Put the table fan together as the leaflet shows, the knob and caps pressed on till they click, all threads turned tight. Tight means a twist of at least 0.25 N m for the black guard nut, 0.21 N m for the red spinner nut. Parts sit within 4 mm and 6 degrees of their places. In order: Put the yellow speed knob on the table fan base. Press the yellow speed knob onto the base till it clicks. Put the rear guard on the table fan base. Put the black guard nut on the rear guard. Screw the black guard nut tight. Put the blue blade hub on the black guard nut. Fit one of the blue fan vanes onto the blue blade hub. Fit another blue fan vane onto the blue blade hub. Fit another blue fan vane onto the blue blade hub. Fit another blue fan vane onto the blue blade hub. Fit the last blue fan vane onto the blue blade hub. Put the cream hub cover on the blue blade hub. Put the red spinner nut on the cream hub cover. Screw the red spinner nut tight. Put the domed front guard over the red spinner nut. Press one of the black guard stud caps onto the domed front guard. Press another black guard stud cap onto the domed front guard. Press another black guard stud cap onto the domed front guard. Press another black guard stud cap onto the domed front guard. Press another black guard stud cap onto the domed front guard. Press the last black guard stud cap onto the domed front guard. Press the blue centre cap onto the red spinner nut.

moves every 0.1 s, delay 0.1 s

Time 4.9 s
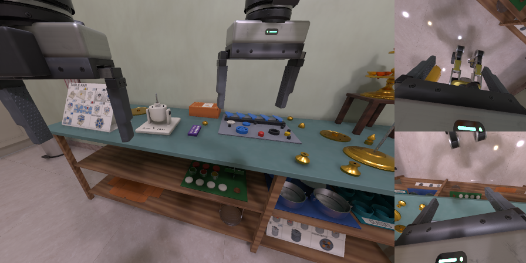C526 R526519314500600500400500497110e579478267 L459525292500600500600500503110e398486255 E498526

hold
R500498500 L500498500
R500493500e500493500 L500493500e500493500
R500486500e500485500 L500486500e500485500
R500480500e500479500 L500480500e500479500
R500475500e499478500 L500475500e501478500
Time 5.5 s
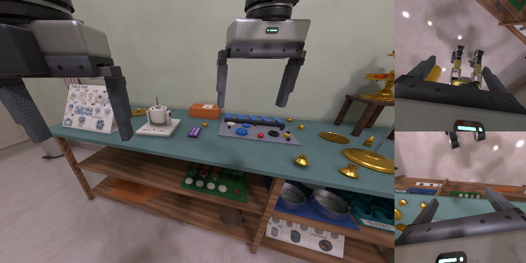C526 R526518314500600500400500497110e579479267 L459524292500600500600500503110e399487255 E498526

R500473500e498478500 L500473500e501478500
R500476500e499479500 L500476500e501479500
R500479500e500479500 L500479500e500479500
R500480500e500479500 L500480500e500479500
R500480500e500479500 L500480500e500479500
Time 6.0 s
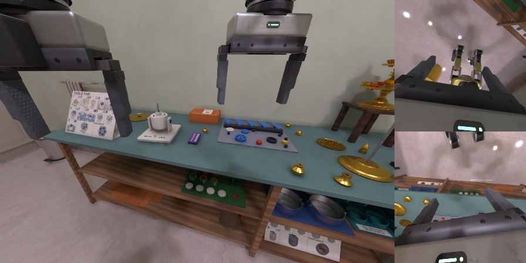C526 R526517314500600500400500497110e579478267 L459523292500600500600500503110e399486255 E498526

R500480500e500479500 L500480500e500479500
R500479500e500479500 L500479500e500479500
R500480500e501479500 L500479500e500479500
R500480500e501479500 L500480500e500479500
R500480500e501479500 L500480500e500479500
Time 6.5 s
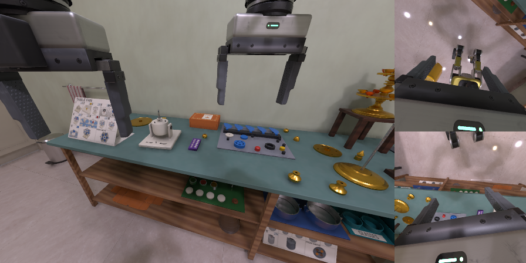C526 R526517314500600500400500497110e579478267 L459523292500600500600500503110e399486255 E498526

R500483500e501480500 L500483500e499480500
R500488500e502483500 L500488500e498484500
hold
hold
hold
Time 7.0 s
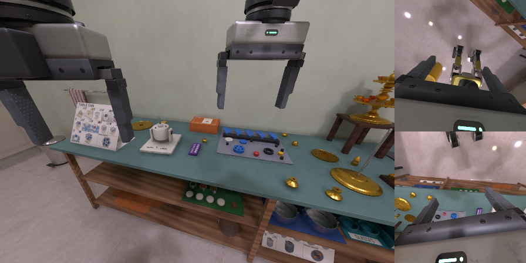C526 R526519314500600500400500497110e579477267 L459525292500600500600500503110e398486255 E498526

hold
hold
E497501
E480504
E450510
E415517
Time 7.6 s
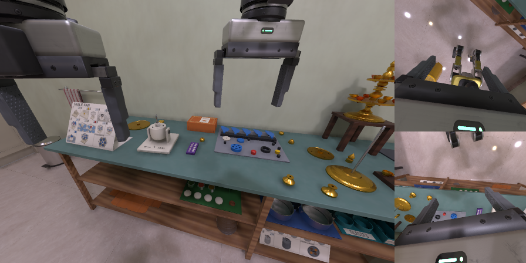C527 R523519315500600500400500493110e577477270 L456525290500600500600500507110e397485251 E496527

E387522
E373525
E376524
E396520
E430514
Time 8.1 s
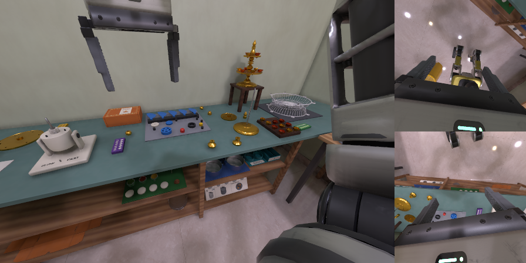C533 R469516314500600500421500439110e540475307 L428522256500600500579500562110e401483191 E462533

hold
hold
hold
hold
hold
hold
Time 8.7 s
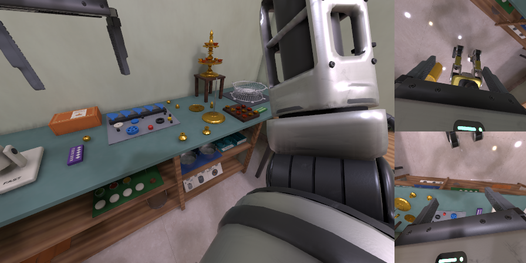C535 R454515307500600500433500425110e525474313 L424521243500600500566500575110e409482174 E451536

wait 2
R500500501500501500500
R500500501500503500500
R500501503500506500500
R499501504500508501500e500503505
R499500505499509501500e500504507
R500501506499511501500e500504506
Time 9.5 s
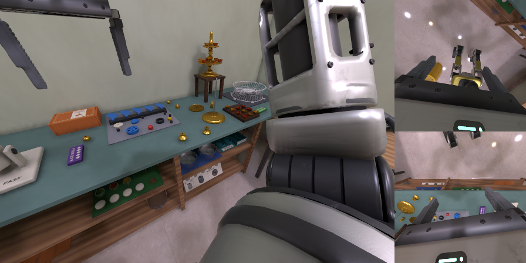C535 R454515309499600500427499432110e525474314 L424521243500600500566500575110e409482174 E451536

R499501507499514501500e501505506
R499502508499516501500e500506507
R499502509499517501500e501506507
R499502511499519501500e501506508
R500502512499522501500e501507509
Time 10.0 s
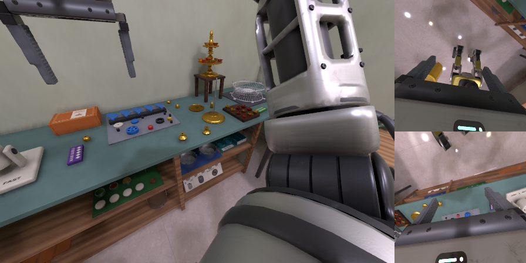C535 R454516313497600498411497455110e525477317 L424521243500600500566500575110e409482174 E451536

R500503512498524501500e502508510
R500504513498525501500e502509510
R500504515498527501500e502509510
R500504516498528501500e502510511
R500504517497530501500e503511511
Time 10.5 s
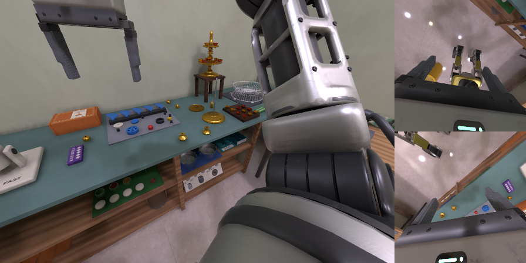C535 R454518320494600497400494500110e526481323 L424521243500600500566500575110e409482174 E451536

R501506518497532501500e503511511
R502506519497534501500e504512511
R502507520496535500500e504513511
R503508521496537500500e504513511
R503508522496538500500e505514511
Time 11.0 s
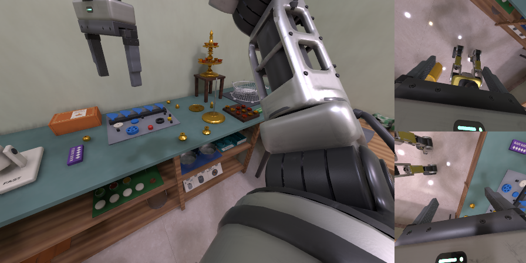C535 R454521330491599495418495558110e528488329 L424521243500600500566500575110e409482174 E451536

R504509523495539500500e505514511
R505510523495540500500e506515511
R507510523495541499500e507515510
R508511524495542499500e507515509
R509512525495543499500e507515509
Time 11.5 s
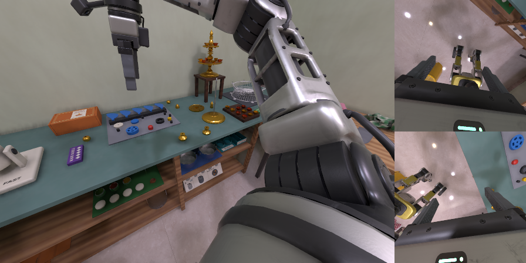C535 R457526342487599494478503598110e531495334 L424521243500600500566500575110e409482174 E451536

R509513525495543499500e507516509
R511513525494544498500e508516508
R512514525494544498500e508515507
R513514525494544498500e508515507
R514515524495544498500e509515506
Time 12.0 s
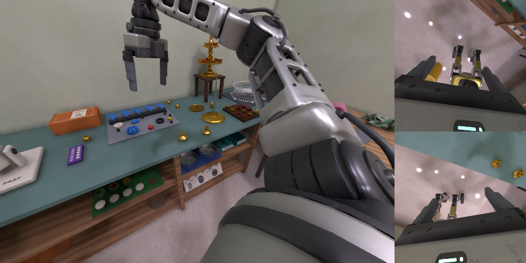C535 R463533356486599495555512583110e535503339 L424521243500600500566500575110e409482174 E451536

R516515524495544498500e510515506
R517515524495544498500e510515505
R518516523495544497500e510514504
R519516522495543497500e509514504
R519515521495542497500e509513503
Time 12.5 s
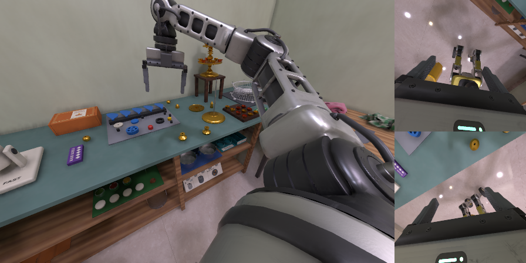C535 R472542368487599496598514515110e540511342 L424521243500600500566500575110e409482174 E451536

R520516520496541497500e510512502
R521515519496540497500e510512502
R521514518497539497500e511511501
R521514517497538497500e511510500
R521514515497537497500e510510500
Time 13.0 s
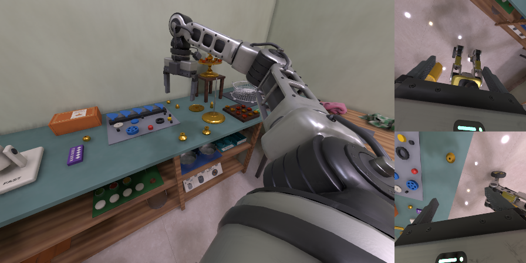C535 R483550379490599498583508444110e545518343 L424521243500600500566500575110e409482174 E451536

R521513514497535497500e509510500
R521513513498533497500e509509500
R521512513499532497500e510509499
R520511511499530498500
R519510510499528498500
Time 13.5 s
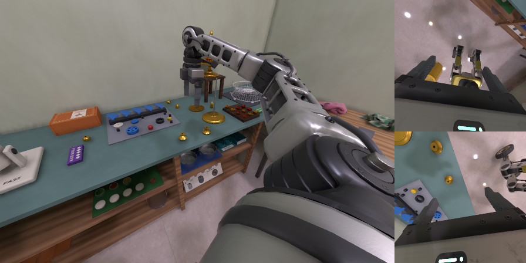C535 R494556386494600499534502406110e550523343 L424521243500600500566500575110e409482174 E451536

R517509509499525497500
R516508508499523497500
R516508507500521498500
R515507506500519498500
R512505504500517498500e503506500
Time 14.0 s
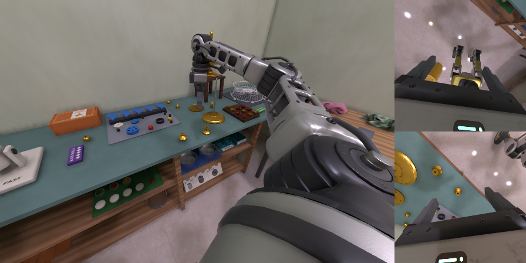C535 R503561390497600500491500400110e554525342 L424521243500600500566500575110e409482174 E451536

R510504504500514499500
R509504503500511499500
R507503503500509499500
R505502502500507499500
R503501501500504500500
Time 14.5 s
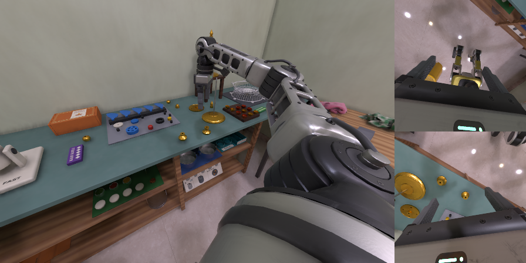C535 R508563392500600500469500405110e556527342 L424521243500600500566500575110e409482174 E451536

hold
R500500500500500500500
hold
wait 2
B505500497
B517500488
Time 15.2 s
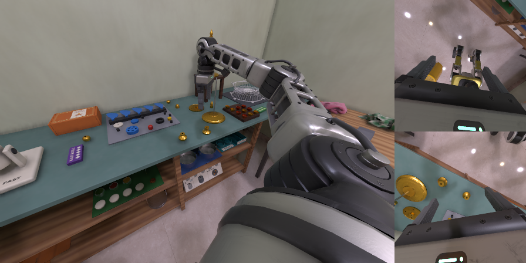C535 R508563392500600500467500406110e556527342 L424521243500600500566500575110e409482174 E451536

B533499477
R500502502 B547499469
B554498465
B554498464
B547499468
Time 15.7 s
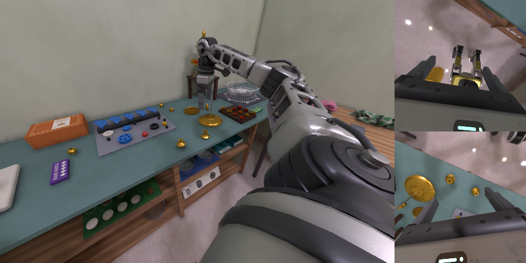C535 R509563392500600500467500406110e557527340 L424521243500600500566500575110e412482171 E451536

B534500477
R500499499 B517500489
B508499499
B513500505
R499500500 B528500509
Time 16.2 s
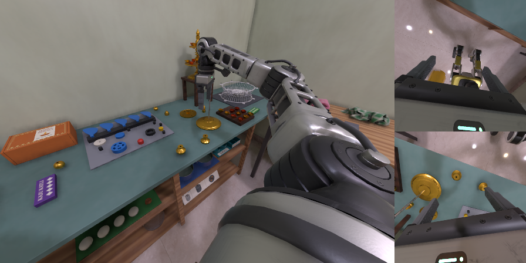C535 R508563392500600500467500406110e557527342 L424521243500600500566500575110e409482174 E451536

B543501512
B554501514
B561501516
B563500517
B561500517
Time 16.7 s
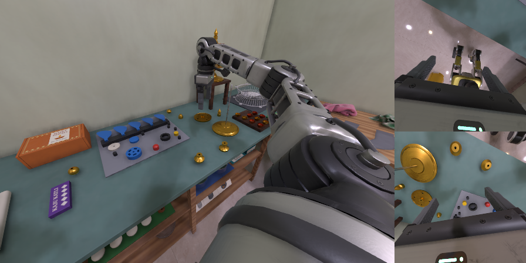C535 R508563392500600500467500406110e560527339 L424521243500600500566500575110e412482173 E451536

B556501515
B548501513
B536501510
B522500506
hold
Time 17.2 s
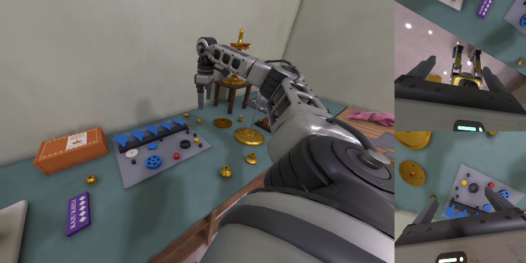C535 R509563392500600500467500406110e558527340 L424521243500600500566500575110e411482173 E451536

hold
hold
hold
hold
hold
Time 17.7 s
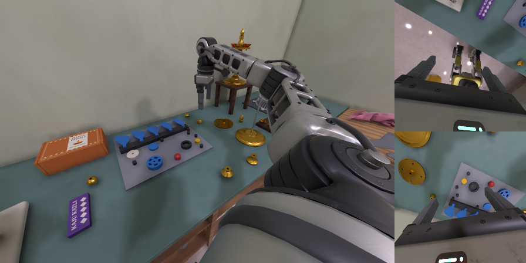C535 R508563392500600500467500406110e556527342 L424521243500600500566500575110e409482174 E451536

R500502500500500500460 L499500499
R498511500501500502460 L491500495
R495523499502500505460 L481500490
R492537499503500508472 L470500484
R490547499503500511500 L463500480e492516481
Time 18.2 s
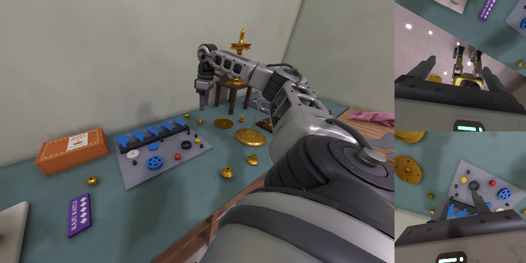C535 R507570392495600502467500406042e559529341 L419521240500600500566500575110e408484172 E451536

R489553499504500512500 L459500478e493516481
R489555499504500512500 L458500477e494516482
R489553499504500512500 L459501478e494516485
R490548499504500511500 L462500480e495514488
R493537499503500508500 L470500484e497510492
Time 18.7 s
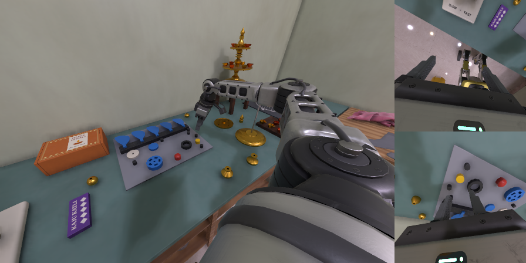C535 R501597392475596509467500406042e567536338 L397521229501600500566499575110e404493163 E451536

R495526499502500506500 L479500488
R497513500 L489500494
hold
R500500501 L500500500
hold
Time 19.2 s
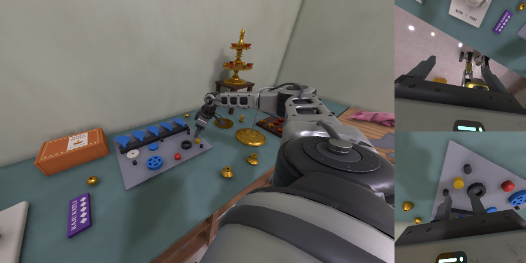C535 R499606391468594511466500406042e568538337 L390521225500600500566500575110e403496160 E451536

hold
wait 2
R500513499
R501525499
R502530499
R501525500500500501500
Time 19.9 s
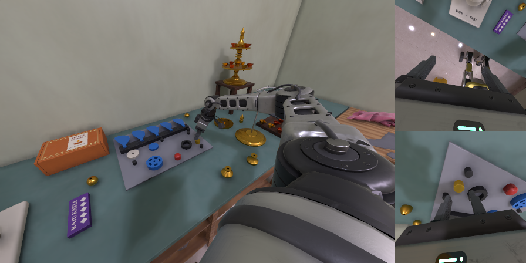C535 R500612391468594511467500406042e567539338 L390521225500600500566500575110e403496160 E451536

R501515500
hold
R500500500
hold
hold
R500500500500500500472
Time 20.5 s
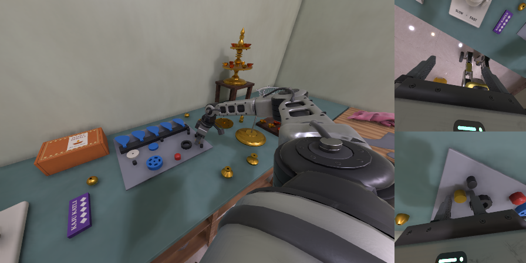C535 R500619391467594511466500406042e566541338 L390521225500600500566500575110e403496160 E451536

hold
hold
hold
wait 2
R500487500500499500500
R500475499500496500500
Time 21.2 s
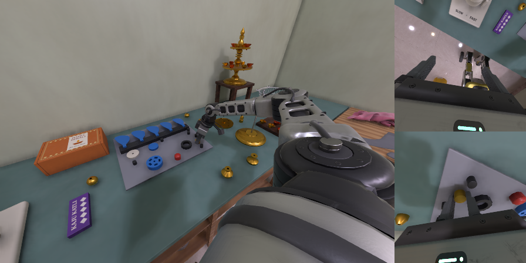C535 R500618391467594511467500406027e566541338 L390521225500600500566500575110e403496160 E451536

R498471495500482500500
R498475491500467499500
R498478489500457500500
R498480488500452500500
R498481488500450500500e481495509
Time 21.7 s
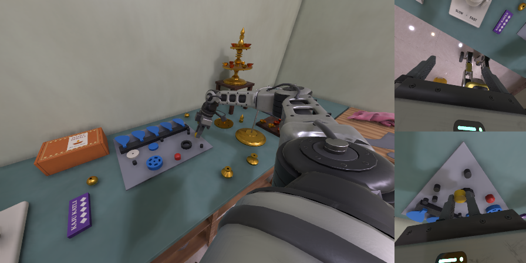C535 R499605387466594494516500401027e566539338 L390521225500600500566500575110e403496160 E451536

R499481488500450500500e478496509
R500481488500450500500e477496509
R502482488500450499500
R501481490500450500500
R501481490500450500500
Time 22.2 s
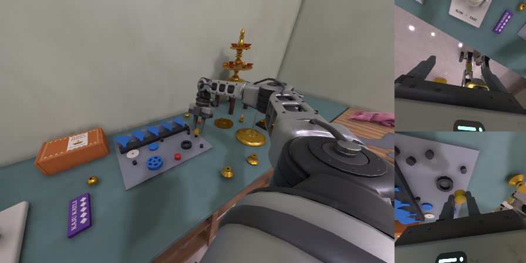C535 R499595381484594470588500453027e555537342 L390521225500600500566500575110e403496160 E451536

R502481491500451500500
R503481492500451500500
R502481493500450500500
R501481493500450500500
R501481494500451499500
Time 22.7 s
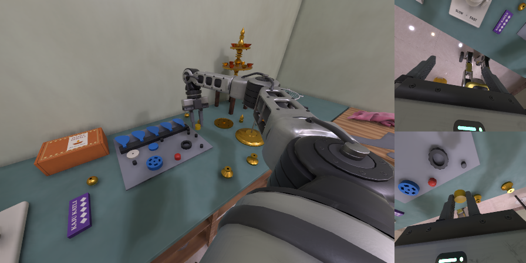C535 R500584377514594469591500541027e546534345 L390521225500600500566500575110e403496160 E451536

R501481495499451499500e497485499
R501481495499450500500e500478499
R500481496499450500500e504475497
R499481496499451500500e508481496
R498481496499451500500
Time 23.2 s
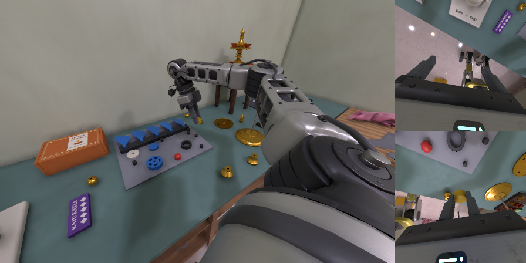C535 R500574374534594492523499597027e545525344 L390521225500600500566500575110e403496160 E451536

R498481496499451500500
R497481496499451500500
R496481496499453500500
R496483496500456500500
R496487497500465500500
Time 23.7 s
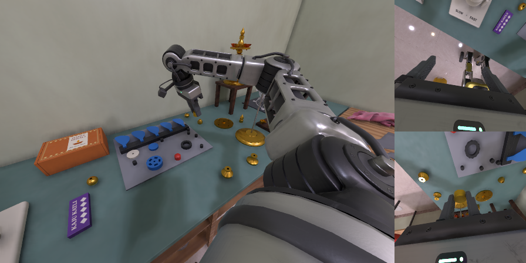C535 R499564372528594521439500579027e552522342 L390521225500600500566500575110e403496160 E451536

R497491498499475500500
R498495499499487500500
hold
hold
R500501500500500500500
hold
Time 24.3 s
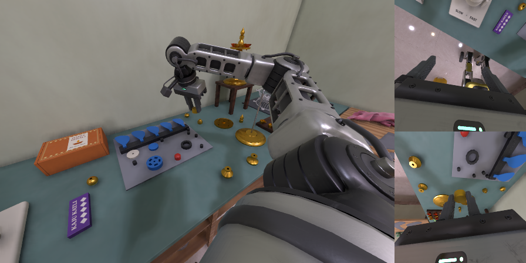C535 R498561371520594528418500557027e556522341 L390521225500600500566500575110e403496160 E451536

hold
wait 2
B499500502
B499500507
B500500515
B500500524
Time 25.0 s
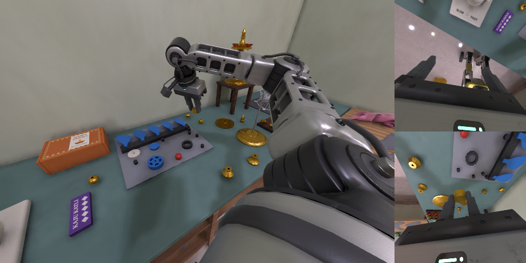C535 R498561371520594528418500557027e557522341 L390521225500600500566500575110e403496161 E451536

R499500500 B500500532
R499499499 L500500499 B500500539
B500500546
R499500500 B499500553
L500500499 B499500560
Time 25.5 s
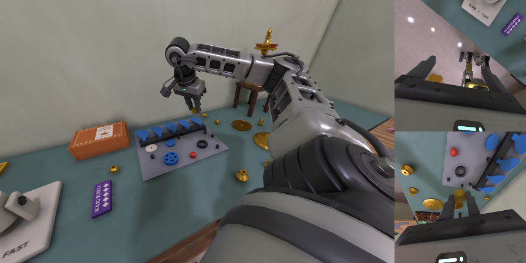C535 R498561371520594528418500557027e558522340 L390521224500600500566500575110e402496162 E451536

B500500565
R499500500 B500500570
R499500500 B499500574
B499500578
L500500499 B499500581
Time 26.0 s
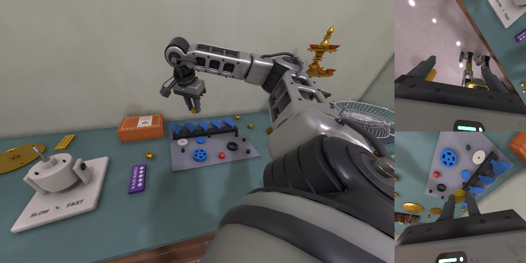C535 R497561371520594528418501557027e559522340 L390521224500600500566500575110e401496163 E451536

B500500583
B500500584
B500500585
B499500585
B499500583
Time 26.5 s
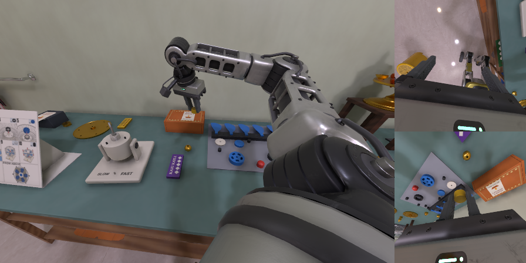C535 R497561371520594528418501557027e560522339 L389521224500600500566500575110e401496163 E451536

B499500581
B499500578
B499500575
B500500571
B500500566
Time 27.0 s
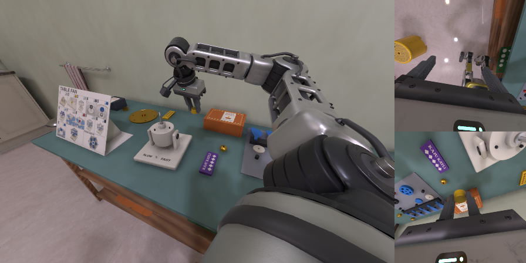C535 R497561371520594528418501557027e559522340 L390521224500600500566500575110e401496163 E451536

B500500560
B499500554
R501500500 B499500547
B500500540
L500500501 B500500533
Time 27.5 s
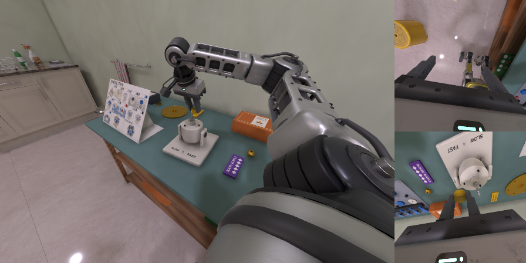C535 R497561371520594528418500557027e558522340 L390521224500600500566500575110e402496161 E451536

B500500525
R501500500 B500500517
R502500500 L501499501 B500500508
hold
hold
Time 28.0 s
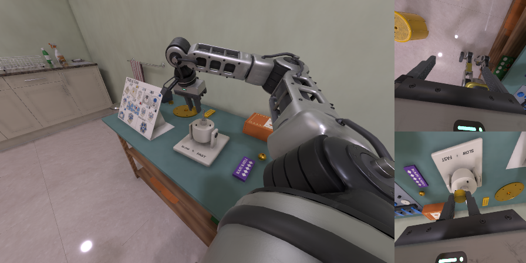C535 R498561371520594528418500557027e556522341 L390521225500600500566500575110e403496160 E451536

hold
hold
R499511499
R498524499
R497539499500499500500
R496547498
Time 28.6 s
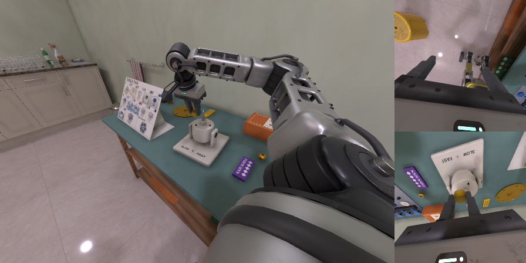C535 R497566371520594528418500557027e557524341 L390521225500600500566500575110e403496160 E451536

R496553497
R496555497500499500500
R495553497
R496549497500499501500e491510503
R497538498
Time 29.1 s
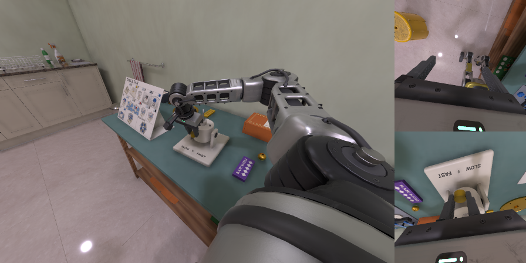C535 R495593369520594528417501556027e555531342 L390521225500600500566500575110e403496160 E451536

R499526499
R499513500
R499504500
hold
hold
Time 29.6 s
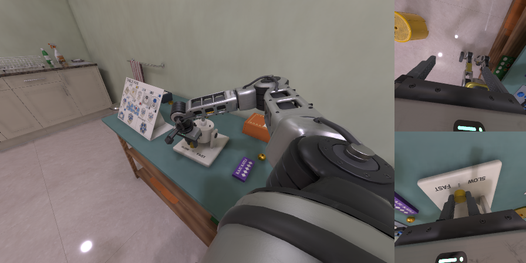C535 R494606369519594529417500555027e553534343 L390521224500600500566500575110e403496160 E451536

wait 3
R500508500
R500515500
R500516500
R499512500
R500511499
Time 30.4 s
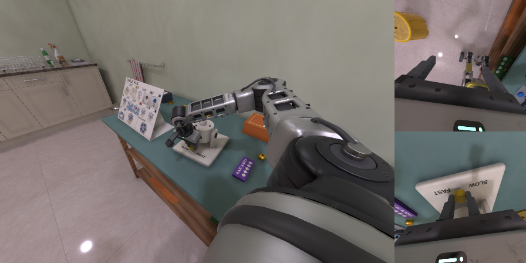C535 R494610369519594529417500555027e552535343 L390521225500600500566500575110e403496160 E451536

R500512499
R500513500
R500513500
R500511499499499500500
hold
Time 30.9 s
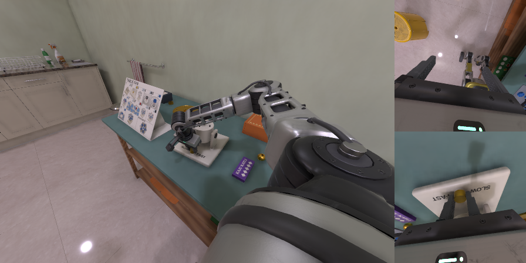C535 R494615370519594530417499555027e550537344 L390521225500600500566500575110e403496161 E451536

R501511499
hold
hold
R501513499
R501515499
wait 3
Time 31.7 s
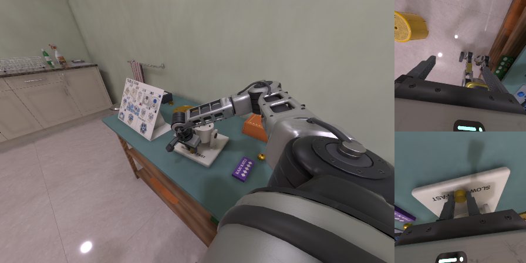C535 R494615370519593530417499555027e550537345 L390521225500600500566500575110e403496161 E451536

R501517499
R501518499
hold
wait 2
R501508500499500500500
R500501500499500500510
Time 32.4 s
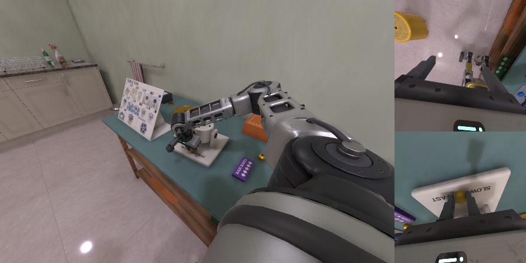C535 R494615370519593531417499555027e549538345 L390521225500600501566500575110e403496161 E451536

R500500500499500500507
R500497500
R500492500
R500489500499500501500
R500487500
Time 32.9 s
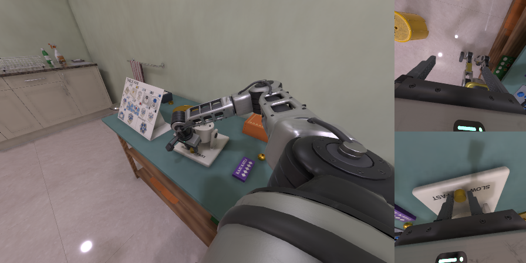C535 R494613369519593530417500555034e550537344 L390521225500600500566500575110e403496160 E451536

R500488500499500500500
R500493500
hold
hold
R502501503500500500466
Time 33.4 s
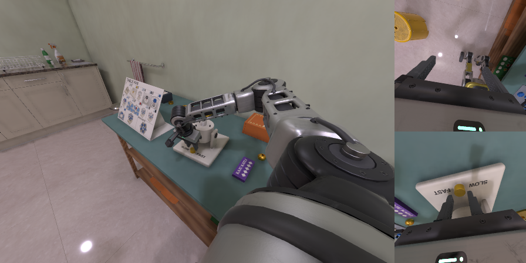C535 R494609369519594529417500555034e552536343 L390521225500600500566500575110e403496160 E451536

R504501506
R503501505
R501501502
R500506500
R500512500
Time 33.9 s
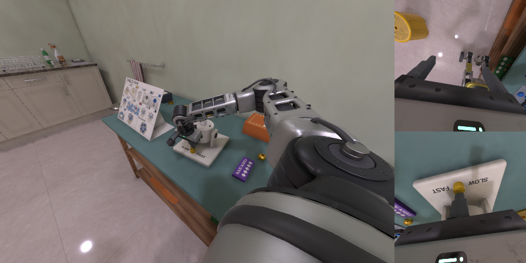C535 R495610371519594529417500555000e552536343 L390521225500600500566500575110e403496160 E451536

R500516500e495501502
R500518500
R500519500
hold
hold
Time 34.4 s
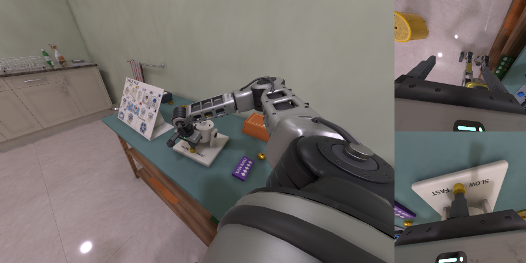C535 R495611372519593530417500555000e551535344 L390520225500600501566500575110e403496161 E451536

hold
R500510500
R500502500500500501500
R500501500
R499498499
R498487499499499500500
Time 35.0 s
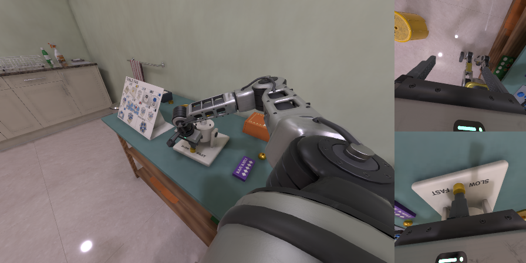C535 R495610371519593530417499555000e552534343 L390520225500600500566500575110e403496160 E451536

R495474497498497499534
R483466486495489498500
R469464474492480497500
R461463468490474495500
R459464466489472494500
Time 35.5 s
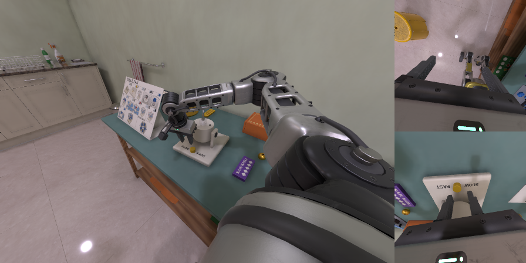C535 R486595363517595525407507537034e549531344 L390520225500600500566500575110e403495160 E451536

R458464465490472492500e458481502
R458464465491472491500e453480499
R459463466491472490500e451480495
R460464466491472490500e451482491
R461464467493473490500e450473484
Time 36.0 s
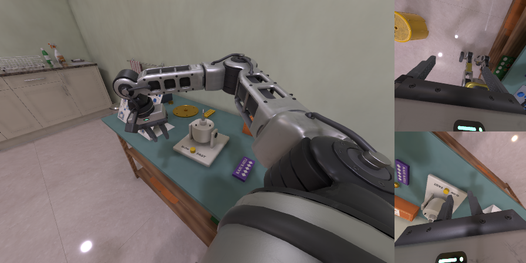C535 R464576345521596518404524484034e527522344 L390521224500600500566500575110e403496160 E451536

R463467470494475490500e452465477
R471473476496480492500e462467476
R480481483497486494500e474476480
R490491492499492497500e487488489
hold
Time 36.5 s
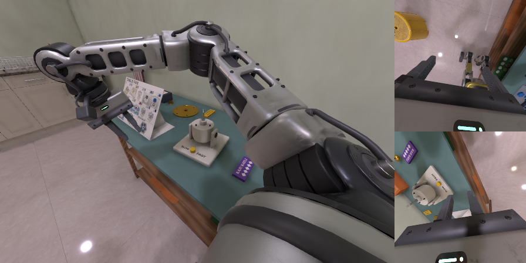C535 R449562332529594519421534448034e505507334 L390521225500600500566500575110e403496160 E451536

hold
hold
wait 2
B496500500
B488500500
B479500501
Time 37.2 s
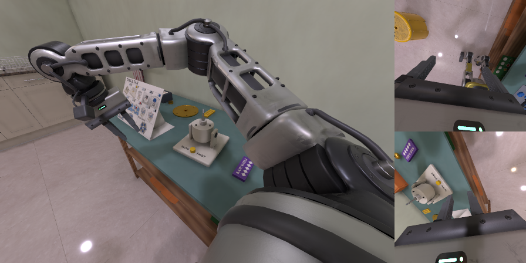C535 R449562332529594519422534448034e504506333 L390521225500600500566500575110e403496160 E451536

B471500502
B464500502
B456500502
B450500502
B444500503
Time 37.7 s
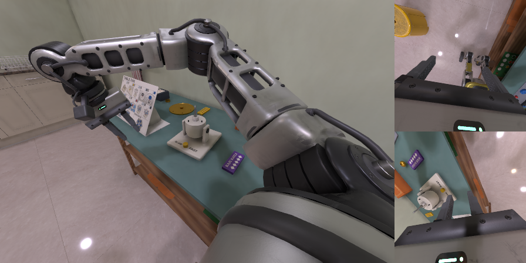C535 R449562332529594519422534448034e504506333 L390521225500600500566500575110e403496160 E451536

B439500503
B435500503
B431500503
B429499503
B428499503
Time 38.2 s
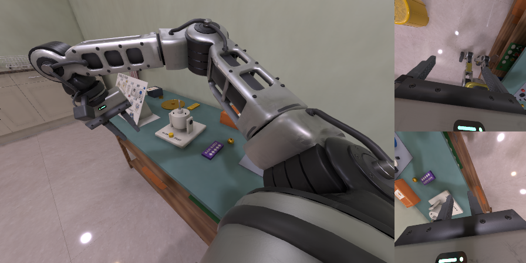C535 R449562332529594519422534448034e504506333 L390521225500600500566500575110e403496160 E451536

B428500504
B429500504
B431500503
B433500503
B437500503
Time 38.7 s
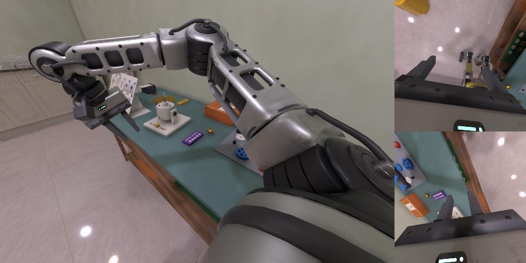C535 R449562332528594519422534448034e504506333 L390521225500600500566500575110e403496160 E451536

B442500503
B448500502
B454500502
B461500502
B468500502
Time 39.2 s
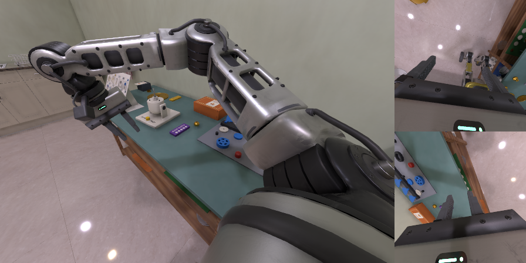C535 R448562332528594519422534448034e504506333 L390521224500600500566500575110e403496160 E451536

B476500501
B484500501
hold
B499500496
B500500486
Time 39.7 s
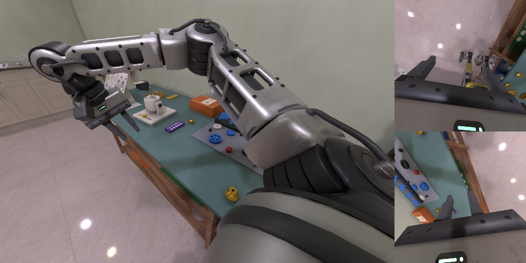C535 R448562332528594519422534448034e504506333 L390521224500600500566500575110e403496160 E451536

B500500474
B500499463
L500500501 B500499453
R501500501 L500500502 B499500444
B499501436
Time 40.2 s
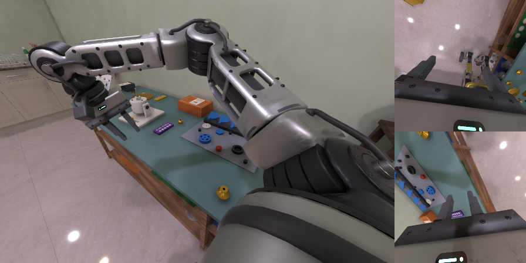C535 R449562332528594519422534448034e504506333 L390521225500600500566500575110e403496160 E451536

R501500500500501500500 B500500430
L500500501 B500500425
B500500421
B500500420
R500499500 B500500420
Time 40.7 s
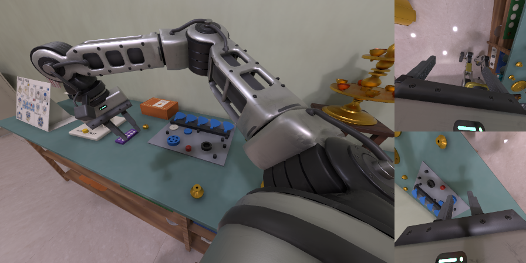C535 R449562332529594519421534448034e504506333 L390521225500600500566500575110e403495161 E451536

B500500422
B500500426
B500500431
B500500438
B500500446
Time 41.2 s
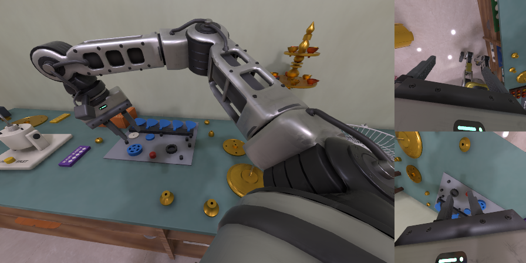C535 R449562332529594519421534448034e504506333 L390521225500600500566500575110e403495161 E451536

L500500499 B500500456
R499500499 B500500466
B500500478
L500500499 B500500489
R499500499500499500500 L500500498
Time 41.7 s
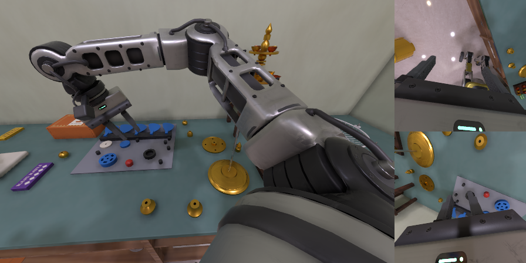C535 R449562332529594519422534448034e504506333 L390521225500600500566500575110e403496160 E451536

hold
hold
hold
R510500504500510500500e508493500
R522500508500522500500e517490503
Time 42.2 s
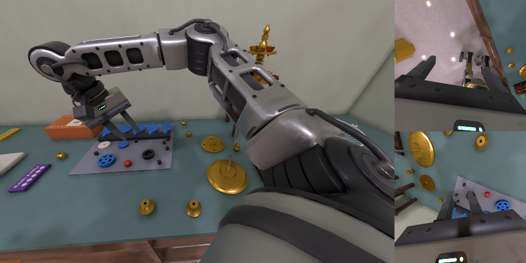C535 R448562332528594519422534448034e504506333 L390521224500600500566500575110e403496160 E451536

R535499512500535500500e529495509
R543500515500544500500e538501514
R547500516500549500500e545503514
R548498516500550500500e550504512
R548498515500551500500e554507509
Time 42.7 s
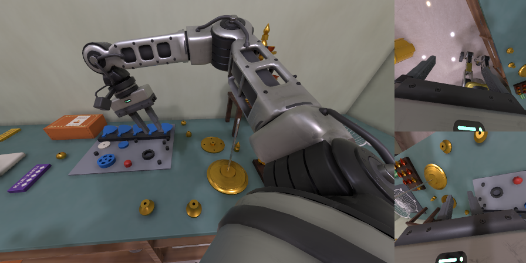C535 R467562338534594498406534506034e520504338 L390521224500600500566500575110e403496160 E451536

R547497514500551500500
R546497514500551500500
R546496514500551499500
R546495514499551499500
R545494514500550500500
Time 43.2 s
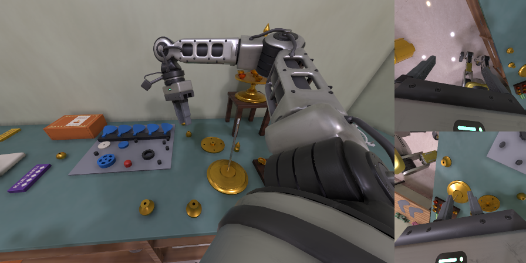C535 R492560346518594471449534579034e551511340 L390521224500600500566500575110e403496160 E451536

R545494514500550500500
R544494514500549499500
R538494511499542499500
R531494509500535499500
R527495508500531499500
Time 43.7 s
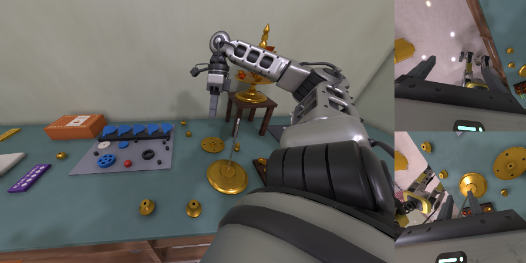C535 R515557353488594467528535589034e577529332 L390521224500600500566500575110e403496160 E451536

R524496508500526499500
R520496506500521499500e513512490
R517496505500518499500e512504489 Le500500500
R517497505500517500500e513501489
R517497505500517500500
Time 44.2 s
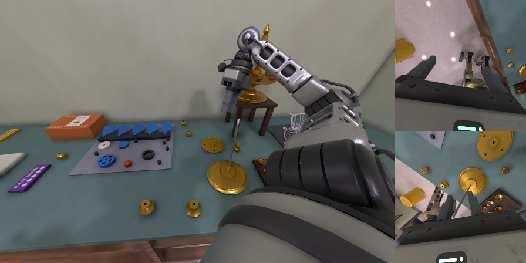C535 R527555356476594476566534567034e585538325 L390521224500600500566500575110e403496160 E451536

R517496505500518500500
R526495508500528500500
R539493511500541500500e521508474
R548494512500549500500e525502467
R551495512500551499500e527491461
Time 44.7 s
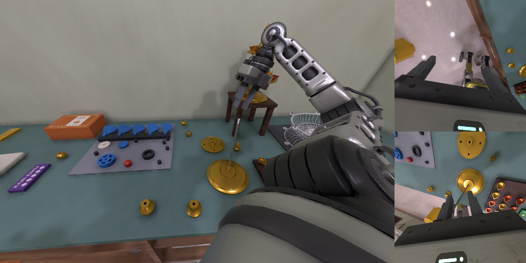C535 R540552360467594490589535529034e593541317 L390521224500600500566500575110e403496160 E451536

R551497512500551500500e526482457
R552498511500550500500e523474455 Le501499500
R553499510500550500500e516479461
R553501509500551499500e511488467
R553504507500551499500e507494475
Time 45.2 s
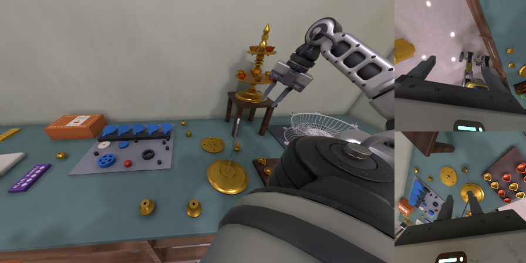C535 R568550366472594520576535445034e605533295 L390520224500600500566500575110e403495160 E451536

R554506505500551500500e505494479
R555508504500551500500e504495482
R555510503500551500500e502492488
R554512501500551500500e501492492
R554513499500550500500e500493497
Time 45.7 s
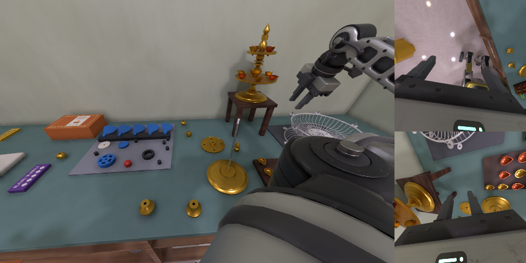C535 R597554369499594534500534406034e607529284 L390520224500600500566500575110e403495160 E451536

R552514497500549500500e499493502
R550515496500547499500e499496505
R539511497500538499500
R528508498500527500500
R515505499500515500500
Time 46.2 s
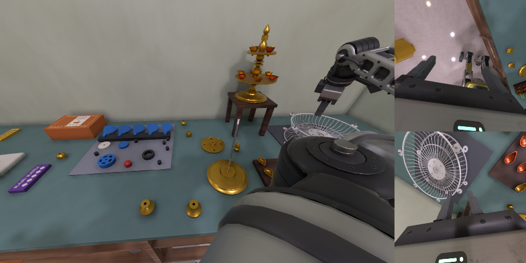C535 R623561367525594523430534438034e607527285 L390521225500600500566500575110e403496160 E451536

R505502500
hold
R500500500500500500500
hold
R499500500
hold
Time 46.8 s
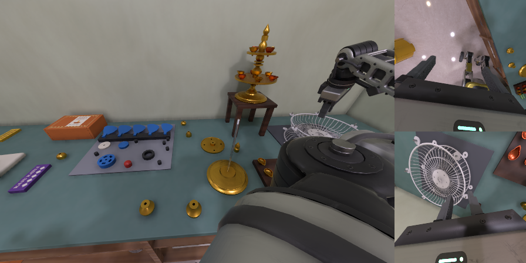C535 R627563367528594519422534448034e607527286 L390521224500600500566500575110e403496160 E451536

hold
R502512501
R504526502
R506539503
R507545503500500499500e501516501
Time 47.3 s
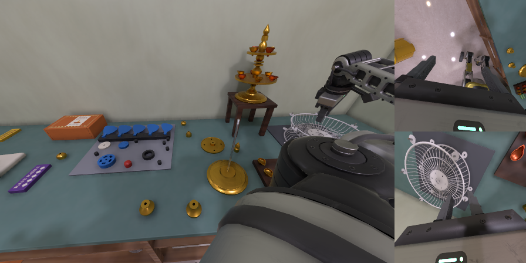C535 R628570368528594519422534448034e607528286 L390521224500600500566500575110e403496160 E451536

R506540503
R504529503
R503514501
R501504500
hold
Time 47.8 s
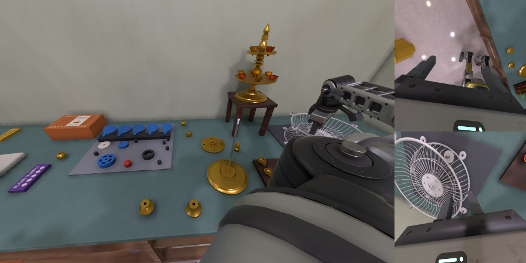C535 R630585369529594519422535448034e607533286 L390521224500600500566500575110e403496160 E451536

hold
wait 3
R503509502
R506518503
R507522504
R507521505
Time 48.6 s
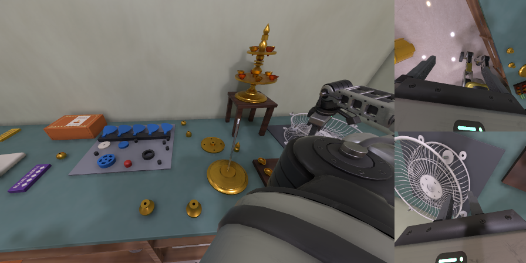C535 R632590369529594519422534448034e607534287 L390521224500600500566500575110e403496160 E451536

R506520505
R506520504
R505519503
R505516503e498509505
R503509502
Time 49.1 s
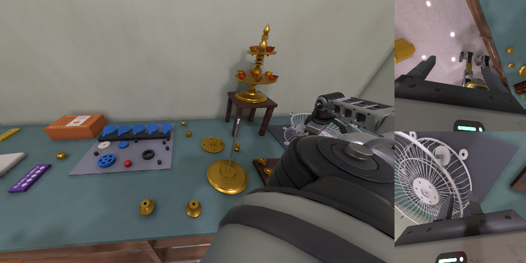C535 R635600372529594519422534448034e606537291 L390521224500600500566500575110e403496160 E451536

R501503501
hold
hold
R500500500500500500466
hold
hold
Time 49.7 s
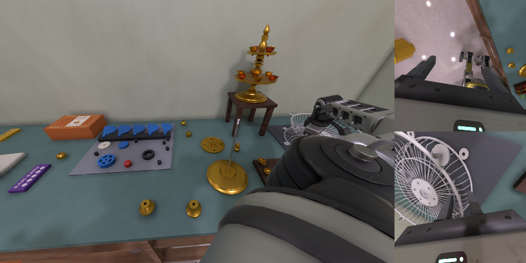C535 R636602372529594519422535448019e606539292 L390521224500600500566500575110e403496160 E451536

hold
hold
hold
R500499500 L500497500
R500492500e500491502 L500491500e499493501
R500483500e500482502 L500483500e499484500
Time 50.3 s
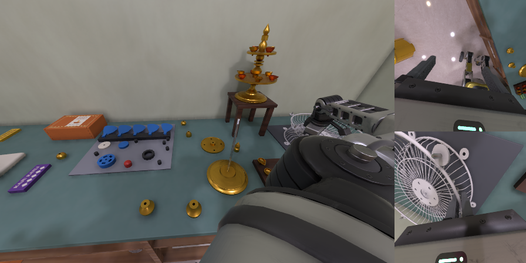C535 R636602372529594520422535448008e606539291 L390521224500600500566500575110e403496160 E451536

R500476500e500477501 L500478500e500478500
R499476500e500478500 L500478500e500478500
R500481500e500481500 L500482500e500481500
R500489501e500489500 L500491500e500489499
hold
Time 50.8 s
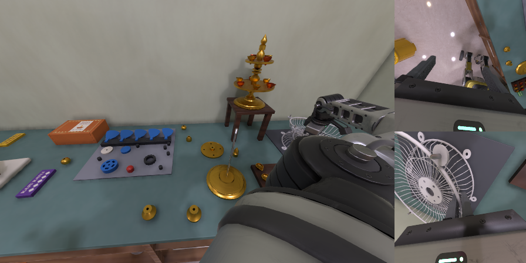C535 R636602372528594518422533447008e605539292 L390520225500600500566500575110e403496160 E451536

hold
hold
hold
R504487497501495498500
R507475493501490498500
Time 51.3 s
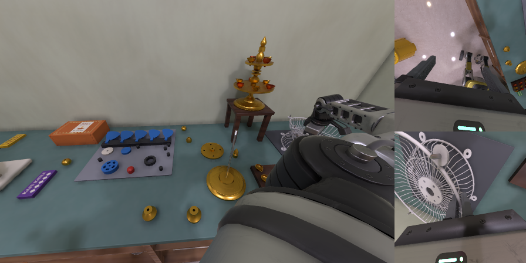C535 R636602372528594519422534447008e605539292 L390521224500600500566500575110e403496160 E451536

R512468487502483498500
R516469483501476498500
R519473481501473498500
R518477481501472498500e504502480
R518480480501472498500
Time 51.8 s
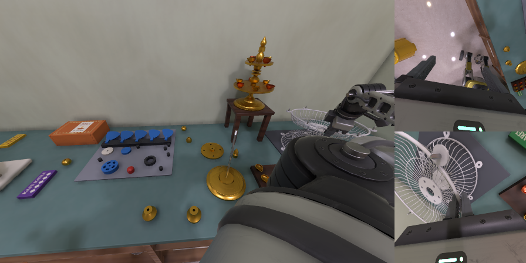C535 R643587364520593530449536422008e608535281 L390521224500600500566500575110e403496160 E451536

R517481480501472499500
R515481480501473499500
R512480481502473499500
R510480481502472499500
R508479480501472499500
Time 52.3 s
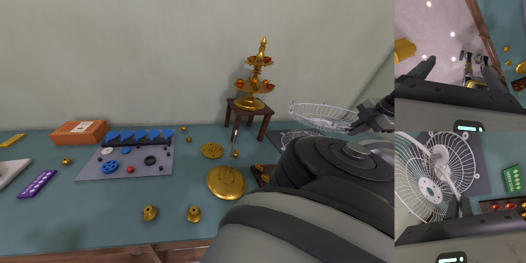C535 R651576353503593537495537407008e609535274 L390520225500600500566500575110e403496160 E451536

R505479481501472499500
R501478483501472499500
R497478484502472500500
R492478485501472500500
R487478487501472500500
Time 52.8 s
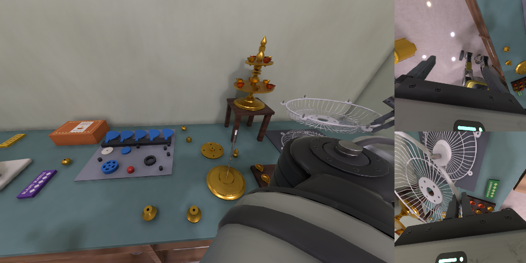C535 R651565344484593534542538418008e608530277 L390520224500600500566500575110e403496160 E451536

R481477489501472500500
R473476491501473501500
R464476493501473501500e501496495
R454477498501474502500e501500492
R446480501501477502500
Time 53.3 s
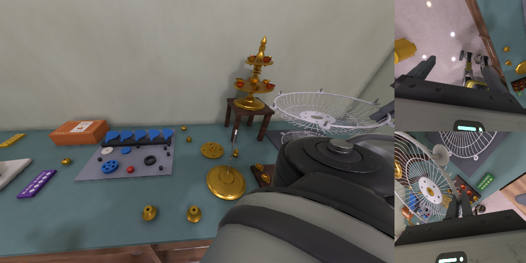C535 R637552339469593522578538450008e608524277 L390520224500600500566500575110e403495160 E451536

R442483504501482502500
R441487506501486502500
R440490508500490503500
R439493509500492503500
R439495509501495503500e501507505
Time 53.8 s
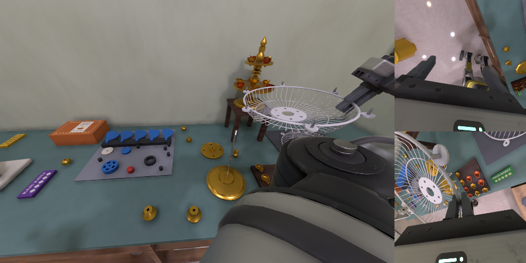C535 R607546342463592512588539474008e608525272 L390520224500600500566500575110e403496160 E451536

R439496509501496502500e501508508
R438497508501498503500e500504510
R438499507500499503500
R438500506500500503500
R438501505
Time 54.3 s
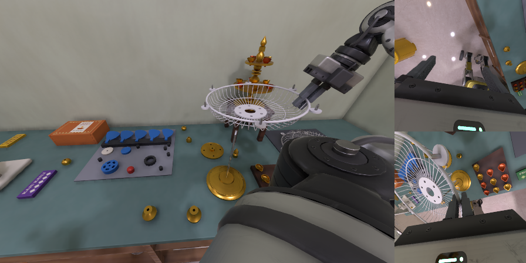C535 R575545346461592511589540479008e608527275 L390521224500600500566500575110e403496160 E451536

R438502503
R438502502501501503500e496499524
R438502502501502503500
R438502502501504503500
R438502501500505503500
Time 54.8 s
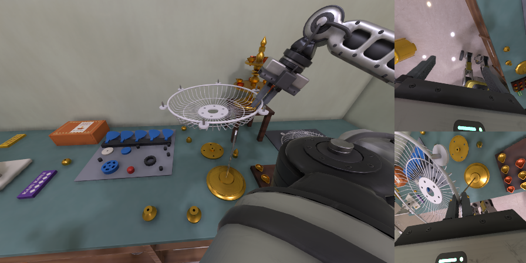C535 R543547347461591512588541478008e606525286 L390521224500600500566500575110e403496160 E451536

R438502500500505503500
R438502500501505503500e481499545
R437501500501506503500e475506552
R437501500501507503500e467513557
R438501500500508503500e455523561
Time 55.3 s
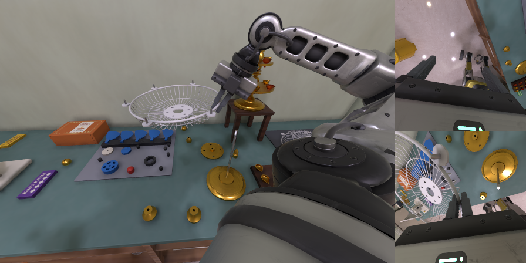C535 R511548347461591517585542469008e597523309 L390521224500600500566500575110e403496160 E451536

R440501500500508503500
R444500501500507503500e438537552
R455499500501505502500e448526534
R469499499501503502500e462514519 L500500499
R484500499
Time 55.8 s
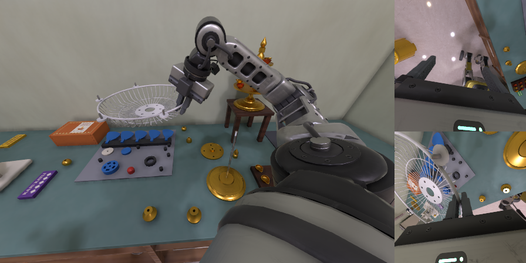C535 R484550347462590522580544459008e567538337 L390522225500600500566500575110e403496160 E451536

hold
R499498500501500502500
hold
hold
hold
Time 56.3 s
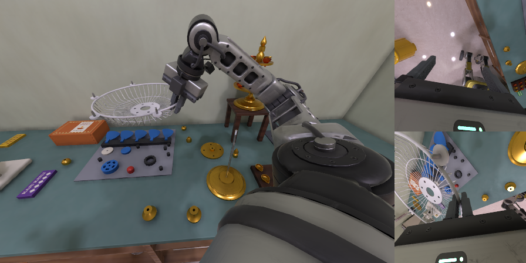C535 R481549347461589523579545458008e562539340 L390520224500600500566500575110e403496160 E451536

R500499500500500502500 B500500503
B500500510
B500500522
R499499499 L499500499 B500500534
B500500545
R499499499 L500500499 B500500554
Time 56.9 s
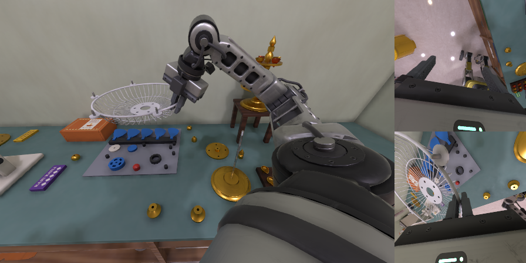C535 R481549347460589522579545458008e563539339 L390520224500600500566500575110e403496160 E451536

B500500562
R499499500 L500500499 B500500569
R499499500501499501500 B500500574
L500500499 B500500578
B500500580
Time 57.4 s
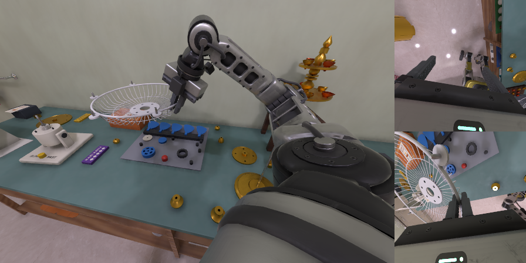C535 R480549347460589522579545458008e563539340 L390520224500600500566500575110e403496160 E451536

B500500580
B500500578
B500500574
B500500569
B500500562
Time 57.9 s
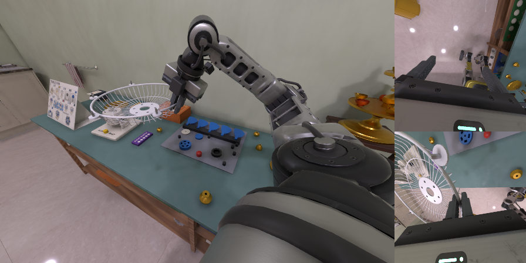C535 R480549347460589522579545459008e563539340 L390520224500600500566500575110e403496160 E451536

B500500553
B500500543
R501499500 B500500533
L500500501 B500500522
B500500510
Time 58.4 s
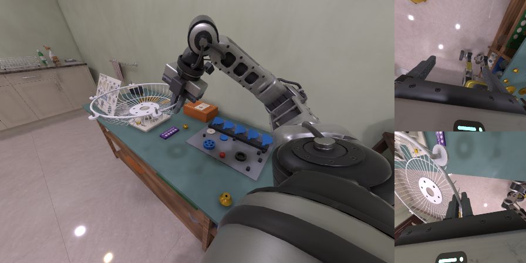C535 R481549347460589522579545459008e563539340 L390520224500600500566500575110e403496160 E451536

R501499500500501501500 B503500502
L501500501 B510500499
L500500501 B519500499
B528500499
B535500499
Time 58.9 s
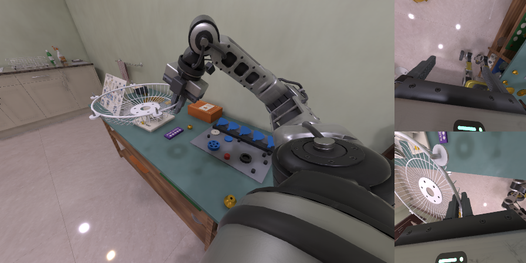C535 R481549347460589522579546458008e563539340 L390520224500600500566500575110e403496160 E451536

B543500499
B550500498
B556500498
B560500498
B564500498
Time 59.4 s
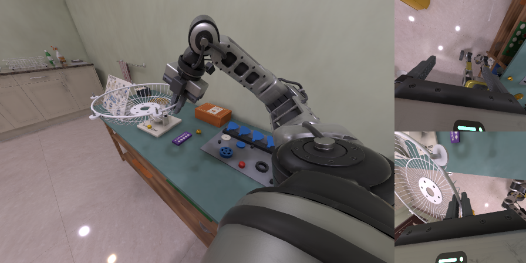C535 R481549347460589522579545458008e563539339 L390520224500600500566500575110e403496160 E451536

B568500497
B571500497
B572500497
B572499498
B571499498
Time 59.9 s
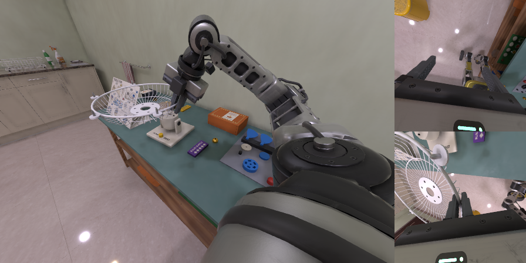C535 R481549347460589522579545458008e563539339 L390520224500600500566500575110e403496160 E451536

B569500497
B566500497
B562500498
B557500498
B552500498
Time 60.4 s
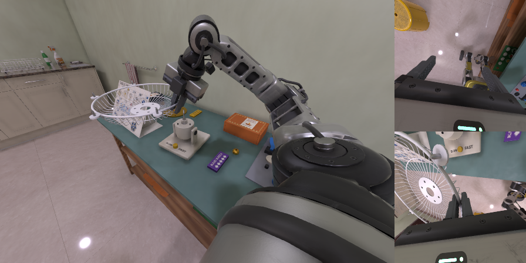C535 R481549347461589522579545458008e563539339 L390520224500600500566500575110e403496160 E451536

B546500498
B538500499
B530500499
B522500499
B514500499
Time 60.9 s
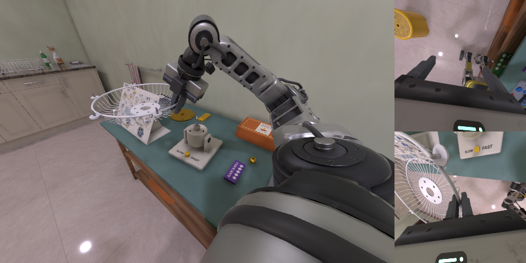C535 R481549347461589522579545458008e563539339 L390520224500600500566500575110e403496160 E451536

B506500499
B501500493
B499500480
B500500464
R501499501 L500500502 B501500451
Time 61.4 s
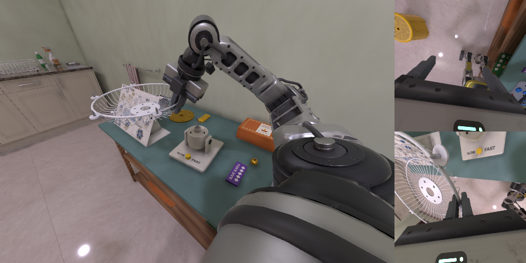C535 R481549347461589522579545458008e563539340 L390520224500600500566500575110e403496160 E451536

R501499501 B501500440
B500500432
R501499500 B500500427
B500500425
L500500500 B500500427
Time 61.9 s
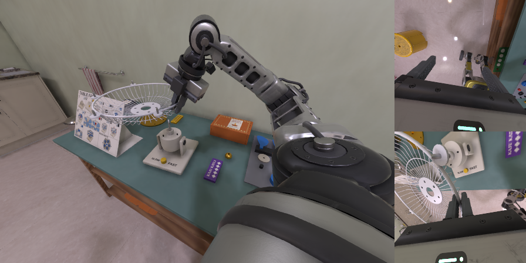C535 R481549347460589522579545458008e563539339 L390520225500600500566500575110e403496161 E451536

B500500432
B500500440
R499499500 B500500450
B500500463
L500500499 B500500478
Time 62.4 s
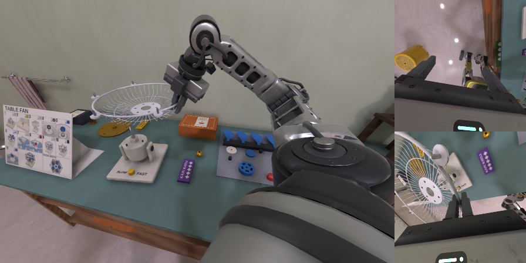C535 R481549347460589522579545458008e564539339 L390520225500600500566500575110e403495160 E451536

R498499499
L500500498
hold
hold
hold
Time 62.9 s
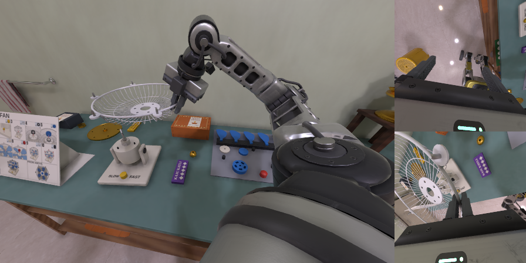C535 R481549347461589522579545458008e563539340 L390520224500600500566500575110e403496160 E451536

R488504499501501501500
R474510498501502501500
R459516496500503501500
R450520496500503502500
R446521495501503502500
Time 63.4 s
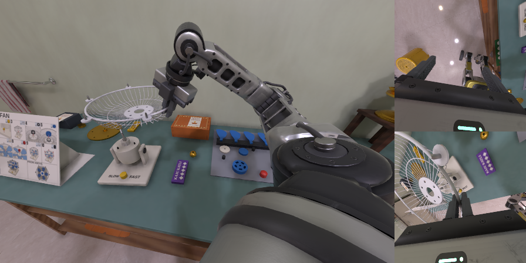C535 R471553346461589523577545456008e553543343 L390520224500600500566500575110e403496160 E451536

R448520496501503502500
R458516496500503502500
R470511497500502501500
R485505499501501501500
hold
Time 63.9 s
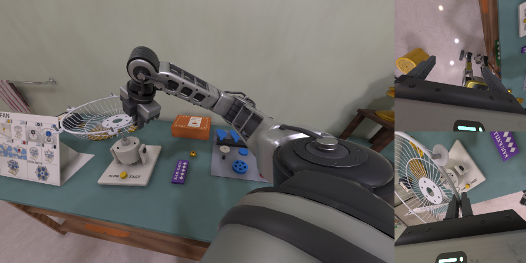C535 R448563344462589525574545451008e530549344 L390520224500600500566500575110e403496160 E451536

hold
hold
hold
hold
hold
R501511501
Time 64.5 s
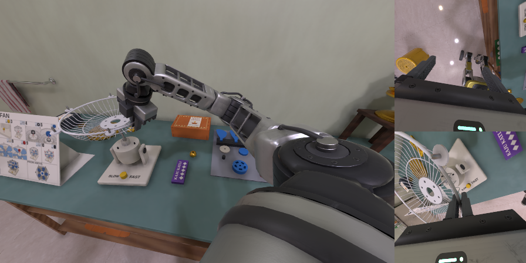C535 R446563344462589526574546451008e529549344 L390520224500600500566500575110e403496160 E451536

R502523502
R502533502500501501500
R501535501
R500536500501500501500
R500532500
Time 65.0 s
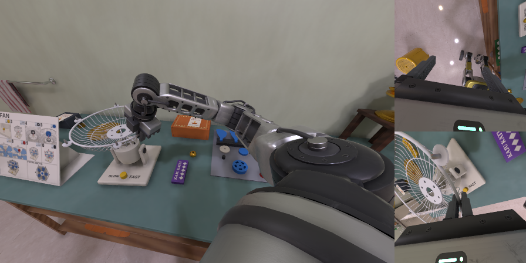C535 R447578345462589526574546451008e534554343 L390520224500600500566500575110e403496160 E451536

R501524500
R500516500
R500512500
R500512499
R500512500
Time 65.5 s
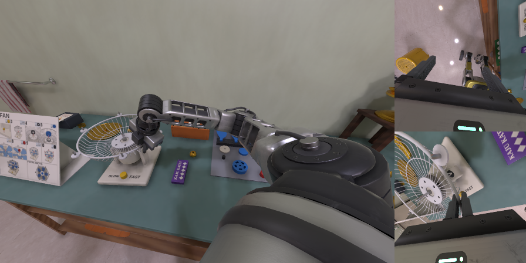C535 R447589345462589526574546451008e537559341 L390520224500600500566500575110e403496160 E451536

R500510500
R500505500
hold
hold
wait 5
R500500500500500500522
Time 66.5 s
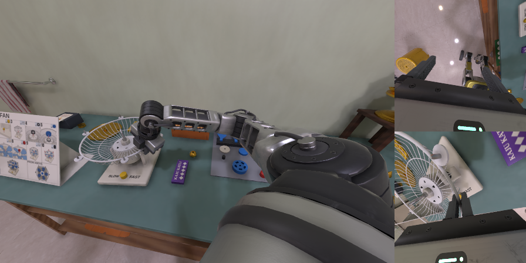C535 R447593345462589526574546451008e538561341 L390520224500600500566500575110e403496160 E451536

hold
hold
hold
R501499500
R505488497
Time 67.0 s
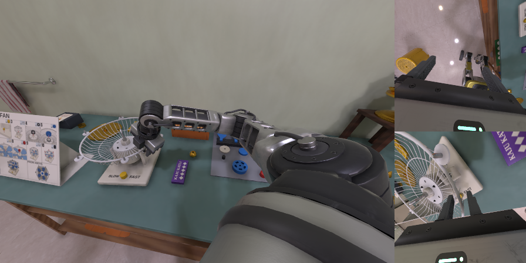C535 R447592345462589526574546451030e538561341 L390520224500600500566500575110e403496160 E451536

R512476493
R524466492499498499500e517481505
R536461494499496498540
R548466498498493496540
R557473502497490495540
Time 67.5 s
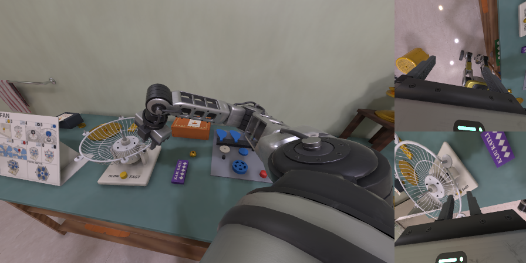C535 R457579342462589525576545453032e545554342 L390520224500600500566500575110e403496160 E451536

R562478505497489494511
R563481506497488494500
R563485506497488494500
R564488506498488494500
R565492506498489494500
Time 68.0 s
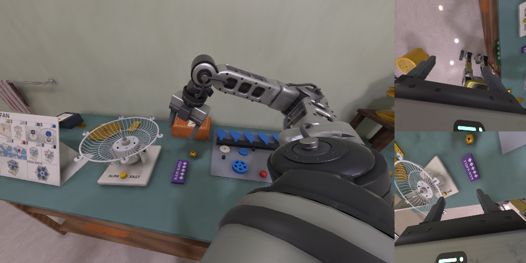C535 R488568344467593513587535467074e576536333 L390520224500600500566500575110e403496160 E451536

R566496506498489494500e544461448
R566500507499489494500
R566502507499489494500
R566504506499489493500
R566505507499488493500
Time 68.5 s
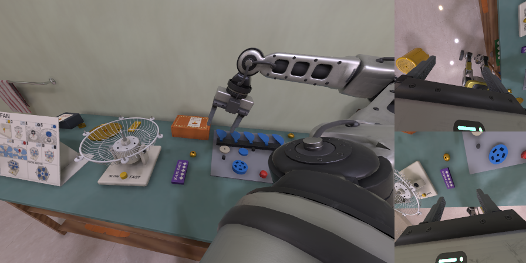C535 R523566347475597505595525485074e598518306 L390520224500600500566500575110e403496160 E451536

R566508507499488493500e512497468
R565510507500488493500e509500473
R565513507500488493500e507500477
R564515507500489493500e505500482
R563518507501489493500
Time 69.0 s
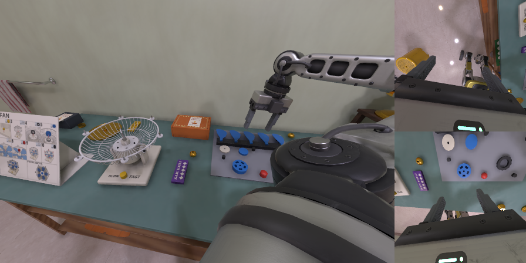C535 R558570351486599500599514505074e604515289 L390520224500600500566500575110e403496160 E451536

R562520507501488493500
R559522507501488494500
R555522507501490494500
R544518506501492495500
R530513504501494496500
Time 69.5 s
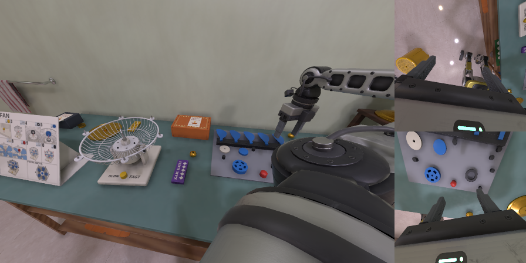C535 R590581354497600499597504524074e605516284 L390520224500600500566500575110e403496160 E451536

R515507502
Re501504500
hold
hold
hold
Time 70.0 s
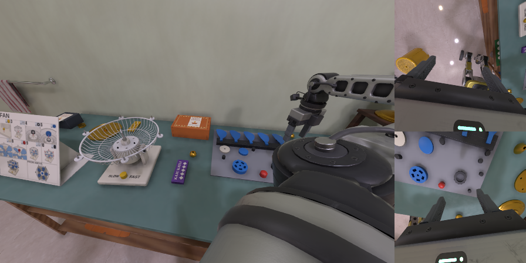C535 R598585355500600500596500530074e606518284 L390520224500600500566500575110e403496160 E451536

hold
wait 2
R500511500
R500525500
R500539500
R500548500500499500500
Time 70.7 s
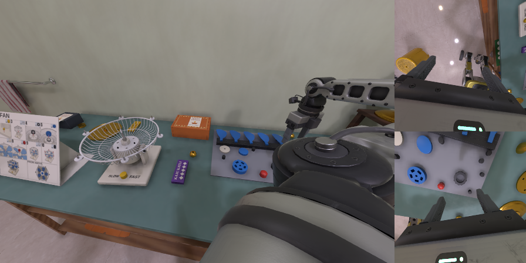C535 R598590355500600500596500530074e606519285 L390520224500600500566500575110e403496160 E451536

R500551500e500516512
R500549500e500518511
R500539499
R500527499
R500513500
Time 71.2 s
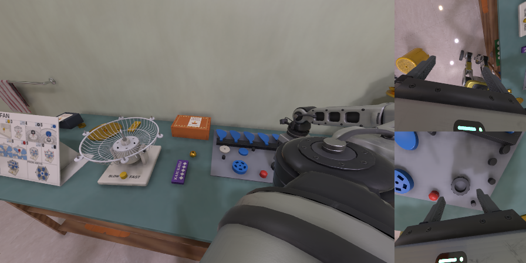C535 R598615355500600500595500530074e605527291 L390520224500600500566500575110e403496160 E451536

hold
hold
hold
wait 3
R501513500
R501525500
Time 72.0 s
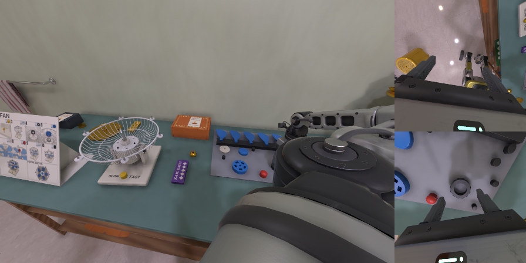C535 R598618355500600500595500530074e605527293 L390520224500600500566500575110e403496160 E451536

R500529500
R500525500
R500515500e499509504
Re500505501
hold
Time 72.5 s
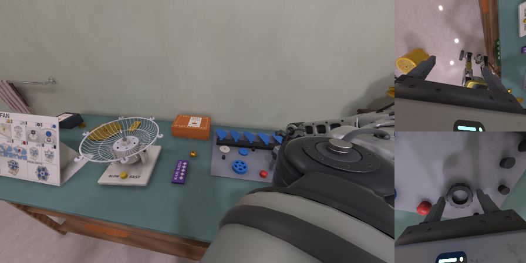C535 R598630355500600500595500530074e604532298 L390520224500600500566500575110e403496160 E451536

hold
hold
R500500500501500500472
hold
hold
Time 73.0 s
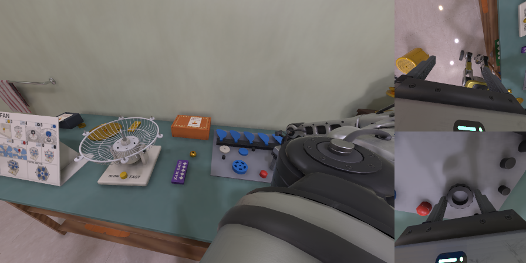C535 R598630355500600501595500530057e604532297 L390520224500600500566500575110e403496160 E451536

hold
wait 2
R499488500
R495476501499497500500
R480471505499485500500
R462472510500473500500e498494504
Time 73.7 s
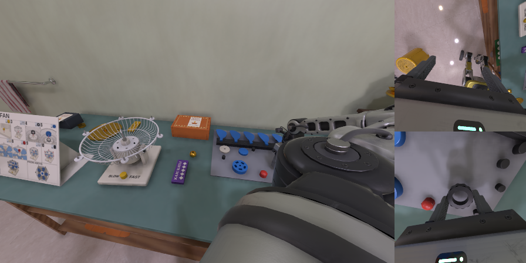C535 R597623355500600500594500534057e604530296 L390520224500600500566500575110e403496160 E451536

R450474513500464500500e496498510
R445476514500460501500e494500515
R443477514500459501500e491501521
R443478514499459500500e488505526
R443477514500459500500e486507528
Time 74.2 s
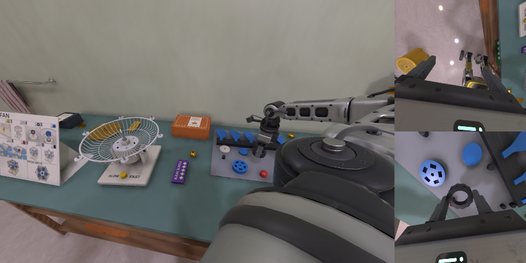C535 R570610362500600500551500586057e602528302 L390520224500600500566500575110e403496160 E451536

R443477514500459501500e483508530
R444477513500459501500e480509531
R444477514500459500500
R444477514500459500500
R444477514500459501500
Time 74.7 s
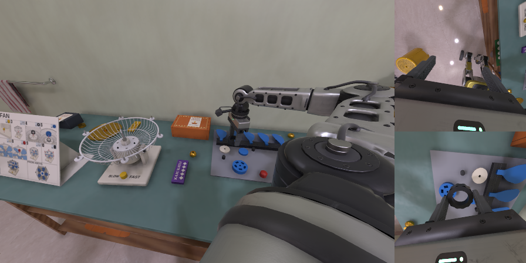C535 R539598370500600500477500597057e592532318 L390520224500600500566500575110e403496160 E451536

R444477514500460501500
R443477514500459500500
R443477514500459500500
R444477514500459500500
R444477514500459501500
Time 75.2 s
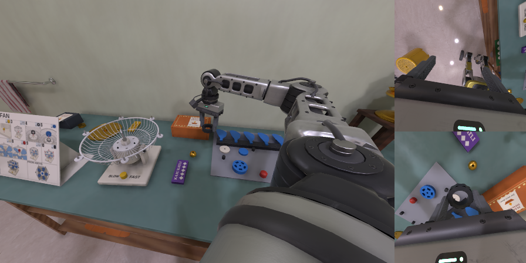C535 R509585377500600499417501555057e571536335 L390520224500600500566500575110e403496160 E451536

R444477514501459501500e446495520
R444477514501459500500e443490515 Le501499499
R444477513501459500500
R445478513501460500500
R449480513501462501500
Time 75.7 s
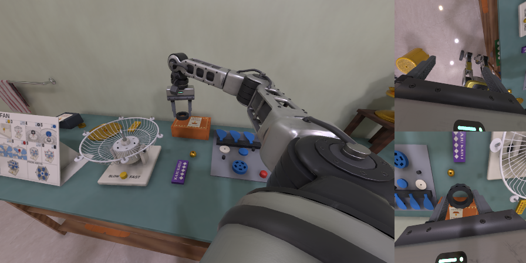C535 R480573384500600499401500483057e541533345 L390520224500600500566500575110e403495160 E451536

R460484510500470501500
R473489507500479500500
R486494504501489500500
hold
hold
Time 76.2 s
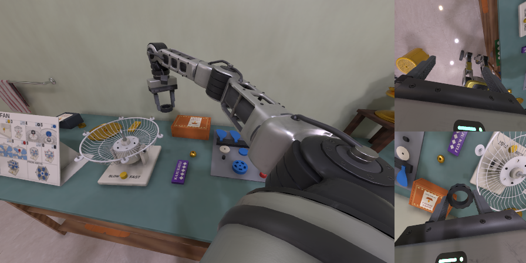C535 R464567388500600499416500446057e518527343 L390520224500600500566500575110e403495160 E451536

hold
hold
B500500501
B499500510
B497500527
R499500499 L500500498 B496500545
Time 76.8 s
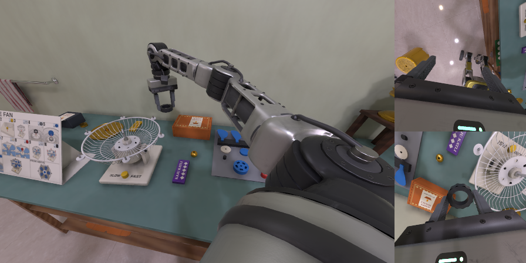C535 R464567388500600499416499446057e519527343 L390520224500600500566500575110e402495161 E451536

R498499499 B495500557
B494500563
R499500500 L500500500 B494500561
B495499553
B496499538
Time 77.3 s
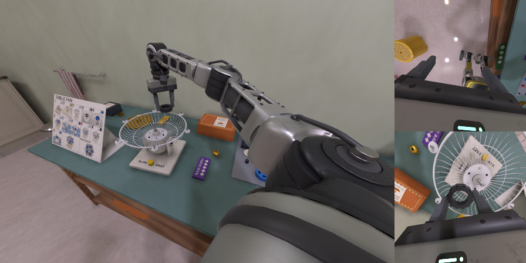C535 R463567388500600500416500446057e520527343 L390520224500600500566500575110e402496162 E451536

R502500501 B498500520
L500500502
R502500501 L500500502
hold
hold
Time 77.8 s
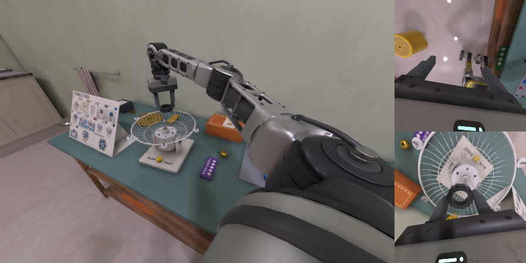C535 R464567389500600500416500446057e518527343 L390520224500600500566500575110e403495160 E451536

hold
hold
hold
R493507495
R487514491500499500500
R487518491
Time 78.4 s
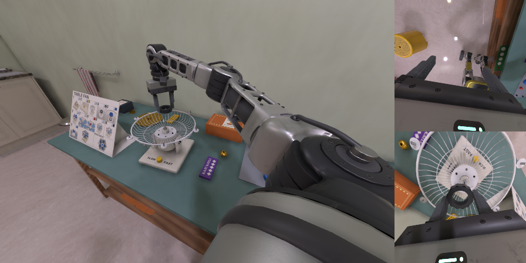C535 R462569387500600500416500446057e518528343 L390520224500600500566500575110e403495160 E451536

R493517495
R497511498
hold
hold
hold
hold
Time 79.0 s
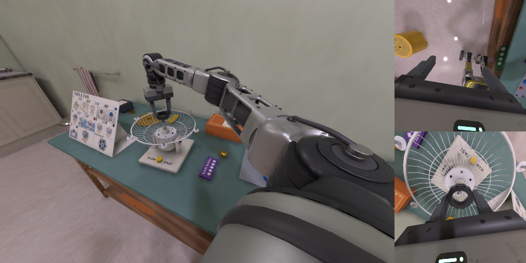C535 R459574385500600499416500445057e517531343 L390520224500600500566500575110e403495160 E451536

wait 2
R500511500
R500522500501499500500
R501529501
R501529501
R500528500
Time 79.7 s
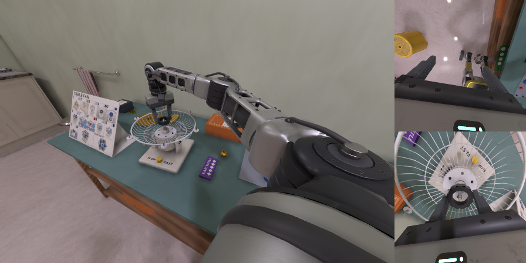C535 R460583385500600500417500445057e518534344 L390520224500600500566500575110e403495160 E451536

R500525500
R500519500
R500513500
R500506500
hold
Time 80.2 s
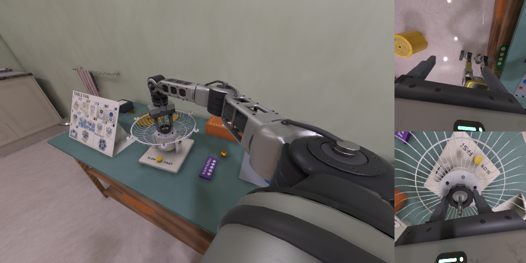C535 R459594386500600500417500445057e518539344 L390520224500600500566500575110e403495160 E451536

hold
R500502500
R500504500
hold
hold
hold
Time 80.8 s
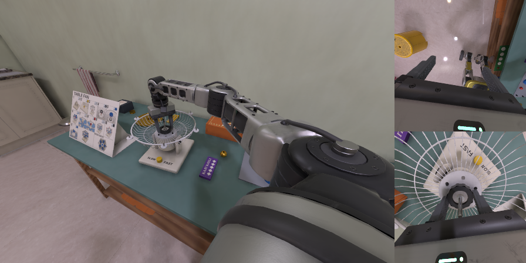C535 R460595386500600500417500445057e518540344 L390520224500600500566500575110e403495160 E451536

R500502500500524500500
R500503500500548500500
R500503500500559500500
R500502500500559500500
R500502500500560500500
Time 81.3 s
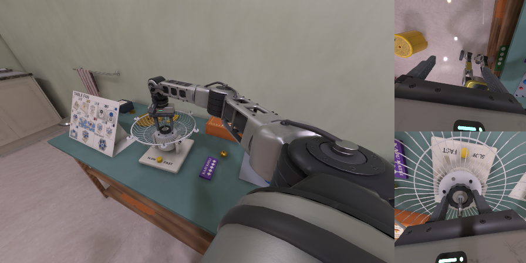C535 R460595386500600500400500507057e518540344 L390520224500600500566500575110e403495160 E451536

R500502500500560500500
R500502500500560500500
R500502500500560500500
R500502500500559500500
R500502500500559500500
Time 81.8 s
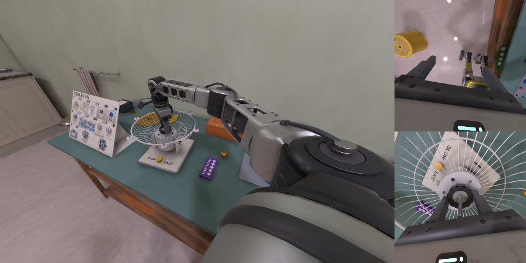C535 R460595386500600500459500591057e518541344 L390520224500600500566500575110e403495160 E451536

R500502500500560500500
R500502500500560500500
R500502500500560500500
R500502500500560500500
R500502500500560500500
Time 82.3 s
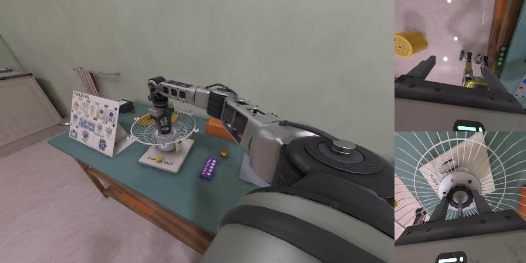C535 R460595386500600500561500579057e518542344 L390520224500600500566500575110e403495160 E451536

R500502500500560500500
R500502500500560500500
R500502500500559500500
R500502500500559500500
R500502500500560500500
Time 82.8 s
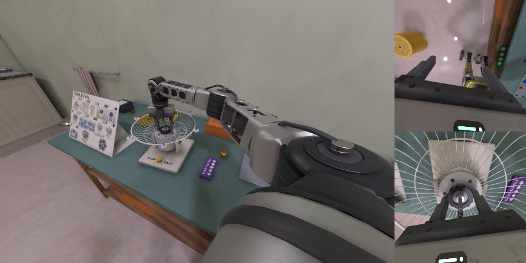C535 R460595386500600500599500485057e518543343 L390520224500600500566500575110e403495160 E451536

R500502500500560500500
R500502500500560500500
R500502500500560500500
R500502500500560500500
R500502500500560500500
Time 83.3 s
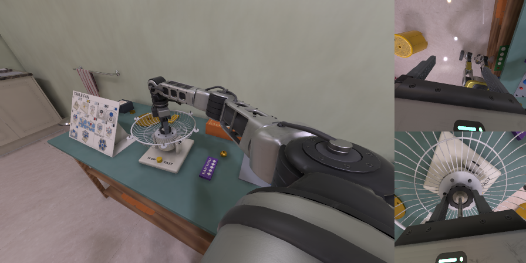C535 R460595386500600500533500405057e518544343 L390520224500600500566500575110e403495160 E451536

R500502500500556500500
R500502500500536500500
hold
hold
hold
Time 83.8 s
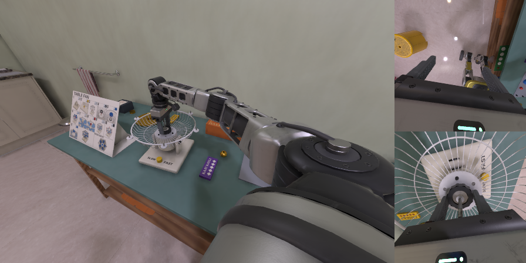C535 R460595386500600500470500405057e518544343 L390520224500600500566500575110e403495160 E451536

R500502500500501500511
hold
hold
hold
R500500500500487500500
R500500500500463500500
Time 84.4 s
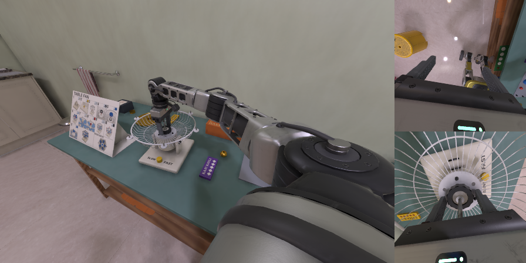C535 R460596385500600500469500405068e518544343 L390520224500600500566500575110e403495160 E451536

R500500501500446500500
R500500500500440500500
R500500500500439500500
R500500500500439500500
R500500500500440500500
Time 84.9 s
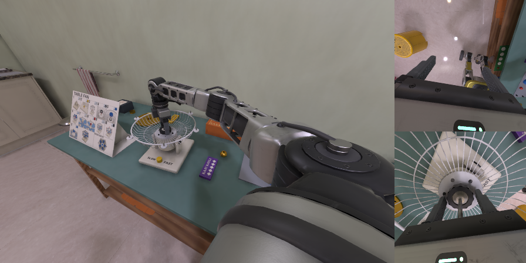C535 R460596385500600500555500417068e518544343 L390520224500600500566500575110e403495160 E451536

R500499500500440500500
R500499500500439500500
R500500500500439500500
R500500500500439500500
R500500500500440500500
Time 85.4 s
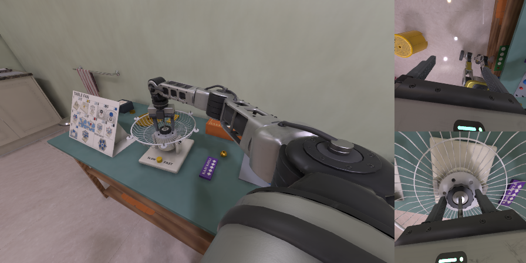C535 R460595385500600500599500512068e518543343 L390520224500600500566500575110e403495160 E451536

R500500500500440500500
R500501500500439500500
R500500500500439500500
R500500500500439500500
R500500500500440500500
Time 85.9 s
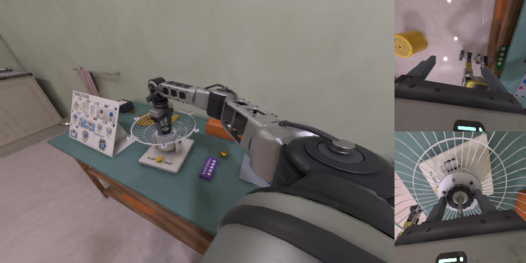C535 R460596385500600500533500594068e518542343 L390520224500600500566500575110e403495160 E451536

R500500500500440500500
R500500500500439500500
R500500500500439500500
R500500500500440500500
R500500500500440499500
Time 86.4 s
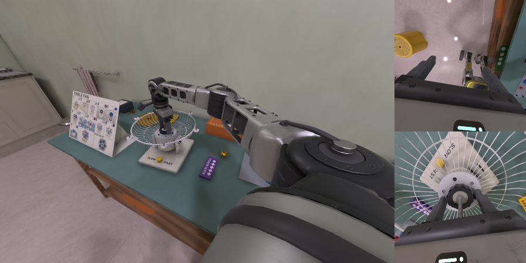C535 R460596385500600500430500572068e519541344 L390520224500600500566500575110e403495160 E451536

R500500500500439499500
R500500500500439500500
R500500500500439500500
R500500500500440500500
R499500500500453500480
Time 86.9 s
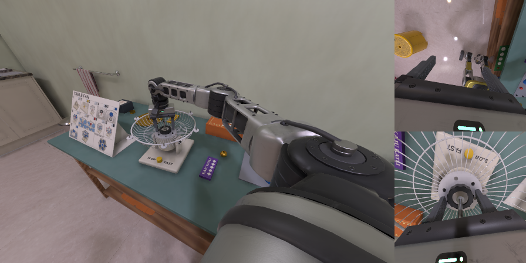C535 R460596385500600501405500470068e519541344 L390520224500600500566500575110e403495160 E451536

R500500501500476499500
hold
hold
R500500500500514500500
R500500500500537500500
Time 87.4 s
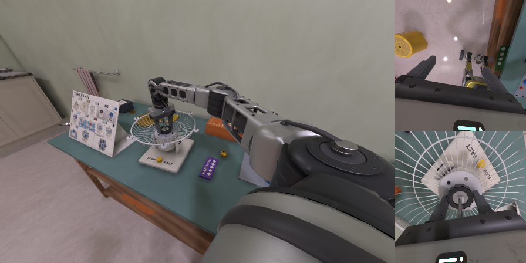C535 R460596386500600500426500433058e518541344 L390520224500600500566500575110e403495160 E451536

R500500500500554500500
R500500500500560500500
R500500500500561500500
R500500500500561500500
R500500500500561500500
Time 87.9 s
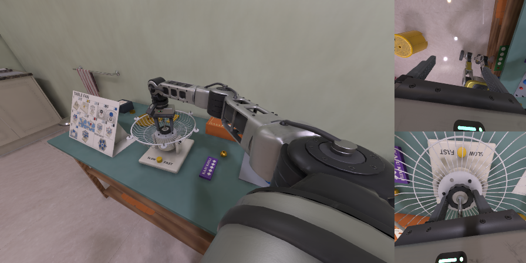C535 R460596385500600500401500516058e518541344 L390520224500600500566500575110e403495160 E451536

R500500500500561500500
R500500500500561500500
R500500500500561500500
R500500500501561500500
R500500500501561500500
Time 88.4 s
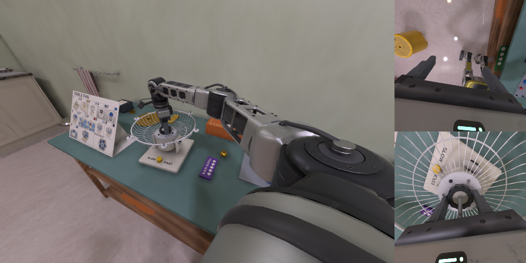C535 R460596385500600500471500596058e518542343 L390520224500600500566500575110e403495160 E451536

R500500500501561500500
R500500500501561500500
R500500500501561500500
R500500500501561500500
R500500500501561500500
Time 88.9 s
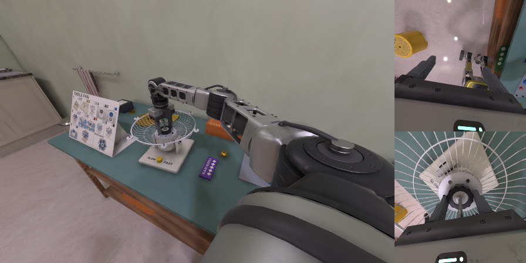C535 R460596385500600500573500569058e518543343 L390520224500600500566500575110e403495160 E451536

R500500500500561500500
R500500500500561500500
R500500500500561500500
R500500500500561500500
R500500500500561500500
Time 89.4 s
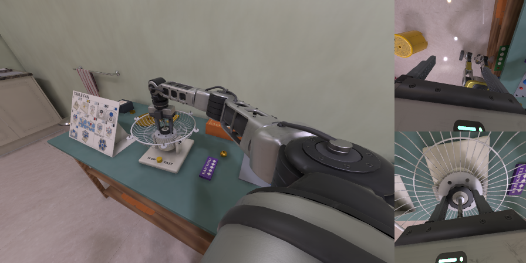C535 R460596385500600500594500465058e518544343 L390520224500600500566500575110e403495160 E451536

R500500500500560500500
R500500500500560500500
R500500500500561500500
R500500500500561500500
R500499500500548500500
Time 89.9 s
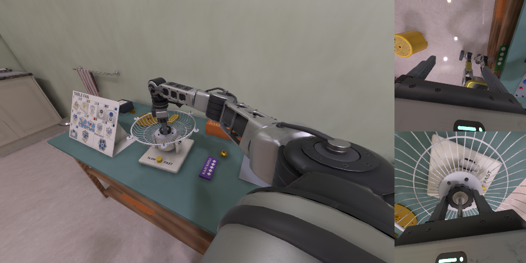C535 R460596385500600500511500401058e518545343 L390520224500600500566500575110e403495160 E451536

R500499500500524500500
R500499500500507500500
hold
hold
hold
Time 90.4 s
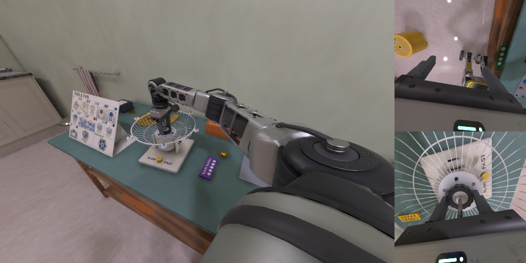C535 R460596385500600500468500405058e518545343 L390520224500600500566500575110e403495160 E451536

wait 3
R500498500
hold
hold
R500498500500500500510
hold
hold
R500501500
R500501500500487500500
R500501500500463500500
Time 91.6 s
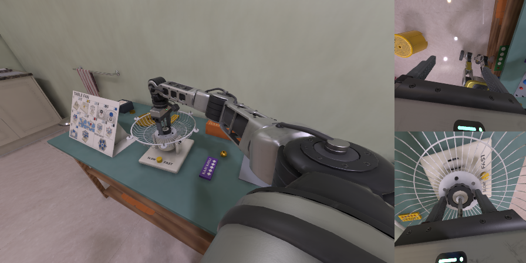C535 R459595386500600500468500405068e518545343 L390520224500600500566500575110e403495160 E451536

R500500500500446500500
R500500500500440500500
R500500500500439500500
R500500500500439500500
R500500500500440500500
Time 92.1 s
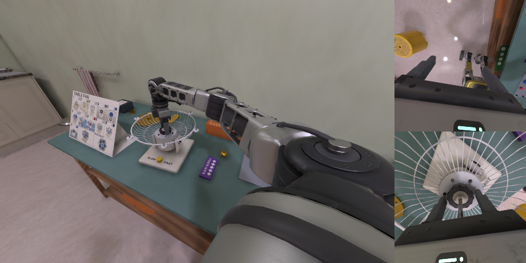C535 R459596385500600500554500416068e518544343 L390520224500600500566500575110e403495160 E451536

R501500500500440500500
R501500500500439500500
R500500500500439500500
R499500500501440500500
R499500500501440500500
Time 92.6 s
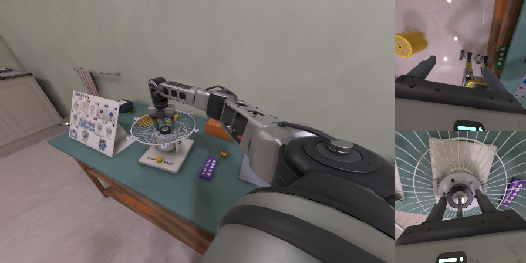C535 R460596386500600500599500511068e518543343 L390520224500600500566500575110e403495160 E451536

R500500500500439500500
R500500500500439500500
R500500500500439500500
R500500500500439499500
R500500500500440499500
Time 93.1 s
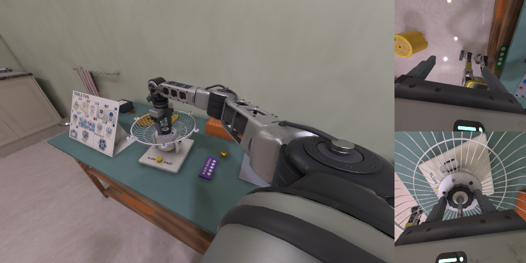C535 R459596385500600501535500594068e518542343 L390520224500600500566500575110e403495160 E451536

R500500500500440500500
R500500500500439500500
R500500500500439500500
R500500500500440500500
R500500500500440499500
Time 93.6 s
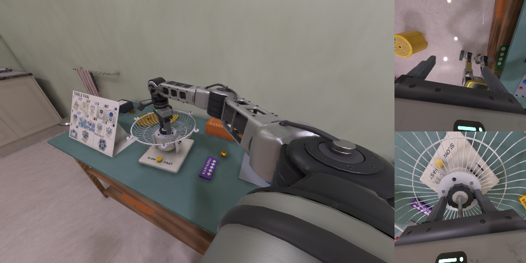C535 R459596385500600501432499573068e518542343 L390520224500600500566500575110e403495160 E451536

R500500500500439499500
R500500500499439500500
R500500500499439500500
R500500500500440500500
R500500500500453500480
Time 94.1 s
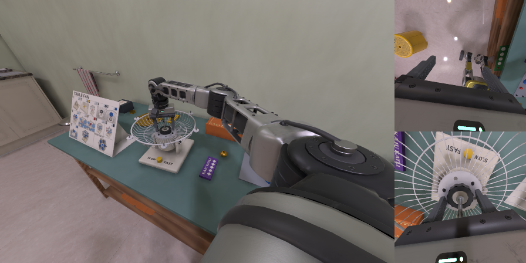C535 R460596386500600500404500472068e518541344 L390520224500600500566500575110e403495160 E451536

R500500500500476500500
hold
hold
R500500500500513500500
R500500500500537500500
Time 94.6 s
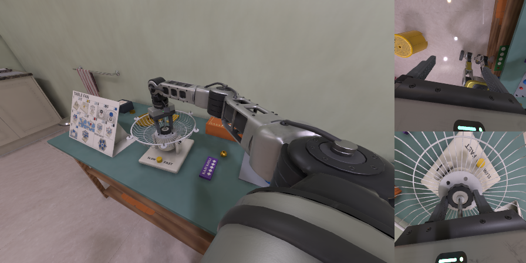C535 R460596385500600500425500434058e518541344 L390520224500600500566500575110e403495160 E451536

R500500500500554500500
R500500500500560500500
R500500500500561500500
R500500500500561500500
R500500500500560500500
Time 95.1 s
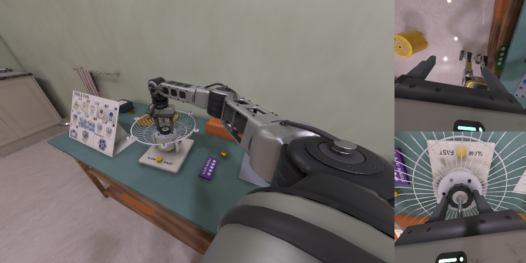C535 R460596385500600500402500518058e518541343 L390520224500600500566500575110e403495160 E451536

R500500500500560500500
R500500500500561500500
R500500500500561500500
R500500500500561500500
R500500500500561500500
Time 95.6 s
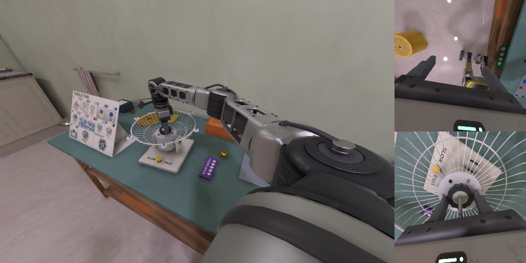C535 R460596385500600500472500596058e518542343 L390520224500600500566500575110e403495160 E451536

R500500500500560500500
R500500500500560500500
R500500500501561500500
R500500500501561500500
R500500501500561500500
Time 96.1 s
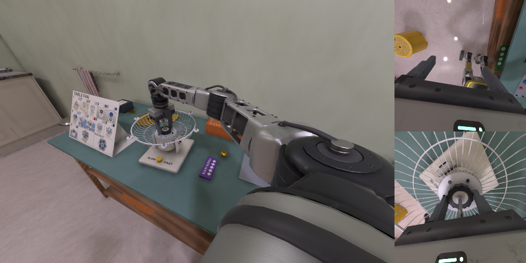C535 R460596385500600500573500568058e518543343 L390520224500600500566500575110e403495160 E451536

R500500501500560500500
R500500501500560500500
R500500501500561500500
R500500501500561500500
R500500501500561500500e500498500
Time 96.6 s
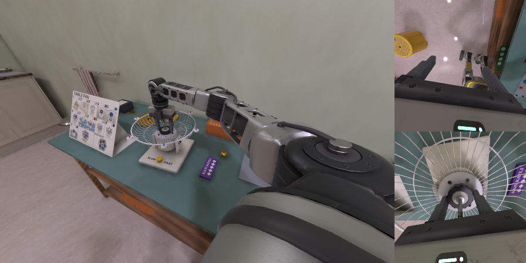C535 R460596385500600500594500466058e518544343 L390520224500600500566500575110e403495160 E451536

R500500501500561500500
R500500501500561500500
R500500500500561500500
R500500500500560500500
R500499500500547500500
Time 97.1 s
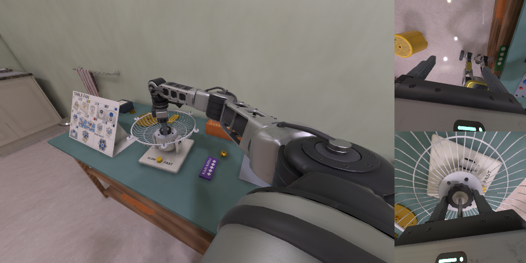C535 R460596385500600500511500401058e518544343 L390521224500600500566500575110e403496160 E451536

R500499500500524500500
hold
hold
R500499500500500500510
hold
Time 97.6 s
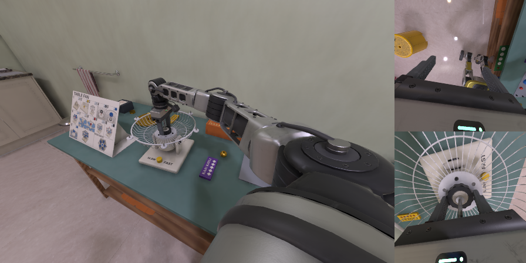C535 R460596385500600500468500405058e518545343 L390521224500600500566500575110e403496160 E451536

hold
hold
R500501500500496500500
R500501500500478500500
R500500500500459500500
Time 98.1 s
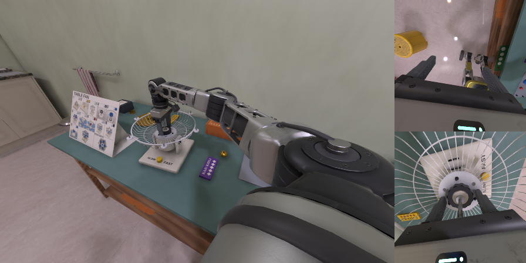C535 R460596385500600500470500405068e518544343 L390521224500600500566500575110e403496160 E451536

R500500500500449500500
R500500500500446499500
R500500500500446499500
R500500500500446500500
R501500501500447501500
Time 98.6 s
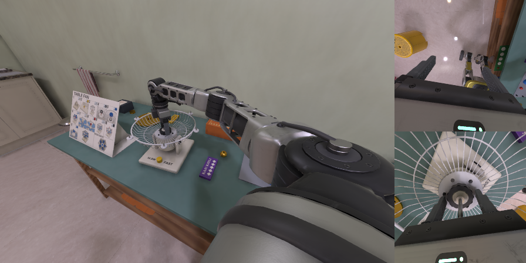C535 R459596385501600500554500416068e517544343 L390521224500600500566500575110e403496160 E451536

R500500501500447500500
R500500500500446500500
R499500499500446500500
R500500500500446500500
R500500500500446500500
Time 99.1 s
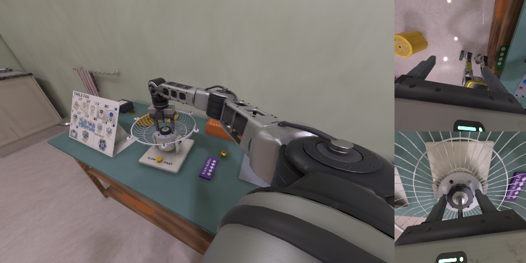C535 R460596386500600500600500498068e518543343 L390521224500600500566500575110e403496160 E451536

R500500500500447500500
R500500500500447500500
R500500500500446500500
R500500500500450500479
R500500500500468500500
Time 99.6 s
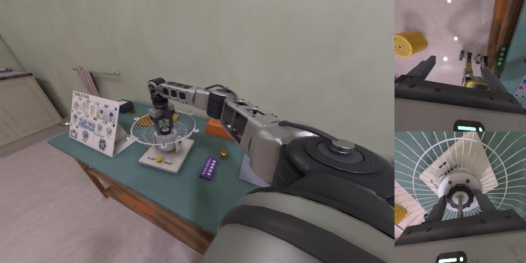C535 R460596386500600500557500582068e518542343 L390521224500600500566500575110e403496160 E451536

hold
R500500500500498500500
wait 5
R500501500
hold
hold
R500501500500523500500
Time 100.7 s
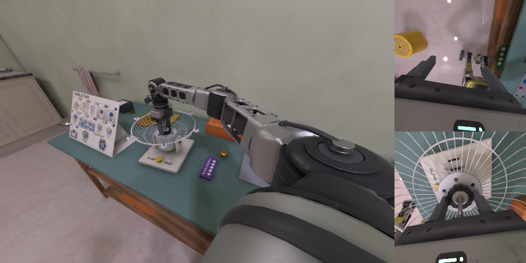C535 R459596386500600500531500595059e518542343 L390521224500600500566500575110e403496160 E451536

R500501500500545500500
R500501500500554500500
R500501500500555500500
R500501500500555500500
R500500500500555500500
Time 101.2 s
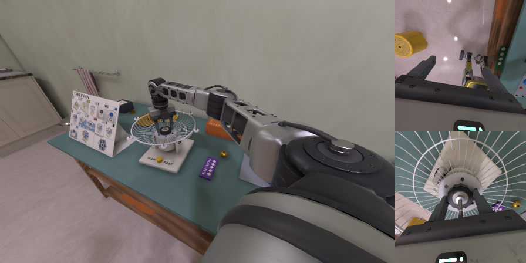C535 R460596386500600500591500542059e518543343 L390521224500600500566500575110e403496160 E451536

R500500500500555500500
R500500500500552500500
R500500500500537500500
R500500500500520500500
R500500500500511500500
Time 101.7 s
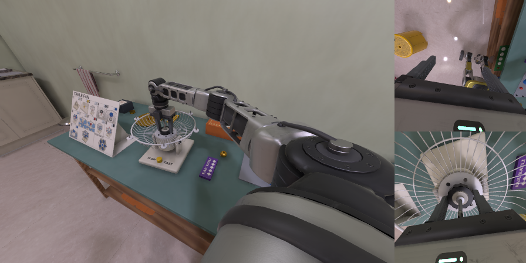C535 R460596386500600500592500461059e518543343 L390521224500600500566500575110e403496160 E451536

R500500500500508500500
R500500500500508500500
R500500500500509500500
R500500500500509500500
R500500500500509500500
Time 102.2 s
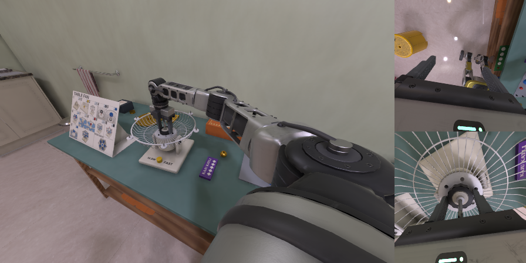C535 R460596386500600500585500447059e518544343 L390521224500600500566500575110e403496160 E451536

R500500500500509500500
R500500500500509500500
R500500500500508500500
R500500500500508500500
R500500500500509500500
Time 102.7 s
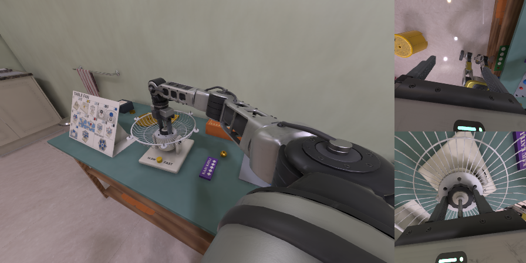C535 R460596386500600500575500434059e518544343 L390521224500600500566500575110e403496160 E451536

R500500500500510500500
R500500500500510500500
R500500500500500500500
hold
hold
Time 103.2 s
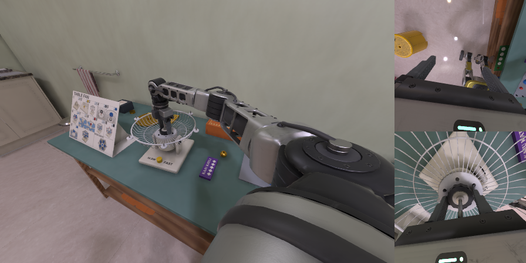C535 R460596386500600500569500427059e518544343 L390521224500600500566500575110e403496160 E451536

hold
hold
R500500500500501500500
R500500500500504500500
R500500500500505500500
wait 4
R500500500500500500500
R500500500500498500510
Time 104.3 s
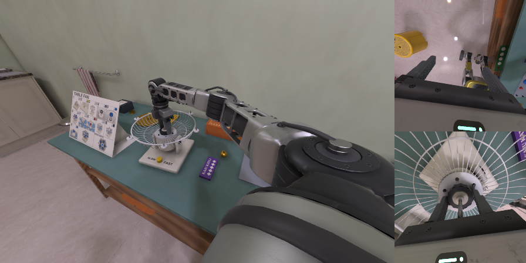C535 R460596385500600500568500426059e518544343 L390521224500600500566500575110e403496160 E451536

R500500500500497500500
hold
hold
R500498500
R500486500
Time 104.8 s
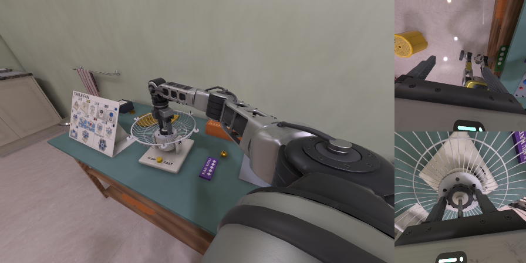C535 R460596385500600500569500428069e518544343 L390521224500600500566500575110e403496160 E451536

R501471500
R509458500500501500500
R521455499500502500517
R540465500500505500500
R556480499500507500500
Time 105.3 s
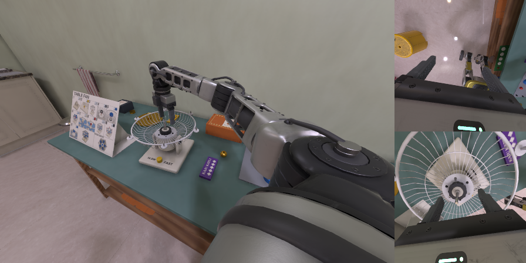C535 R466579385500600500568500427086e522538345 L390521224500600500566500575110e403496160 E451536

R564489497500508500500
R566494495500507500500
R565497492499507500500
R565500489499508500500
R565503485499508499500
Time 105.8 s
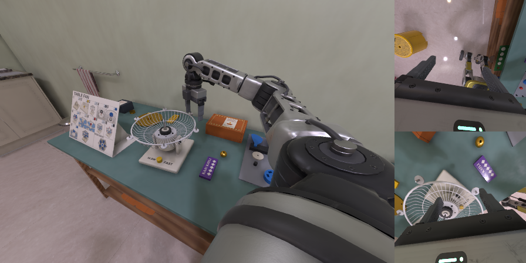C535 R499574383500600501557501418086e554537343 L390521224500600500566500575110e403496160 E451536

R564506482499508499500
R562508480499508500500
R562510479500508500500
R561513478500507500500
R560517477499507500500e541489455
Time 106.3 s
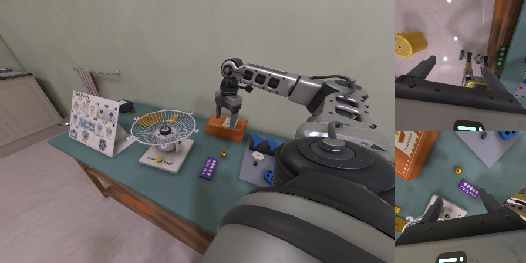C535 R533578372500600501544501410086e584532326 L390521224500600500566500575110e403496160 E451536

R557522476499508500500
R554527475499509500500
R552532474500508499500
R548536474500508500500e517493461
R544540473500508500500e513496465
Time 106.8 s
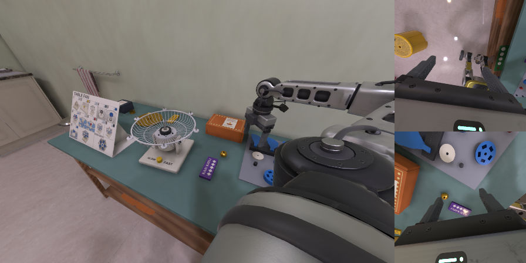C535 R562592359500600500531500405086e601526302 L390521224500600500566500575110e403496160 E451536

R540543473500508500500e510499470
R538544474500507500500e507500476
R534542476500507500500e505501481
R527534481500506499500e503502488
R519523486500504499500e502503492
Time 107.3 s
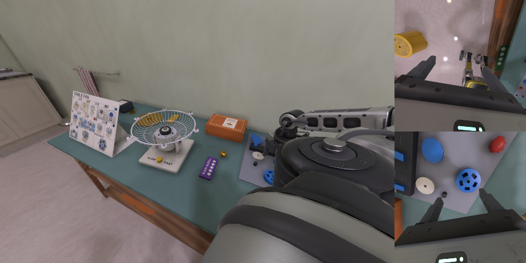C535 R582614345500600500517500402086e606525287 L390521224500600500566500575110e403495160 E451536

R510511493
R503503498
R500500500
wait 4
R498512496500501501500
R496524493499502501500
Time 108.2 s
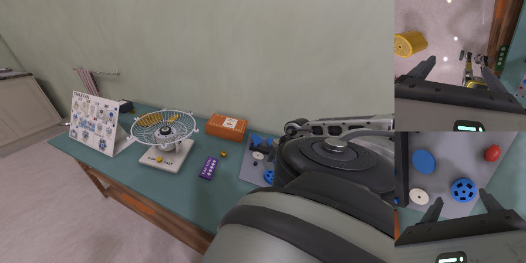C535 R586619343500600500515500401086e607526285 L390520224500600500566500575110e403496160 E451536

R497529494499502500500
R499525497e499511509
R499515499e500509503
R500505500e500503501
Re500499500
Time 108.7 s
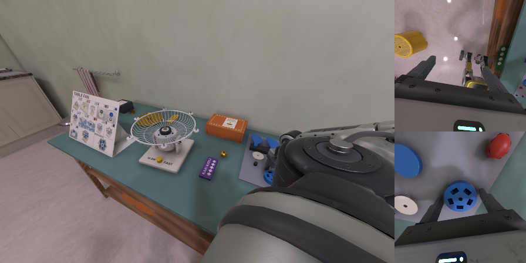C535 R584630340500600500513500401086e606530289 L390520224500600500566500575110e403495160 E451536

hold
hold
hold
R500500499500500500472
hold
hold
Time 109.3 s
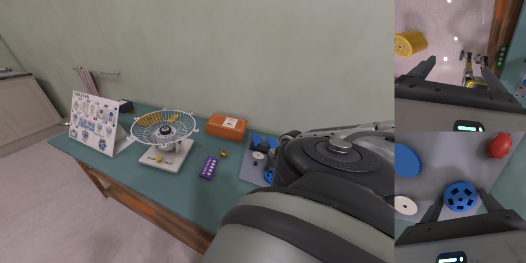C535 R584630340500600500513500401086e606530289 L390520224500600500566500575110e403495160 E451536

hold
hold
hold
R499487501
R495474502
R480466507500498500500
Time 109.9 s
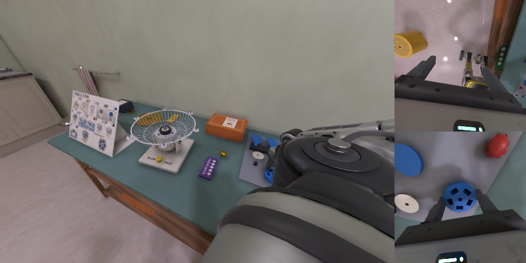C535 R584627341500600500513500401071e606529288 L390520224500600500566500575110e403495160 E451536

R464464513500496500500
R453464517500495500500e495499518
R450465518500494500500e494505523
R448466519500494500500
R448466519500495500500
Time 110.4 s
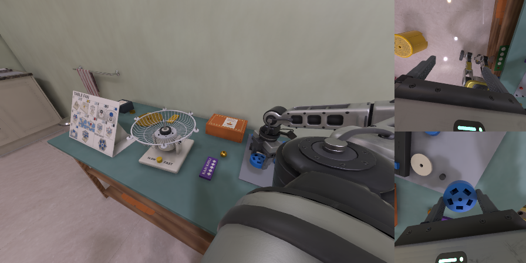C535 R563608348500600500521500402071e605527293 L390521224500600500566500575110e403496160 E451536

R447467519500495500500
R447467519500494501500
R447468519500494501500e475512541
R447468519500494500500e470513542
R447467520500495500500
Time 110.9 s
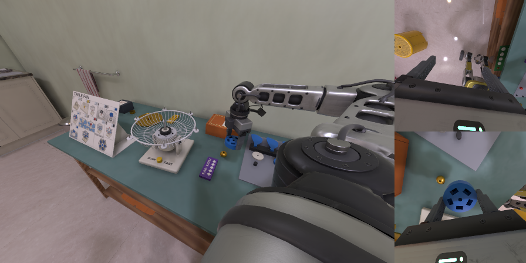C535 R535591358500600500531500405071e595530314 L390521224500600500566500575110e403496160 E451536

R447468519500495500500
R447469519501494500500
R446469519501494500500
R445471520500494500500
R444474520500494500500
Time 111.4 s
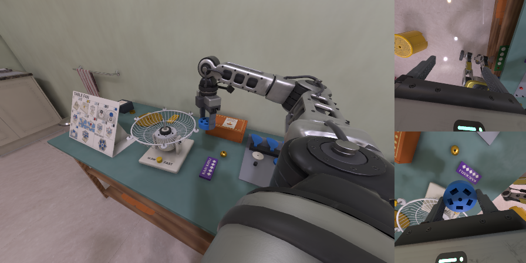C535 R507574369500600500541500409071e572534335 L390521224500600500566500575110e403496160 E451536

R442481521501494500500e439494520
R440487521501494501500e437491515
R439494522501494501500
R440500522501495500500
R445507520501495500500
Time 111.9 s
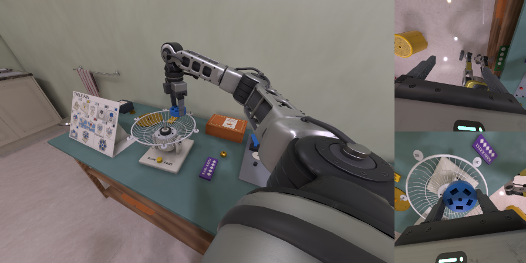C535 R475566380500600499550499414071e539532345 L390521224500600500566500575110e403496160 E451536

R455514516501496500500
R474520511
R490523506501499501500
R499517503
hold
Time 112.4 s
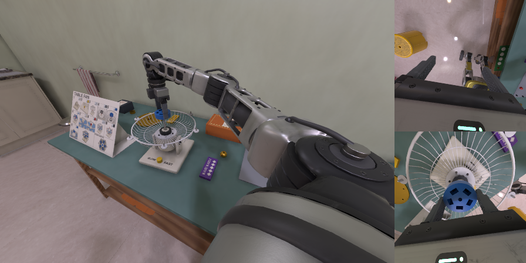C535 R460575386500600499554499416071e516532343 L390521224500600500566500575110e403496160 E451536

hold
hold
hold
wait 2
R501506499
R501511498501499499500
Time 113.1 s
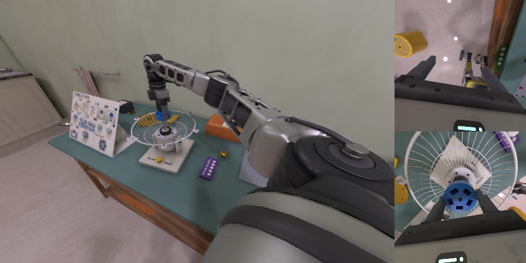C535 R460575386500600500554500416071e517533343 L390521224500600500566500575110e403496160 E451536

R500512498
R499509500500500500500
R500506500
hold
hold
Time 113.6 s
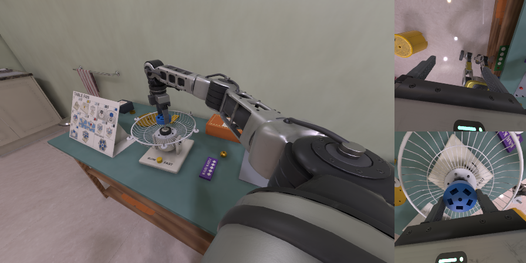C535 R460580385500600500555500416071e518535344 L390521224500600500566500575110e403496160 E451536

hold
R500508500
R500517500
R500522500
R500522500
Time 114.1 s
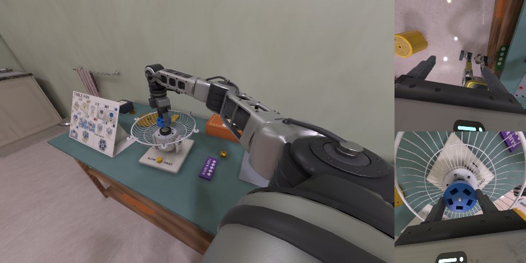C535 R460585385500600500555500416071e518537344 L390521224500600500566500575110e403496160 E451536

R500517500
R500511500
R500505500
hold
hold
R500501500500499500510
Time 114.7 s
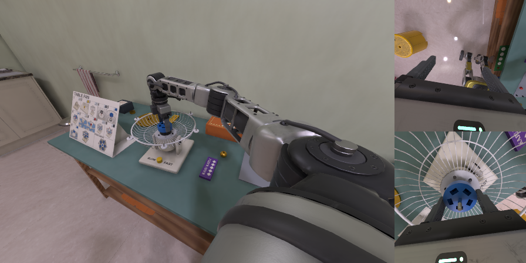C535 R460591385500600500555500416071e518540344 L390521224500600500566500575110e403496160 E451536

hold
hold
hold
R500498500
R500486500
R502472500500499500500
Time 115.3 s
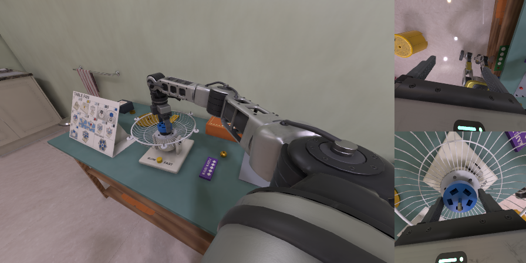C535 R460591385500600500555500417081e518540344 L390521224500600500566500575110e403496160 E451536

R513462497500490500500
R528462493500479500500
R545473488500465500500
R557485485499455500500
R564494485499450500500
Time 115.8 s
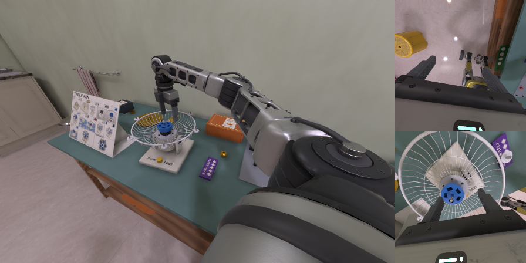C535 R470575382500600501577501436081e531535345 L390521224500600500566500575110e403496160 E451536

R565499488499449500460
R564506492500448500460
R564511496499448500461
R564516499499449499500
R563519502500449500500
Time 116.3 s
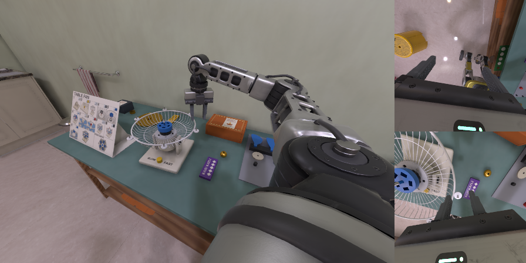C535 R504575377499600501597501524039e564535339 L390521224500600500566500575110e403496160 E451536

R562522504500449500500
R562523505500449500500
R560525507500448500500e530496475
R559527508500448500500e524499479
R556529510500449500500
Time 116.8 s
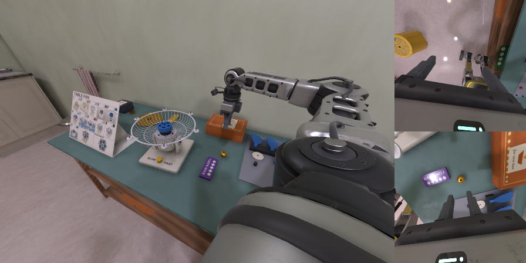C535 R537587379499600500539500592030e585533325 L390521224500600500566500575110e403496160 E451536

R554530512500450500500
R551532513501451499500
R548533515501452500500
R546534516500453500500
R544535517500454500500
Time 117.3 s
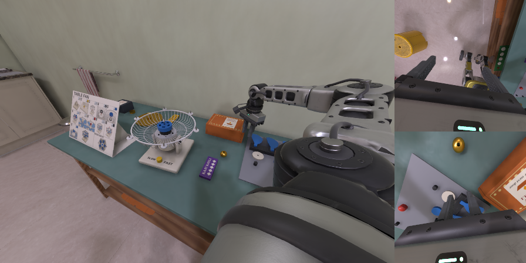C535 R565603385499600500452500588030e590532320 L390520224500600500566500575110e403495160 E451536

R537531515501460500500
R528523511501469499500
R517513507501481499500
R507506503500492500500
R501501501500498500500
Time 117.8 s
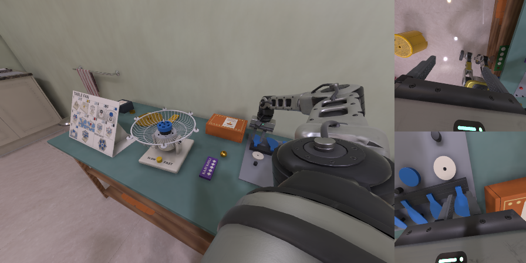C535 R583617392500600500410500543030e585535325 L390520224500600500566500575110e403495160 E451536

R499500500
hold
hold
hold
R500509498500501500495
R500518496
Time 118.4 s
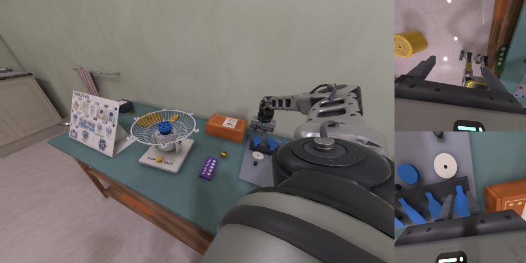C535 R583617392500600500409500542030e585535326 L390520224500600500566500575110e403495160 E451536

R500522497
R500518499500501500500
R500511500
hold
hold
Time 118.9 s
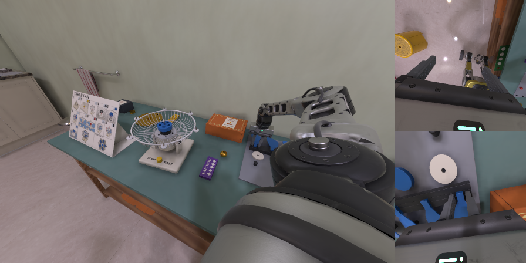C535 R583626391500600500410500543025e582537328 L390520224500600500566500575110e403495160 E451536

hold
R499500500500500500482
hold
R500500500
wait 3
R500497500
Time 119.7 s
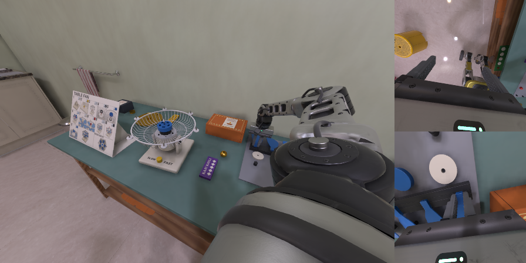C535 R583626391500600500410500543015e582537328 L390520224500600500566500575110e403495160 E451536

R500494500
R500491500
R500489500
R500487500
R499484500
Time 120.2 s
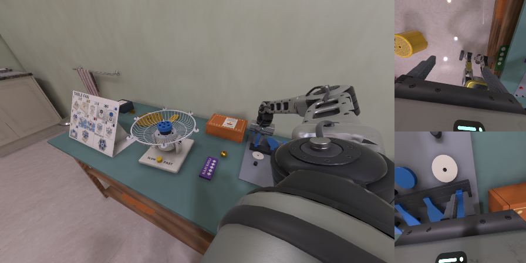C535 R583622391500600500410500543015e584536327 L390520224500600500566500575110e403495160 E451536

R498478499500501500500
R493472499500503500500
R478467499500509500500e510497491
R463463498500515500500
R455460497500519500500
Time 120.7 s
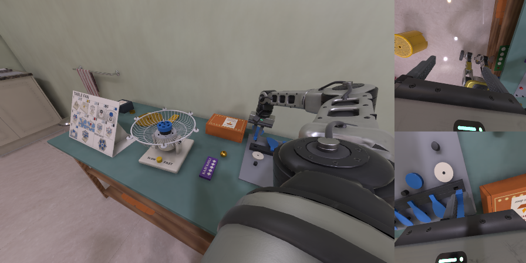C535 R577608391500600500414500551015e588533323 L390520224500600500566500575110e403495160 E451536

R453460496500520500500
R451462496501520501500
R449465496500520501500
R446468496500521501500
R444471496500521500500
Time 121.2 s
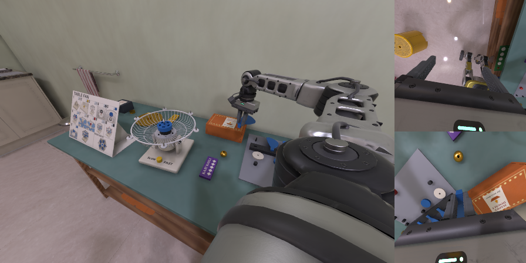C535 R551587389499600501438499579015e587533324 L390520224500600500566500575110e403495160 E451536

R443475496500521500500
R442477496500521500500
R442478496501520500500e468500523
R441479495501520500500e464496521 Le500498499
R440481495501521501500
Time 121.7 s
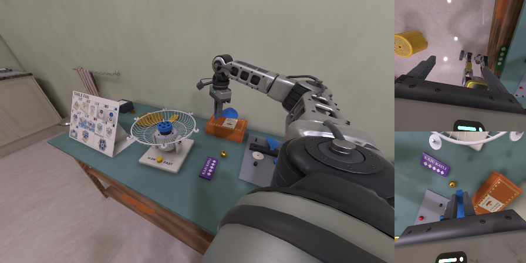C535 R520575386500600502471498596015e573535335 L390521224500600500566500575110e403496160 E451536

R440484496501521501500
R439490496500521500500
R438495496500521500500
R438502495501520500500
R440507495501520500500
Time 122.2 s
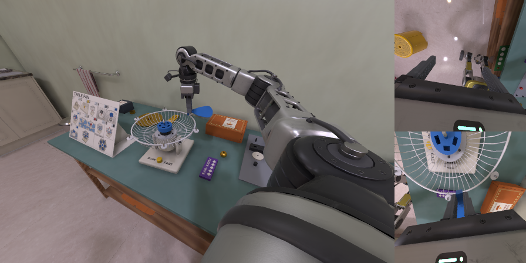C535 R488569384501600502509498600015e548533344 L390521224500600500566500575110e403496160 E451536

R448515496501517500500
R458521497501514501500
R477525499501508501500
R492523500
R499514500
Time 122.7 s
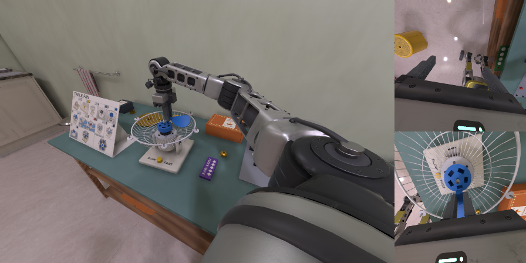C535 R467579383502600503533496594015e527536345 L390521224500600500566500575110e403496160 E451536

R500505500500500500500
hold
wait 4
R501504500
R501509501499500500500
R501510501
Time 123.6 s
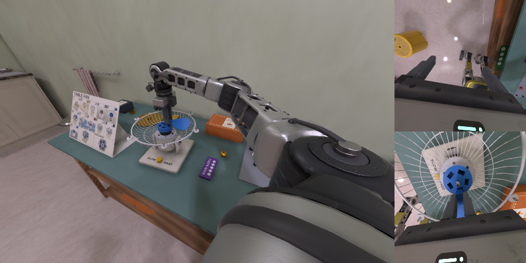C535 R466581383501600504533496594015e528537345 L390521224500600500566500575110e403496160 E451536

R500508500
R500509500500499500500
R501511500
R501508500500499500500
hold
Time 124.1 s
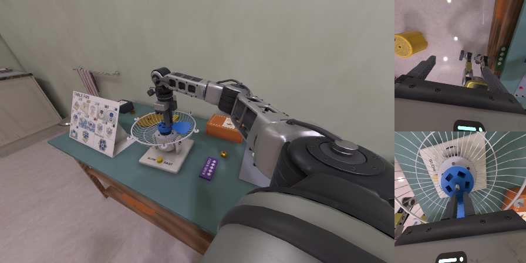C535 R467587383501600503532497595015e528540345 L390521224500600500566500575110e403496160 E451536

hold
R501500500500500499510
R501500500500500499507
hold
hold
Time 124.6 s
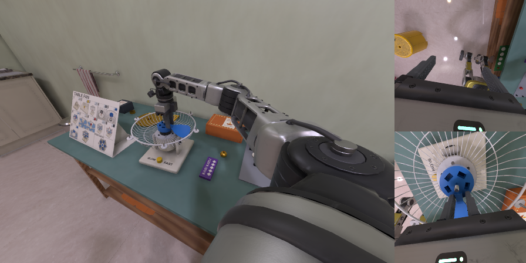C535 R467587383502600503532496595022e528540345 L390521224500600500566500575110e403496160 E451536

R499498500
R499486500
R502473500500499500508
R515465501499495501500
R531467502499490500500
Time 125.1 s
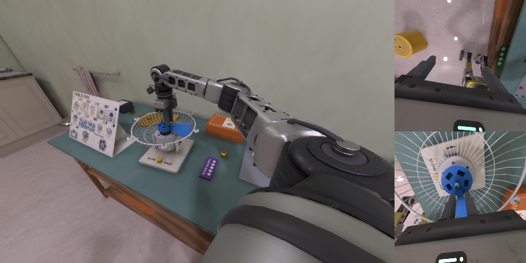C535 R467582383502600503531496595024e528538345 L390521224500600500566500575110e403496160 E451536

R549477504500484500500
R560487504499480500500
R565495504499478500500
R565499504499478500500
R565504504499478500500
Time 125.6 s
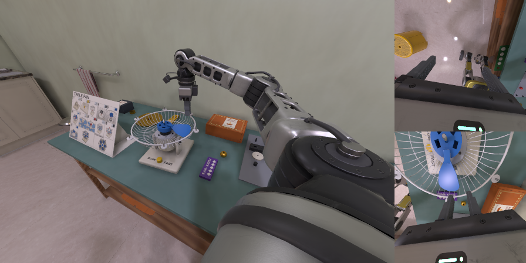C535 R492571385500600502502498600030e550534344 L390521224500600500566500575110e403496160 E451536

R565508504499478499500
R565512504499478499500
R564513504499478500500
R564513504499478500500
R564513505499478499500
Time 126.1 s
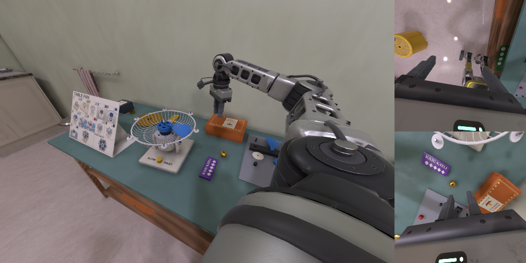C535 R527575387500600501462499593030e575534333 L390521224500600500566500575110e403496160 E451536

R564512505500478499500e527498478
R565512504500478500500e524499479
R565510504499478500500e519499482
R564509505499478500500e514500486
R563508504500478499500
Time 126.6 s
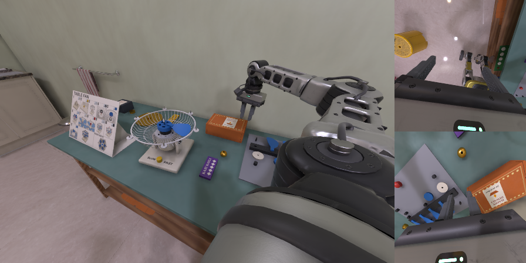C535 R562581389499600500429500571030e588532322 L390520224500600500566500575110e403495160 E451536

R559507504500480499500
R547505503500484499500
R533503502500488499500
R517502501
hold
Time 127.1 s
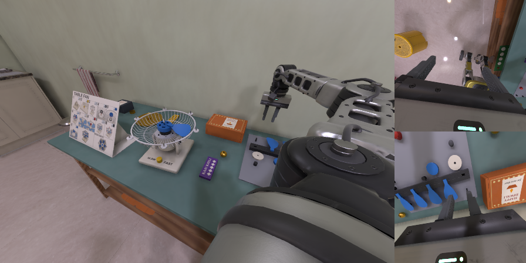C535 R589585391500600500411500545030e591532319 L390521224500600500566500575110e403495160 E451536

R500500501500499500500
hold
hold
hold
B496500501
B483500504
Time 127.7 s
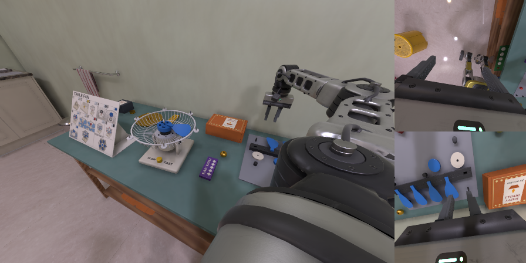C535 R590585391500600500410500543030e591532319 L390521224500600500566500575110e403495160 E451536

B468500507
B459500509
B461500508
B474500506
hold
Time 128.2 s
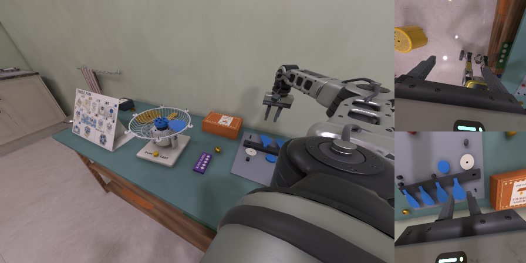C535 R590585391500600500410500543030e591532319 L390520224500600500566500575110e403495160 E451536

hold
hold
hold
hold
hold
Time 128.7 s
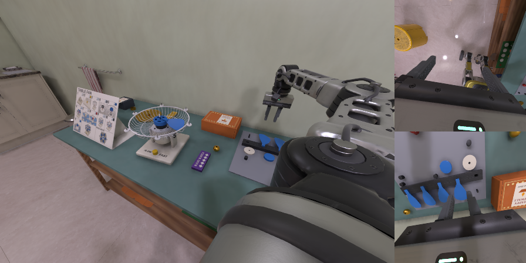C535 R590585391500600500410500543030e591532319 L390521224500600500566500575110e403495160 E451536

hold
hold
R502511500
R503524501
R505538501500501500500
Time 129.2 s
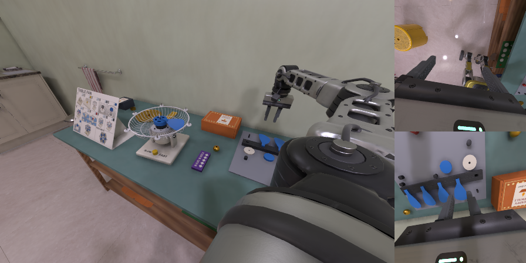C535 R590586391500600500410500543030e591532319 L390521224500600500566500575110e403495160 E451536

R506547502
R507550501
R506547501
R505537501501501500500
R504525501
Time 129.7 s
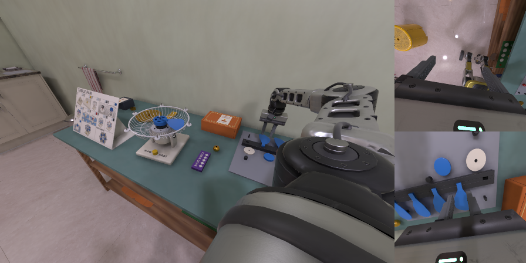C535 R593610391500600500410500544030e588534323 L390521224500600500566500575110e403495160 E451536

R502513500
hold
hold
hold
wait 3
R499510500499500500495
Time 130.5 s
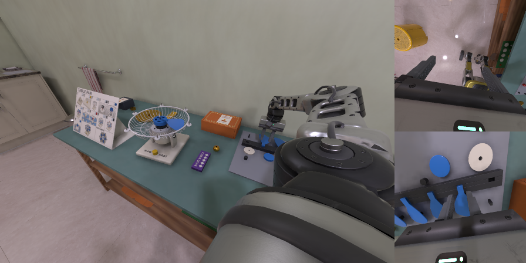C535 R595617392500600500411500545030e586535325 L390521224500600500566500575110e403495160 E451536

R499520499
R499523499
R500519499
R500511500
hold
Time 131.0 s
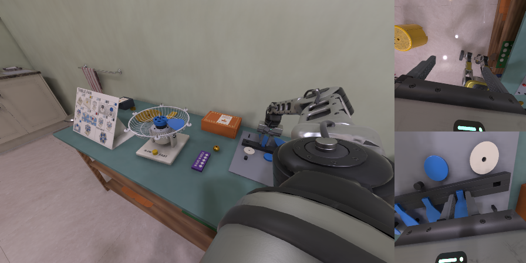C535 R594625391500600499411500545025e581538328 L390521224500600500566500575110e403495160 E451536

hold
hold
R500500500500500501482
hold
R500500500500500500500
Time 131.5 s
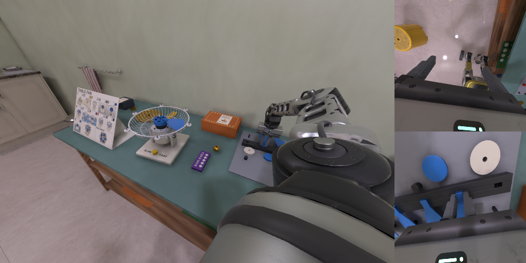C535 R594626391499600500411500545016e581538329 L390521224500600500566500575110e403495160 E451536

hold
hold
hold
R500498500
R500494500
R500491500
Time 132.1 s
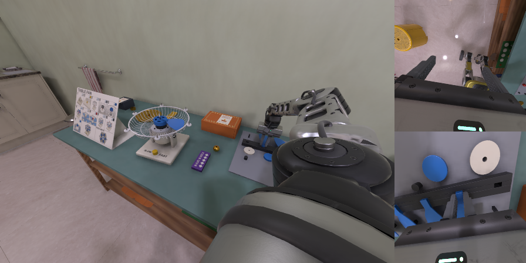C535 R594626391500600500411500545015e581538329 L390521224500600500566500575110e403495160 E451536

R500489500
R500487500
R499484500
R498480500
R492476500500498500500
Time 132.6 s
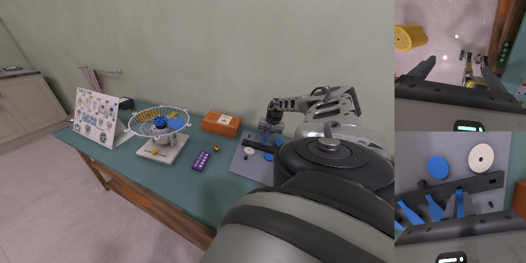C535 R594618391500600500411500545015e584536326 L390521224500600500566500575110e403495160 E451536

R476473501500493500500
R460472502500489500500e508498493
R450471503500486501500e502500499
R447471503500485501500e497501503
R446471502500485501500
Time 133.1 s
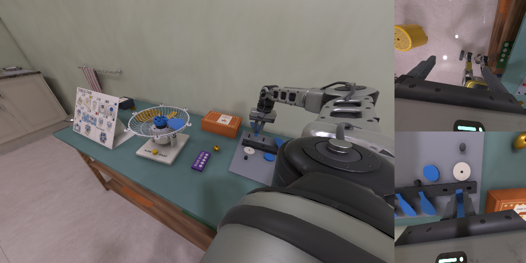C535 R576603392499600500404499529015e588534322 L390520224500600500566500575110e403495160 E451536

R446472502500485501500
R446471503500485501500
R446472503500485500500
R446471503500485500500
R446471502500485501500
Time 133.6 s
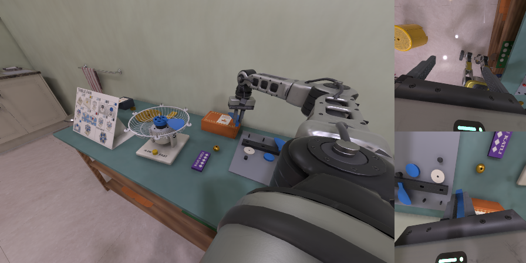C535 R548588394499600500400499501015e582534328 L390520224500600500566500575110e403495160 E451536

R446471502500485501500
R447472503500486501500e466495519
R448473503500486501500e464491518
R453475502500487501500
R463480501500490501500
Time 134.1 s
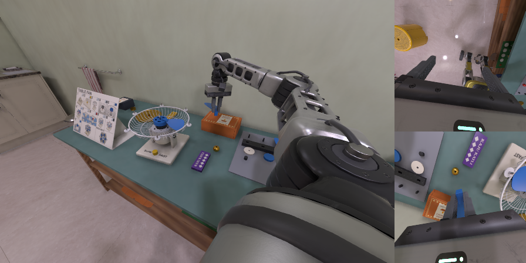C535 R520573395497600499403497475015e566533338 L390521224500600500566500575110e403495160 E451536

R474486501500493500500
R486493501500496500500
hold
hold
hold
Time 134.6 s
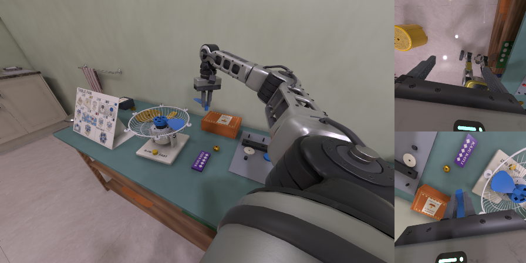C535 R510568396497600499406497466015e556530342 L390521224500600500566500575110e403495160 E451536

hold
B501500501
B508500511
B520500528
R497500501 L498501500 B533501545
R496501501 B541502556
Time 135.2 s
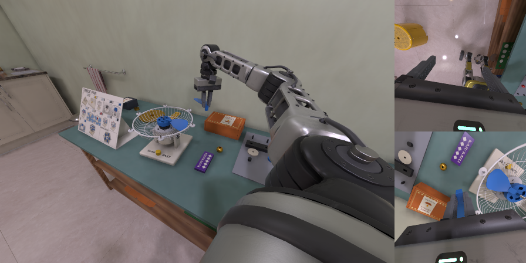C535 R510568396496600499406496466015e556530342 L390520224500600500566500575110e403496160 E451536

R497500500 B543503559
B538502553
B528501540
B514500521
R504499500
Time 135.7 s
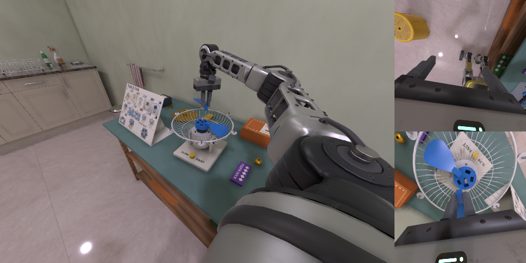C535 R510568395498600499406497466015e556530342 L390521224500600500566500575110e404496160 E451536

R504499499 L502499500
hold
hold
hold
hold
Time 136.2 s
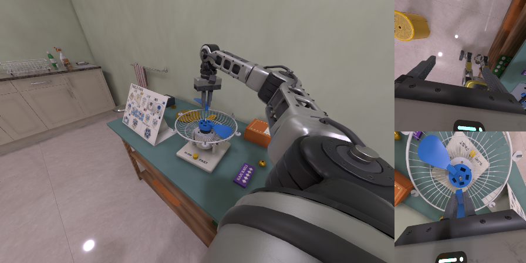C535 R510568396497600499406497466015e556530342 L390521225500600500566500575110e403495160 E451536

R497512500500499500500
R493525500
R493530499500499500500
R496526499500499500500
R499516500
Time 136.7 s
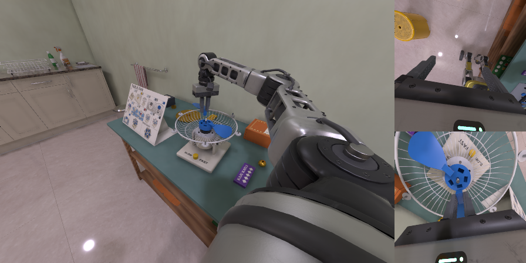C535 R508576395497600499406497465015e556533342 L390521224500600500566500575110e403495160 E451536

hold
hold
hold
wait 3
R501504500
R501508500500501500500
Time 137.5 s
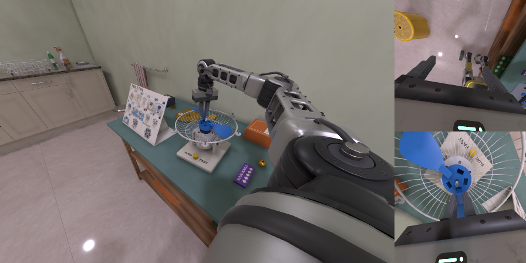C535 R508580395497600499407497465015e556534342 L390521224500600500566500575110e403495160 E451536

R501509500
R500508500
R500510500
R499511500500499500500
R500507500
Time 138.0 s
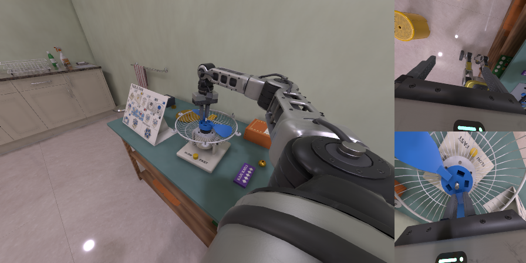C535 R508585396497600499406497466015e557535342 L390521224500600500566500575110e403495160 E451536

hold
R500500500
hold
hold
R500500500500500500510
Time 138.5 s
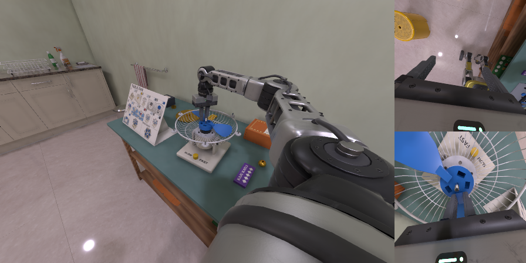C535 R508587395497600499406497465015e557536342 L390521224500600500566500575110e403495160 E451536

R500500500500500500506
hold
hold
R500493500
R500479500
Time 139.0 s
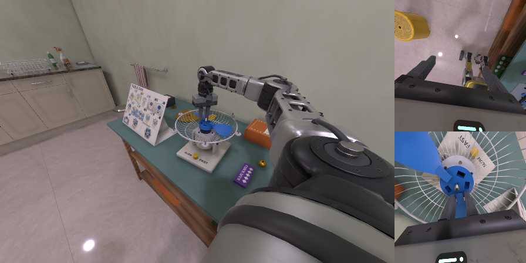C535 R508587395497600499406497465021e557536342 L390521224500600500566500575110e403495160 E451536

R511471500500506500509
R529471499500515500500
R548480498500520500500
R559491497500518499500
R564498496500516499500
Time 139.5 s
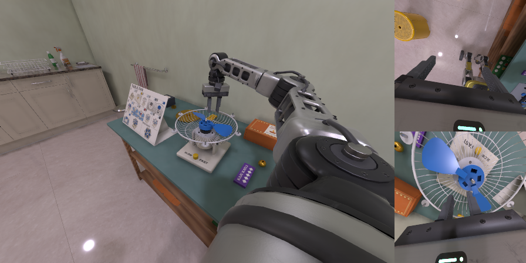C535 R522574395497600500401497485030e564533339 L390521224500600500566500575110e403495160 E451536

R566501496500515499500
R566502497500515499500
R565504497500515499500
R565508497500516499500
R565512496500516499500
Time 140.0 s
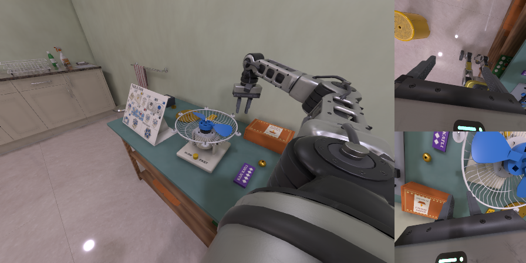C535 R557575393499600500401499513030e582534328 L390521224500600500566500575110e403495160 E451536

R562515496500516499500e518503483
R559518497500516499500e514503487
R550518498500514500500e509502491
R538515498500510500500e506500495
R523510499500506499500e503500498
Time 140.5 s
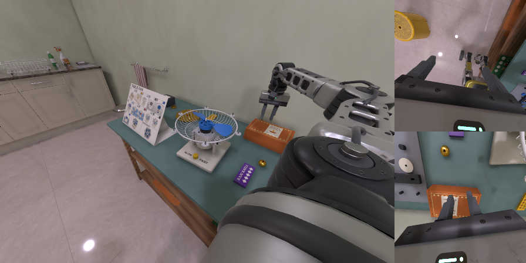C535 R587584391499600500408499540030e591534319 L390520225500600500566500575110e403495160 E451536

R509504500500503499500e501500500
Re500501500
hold
hold
hold
R500500500
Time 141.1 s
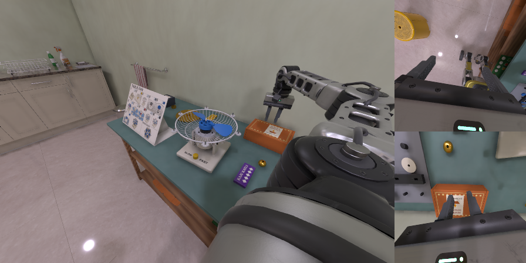C535 R591586391500600500410500544030e591534319 L390521224500600500566500575110e403495160 E451536

B495500504
B483500514
B467499528
R501499498 L502499497 B457499537
R500499499 B457499537
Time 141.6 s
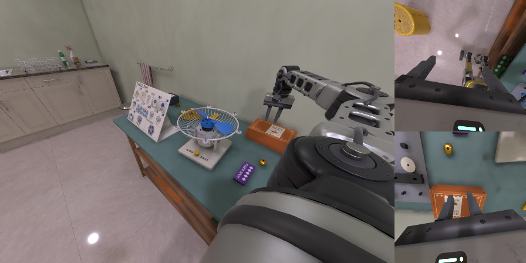C535 R591586391500600500410500544030e591534319 L390521225500600500566500575110e401495163 E451536

B467499528
B484499513
R501502501 B493500494
R500501501 L498501503 B491500476
R502500499 B481501459
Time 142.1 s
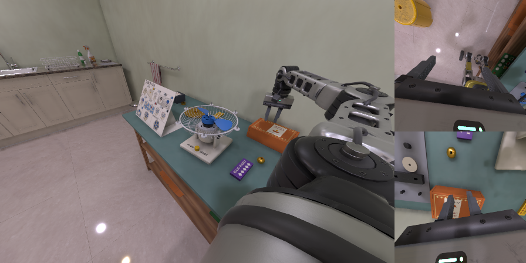C535 R591586391500600500410500543030e591534319 L390521224500600500566500575110e404495159 E451536

L503498499 B472501445
R503500498 L502499500 B466502436
R501500499 B464502432
L500500500 B466502434
B470502442
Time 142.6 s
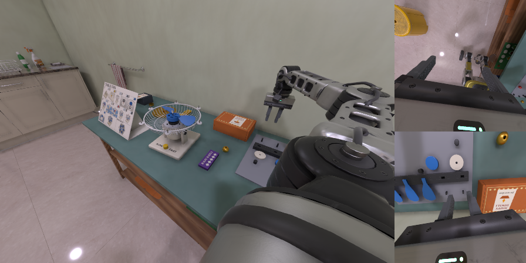C535 R592586391500600500410500544030e588534322 L390521225500600500566500575110e403495159 E451536

B476501454
B484501470
R498500501 L499501499 B494500487
R496500502
L498501500
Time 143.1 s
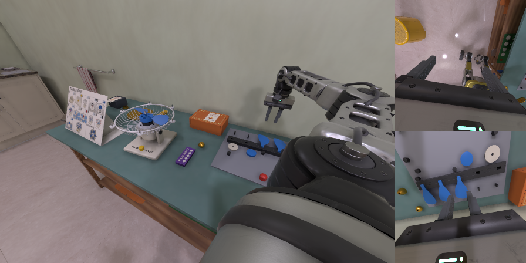C535 R591586391500600501410499544030e591534318 L390520225500600500566500575110e403495160 E451536

R500500500
hold
hold
hold
R501511499
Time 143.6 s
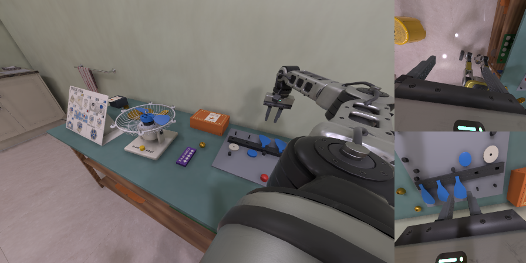C535 R591586391500600500410500544030e591534319 L390521225500600500566500575110e403495160 E451536

R503523499
R504537498500501500500
R504545498
R505548498500501500500
R505546498
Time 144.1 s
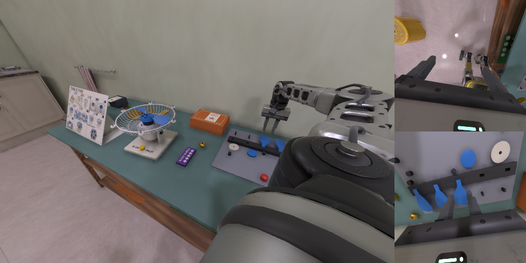C535 R593602390500600500410500544030e591535319 L390521225500600500566500575110e403495160 E451536

R504536498
R503525498
R502513499
hold
hold
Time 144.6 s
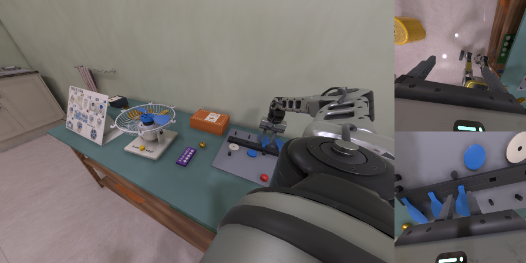C535 R594617389500600500411500545030e588536322 L390521225500600500566500575110e403495160 E451536

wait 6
R499500500
hold
hold
hold
R498510500500501500495
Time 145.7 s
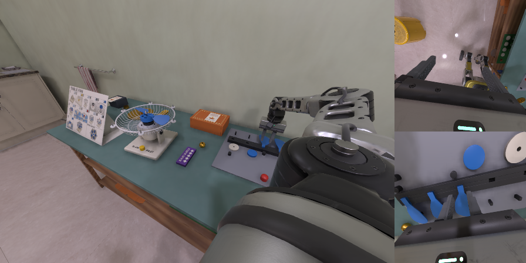C535 R594617389500600500411500545030e588536322 L390521225500600500566500575110e403495160 E451536

R497520500
R498523500
R499520500
R499512500
hold
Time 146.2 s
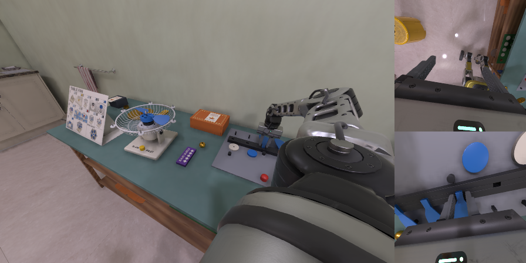C535 R593626389500600500411500545025e585537326 L390521225500600500566500575110e403495160 E451536

R500500500
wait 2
R500500500499500500482
hold
R500500500500500500500
hold
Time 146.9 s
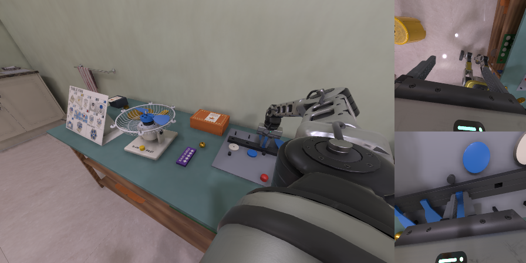C535 R593626389500600499411501546015e584537327 L390521225500600500566500575110e403495160 E451536

hold
hold
R499497500
R499494500
R499491500
R499489500
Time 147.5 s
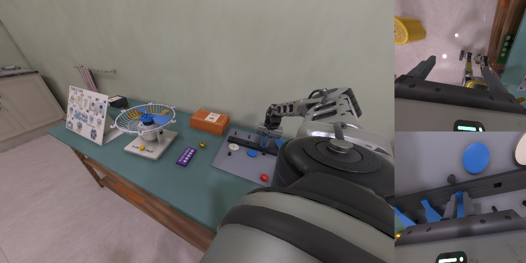C535 R593625389500600500411501546015e585537326 L390521225500600500566500575110e403495160 E451536

R500487501
R500484500
R498479499500503500500
R493475500500507500500
R477474501500521500500
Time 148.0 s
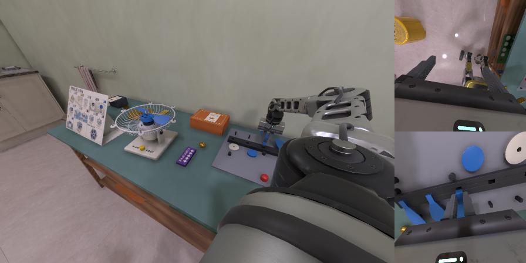C535 R593617389500600500412500547015e588536322 L390521225500600500566500575110e403495160 E451536

R460475501500536500500e504499496
R451475501500545500500e500500499
R448474502500548500500e496501504
R447475502500548501500
R447475502500548500500
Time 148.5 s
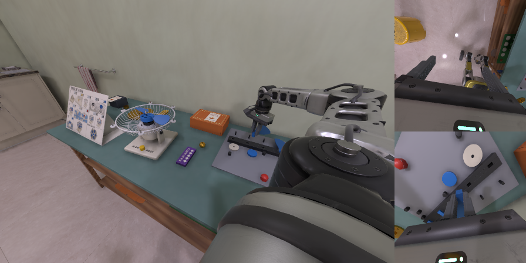C535 R573603390500600500456500590015e589535321 L390520225500600500566500575110e403495160 E451536

R447475501500549500500
R447475501501549500500
R448475502501549500500
R448475502500549500500
R447475502500549500500
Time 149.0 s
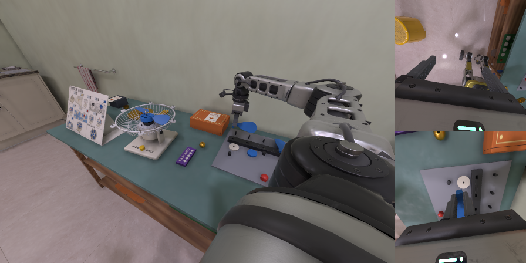C535 R545590391501600501541499591015e582534328 L390520225500600500566500575110e403495160 E451536

R448474502500549500500e467495521
R448474501500548499500e465492520 Le500498499
R448475501500548499500e462492518
R450476501500547500500e461491516
R453478501500543500500
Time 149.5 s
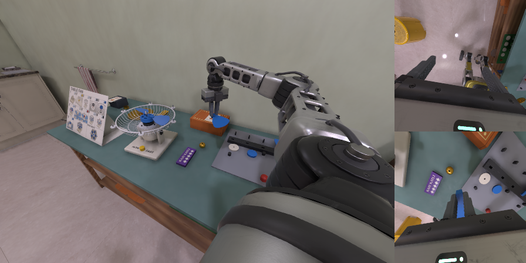C535 R517576392502600500597498526015e564532339 L390521225500600500566500575110e403496160 E451536

R463482501500534500500
R474487501500525500500
R487494501500513500500
R496498500500504500500
hold
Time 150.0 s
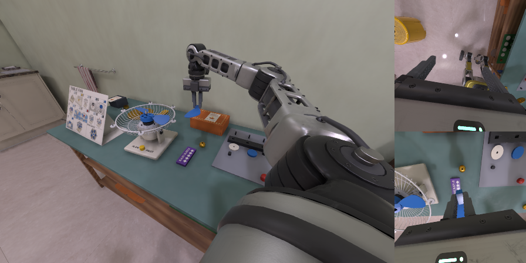C535 R500567392502600499596498472015e549528344 L390520225500600500566500575110e403495160 E451536

hold
R500501500500500500500
hold
B501500501
B509500511
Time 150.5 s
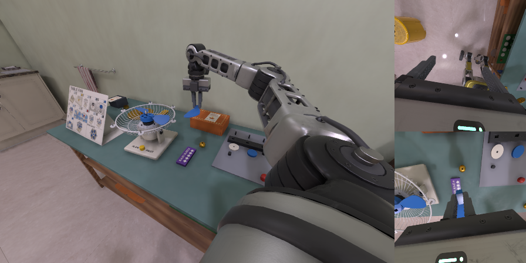C535 R500568392502600499596498472015e549528344 L390520225500600500566500575110e403495160 E451536

R500500500 B523501527
R497500501 L498501500 B539502545
R495501501 B549502556
B552502561
B548502557
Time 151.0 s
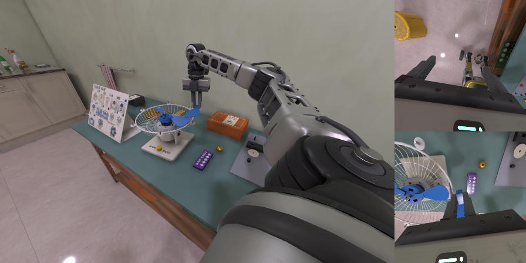C535 R499568392502600499596498472015e549528344 L390520224500600500566500575110e403495160 E451536

B538502545
B523501527
R503499499
R505499499 L503498500
L502499500
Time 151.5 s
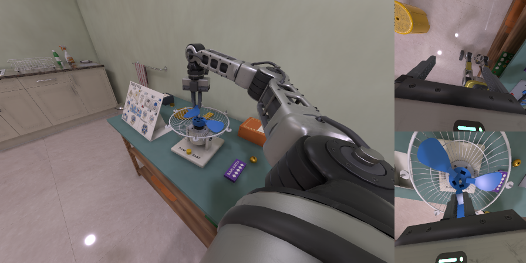C535 R500568392502600498596497472015e549528343 L390521224500600500566500575110e404495160 E451536

hold
hold
L500500500
hold
hold
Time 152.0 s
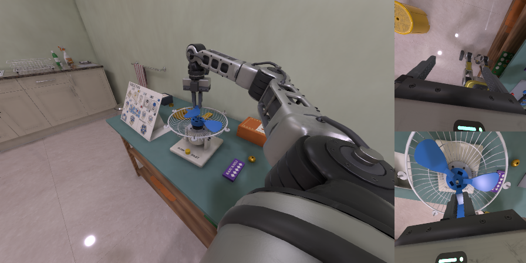C535 R500568392502600499596498472015e549528344 L390520225500600500566500575110e403495160 E451536

R498513497
R496526493
R496530494
R497526496500501500500
R499516498
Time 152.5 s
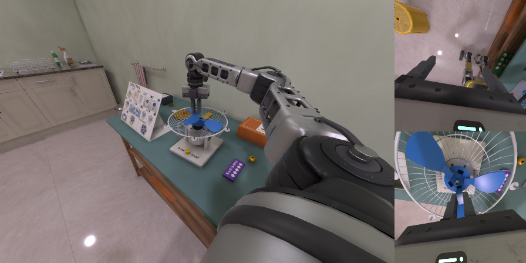C535 R499576390502600499596498472015e551531343 L390520225500600500566500575110e403495160 E451536

R500506499
hold
hold
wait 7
R501504500500500499500
R501508500
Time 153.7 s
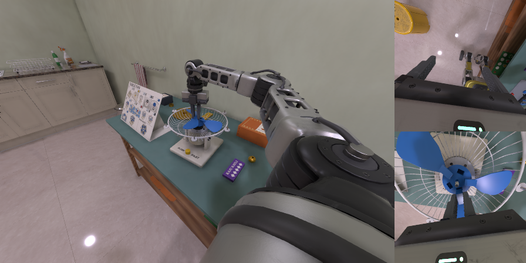C535 R498580390502600499596498471015e551532343 L390520225500600500566500575110e403495160 E451536

R500509500
R500508500
R500510499
R500511499500499500500
R500507499
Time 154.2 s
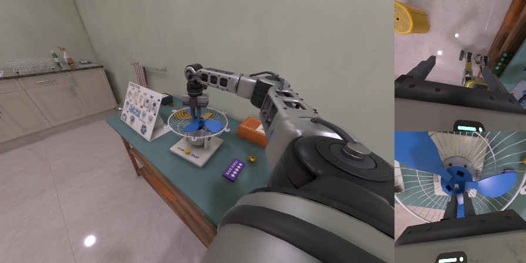C535 R498585390503600499596497471015e552534343 L390520225500600500566500575110e403495160 E451536

hold
hold
R500501500500500500510
R500501500500500500507
R500498500
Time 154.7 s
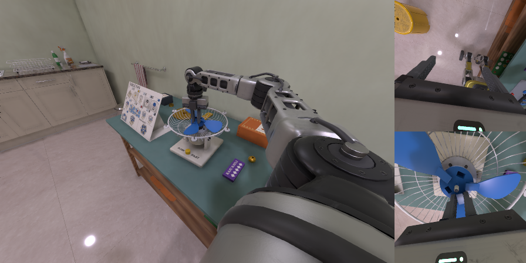C535 R498587389503600499596497472025e552534343 L390520225500600500566500575110e403495160 E451536

R500487500
R500476500500496500508
R504473500500481500500
R511477500500466500500
R526484501499457501500
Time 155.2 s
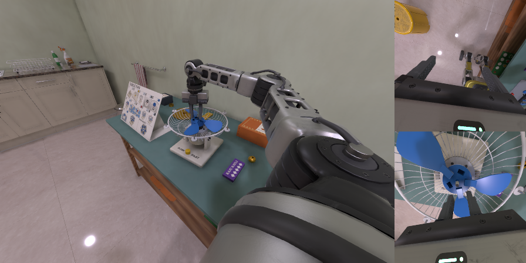C535 R499579389503600499598497483030e552532343 L390520225500600500566500575110e403495160 E451536

R540491500499453501500
R553496500500451501500
R560499500500451500500
R564500500499452500500
R564501500499452500500
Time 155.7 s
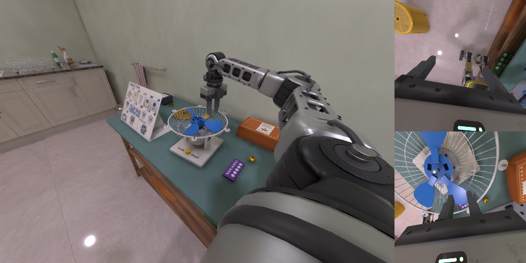C535 R521574389502600501578498562030e569533337 L390520225500600500566500575110e403495160 E451536

R564502500499451500500
R563504500500450500500
R562506500500450500500
R561508500499450500500e520505481
R559511500499449500500e515506484 Le500502501
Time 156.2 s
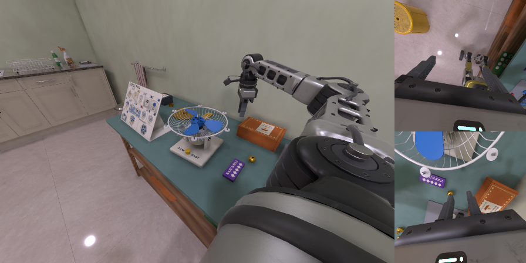C535 R555576389500600502501498600030e586534325 L390520225500600500566500575110e403495160 E451536

R557513500499450500500e511503486
R554514500500451500500e509501489
R549515500500454499500e507501492
R538513500500463499500e503502495
R527510500500474499500
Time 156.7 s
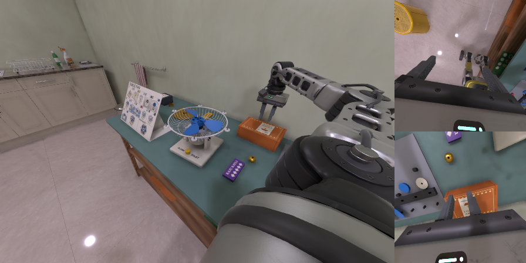C535 R584582389499600500423499564030e592536318 L390520225500600500566500575110e403495160 E451536

R514505500500486500500
hold
hold
R499500501
hold
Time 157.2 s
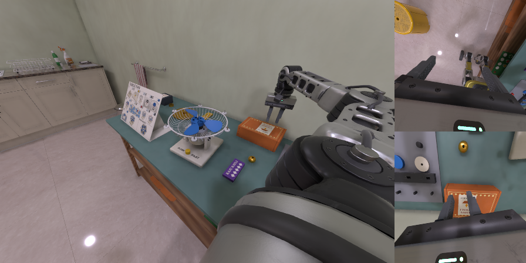C535 R592585389499600500410500544030e593536317 L390520225500600500566500575110e403495160 E451536

hold
B499500499
B492500495
B479500486
B464501476
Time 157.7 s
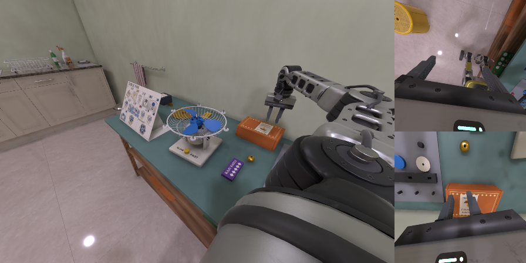C535 R592585389500600500410500544030e592536318 L390521225500600500566500575110e403495160 E451536

R504500497 B452502467
L502499499 B443502461
B439502458
B440502458
L500500500 B444502461
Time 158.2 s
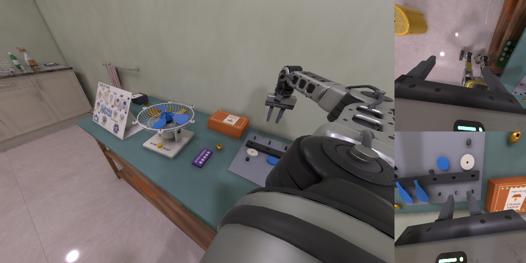C535 R592585389500600500410500544030e588536321 L390520225500600500566500575110e402495161 E451536

B452502467
B464501475
B479500485
R497500502500500499500 L497501501
hold
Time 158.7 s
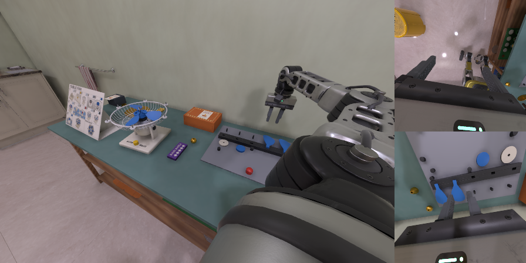C535 R592585389499600500410499544030e592536318 L390520225500600500566500575110e403495161 E451536

hold
hold
hold
hold
hold
R503511500
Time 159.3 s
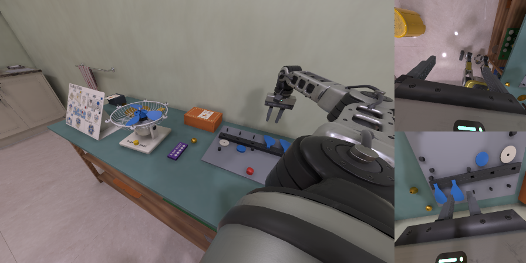C535 R592585389500600500410500544030e593536317 L390520225500600500566500575110e403495160 E451536

R507524499500501500500
R511537499
R512545499500501500500
R513548499500501500500
R513546498500501500500
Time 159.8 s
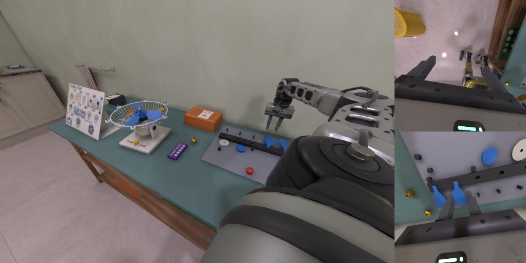C535 R596600389500600500411500545030e592536317 L390520225500600500566500575110e403495160 E451536

R511537498
R507525499501501500500
R504512500
R501504500
hold
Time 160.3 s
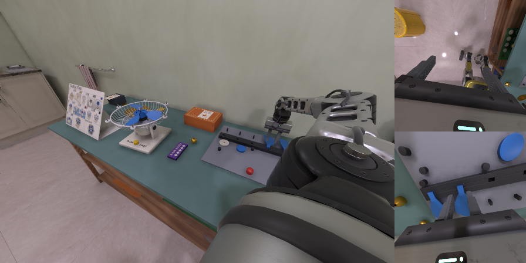C535 R600616388500600500411500547030e589537321 L390520225500600500566500575110e403495160 E451536

hold
hold
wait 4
R500500501
hold
hold
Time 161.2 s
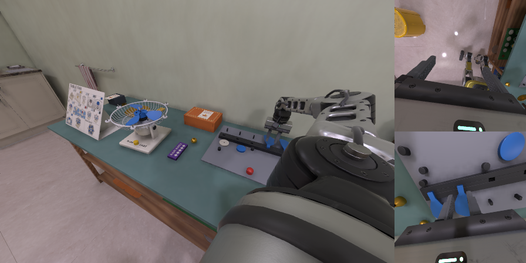C535 R600617388500600500412500547030e589537321 L390520225500600500566500575110e403495160 E451536

hold
R498510499500500500495
R498520499
R498523499499500500500
R499519500
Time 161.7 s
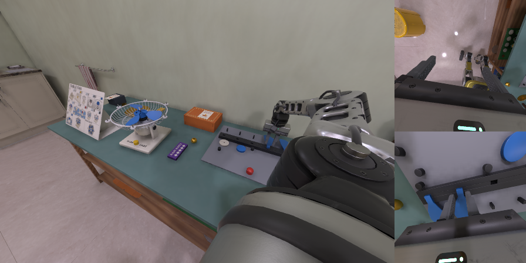C535 R600622388500600500412500547025e588537323 L390520225500600500566500575110e403495160 E451536

R500511500
R501504500
hold
hold
R500500500500500500482
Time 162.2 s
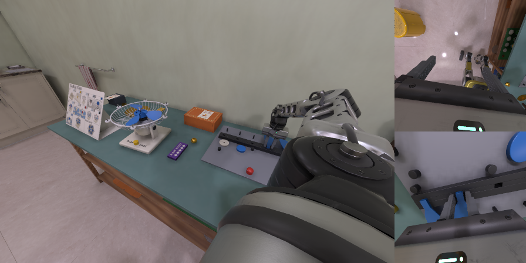C535 R600626388500600500412500547025e584538326 L390520225500600500566500575110e403495160 E451536

hold
hold
hold
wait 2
R500497500
R500494500
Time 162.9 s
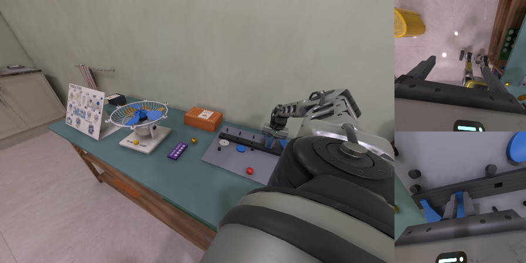C535 R600626388500600499412500547015e584538326 L390520225500600500566500575110e403495160 E451536

R499491500
R499490500
R500487500
R500484500
R498479500
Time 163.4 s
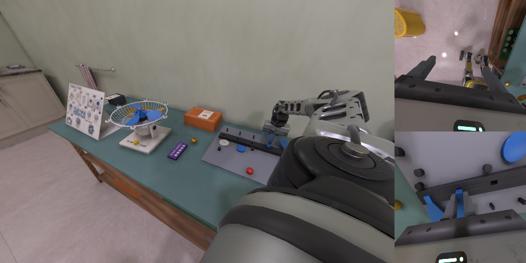C535 R600620388500600499412500547015e587537323 L390520225500600500566500575110e403495160 E451536

R493476500500501500500
R477473501500504501500
R461472502500506501500
R451471503500507500500
R448471503500508500500
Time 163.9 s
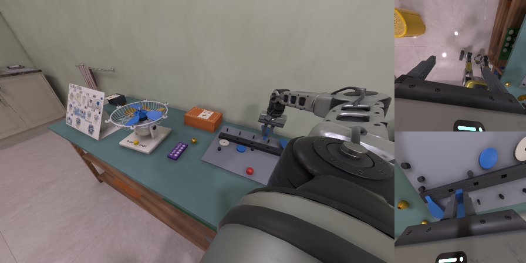C535 R588607389499600500415500552015e591536319 L390520225500600500566500575110e403495160 E451536

R447472504500508501500
R447472504501508501500
R447472504501508501500
R447471503500508500500
R447471503500508500500
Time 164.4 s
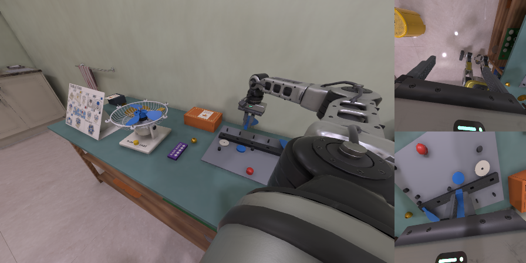C535 R560591391499600501423498564015e588535322 L390520225500600500566500575110e403495160 E451536

R447471504500507501500
R448471504500507501500
R449472503500508500500
R450473503501508500500
R453475503501507501500
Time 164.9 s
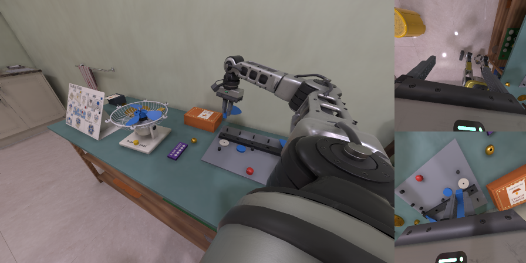C535 R532576392499600502433498574015e576534333 L390520225500600500566500575110e403495160 E451536

R463480503501505501500e475492512
R475486502500504500500e481492509
R488492501500502500500e490494504
R496498500e498499501
hold
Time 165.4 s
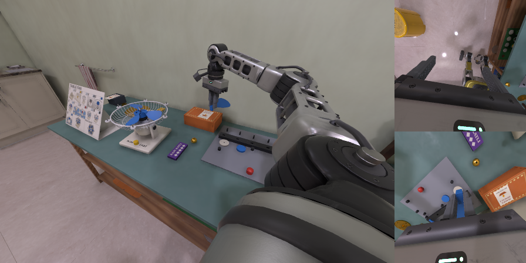C535 R518567394499600502439497579015e564530339 L390520225500600500566500575110e403495160 E451536

hold
hold
hold
B501500501
B509500508
B522500521
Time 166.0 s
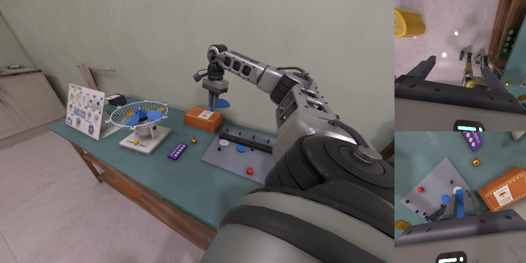C535 R518568393498600503439497579015e564531339 L390521225500600500566500575110e403496160 E451536

R497500501 L498501501 B537501537
R496501502 B548502549
L498501500 B556503557
R499500500 L499500499 B559503559
R499500500 B557503557
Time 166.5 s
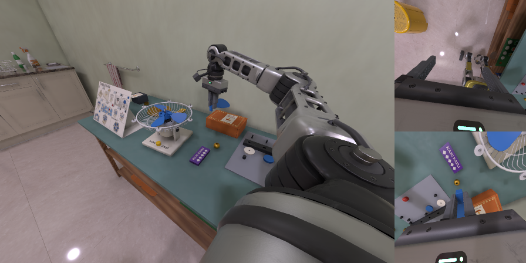C535 R517568394498600502438497579015e564531339 L390521224500600500566500575110e403496160 E451536

B550503551
B540502541
B526501527
R503499499 B512500510
R504499499 L503499500 B511500495
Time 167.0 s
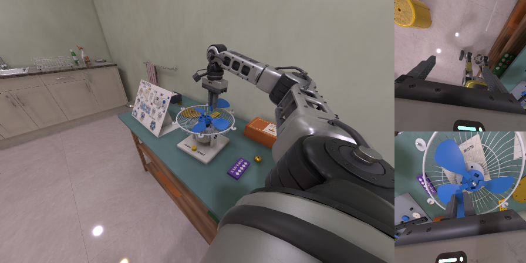C535 R518568394499600502439498579015e564531339 L390521224500600500566500575110e404496160 E451536

L502499500 B523500482
B537499474
R497503502 B544499472
B539499476
R502499499 B524500485
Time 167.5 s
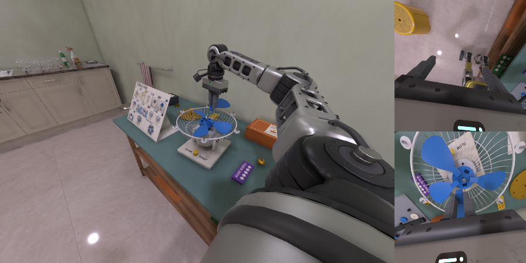C535 R518568393498600502438497579015e565531339 L390521225500600500566500575110e403496160 E451536

R501498499
hold
hold
hold
hold
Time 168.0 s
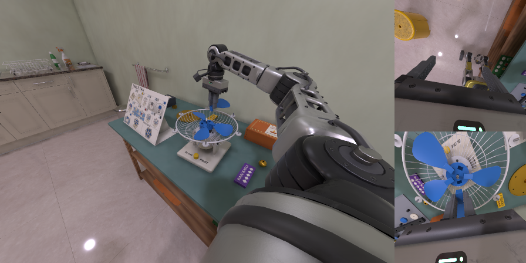C535 R518568394498600503438497579015e564531339 L390520225500600500566500575110e403496160 E451536

hold
hold
R498513500
R497526499
R498530499
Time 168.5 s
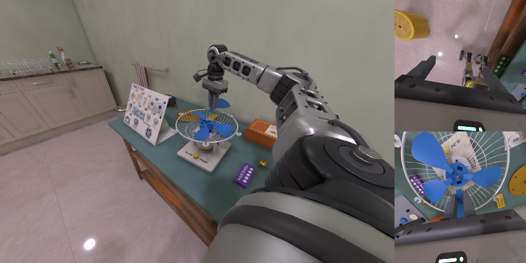C535 R517570394498600503438497579015e564531339 L390521225500600500566500575110e403496160 E451536

R499526500
R499516500
hold
hold
hold
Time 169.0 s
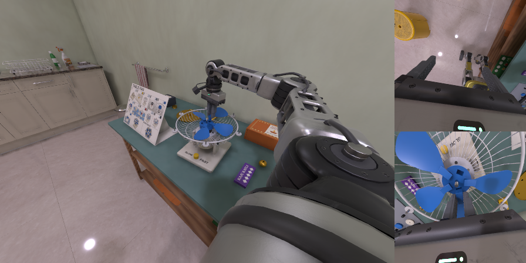C535 R517580393498600502439497579015e565533339 L390521225500600500566500575110e403496160 E451536

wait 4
R500505500500498500500
R500509499500497500500
R501510499
R501508500
R500509500500501500500
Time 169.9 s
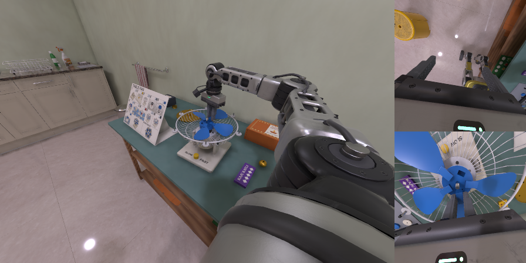C535 R517584393498600502436497577015e566534338 L390521225500600500566500575110e403496160 E451536

R500511500500502500500
R500507500
hold
hold
hold
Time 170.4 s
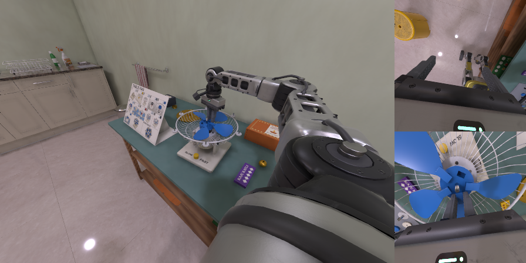C535 R517587393498600502438497578015e566535338 L390521225500600500566500575110e403496160 E451536

R500500500500500500510
R500500500500500500506
hold
hold
R500494500
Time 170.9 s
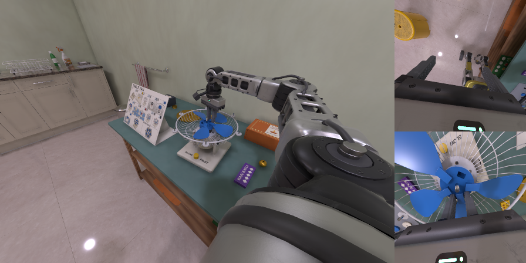C535 R517587393498600502438497578021e566535338 L390521225500600500566500575110e403496160 E451536

R500481500
R505470500500498500500
R515465500500493499500
R531472500499490499509
R548485500499490500500
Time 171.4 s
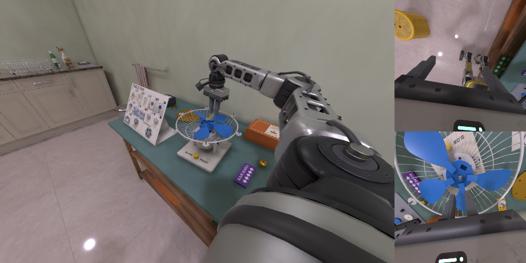C535 R521574393499600502433497574022e567533338 L390521225500600500566500575110e403496160 E451536

R559497499499491500500
R562500499500492499500
R561502500500492499500
R560505500499491499500
R560509499499490499500
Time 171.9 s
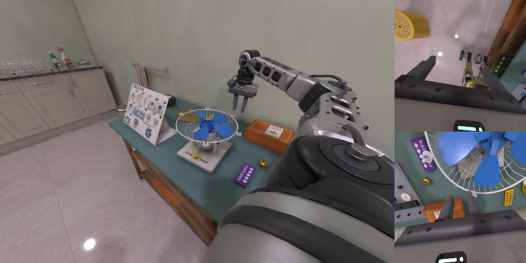C535 R552573393499600501422498562030e581533329 L390521225500600500566500575110e403496160 E451536

R560513499500490499500
R557517500500490499500e515503486
R553521500500490499500e511504490
R544520500500492499500e507503493
R532516499500494499500e505501496
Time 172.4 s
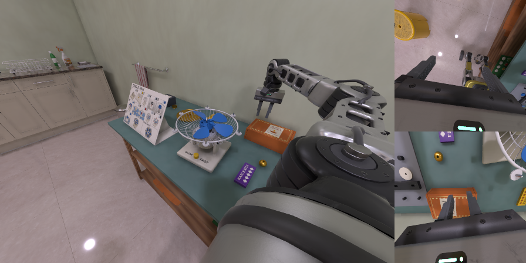C535 R582581392500600500412500547030e589534321 L390520225500600500566500575110e403495160 E451536

R519511499500496500500e502500498
R508505500e501500500
Re500500501
hold
hold
B496500501
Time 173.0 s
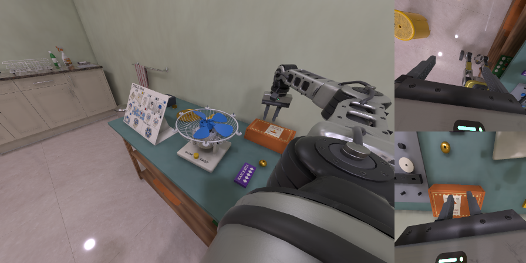C535 R589585392500600500410500543030e590534320 L390520225500600500566500575110e403495160 E451536

B486500504
B472500508
R501499499500500500500 B458500512
B448499515
R501500499 B441499517
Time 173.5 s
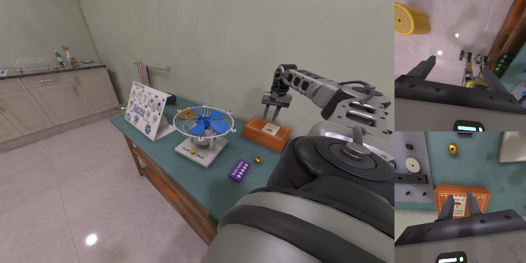C535 R589584392500600500410500543030e589534322 L390520225500600500566500575110e401495163 E451536

B439499517
B440499516
B446499515
B456499513
B469500509
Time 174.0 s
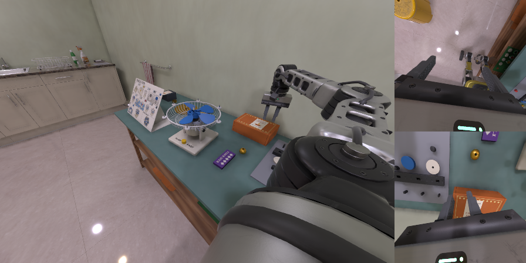C535 R589585392500600500410500543030e588534322 L390520225500600500566500575110e401495163 E451536

B483500505
B492500498
B487500484
B472501467
R504499498 L503498499 B456502452
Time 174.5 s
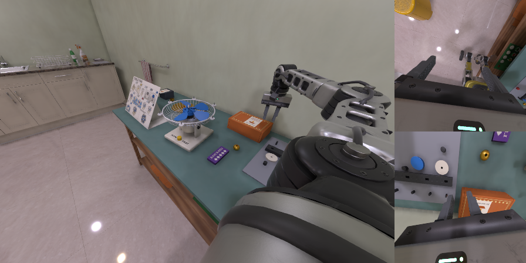C535 R589585392501600500410501543030e589534321 L390520225501600500566500575110e404495159 E451536

R505499497 B446503441
L501500500 B441503436
B442503437
B448503443
B459502454
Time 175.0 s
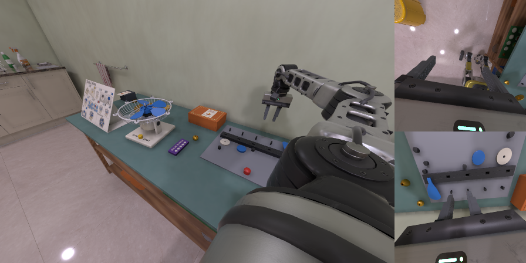C535 R589585392500600500410500543030e585534324 L390520225500600500566500575110e402495160 E451536

B472501469
R497500502 L498501501 B488500486
R497500502 L498501500
hold
hold
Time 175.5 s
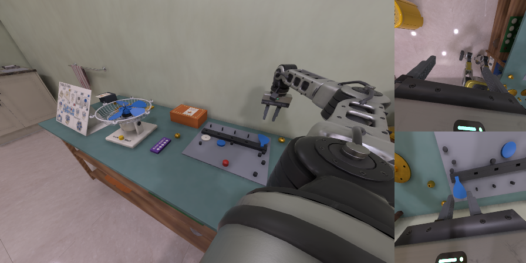C535 R589584392500600500410500543030e590534320 L390520225500600500566500575110e403495160 E451536

R501500499
hold
hold
R501511499
R504524498500501500500
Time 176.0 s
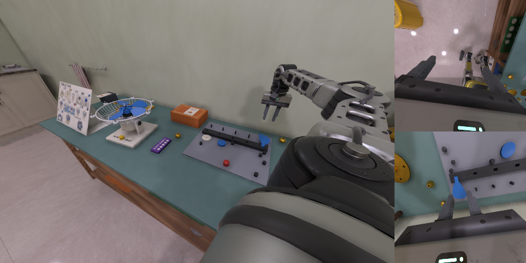C535 R589585392500600500410500543030e590534320 L390520225500600500566500575110e403495160 E451536

R506538497
R506546497500502500500
R507549497
R507546497
R505537498500501500500
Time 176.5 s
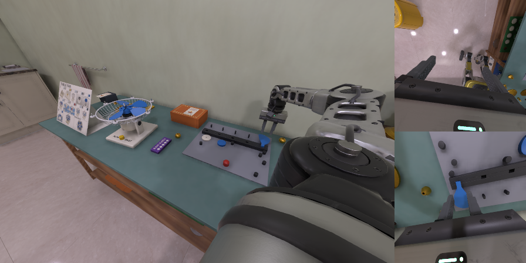C535 R592607391501600500411501545030e590535320 L390520225500600500566500575110e403495160 E451536

R504525499
R501513499
R501504499
hold
hold
hold
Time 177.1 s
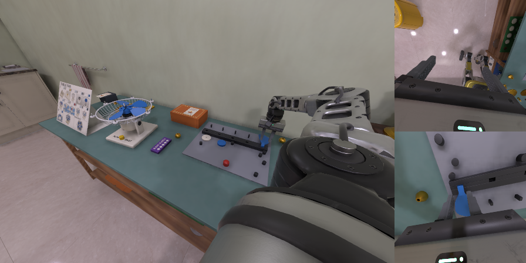C535 R593616390500600500411501546030e587536323 L390520225500600500566500575110e403495160 E451536

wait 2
R498510500500501501495
R497520500
R498523500
R499520500
R500511500
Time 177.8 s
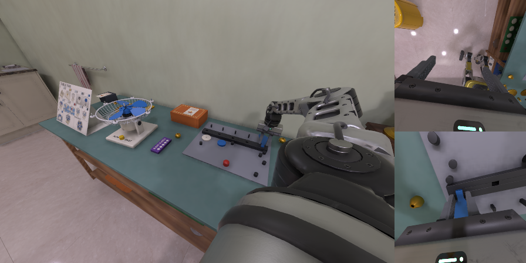C535 R593624390500600500412500547025e585537326 L390520225500600500566500575110e403495160 E451536

R500504500
hold
hold
R500500500501500500482
hold
hold
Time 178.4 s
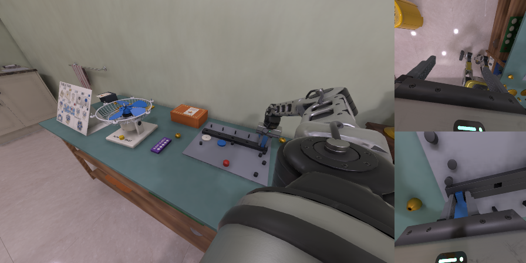C535 R593626390500600500412500547016e584537327 L390520225500600500566500575110e403495160 E451536

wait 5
R499500500
R498500500
hold
hold
R499497501
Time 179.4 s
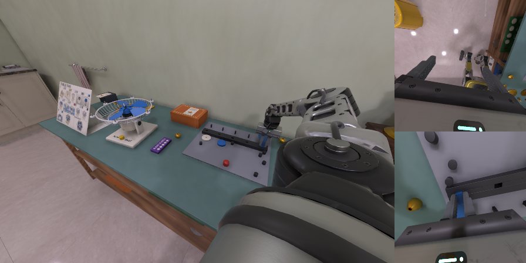C535 R593626390500600501412500547015e584537326 L390520225500600500566500575110e403495160 E451536

R499494501
R499491501
R499489500
R499486500
R499484500500501501500
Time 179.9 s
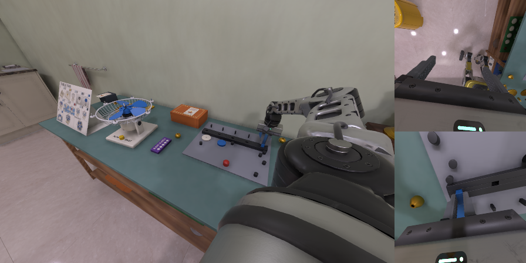C535 R592622390500600501411500547015e585536325 L390520225500600500566500575110e403495160 E451536

R499480500499503500500
R495476500499508500500
R483476501500523500500
R472479501500538500500e505499495
R465481501500546499500e502500499
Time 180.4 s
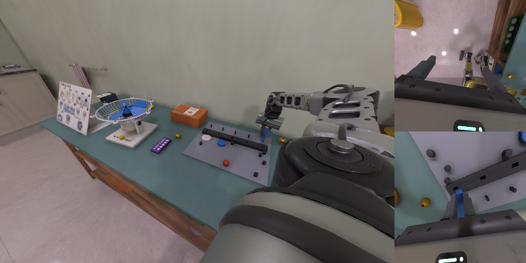C535 R587610390499600500425499566015e589535321 L390520225500600500566500575110e403495160 E451536

R463482501500550500500e500500500
R463482501500551500500e497500503
R463482501500551500500e495501505
R463481501500550500500
R462481501500550500500
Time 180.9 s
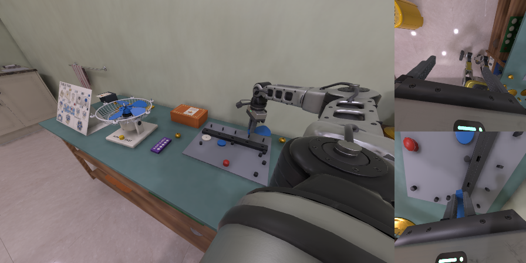C535 R568600391500600501505499600015e588535322 L390520225500600500566500575110e403495160 E451536

R463481501500551499500
R463482501500551499500
R463482501500551500500
R463481501500551500500
R463481501500550499500
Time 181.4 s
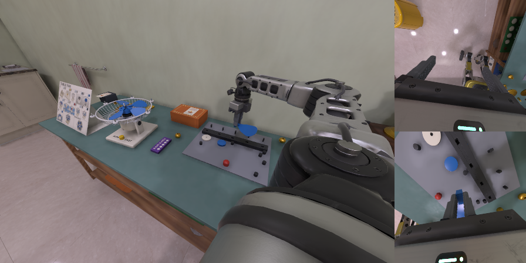C535 R548590392501600500583499556015e583534328 L390520225500600500566500575110e403495160 E451536

R463481500499550499500
R463482500499551500500
R463482501500551500500e478495514
R463481501500550499500e476493514 Le500497499
R462481501500550499500e474493512
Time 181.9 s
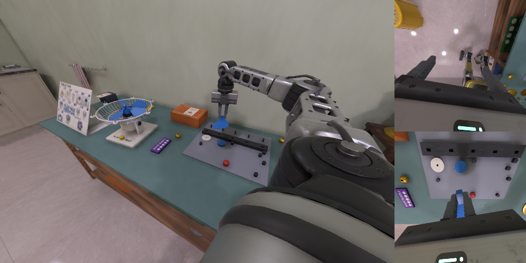C535 R528581392501600498595498468015e572535335 L390521225500600500566500575110e403496160 E451536

R463482501499550499500
R463481501499550500500
R464482501499549500500
R466483501500546500500
R473486500500536500500
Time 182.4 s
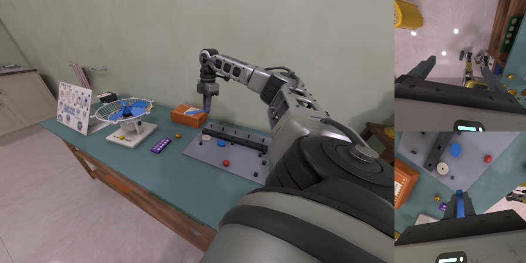C535 R509571392499600496534497406015e558531342 L390520225500600500566500575110e403495160 E451536

R482490500500526500500
R491496500500514500500
hold
hold
R501500500499500500500
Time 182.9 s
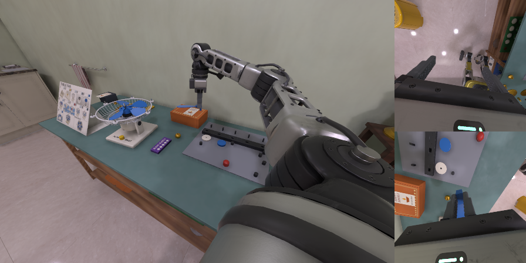C535 R502567392498600497503497400015e551529343 L390520225500600500566500575110e403495160 E451536

hold
R500500500500500500500
hold
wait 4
R501500500
hold
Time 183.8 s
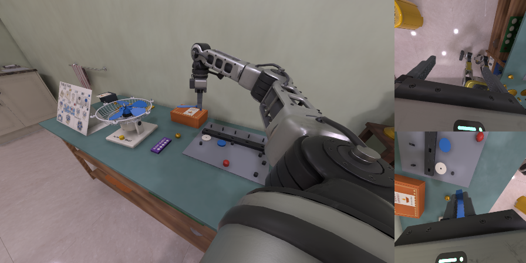C535 R502567392498600496503496400015e551529343 L390520225500600500566500575110e403495160 E451536

hold
hold
B504500504
B515500515
B529501531
R496501501 L497501501 B543502546
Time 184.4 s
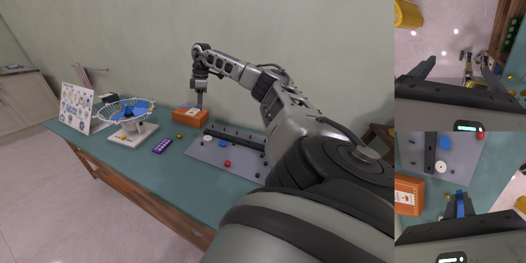C535 R502567393497600496503497400015e551529344 L390520225500600500566500575110e403495161 E451536

B553503557
L499501499 B559503563
R499500501 B560503564
R499500500 B557503561
B549503553
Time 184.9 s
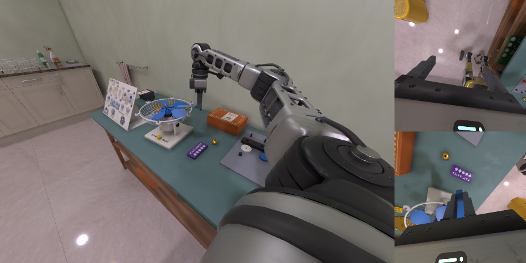C535 R502567392498600496503496400015e551529343 L390520224500600500566500575110e403495160 E451536

B537502540
R502499499 L501499499 B522501524
B509500508
R504499499 L502499500 B510500496
R503499500 B524500488
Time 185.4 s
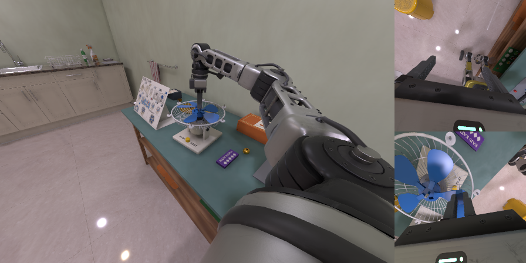C535 R502567392498600496503496400015e551529343 L390520224500600500566500575110e404495160 E451536

B540499482
B552499477
R500501501 L499500502 B558499475
L501499501 B558499476
B551499478
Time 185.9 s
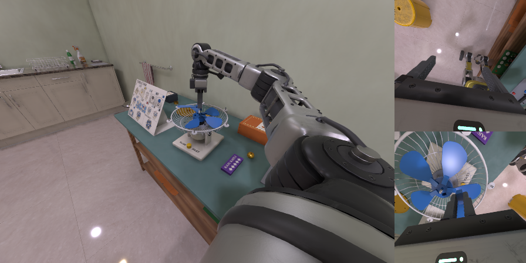C535 R502567393498600496503496400015e551529343 L389520225500600500566500575110e403495160 E451536

B540499482
R501499499 L502499498 B525499488
B510500496
hold
hold
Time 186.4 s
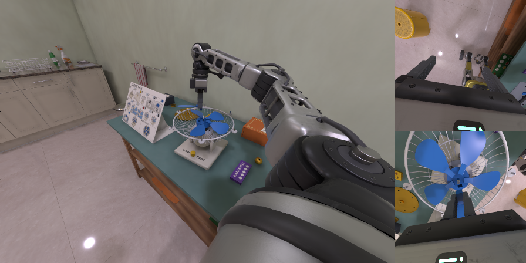C535 R503567392498600496503496400015e552529343 L390520225500600500566500575110e404495160 E451536

hold
hold
hold
hold
R496513501
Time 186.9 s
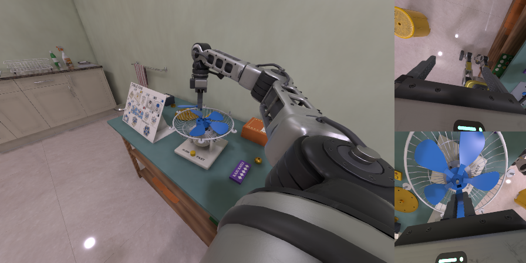C535 R503567393498600496503496400015e551529343 L390520225500600500566500575110e403495160 E451536

R493526501500500499500
R493531501
R495527501
R498517500
hold
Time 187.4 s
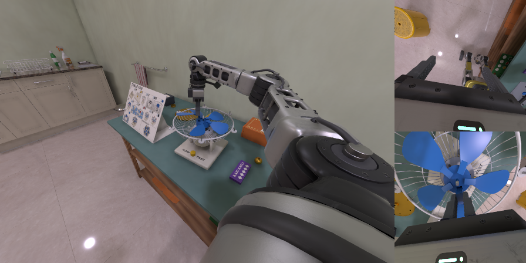C535 R500578393499600496503496400015e550533344 L390520225500600500566500575110e403495160 E451536

hold
hold
hold
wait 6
R501504500501500500500
R501508499
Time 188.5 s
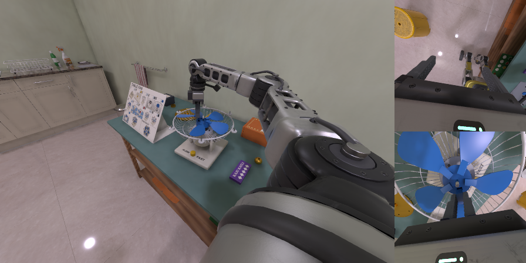C535 R500580393499600496503496400015e551533344 L390520225500600500566500575110e403495160 E451536

R501510499
R500509500
R500510500
R499510500500499500500
R500507500
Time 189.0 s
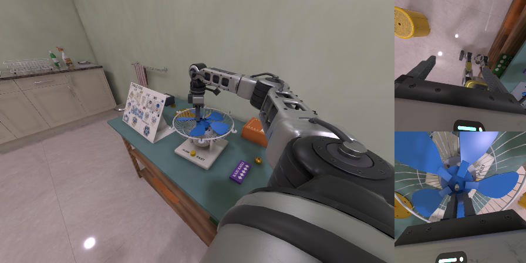C535 R500585393499600497503497400015e552535343 L390520225500600500566500575110e403495160 E451536

hold
hold
R500500500
R500500500500500500510
R500500500500500500507
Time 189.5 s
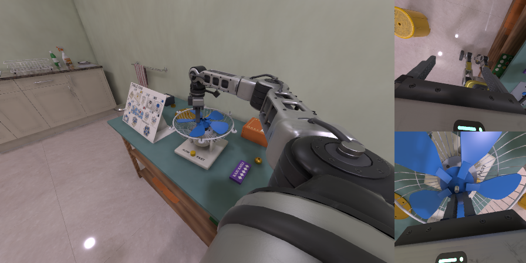C535 R500586393499600497504497400015e551535343 L390520225500600500566500575110e403495160 E451536

R500498500
R500487500
R502474499
R512467496500499500500
R526468491500498500540
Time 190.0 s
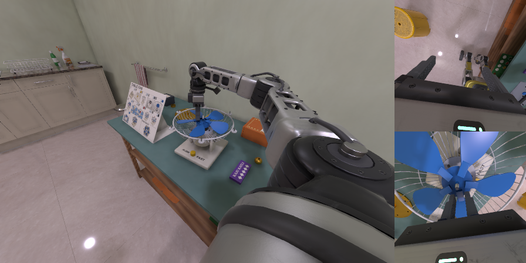C535 R500581393499600497504497400022e552534343 L390520225500600500566500575110e403495160 E451536

R542477485500497500540
R554488481500497500536
R559495480500496500500
R559498479500496500500
R559501479500496499500
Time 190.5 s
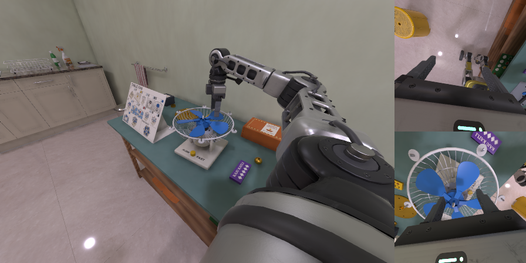C535 R523571385499600498509498400072e572533335 L390520225500600500566500575110e403495160 E451536

R560504479500496499500
R559506480500495500500e538506463
R559509480500495500500e533508462 Le500502501
R558511479500496500500e529507460
R558513479500496500500e527499459
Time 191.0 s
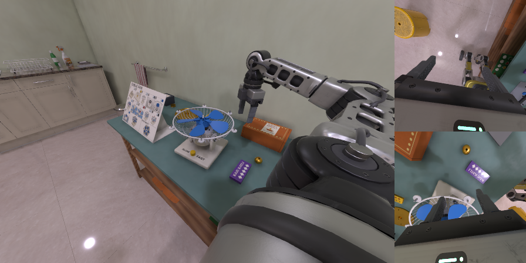C535 R554572374499600499517499401072e593535316 L390519225500600500566500575110e403495161 E451536

R557517480500496499500e523495459
R556520481500496499500e517499461
R554524482500496500500
R553530482500496500500
R550535482500496499500
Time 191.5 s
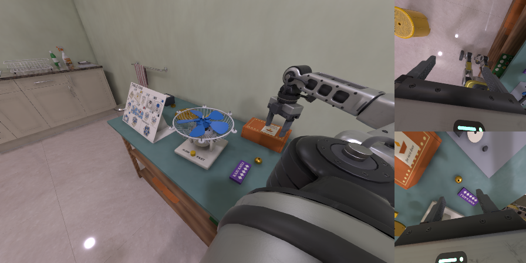C535 R584583363499600499524499403072e605536295 L390520225500600500566500575110e403495160 E451536

R547538484501495499500e505509477
R543541485501495500500e504514481
R540545486500496500500e502513486
R539545487500496499500e500515490
R535541488501496500500
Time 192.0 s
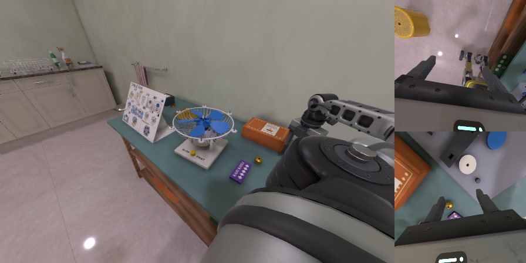C535 R609603354500600499532500405072e607539283 L390519225500600500566500575110e403495161 E451536

R527534490501497500500
R519523493
R510511497500499499500
hold
hold
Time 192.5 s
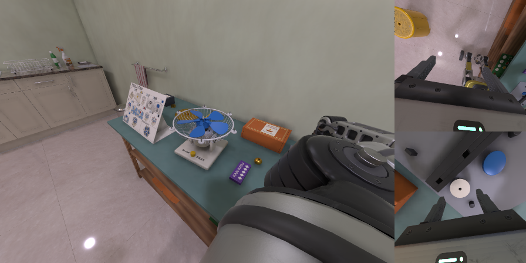C535 R622620350500600500536500407072e607546282 L390521225500600500566500575110e403496160 E451536

hold
hold
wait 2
R499512501
R499524501
R500529501e497514507
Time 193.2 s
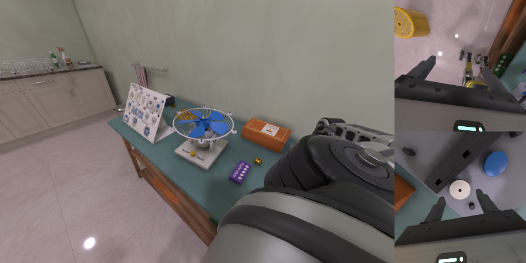C535 R621623350500600500537500407072e607547282 L390521225500600500566500575110e403496160 E451536

R500525501e497514506
R500514500e498509503
R500504500
hold
hold
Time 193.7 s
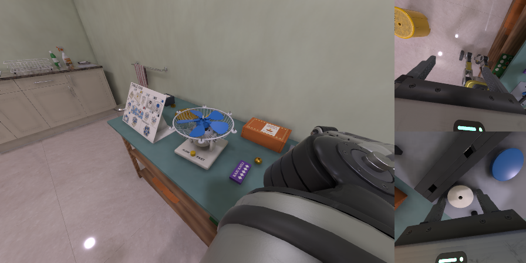C535 R622631350500600500537500407072e606551284 L390520225500600500566500575110e403495160 E451536

hold
R500500500500500500478
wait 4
R500500500500500500495
hold
hold
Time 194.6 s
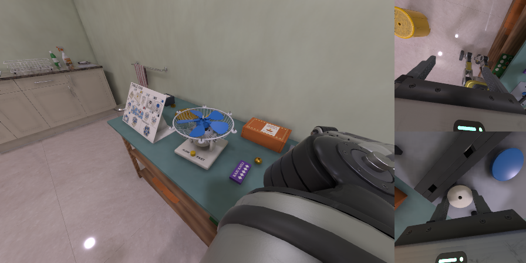C535 R622631350500600500537500407054e606551284 L390520225500600500566500575110e403495160 E451536

R500486500
R498471501
R490458504500497501500
R479451508500494501500e503483497
R466451513499490500500
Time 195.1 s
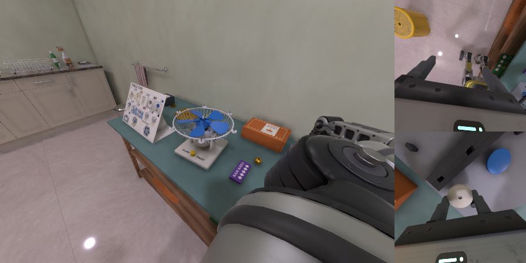C535 R619618351500600500539500408054e607546283 L390520225500600500566500575110e403495160 E451536

R457455516500488500500
R452459517500487500500
R451460518500487500500e497492518
R450463519499486501500
R448466520499486501500
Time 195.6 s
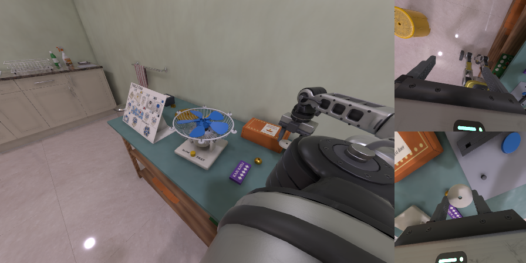C535 R595594360500600500559500419054e607538287 L390520225500600500566500575110e403495160 E451536

R446469520500487500500
R445472521500487500500e486498535
R444475521500487500500e482500540
R443477522500487500500e478499541
R442478521500487500500
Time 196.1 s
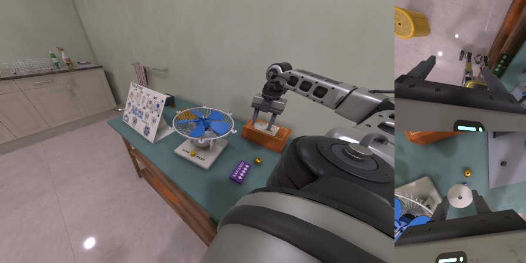C535 R566579371500600500577500436054e600535306 L390520225500600500566500575110e403495160 E451536

R441478522500487501500
R441482522500486501500
R440488522500486500500
R440494522501487500500
R439499523501487500500
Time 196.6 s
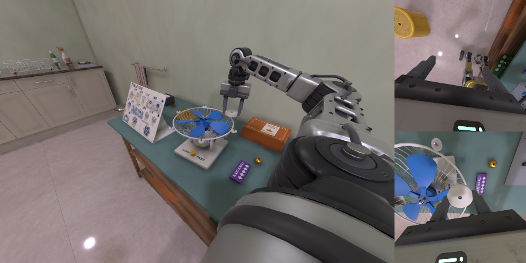C535 R535570383500600499590500457054e582533328 L390520225500600500566500575110e403495160 E451536

R441504523501487500500
R445507521500488501500e452497522
R461511514500492501500e467498513
R479513508501495500500
R493510504
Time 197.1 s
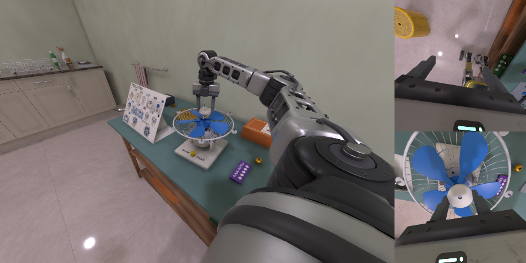C535 R508574392500600499597500475054e558533341 L390521225500600500566500575110e403495160 E451536

hold
R500500500
hold
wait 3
R500506499
R500512498
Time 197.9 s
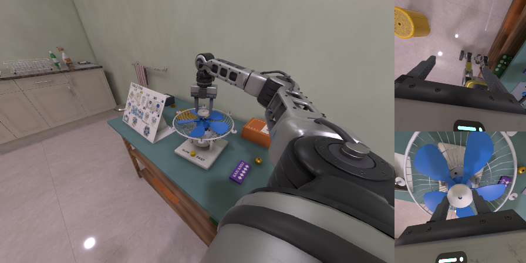C535 R507575393500600500597500477054e557533342 L390520225500600500566500575110e403495160 E451536

R500514499
R499511500
hold
R500502500
hold
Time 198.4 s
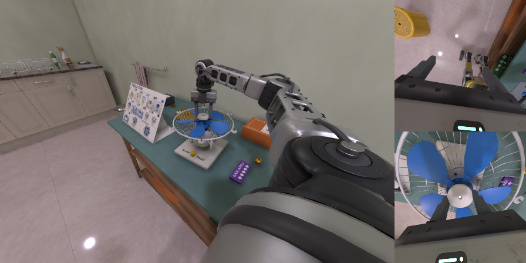C535 R507581393500600500597500477054e557535342 L390520225500600500566500575110e403495160 E451536

hold
R500505500
R500509499
R500510499
R500508499
hold
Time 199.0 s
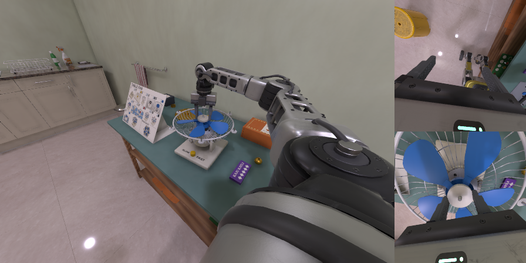C535 R507584393500600500597500477054e558536342 L390520225500600500566500575110e403495160 E451536

hold
R500501499
hold
hold
R500501499499501500513
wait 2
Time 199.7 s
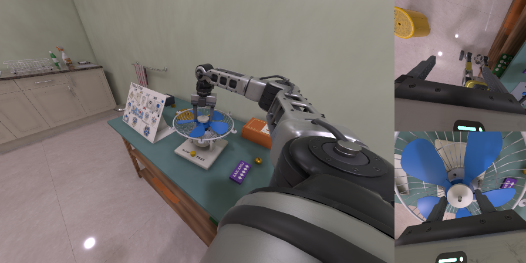C535 R507584392500600500597500476066e558536342 L390520225500600500566500575110e403495160 E451536

hold
R500493500500499500500
R501480500
R510471493500493500500
R526470482500482500500
R542477472500472500479
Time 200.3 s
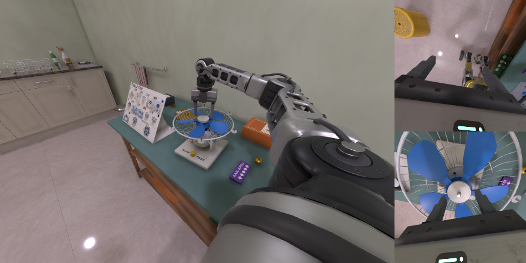C535 R509578391500600499598500480066e559534341 L390520225500600500566500575110e403495160 E451536

R550487466500467500500
R553494463499465500500
R554498462499465500500e551502461
R555500462499465500500e547504457
R555501462499465500500e543504452
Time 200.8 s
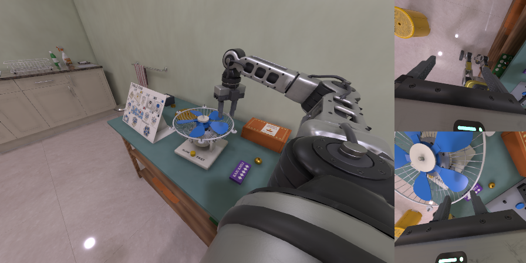C535 R534570374500600500593500537045e584533326 L390520225500600500566500575110e403495160 E451536

R554504462499464500500e538497447
R553509462499463500500e534489442
R551516465499463500500
R545524469499465500500
R536528475500470500500
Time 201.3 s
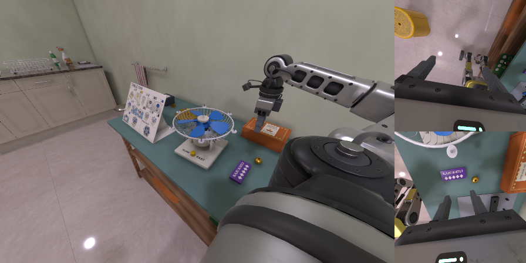C535 R562574354500600499551500586045e604531297 L390520225500600500566500575110e403495161 E451536

R525526483500477500500
R514518490500485500500e503505484
R505508496e501506495
Re500501499
hold
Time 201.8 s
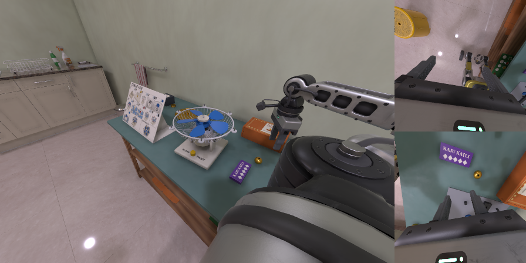C535 R574585346500600500517500598045e608533283 L390520225500600500566500575110e403495160 E451536

hold
hold
hold
B497500500
B489500500
B477500499
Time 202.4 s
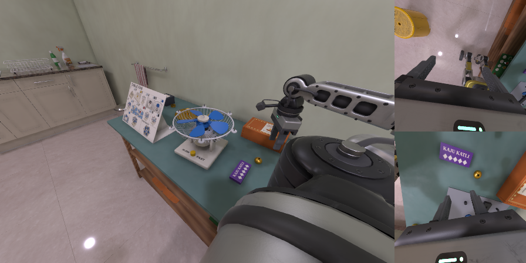C535 R574585346500600499518501598045e608532283 L390520225500600500566500575110e403495160 E451536

B465500499
B455500498
B447500498
B440500498
B435500498
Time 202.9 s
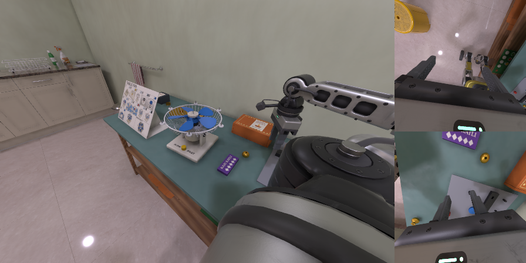C535 R574585346500600499518501598045e608532283 L390520225500600500566500575110e403495160 E451536

B433500497
B433500497
B436500498
B440500498
B447501498
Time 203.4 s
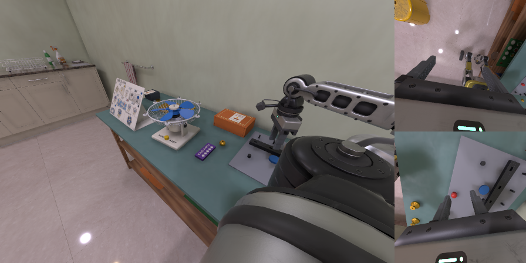C535 R574585346500600499518500598045e608533283 L390520225500600500566500575110e403495161 E451536

B456501498
B466500499
B477499499
B489500500
hold
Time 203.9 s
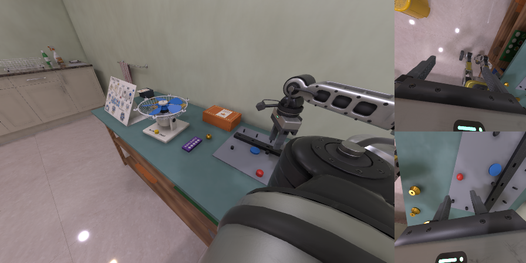C535 R573584346500600500518500598045e607533283 L390520225500600500566500575110e403495161 E451536

hold
hold
hold
hold
R500500500
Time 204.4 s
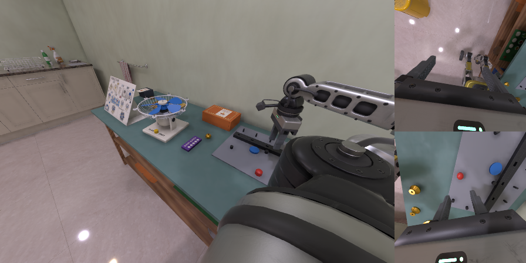C535 R574585346500600499518500598045e608533283 L390520225500600500566500575110e403495160 E451536

hold
hold
R499512500
R498525500500499500500
R498540501
R498549501500499500500e500508506
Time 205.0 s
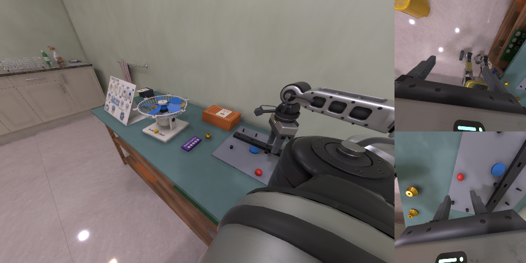C535 R573592346500600499517501599045e608533283 L390520225500600500566500575110e403495160 E451536

R497552501501499500500e499511508 Le500500500
R497549501501499500500e498510510 Le500499500
R498539501e498507509
R499528500500499500500
R499514500
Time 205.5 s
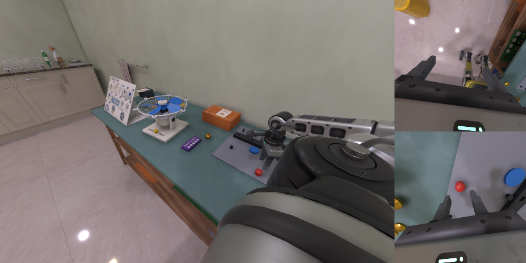C535 R572616347500600500516500599045e607537288 L390520225500600500566500575110e403495160 E451536

hold
hold
hold
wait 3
R500512500500500501500
R499525501
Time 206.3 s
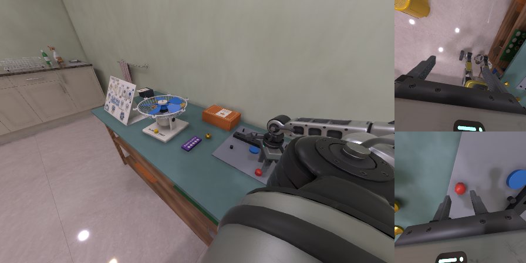C535 R572618347500600500515500599045e606537289 L390520225500600500566500575110e403495160 E451536

R499529501
R499525500e497508508
R500515500e498506505
hold
hold
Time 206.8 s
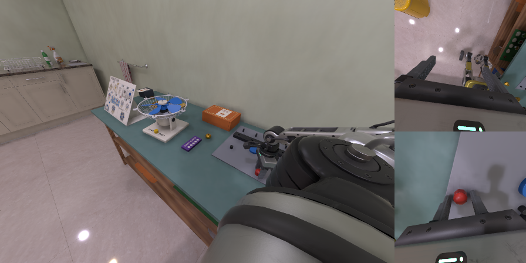C535 R572630347499600500515500599045e605540293 L390520225500600500566500575110e403495160 E451536

hold
hold
R500500500501500500472
hold
R500500499500500500500
hold
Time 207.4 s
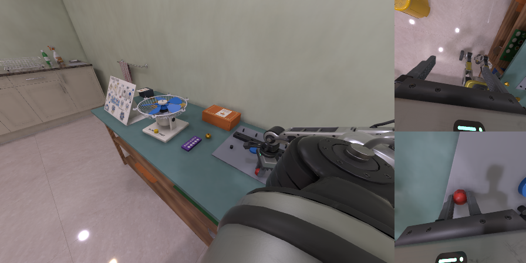C535 R572630347499600501515499599029e605540293 L390520225500600500566500575110e403495161 E451536

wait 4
R499500501
hold
hold
hold
R499488501500499500500
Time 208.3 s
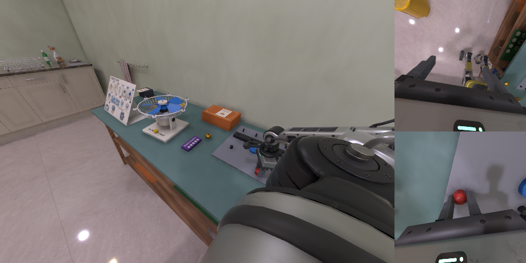C535 R571630347499600500515500599029e605540293 L390520225500600500566500575110e403495161 E451536

R497475503500497500500
R486466510500486500500e499494504
R474464519500474500500e494499517
R464463526500465500500e489500529
R461464529500461500500e484498537
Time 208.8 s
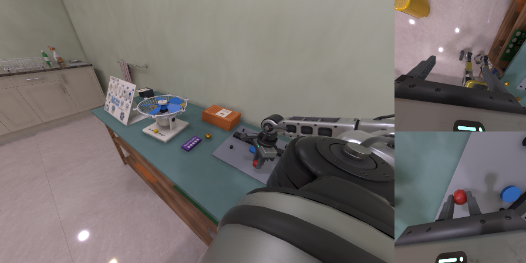C535 R566617351499600500495499600029e604538295 L390520225500600500566500575110e403495161 E451536

R460464530500460500500e481498539
R460464530500460500500e478498539
R459464530500460500500e475498538
R459464530500460500500
R460464530501460500500
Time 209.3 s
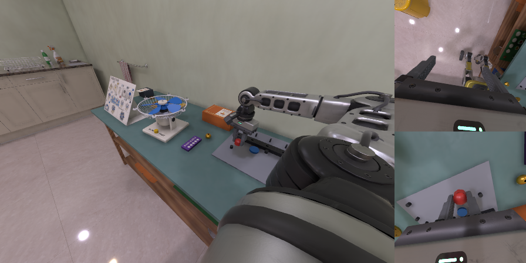C535 R544598367499600500430500571029e594537315 L390520225500600500566500575110e403495160 E451536

R460464529500460500500
R460464530500460500500
R459464530501460500500
R461466528501461500500
R464468526501464500500
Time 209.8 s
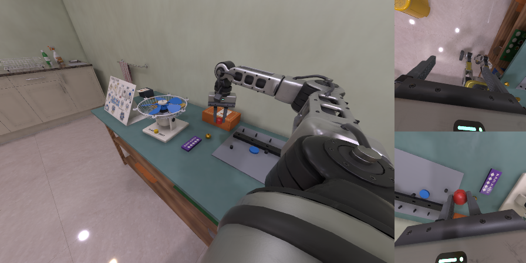C535 R523579383500600499400500505029e575533333 L390520225500600500566500575110e403495160 E451536

R472475521501471500500
R481482515500480500500
R491491508500490500500
R497497502
R500500500
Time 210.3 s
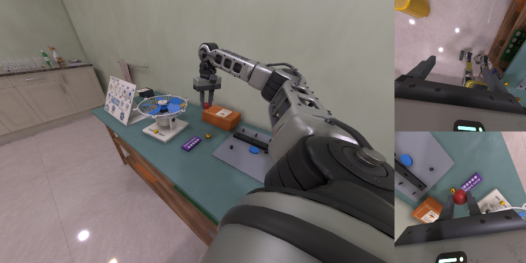C535 R510567393500600499408499461029e558529341 L390520225500600500566500575110e403495160 E451536

hold
hold
hold
B503500500
B511500501
B522500501
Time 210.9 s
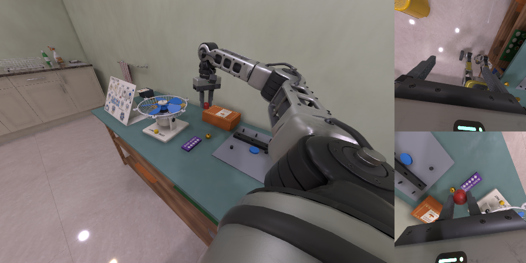C535 R510567393500600500408499461029e558529341 L390520225500600500566500575110e403495160 E451536

B534500502
B545500502
B554500502
B560500503
B564500503
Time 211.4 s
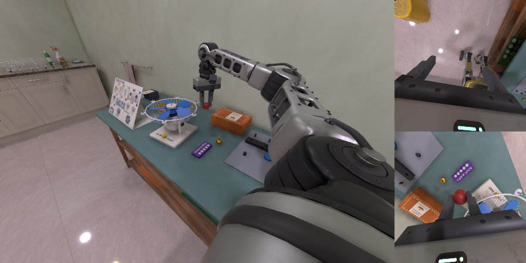C535 R510567393500600500408500461029e560529339 L390520225500600500566500575110e405495158 E451536

B566500503
B567500503
R500500500500499500500 B565501504
B561501503
B554500503
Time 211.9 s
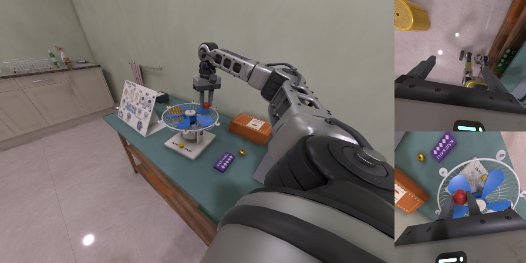C535 R510567392500600500408500460029e561529339 L390520225500600500566500575110e406495158 E451536

B546500502
B536500502
B525500501
B513500501
hold
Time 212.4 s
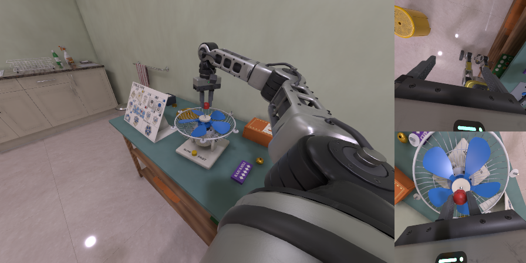C535 R510567392500600500408500460029e559529341 L390520225500600500566500575110e404495160 E451536

hold
hold
hold
hold
hold
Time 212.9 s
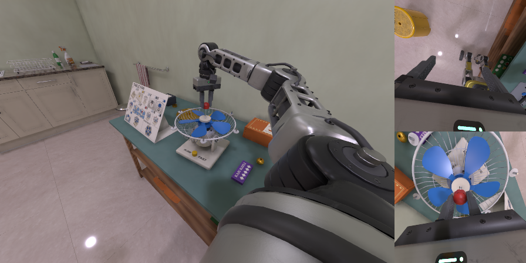C535 R510567393500600500408500460029e558529341 L390520225500600500566500575110e403495160 E451536

hold
R499508501
R498516501
R499519501500501500500
R499516501
R500509500
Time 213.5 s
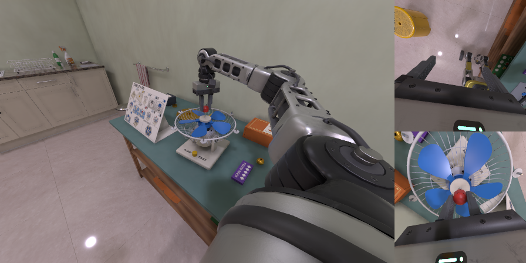C535 R509572393500600500408500461029e558530341 L390520225500600500566500575110e403495160 E451536

R500503500
hold
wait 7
R501500499
hold
hold
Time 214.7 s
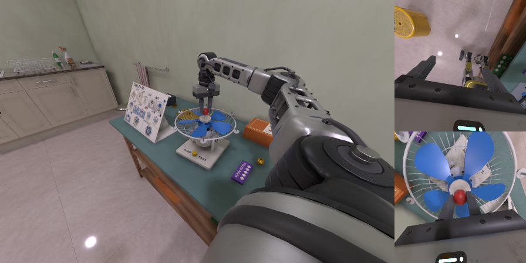C535 R510574393500600500408500461029e559531341 L390520225500600500566500575110e403495160 E451536

hold
R500505500
R500511500501500499500
R500513499
R500510500
R501506500
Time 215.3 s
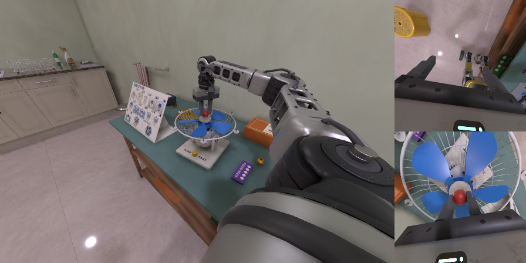C535 R509578393501600501408501461029e559532341 L390520225500600500566500575110e403495160 E451536

hold
hold
hold
R500501500
R500502500
hold
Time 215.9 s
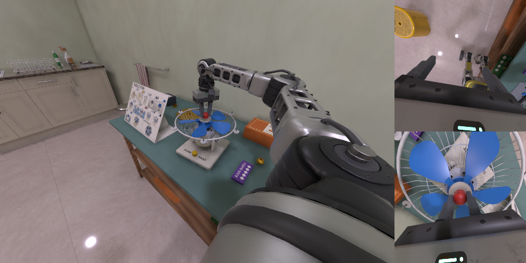C535 R510580393500600501408501461029e560532341 L390520225500600500566500575110e403495160 E451536

hold
hold
R500501499500523500500
R500501499500547500500
R500501499500558501500
R500501499500560501500
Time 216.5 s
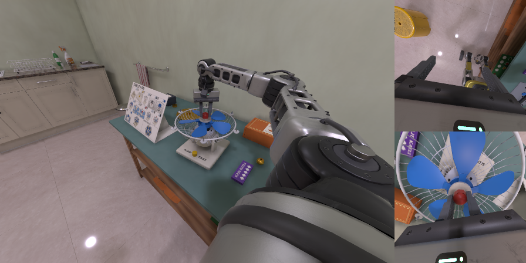C535 R510580393501600501400501503029e559532341 L390520225500600500566500575110e403495160 E451536

R500501499500560501500
R500501499500559501500
R500501499500559501500e501498499
R500501499500560501500
R500501500501560500500
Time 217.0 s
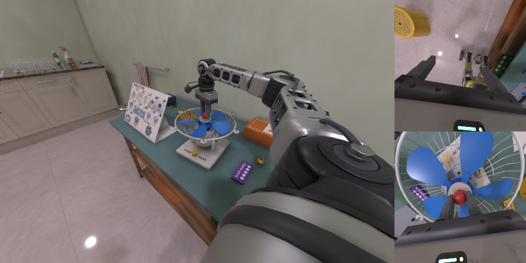C535 R510580393501600500455500589029e559532341 L390520225500600500566500575110e403495160 E451536

R500501500501560500500
R500501500501559500500
R500501500501559500500
R500501500501559500500
R500501500501559500500e501497499
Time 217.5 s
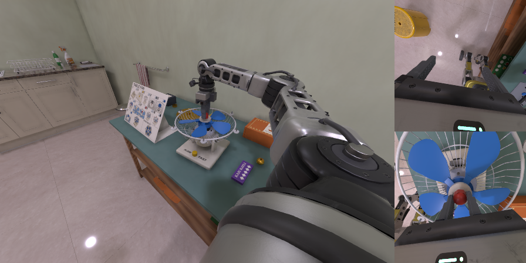C535 R510580393500600500558500581029e559533341 L390520225500600500566500575110e403495160 E451536

R500501500501559500500
R500501500501559500500
R500501500501559499500
R500501500501559499500
R500501500500559500500
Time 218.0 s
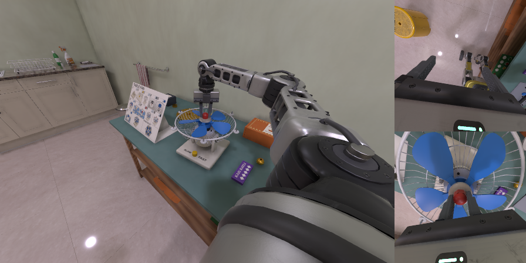C535 R510580393500600500599500488029e559533341 L390520225500600500566500575110e403495160 E451536

R500501500500559500500
R500501500500559500500
R500501500500559500500e500498499
R500501500500559500500
R500501500500560500500
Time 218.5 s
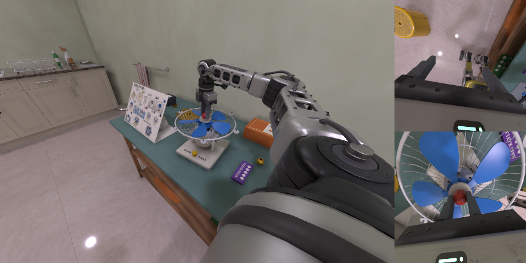C535 R510580393500600500536500407029e560533341 L390520225500600500566500575110e403495160 E451536

R500501500500560500500
R500501500500555500500
R501501500500535500500
hold
hold
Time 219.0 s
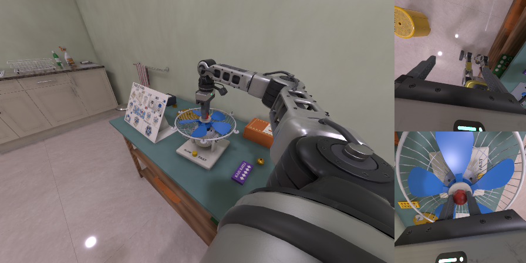C535 R510580393500600500454500411029e559533341 L390520225500600500566500575110e403495160 E451536

R500501500500500500500
hold
hold
R500501500500500500511
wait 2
R500500500
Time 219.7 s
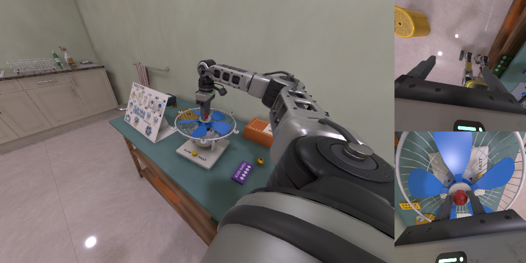C535 R510581393500600500453500412040e559533341 L390520225500600500566500575110e403495160 E451536

R500500500500487500500
R500500500500465500500
R500500500500448500500
R500500500500443500500e500497499
R500500500500442500500
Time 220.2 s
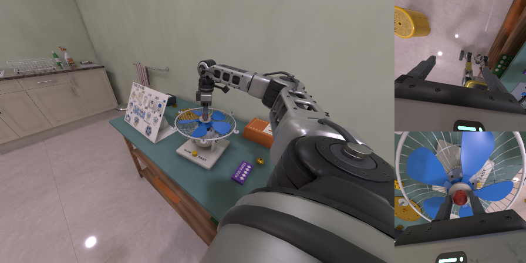C535 R510581393500600500506500400040e559533341 L390520225500600500566500575110e403495160 E451536

R500499500500442500500
R500500500500442499500
R500500500500442499500
R500500500500442500500
R500500500500442500500
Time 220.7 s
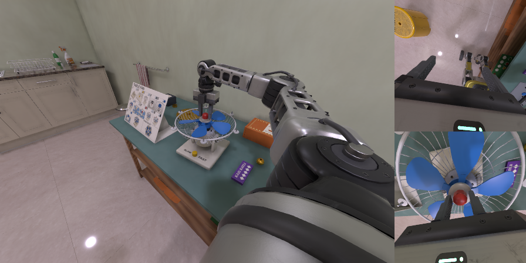C535 R510581393501600500590500456040e559533341 L390520225500600500566500575110e403495160 E451536

R500500500500442500500
R500500500500442500500e500498499
R500500500499443500500
R500500500500443500500
R500500500500442500500
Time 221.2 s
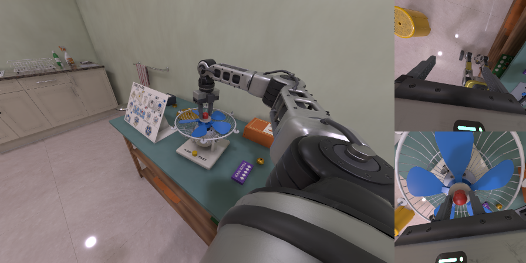C535 R510580393500600500583500556040e559532341 L390520225500600500566500575110e403495160 E451536

R500500500500442500500
R500500500500442500500
R500500500500442500500
R500500500500442499500e500498499
R500500500500442499500
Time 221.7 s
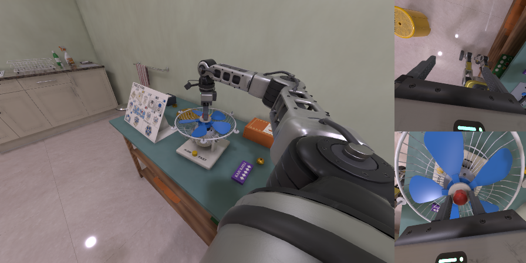C535 R510580393500600500492500600040e560533341 L390520225500600500566500575110e403495160 E451536

R499500500500442500500
R500500500499442500500
R500500500499442500500
R500500500500442500500
R500500500500443500500e500497499
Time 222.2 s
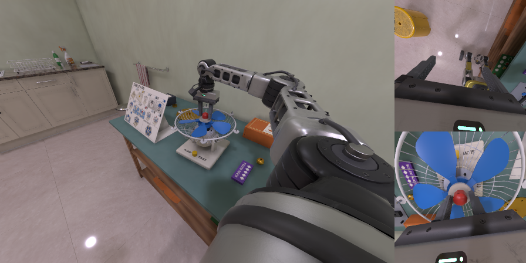C535 R509580393500600500409500541040e559533341 L390520225500600500566500575110e403495160 E451536

R500500500500443500500
R500500500500455500480
R500500500500477500500
hold
R500500500
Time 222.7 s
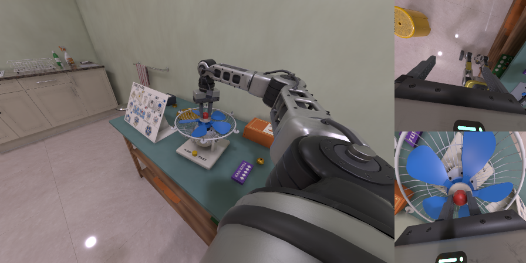C535 R510580393500600500404500471029e560532341 L390520225500600500566500575110e403495160 E451536

R500500500500513500500
R500500500500535500500
R500500500500551500500
R500500500500557500500
R500500500500558500500
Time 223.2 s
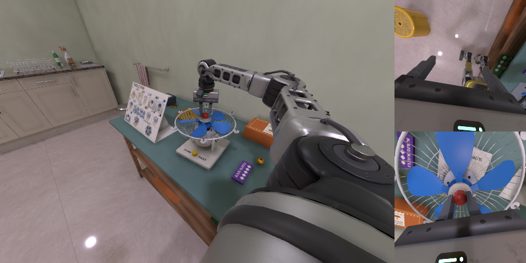C535 R510580393500600500403500523029e560532341 L390520225500600500566500575110e403495160 E451536

R500500500500558500500
R500500500500558500500e499497500
R500500500500558500500
R500500500500558500500
R501500500500558500500
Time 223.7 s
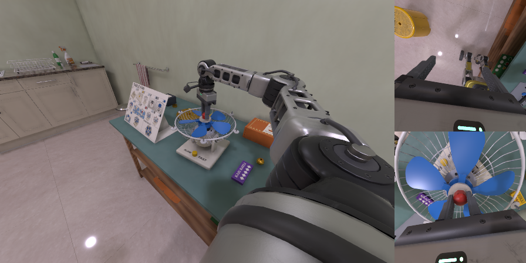C535 R509581393500600500473500596029e559532341 L390520225500600500566500575110e403495160 E451536

R501500500501558500500
R501500500501558500500
R500500500500558500500
R500500500500558500500
R500500499500558500500e500497499
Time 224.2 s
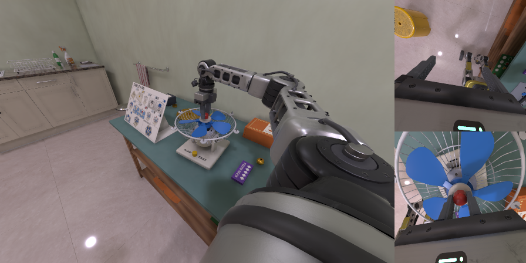C535 R510581393500600500570500571029e559533341 L390520225500600500566500575110e403495160 E451536

R500500499500558500500
R500500499500558500500
R500500499500558500500
R500500499500558500500
R500500499500558500500
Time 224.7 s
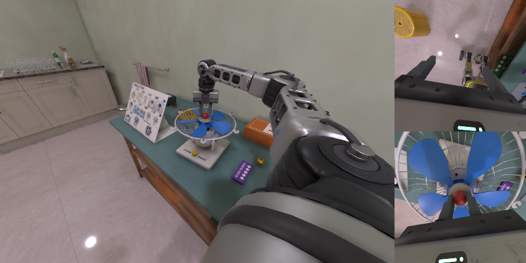C535 R510581393500600500596500473029e559533341 L390520225500600500566500575110e403495160 E451536

R500500499500558500500
R500500499500558500500
R500500499501558500500e500498500
R500500500501558500500
R500500500500558500500
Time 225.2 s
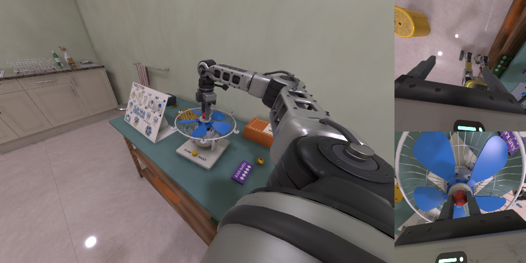C535 R510581393500600500524500403029e559533341 L390520225500600500566500575110e403495160 E451536

R500500500500558500500
R500500500501546500500
R500500500501523500500
hold
hold
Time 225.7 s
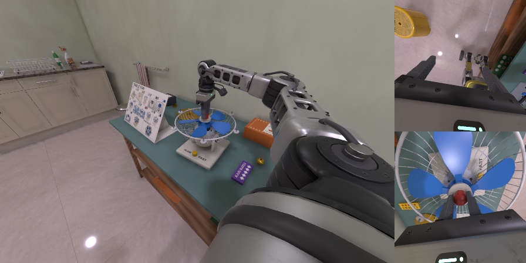C535 R510581393500600500453500412029e560533341 L390520225500600500566500575110e403495160 E451536

R500500500500500500511
hold
hold
hold
R500500500500496500500
R500500500500477500500
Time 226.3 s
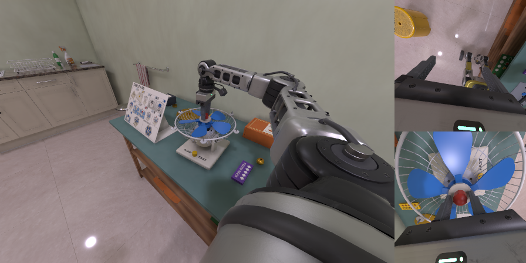C535 R510581393500600500453500412040e560533341 L390520225500600500566500575110e403495160 E451536

R500500500500456500500
R500500500500444500500e500497499
R500500500500442500500
R500500500500442500500
R500500500500442499500
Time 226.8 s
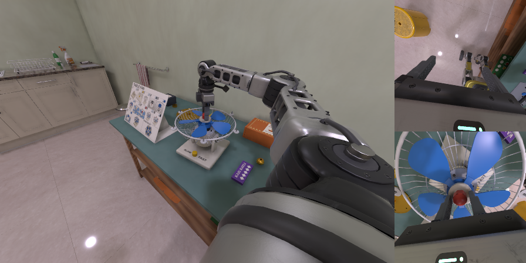C535 R510581393500600500526500403040e560533341 L390520225500600500566500575110e403495160 E451536

R500500500500442500500
R500500500500442500500
R500500500500443500500
R500500500500442500500
R500500500500442500500
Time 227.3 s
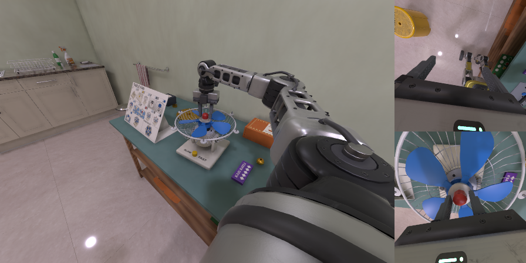C535 R510581393500600500597500475040e559533341 L390520225500600500566500575110e403495160 E451536

R500500500500442500500e500497499
R500500500500442500500
R500500500500442500500
R500500500500442500500
R500500500500443500500
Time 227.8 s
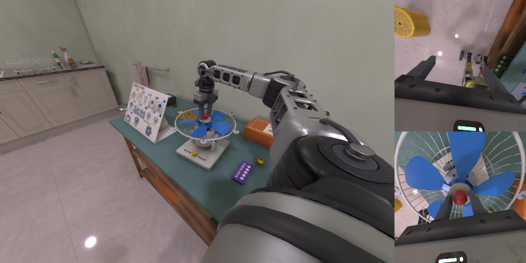C535 R510581393500600500569500572040e560533341 L390520225500600500566500575110e403495160 E451536

R500500500500443500500
R500500500500442499500
R500500500500442499500
R500500500499442500500
R500500500499442500500e499497499
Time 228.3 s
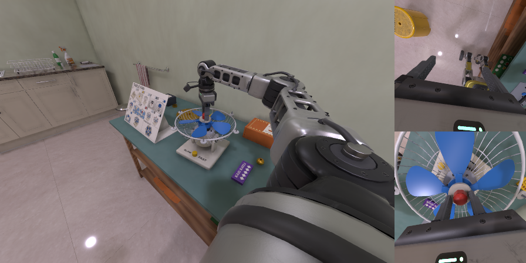C535 R510581393501600501472499596040e560533341 L390520225500600500566500575110e403495160 E451536

R500500500500442500500
R499499500500442500500
R500500500500442500500
R500500500500442500500
R500500500500446500480
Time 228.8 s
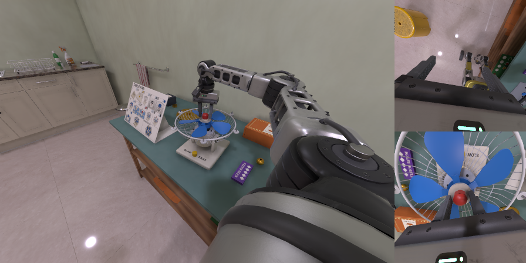C535 R509581393500600500403500522040e560533341 L390520225500600500566500575110e403495160 E451536

R500500500500466499500
R500500500500487500500
hold
R500500500500504499500
R500500500500524500500
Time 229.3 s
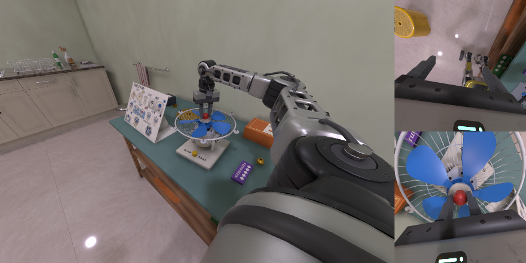C535 R510581393500600501404500471030e560533341 L390520225500600500566500575110e403495160 E451536

R500501500500545500500
R500501500500556500500e499497500
R500501500500558500500
R500501500500558500500
R500501500500558500500
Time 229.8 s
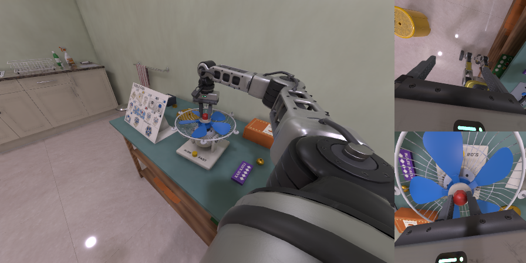C535 R510582393500600500410500544030e560533341 L390521225500600500566500575110e403496160 E451536

R500501500500558500500
R500501500500558500500
R501501500500558500500
R501501500501558500500
R501501500501558500500e501497499 Le501500500
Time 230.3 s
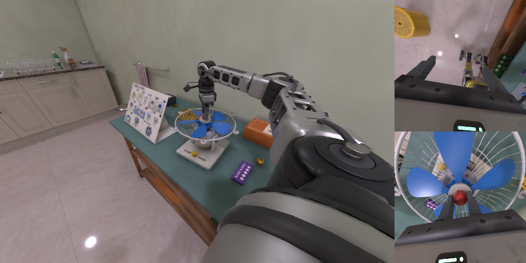C535 R510582393500600500495500600030e559534341 L390521225500600500566500575110e403496160 E451536

R501501500501558500500
R501501500501558500500
R501501500501558500500
R500501499500558500500
R500501499500558500500
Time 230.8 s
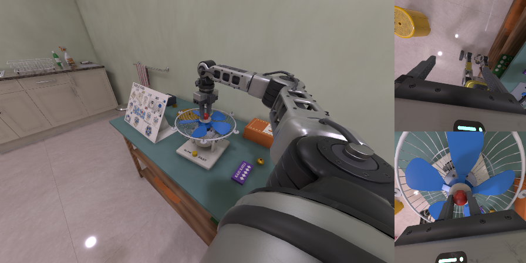C535 R510581393500600500584500554030e559533341 L390521225500600500566500575110e403495160 E451536

R500501499500558500500
R500501499500558500500
R500501499500558500500
R500501499500557500500e500498499
R500501499500557500500
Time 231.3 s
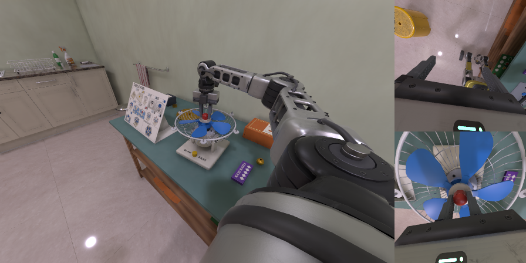C535 R510581393500600500588500453030e559534341 L390521225500600500566500575110e403495160 E451536

R500501499500558500500
R500501499501558500500
R500501500501558500500
R500501500500558500500
R500501500501554500500
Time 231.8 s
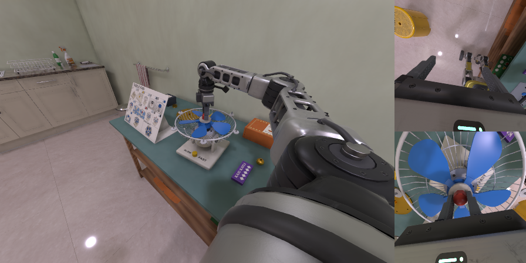C535 R510582393500600500503500400030e559534341 L390521225500600500566500575110e403495160 E451536

R500501500501535500500
Re501496500 Le501500500
hold
R500501500500500500500
hold
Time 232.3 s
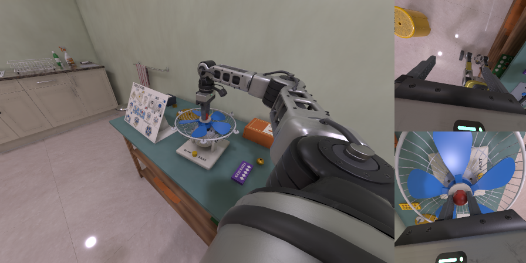C535 R510581393500600500453500412030e560533341 L390520225500600500566500575110e404495160 E451536

hold
R500501500500500500510
hold
hold
hold
R500499500500496500500
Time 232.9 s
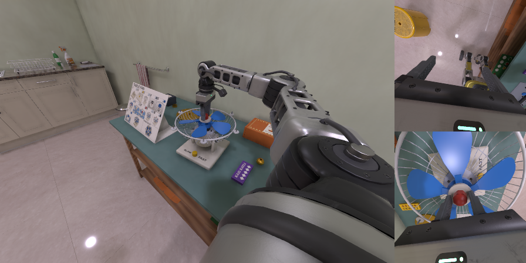C535 R510582393500600500452500412040e560533341 L390520225500600500566500575110e404495160 E451536

R500499500500476500500
R500500500500455500500
R500500500500445500500
R500500500500443500500
R500500500500442500500
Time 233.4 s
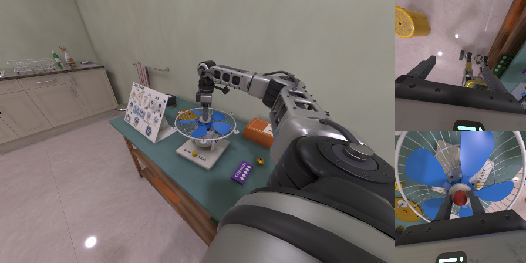C535 R510582393500600500504500400040e560533341 L390520225500600500566500575110e404495160 E451536

R500500500500442500500
R500500500500442500500
R500500500500442500500
R499500500500442500500
R499500500500442500500e499497499
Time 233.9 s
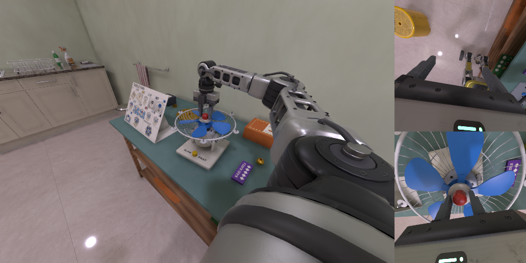C535 R510581393500600500589500455040e560534341 L390520225500600500566500575110e404495160 E451536

R500500500500442500500
R500499500500442500500
R500500500500442500500
R500500500500442500500
R500500500500442500500
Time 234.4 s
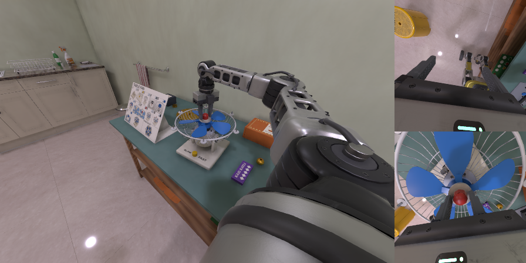C535 R510581393500600500583500556040e560533341 L390520225500600500566500575110e403495160 E451536

R500500500500442500500
R500500500500442500500
R500500500500442500500e499497499
R500500500500443500500
R500500501500443500500
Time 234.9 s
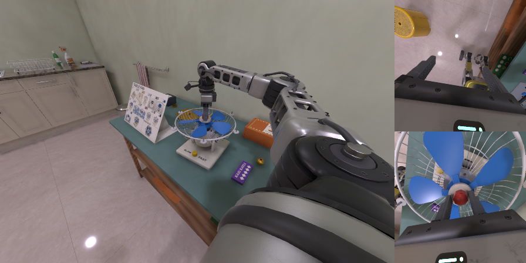C535 R510581392500600500492500600040e560533341 L390520225500600500566500575110e403495160 E451536

R500500500500442499500
R500500500500442499500
R500500500500442500500
R500500500499442500500
R500500500500442500500
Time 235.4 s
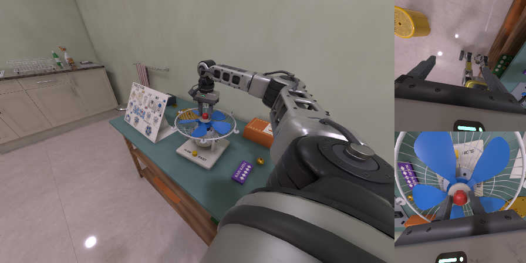C535 R510581393500600501410500543040e560533341 L390520225500600500566500575110e404495160 E451536

R500500500500446500480
R501500500500466499500e500497499
R500500500500487499500
hold
R500500500500504500500
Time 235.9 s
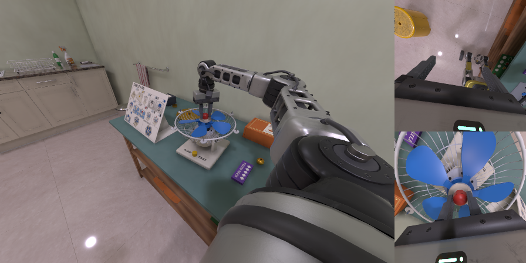C535 R510581393500600501404500471031e560532341 L390520225500600500566500575110e404495160 E451536

R500500500500524500500
R500501500500545500500
R500501500500555500500
R500501500500557500500
R500501500500558500500
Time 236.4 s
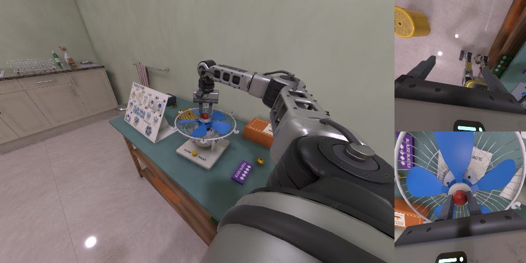C535 R510581393500600500403500524031e560533341 L390520225500600500566500575110e404495160 E451536

R500501500500558500500
R500501500500558500500e500498499
R500501500500558500500
R500501500500558500500
R500501500501558500500
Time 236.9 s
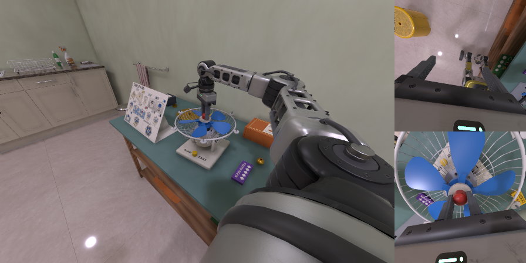C535 R510581393500600500473500596031e559533341 L390520225500600500566500575110e404495160 E451536

R500501500501558500500
R500501500501558500500
R500501500501558500500
R500501500501558500500e501498499
R500501500501558500500
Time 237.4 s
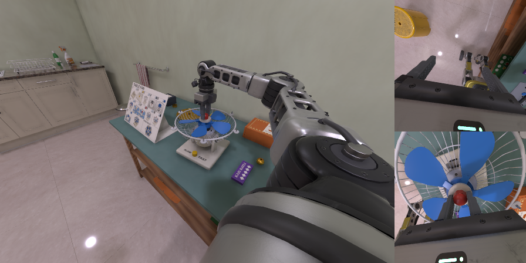C535 R510581393500600500571500570031e559533341 L390520225500600500566500575110e404495160 E451536

R500501500501558500500
R500501499501558500500
R500501499500557500500
R500501499500557500500
R500501499500558500500
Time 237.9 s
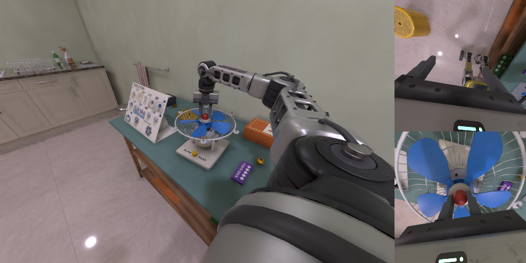C535 R510582393500600500596500473031e560533341 L390521225500600500566500575110e403495160 E451536

R500501499500558500500e500498499
R500501500500558500500
R500501500500558500500
R500501500500558500500
R500501500500558500500
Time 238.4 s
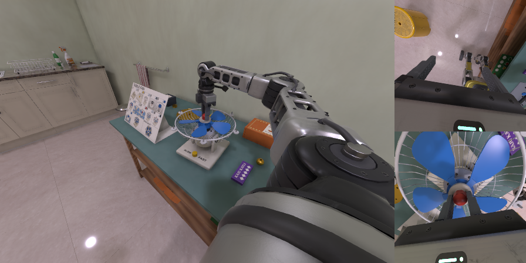C535 R510582393500600500524500403031e559534341 L390521225500600500566500575110e403495160 E451536

R500501500500554500500
R500501500500534500500
R500501500500513500500
hold
hold
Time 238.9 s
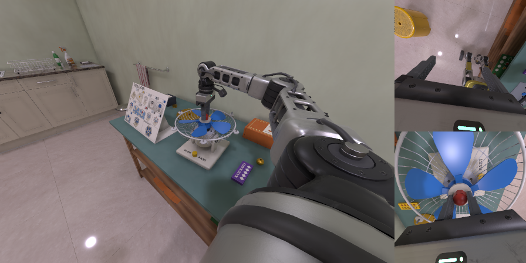C535 R510582393500600500453500412031e559534341 L390521225500600500566500575110e403495160 E451536

R500501500500500500510
hold
R500500500501499500500
R500499500501483500500
R500499500500460500500e500496500 Le501500500
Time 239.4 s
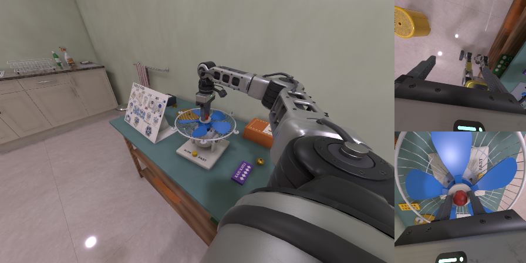C535 R510582393500600500453500412041e560534341 L390521225500600500566500575110e403495160 E451536

R500500500499446500500
R500500500500443500500
R500500500500442500500
R500500500500442500500
R500500500500442500500
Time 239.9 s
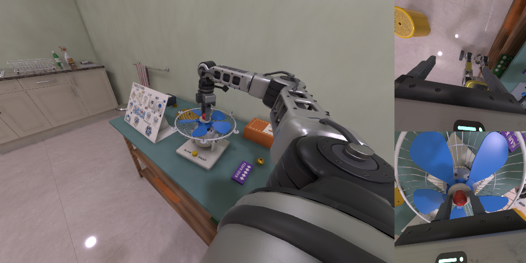C535 R510582393500600500540500408041e560533341 L390520225500600500566500575110e404495160 E451536

R500500500500442499500
R500500500500442499500
R499500500500442500500
R500500500500442500500
R500500500500442500500e500497499
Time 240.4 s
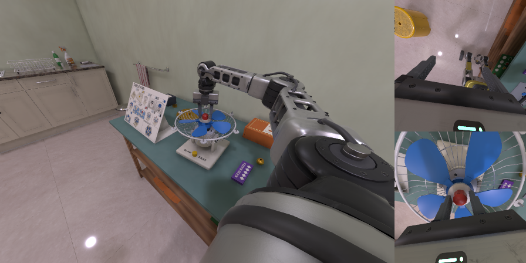C535 R510582393500600500599500490041e560534341 L390520225500600500566500575110e404495160 E451536

R500500500499442500500 Le498503501
R500500500499442500500
R500500500500442500500
R500500500500443500500
R500500500500443500500
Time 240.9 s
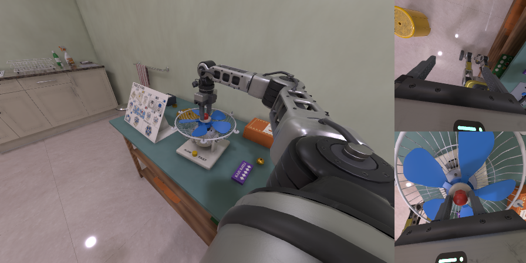C535 R510581393500600500557500582041e560533341 L390520225500600500566500575110e403495160 E451536

R500500500500442500500e500497499
R500500500500442500500
R500500500500442500500
R500500500500442500500
R500500500500442500500
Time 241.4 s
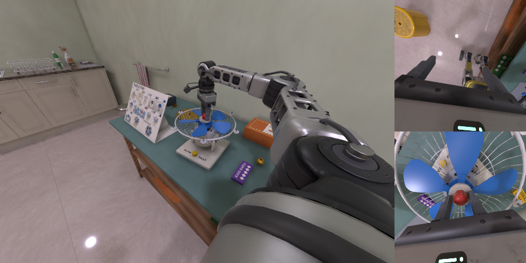C535 R510582393500600500457500590041e560533341 L390520225500600500566500575110e403495160 E451536

R500500500500442499500
R501500500500442499500
R500500500499442500500
R500500500499443500479
R499500500500459500500e500497500 Le500501500
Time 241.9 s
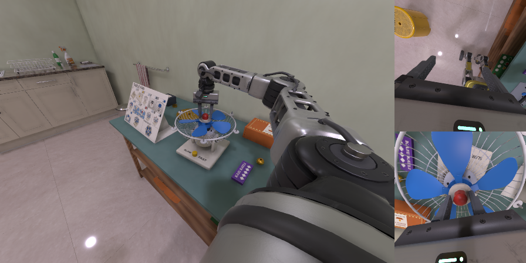C535 R510582393500600500400500507041e560534341 L390520225500600500566500575110e403495160 E451536

R500500500500482500500
hold
hold
hold
R500500500500521500500
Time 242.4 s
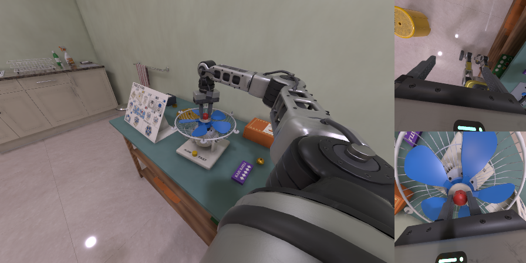C535 R510581393500600500404500471031e560532341 L390520225500600500566500575110e403495160 E451536

R500500500500542500500
R500500500500551500500
R500500500500552500500
R500500500500552500500
R500500500500552500500
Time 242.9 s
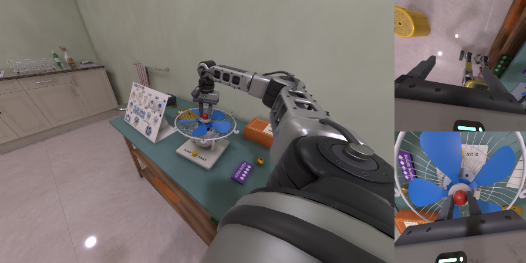C535 R510581393500600500411500545031e560533341 L390520225500600500566500575110e403495160 E451536

R500500500500552500500
R500500500500552500500e500498499
R500500500500552500500
R500500500500552500500
R500500500501552500500
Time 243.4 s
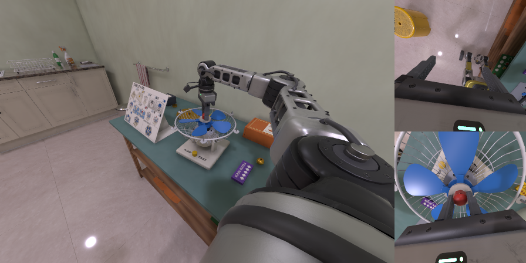C535 R509581393500600500485500599031e559533341 L390520225500600500566500575110e403495160 E451536

R500500500501553500500
R501500500500553500500
R500500500500552500500
R500500500500552500500e500497499
R500500500500552500500
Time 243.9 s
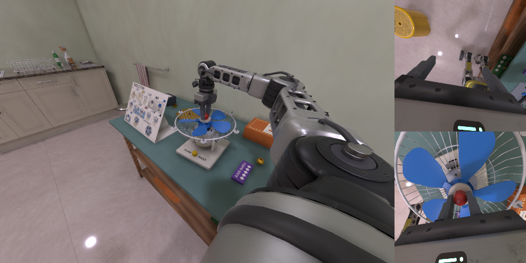C535 R510581393500600500572500569031e559533341 L390520225500600500566500575110e403495160 E451536

R500500499500552500500
R500500499500551500500
R500500499500542500500
R500499499500533500500
R500499499500529500500
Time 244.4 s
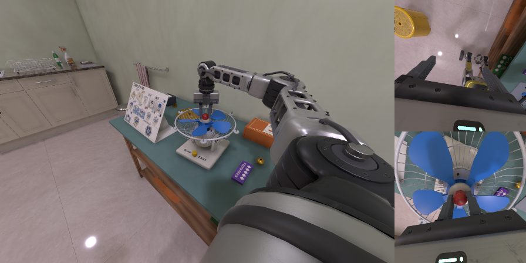C535 R510582393500600500600500492031e560533341 L390520225500600500566500575110e403495160 E451536

R500499499500527500500
R500499499500521500500
R500499500500515500500
R500500501500511500500
R500500500500510500500
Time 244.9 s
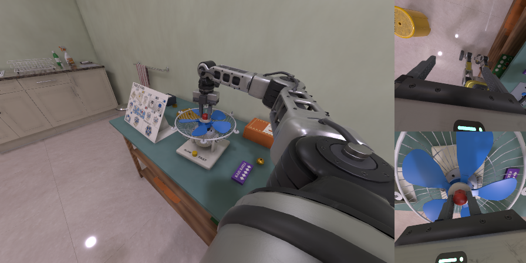C535 R510582393500600500590500456030e560533341 L390520225500600500566500575110e403495160 E451536

R500500500500509500500
R500500500500510500500
R500500500500517500500
R500500500500524500500
R500500500500528500500
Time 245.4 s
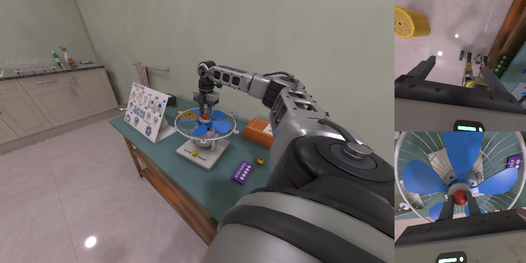C535 R510582393500600500578500437029e560533341 L390520225500600500566500575110e403495160 E451536

R500500500500528500500
R500500500500497500500
hold
hold
hold
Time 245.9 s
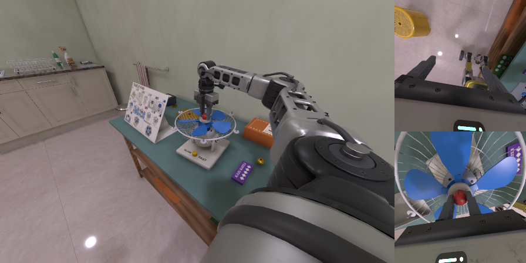C535 R510582393500600500569500427029e560534341 L390520225500600500566500575110e403495160 E451536

hold
R500500500500513500500
R500500500500526500500
R500500500500523500500
hold
R500500500500505500500
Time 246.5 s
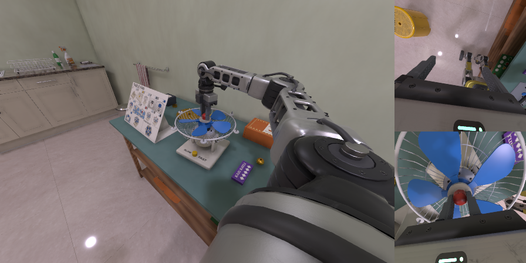C535 R509582393500600500551500414029e559534341 L390520225500600500566500575110e403495160 E451536

hold
hold
R501500500500503500512
hold
R500500500
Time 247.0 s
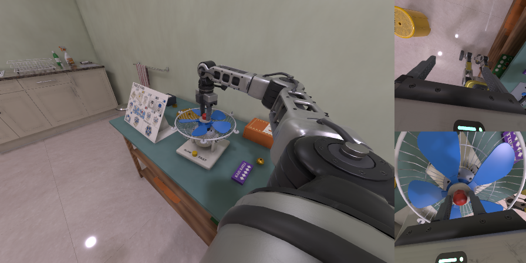C535 R510582393500600500549500413041e559534341 L390520225500600500566500575110e403495160 E451536

hold
R499498500
R500487500
R499476499500497500500
R498472496500484500500
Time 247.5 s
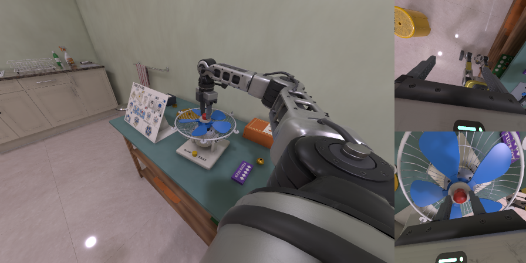C535 R510578393500600500548500413041e559533341 L390520225500600500566500575110e403495160 E451536

R497475493500470500500
R496478491500460500500
R495482489500454500500
R495483489500452500500
R495484489500451500500
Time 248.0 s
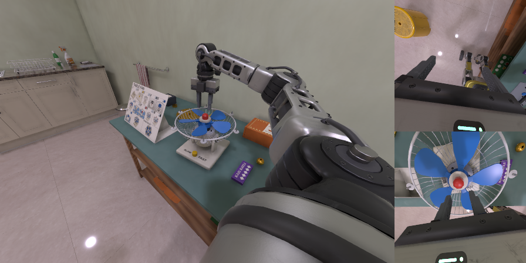C535 R507566388500600500591500459041e559531341 L390520225500600500566500575110e403495160 E451536

R495484488500451500500e501494499
R494485487500451500500e501493499
R495486487500451499500
R494488487500451499500
R493489486499451500500
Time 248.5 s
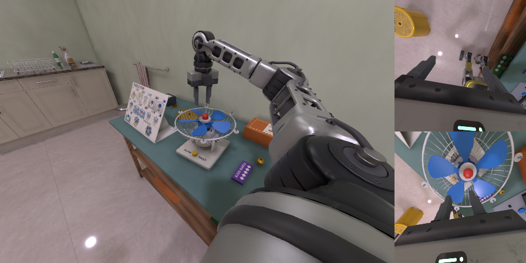C535 R505558382500600501589500546041e559528341 L390520225500600500566500575110e403495160 E451536

R493490485499452500481
R494491484500452500500
R493493484500451500500
R493494483500451500500
R492496483499451500500
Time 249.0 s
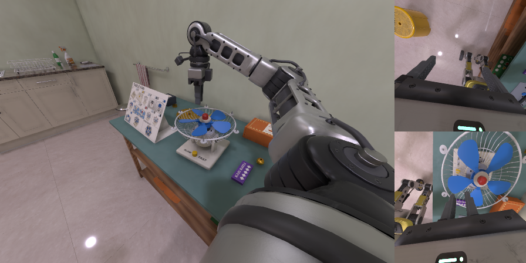C535 R501553373500600500520500598022e559528341 L390520225500600500566500575110e403495160 E451536

R492497482499451500500e499496500
R491498481500451500500
R492497481500452500500
R492498481500452500500
R491499482500451500500
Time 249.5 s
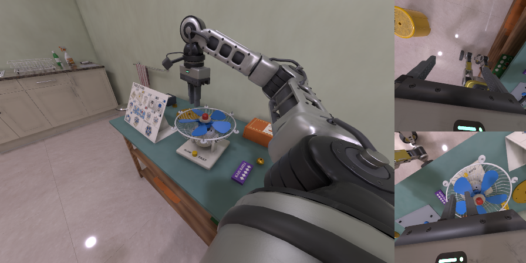C535 R497552364500600500436500577022e558527341 L390520225500600500566500575110e403495160 E451536

R491499481499451500500
R492499481499451500500
R492499481500451500500
R492500481500451500500e496498501
R492500481500452500500e496498501
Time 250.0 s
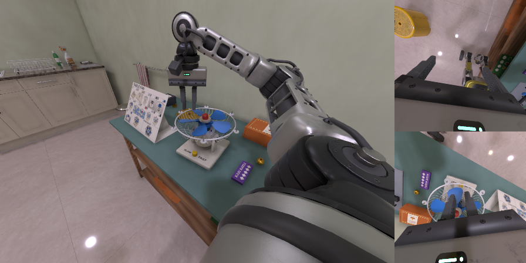C535 R492551353500600500400500497022e556527342 L390520225500600500566500575110e403495160 E451536

R492500482500454500500e495496501
R492500483500457500500e496492500
R494500487500466500500
R496500491500476500500
R498500496500487500500
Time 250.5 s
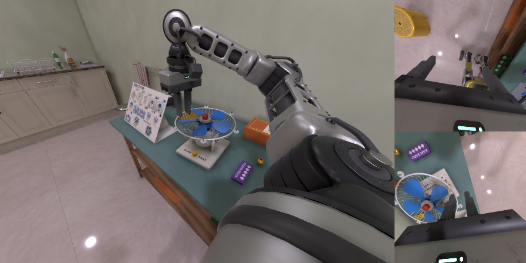C535 R488551345500600501428500430022e555525342 L390520225500600500566500575110e403495160 E451536

hold
hold
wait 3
R500501501
hold
hold
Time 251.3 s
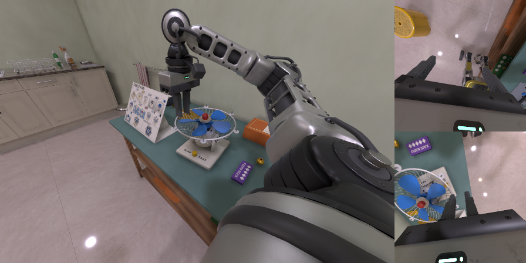C535 R488551345500600501433500425022e554525342 L390520225500600500566500575110e403495160 E451536

hold
B499500500
B494500500
B488500500
B481500500
B475500500
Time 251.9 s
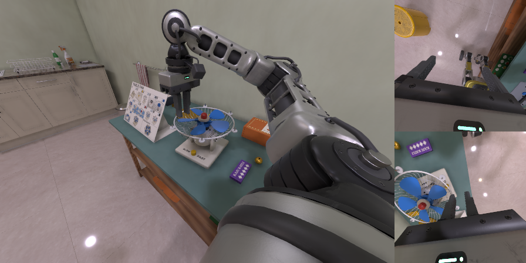C535 R488552345500600500433500426022e554525343 L390520225500600500566500575110e403495161 E451536

B469500500
B464500501
B458500501
B453500501
B448500500
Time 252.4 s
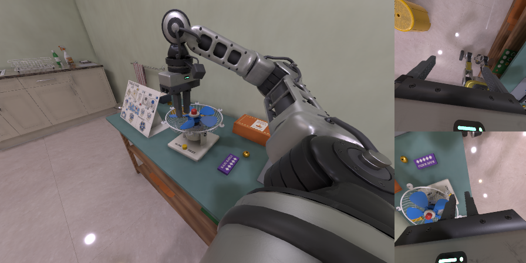C535 R488552345500600500433500426022e553525344 L390520225500600500566500575110e401495162 E451536

B443500500
B439500500
B436500501
B433500501
B430500501
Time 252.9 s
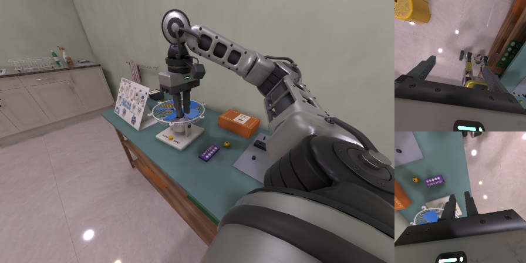C535 R488551345500600501433500425022e552525344 L390520225500600500566500575110e400495163 E451536

B428500501
B427500501
B426500500
B425500500
B425500501
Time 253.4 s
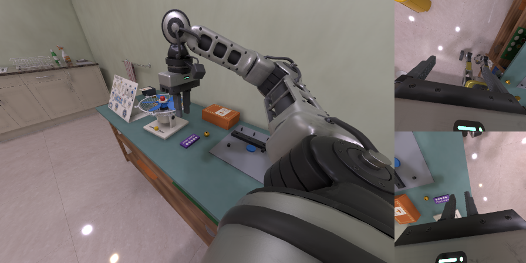C535 R488551345500600501433500425022e551525345 L390520225500600500566500575110e400495163 E451536

B426500501
B427500501
B428500500
B431500501
B434500501
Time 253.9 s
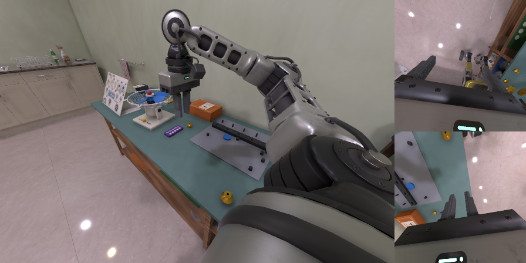C535 R488551345500600501433500425022e551525345 L390520225500600500566500575110e400495163 E451536

R499500500 B437500501
B440500500
B445500500
B449500500
B454500501
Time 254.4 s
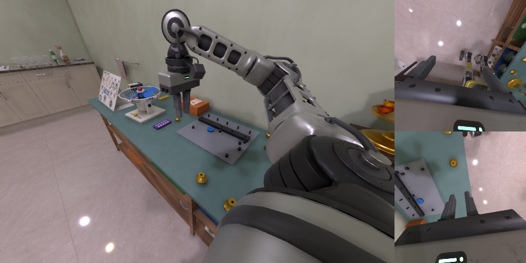C535 R488551345500600501433500425022e552525344 L390520225500600500566500575110e401495162 E451536

B459500501
B465500500
B471500500
B478500500
B484500500
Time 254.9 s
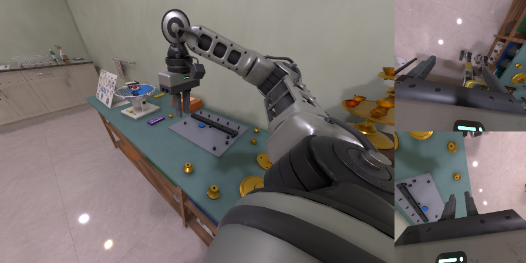C535 R488551345500600501433500425022e553525343 L390520225500600500566500575110e402495161 E451536

B490500500
hold
B499500494
B500500484
B500500472
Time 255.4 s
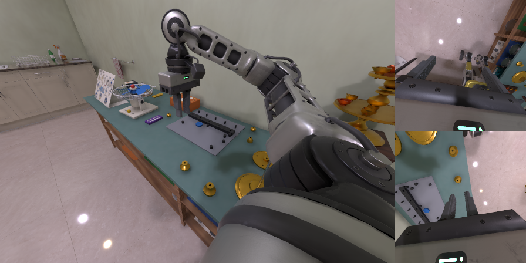C535 R488551345500600501433500425022e554525342 L390520225500600500566500575110e404495160 E451536

B500500460
R501500501 L500500501 B499500450
B499500441
R502500500 L501500501 B500500434
B500500428
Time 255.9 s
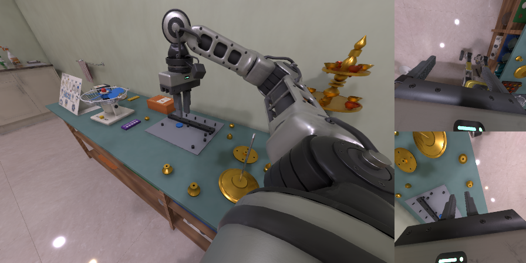C535 R488551345500600501433500426022e551525343 L390520225500600500566500575110e405495158 E451536

L500500501 B500500423
B500500420
B500500420
B500500422
B500500425
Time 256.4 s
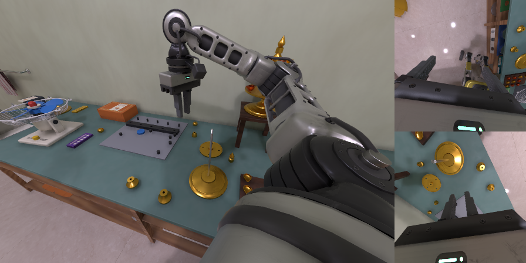C535 R488551345500600501433500425022e551525343 L390520225500600500566500575110e405495158 E451536

B500500429
B500500435
B500500443
B500500453
R499500500 B500500464
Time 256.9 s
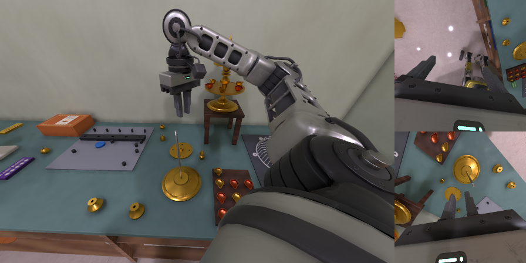C535 R488551345500600501433500425022e553525343 L390520225500600500566500575110e404495159 E451536

L500500499 B500500475
B500500486
R499500499 L499500498
hold
R499500500
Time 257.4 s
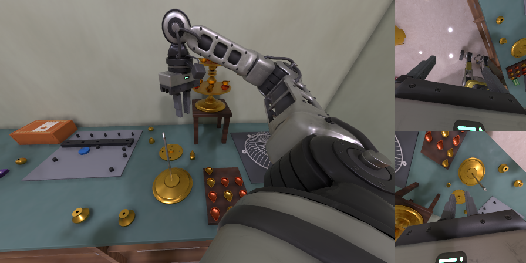C535 R488551345500600501433500425022e554525342 L390520225500600500566500575110e403495161 E451536

hold
hold
hold
R507501500500510500500
R515503499500522500500
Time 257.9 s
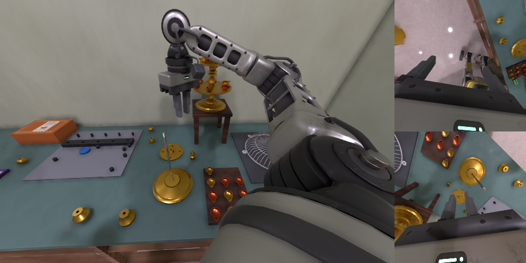C535 R488552345500600501432500426022e554525342 L390520225500600500566500575110e403495160 E451536

R524504499500535500500
R529505499500544500500
R532506499500549500500
R533506499500550500500
R533506500500551500500
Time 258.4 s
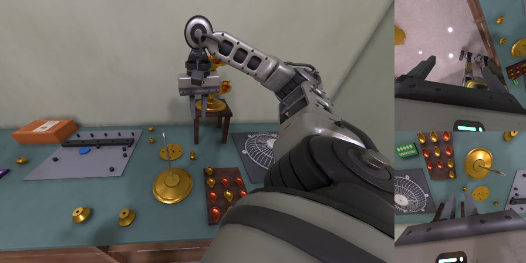C535 R502554344500600501400500490022e566528338 L390520225500600500566500575110e403495160 E451536

R533506501500551500500
R533506502500551500500
R532506503500551500500
R532506504500551500500
R532506505500551500500
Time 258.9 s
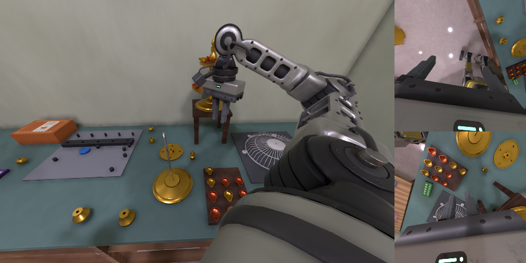C535 R519557345500600501433500574022e581532329 L390520225500600500566500575110e403495160 E451536

R532506505500551500500e521508479
R532506506500551500500e518508478
R532506507500551500500e520500477
R532507507499551500500e521488473 Le500497498
R532507508500551500500e521477469 Le501499499
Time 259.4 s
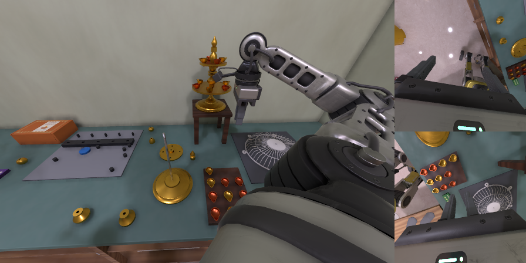C535 R537561348500600500521500598022e593536317 L390521225500600500566500575110e403496160 E451536

R532506509500550499500e517467468
R531505510500550499500e512466471
R531506510500550500500
R531506511501551500500
R531507512500551500500
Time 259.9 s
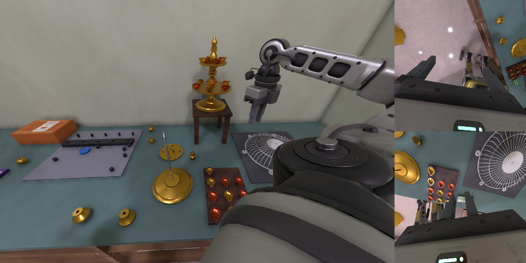C535 R554564353500600499591501542022e601522302 L390520225500600500566500575110e403495160 E451536

R530507512500551500500
R530507513500551500500e502495492
R530506514500550499500e501497496
R529506515500550499500e500496498
R528506515500551500500e499495499
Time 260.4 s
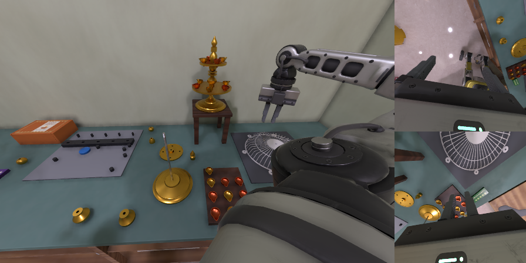C535 R570568360499600499587500452022e602518296 L390520225500600500566500575110e403495160 E451536

R528506516500551500500e498496502
R528506517500551499500e497497505
R528507518500551499500e496497508
R527507518500550500500e496499509
R527506518500550500500e495500512
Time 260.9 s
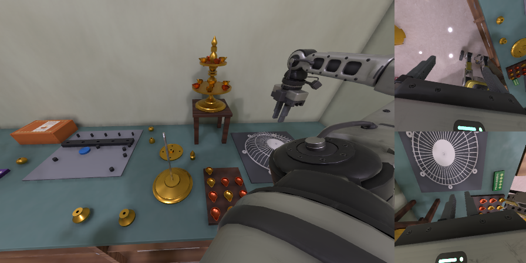C535 R585571369499600500512500401022e601516298 L390520225500600500566500575110e403495160 E451536

R525505519501549499500e495503513
R523505518500546499500e493501514
R519504514500536500500e494501512
R513503510500525500500e496502508
R506502505501512499500
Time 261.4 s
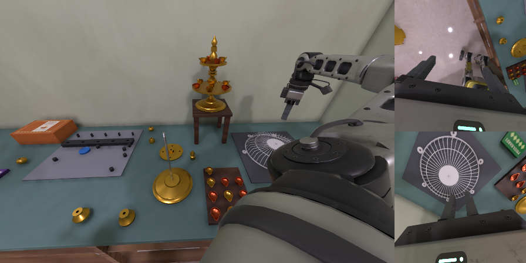C535 R597573378499600500439500421022e598516305 L390520225500600500566500575110e403495160 E451536

R502501501500504499500
hold
hold
hold
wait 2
R507509496
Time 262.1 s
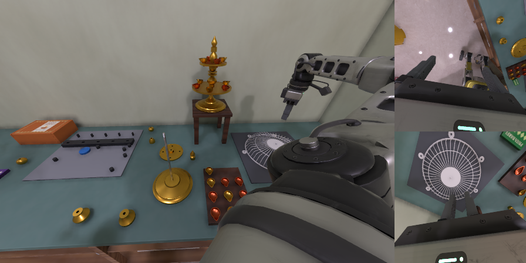C535 R598574378500600500433500426022e597517306 L390520225500600500566500575110e403495160 E451536

R515521494500501500500
R521534497
R522544503500502500500
R515549512500502500500
R506547519500502500500
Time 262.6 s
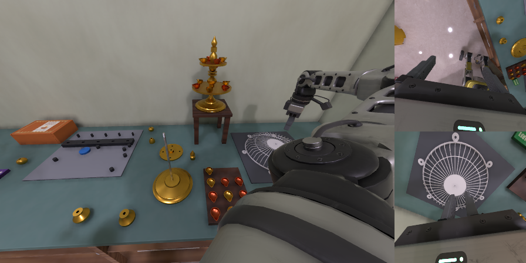C535 R606590378500600500432500427022e598520307 L390520225500600500566500575110e403495160 E451536

R500537519
R498525514501501499500
R498513507
hold
hold
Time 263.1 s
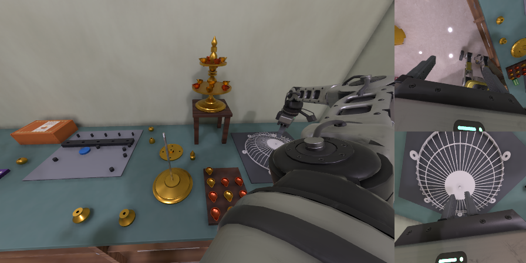C535 R606605385500600500430500428022e592528317 L390520225500600500566500575110e403495160 E451536

hold
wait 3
R501510500
R501520500499501501500
R501526500
R501525499
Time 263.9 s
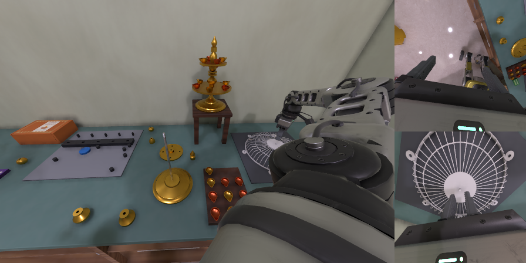C535 R607610385499600500430499429022e591529319 L390520225500600500566500575110e403495160 E451536

R500521499
R500516500
R501509500
hold
hold
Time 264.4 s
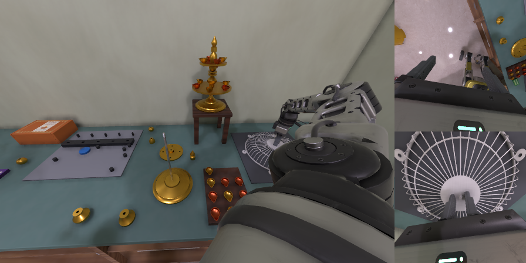C535 R607618385499600500430499429022e588533322 L390520225500600500566500575110e403495160 E451536

R500500500
hold
R499500500500500500478
hold
R500500500
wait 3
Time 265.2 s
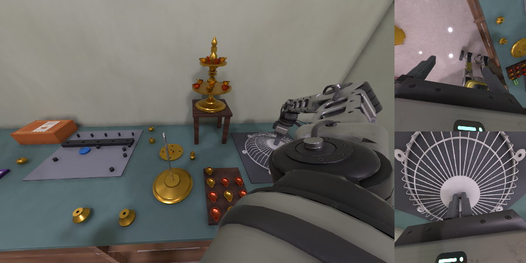C535 R607618385499600500430499429007e588533322 L390520225500600500566500575110e403495160 E451536

R501486500500498500500e507498493
R500470500500496500500
R499453499500493500500
R497443497500488500500
R494439492500484500500
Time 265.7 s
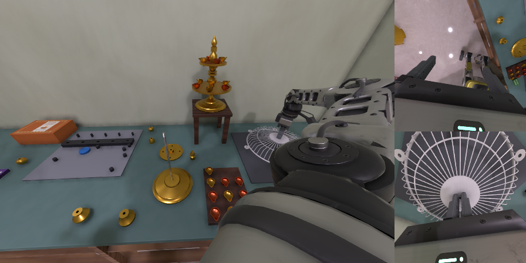C535 R606604384500600499436499423007e592530318 L390520225500600500566500575110e403495160 E451536

R489440487500482500500
R483444481500480500500e514483472
R479448475500479501500
R474452470500478501500
R470457467500479501500
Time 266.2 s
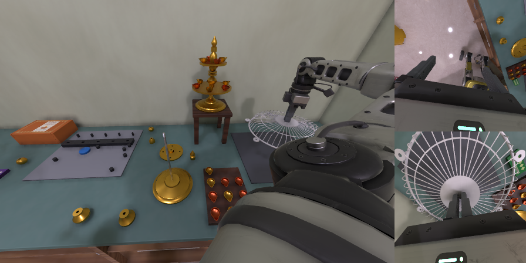C535 R599574375500600500467500406007e599520304 L390520225500600500566500575110e403495160 E451536

R464462466500480501500
R460465466499481501500e505491478
R456469468499481500500e503495485
R452472470499483501500e501496492
R449475472499485501500e497486495
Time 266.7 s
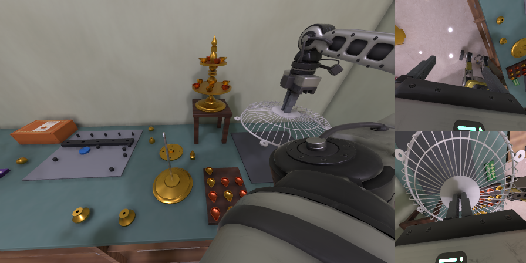C535 R579555358501600500503500400007e602513291 L390520225500600500566500575110e403495160 E451536

R446477475499486501500e493482502
R443480478499487501500e491486511
R442482482499488502500e487482514
R441484485499490502500e484481520
R443486488500492502500e482486527
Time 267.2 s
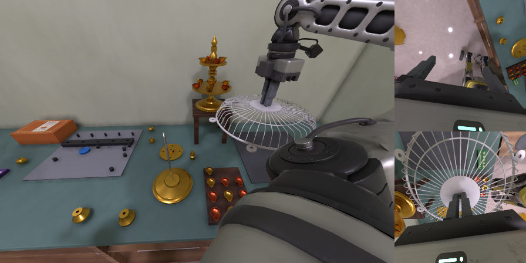C535 R550543346501600500527500404007e599504293 L390520225500600500566500575110e403495160 E451536

R453490491499494502500
R465494494499496502500
R481497497
R493499499
hold
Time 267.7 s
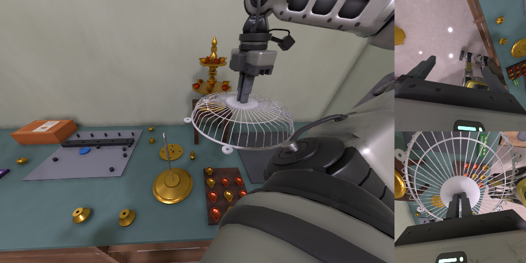C535 R533539342501600500534500406007e591500303 L390520225500600500566500575110e403495160 E451536

hold
hold
B500500501
B500500506
B500500516
B500500528
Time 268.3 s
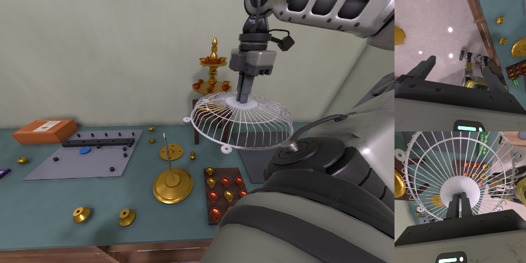C535 R532540342500600500534500406007e591500304 L390520225500600500566500575110e403495160 E451536

R498499500 L500500499 B500500539
R498499500500499500500 B500500549
L500500499 B500500558
B500500566
B500500572
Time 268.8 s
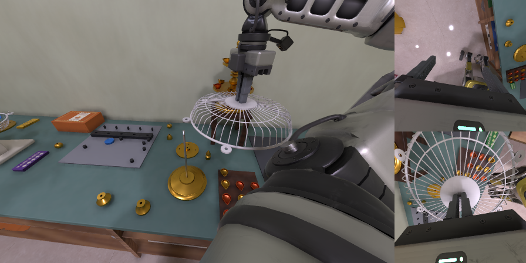C535 R532539342500600500535500406007e591500304 L390520224500600500566500575110e403495160 E451536

L500500499 B500500576
B500500579
R499500500 B500500580
B500500579
B500500576
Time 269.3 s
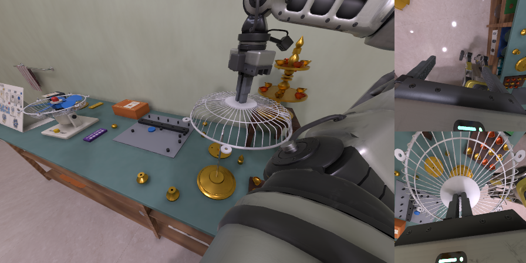C535 R532540342500600500535500406007e591500304 L390520224500600500566500575110e403495160 E451536

B500500572
R501499500 B500500565
B500500557
R501499500 B500500549
B500500539
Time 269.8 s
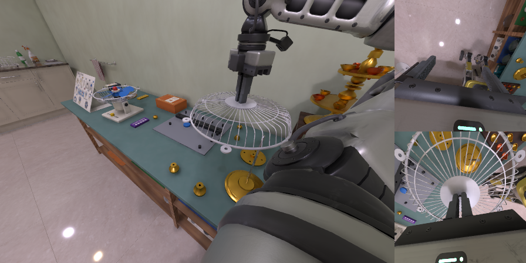C535 R532540343500600500535500406007e591500304 L390520224500600500566500575110e403495160 E451536

L500500501 B500500528
B500500516
R502500500 L500500501 B501500505
B505500500
B512500499
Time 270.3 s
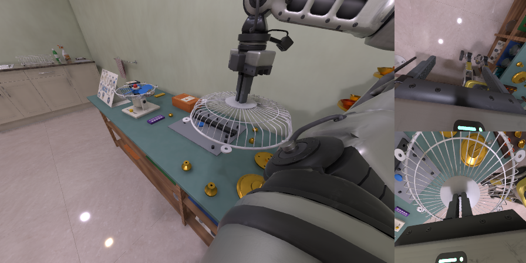C535 R532540343500600500535500406007e591500304 L390520224500600500566500575110e403495160 E451536

B521500500
B529500500
B535500500
R499499500 B541500500
B548500499
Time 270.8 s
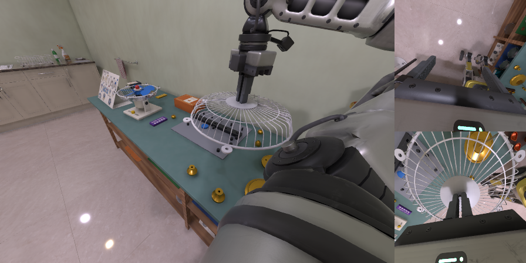C535 R532540342500600500535500406007e591500304 L390520224500600500566500575110e403495160 E451536

B554500499
B558500500
B562500500
L500500500 B566500500
B569500499
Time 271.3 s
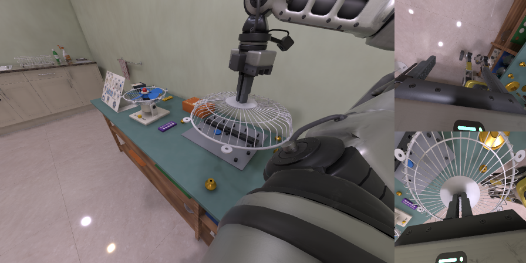C535 R532539342500600500535500406007e591500304 L390520224500600500566500575110e403495160 E451536

B572500499
B573500499
B573500500
B573500500
B572500500
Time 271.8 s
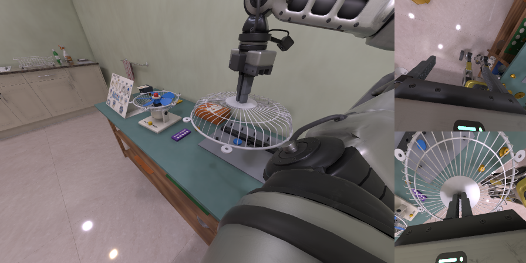C535 R532539342500600500535500406007e591500304 L390520225500600500566500575110e403495160 E451536

B571500499
B568500499
B565500499
B560500500
B556500500
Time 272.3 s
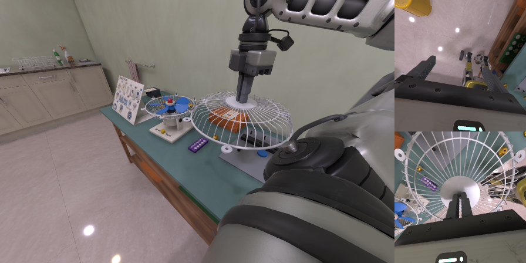C535 R532539342500600500535500406007e591500304 L390520225500600500566500575110e403495160 E451536

B550500500
B545500499
B538500500
B531500500
B524500500
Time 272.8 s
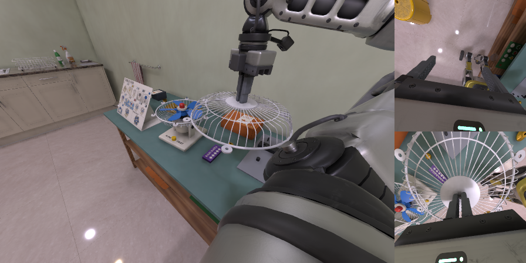C535 R532540342500600500535500406007e591500304 L390520225500600500566500575110e404495160 E451536

B517500499
B510500500
B506500498
B511500493
B523499483
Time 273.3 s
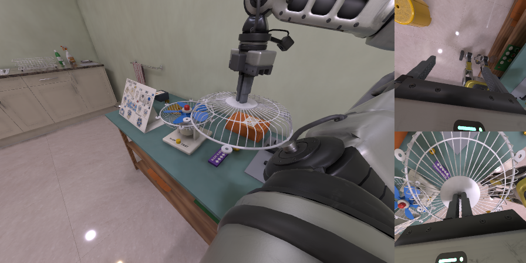C535 R532539342500600500535500406007e591500304 L390520225500600500566500575110e403495160 E451536

B537499474
R499501502499501499500 B549499466
L499501502 B557498461
B562497457
B564497455
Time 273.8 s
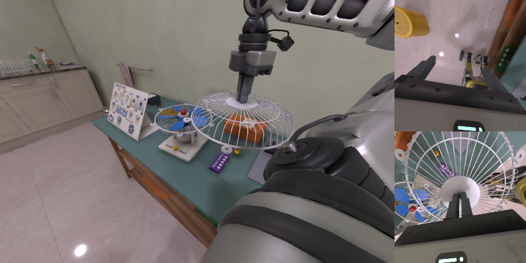C535 R532539342500600500534500406007e591500304 L390520225500600500566500575110e403495160 E451536

B563498456
B559498459
B552498464
B542499470
L501499499 B530499479
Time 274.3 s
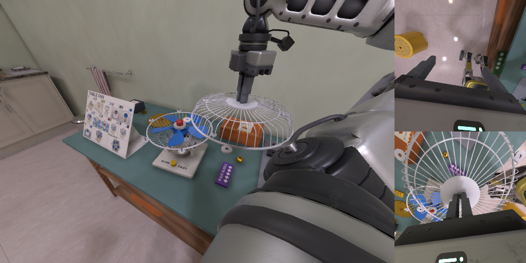C535 R532540342500600499534499406007e592500304 L390521225500600500566500575110e404495160 E451536

B516500488
R500498499
hold
hold
R500500500
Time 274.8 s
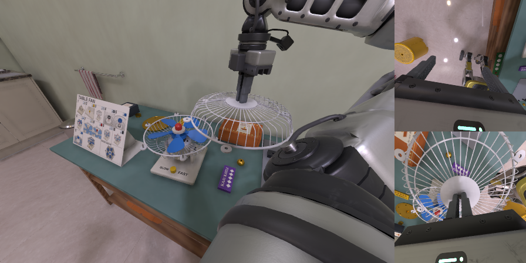C535 R532539342500600499534499406007e591499304 L390520225500600500566500575110e403495161 E451536

hold
L500500499
hold
hold
hold
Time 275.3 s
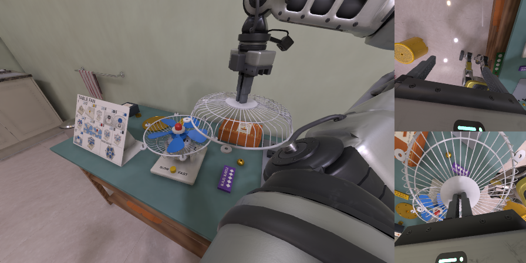C535 R532540342500600499534499406007e591500304 L390520224500600500566500575110e403495160 E451536

R489503505500496500500
R476506512500492500500
R463511519500489500500
R456513522500486500500
R451514524500484500500e457481527
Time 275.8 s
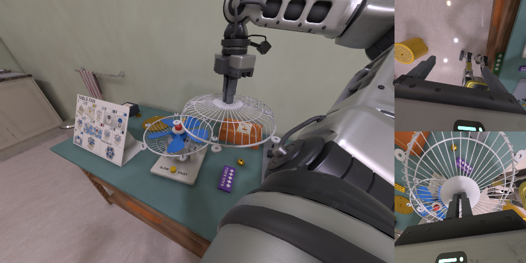C535 R521543348501600499546499411007e585499312 L390520224500600500566500575110e403495160 E451536

R449514525501484500500
R447515526501484500500
R446515527501483501500
R447515527501483501500
R450513525501484501500
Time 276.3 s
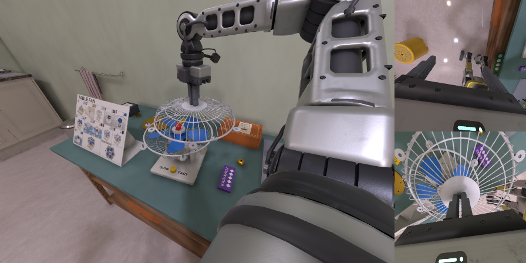C535 R494551362502600500570499429007e559490326 L390520224500600500566500575110e403495160 E451536

R459511520501487500500
R470508514501490500500e469508510
R483503508e485508507
R494500503e496503503
R499499500500500501500
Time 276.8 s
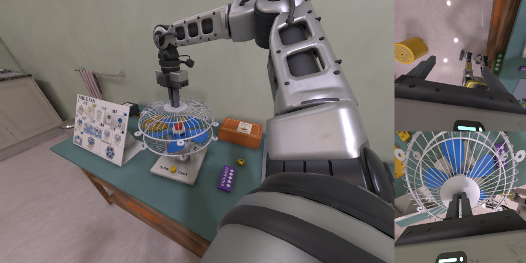C535 R478556370502600501582499442007e538493332 L390520224500600500566500575110e403495160 E451536

hold
R500499500
hold
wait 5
R501498499
hold
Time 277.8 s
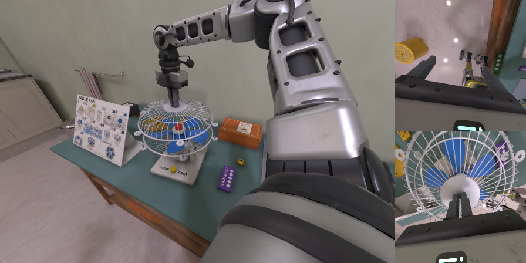C535 R478556370501600501582499442007e538493333 L390520224500600500566500575110e403495160 E451536

R500499500
hold
R500500500
R502505499
R504511499
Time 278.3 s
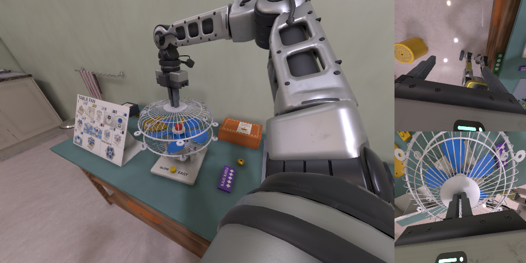C535 R478556370501600501582499442007e539493332 L390520224500600500566500575110e403495160 E451536

R504510499
hold
hold
hold
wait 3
R500509501
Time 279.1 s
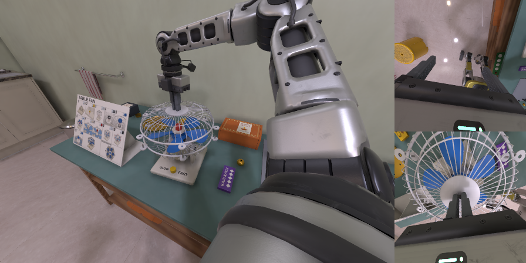C535 R479559369501600501582499442007e540494333 L390520224500600500566500575110e403495160 E451536

R500518501
R500522500
R499518500501500500500
R500514500
R500510500
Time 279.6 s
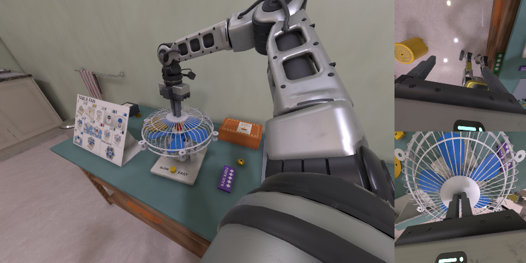C535 R479567370501600501582500442007e539496334 L390520224500600500566500575110e403495160 E451536

R500509500
R500509500
hold
hold
hold
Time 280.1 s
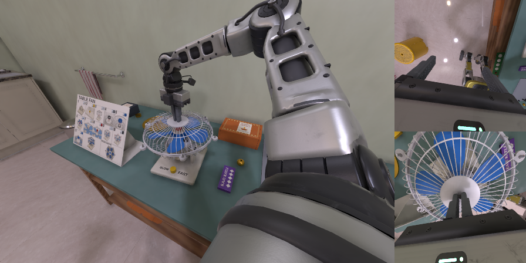C535 R479572370501600501582500442007e539497335 L390520224500600500566500575110e403495160 E451536

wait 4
R501500500500500500513
hold
hold
hold
R499493500
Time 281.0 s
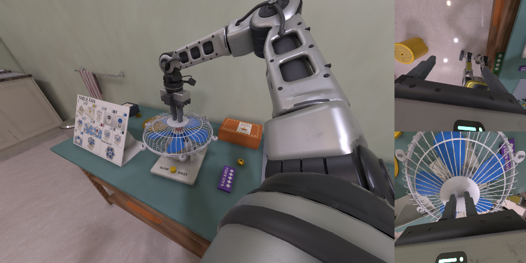C535 R479572370501600501582500442020e539497335 L390520224500600500566500575110e403495160 E451536

R499480499
R505467498500504500512
R516458496500511500500
R532464493500515500500e533492489
R550481490500513500500
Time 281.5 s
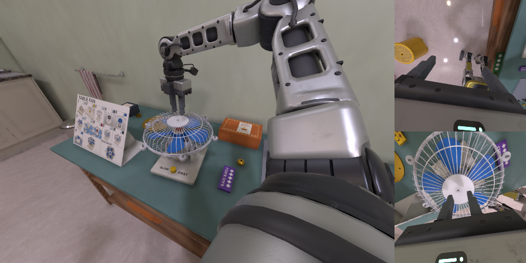C535 R482560369501600501577500437032e543493332 L390521224500600500566500575110e403495160 E451536

R560496489499510500500
R562501488499508500500
R557501488499507499500e555532489
R548501490500507499500e546537491
R541502492500506499500e535528488
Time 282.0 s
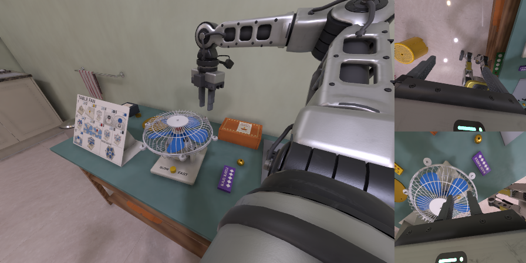C535 R510555363500600501564500423032e572501326 L390520224500600500566500575110e403495160 E451536

R540502492500505499500e528507478
R543504491500506499500e526491468
R546505490500507499500
R550510489499508499500
R555516489499509500500
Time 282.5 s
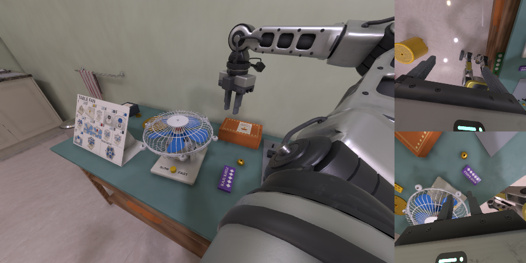C535 R533556359501600501555501416032e588505313 L390520224500600500566500575110e403495160 E451536

R557523489500510500500e522498458
R556530489500510499500e518502463
R551537490499510499500e513502469
R547542490499511500500e509502476
R542547491500511500500e507504483
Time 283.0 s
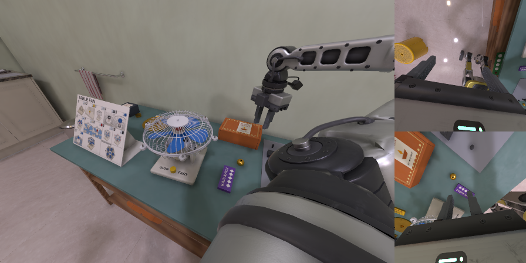C535 R561570353500600500539500408032e599504292 L390520224500600500566500575110e403495160 E451536

R538551492500511499500e505506492
R534554493500510499500e501504501
R532555493500510500500
R531554493500510500500
R529552494500510500500
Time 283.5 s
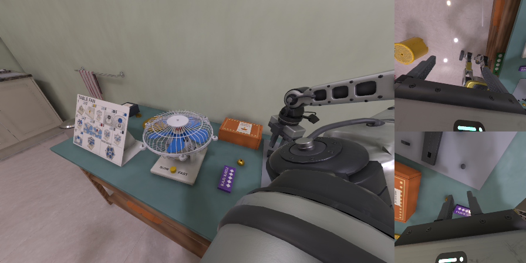C535 R581597349500600500520500402032e601507289 L390520224500600500566500575110e403495160 E451536

R525545495500509499500
R518533496500506499500e502514509
R511520498500503499500
R505508499500502500500
hold
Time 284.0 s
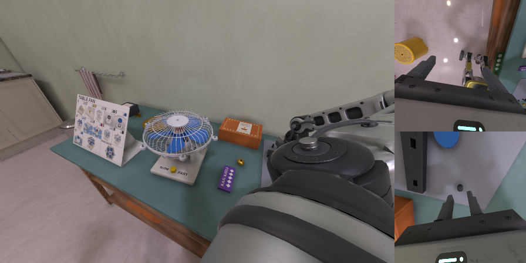C535 R593618346500600500507500400032e602514294 L390520224500600500566500575110e403495160 E451536

hold
R500500500
hold
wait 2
R499513500
R498526501
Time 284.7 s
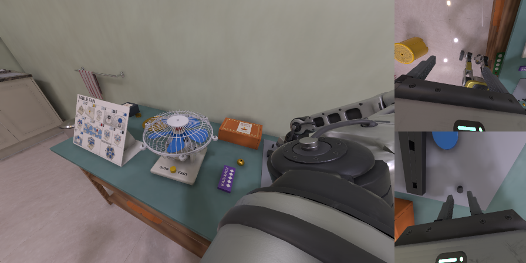C535 R593618346500600500506500400032e602514294 L390520224500600500566500575110e403495160 E451536

R499530501
R500525500
R500515500
hold
hold
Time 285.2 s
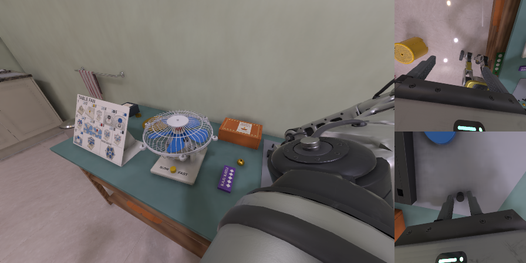C535 R593631346500600500507500400032e600519302 L390520224500600500566500575110e403495160 E451536

hold
R500500499500500500475
hold
hold
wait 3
R500487500
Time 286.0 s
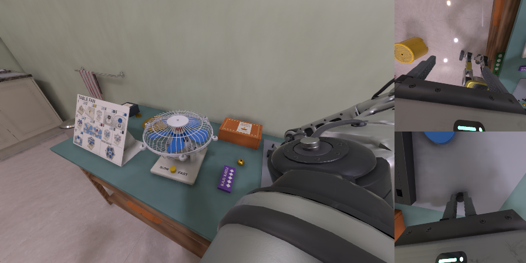C535 R593631346500600500506500400017e600519302 L390520224500600500566500575110e403495160 E451536

R499473501e505489483
R492461504500501500500
R483456509500503501500
R471458515500505500500
R461461521500507500500e495493506
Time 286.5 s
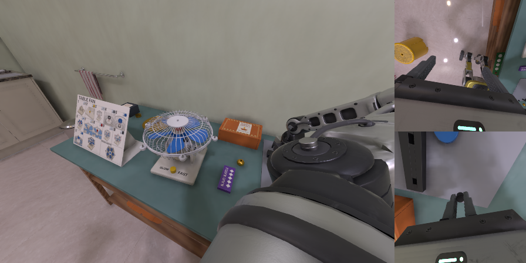C535 R589616348500600500505500400017e601513295 L390521224500600500566500575110e403495160 E451536

R456464523500508500500
R455466523500508501500
R454468524500508501500
R453469525500508500500
R453470525500508500500e489516529
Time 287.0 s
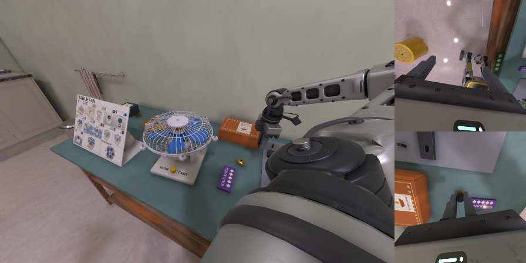C535 R567596360500600500491500400017e598511302 L390520224500600500566500575110e403495160 E451536

R452471525500508501500
R452472526500508501500
R451474526500507500500
R451475526500507500500
R451475526501508500500
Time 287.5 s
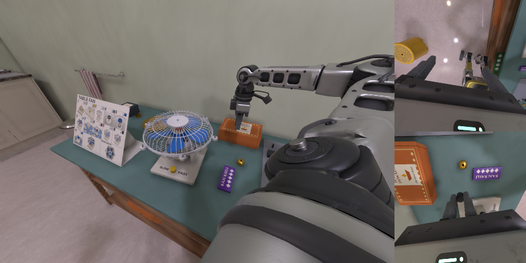C535 R541581373500600500477500403017e589522320 L390520224500600500566500575110e403495160 E451536

R451476527501508500500
R450478527501508500500e438542538
R450481526500508500500e436519531
R451481525501507500500e441496524
R453482525501506500500e443486518
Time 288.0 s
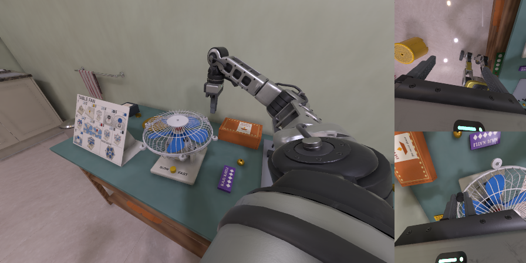C535 R516569387499600499462499407017e562542340 L390520224500600500566500575110e403495160 E451536

R454484526501506500500e443482512
R461488522501505500500
R472491516502504500500
R485495509
R495498504501501500500
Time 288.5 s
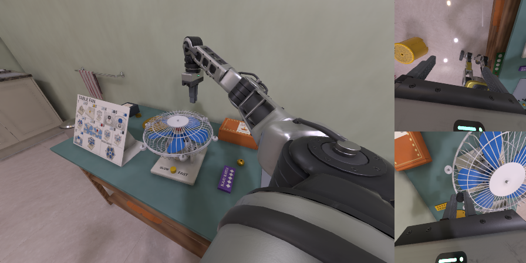C535 R494562398500600499453499412017e535535345 L390521225500600500566500575110e403495160 E451536

R500500502
hold
hold
hold
B494500500
B482500500
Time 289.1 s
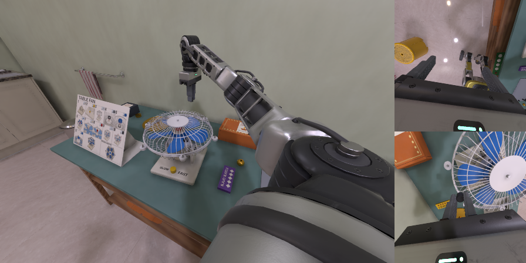C535 R493561399500600500452500412017e533534345 L390521224500600500566500575110e403495160 E451536

B467500500
B454500500
B444500500
B439500500
B439500500
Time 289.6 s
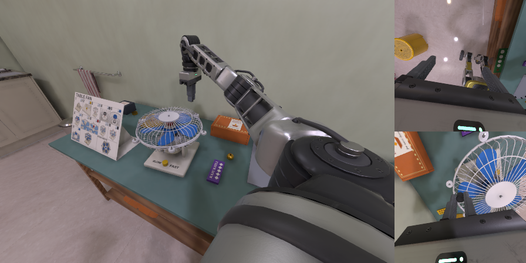C535 R493562399500600500452500412017e533534345 L390521225500600500566500575110e403495160 E451536

B444500500
B453500500
B464500500
B478500500
B494500502
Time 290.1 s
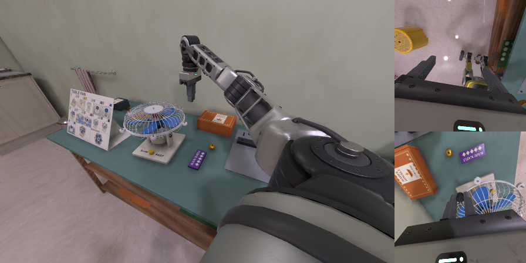C535 R493561399499600500452500412017e532534346 L390521224500600500566500575110e403495160 E451536

B510500509
B526500521
R497501501 B539501534
L498501500 B550502545
B557503551
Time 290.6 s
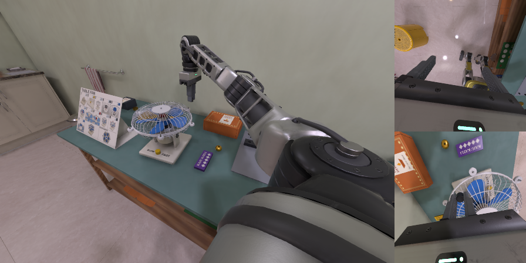C535 R492561399499600500452500412017e532534346 L390520224500600500566500575110e403495160 E451536

R498500500 B560503554
B557503552
B551502546
R502499499 B541502537
B528501526
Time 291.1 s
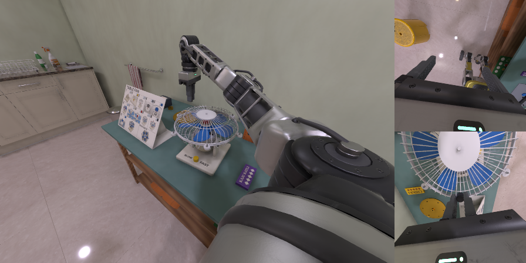C535 R492562399500600500452500412017e532534345 L390521224500600500566500575110e404496160 E451536

B513500512
R503499499 L502499499
hold
hold
R499500500
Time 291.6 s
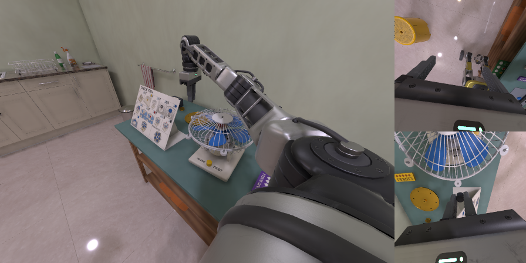C535 R493561399499600500452500412017e532534346 L389521224500600500566500575110e403496160 E451536

hold
hold
R501508501
R501518503500501500500
R501526504
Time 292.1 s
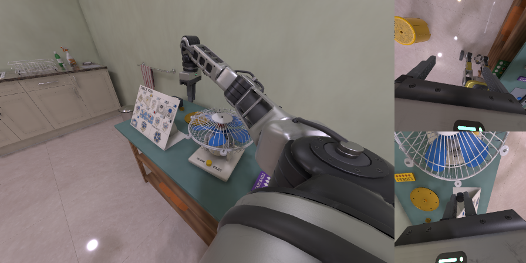C535 R493563399499600500452500412017e533535346 L390521224500600500566500575110e403496160 E451536

R502529504500501500500
R502525503
R501519501
R499510500
hold
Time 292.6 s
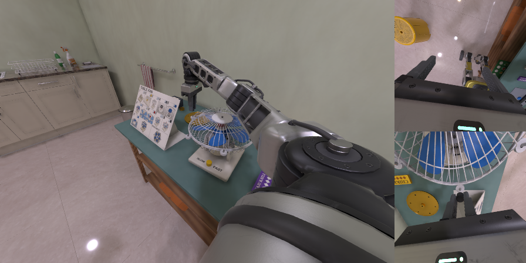C535 R494575401500600500451500413017e535540345 L389521224500600500566500575110e403496160 E451536

R500500500
hold
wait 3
R501507500
R501513500500501499500
R501514500
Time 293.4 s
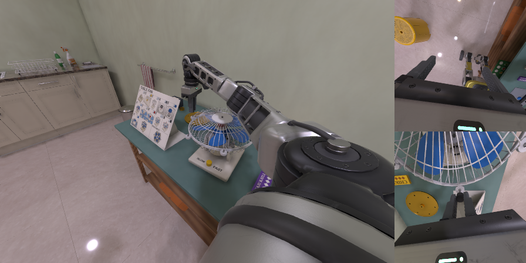C535 R494577401500600500451500413017e536541345 L389521224500600500566500575110e403495160 E451536

R500511500
R501510500
R500512500
R500515501
R500514500
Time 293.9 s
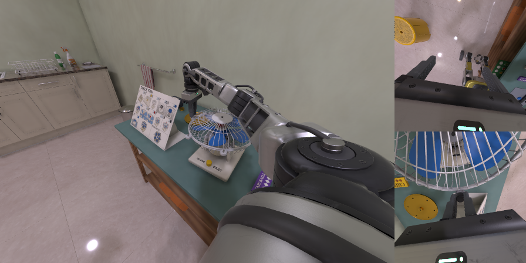C535 R494584401501600500450500413017e537544345 L389521224500600500566500575110e403496160 E451536

R500514501
hold
hold
R500507501
R500501500500500500510
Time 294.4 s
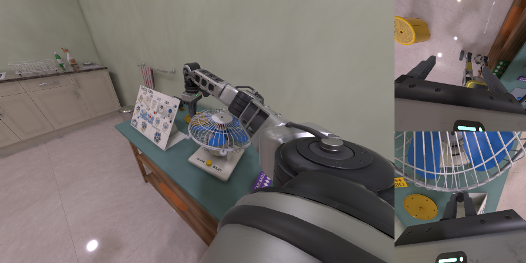C535 R494584401500600501450501413017e537544346 L389521224500600500566500575110e403496161 E451536

R500500500
hold
hold
R500497500
R500485500
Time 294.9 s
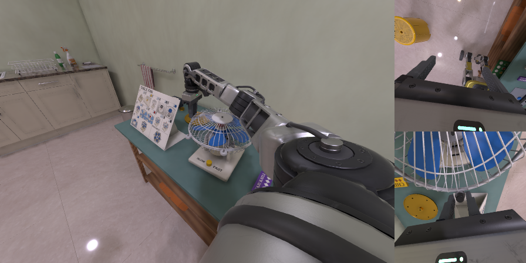C535 R494584401500600501450501413027e538544345 L390521224500600500566500575110e403495160 E451536

R501470500500499500505
R506455497500491500500
R516449494500483500500
R535461488500480500500
R552480482500481500500
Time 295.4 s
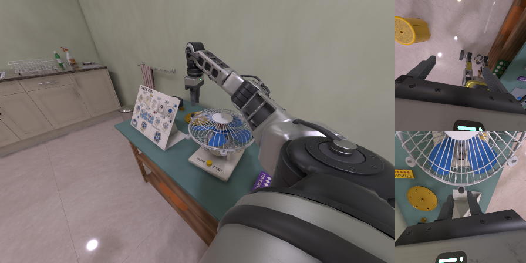C535 R499564399499600501465501406032e539537345 L390521224500600500566500575110e403495160 E451536

R561494478500483499500e564500486
R563499477499485499500e565496479
R563501476499486500500
R563501476499486500500
R563500477499485500500
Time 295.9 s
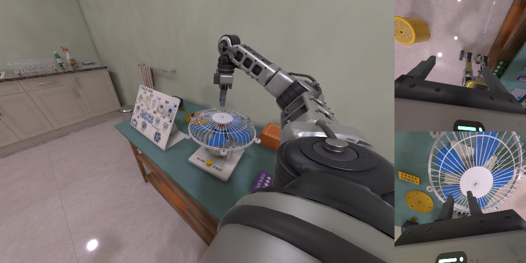C535 R531561387500600501494501400032e569535337 L389521224500600500566500575110e403495160 E451536

R563500477499485500500
R562501477499486500500
R562503477499486500500
R562506477500485500500
R562508477500485499500
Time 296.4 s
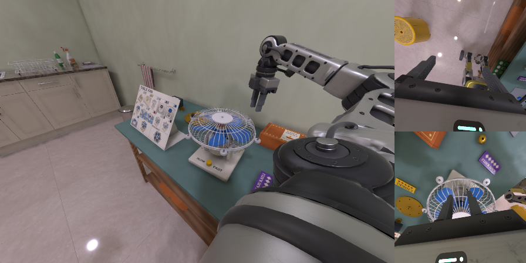C535 R564562375499600500520500402032e594526315 L389521224500600500566500575110e403495160 E451536

R562510478500485499500
R561513478500484500500
R560516478500484500500
R560519478500484500500e510503472
R559521479499483499500e508509475
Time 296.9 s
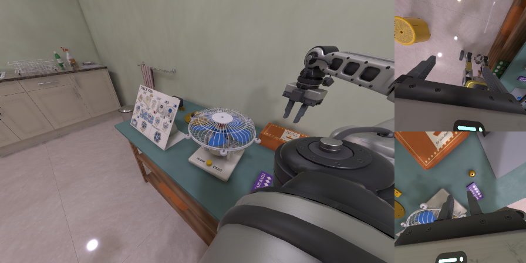C535 R596569363499600500547501412032e604522293 L389521224500600500566500575110e403495160 E451536

R558524479500483499500
R555526480500484499500
R551525482500485499500
R540521486500488499500
R528515490500491500500
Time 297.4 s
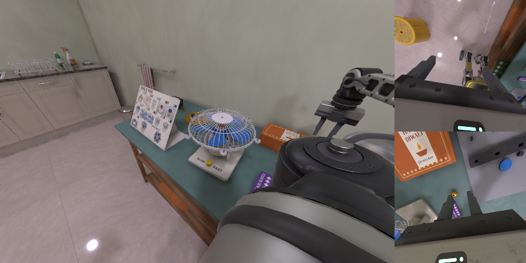C535 R625582352500600500570500428032e607527283 L389521224500600500566500575110e403496160 E451536

R514508494
hold
R500500500
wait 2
B496500500
B487500499
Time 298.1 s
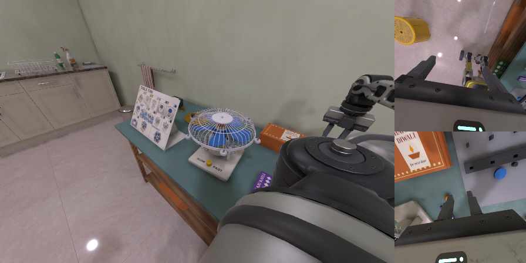C535 R631585350500600500574500433032e608528282 L389521224500600500566500575110e403496160 E451536

B474500499
B460500498
B449500498
B441500497
B437500497
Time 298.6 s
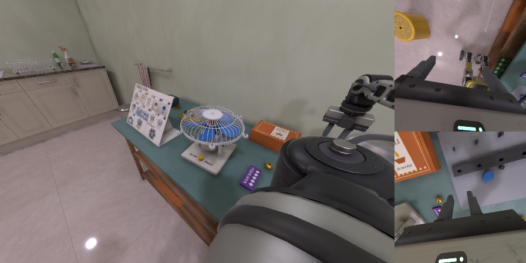C535 R631585350500600500574500433032e608528282 L390521224500600500566500575110e403495160 E451536

B437500497
B440500497
B446501497
B454501498
B466500499
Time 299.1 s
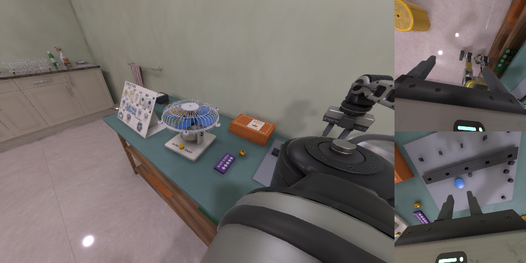C535 R631585350500600500574500433032e607528282 L389521224500600500566500575110e403496160 E451536

B480500499
hold
hold
hold
hold
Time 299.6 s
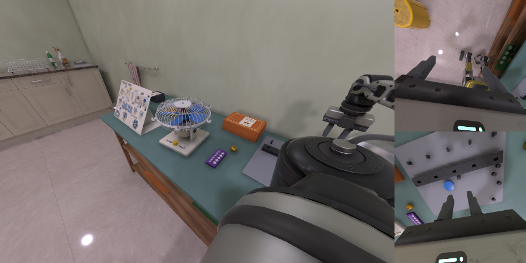C535 R631585350500600500574500433032e608528282 L390521224500600500566500575110e403496160 E451536

hold
hold
hold
R500512500
R499526500
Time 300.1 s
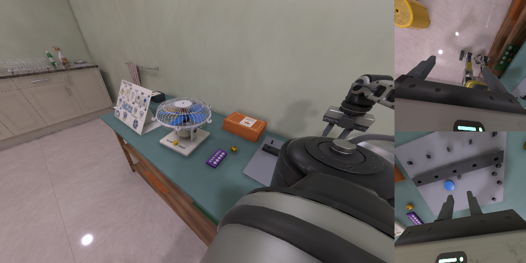C535 R631586350500600500574500432032e608528282 L389521224500600500566500575110e403496160 E451536

R499540501
R499549501500499500500
R499552501e499524506 Le500500500
R498550501e498523506
R499540501e498520507
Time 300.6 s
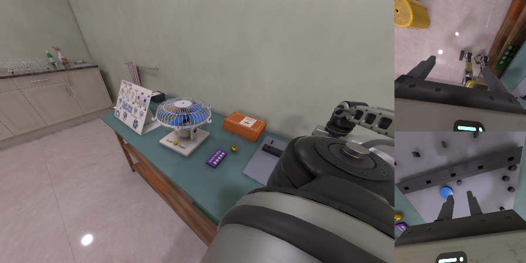C535 R630609350500600500574500433032e607536284 L389521224500600500566500575110e403496160 E451536

R499527501
R499514501
hold
hold
hold
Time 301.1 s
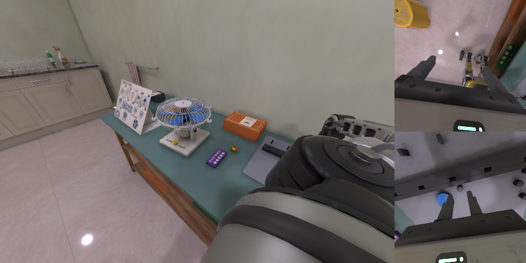C535 R630619351500600500574500433032e607542286 L389520224500600500566500575110e403495160 E451536

hold
R501500500500499500500
hold
R500500500
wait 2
R499512500
R499525500500501500500
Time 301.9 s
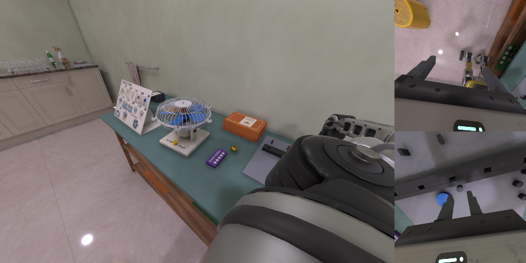C535 R630619351500600500575500434032e607542286 L390520224500600500566500575110e403495160 E451536

R499529500
R500525501
R500514501
R500505500
hold
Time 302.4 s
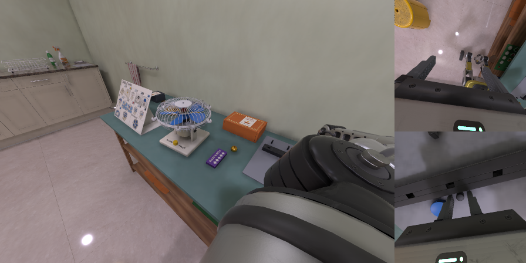C535 R629631351500600500574500433032e605547289 L389520224500600500566500575110e403495160 E451536

hold
hold
hold
R500500500500500500475
hold
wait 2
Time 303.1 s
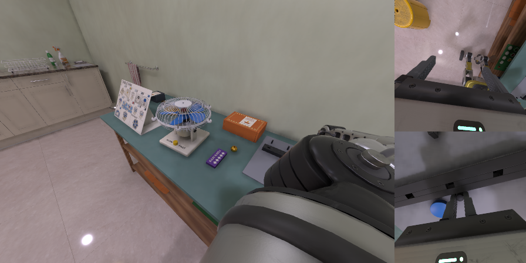C535 R629631351500600500574500433017e605547289 L389520224500600500566500575110e403495160 E451536

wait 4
R499500500
hold
hold
hold
R499488500500499500500
R494475501500497500500e504488492
R477470503500489500500e504484488
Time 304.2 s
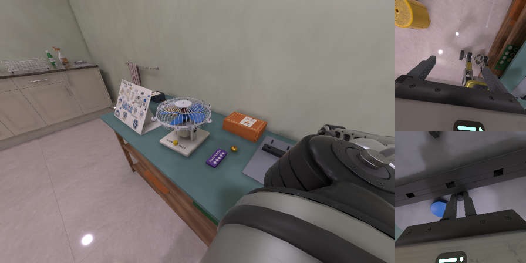C535 R629629351500600500575500434017e605546288 L389520224500600500566500575110e403495160 E451536

R458472506500480500500e504483492
R446475509500474500500e502485496
R441476509500472500500e501489500
R439476509500471500500
R439478509499471500500
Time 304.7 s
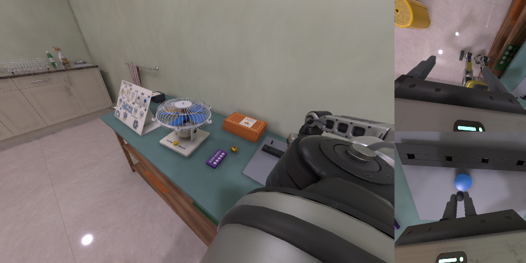C535 R608615354501600501593500464017e607539285 L390521224500600500566500575110e403496160 E451536

R439477510499471501500e496493518
R439478510499471501500e495497520
R439477509500471501500e493498524
R439477509500471500500e490498529
R439477509500471500500e487500533
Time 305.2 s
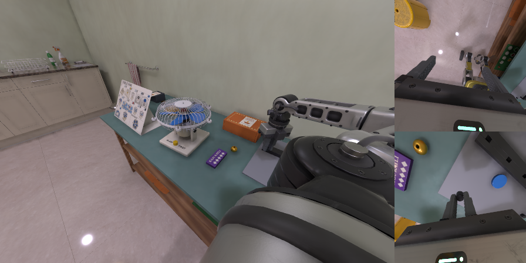C535 R575602359501600500598499517017e605535295 L390521224500600500566500575110e403496160 E451536

R440477510500471500500e483500537
R440477510500471501500e479500539
R439477509499471501500e474500541
R439477509499472500500
R440477510500472500500
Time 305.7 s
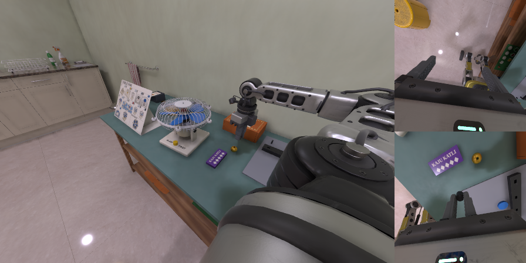C535 R543590364500600500575500566017e595535314 L389521224500600500566500575110e403496160 E451536

R440477509500471500500
R440477509500471500500
R439477509500471500500
R439477509500471501500
R439477509500471501500
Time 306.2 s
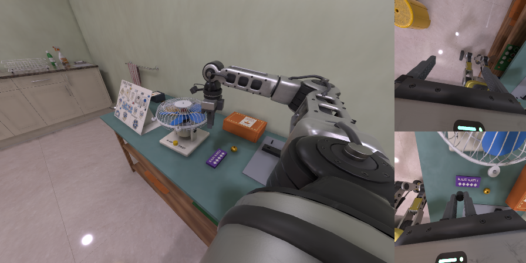C535 R511578369501600500531500595017e572533335 L390521224500600500566500575110e403496160 E451536

R440477509500472500500e443487520
R441478509501472500500
R446479509501474500500
R457484507500479501500
R470489504500485501500
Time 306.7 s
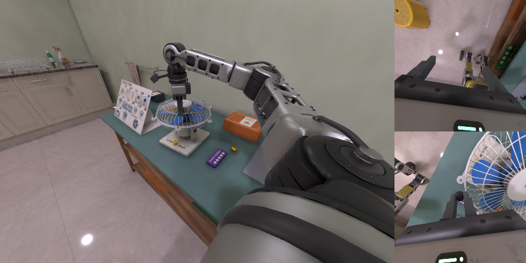C535 R479565374501600500480500598017e543527345 L390520224500600500566500575110e403495160 E451536

R485494502
R495498501501498500500
hold
hold
hold
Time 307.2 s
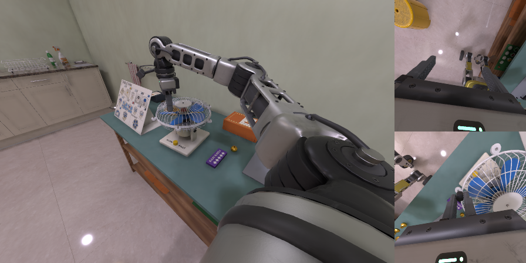C535 R471562375500600501467500594017e534525345 L390520224500600500566500575110e403495160 E451536

B505500500
B516500500
B531500501
B545500502
B554500502
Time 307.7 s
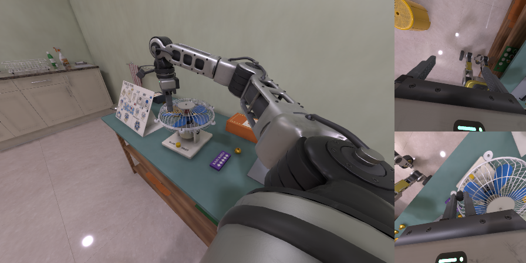C535 R471562375500600501467499594017e536525344 L389520224500600500566500575110e405495159 E451536

B555500501
B549500501
B538500501
B523500501
hold
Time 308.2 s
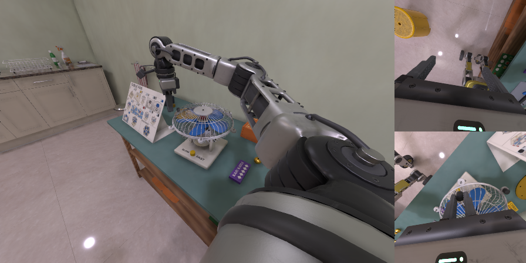C535 R471563375501600500467500595017e536525344 L390521224500600500566500575110e405495159 E451536

hold
hold
hold
hold
hold
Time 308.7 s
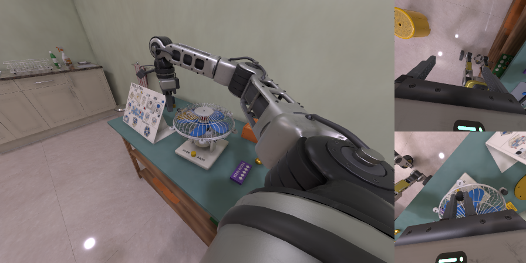C535 R471562375500600501467500595017e534525345 L390521224500600500566500575110e403495160 E451536

hold
R500514500
R500528501
R501534501
R500529500
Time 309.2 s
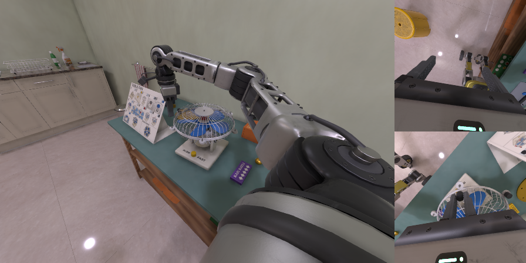C535 R471570376500600500467500594017e535528345 L389520224500600500566500575110e403495160 E451536

R500517500
hold
R500500500
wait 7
R501500499
hold
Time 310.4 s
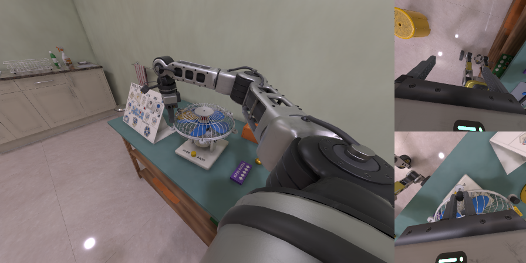C535 R471576376500600501467500595017e536531345 L389520224500600500566500575110e403495160 E451536

R500500500
hold
R500501500
R500507499499500501500
R500514499
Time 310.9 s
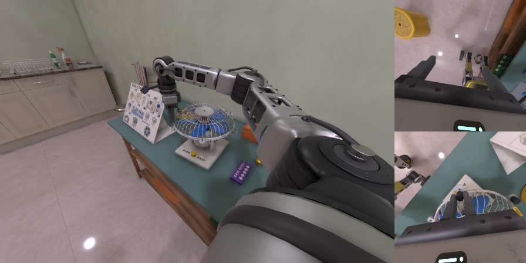C535 R471576375500600500467500595017e536531345 L390521224500600500566500575110e403495160 E451536

R500514500
R501511500
R501511500
R500513500
R500514500
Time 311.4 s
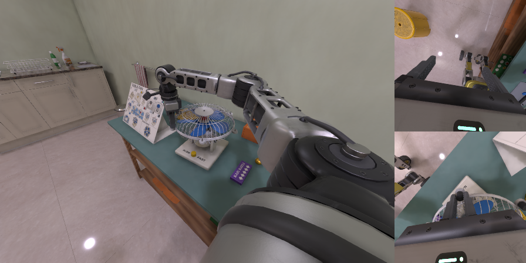C535 R472583375499600500467500595017e537533345 L389520224500600500566500575110e403495160 E451536

R500515500
R500516500
hold
hold
R500508500499500499500
R500502500500500500510
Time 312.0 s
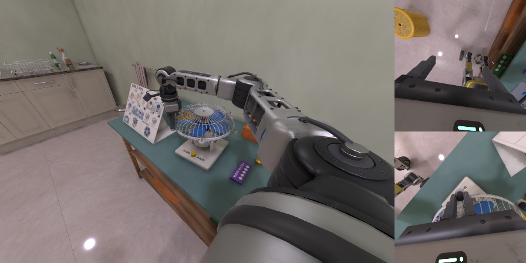C535 R471584376498600500467499595017e537534346 L389521224500600500566500575110e403496161 E451536

R500500500
hold
hold
R500497500
R500487500
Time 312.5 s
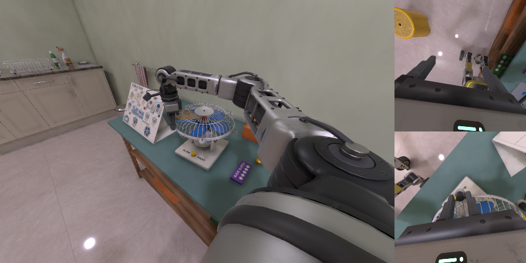C535 R471583375498600500467499595027e538534345 L390520224500600500566500575110e403495160 E451536

R501475497500502501505
R506464487500506500500
R515461477499510500500
R531472472499511500500
R546488472500510499500
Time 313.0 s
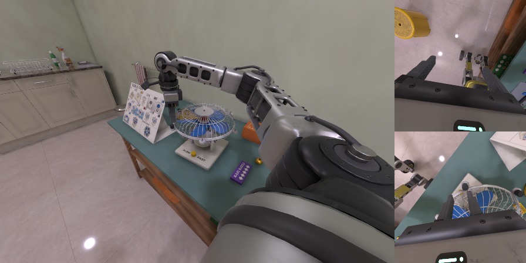C535 R474570370498600500475499597032e542530345 L390520224500600500566500575110e403495160 E451536

R554498473500509499500
R556500473499508500500
R557501473499508500500
R557501473499509499500
R557503475499509499500
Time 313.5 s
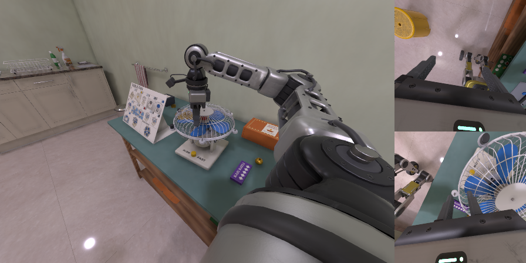C535 R501567356498600501491499600032e569532337 L389520224500600500566500575110e403495160 E451536

R558505478499509499500
R559508481499509499500e546512455 Le500500500
R559510484499509500500e544511449
R559514488499509500500e540499444
R559516492499509499500e533485440
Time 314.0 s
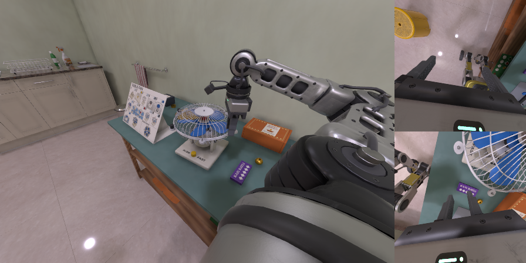C535 R532570344498600501508500600032e595536314 L389520224500600500566500575110e403495160 E451536

R558518497499509499500e525485444
R557520501500510499500e518494450
R555522504500509499500e511502461
R549522506500508500500
R538518506500507500500
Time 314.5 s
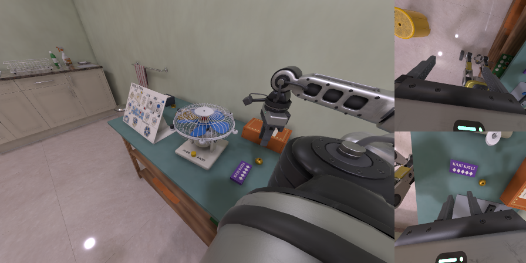C535 R562580343499600500525500597032e607533287 L389521224500600500566500575110e403496160 E451536

R527513505500505499500
R513507503
hold
R500500500
R500500500
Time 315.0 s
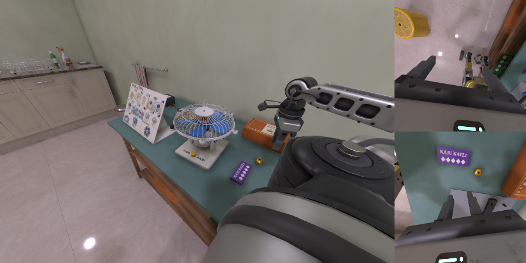C535 R574586345500600500532500595032e608533281 L390521224500600500566500575110e403496160 E451536

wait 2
B497500500
B491500500
B483500500
B474500500
B465500501
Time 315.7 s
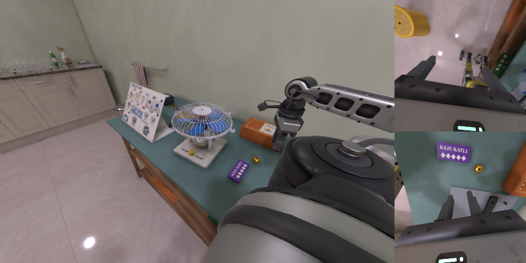C535 R575586345500600500532500595032e607533282 L390521224500600500566500575110e402495161 E451536

B456500501
B449500501
B443500500
B439500500
B435500501
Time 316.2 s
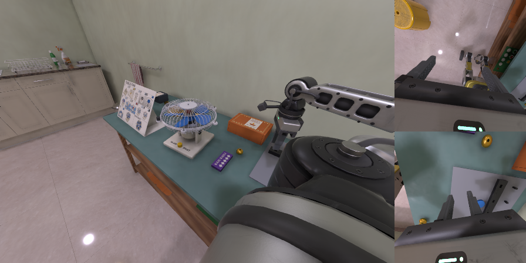C535 R575586345500600500532500595032e606533283 L390521224500600500566500575110e401495162 E451536

B431500501
B429500501
B429500501
B430500501
B431500501
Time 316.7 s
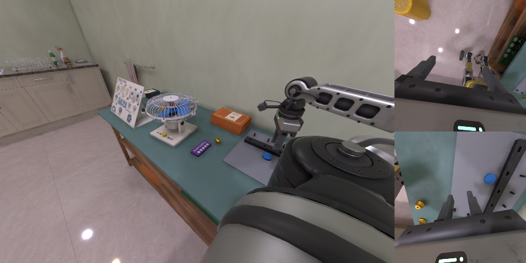C535 R574586345500600500532500595032e605533284 L389521224500600500566500575110e400496163 E451536

B434500501
B438500501
B444500500
B450500500
B457500501
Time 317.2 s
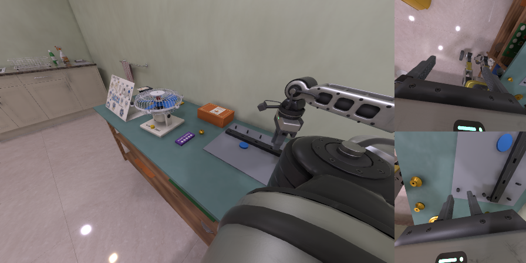C535 R574586345500600500532500595032e606533283 L389521224500600500566500575110e401496162 E451536

B465500501
B473500500
B482500500
B491500500
hold
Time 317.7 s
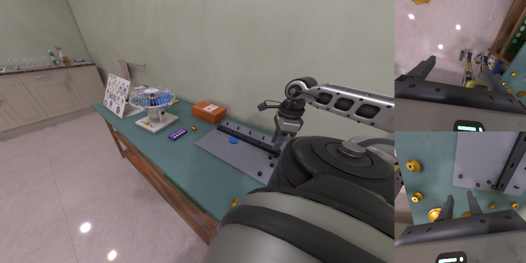C535 R574586345499600500532500595032e607533282 L389521224500600500566500575110e403496161 E451536

hold
hold
hold
R500512500
R498525501
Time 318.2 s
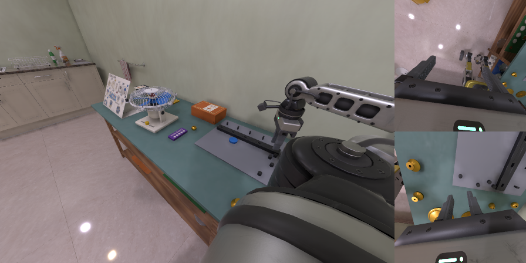C535 R574586345500600500532500595032e608533281 L389521224500600500566500575110e403496160 E451536

R497539502e500506505
R498548502e499509507 Le500500500
R498551502e498509510 Le500500500
R497548503501501500500e497509512
R498539502
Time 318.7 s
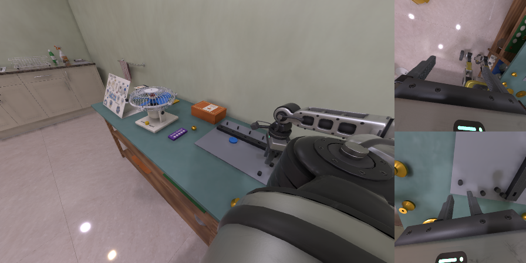C535 R573609346500600499532501595032e607536284 L390521224500600500566500575110e403496160 E451536

R499527501
R499513500
R500504500
R500500500
hold
hold
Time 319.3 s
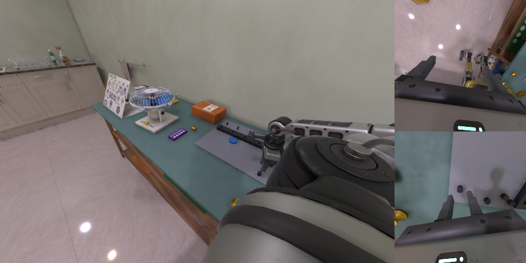C535 R573619346500600500533500595032e607538288 L389521224500600500566500575110e403496160 E451536

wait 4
R499500501
hold
hold
hold
R500513500
R500525499e497506509
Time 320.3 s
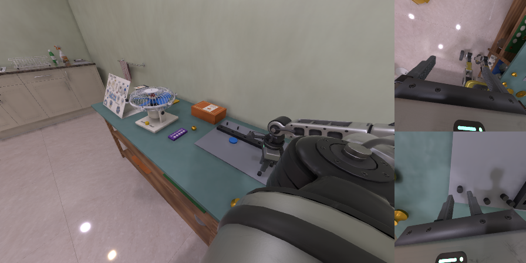C535 R573619347500600500533500594032e606538289 L389521224500600500566500575110e403496160 E451536

R500529499e497508509
R500525500e497506509
R500515500e498503506
Re499502502
hold
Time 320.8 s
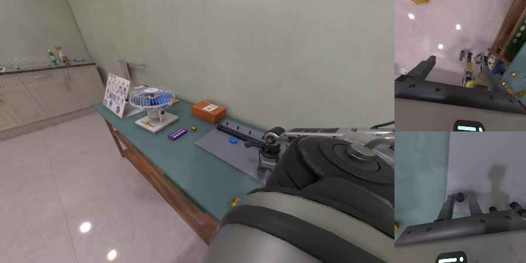C535 R572631346500600500533500595032e605540293 L389521224500600500566500575110e403495160 E451536

hold
hold
hold
R500500500500500500475
hold
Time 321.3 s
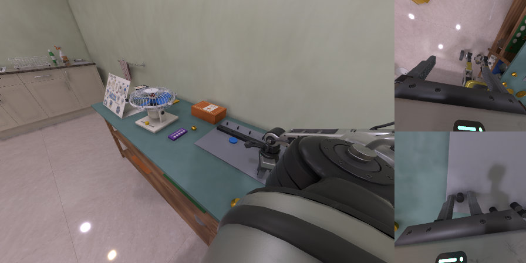C535 R573631346500600500533500594029e605541293 L389521224500600500566500575110e403496160 E451536

hold
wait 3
R500487501
R499473503500502500500
R494463513500509500500e500498500
R490458525500517500500e496500512
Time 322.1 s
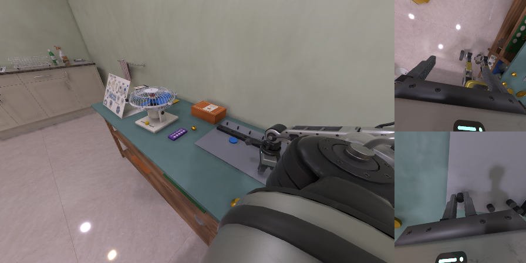C535 R572626347500600500534500594017e606539291 L389521224500600500566500575110e403496160 E451536

R486454535499523500500e493500522
R485454538499526500500e490499528
R485454539500527500500e487499531
R485454539500527499500e485497532
R485454539500526499500
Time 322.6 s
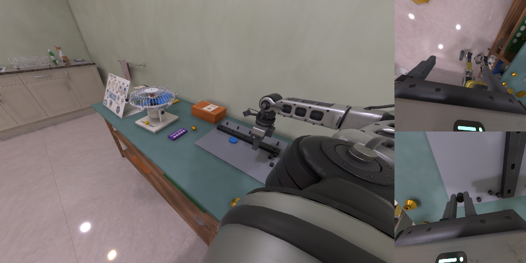C535 R566602364500600500568501573017e602539302 L390521224500600500566500575110e403496160 E451536

R485455538500526499500
R485454539501527500500
R485455538501527500500
R485456537500525499500
R487460535500523499500
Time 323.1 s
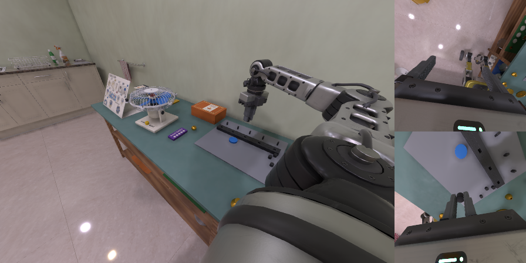C535 R558577385500600500595500532017e589535321 L390521224500600500566500575110e403495160 E451536

R490468527500519500500
R493478519501513500500
R497489510501507499500
R499496504
hold
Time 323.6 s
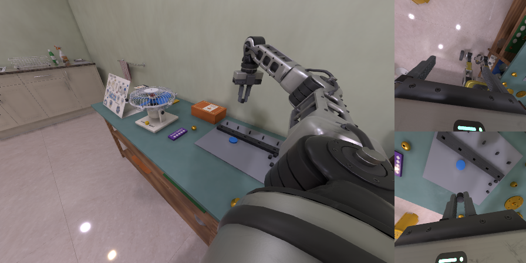C535 R553562397500600500600500503017e575531333 L390521224500600500566500575110e403495160 E451536

hold
hold
B502500500
B506500500
B512500500
B519500500
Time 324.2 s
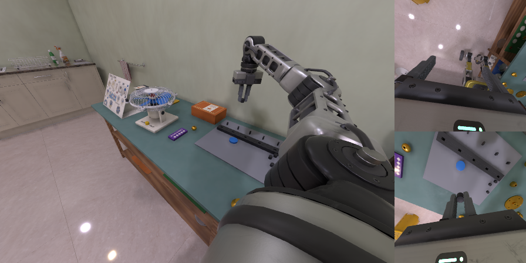C535 R553562398500600500600500502017e575531334 L389520224500600500566500575110e403495160 E451536

B526500500
B532500500
B538500499
B543500499
B549500500
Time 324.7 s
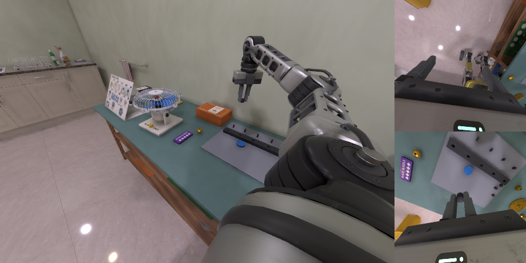C535 R553562397500600500600500502017e575531333 L389521224500600500566500575110e403495160 E451536

B554500500
B558500500
B561500499
B565500499
B568500499
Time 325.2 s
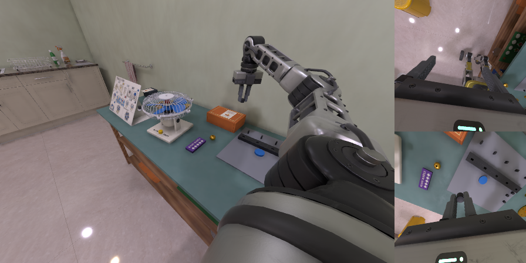C535 R553562397500600500600500502017e575531333 L389521224500600500566500575110e403495160 E451536

B571500500
B573500500
B574500500
B574500499
B574500499
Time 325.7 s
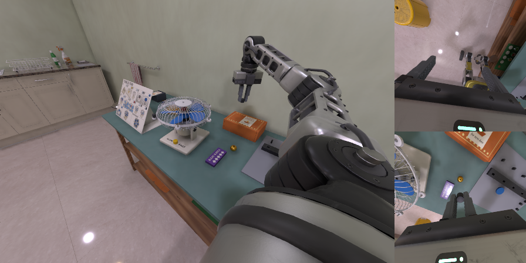C535 R553562397500600500600500502017e575531333 L389521224500600500566500575110e403495160 E451536

B574500499
B573500500
B571500500
B569500500
B566500499
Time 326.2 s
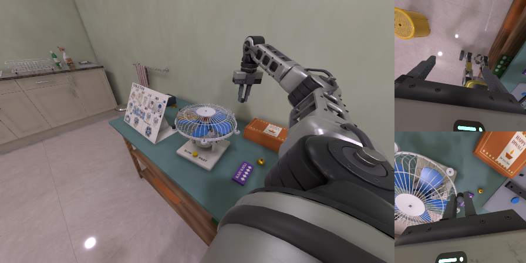C535 R553562397501600500600499502017e575531333 L390521224500600500566500575110e403495160 E451536

B563500499
B559500499
B555500500
B550500500
B545500500
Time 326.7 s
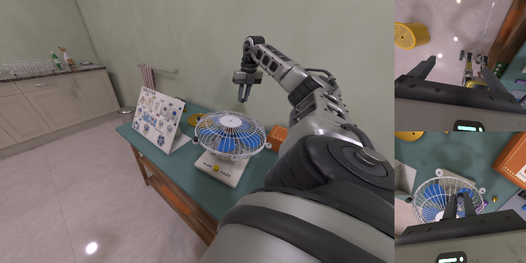C535 R553562397501600500600499502017e575531333 L390521224500600500566500575110e403495160 E451536

B539500499
B534500500
B528500500
B521500500
B514500500
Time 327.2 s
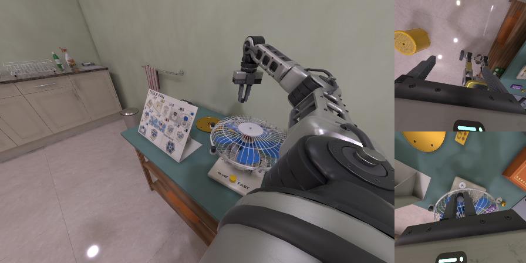C535 R553562397501600500600499502017e575531333 L390521224500600500566500575110e403495160 E451536

B508500500
hold
hold
hold
hold
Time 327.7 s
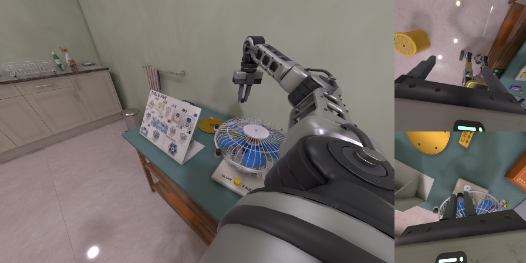C535 R553562397500600500600500502017e575531333 L389521224500600500566500575110e403495160 E451536

hold
R504508496
R508516492500501500500
R512524488
R513527487500501501500
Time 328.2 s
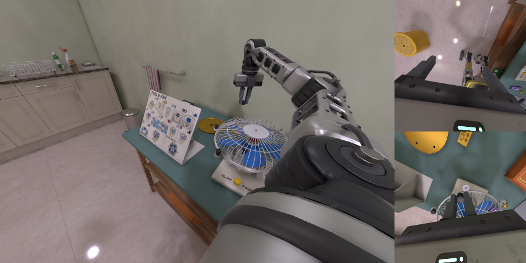C535 R555565396501600500600499502017e578532331 L390521224500600500566500575110e403495160 E451536

R510525491
R505519496
R501511499
hold
hold
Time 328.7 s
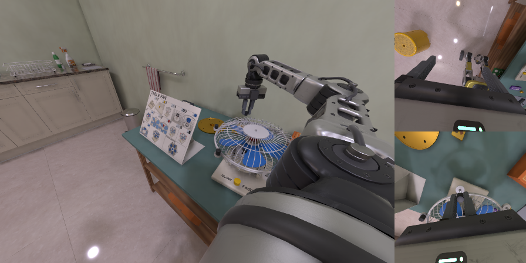C535 R559576392500600500600500501017e585534326 L389521224500600500566500575110e403495160 E451536

hold
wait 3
R500507500
R499515500
R500517500
R500515500
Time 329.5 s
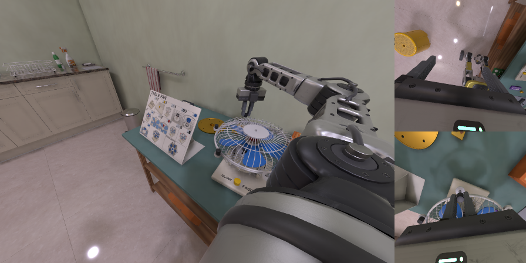C535 R558579392500600500600500501017e585534326 L389521224500600500566500575110e403495160 E451536

R500515500500501500500
R500516499
R500512499
R500512499
hold
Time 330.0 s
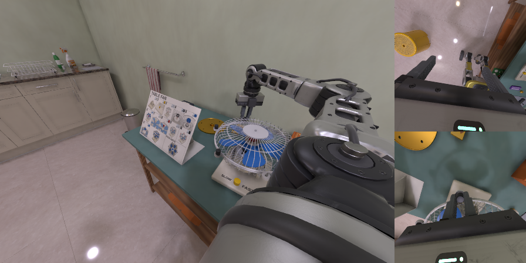C535 R559584393500600502600500500017e585534326 L390521224500600500566500575110e403496161 E451536

hold
R500506499499500500500
R500501500500500500510
R500500500
hold
hold
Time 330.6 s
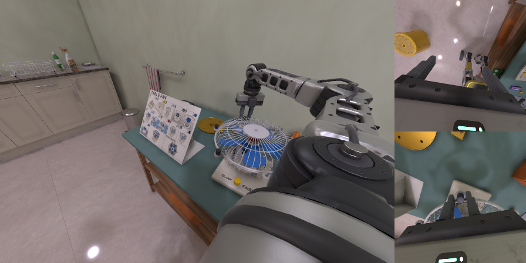C535 R559584392500600501600500500027e586534325 L389520224500600500566500575110e403495160 E451536

R500497500
R500488500500501500500
R502476499500502500505
R510468496500509500500
R522468493500516500500
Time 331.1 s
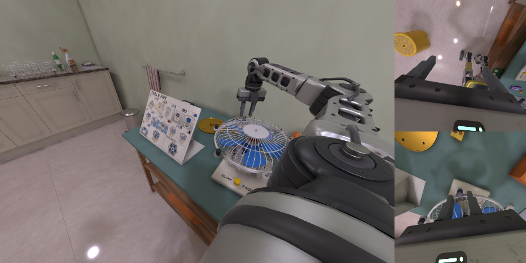C535 R559577392500600501600500497032e586534325 L390520224500600500566500575110e403495160 E451536

R538479488500519500500
R550493484499520500500e518505480 Le500500500
R556501482499521500500e519507477
R556505483499521500500
R553507483499520499500e517498477
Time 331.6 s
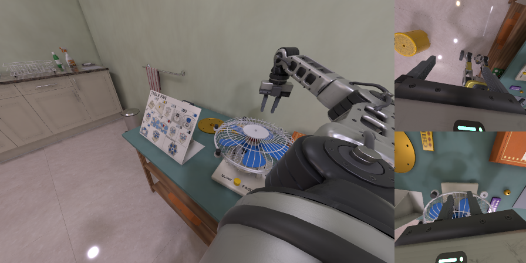C535 R582570384500600501592501462032e593536317 L390521224500600500566500575110e403496160 E451536

R548509484500518499500e515496480
R537508488500514500500
R526507492500510500500
R513504496500505500500
hold
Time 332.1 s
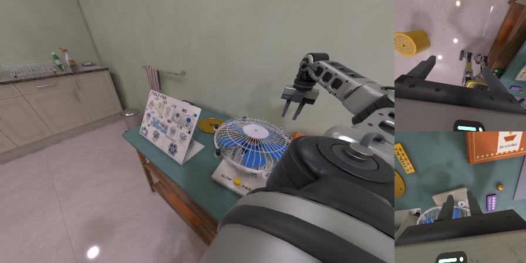C535 R603574378500600500579500439032e599535308 L389521224500600500566500575110e403495160 E451536

hold
hold
B497500500
B489500500
B478500501
B467500501
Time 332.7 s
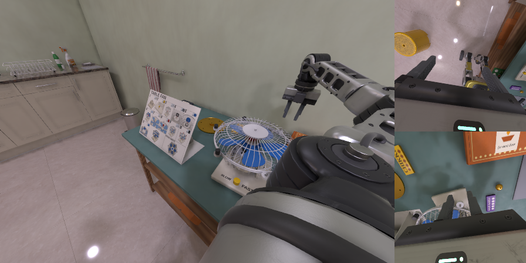C535 R603574378500600500579500439032e600535307 L390521224500600500566500575110e404495160 E451536

B456500502
B447500502
B440500502
B436500502
B433500503
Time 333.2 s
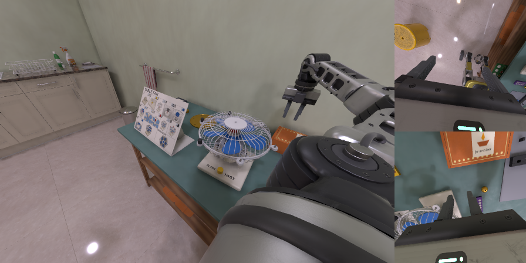C535 R603574378500600500579500439032e599535307 L390521224500600500566500575110e403495160 E451536

B433500503
B434500502
B438499502
B443499502
B451500502
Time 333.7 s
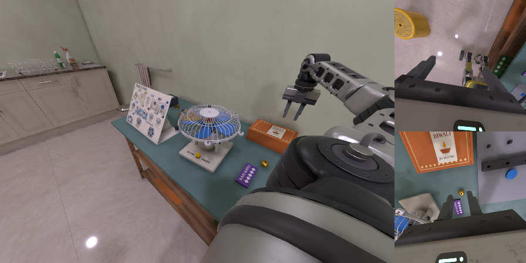C535 R603574378500600500579500439032e599535307 L389521224500600500566500575110e403495160 E451536

B459500502
B470500501
B481500501
B492500499
B499500492
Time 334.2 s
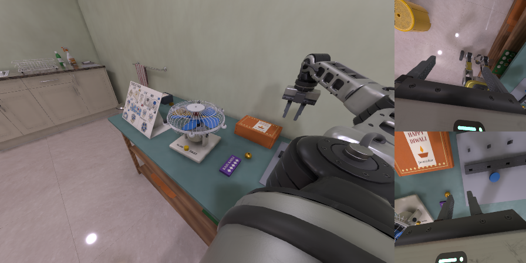C535 R603574378500600500579500439032e599535308 L389520224500600500566500575110e403496160 E451536

B501500480
R501501500 L500500501 B499500465
R503501499500501500500 B498500451
B498500440
L500500501 B498500433
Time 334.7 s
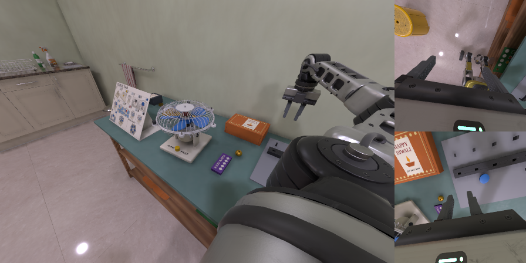C535 R603574378500600500579500438032e599535307 L389521225500600500566500575110e403495160 E451536

R500500500 B498500428
B497500425
B498500427
L500500500 B498500432
B498501439
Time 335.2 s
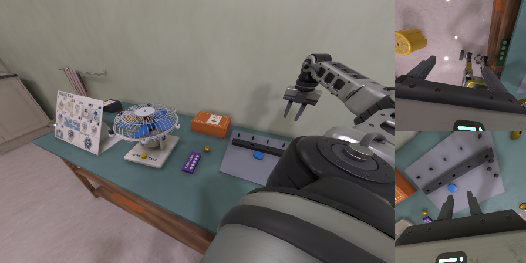C535 R603574377500600500578500438032e599535307 L389521225500600500566500575110e403495160 E451536

B498500449
B499500462
R499500501 B500500477
R498500501 L500500499
R497499500
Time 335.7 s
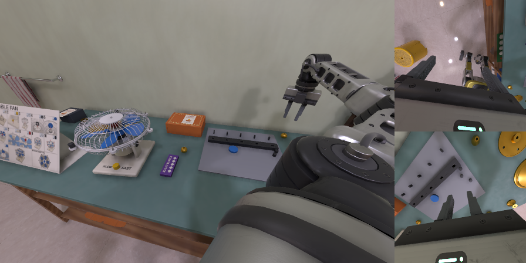C535 R603574378500600500578500438032e599535307 L389521225500600500566500575110e403495160 E451536

L500500499
R500500500
hold
hold
R500502500
R500511500
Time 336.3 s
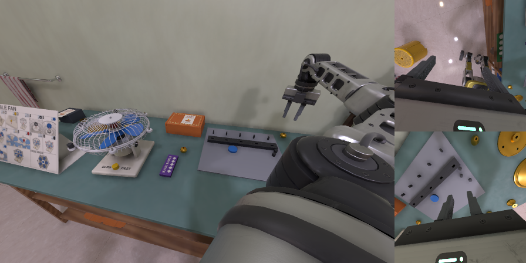C535 R603574378500600500578500438032e599535307 L390521224500600500566500575110e403495160 E451536

R501523499
R501537499
R501548499500501500500
R502554498e501511497
R502555498e500513499
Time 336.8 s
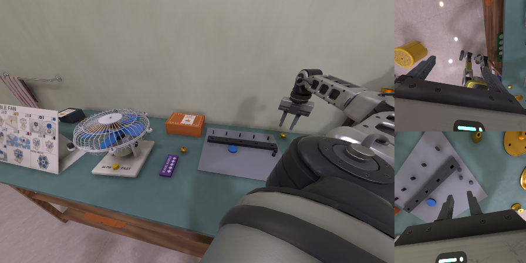C535 R603589377500600500578500438032e600536305 L390521224500600500566500575110e403495160 E451536

R501553499e498511502
R501549499500501500500e496509505
R500538499
R501526499
R501513500
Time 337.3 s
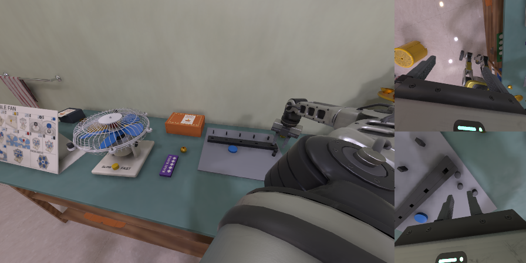C535 R604615376500600500577500437032e599542307 L390520224500600500566500575110e403495160 E451536

hold
R500500500
hold
hold
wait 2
R500513500
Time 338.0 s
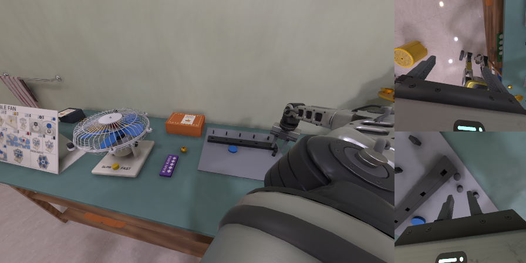C535 R604619377500600500577500437032e598542308 L390520224500600500566500575110e403495160 E451536

R499525500
R499529501
R500525501e493509509
R501514500
R500505500
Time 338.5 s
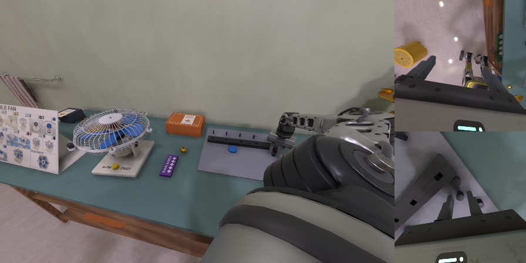C535 R604631377500600500577500437032e596545312 L390521224500600500566500575110e403496160 E451536

hold
hold
hold
R500500500500500500475
hold
hold
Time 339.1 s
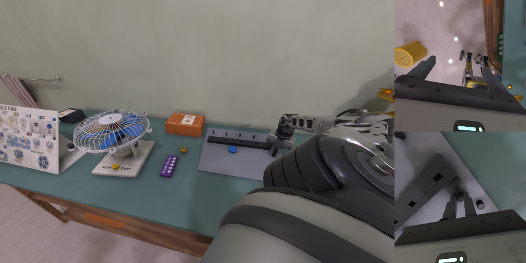C535 R604632377500600500577500437017e595546312 L390521224500600500566500575110e403496160 E451536

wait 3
R499487500
R494474499500499501500
R478469494500495500500
R460471491500492500500e510493485
R447472489500490500500e508495487
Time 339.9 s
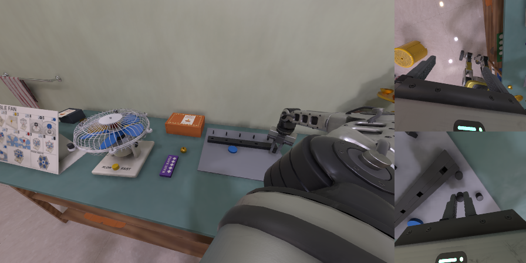C535 R600623376500600500579500439017e598543308 L390521224500600500566500575110e403496160 E451536

R442474488500489500500e504496494
R441475487499488500500e501495499
R440475487499488501500e498497504
R440476487499488501500
R440476487500488501500
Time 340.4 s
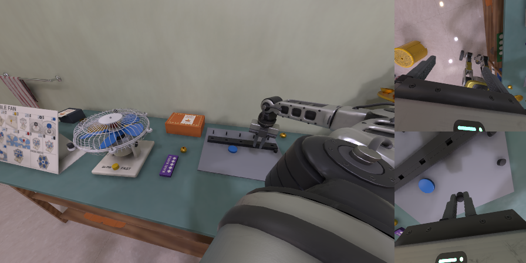C535 R570608369500600500590500456017e600540305 L390521224500600500566500575110e403495160 E451536

R440477487499488500500
R440476487499488500500
R439477487500489500500e480498528
R440477487500489501500
R440477487500488501500
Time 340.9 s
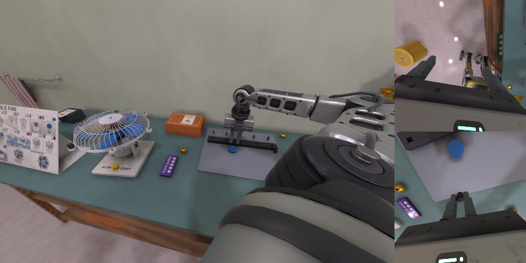C535 R538596363500600500597500477017e593538316 L390521224500600500566500575110e403496160 E451536

R440477487499488500500
R439477487499489500500
R439477488500489501500
R440478488500488501500
R440478487500488500500e449484525
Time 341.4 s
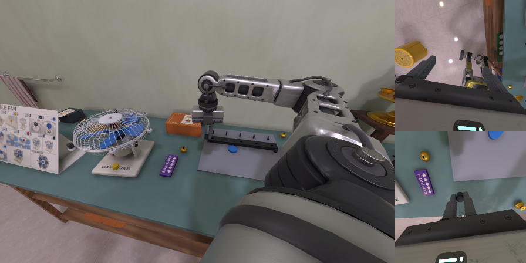C535 R506583356500600500600500498017e574533334 L390521224500600500566500575110e403495160 E451536

R439479487500488500500e446482521
R439482487500489500500e444483516
R438486487500488501500
R437489487500488501500
R436493486500488501500
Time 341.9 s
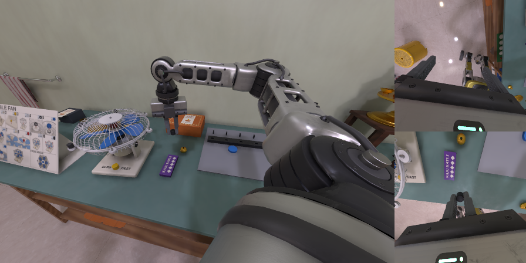C535 R473573349500600500598500520017e545525344 L390521224500600500566500575110e403495160 E451536

R435497486500488501500
R435500486501488501500
R436502486501489500500
R438503487500489500500
R443505489500490501500
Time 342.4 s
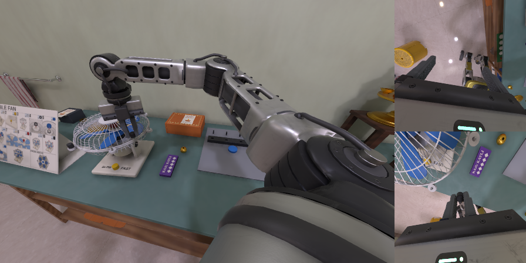C535 R439571342500600500592500540017e511522341 L390521224500600500566500575110e403495160 E451536

R460509492501492501500
R478511496501496501500
R492509500
hold
hold
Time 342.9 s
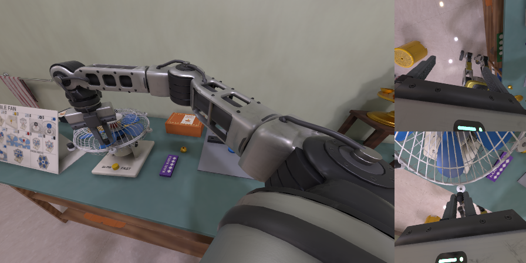C535 R421575338500600500586500550017e493525332 L390521224500600500566500575110e403495160 E451536

hold
hold
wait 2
R501508501500499500500
R502516501
R502517501
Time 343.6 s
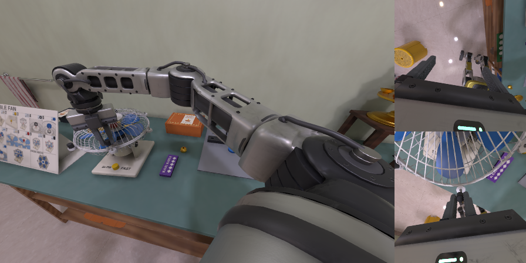C535 R421577338500600500586500551017e493525333 L390521224500600500566500575110e403495160 E451536

R501512501
R500511500
R500514500
R500515500
R500516500
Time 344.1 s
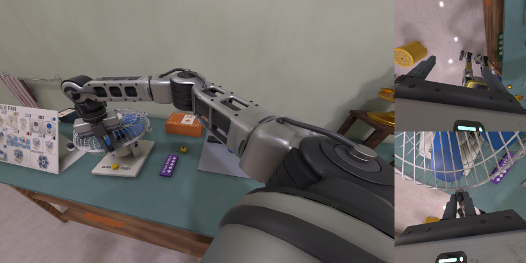C535 R421584338499600500586500551017e494529334 L390521224500600500566500575110e403495160 E451536

R500517500
hold
hold
hold
R500509500
R500502500500500500510
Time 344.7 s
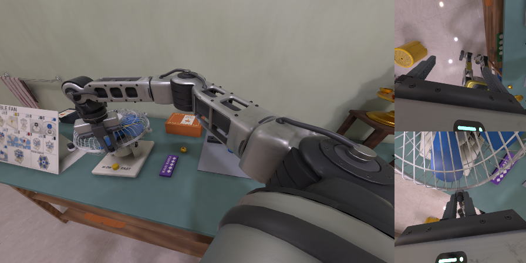C535 R421584339499600501586501551017e493529334 L389521224500600500566500575110e403496161 E451536

R500500500
hold
hold
R500497500
R500486501
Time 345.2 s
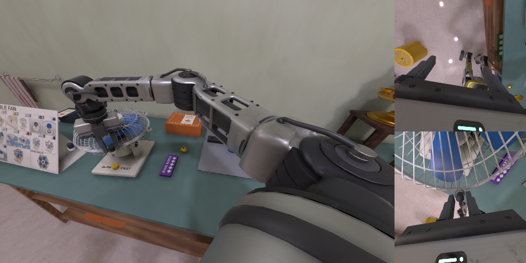C535 R422584338499600501586501551027e494529334 L390520224500600500566500575110e403495160 E451536

R503475501500500500505
R516472502500504500500
R532478504500508500500e532485515
R549491508500512500500
R560502509499515500500
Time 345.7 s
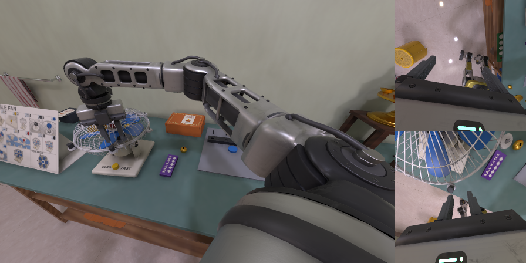C535 R431573340498600501590501544032e501523337 L390520224500600500566500575110e403495160 E451536

R565507510499517499500
R565509509500517499500
R565511509500517499500
R565512509499516499500
R565514510499516499500
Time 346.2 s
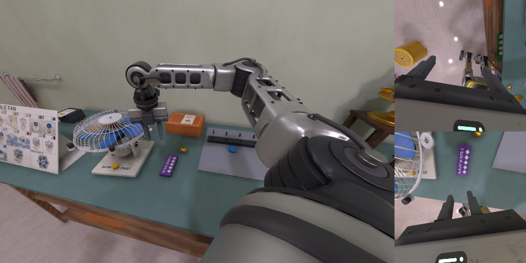C535 R464577344499600501599501515032e534525345 L390520224500600500566500575110e403495160 E451536

R564516510500517499500
R563518509500517499500
R562520509499516500500
R562521509499516500500
R561521509500517499500
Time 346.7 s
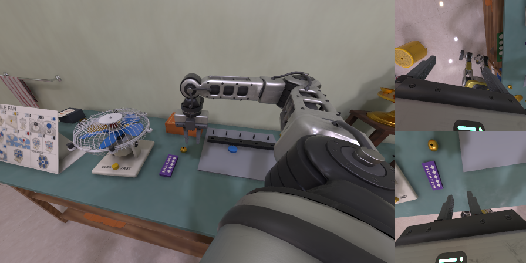C535 R498586349499600501599501485032e567532338 L390520224500600500566500575110e403495160 E451536

R561521508500517499500
R561521509500516499500
R561520509500516500500e537509460
R561520509500516500500e533509460
R561520509500516500500e527506462
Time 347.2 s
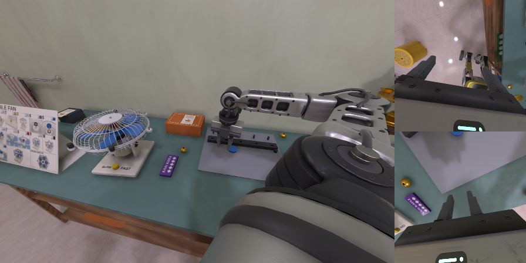C535 R531597354499600501590501456032e591537319 L390520224500600500566500575110e403495160 E451536

R562520509499516499500e522503465
R562518509500517499500e517504468
R562518509500517500500e513504472
R562518509500516500500e510504476
R561518509500516500500
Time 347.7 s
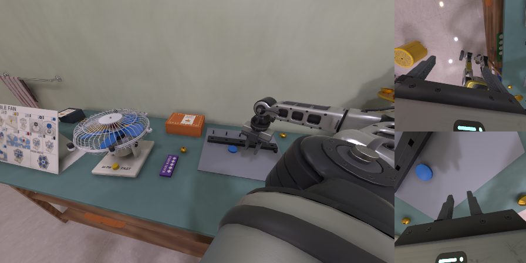C535 R564607359499600500572501431032e602540300 L390521224500600500566500575110e403495160 E451536

R561517509500516499500
R562517509500516499500e502504493
R560516509500516500500e501506495
R555515508500515500500e499506501
R544511506500512499500e498506505
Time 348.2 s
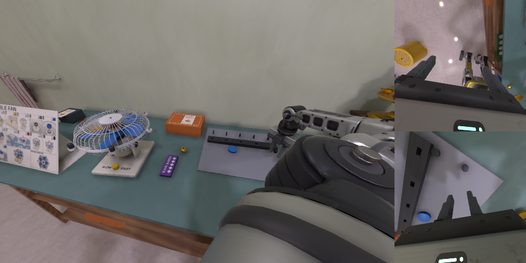C535 R596616363499600500549500413032e605541294 L389521224500600500566500575110e403495160 E451536

R530507505501508499500
R515504503
hold
hold
hold
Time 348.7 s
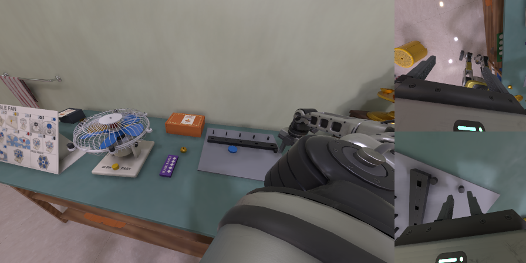C535 R607619365500600500540500408032e604544295 L390521224500600500566500575110e403496160 E451536

hold
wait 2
R500512499499501500500
R501525497
R500529498
R500525499
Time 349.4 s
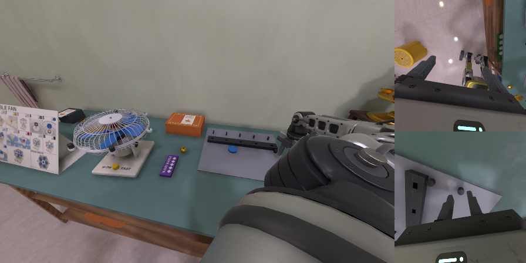C535 R607624364500600499539499408032e603545297 L390521224500600500566500575110e403496160 E451536

R500514500
R500505500
hold
hold
hold
R500500500500500500475
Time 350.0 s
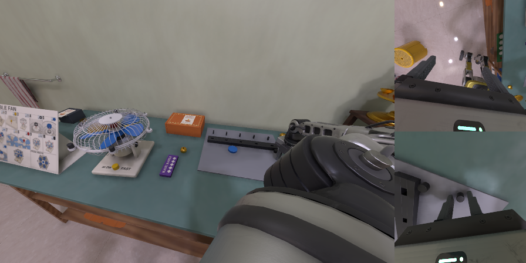C535 R607631364500600499539499408032e602546299 L390521224500600500566500575110e403496160 E451536

hold
hold
hold
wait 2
R500488500e502499496
R497474502e504494492
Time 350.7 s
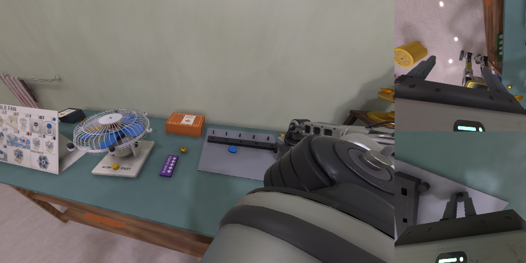C535 R607631364500600499539500408017e602546299 L390521224500600500566500575110e403496160 E451536

R488464508e502491499
R477460516500498500500
R469458522500497500500
R466458524500497500500
R464458525500497500500e491492521
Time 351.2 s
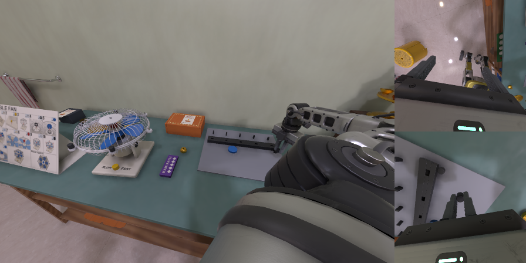C535 R599613370500600500542500409017e603542300 L390521224500600500566500575110e403496160 E451536

R464458525500497500500e488497524
R464458525500497500500
R464457525500497500500
R465459525500497500500
R465458525500497500500
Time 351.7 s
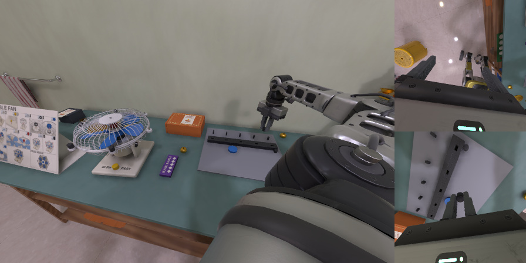C535 R580590383500600500547500411017e596538313 L390521224500600500566500575110e403495160 E451536

R466460524500497500500
R468463522500498500500
R475471517500498500500
R483480512
R492490506
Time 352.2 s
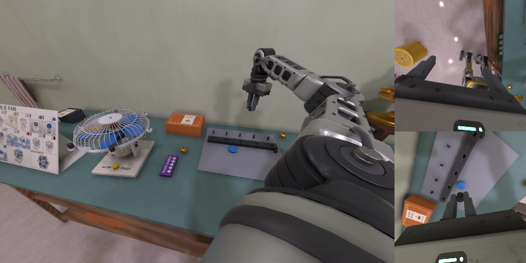C535 R563570395500600500551500414017e582534328 L390521224500600500566500575110e403495160 E451536

R497497502
hold
R500500500
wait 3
B500500501
B500500508
B500500522
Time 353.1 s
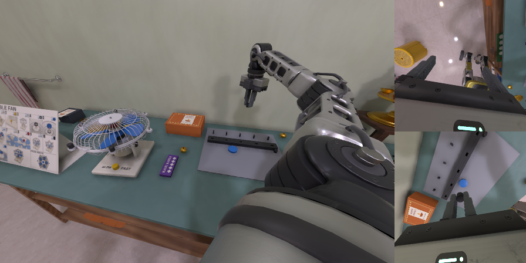C535 R561567396500600500551500414017e580533330 L390521224500600500566500575110e403495160 E451536

R499500500 L500500499 B500500537
R498500500 B500500551
R498500500500499500500 B500500562
L500500499 B500500569
R499499501 B500500572
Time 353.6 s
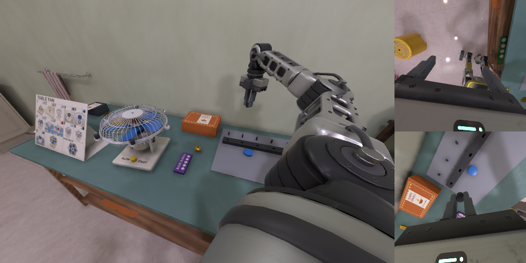C535 R560568396500600500551500414017e580533330 L390521224500600500566500575110e403496160 E451536

B500500572
R500500500 B500500569
B500500561
B500500550
R501500500 B500500537
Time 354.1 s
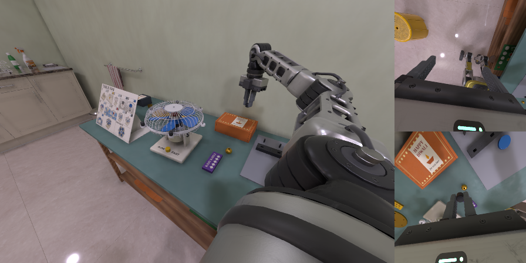C535 R560567397500600500552500414017e579533330 L390521224500600500566500575110e403496160 E451536

R501500500 L500500501 B500500522
R502500500 B502500508
R502500500500501501500 L500500502 B512500501
R501500500 B527500501
B542500503
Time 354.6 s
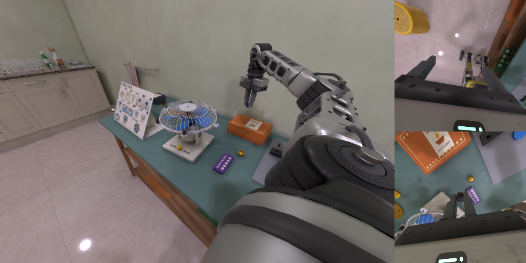C535 R561567397499600500551500414017e579533330 L389521224500600500566500575110e403496160 E451536

B553500505
B558500505
L500500500 B557500505
B551500504
B540501503
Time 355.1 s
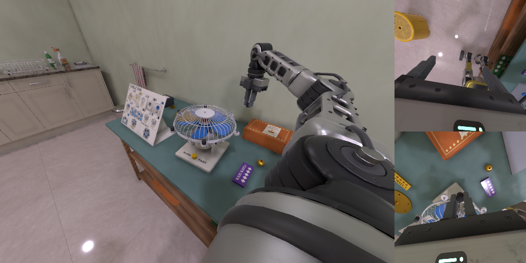C535 R561567396499600500551500414017e580533330 L390521225500600500566500575110e403496160 E451536

R501500499 B525501502
B510500501
hold
hold
hold
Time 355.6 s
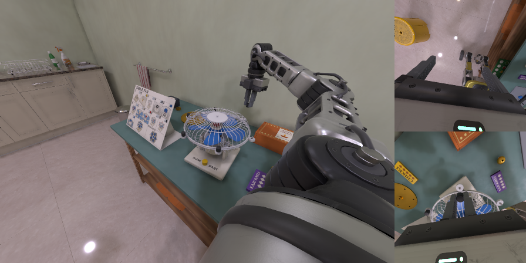C535 R561567396500600500551500414017e580533330 L390521224500600500566500575110e403496160 E451536

hold
hold
hold
R496509500
R492518501500501499500
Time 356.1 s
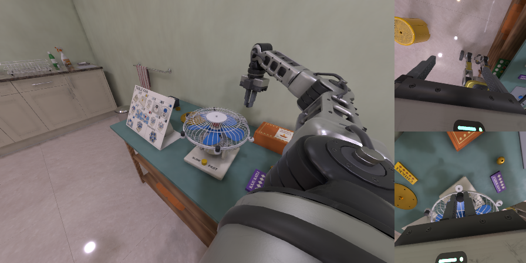C535 R561568396499600500551500414017e580533330 L390521224500600500566500575110e403496160 E451536

R493522501
R496519500
R499511500
R500504500
hold
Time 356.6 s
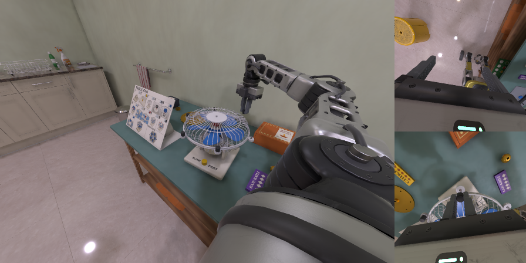C535 R558576397500600500550500414017e580534329 L390521224500600500566500575110e403496160 E451536

R500500500
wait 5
R500500499
hold
hold
hold
R501508500
R502515500500501501500
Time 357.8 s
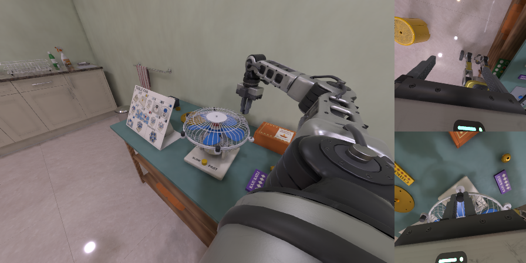C535 R558576396500600500550500414017e581534329 L390521224500600500566500575110e403496160 E451536

R501517500
R500515500
R500514500
R500514500
R500513500
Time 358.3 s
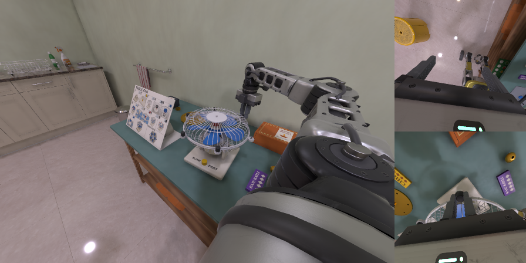C535 R558584397499600500549500413017e582534328 L390521224500600500566500575110e403496160 E451536

hold
R500512500499499499500
hold
hold
R501506500499500500500
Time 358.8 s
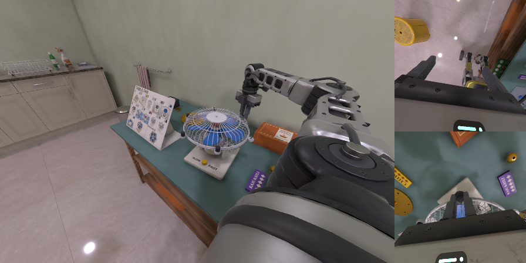C535 R558584397500600501550501413017e582534329 L390521225500600500566500575110e403496161 E451536

R501501500500500500510
R501500500
hold
hold
R500497500
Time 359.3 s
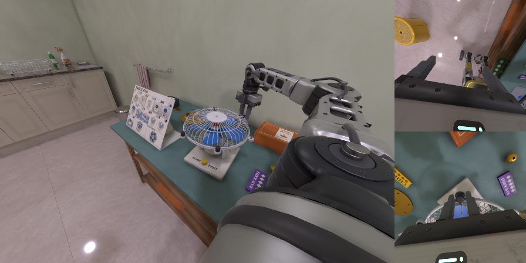C535 R559584396500600501550501413027e582534328 L390521224500600500566500575110e403495160 E451536

R500488500
R502477499500499500505
R514473491500497500500
R528477482500494500500
R542486475500493500500
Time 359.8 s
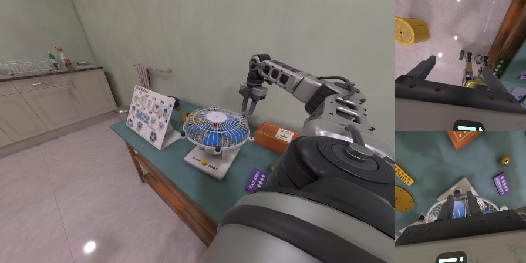C535 R563575394499600502552502415032e584534327 L390521224500600500566500575110e403495160 E451536

R548495471500494500500e527507470 Le500500500
R550500469499495500500
R550502469499495500500e525500465
R551503469499495500500e523489463 Le501499499
R550503469500495500500
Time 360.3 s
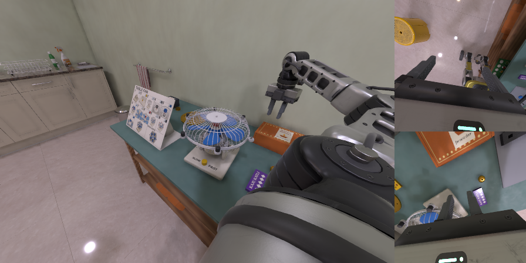C535 R588573378499600501561501421032e597536310 L390521224500600500566500575110e403496160 E451536

R550505469500495500500
R550509470500495500500
R549513470499495499500e510504471
R548516471499494499500e508506474
R545519473500494500500e506505478
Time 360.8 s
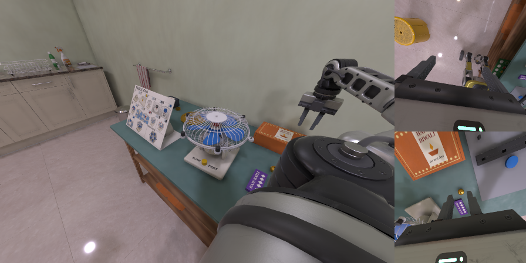C535 R614577362500600500568501427032e606533292 L390521224500600500566500575110e403495160 E451536

R541519475500495500500e504505482
R532516480500496500500e503505488
R522512486500497499500e502504493
R511507493
hold
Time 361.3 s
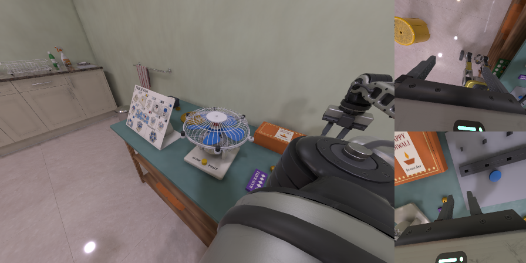C535 R632585351500600500574500433032e608536284 L390520224500600500566500575110e403495160 E451536

hold
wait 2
B499500500
B494500500
B486500500
B476500500
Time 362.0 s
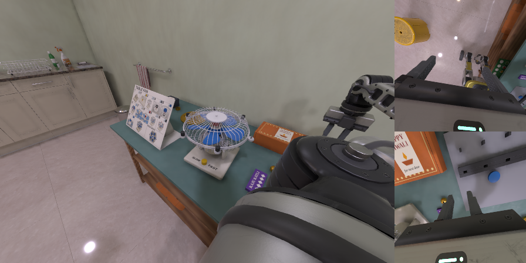C535 R632586351500600500574500433032e608536283 L390521224500600500566500575110e404495160 E451536

B466500500
B457500500
B449500500
B442500499
B437500499
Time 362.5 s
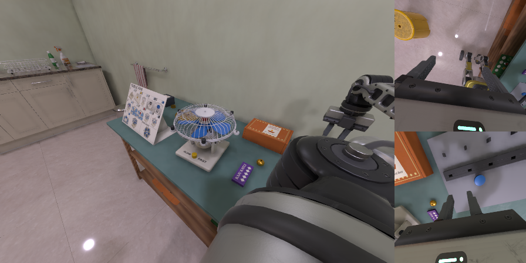C535 R632586351500600500574500433032e608536283 L390521224500600500566500575110e404495160 E451536

B433500500
B431500500
B430500500
B431500500
B433500500
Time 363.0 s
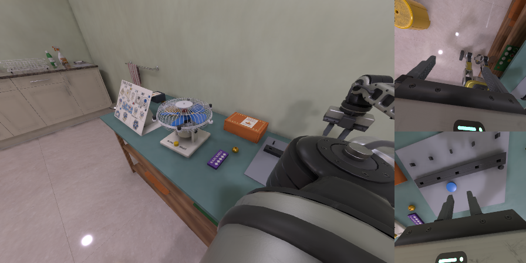C535 R632586351500600500574500433032e608536283 L390521224500600500566500575110e403495160 E451536

B437500499
B443500499
B449500500
B456500500
B465500500
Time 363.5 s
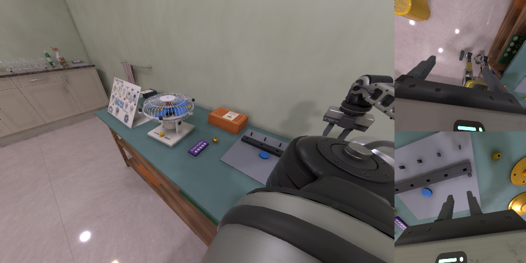C535 R632586351500600501574500433032e607536283 L390520224500600500566500575110e403495160 E451536

B475500500
B485500500
B494500500
hold
hold
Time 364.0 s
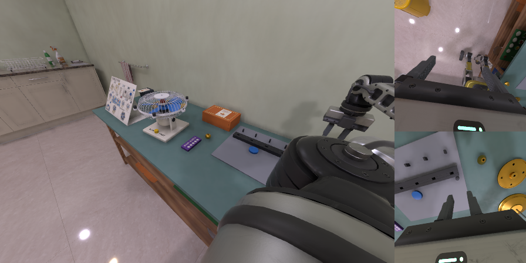C535 R632586351500600501574500433032e607536283 L390520224500600500566500575110e403495160 E451536

hold
hold
R499512500
R497525501
R496539502500499500500
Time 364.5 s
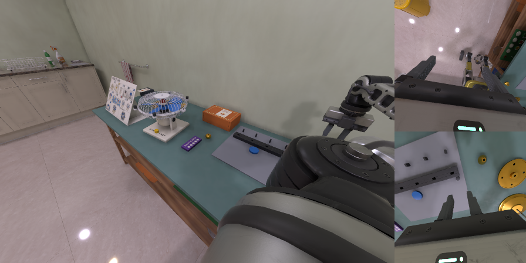C535 R632587351500600500574500433032e608537283 L390521224500600500566500575110e404495160 E451536

R496548503e498520503
R496552503500499500500e497522505
R496549502e496522504
R496539501500499500500
R497527501
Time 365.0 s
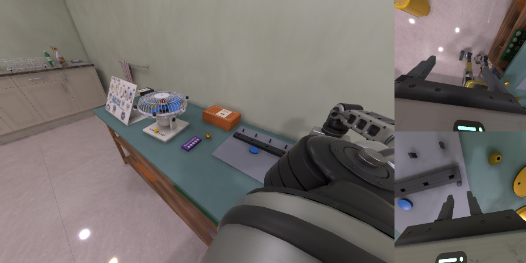C535 R629612352500600500575500434032e606547285 L390521224500600500566500575110e403495160 E451536

R499514501
hold
hold
hold
hold
hold
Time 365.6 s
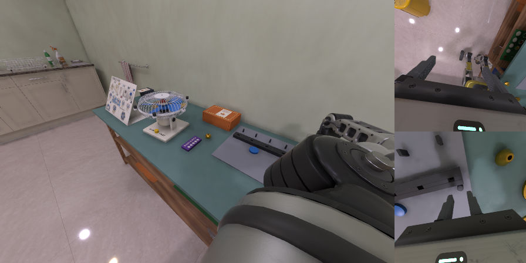C535 R629619353500600500575500434032e606550286 L390521224500600500566500575110e403495160 E451536

hold
hold
hold
R499500500
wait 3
R501513500
R502525500
R501529501
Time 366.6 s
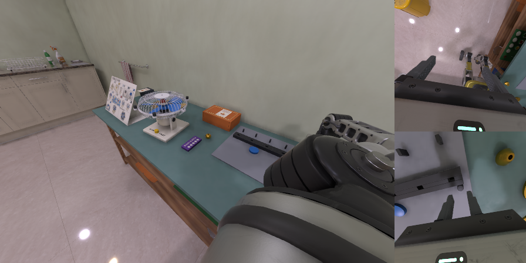C535 R629621353500600500575500434032e605550286 L390521224500600500566500575110e404495160 E451536

R500525501
R500515500
hold
hold
hold
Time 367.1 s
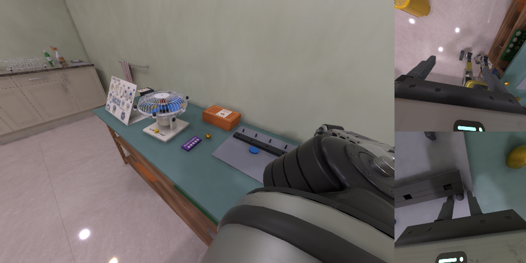C535 R629631353500600500575500434032e604554289 L390521224500600500566500575110e403495160 E451536

R500500500500500500475
hold
hold
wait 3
R499486500
R496472501500498500500e505489493
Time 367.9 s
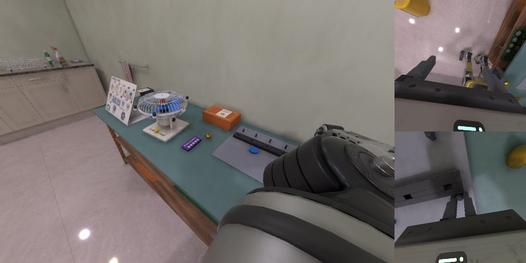C535 R629631353500600500575500434016e604554289 L390521224500600500566500575110e403495160 E451536

R484460503500490500500e506485491
R472454507500482500500e505483491
R464451509499477500500
R460452509499475500500
R455454510499474500500
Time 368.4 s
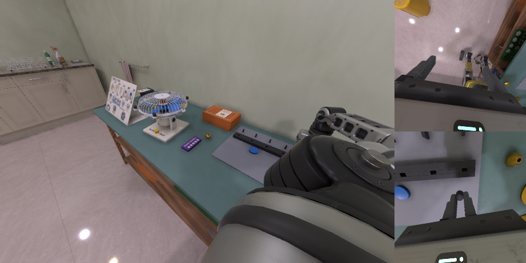C535 R619611355500600500588500453016e606546285 L390521224500600500566500575110e403495160 E451536

R452457511500474500500e499490511
R449462513500474501500
R447467513500474501500
R443472514499474500500
R441475514499474500500e490495531
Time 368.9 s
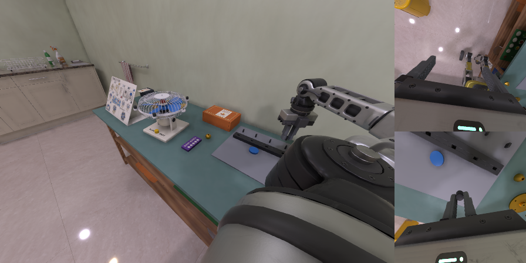C535 R593589361500600500600500499016e606539291 L390521224500600500566500575110e403495160 E451536

R441478514500474501500e487500533
R441479514500475501500
R440479515500475500500
R440480515500475500500
R442481514500475501500
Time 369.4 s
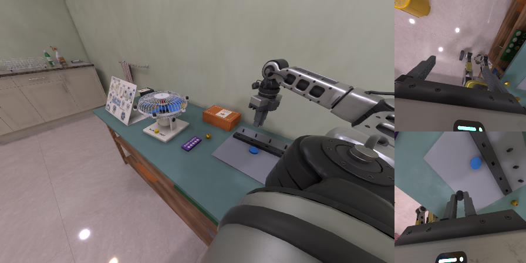C535 R561576369501600500589499545016e598536309 L390521224500600500566500575110e403495160 E451536

R446483513500477501500
R457487510500482500500
R469491507500487500500
R485496504
R495499501500498500500
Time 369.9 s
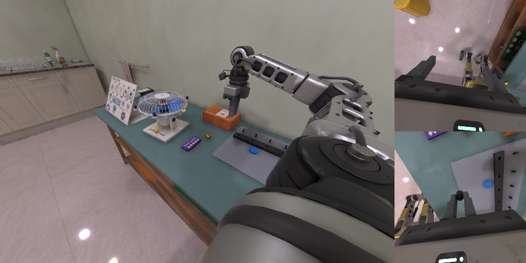C535 R536568375501600500567500574016e585534326 L390521224500600500566500575110e404495160 E451536

R500500500
hold
hold
B503500500
B512500500
B524500501
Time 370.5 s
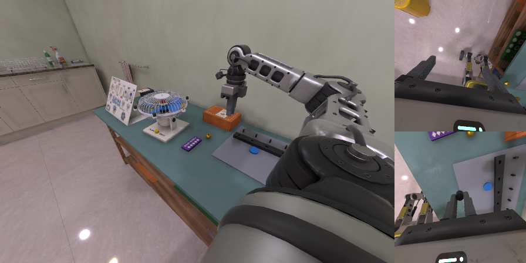C535 R535568375500600500565500576016e584533327 L390521224500600500566500575110e403495160 E451536

B536500501
B546500501
B555500501
B561500502
B565500502
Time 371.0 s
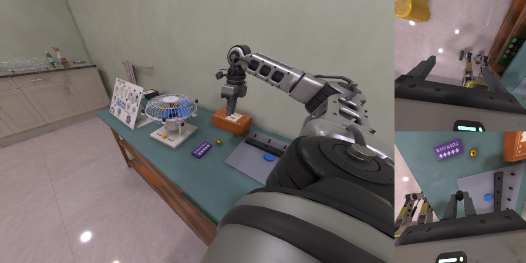C535 R535568375500600500565500576016e586534325 L390521224500600500566500575110e406495158 E451536

B566500502
B565500501
B561500501
B554500501
B546500502
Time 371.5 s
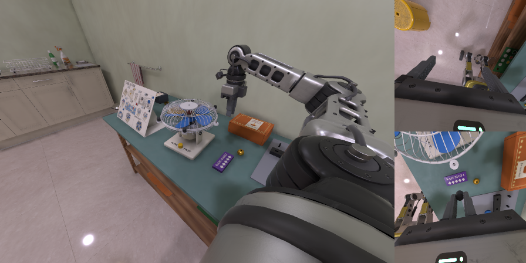C535 R535568375501600500566500576016e586533324 L390521224500600500566500575110e406495158 E451536

B536500501
B524500501
B511500500
hold
hold
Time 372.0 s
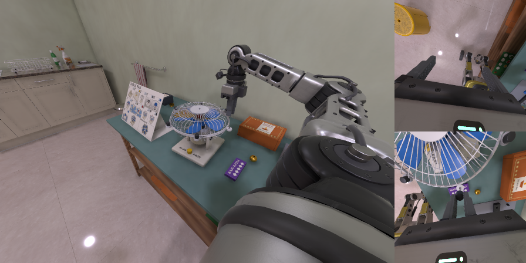C535 R535568375501600499566500576016e584533327 L390521224500600500566500575110e404495160 E451536

hold
hold
hold
hold
R502509498
R503517496
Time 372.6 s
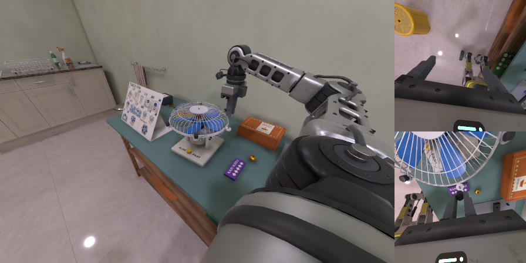C535 R535568375501600500566500576016e584533327 L390521224500600500566500575110e403495160 E451536

R503520496500500501500
R502518497
R501511499
hold
R499500500
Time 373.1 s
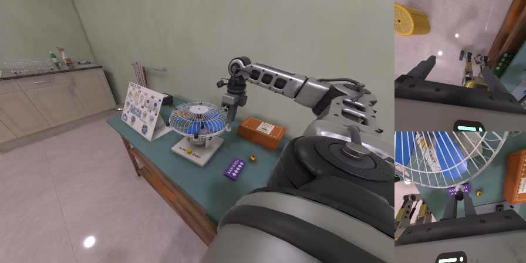C535 R536576374500600500565500576016e587534324 L390521224500600500566500575110e403495160 E451536

hold
hold
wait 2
R501507500
R501513500
R501514499
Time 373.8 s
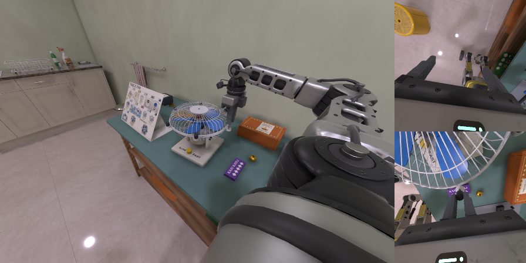C535 R536578374500600500565500576016e587534324 L390521224500600500566500575110e403495160 E451536

R500510500
R500510500
R500512500
R500514500
R500513500
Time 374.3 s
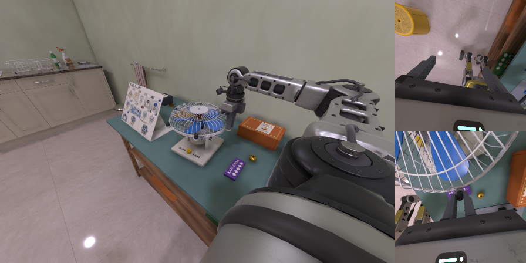C535 R536584374500600500566500576016e587534323 L390521224500600500566500575110e403495160 E451536

R499513500
R499513500499499499500
hold
hold
R500507500499500500500
R500502500500500500510
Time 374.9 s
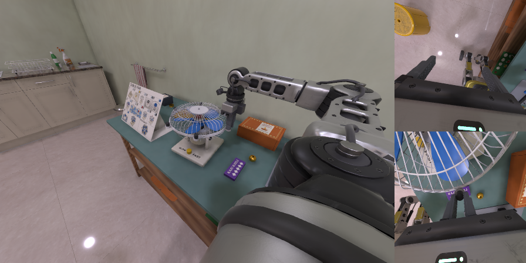C535 R536584374500600501565499576016e588534324 L390521225500600500566500575110e403495161 E451536

R500500500
hold
hold
R500497500
R500487500
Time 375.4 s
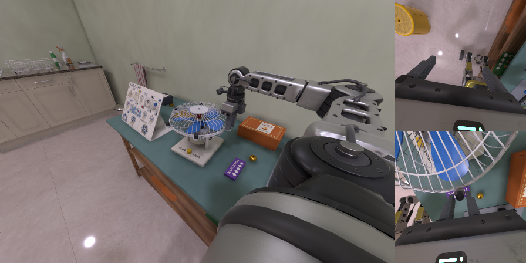C535 R536584374500600502565499576026e588534322 L390521224500600500566500575110e403495160 E451536

R502477499500501500539
R512477496500505500500
R524486492500509500500
R538503486500514500500e523503473
R548517482500518500500e528504463
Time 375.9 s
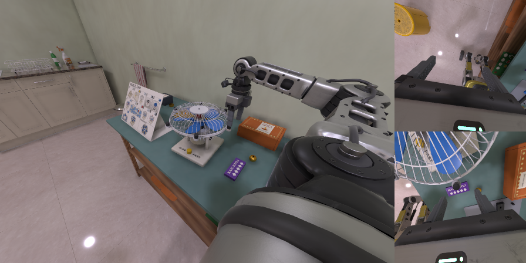C535 R541575372500600502570499571065e591533320 L390521224500600500566500575110e404495160 E451536

R552525481500521500500e527503459
R552526481500521500500e524501459
R552526481499520500500e520501459
R553525481499520500500e516501461
R553525481500521500500e513502463
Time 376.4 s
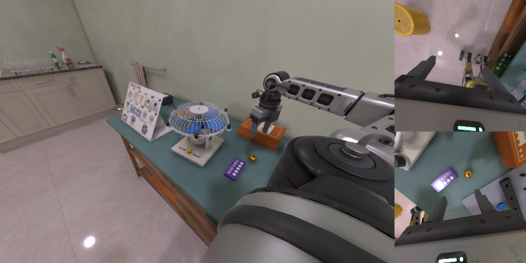C535 R568587362500600501591499542065e603535299 L390520224500600500566500575110e403495160 E451536

R552525481500521500500e509504465 Le499501500
R552525481500520500500e506505470
R552525481500520500500e505504472
R552526481500520500500e503506476 Le501500500
R553525481499521500500e502509481
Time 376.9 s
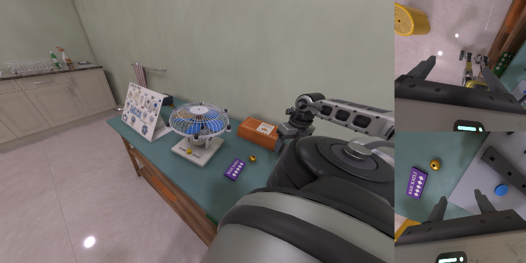C535 R596601352500600501600500505065e608536281 L390521224500600500566500575110e403496160 E451536

R552525481500520500500e501509484 Le500497499
R552525481500520499500e500510488
R550523482500519499500e499511492
R546523483500518500500
R536518487500514500500
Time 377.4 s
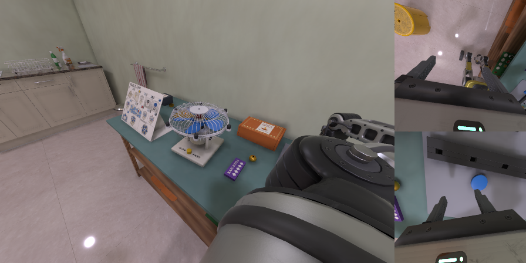C535 R624614342500600500595500468065e608542273 L390521224500600500566500575110e403495160 E451536

R526512491500510500500
R513506496500505499500
R504502498500502499500
R500500500
hold
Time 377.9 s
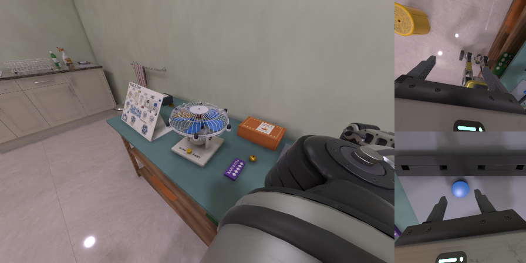C535 R635620337500600500588500453065e608545273 L390521224500600500566500575110e403495160 E451536

hold
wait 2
R500512500
R500524500
R500529501
R499525501
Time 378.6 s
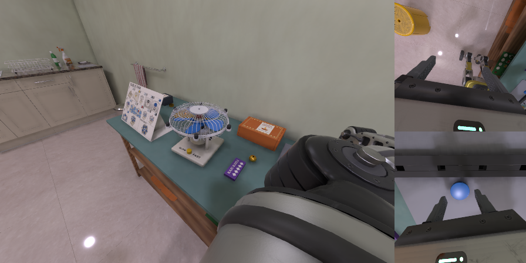C535 R635625337500600500588500453065e608547274 L390521224500600500566500575110e403495160 E451536

R499515500e498511503
hold
hold
hold
hold
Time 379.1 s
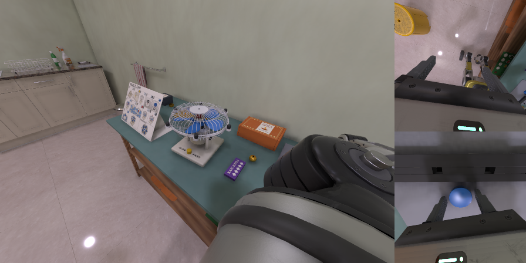C535 R635632337500600500588500453065e607551276 L390521224500600500566500575110e403495160 E451536

hold
hold
R501500499
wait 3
R500500500499500500472
hold
hold
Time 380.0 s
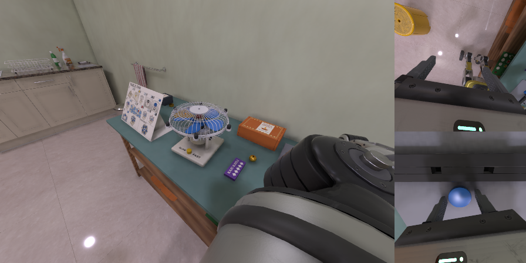C535 R635631337500600500588500453057e607551276 L390521224500600500566500575110e403495160 E451536

hold
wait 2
R499488500
R495475502500499500500
R481470509500496500500
R464471516500492501500e502486497
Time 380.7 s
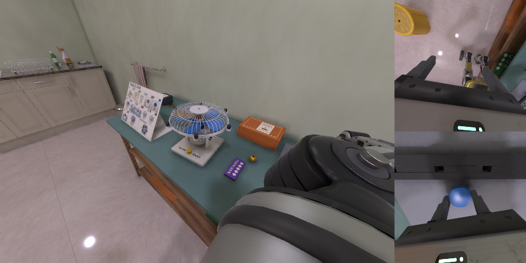C535 R634626337500600500589499454051e607548275 L390521224500600500566500575110e403495160 E451536

R453473522500489501500e501489503
R449475523500488500500e501488510
R447475524500488500500e500489515
R447474524500488501500e499490517
R449471523500488501500e498491521
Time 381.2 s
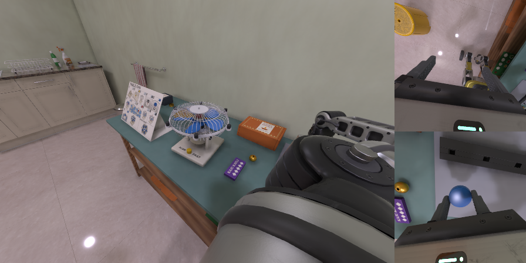C535 R611612348500600500596500471051e608541278 L390520224500600500566500575110e403495160 E451536

R449471522500488500500e496493526
R449469522500488500500e494495529
R451467523500488500500e492495532
R452466522500488501500e490494534
R452466522500488501500e487496536
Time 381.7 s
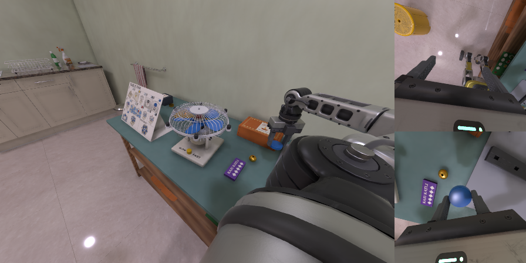C535 R584596360500600500600500493051e606537292 L390521224500600500566500575110e403495160 E451536

R451466522500489500500e484498538
R452465522500489500500
R452465522500488500500
R452466522500488500500
R450469522500488500500
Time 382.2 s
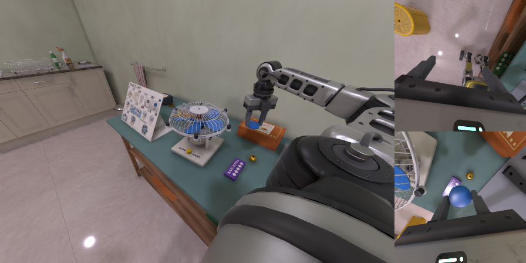C535 R558577372500600500599500515051e596535312 L390521224500600500566500575110e403495160 E451536

R448473523500487500500
R446479524501487500500
R445484525501488501500
R444490526500488501500
R443495526500488500500
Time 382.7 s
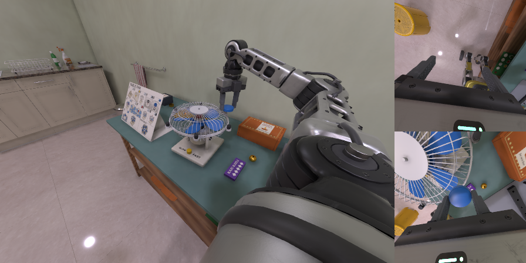C535 R531564385500600500593500537051e575533333 L390521224500600500566500575110e403495160 E451536

R444498525501488500500e447491521
R449500523501490500500
R465505517501493500500
R481511509501496500500
R494509504
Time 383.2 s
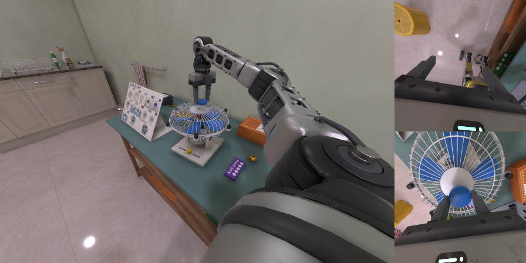C535 R504563396500600499584500554051e549529344 L390521224500600500566500575110e404495160 E451536

hold
hold
hold
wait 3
R500508501
R500515502500499500500
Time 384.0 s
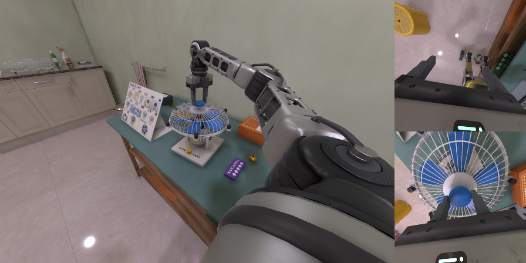C535 R502565397500600500584500555051e547530344 L390521224500600500566500575110e403495160 E451536

R500516501
R500512500
R500512500
R500513500
R500513500
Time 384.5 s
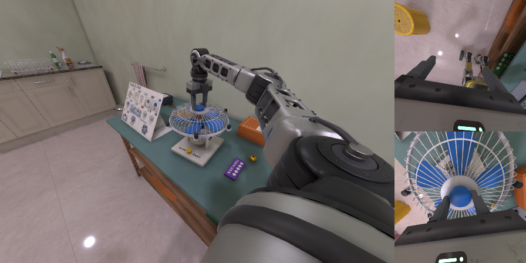C535 R502571398499600500583500556051e548532344 L390521224500600500566500575110e403495160 E451536

hold
hold
R500507500
R500502500500500500510
R500501500
hold
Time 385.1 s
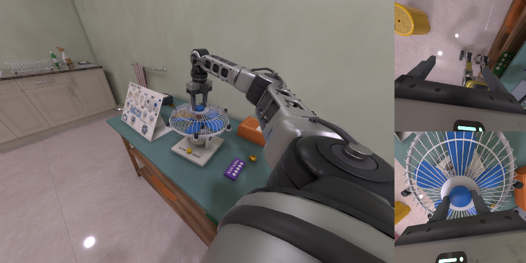C535 R502572398499600501583500556061e549532344 L390521224500600500566500575110e403495160 E451536

hold
R500497500
R499489499500499500500
R497480493500497500540
R491481476500490500540
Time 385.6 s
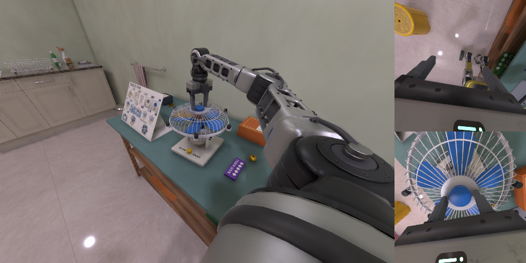C535 R502570398499600501583500556061e549531344 L390521224500600500566500575110e403495160 E451536

R485487459500482500540
R481492449500478499513
R479493445499476499500
R478494443499475500500
R479494443499475500500
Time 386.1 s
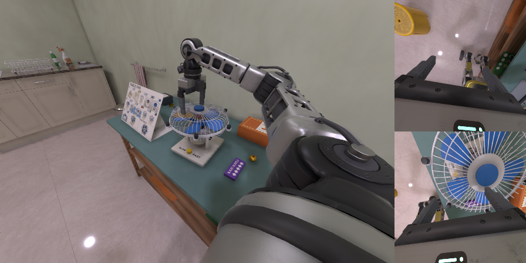C535 R494563377500600502562499579110e554531343 L390521224500600500566500575110e403495160 E451536

R479494442499476499500
R478494443499476499500e488496503
R479494445499476500500e486495503
R480494449498478500500e484492503
R485496460498483499500e485489502
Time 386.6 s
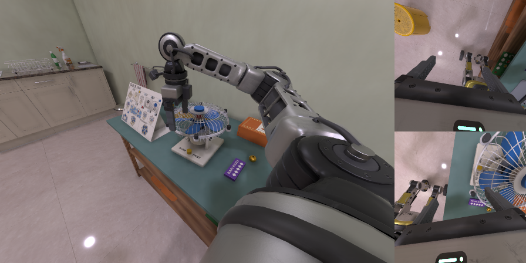C535 R483560348500600502522499598110e551530344 L390521224500600500566500575110e403495160 E451536

R489497472499488500500e488490501
R494499485499493500500
hold
R500500499500500500500
R500500500
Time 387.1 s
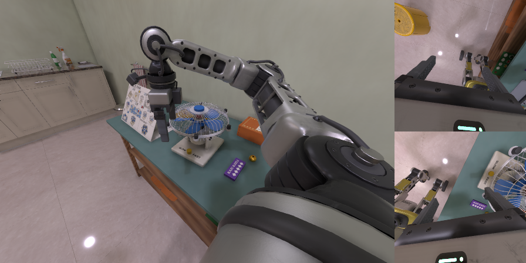C535 R478559335500600500502500600110e545527344 L390521224500600500566500575110e403495160 E451536

hold
hold
hold
hold
hold
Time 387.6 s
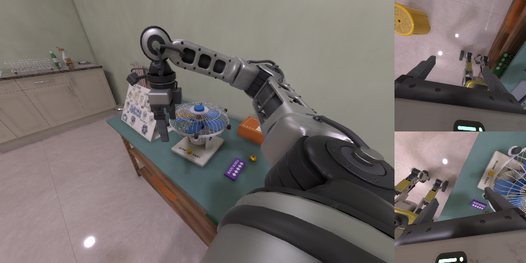C535 R478559335500600500503500600110e545527344 L390521224500600500566500575110e403495160 E451536

hold
hold
hold
hold
hold
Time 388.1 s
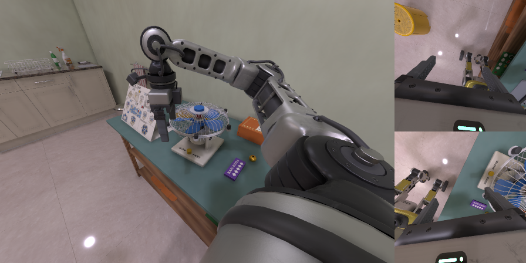C535 R478559335500600500503500600110e545527344 L390521224500600500566500575110e403495160 E451536

done
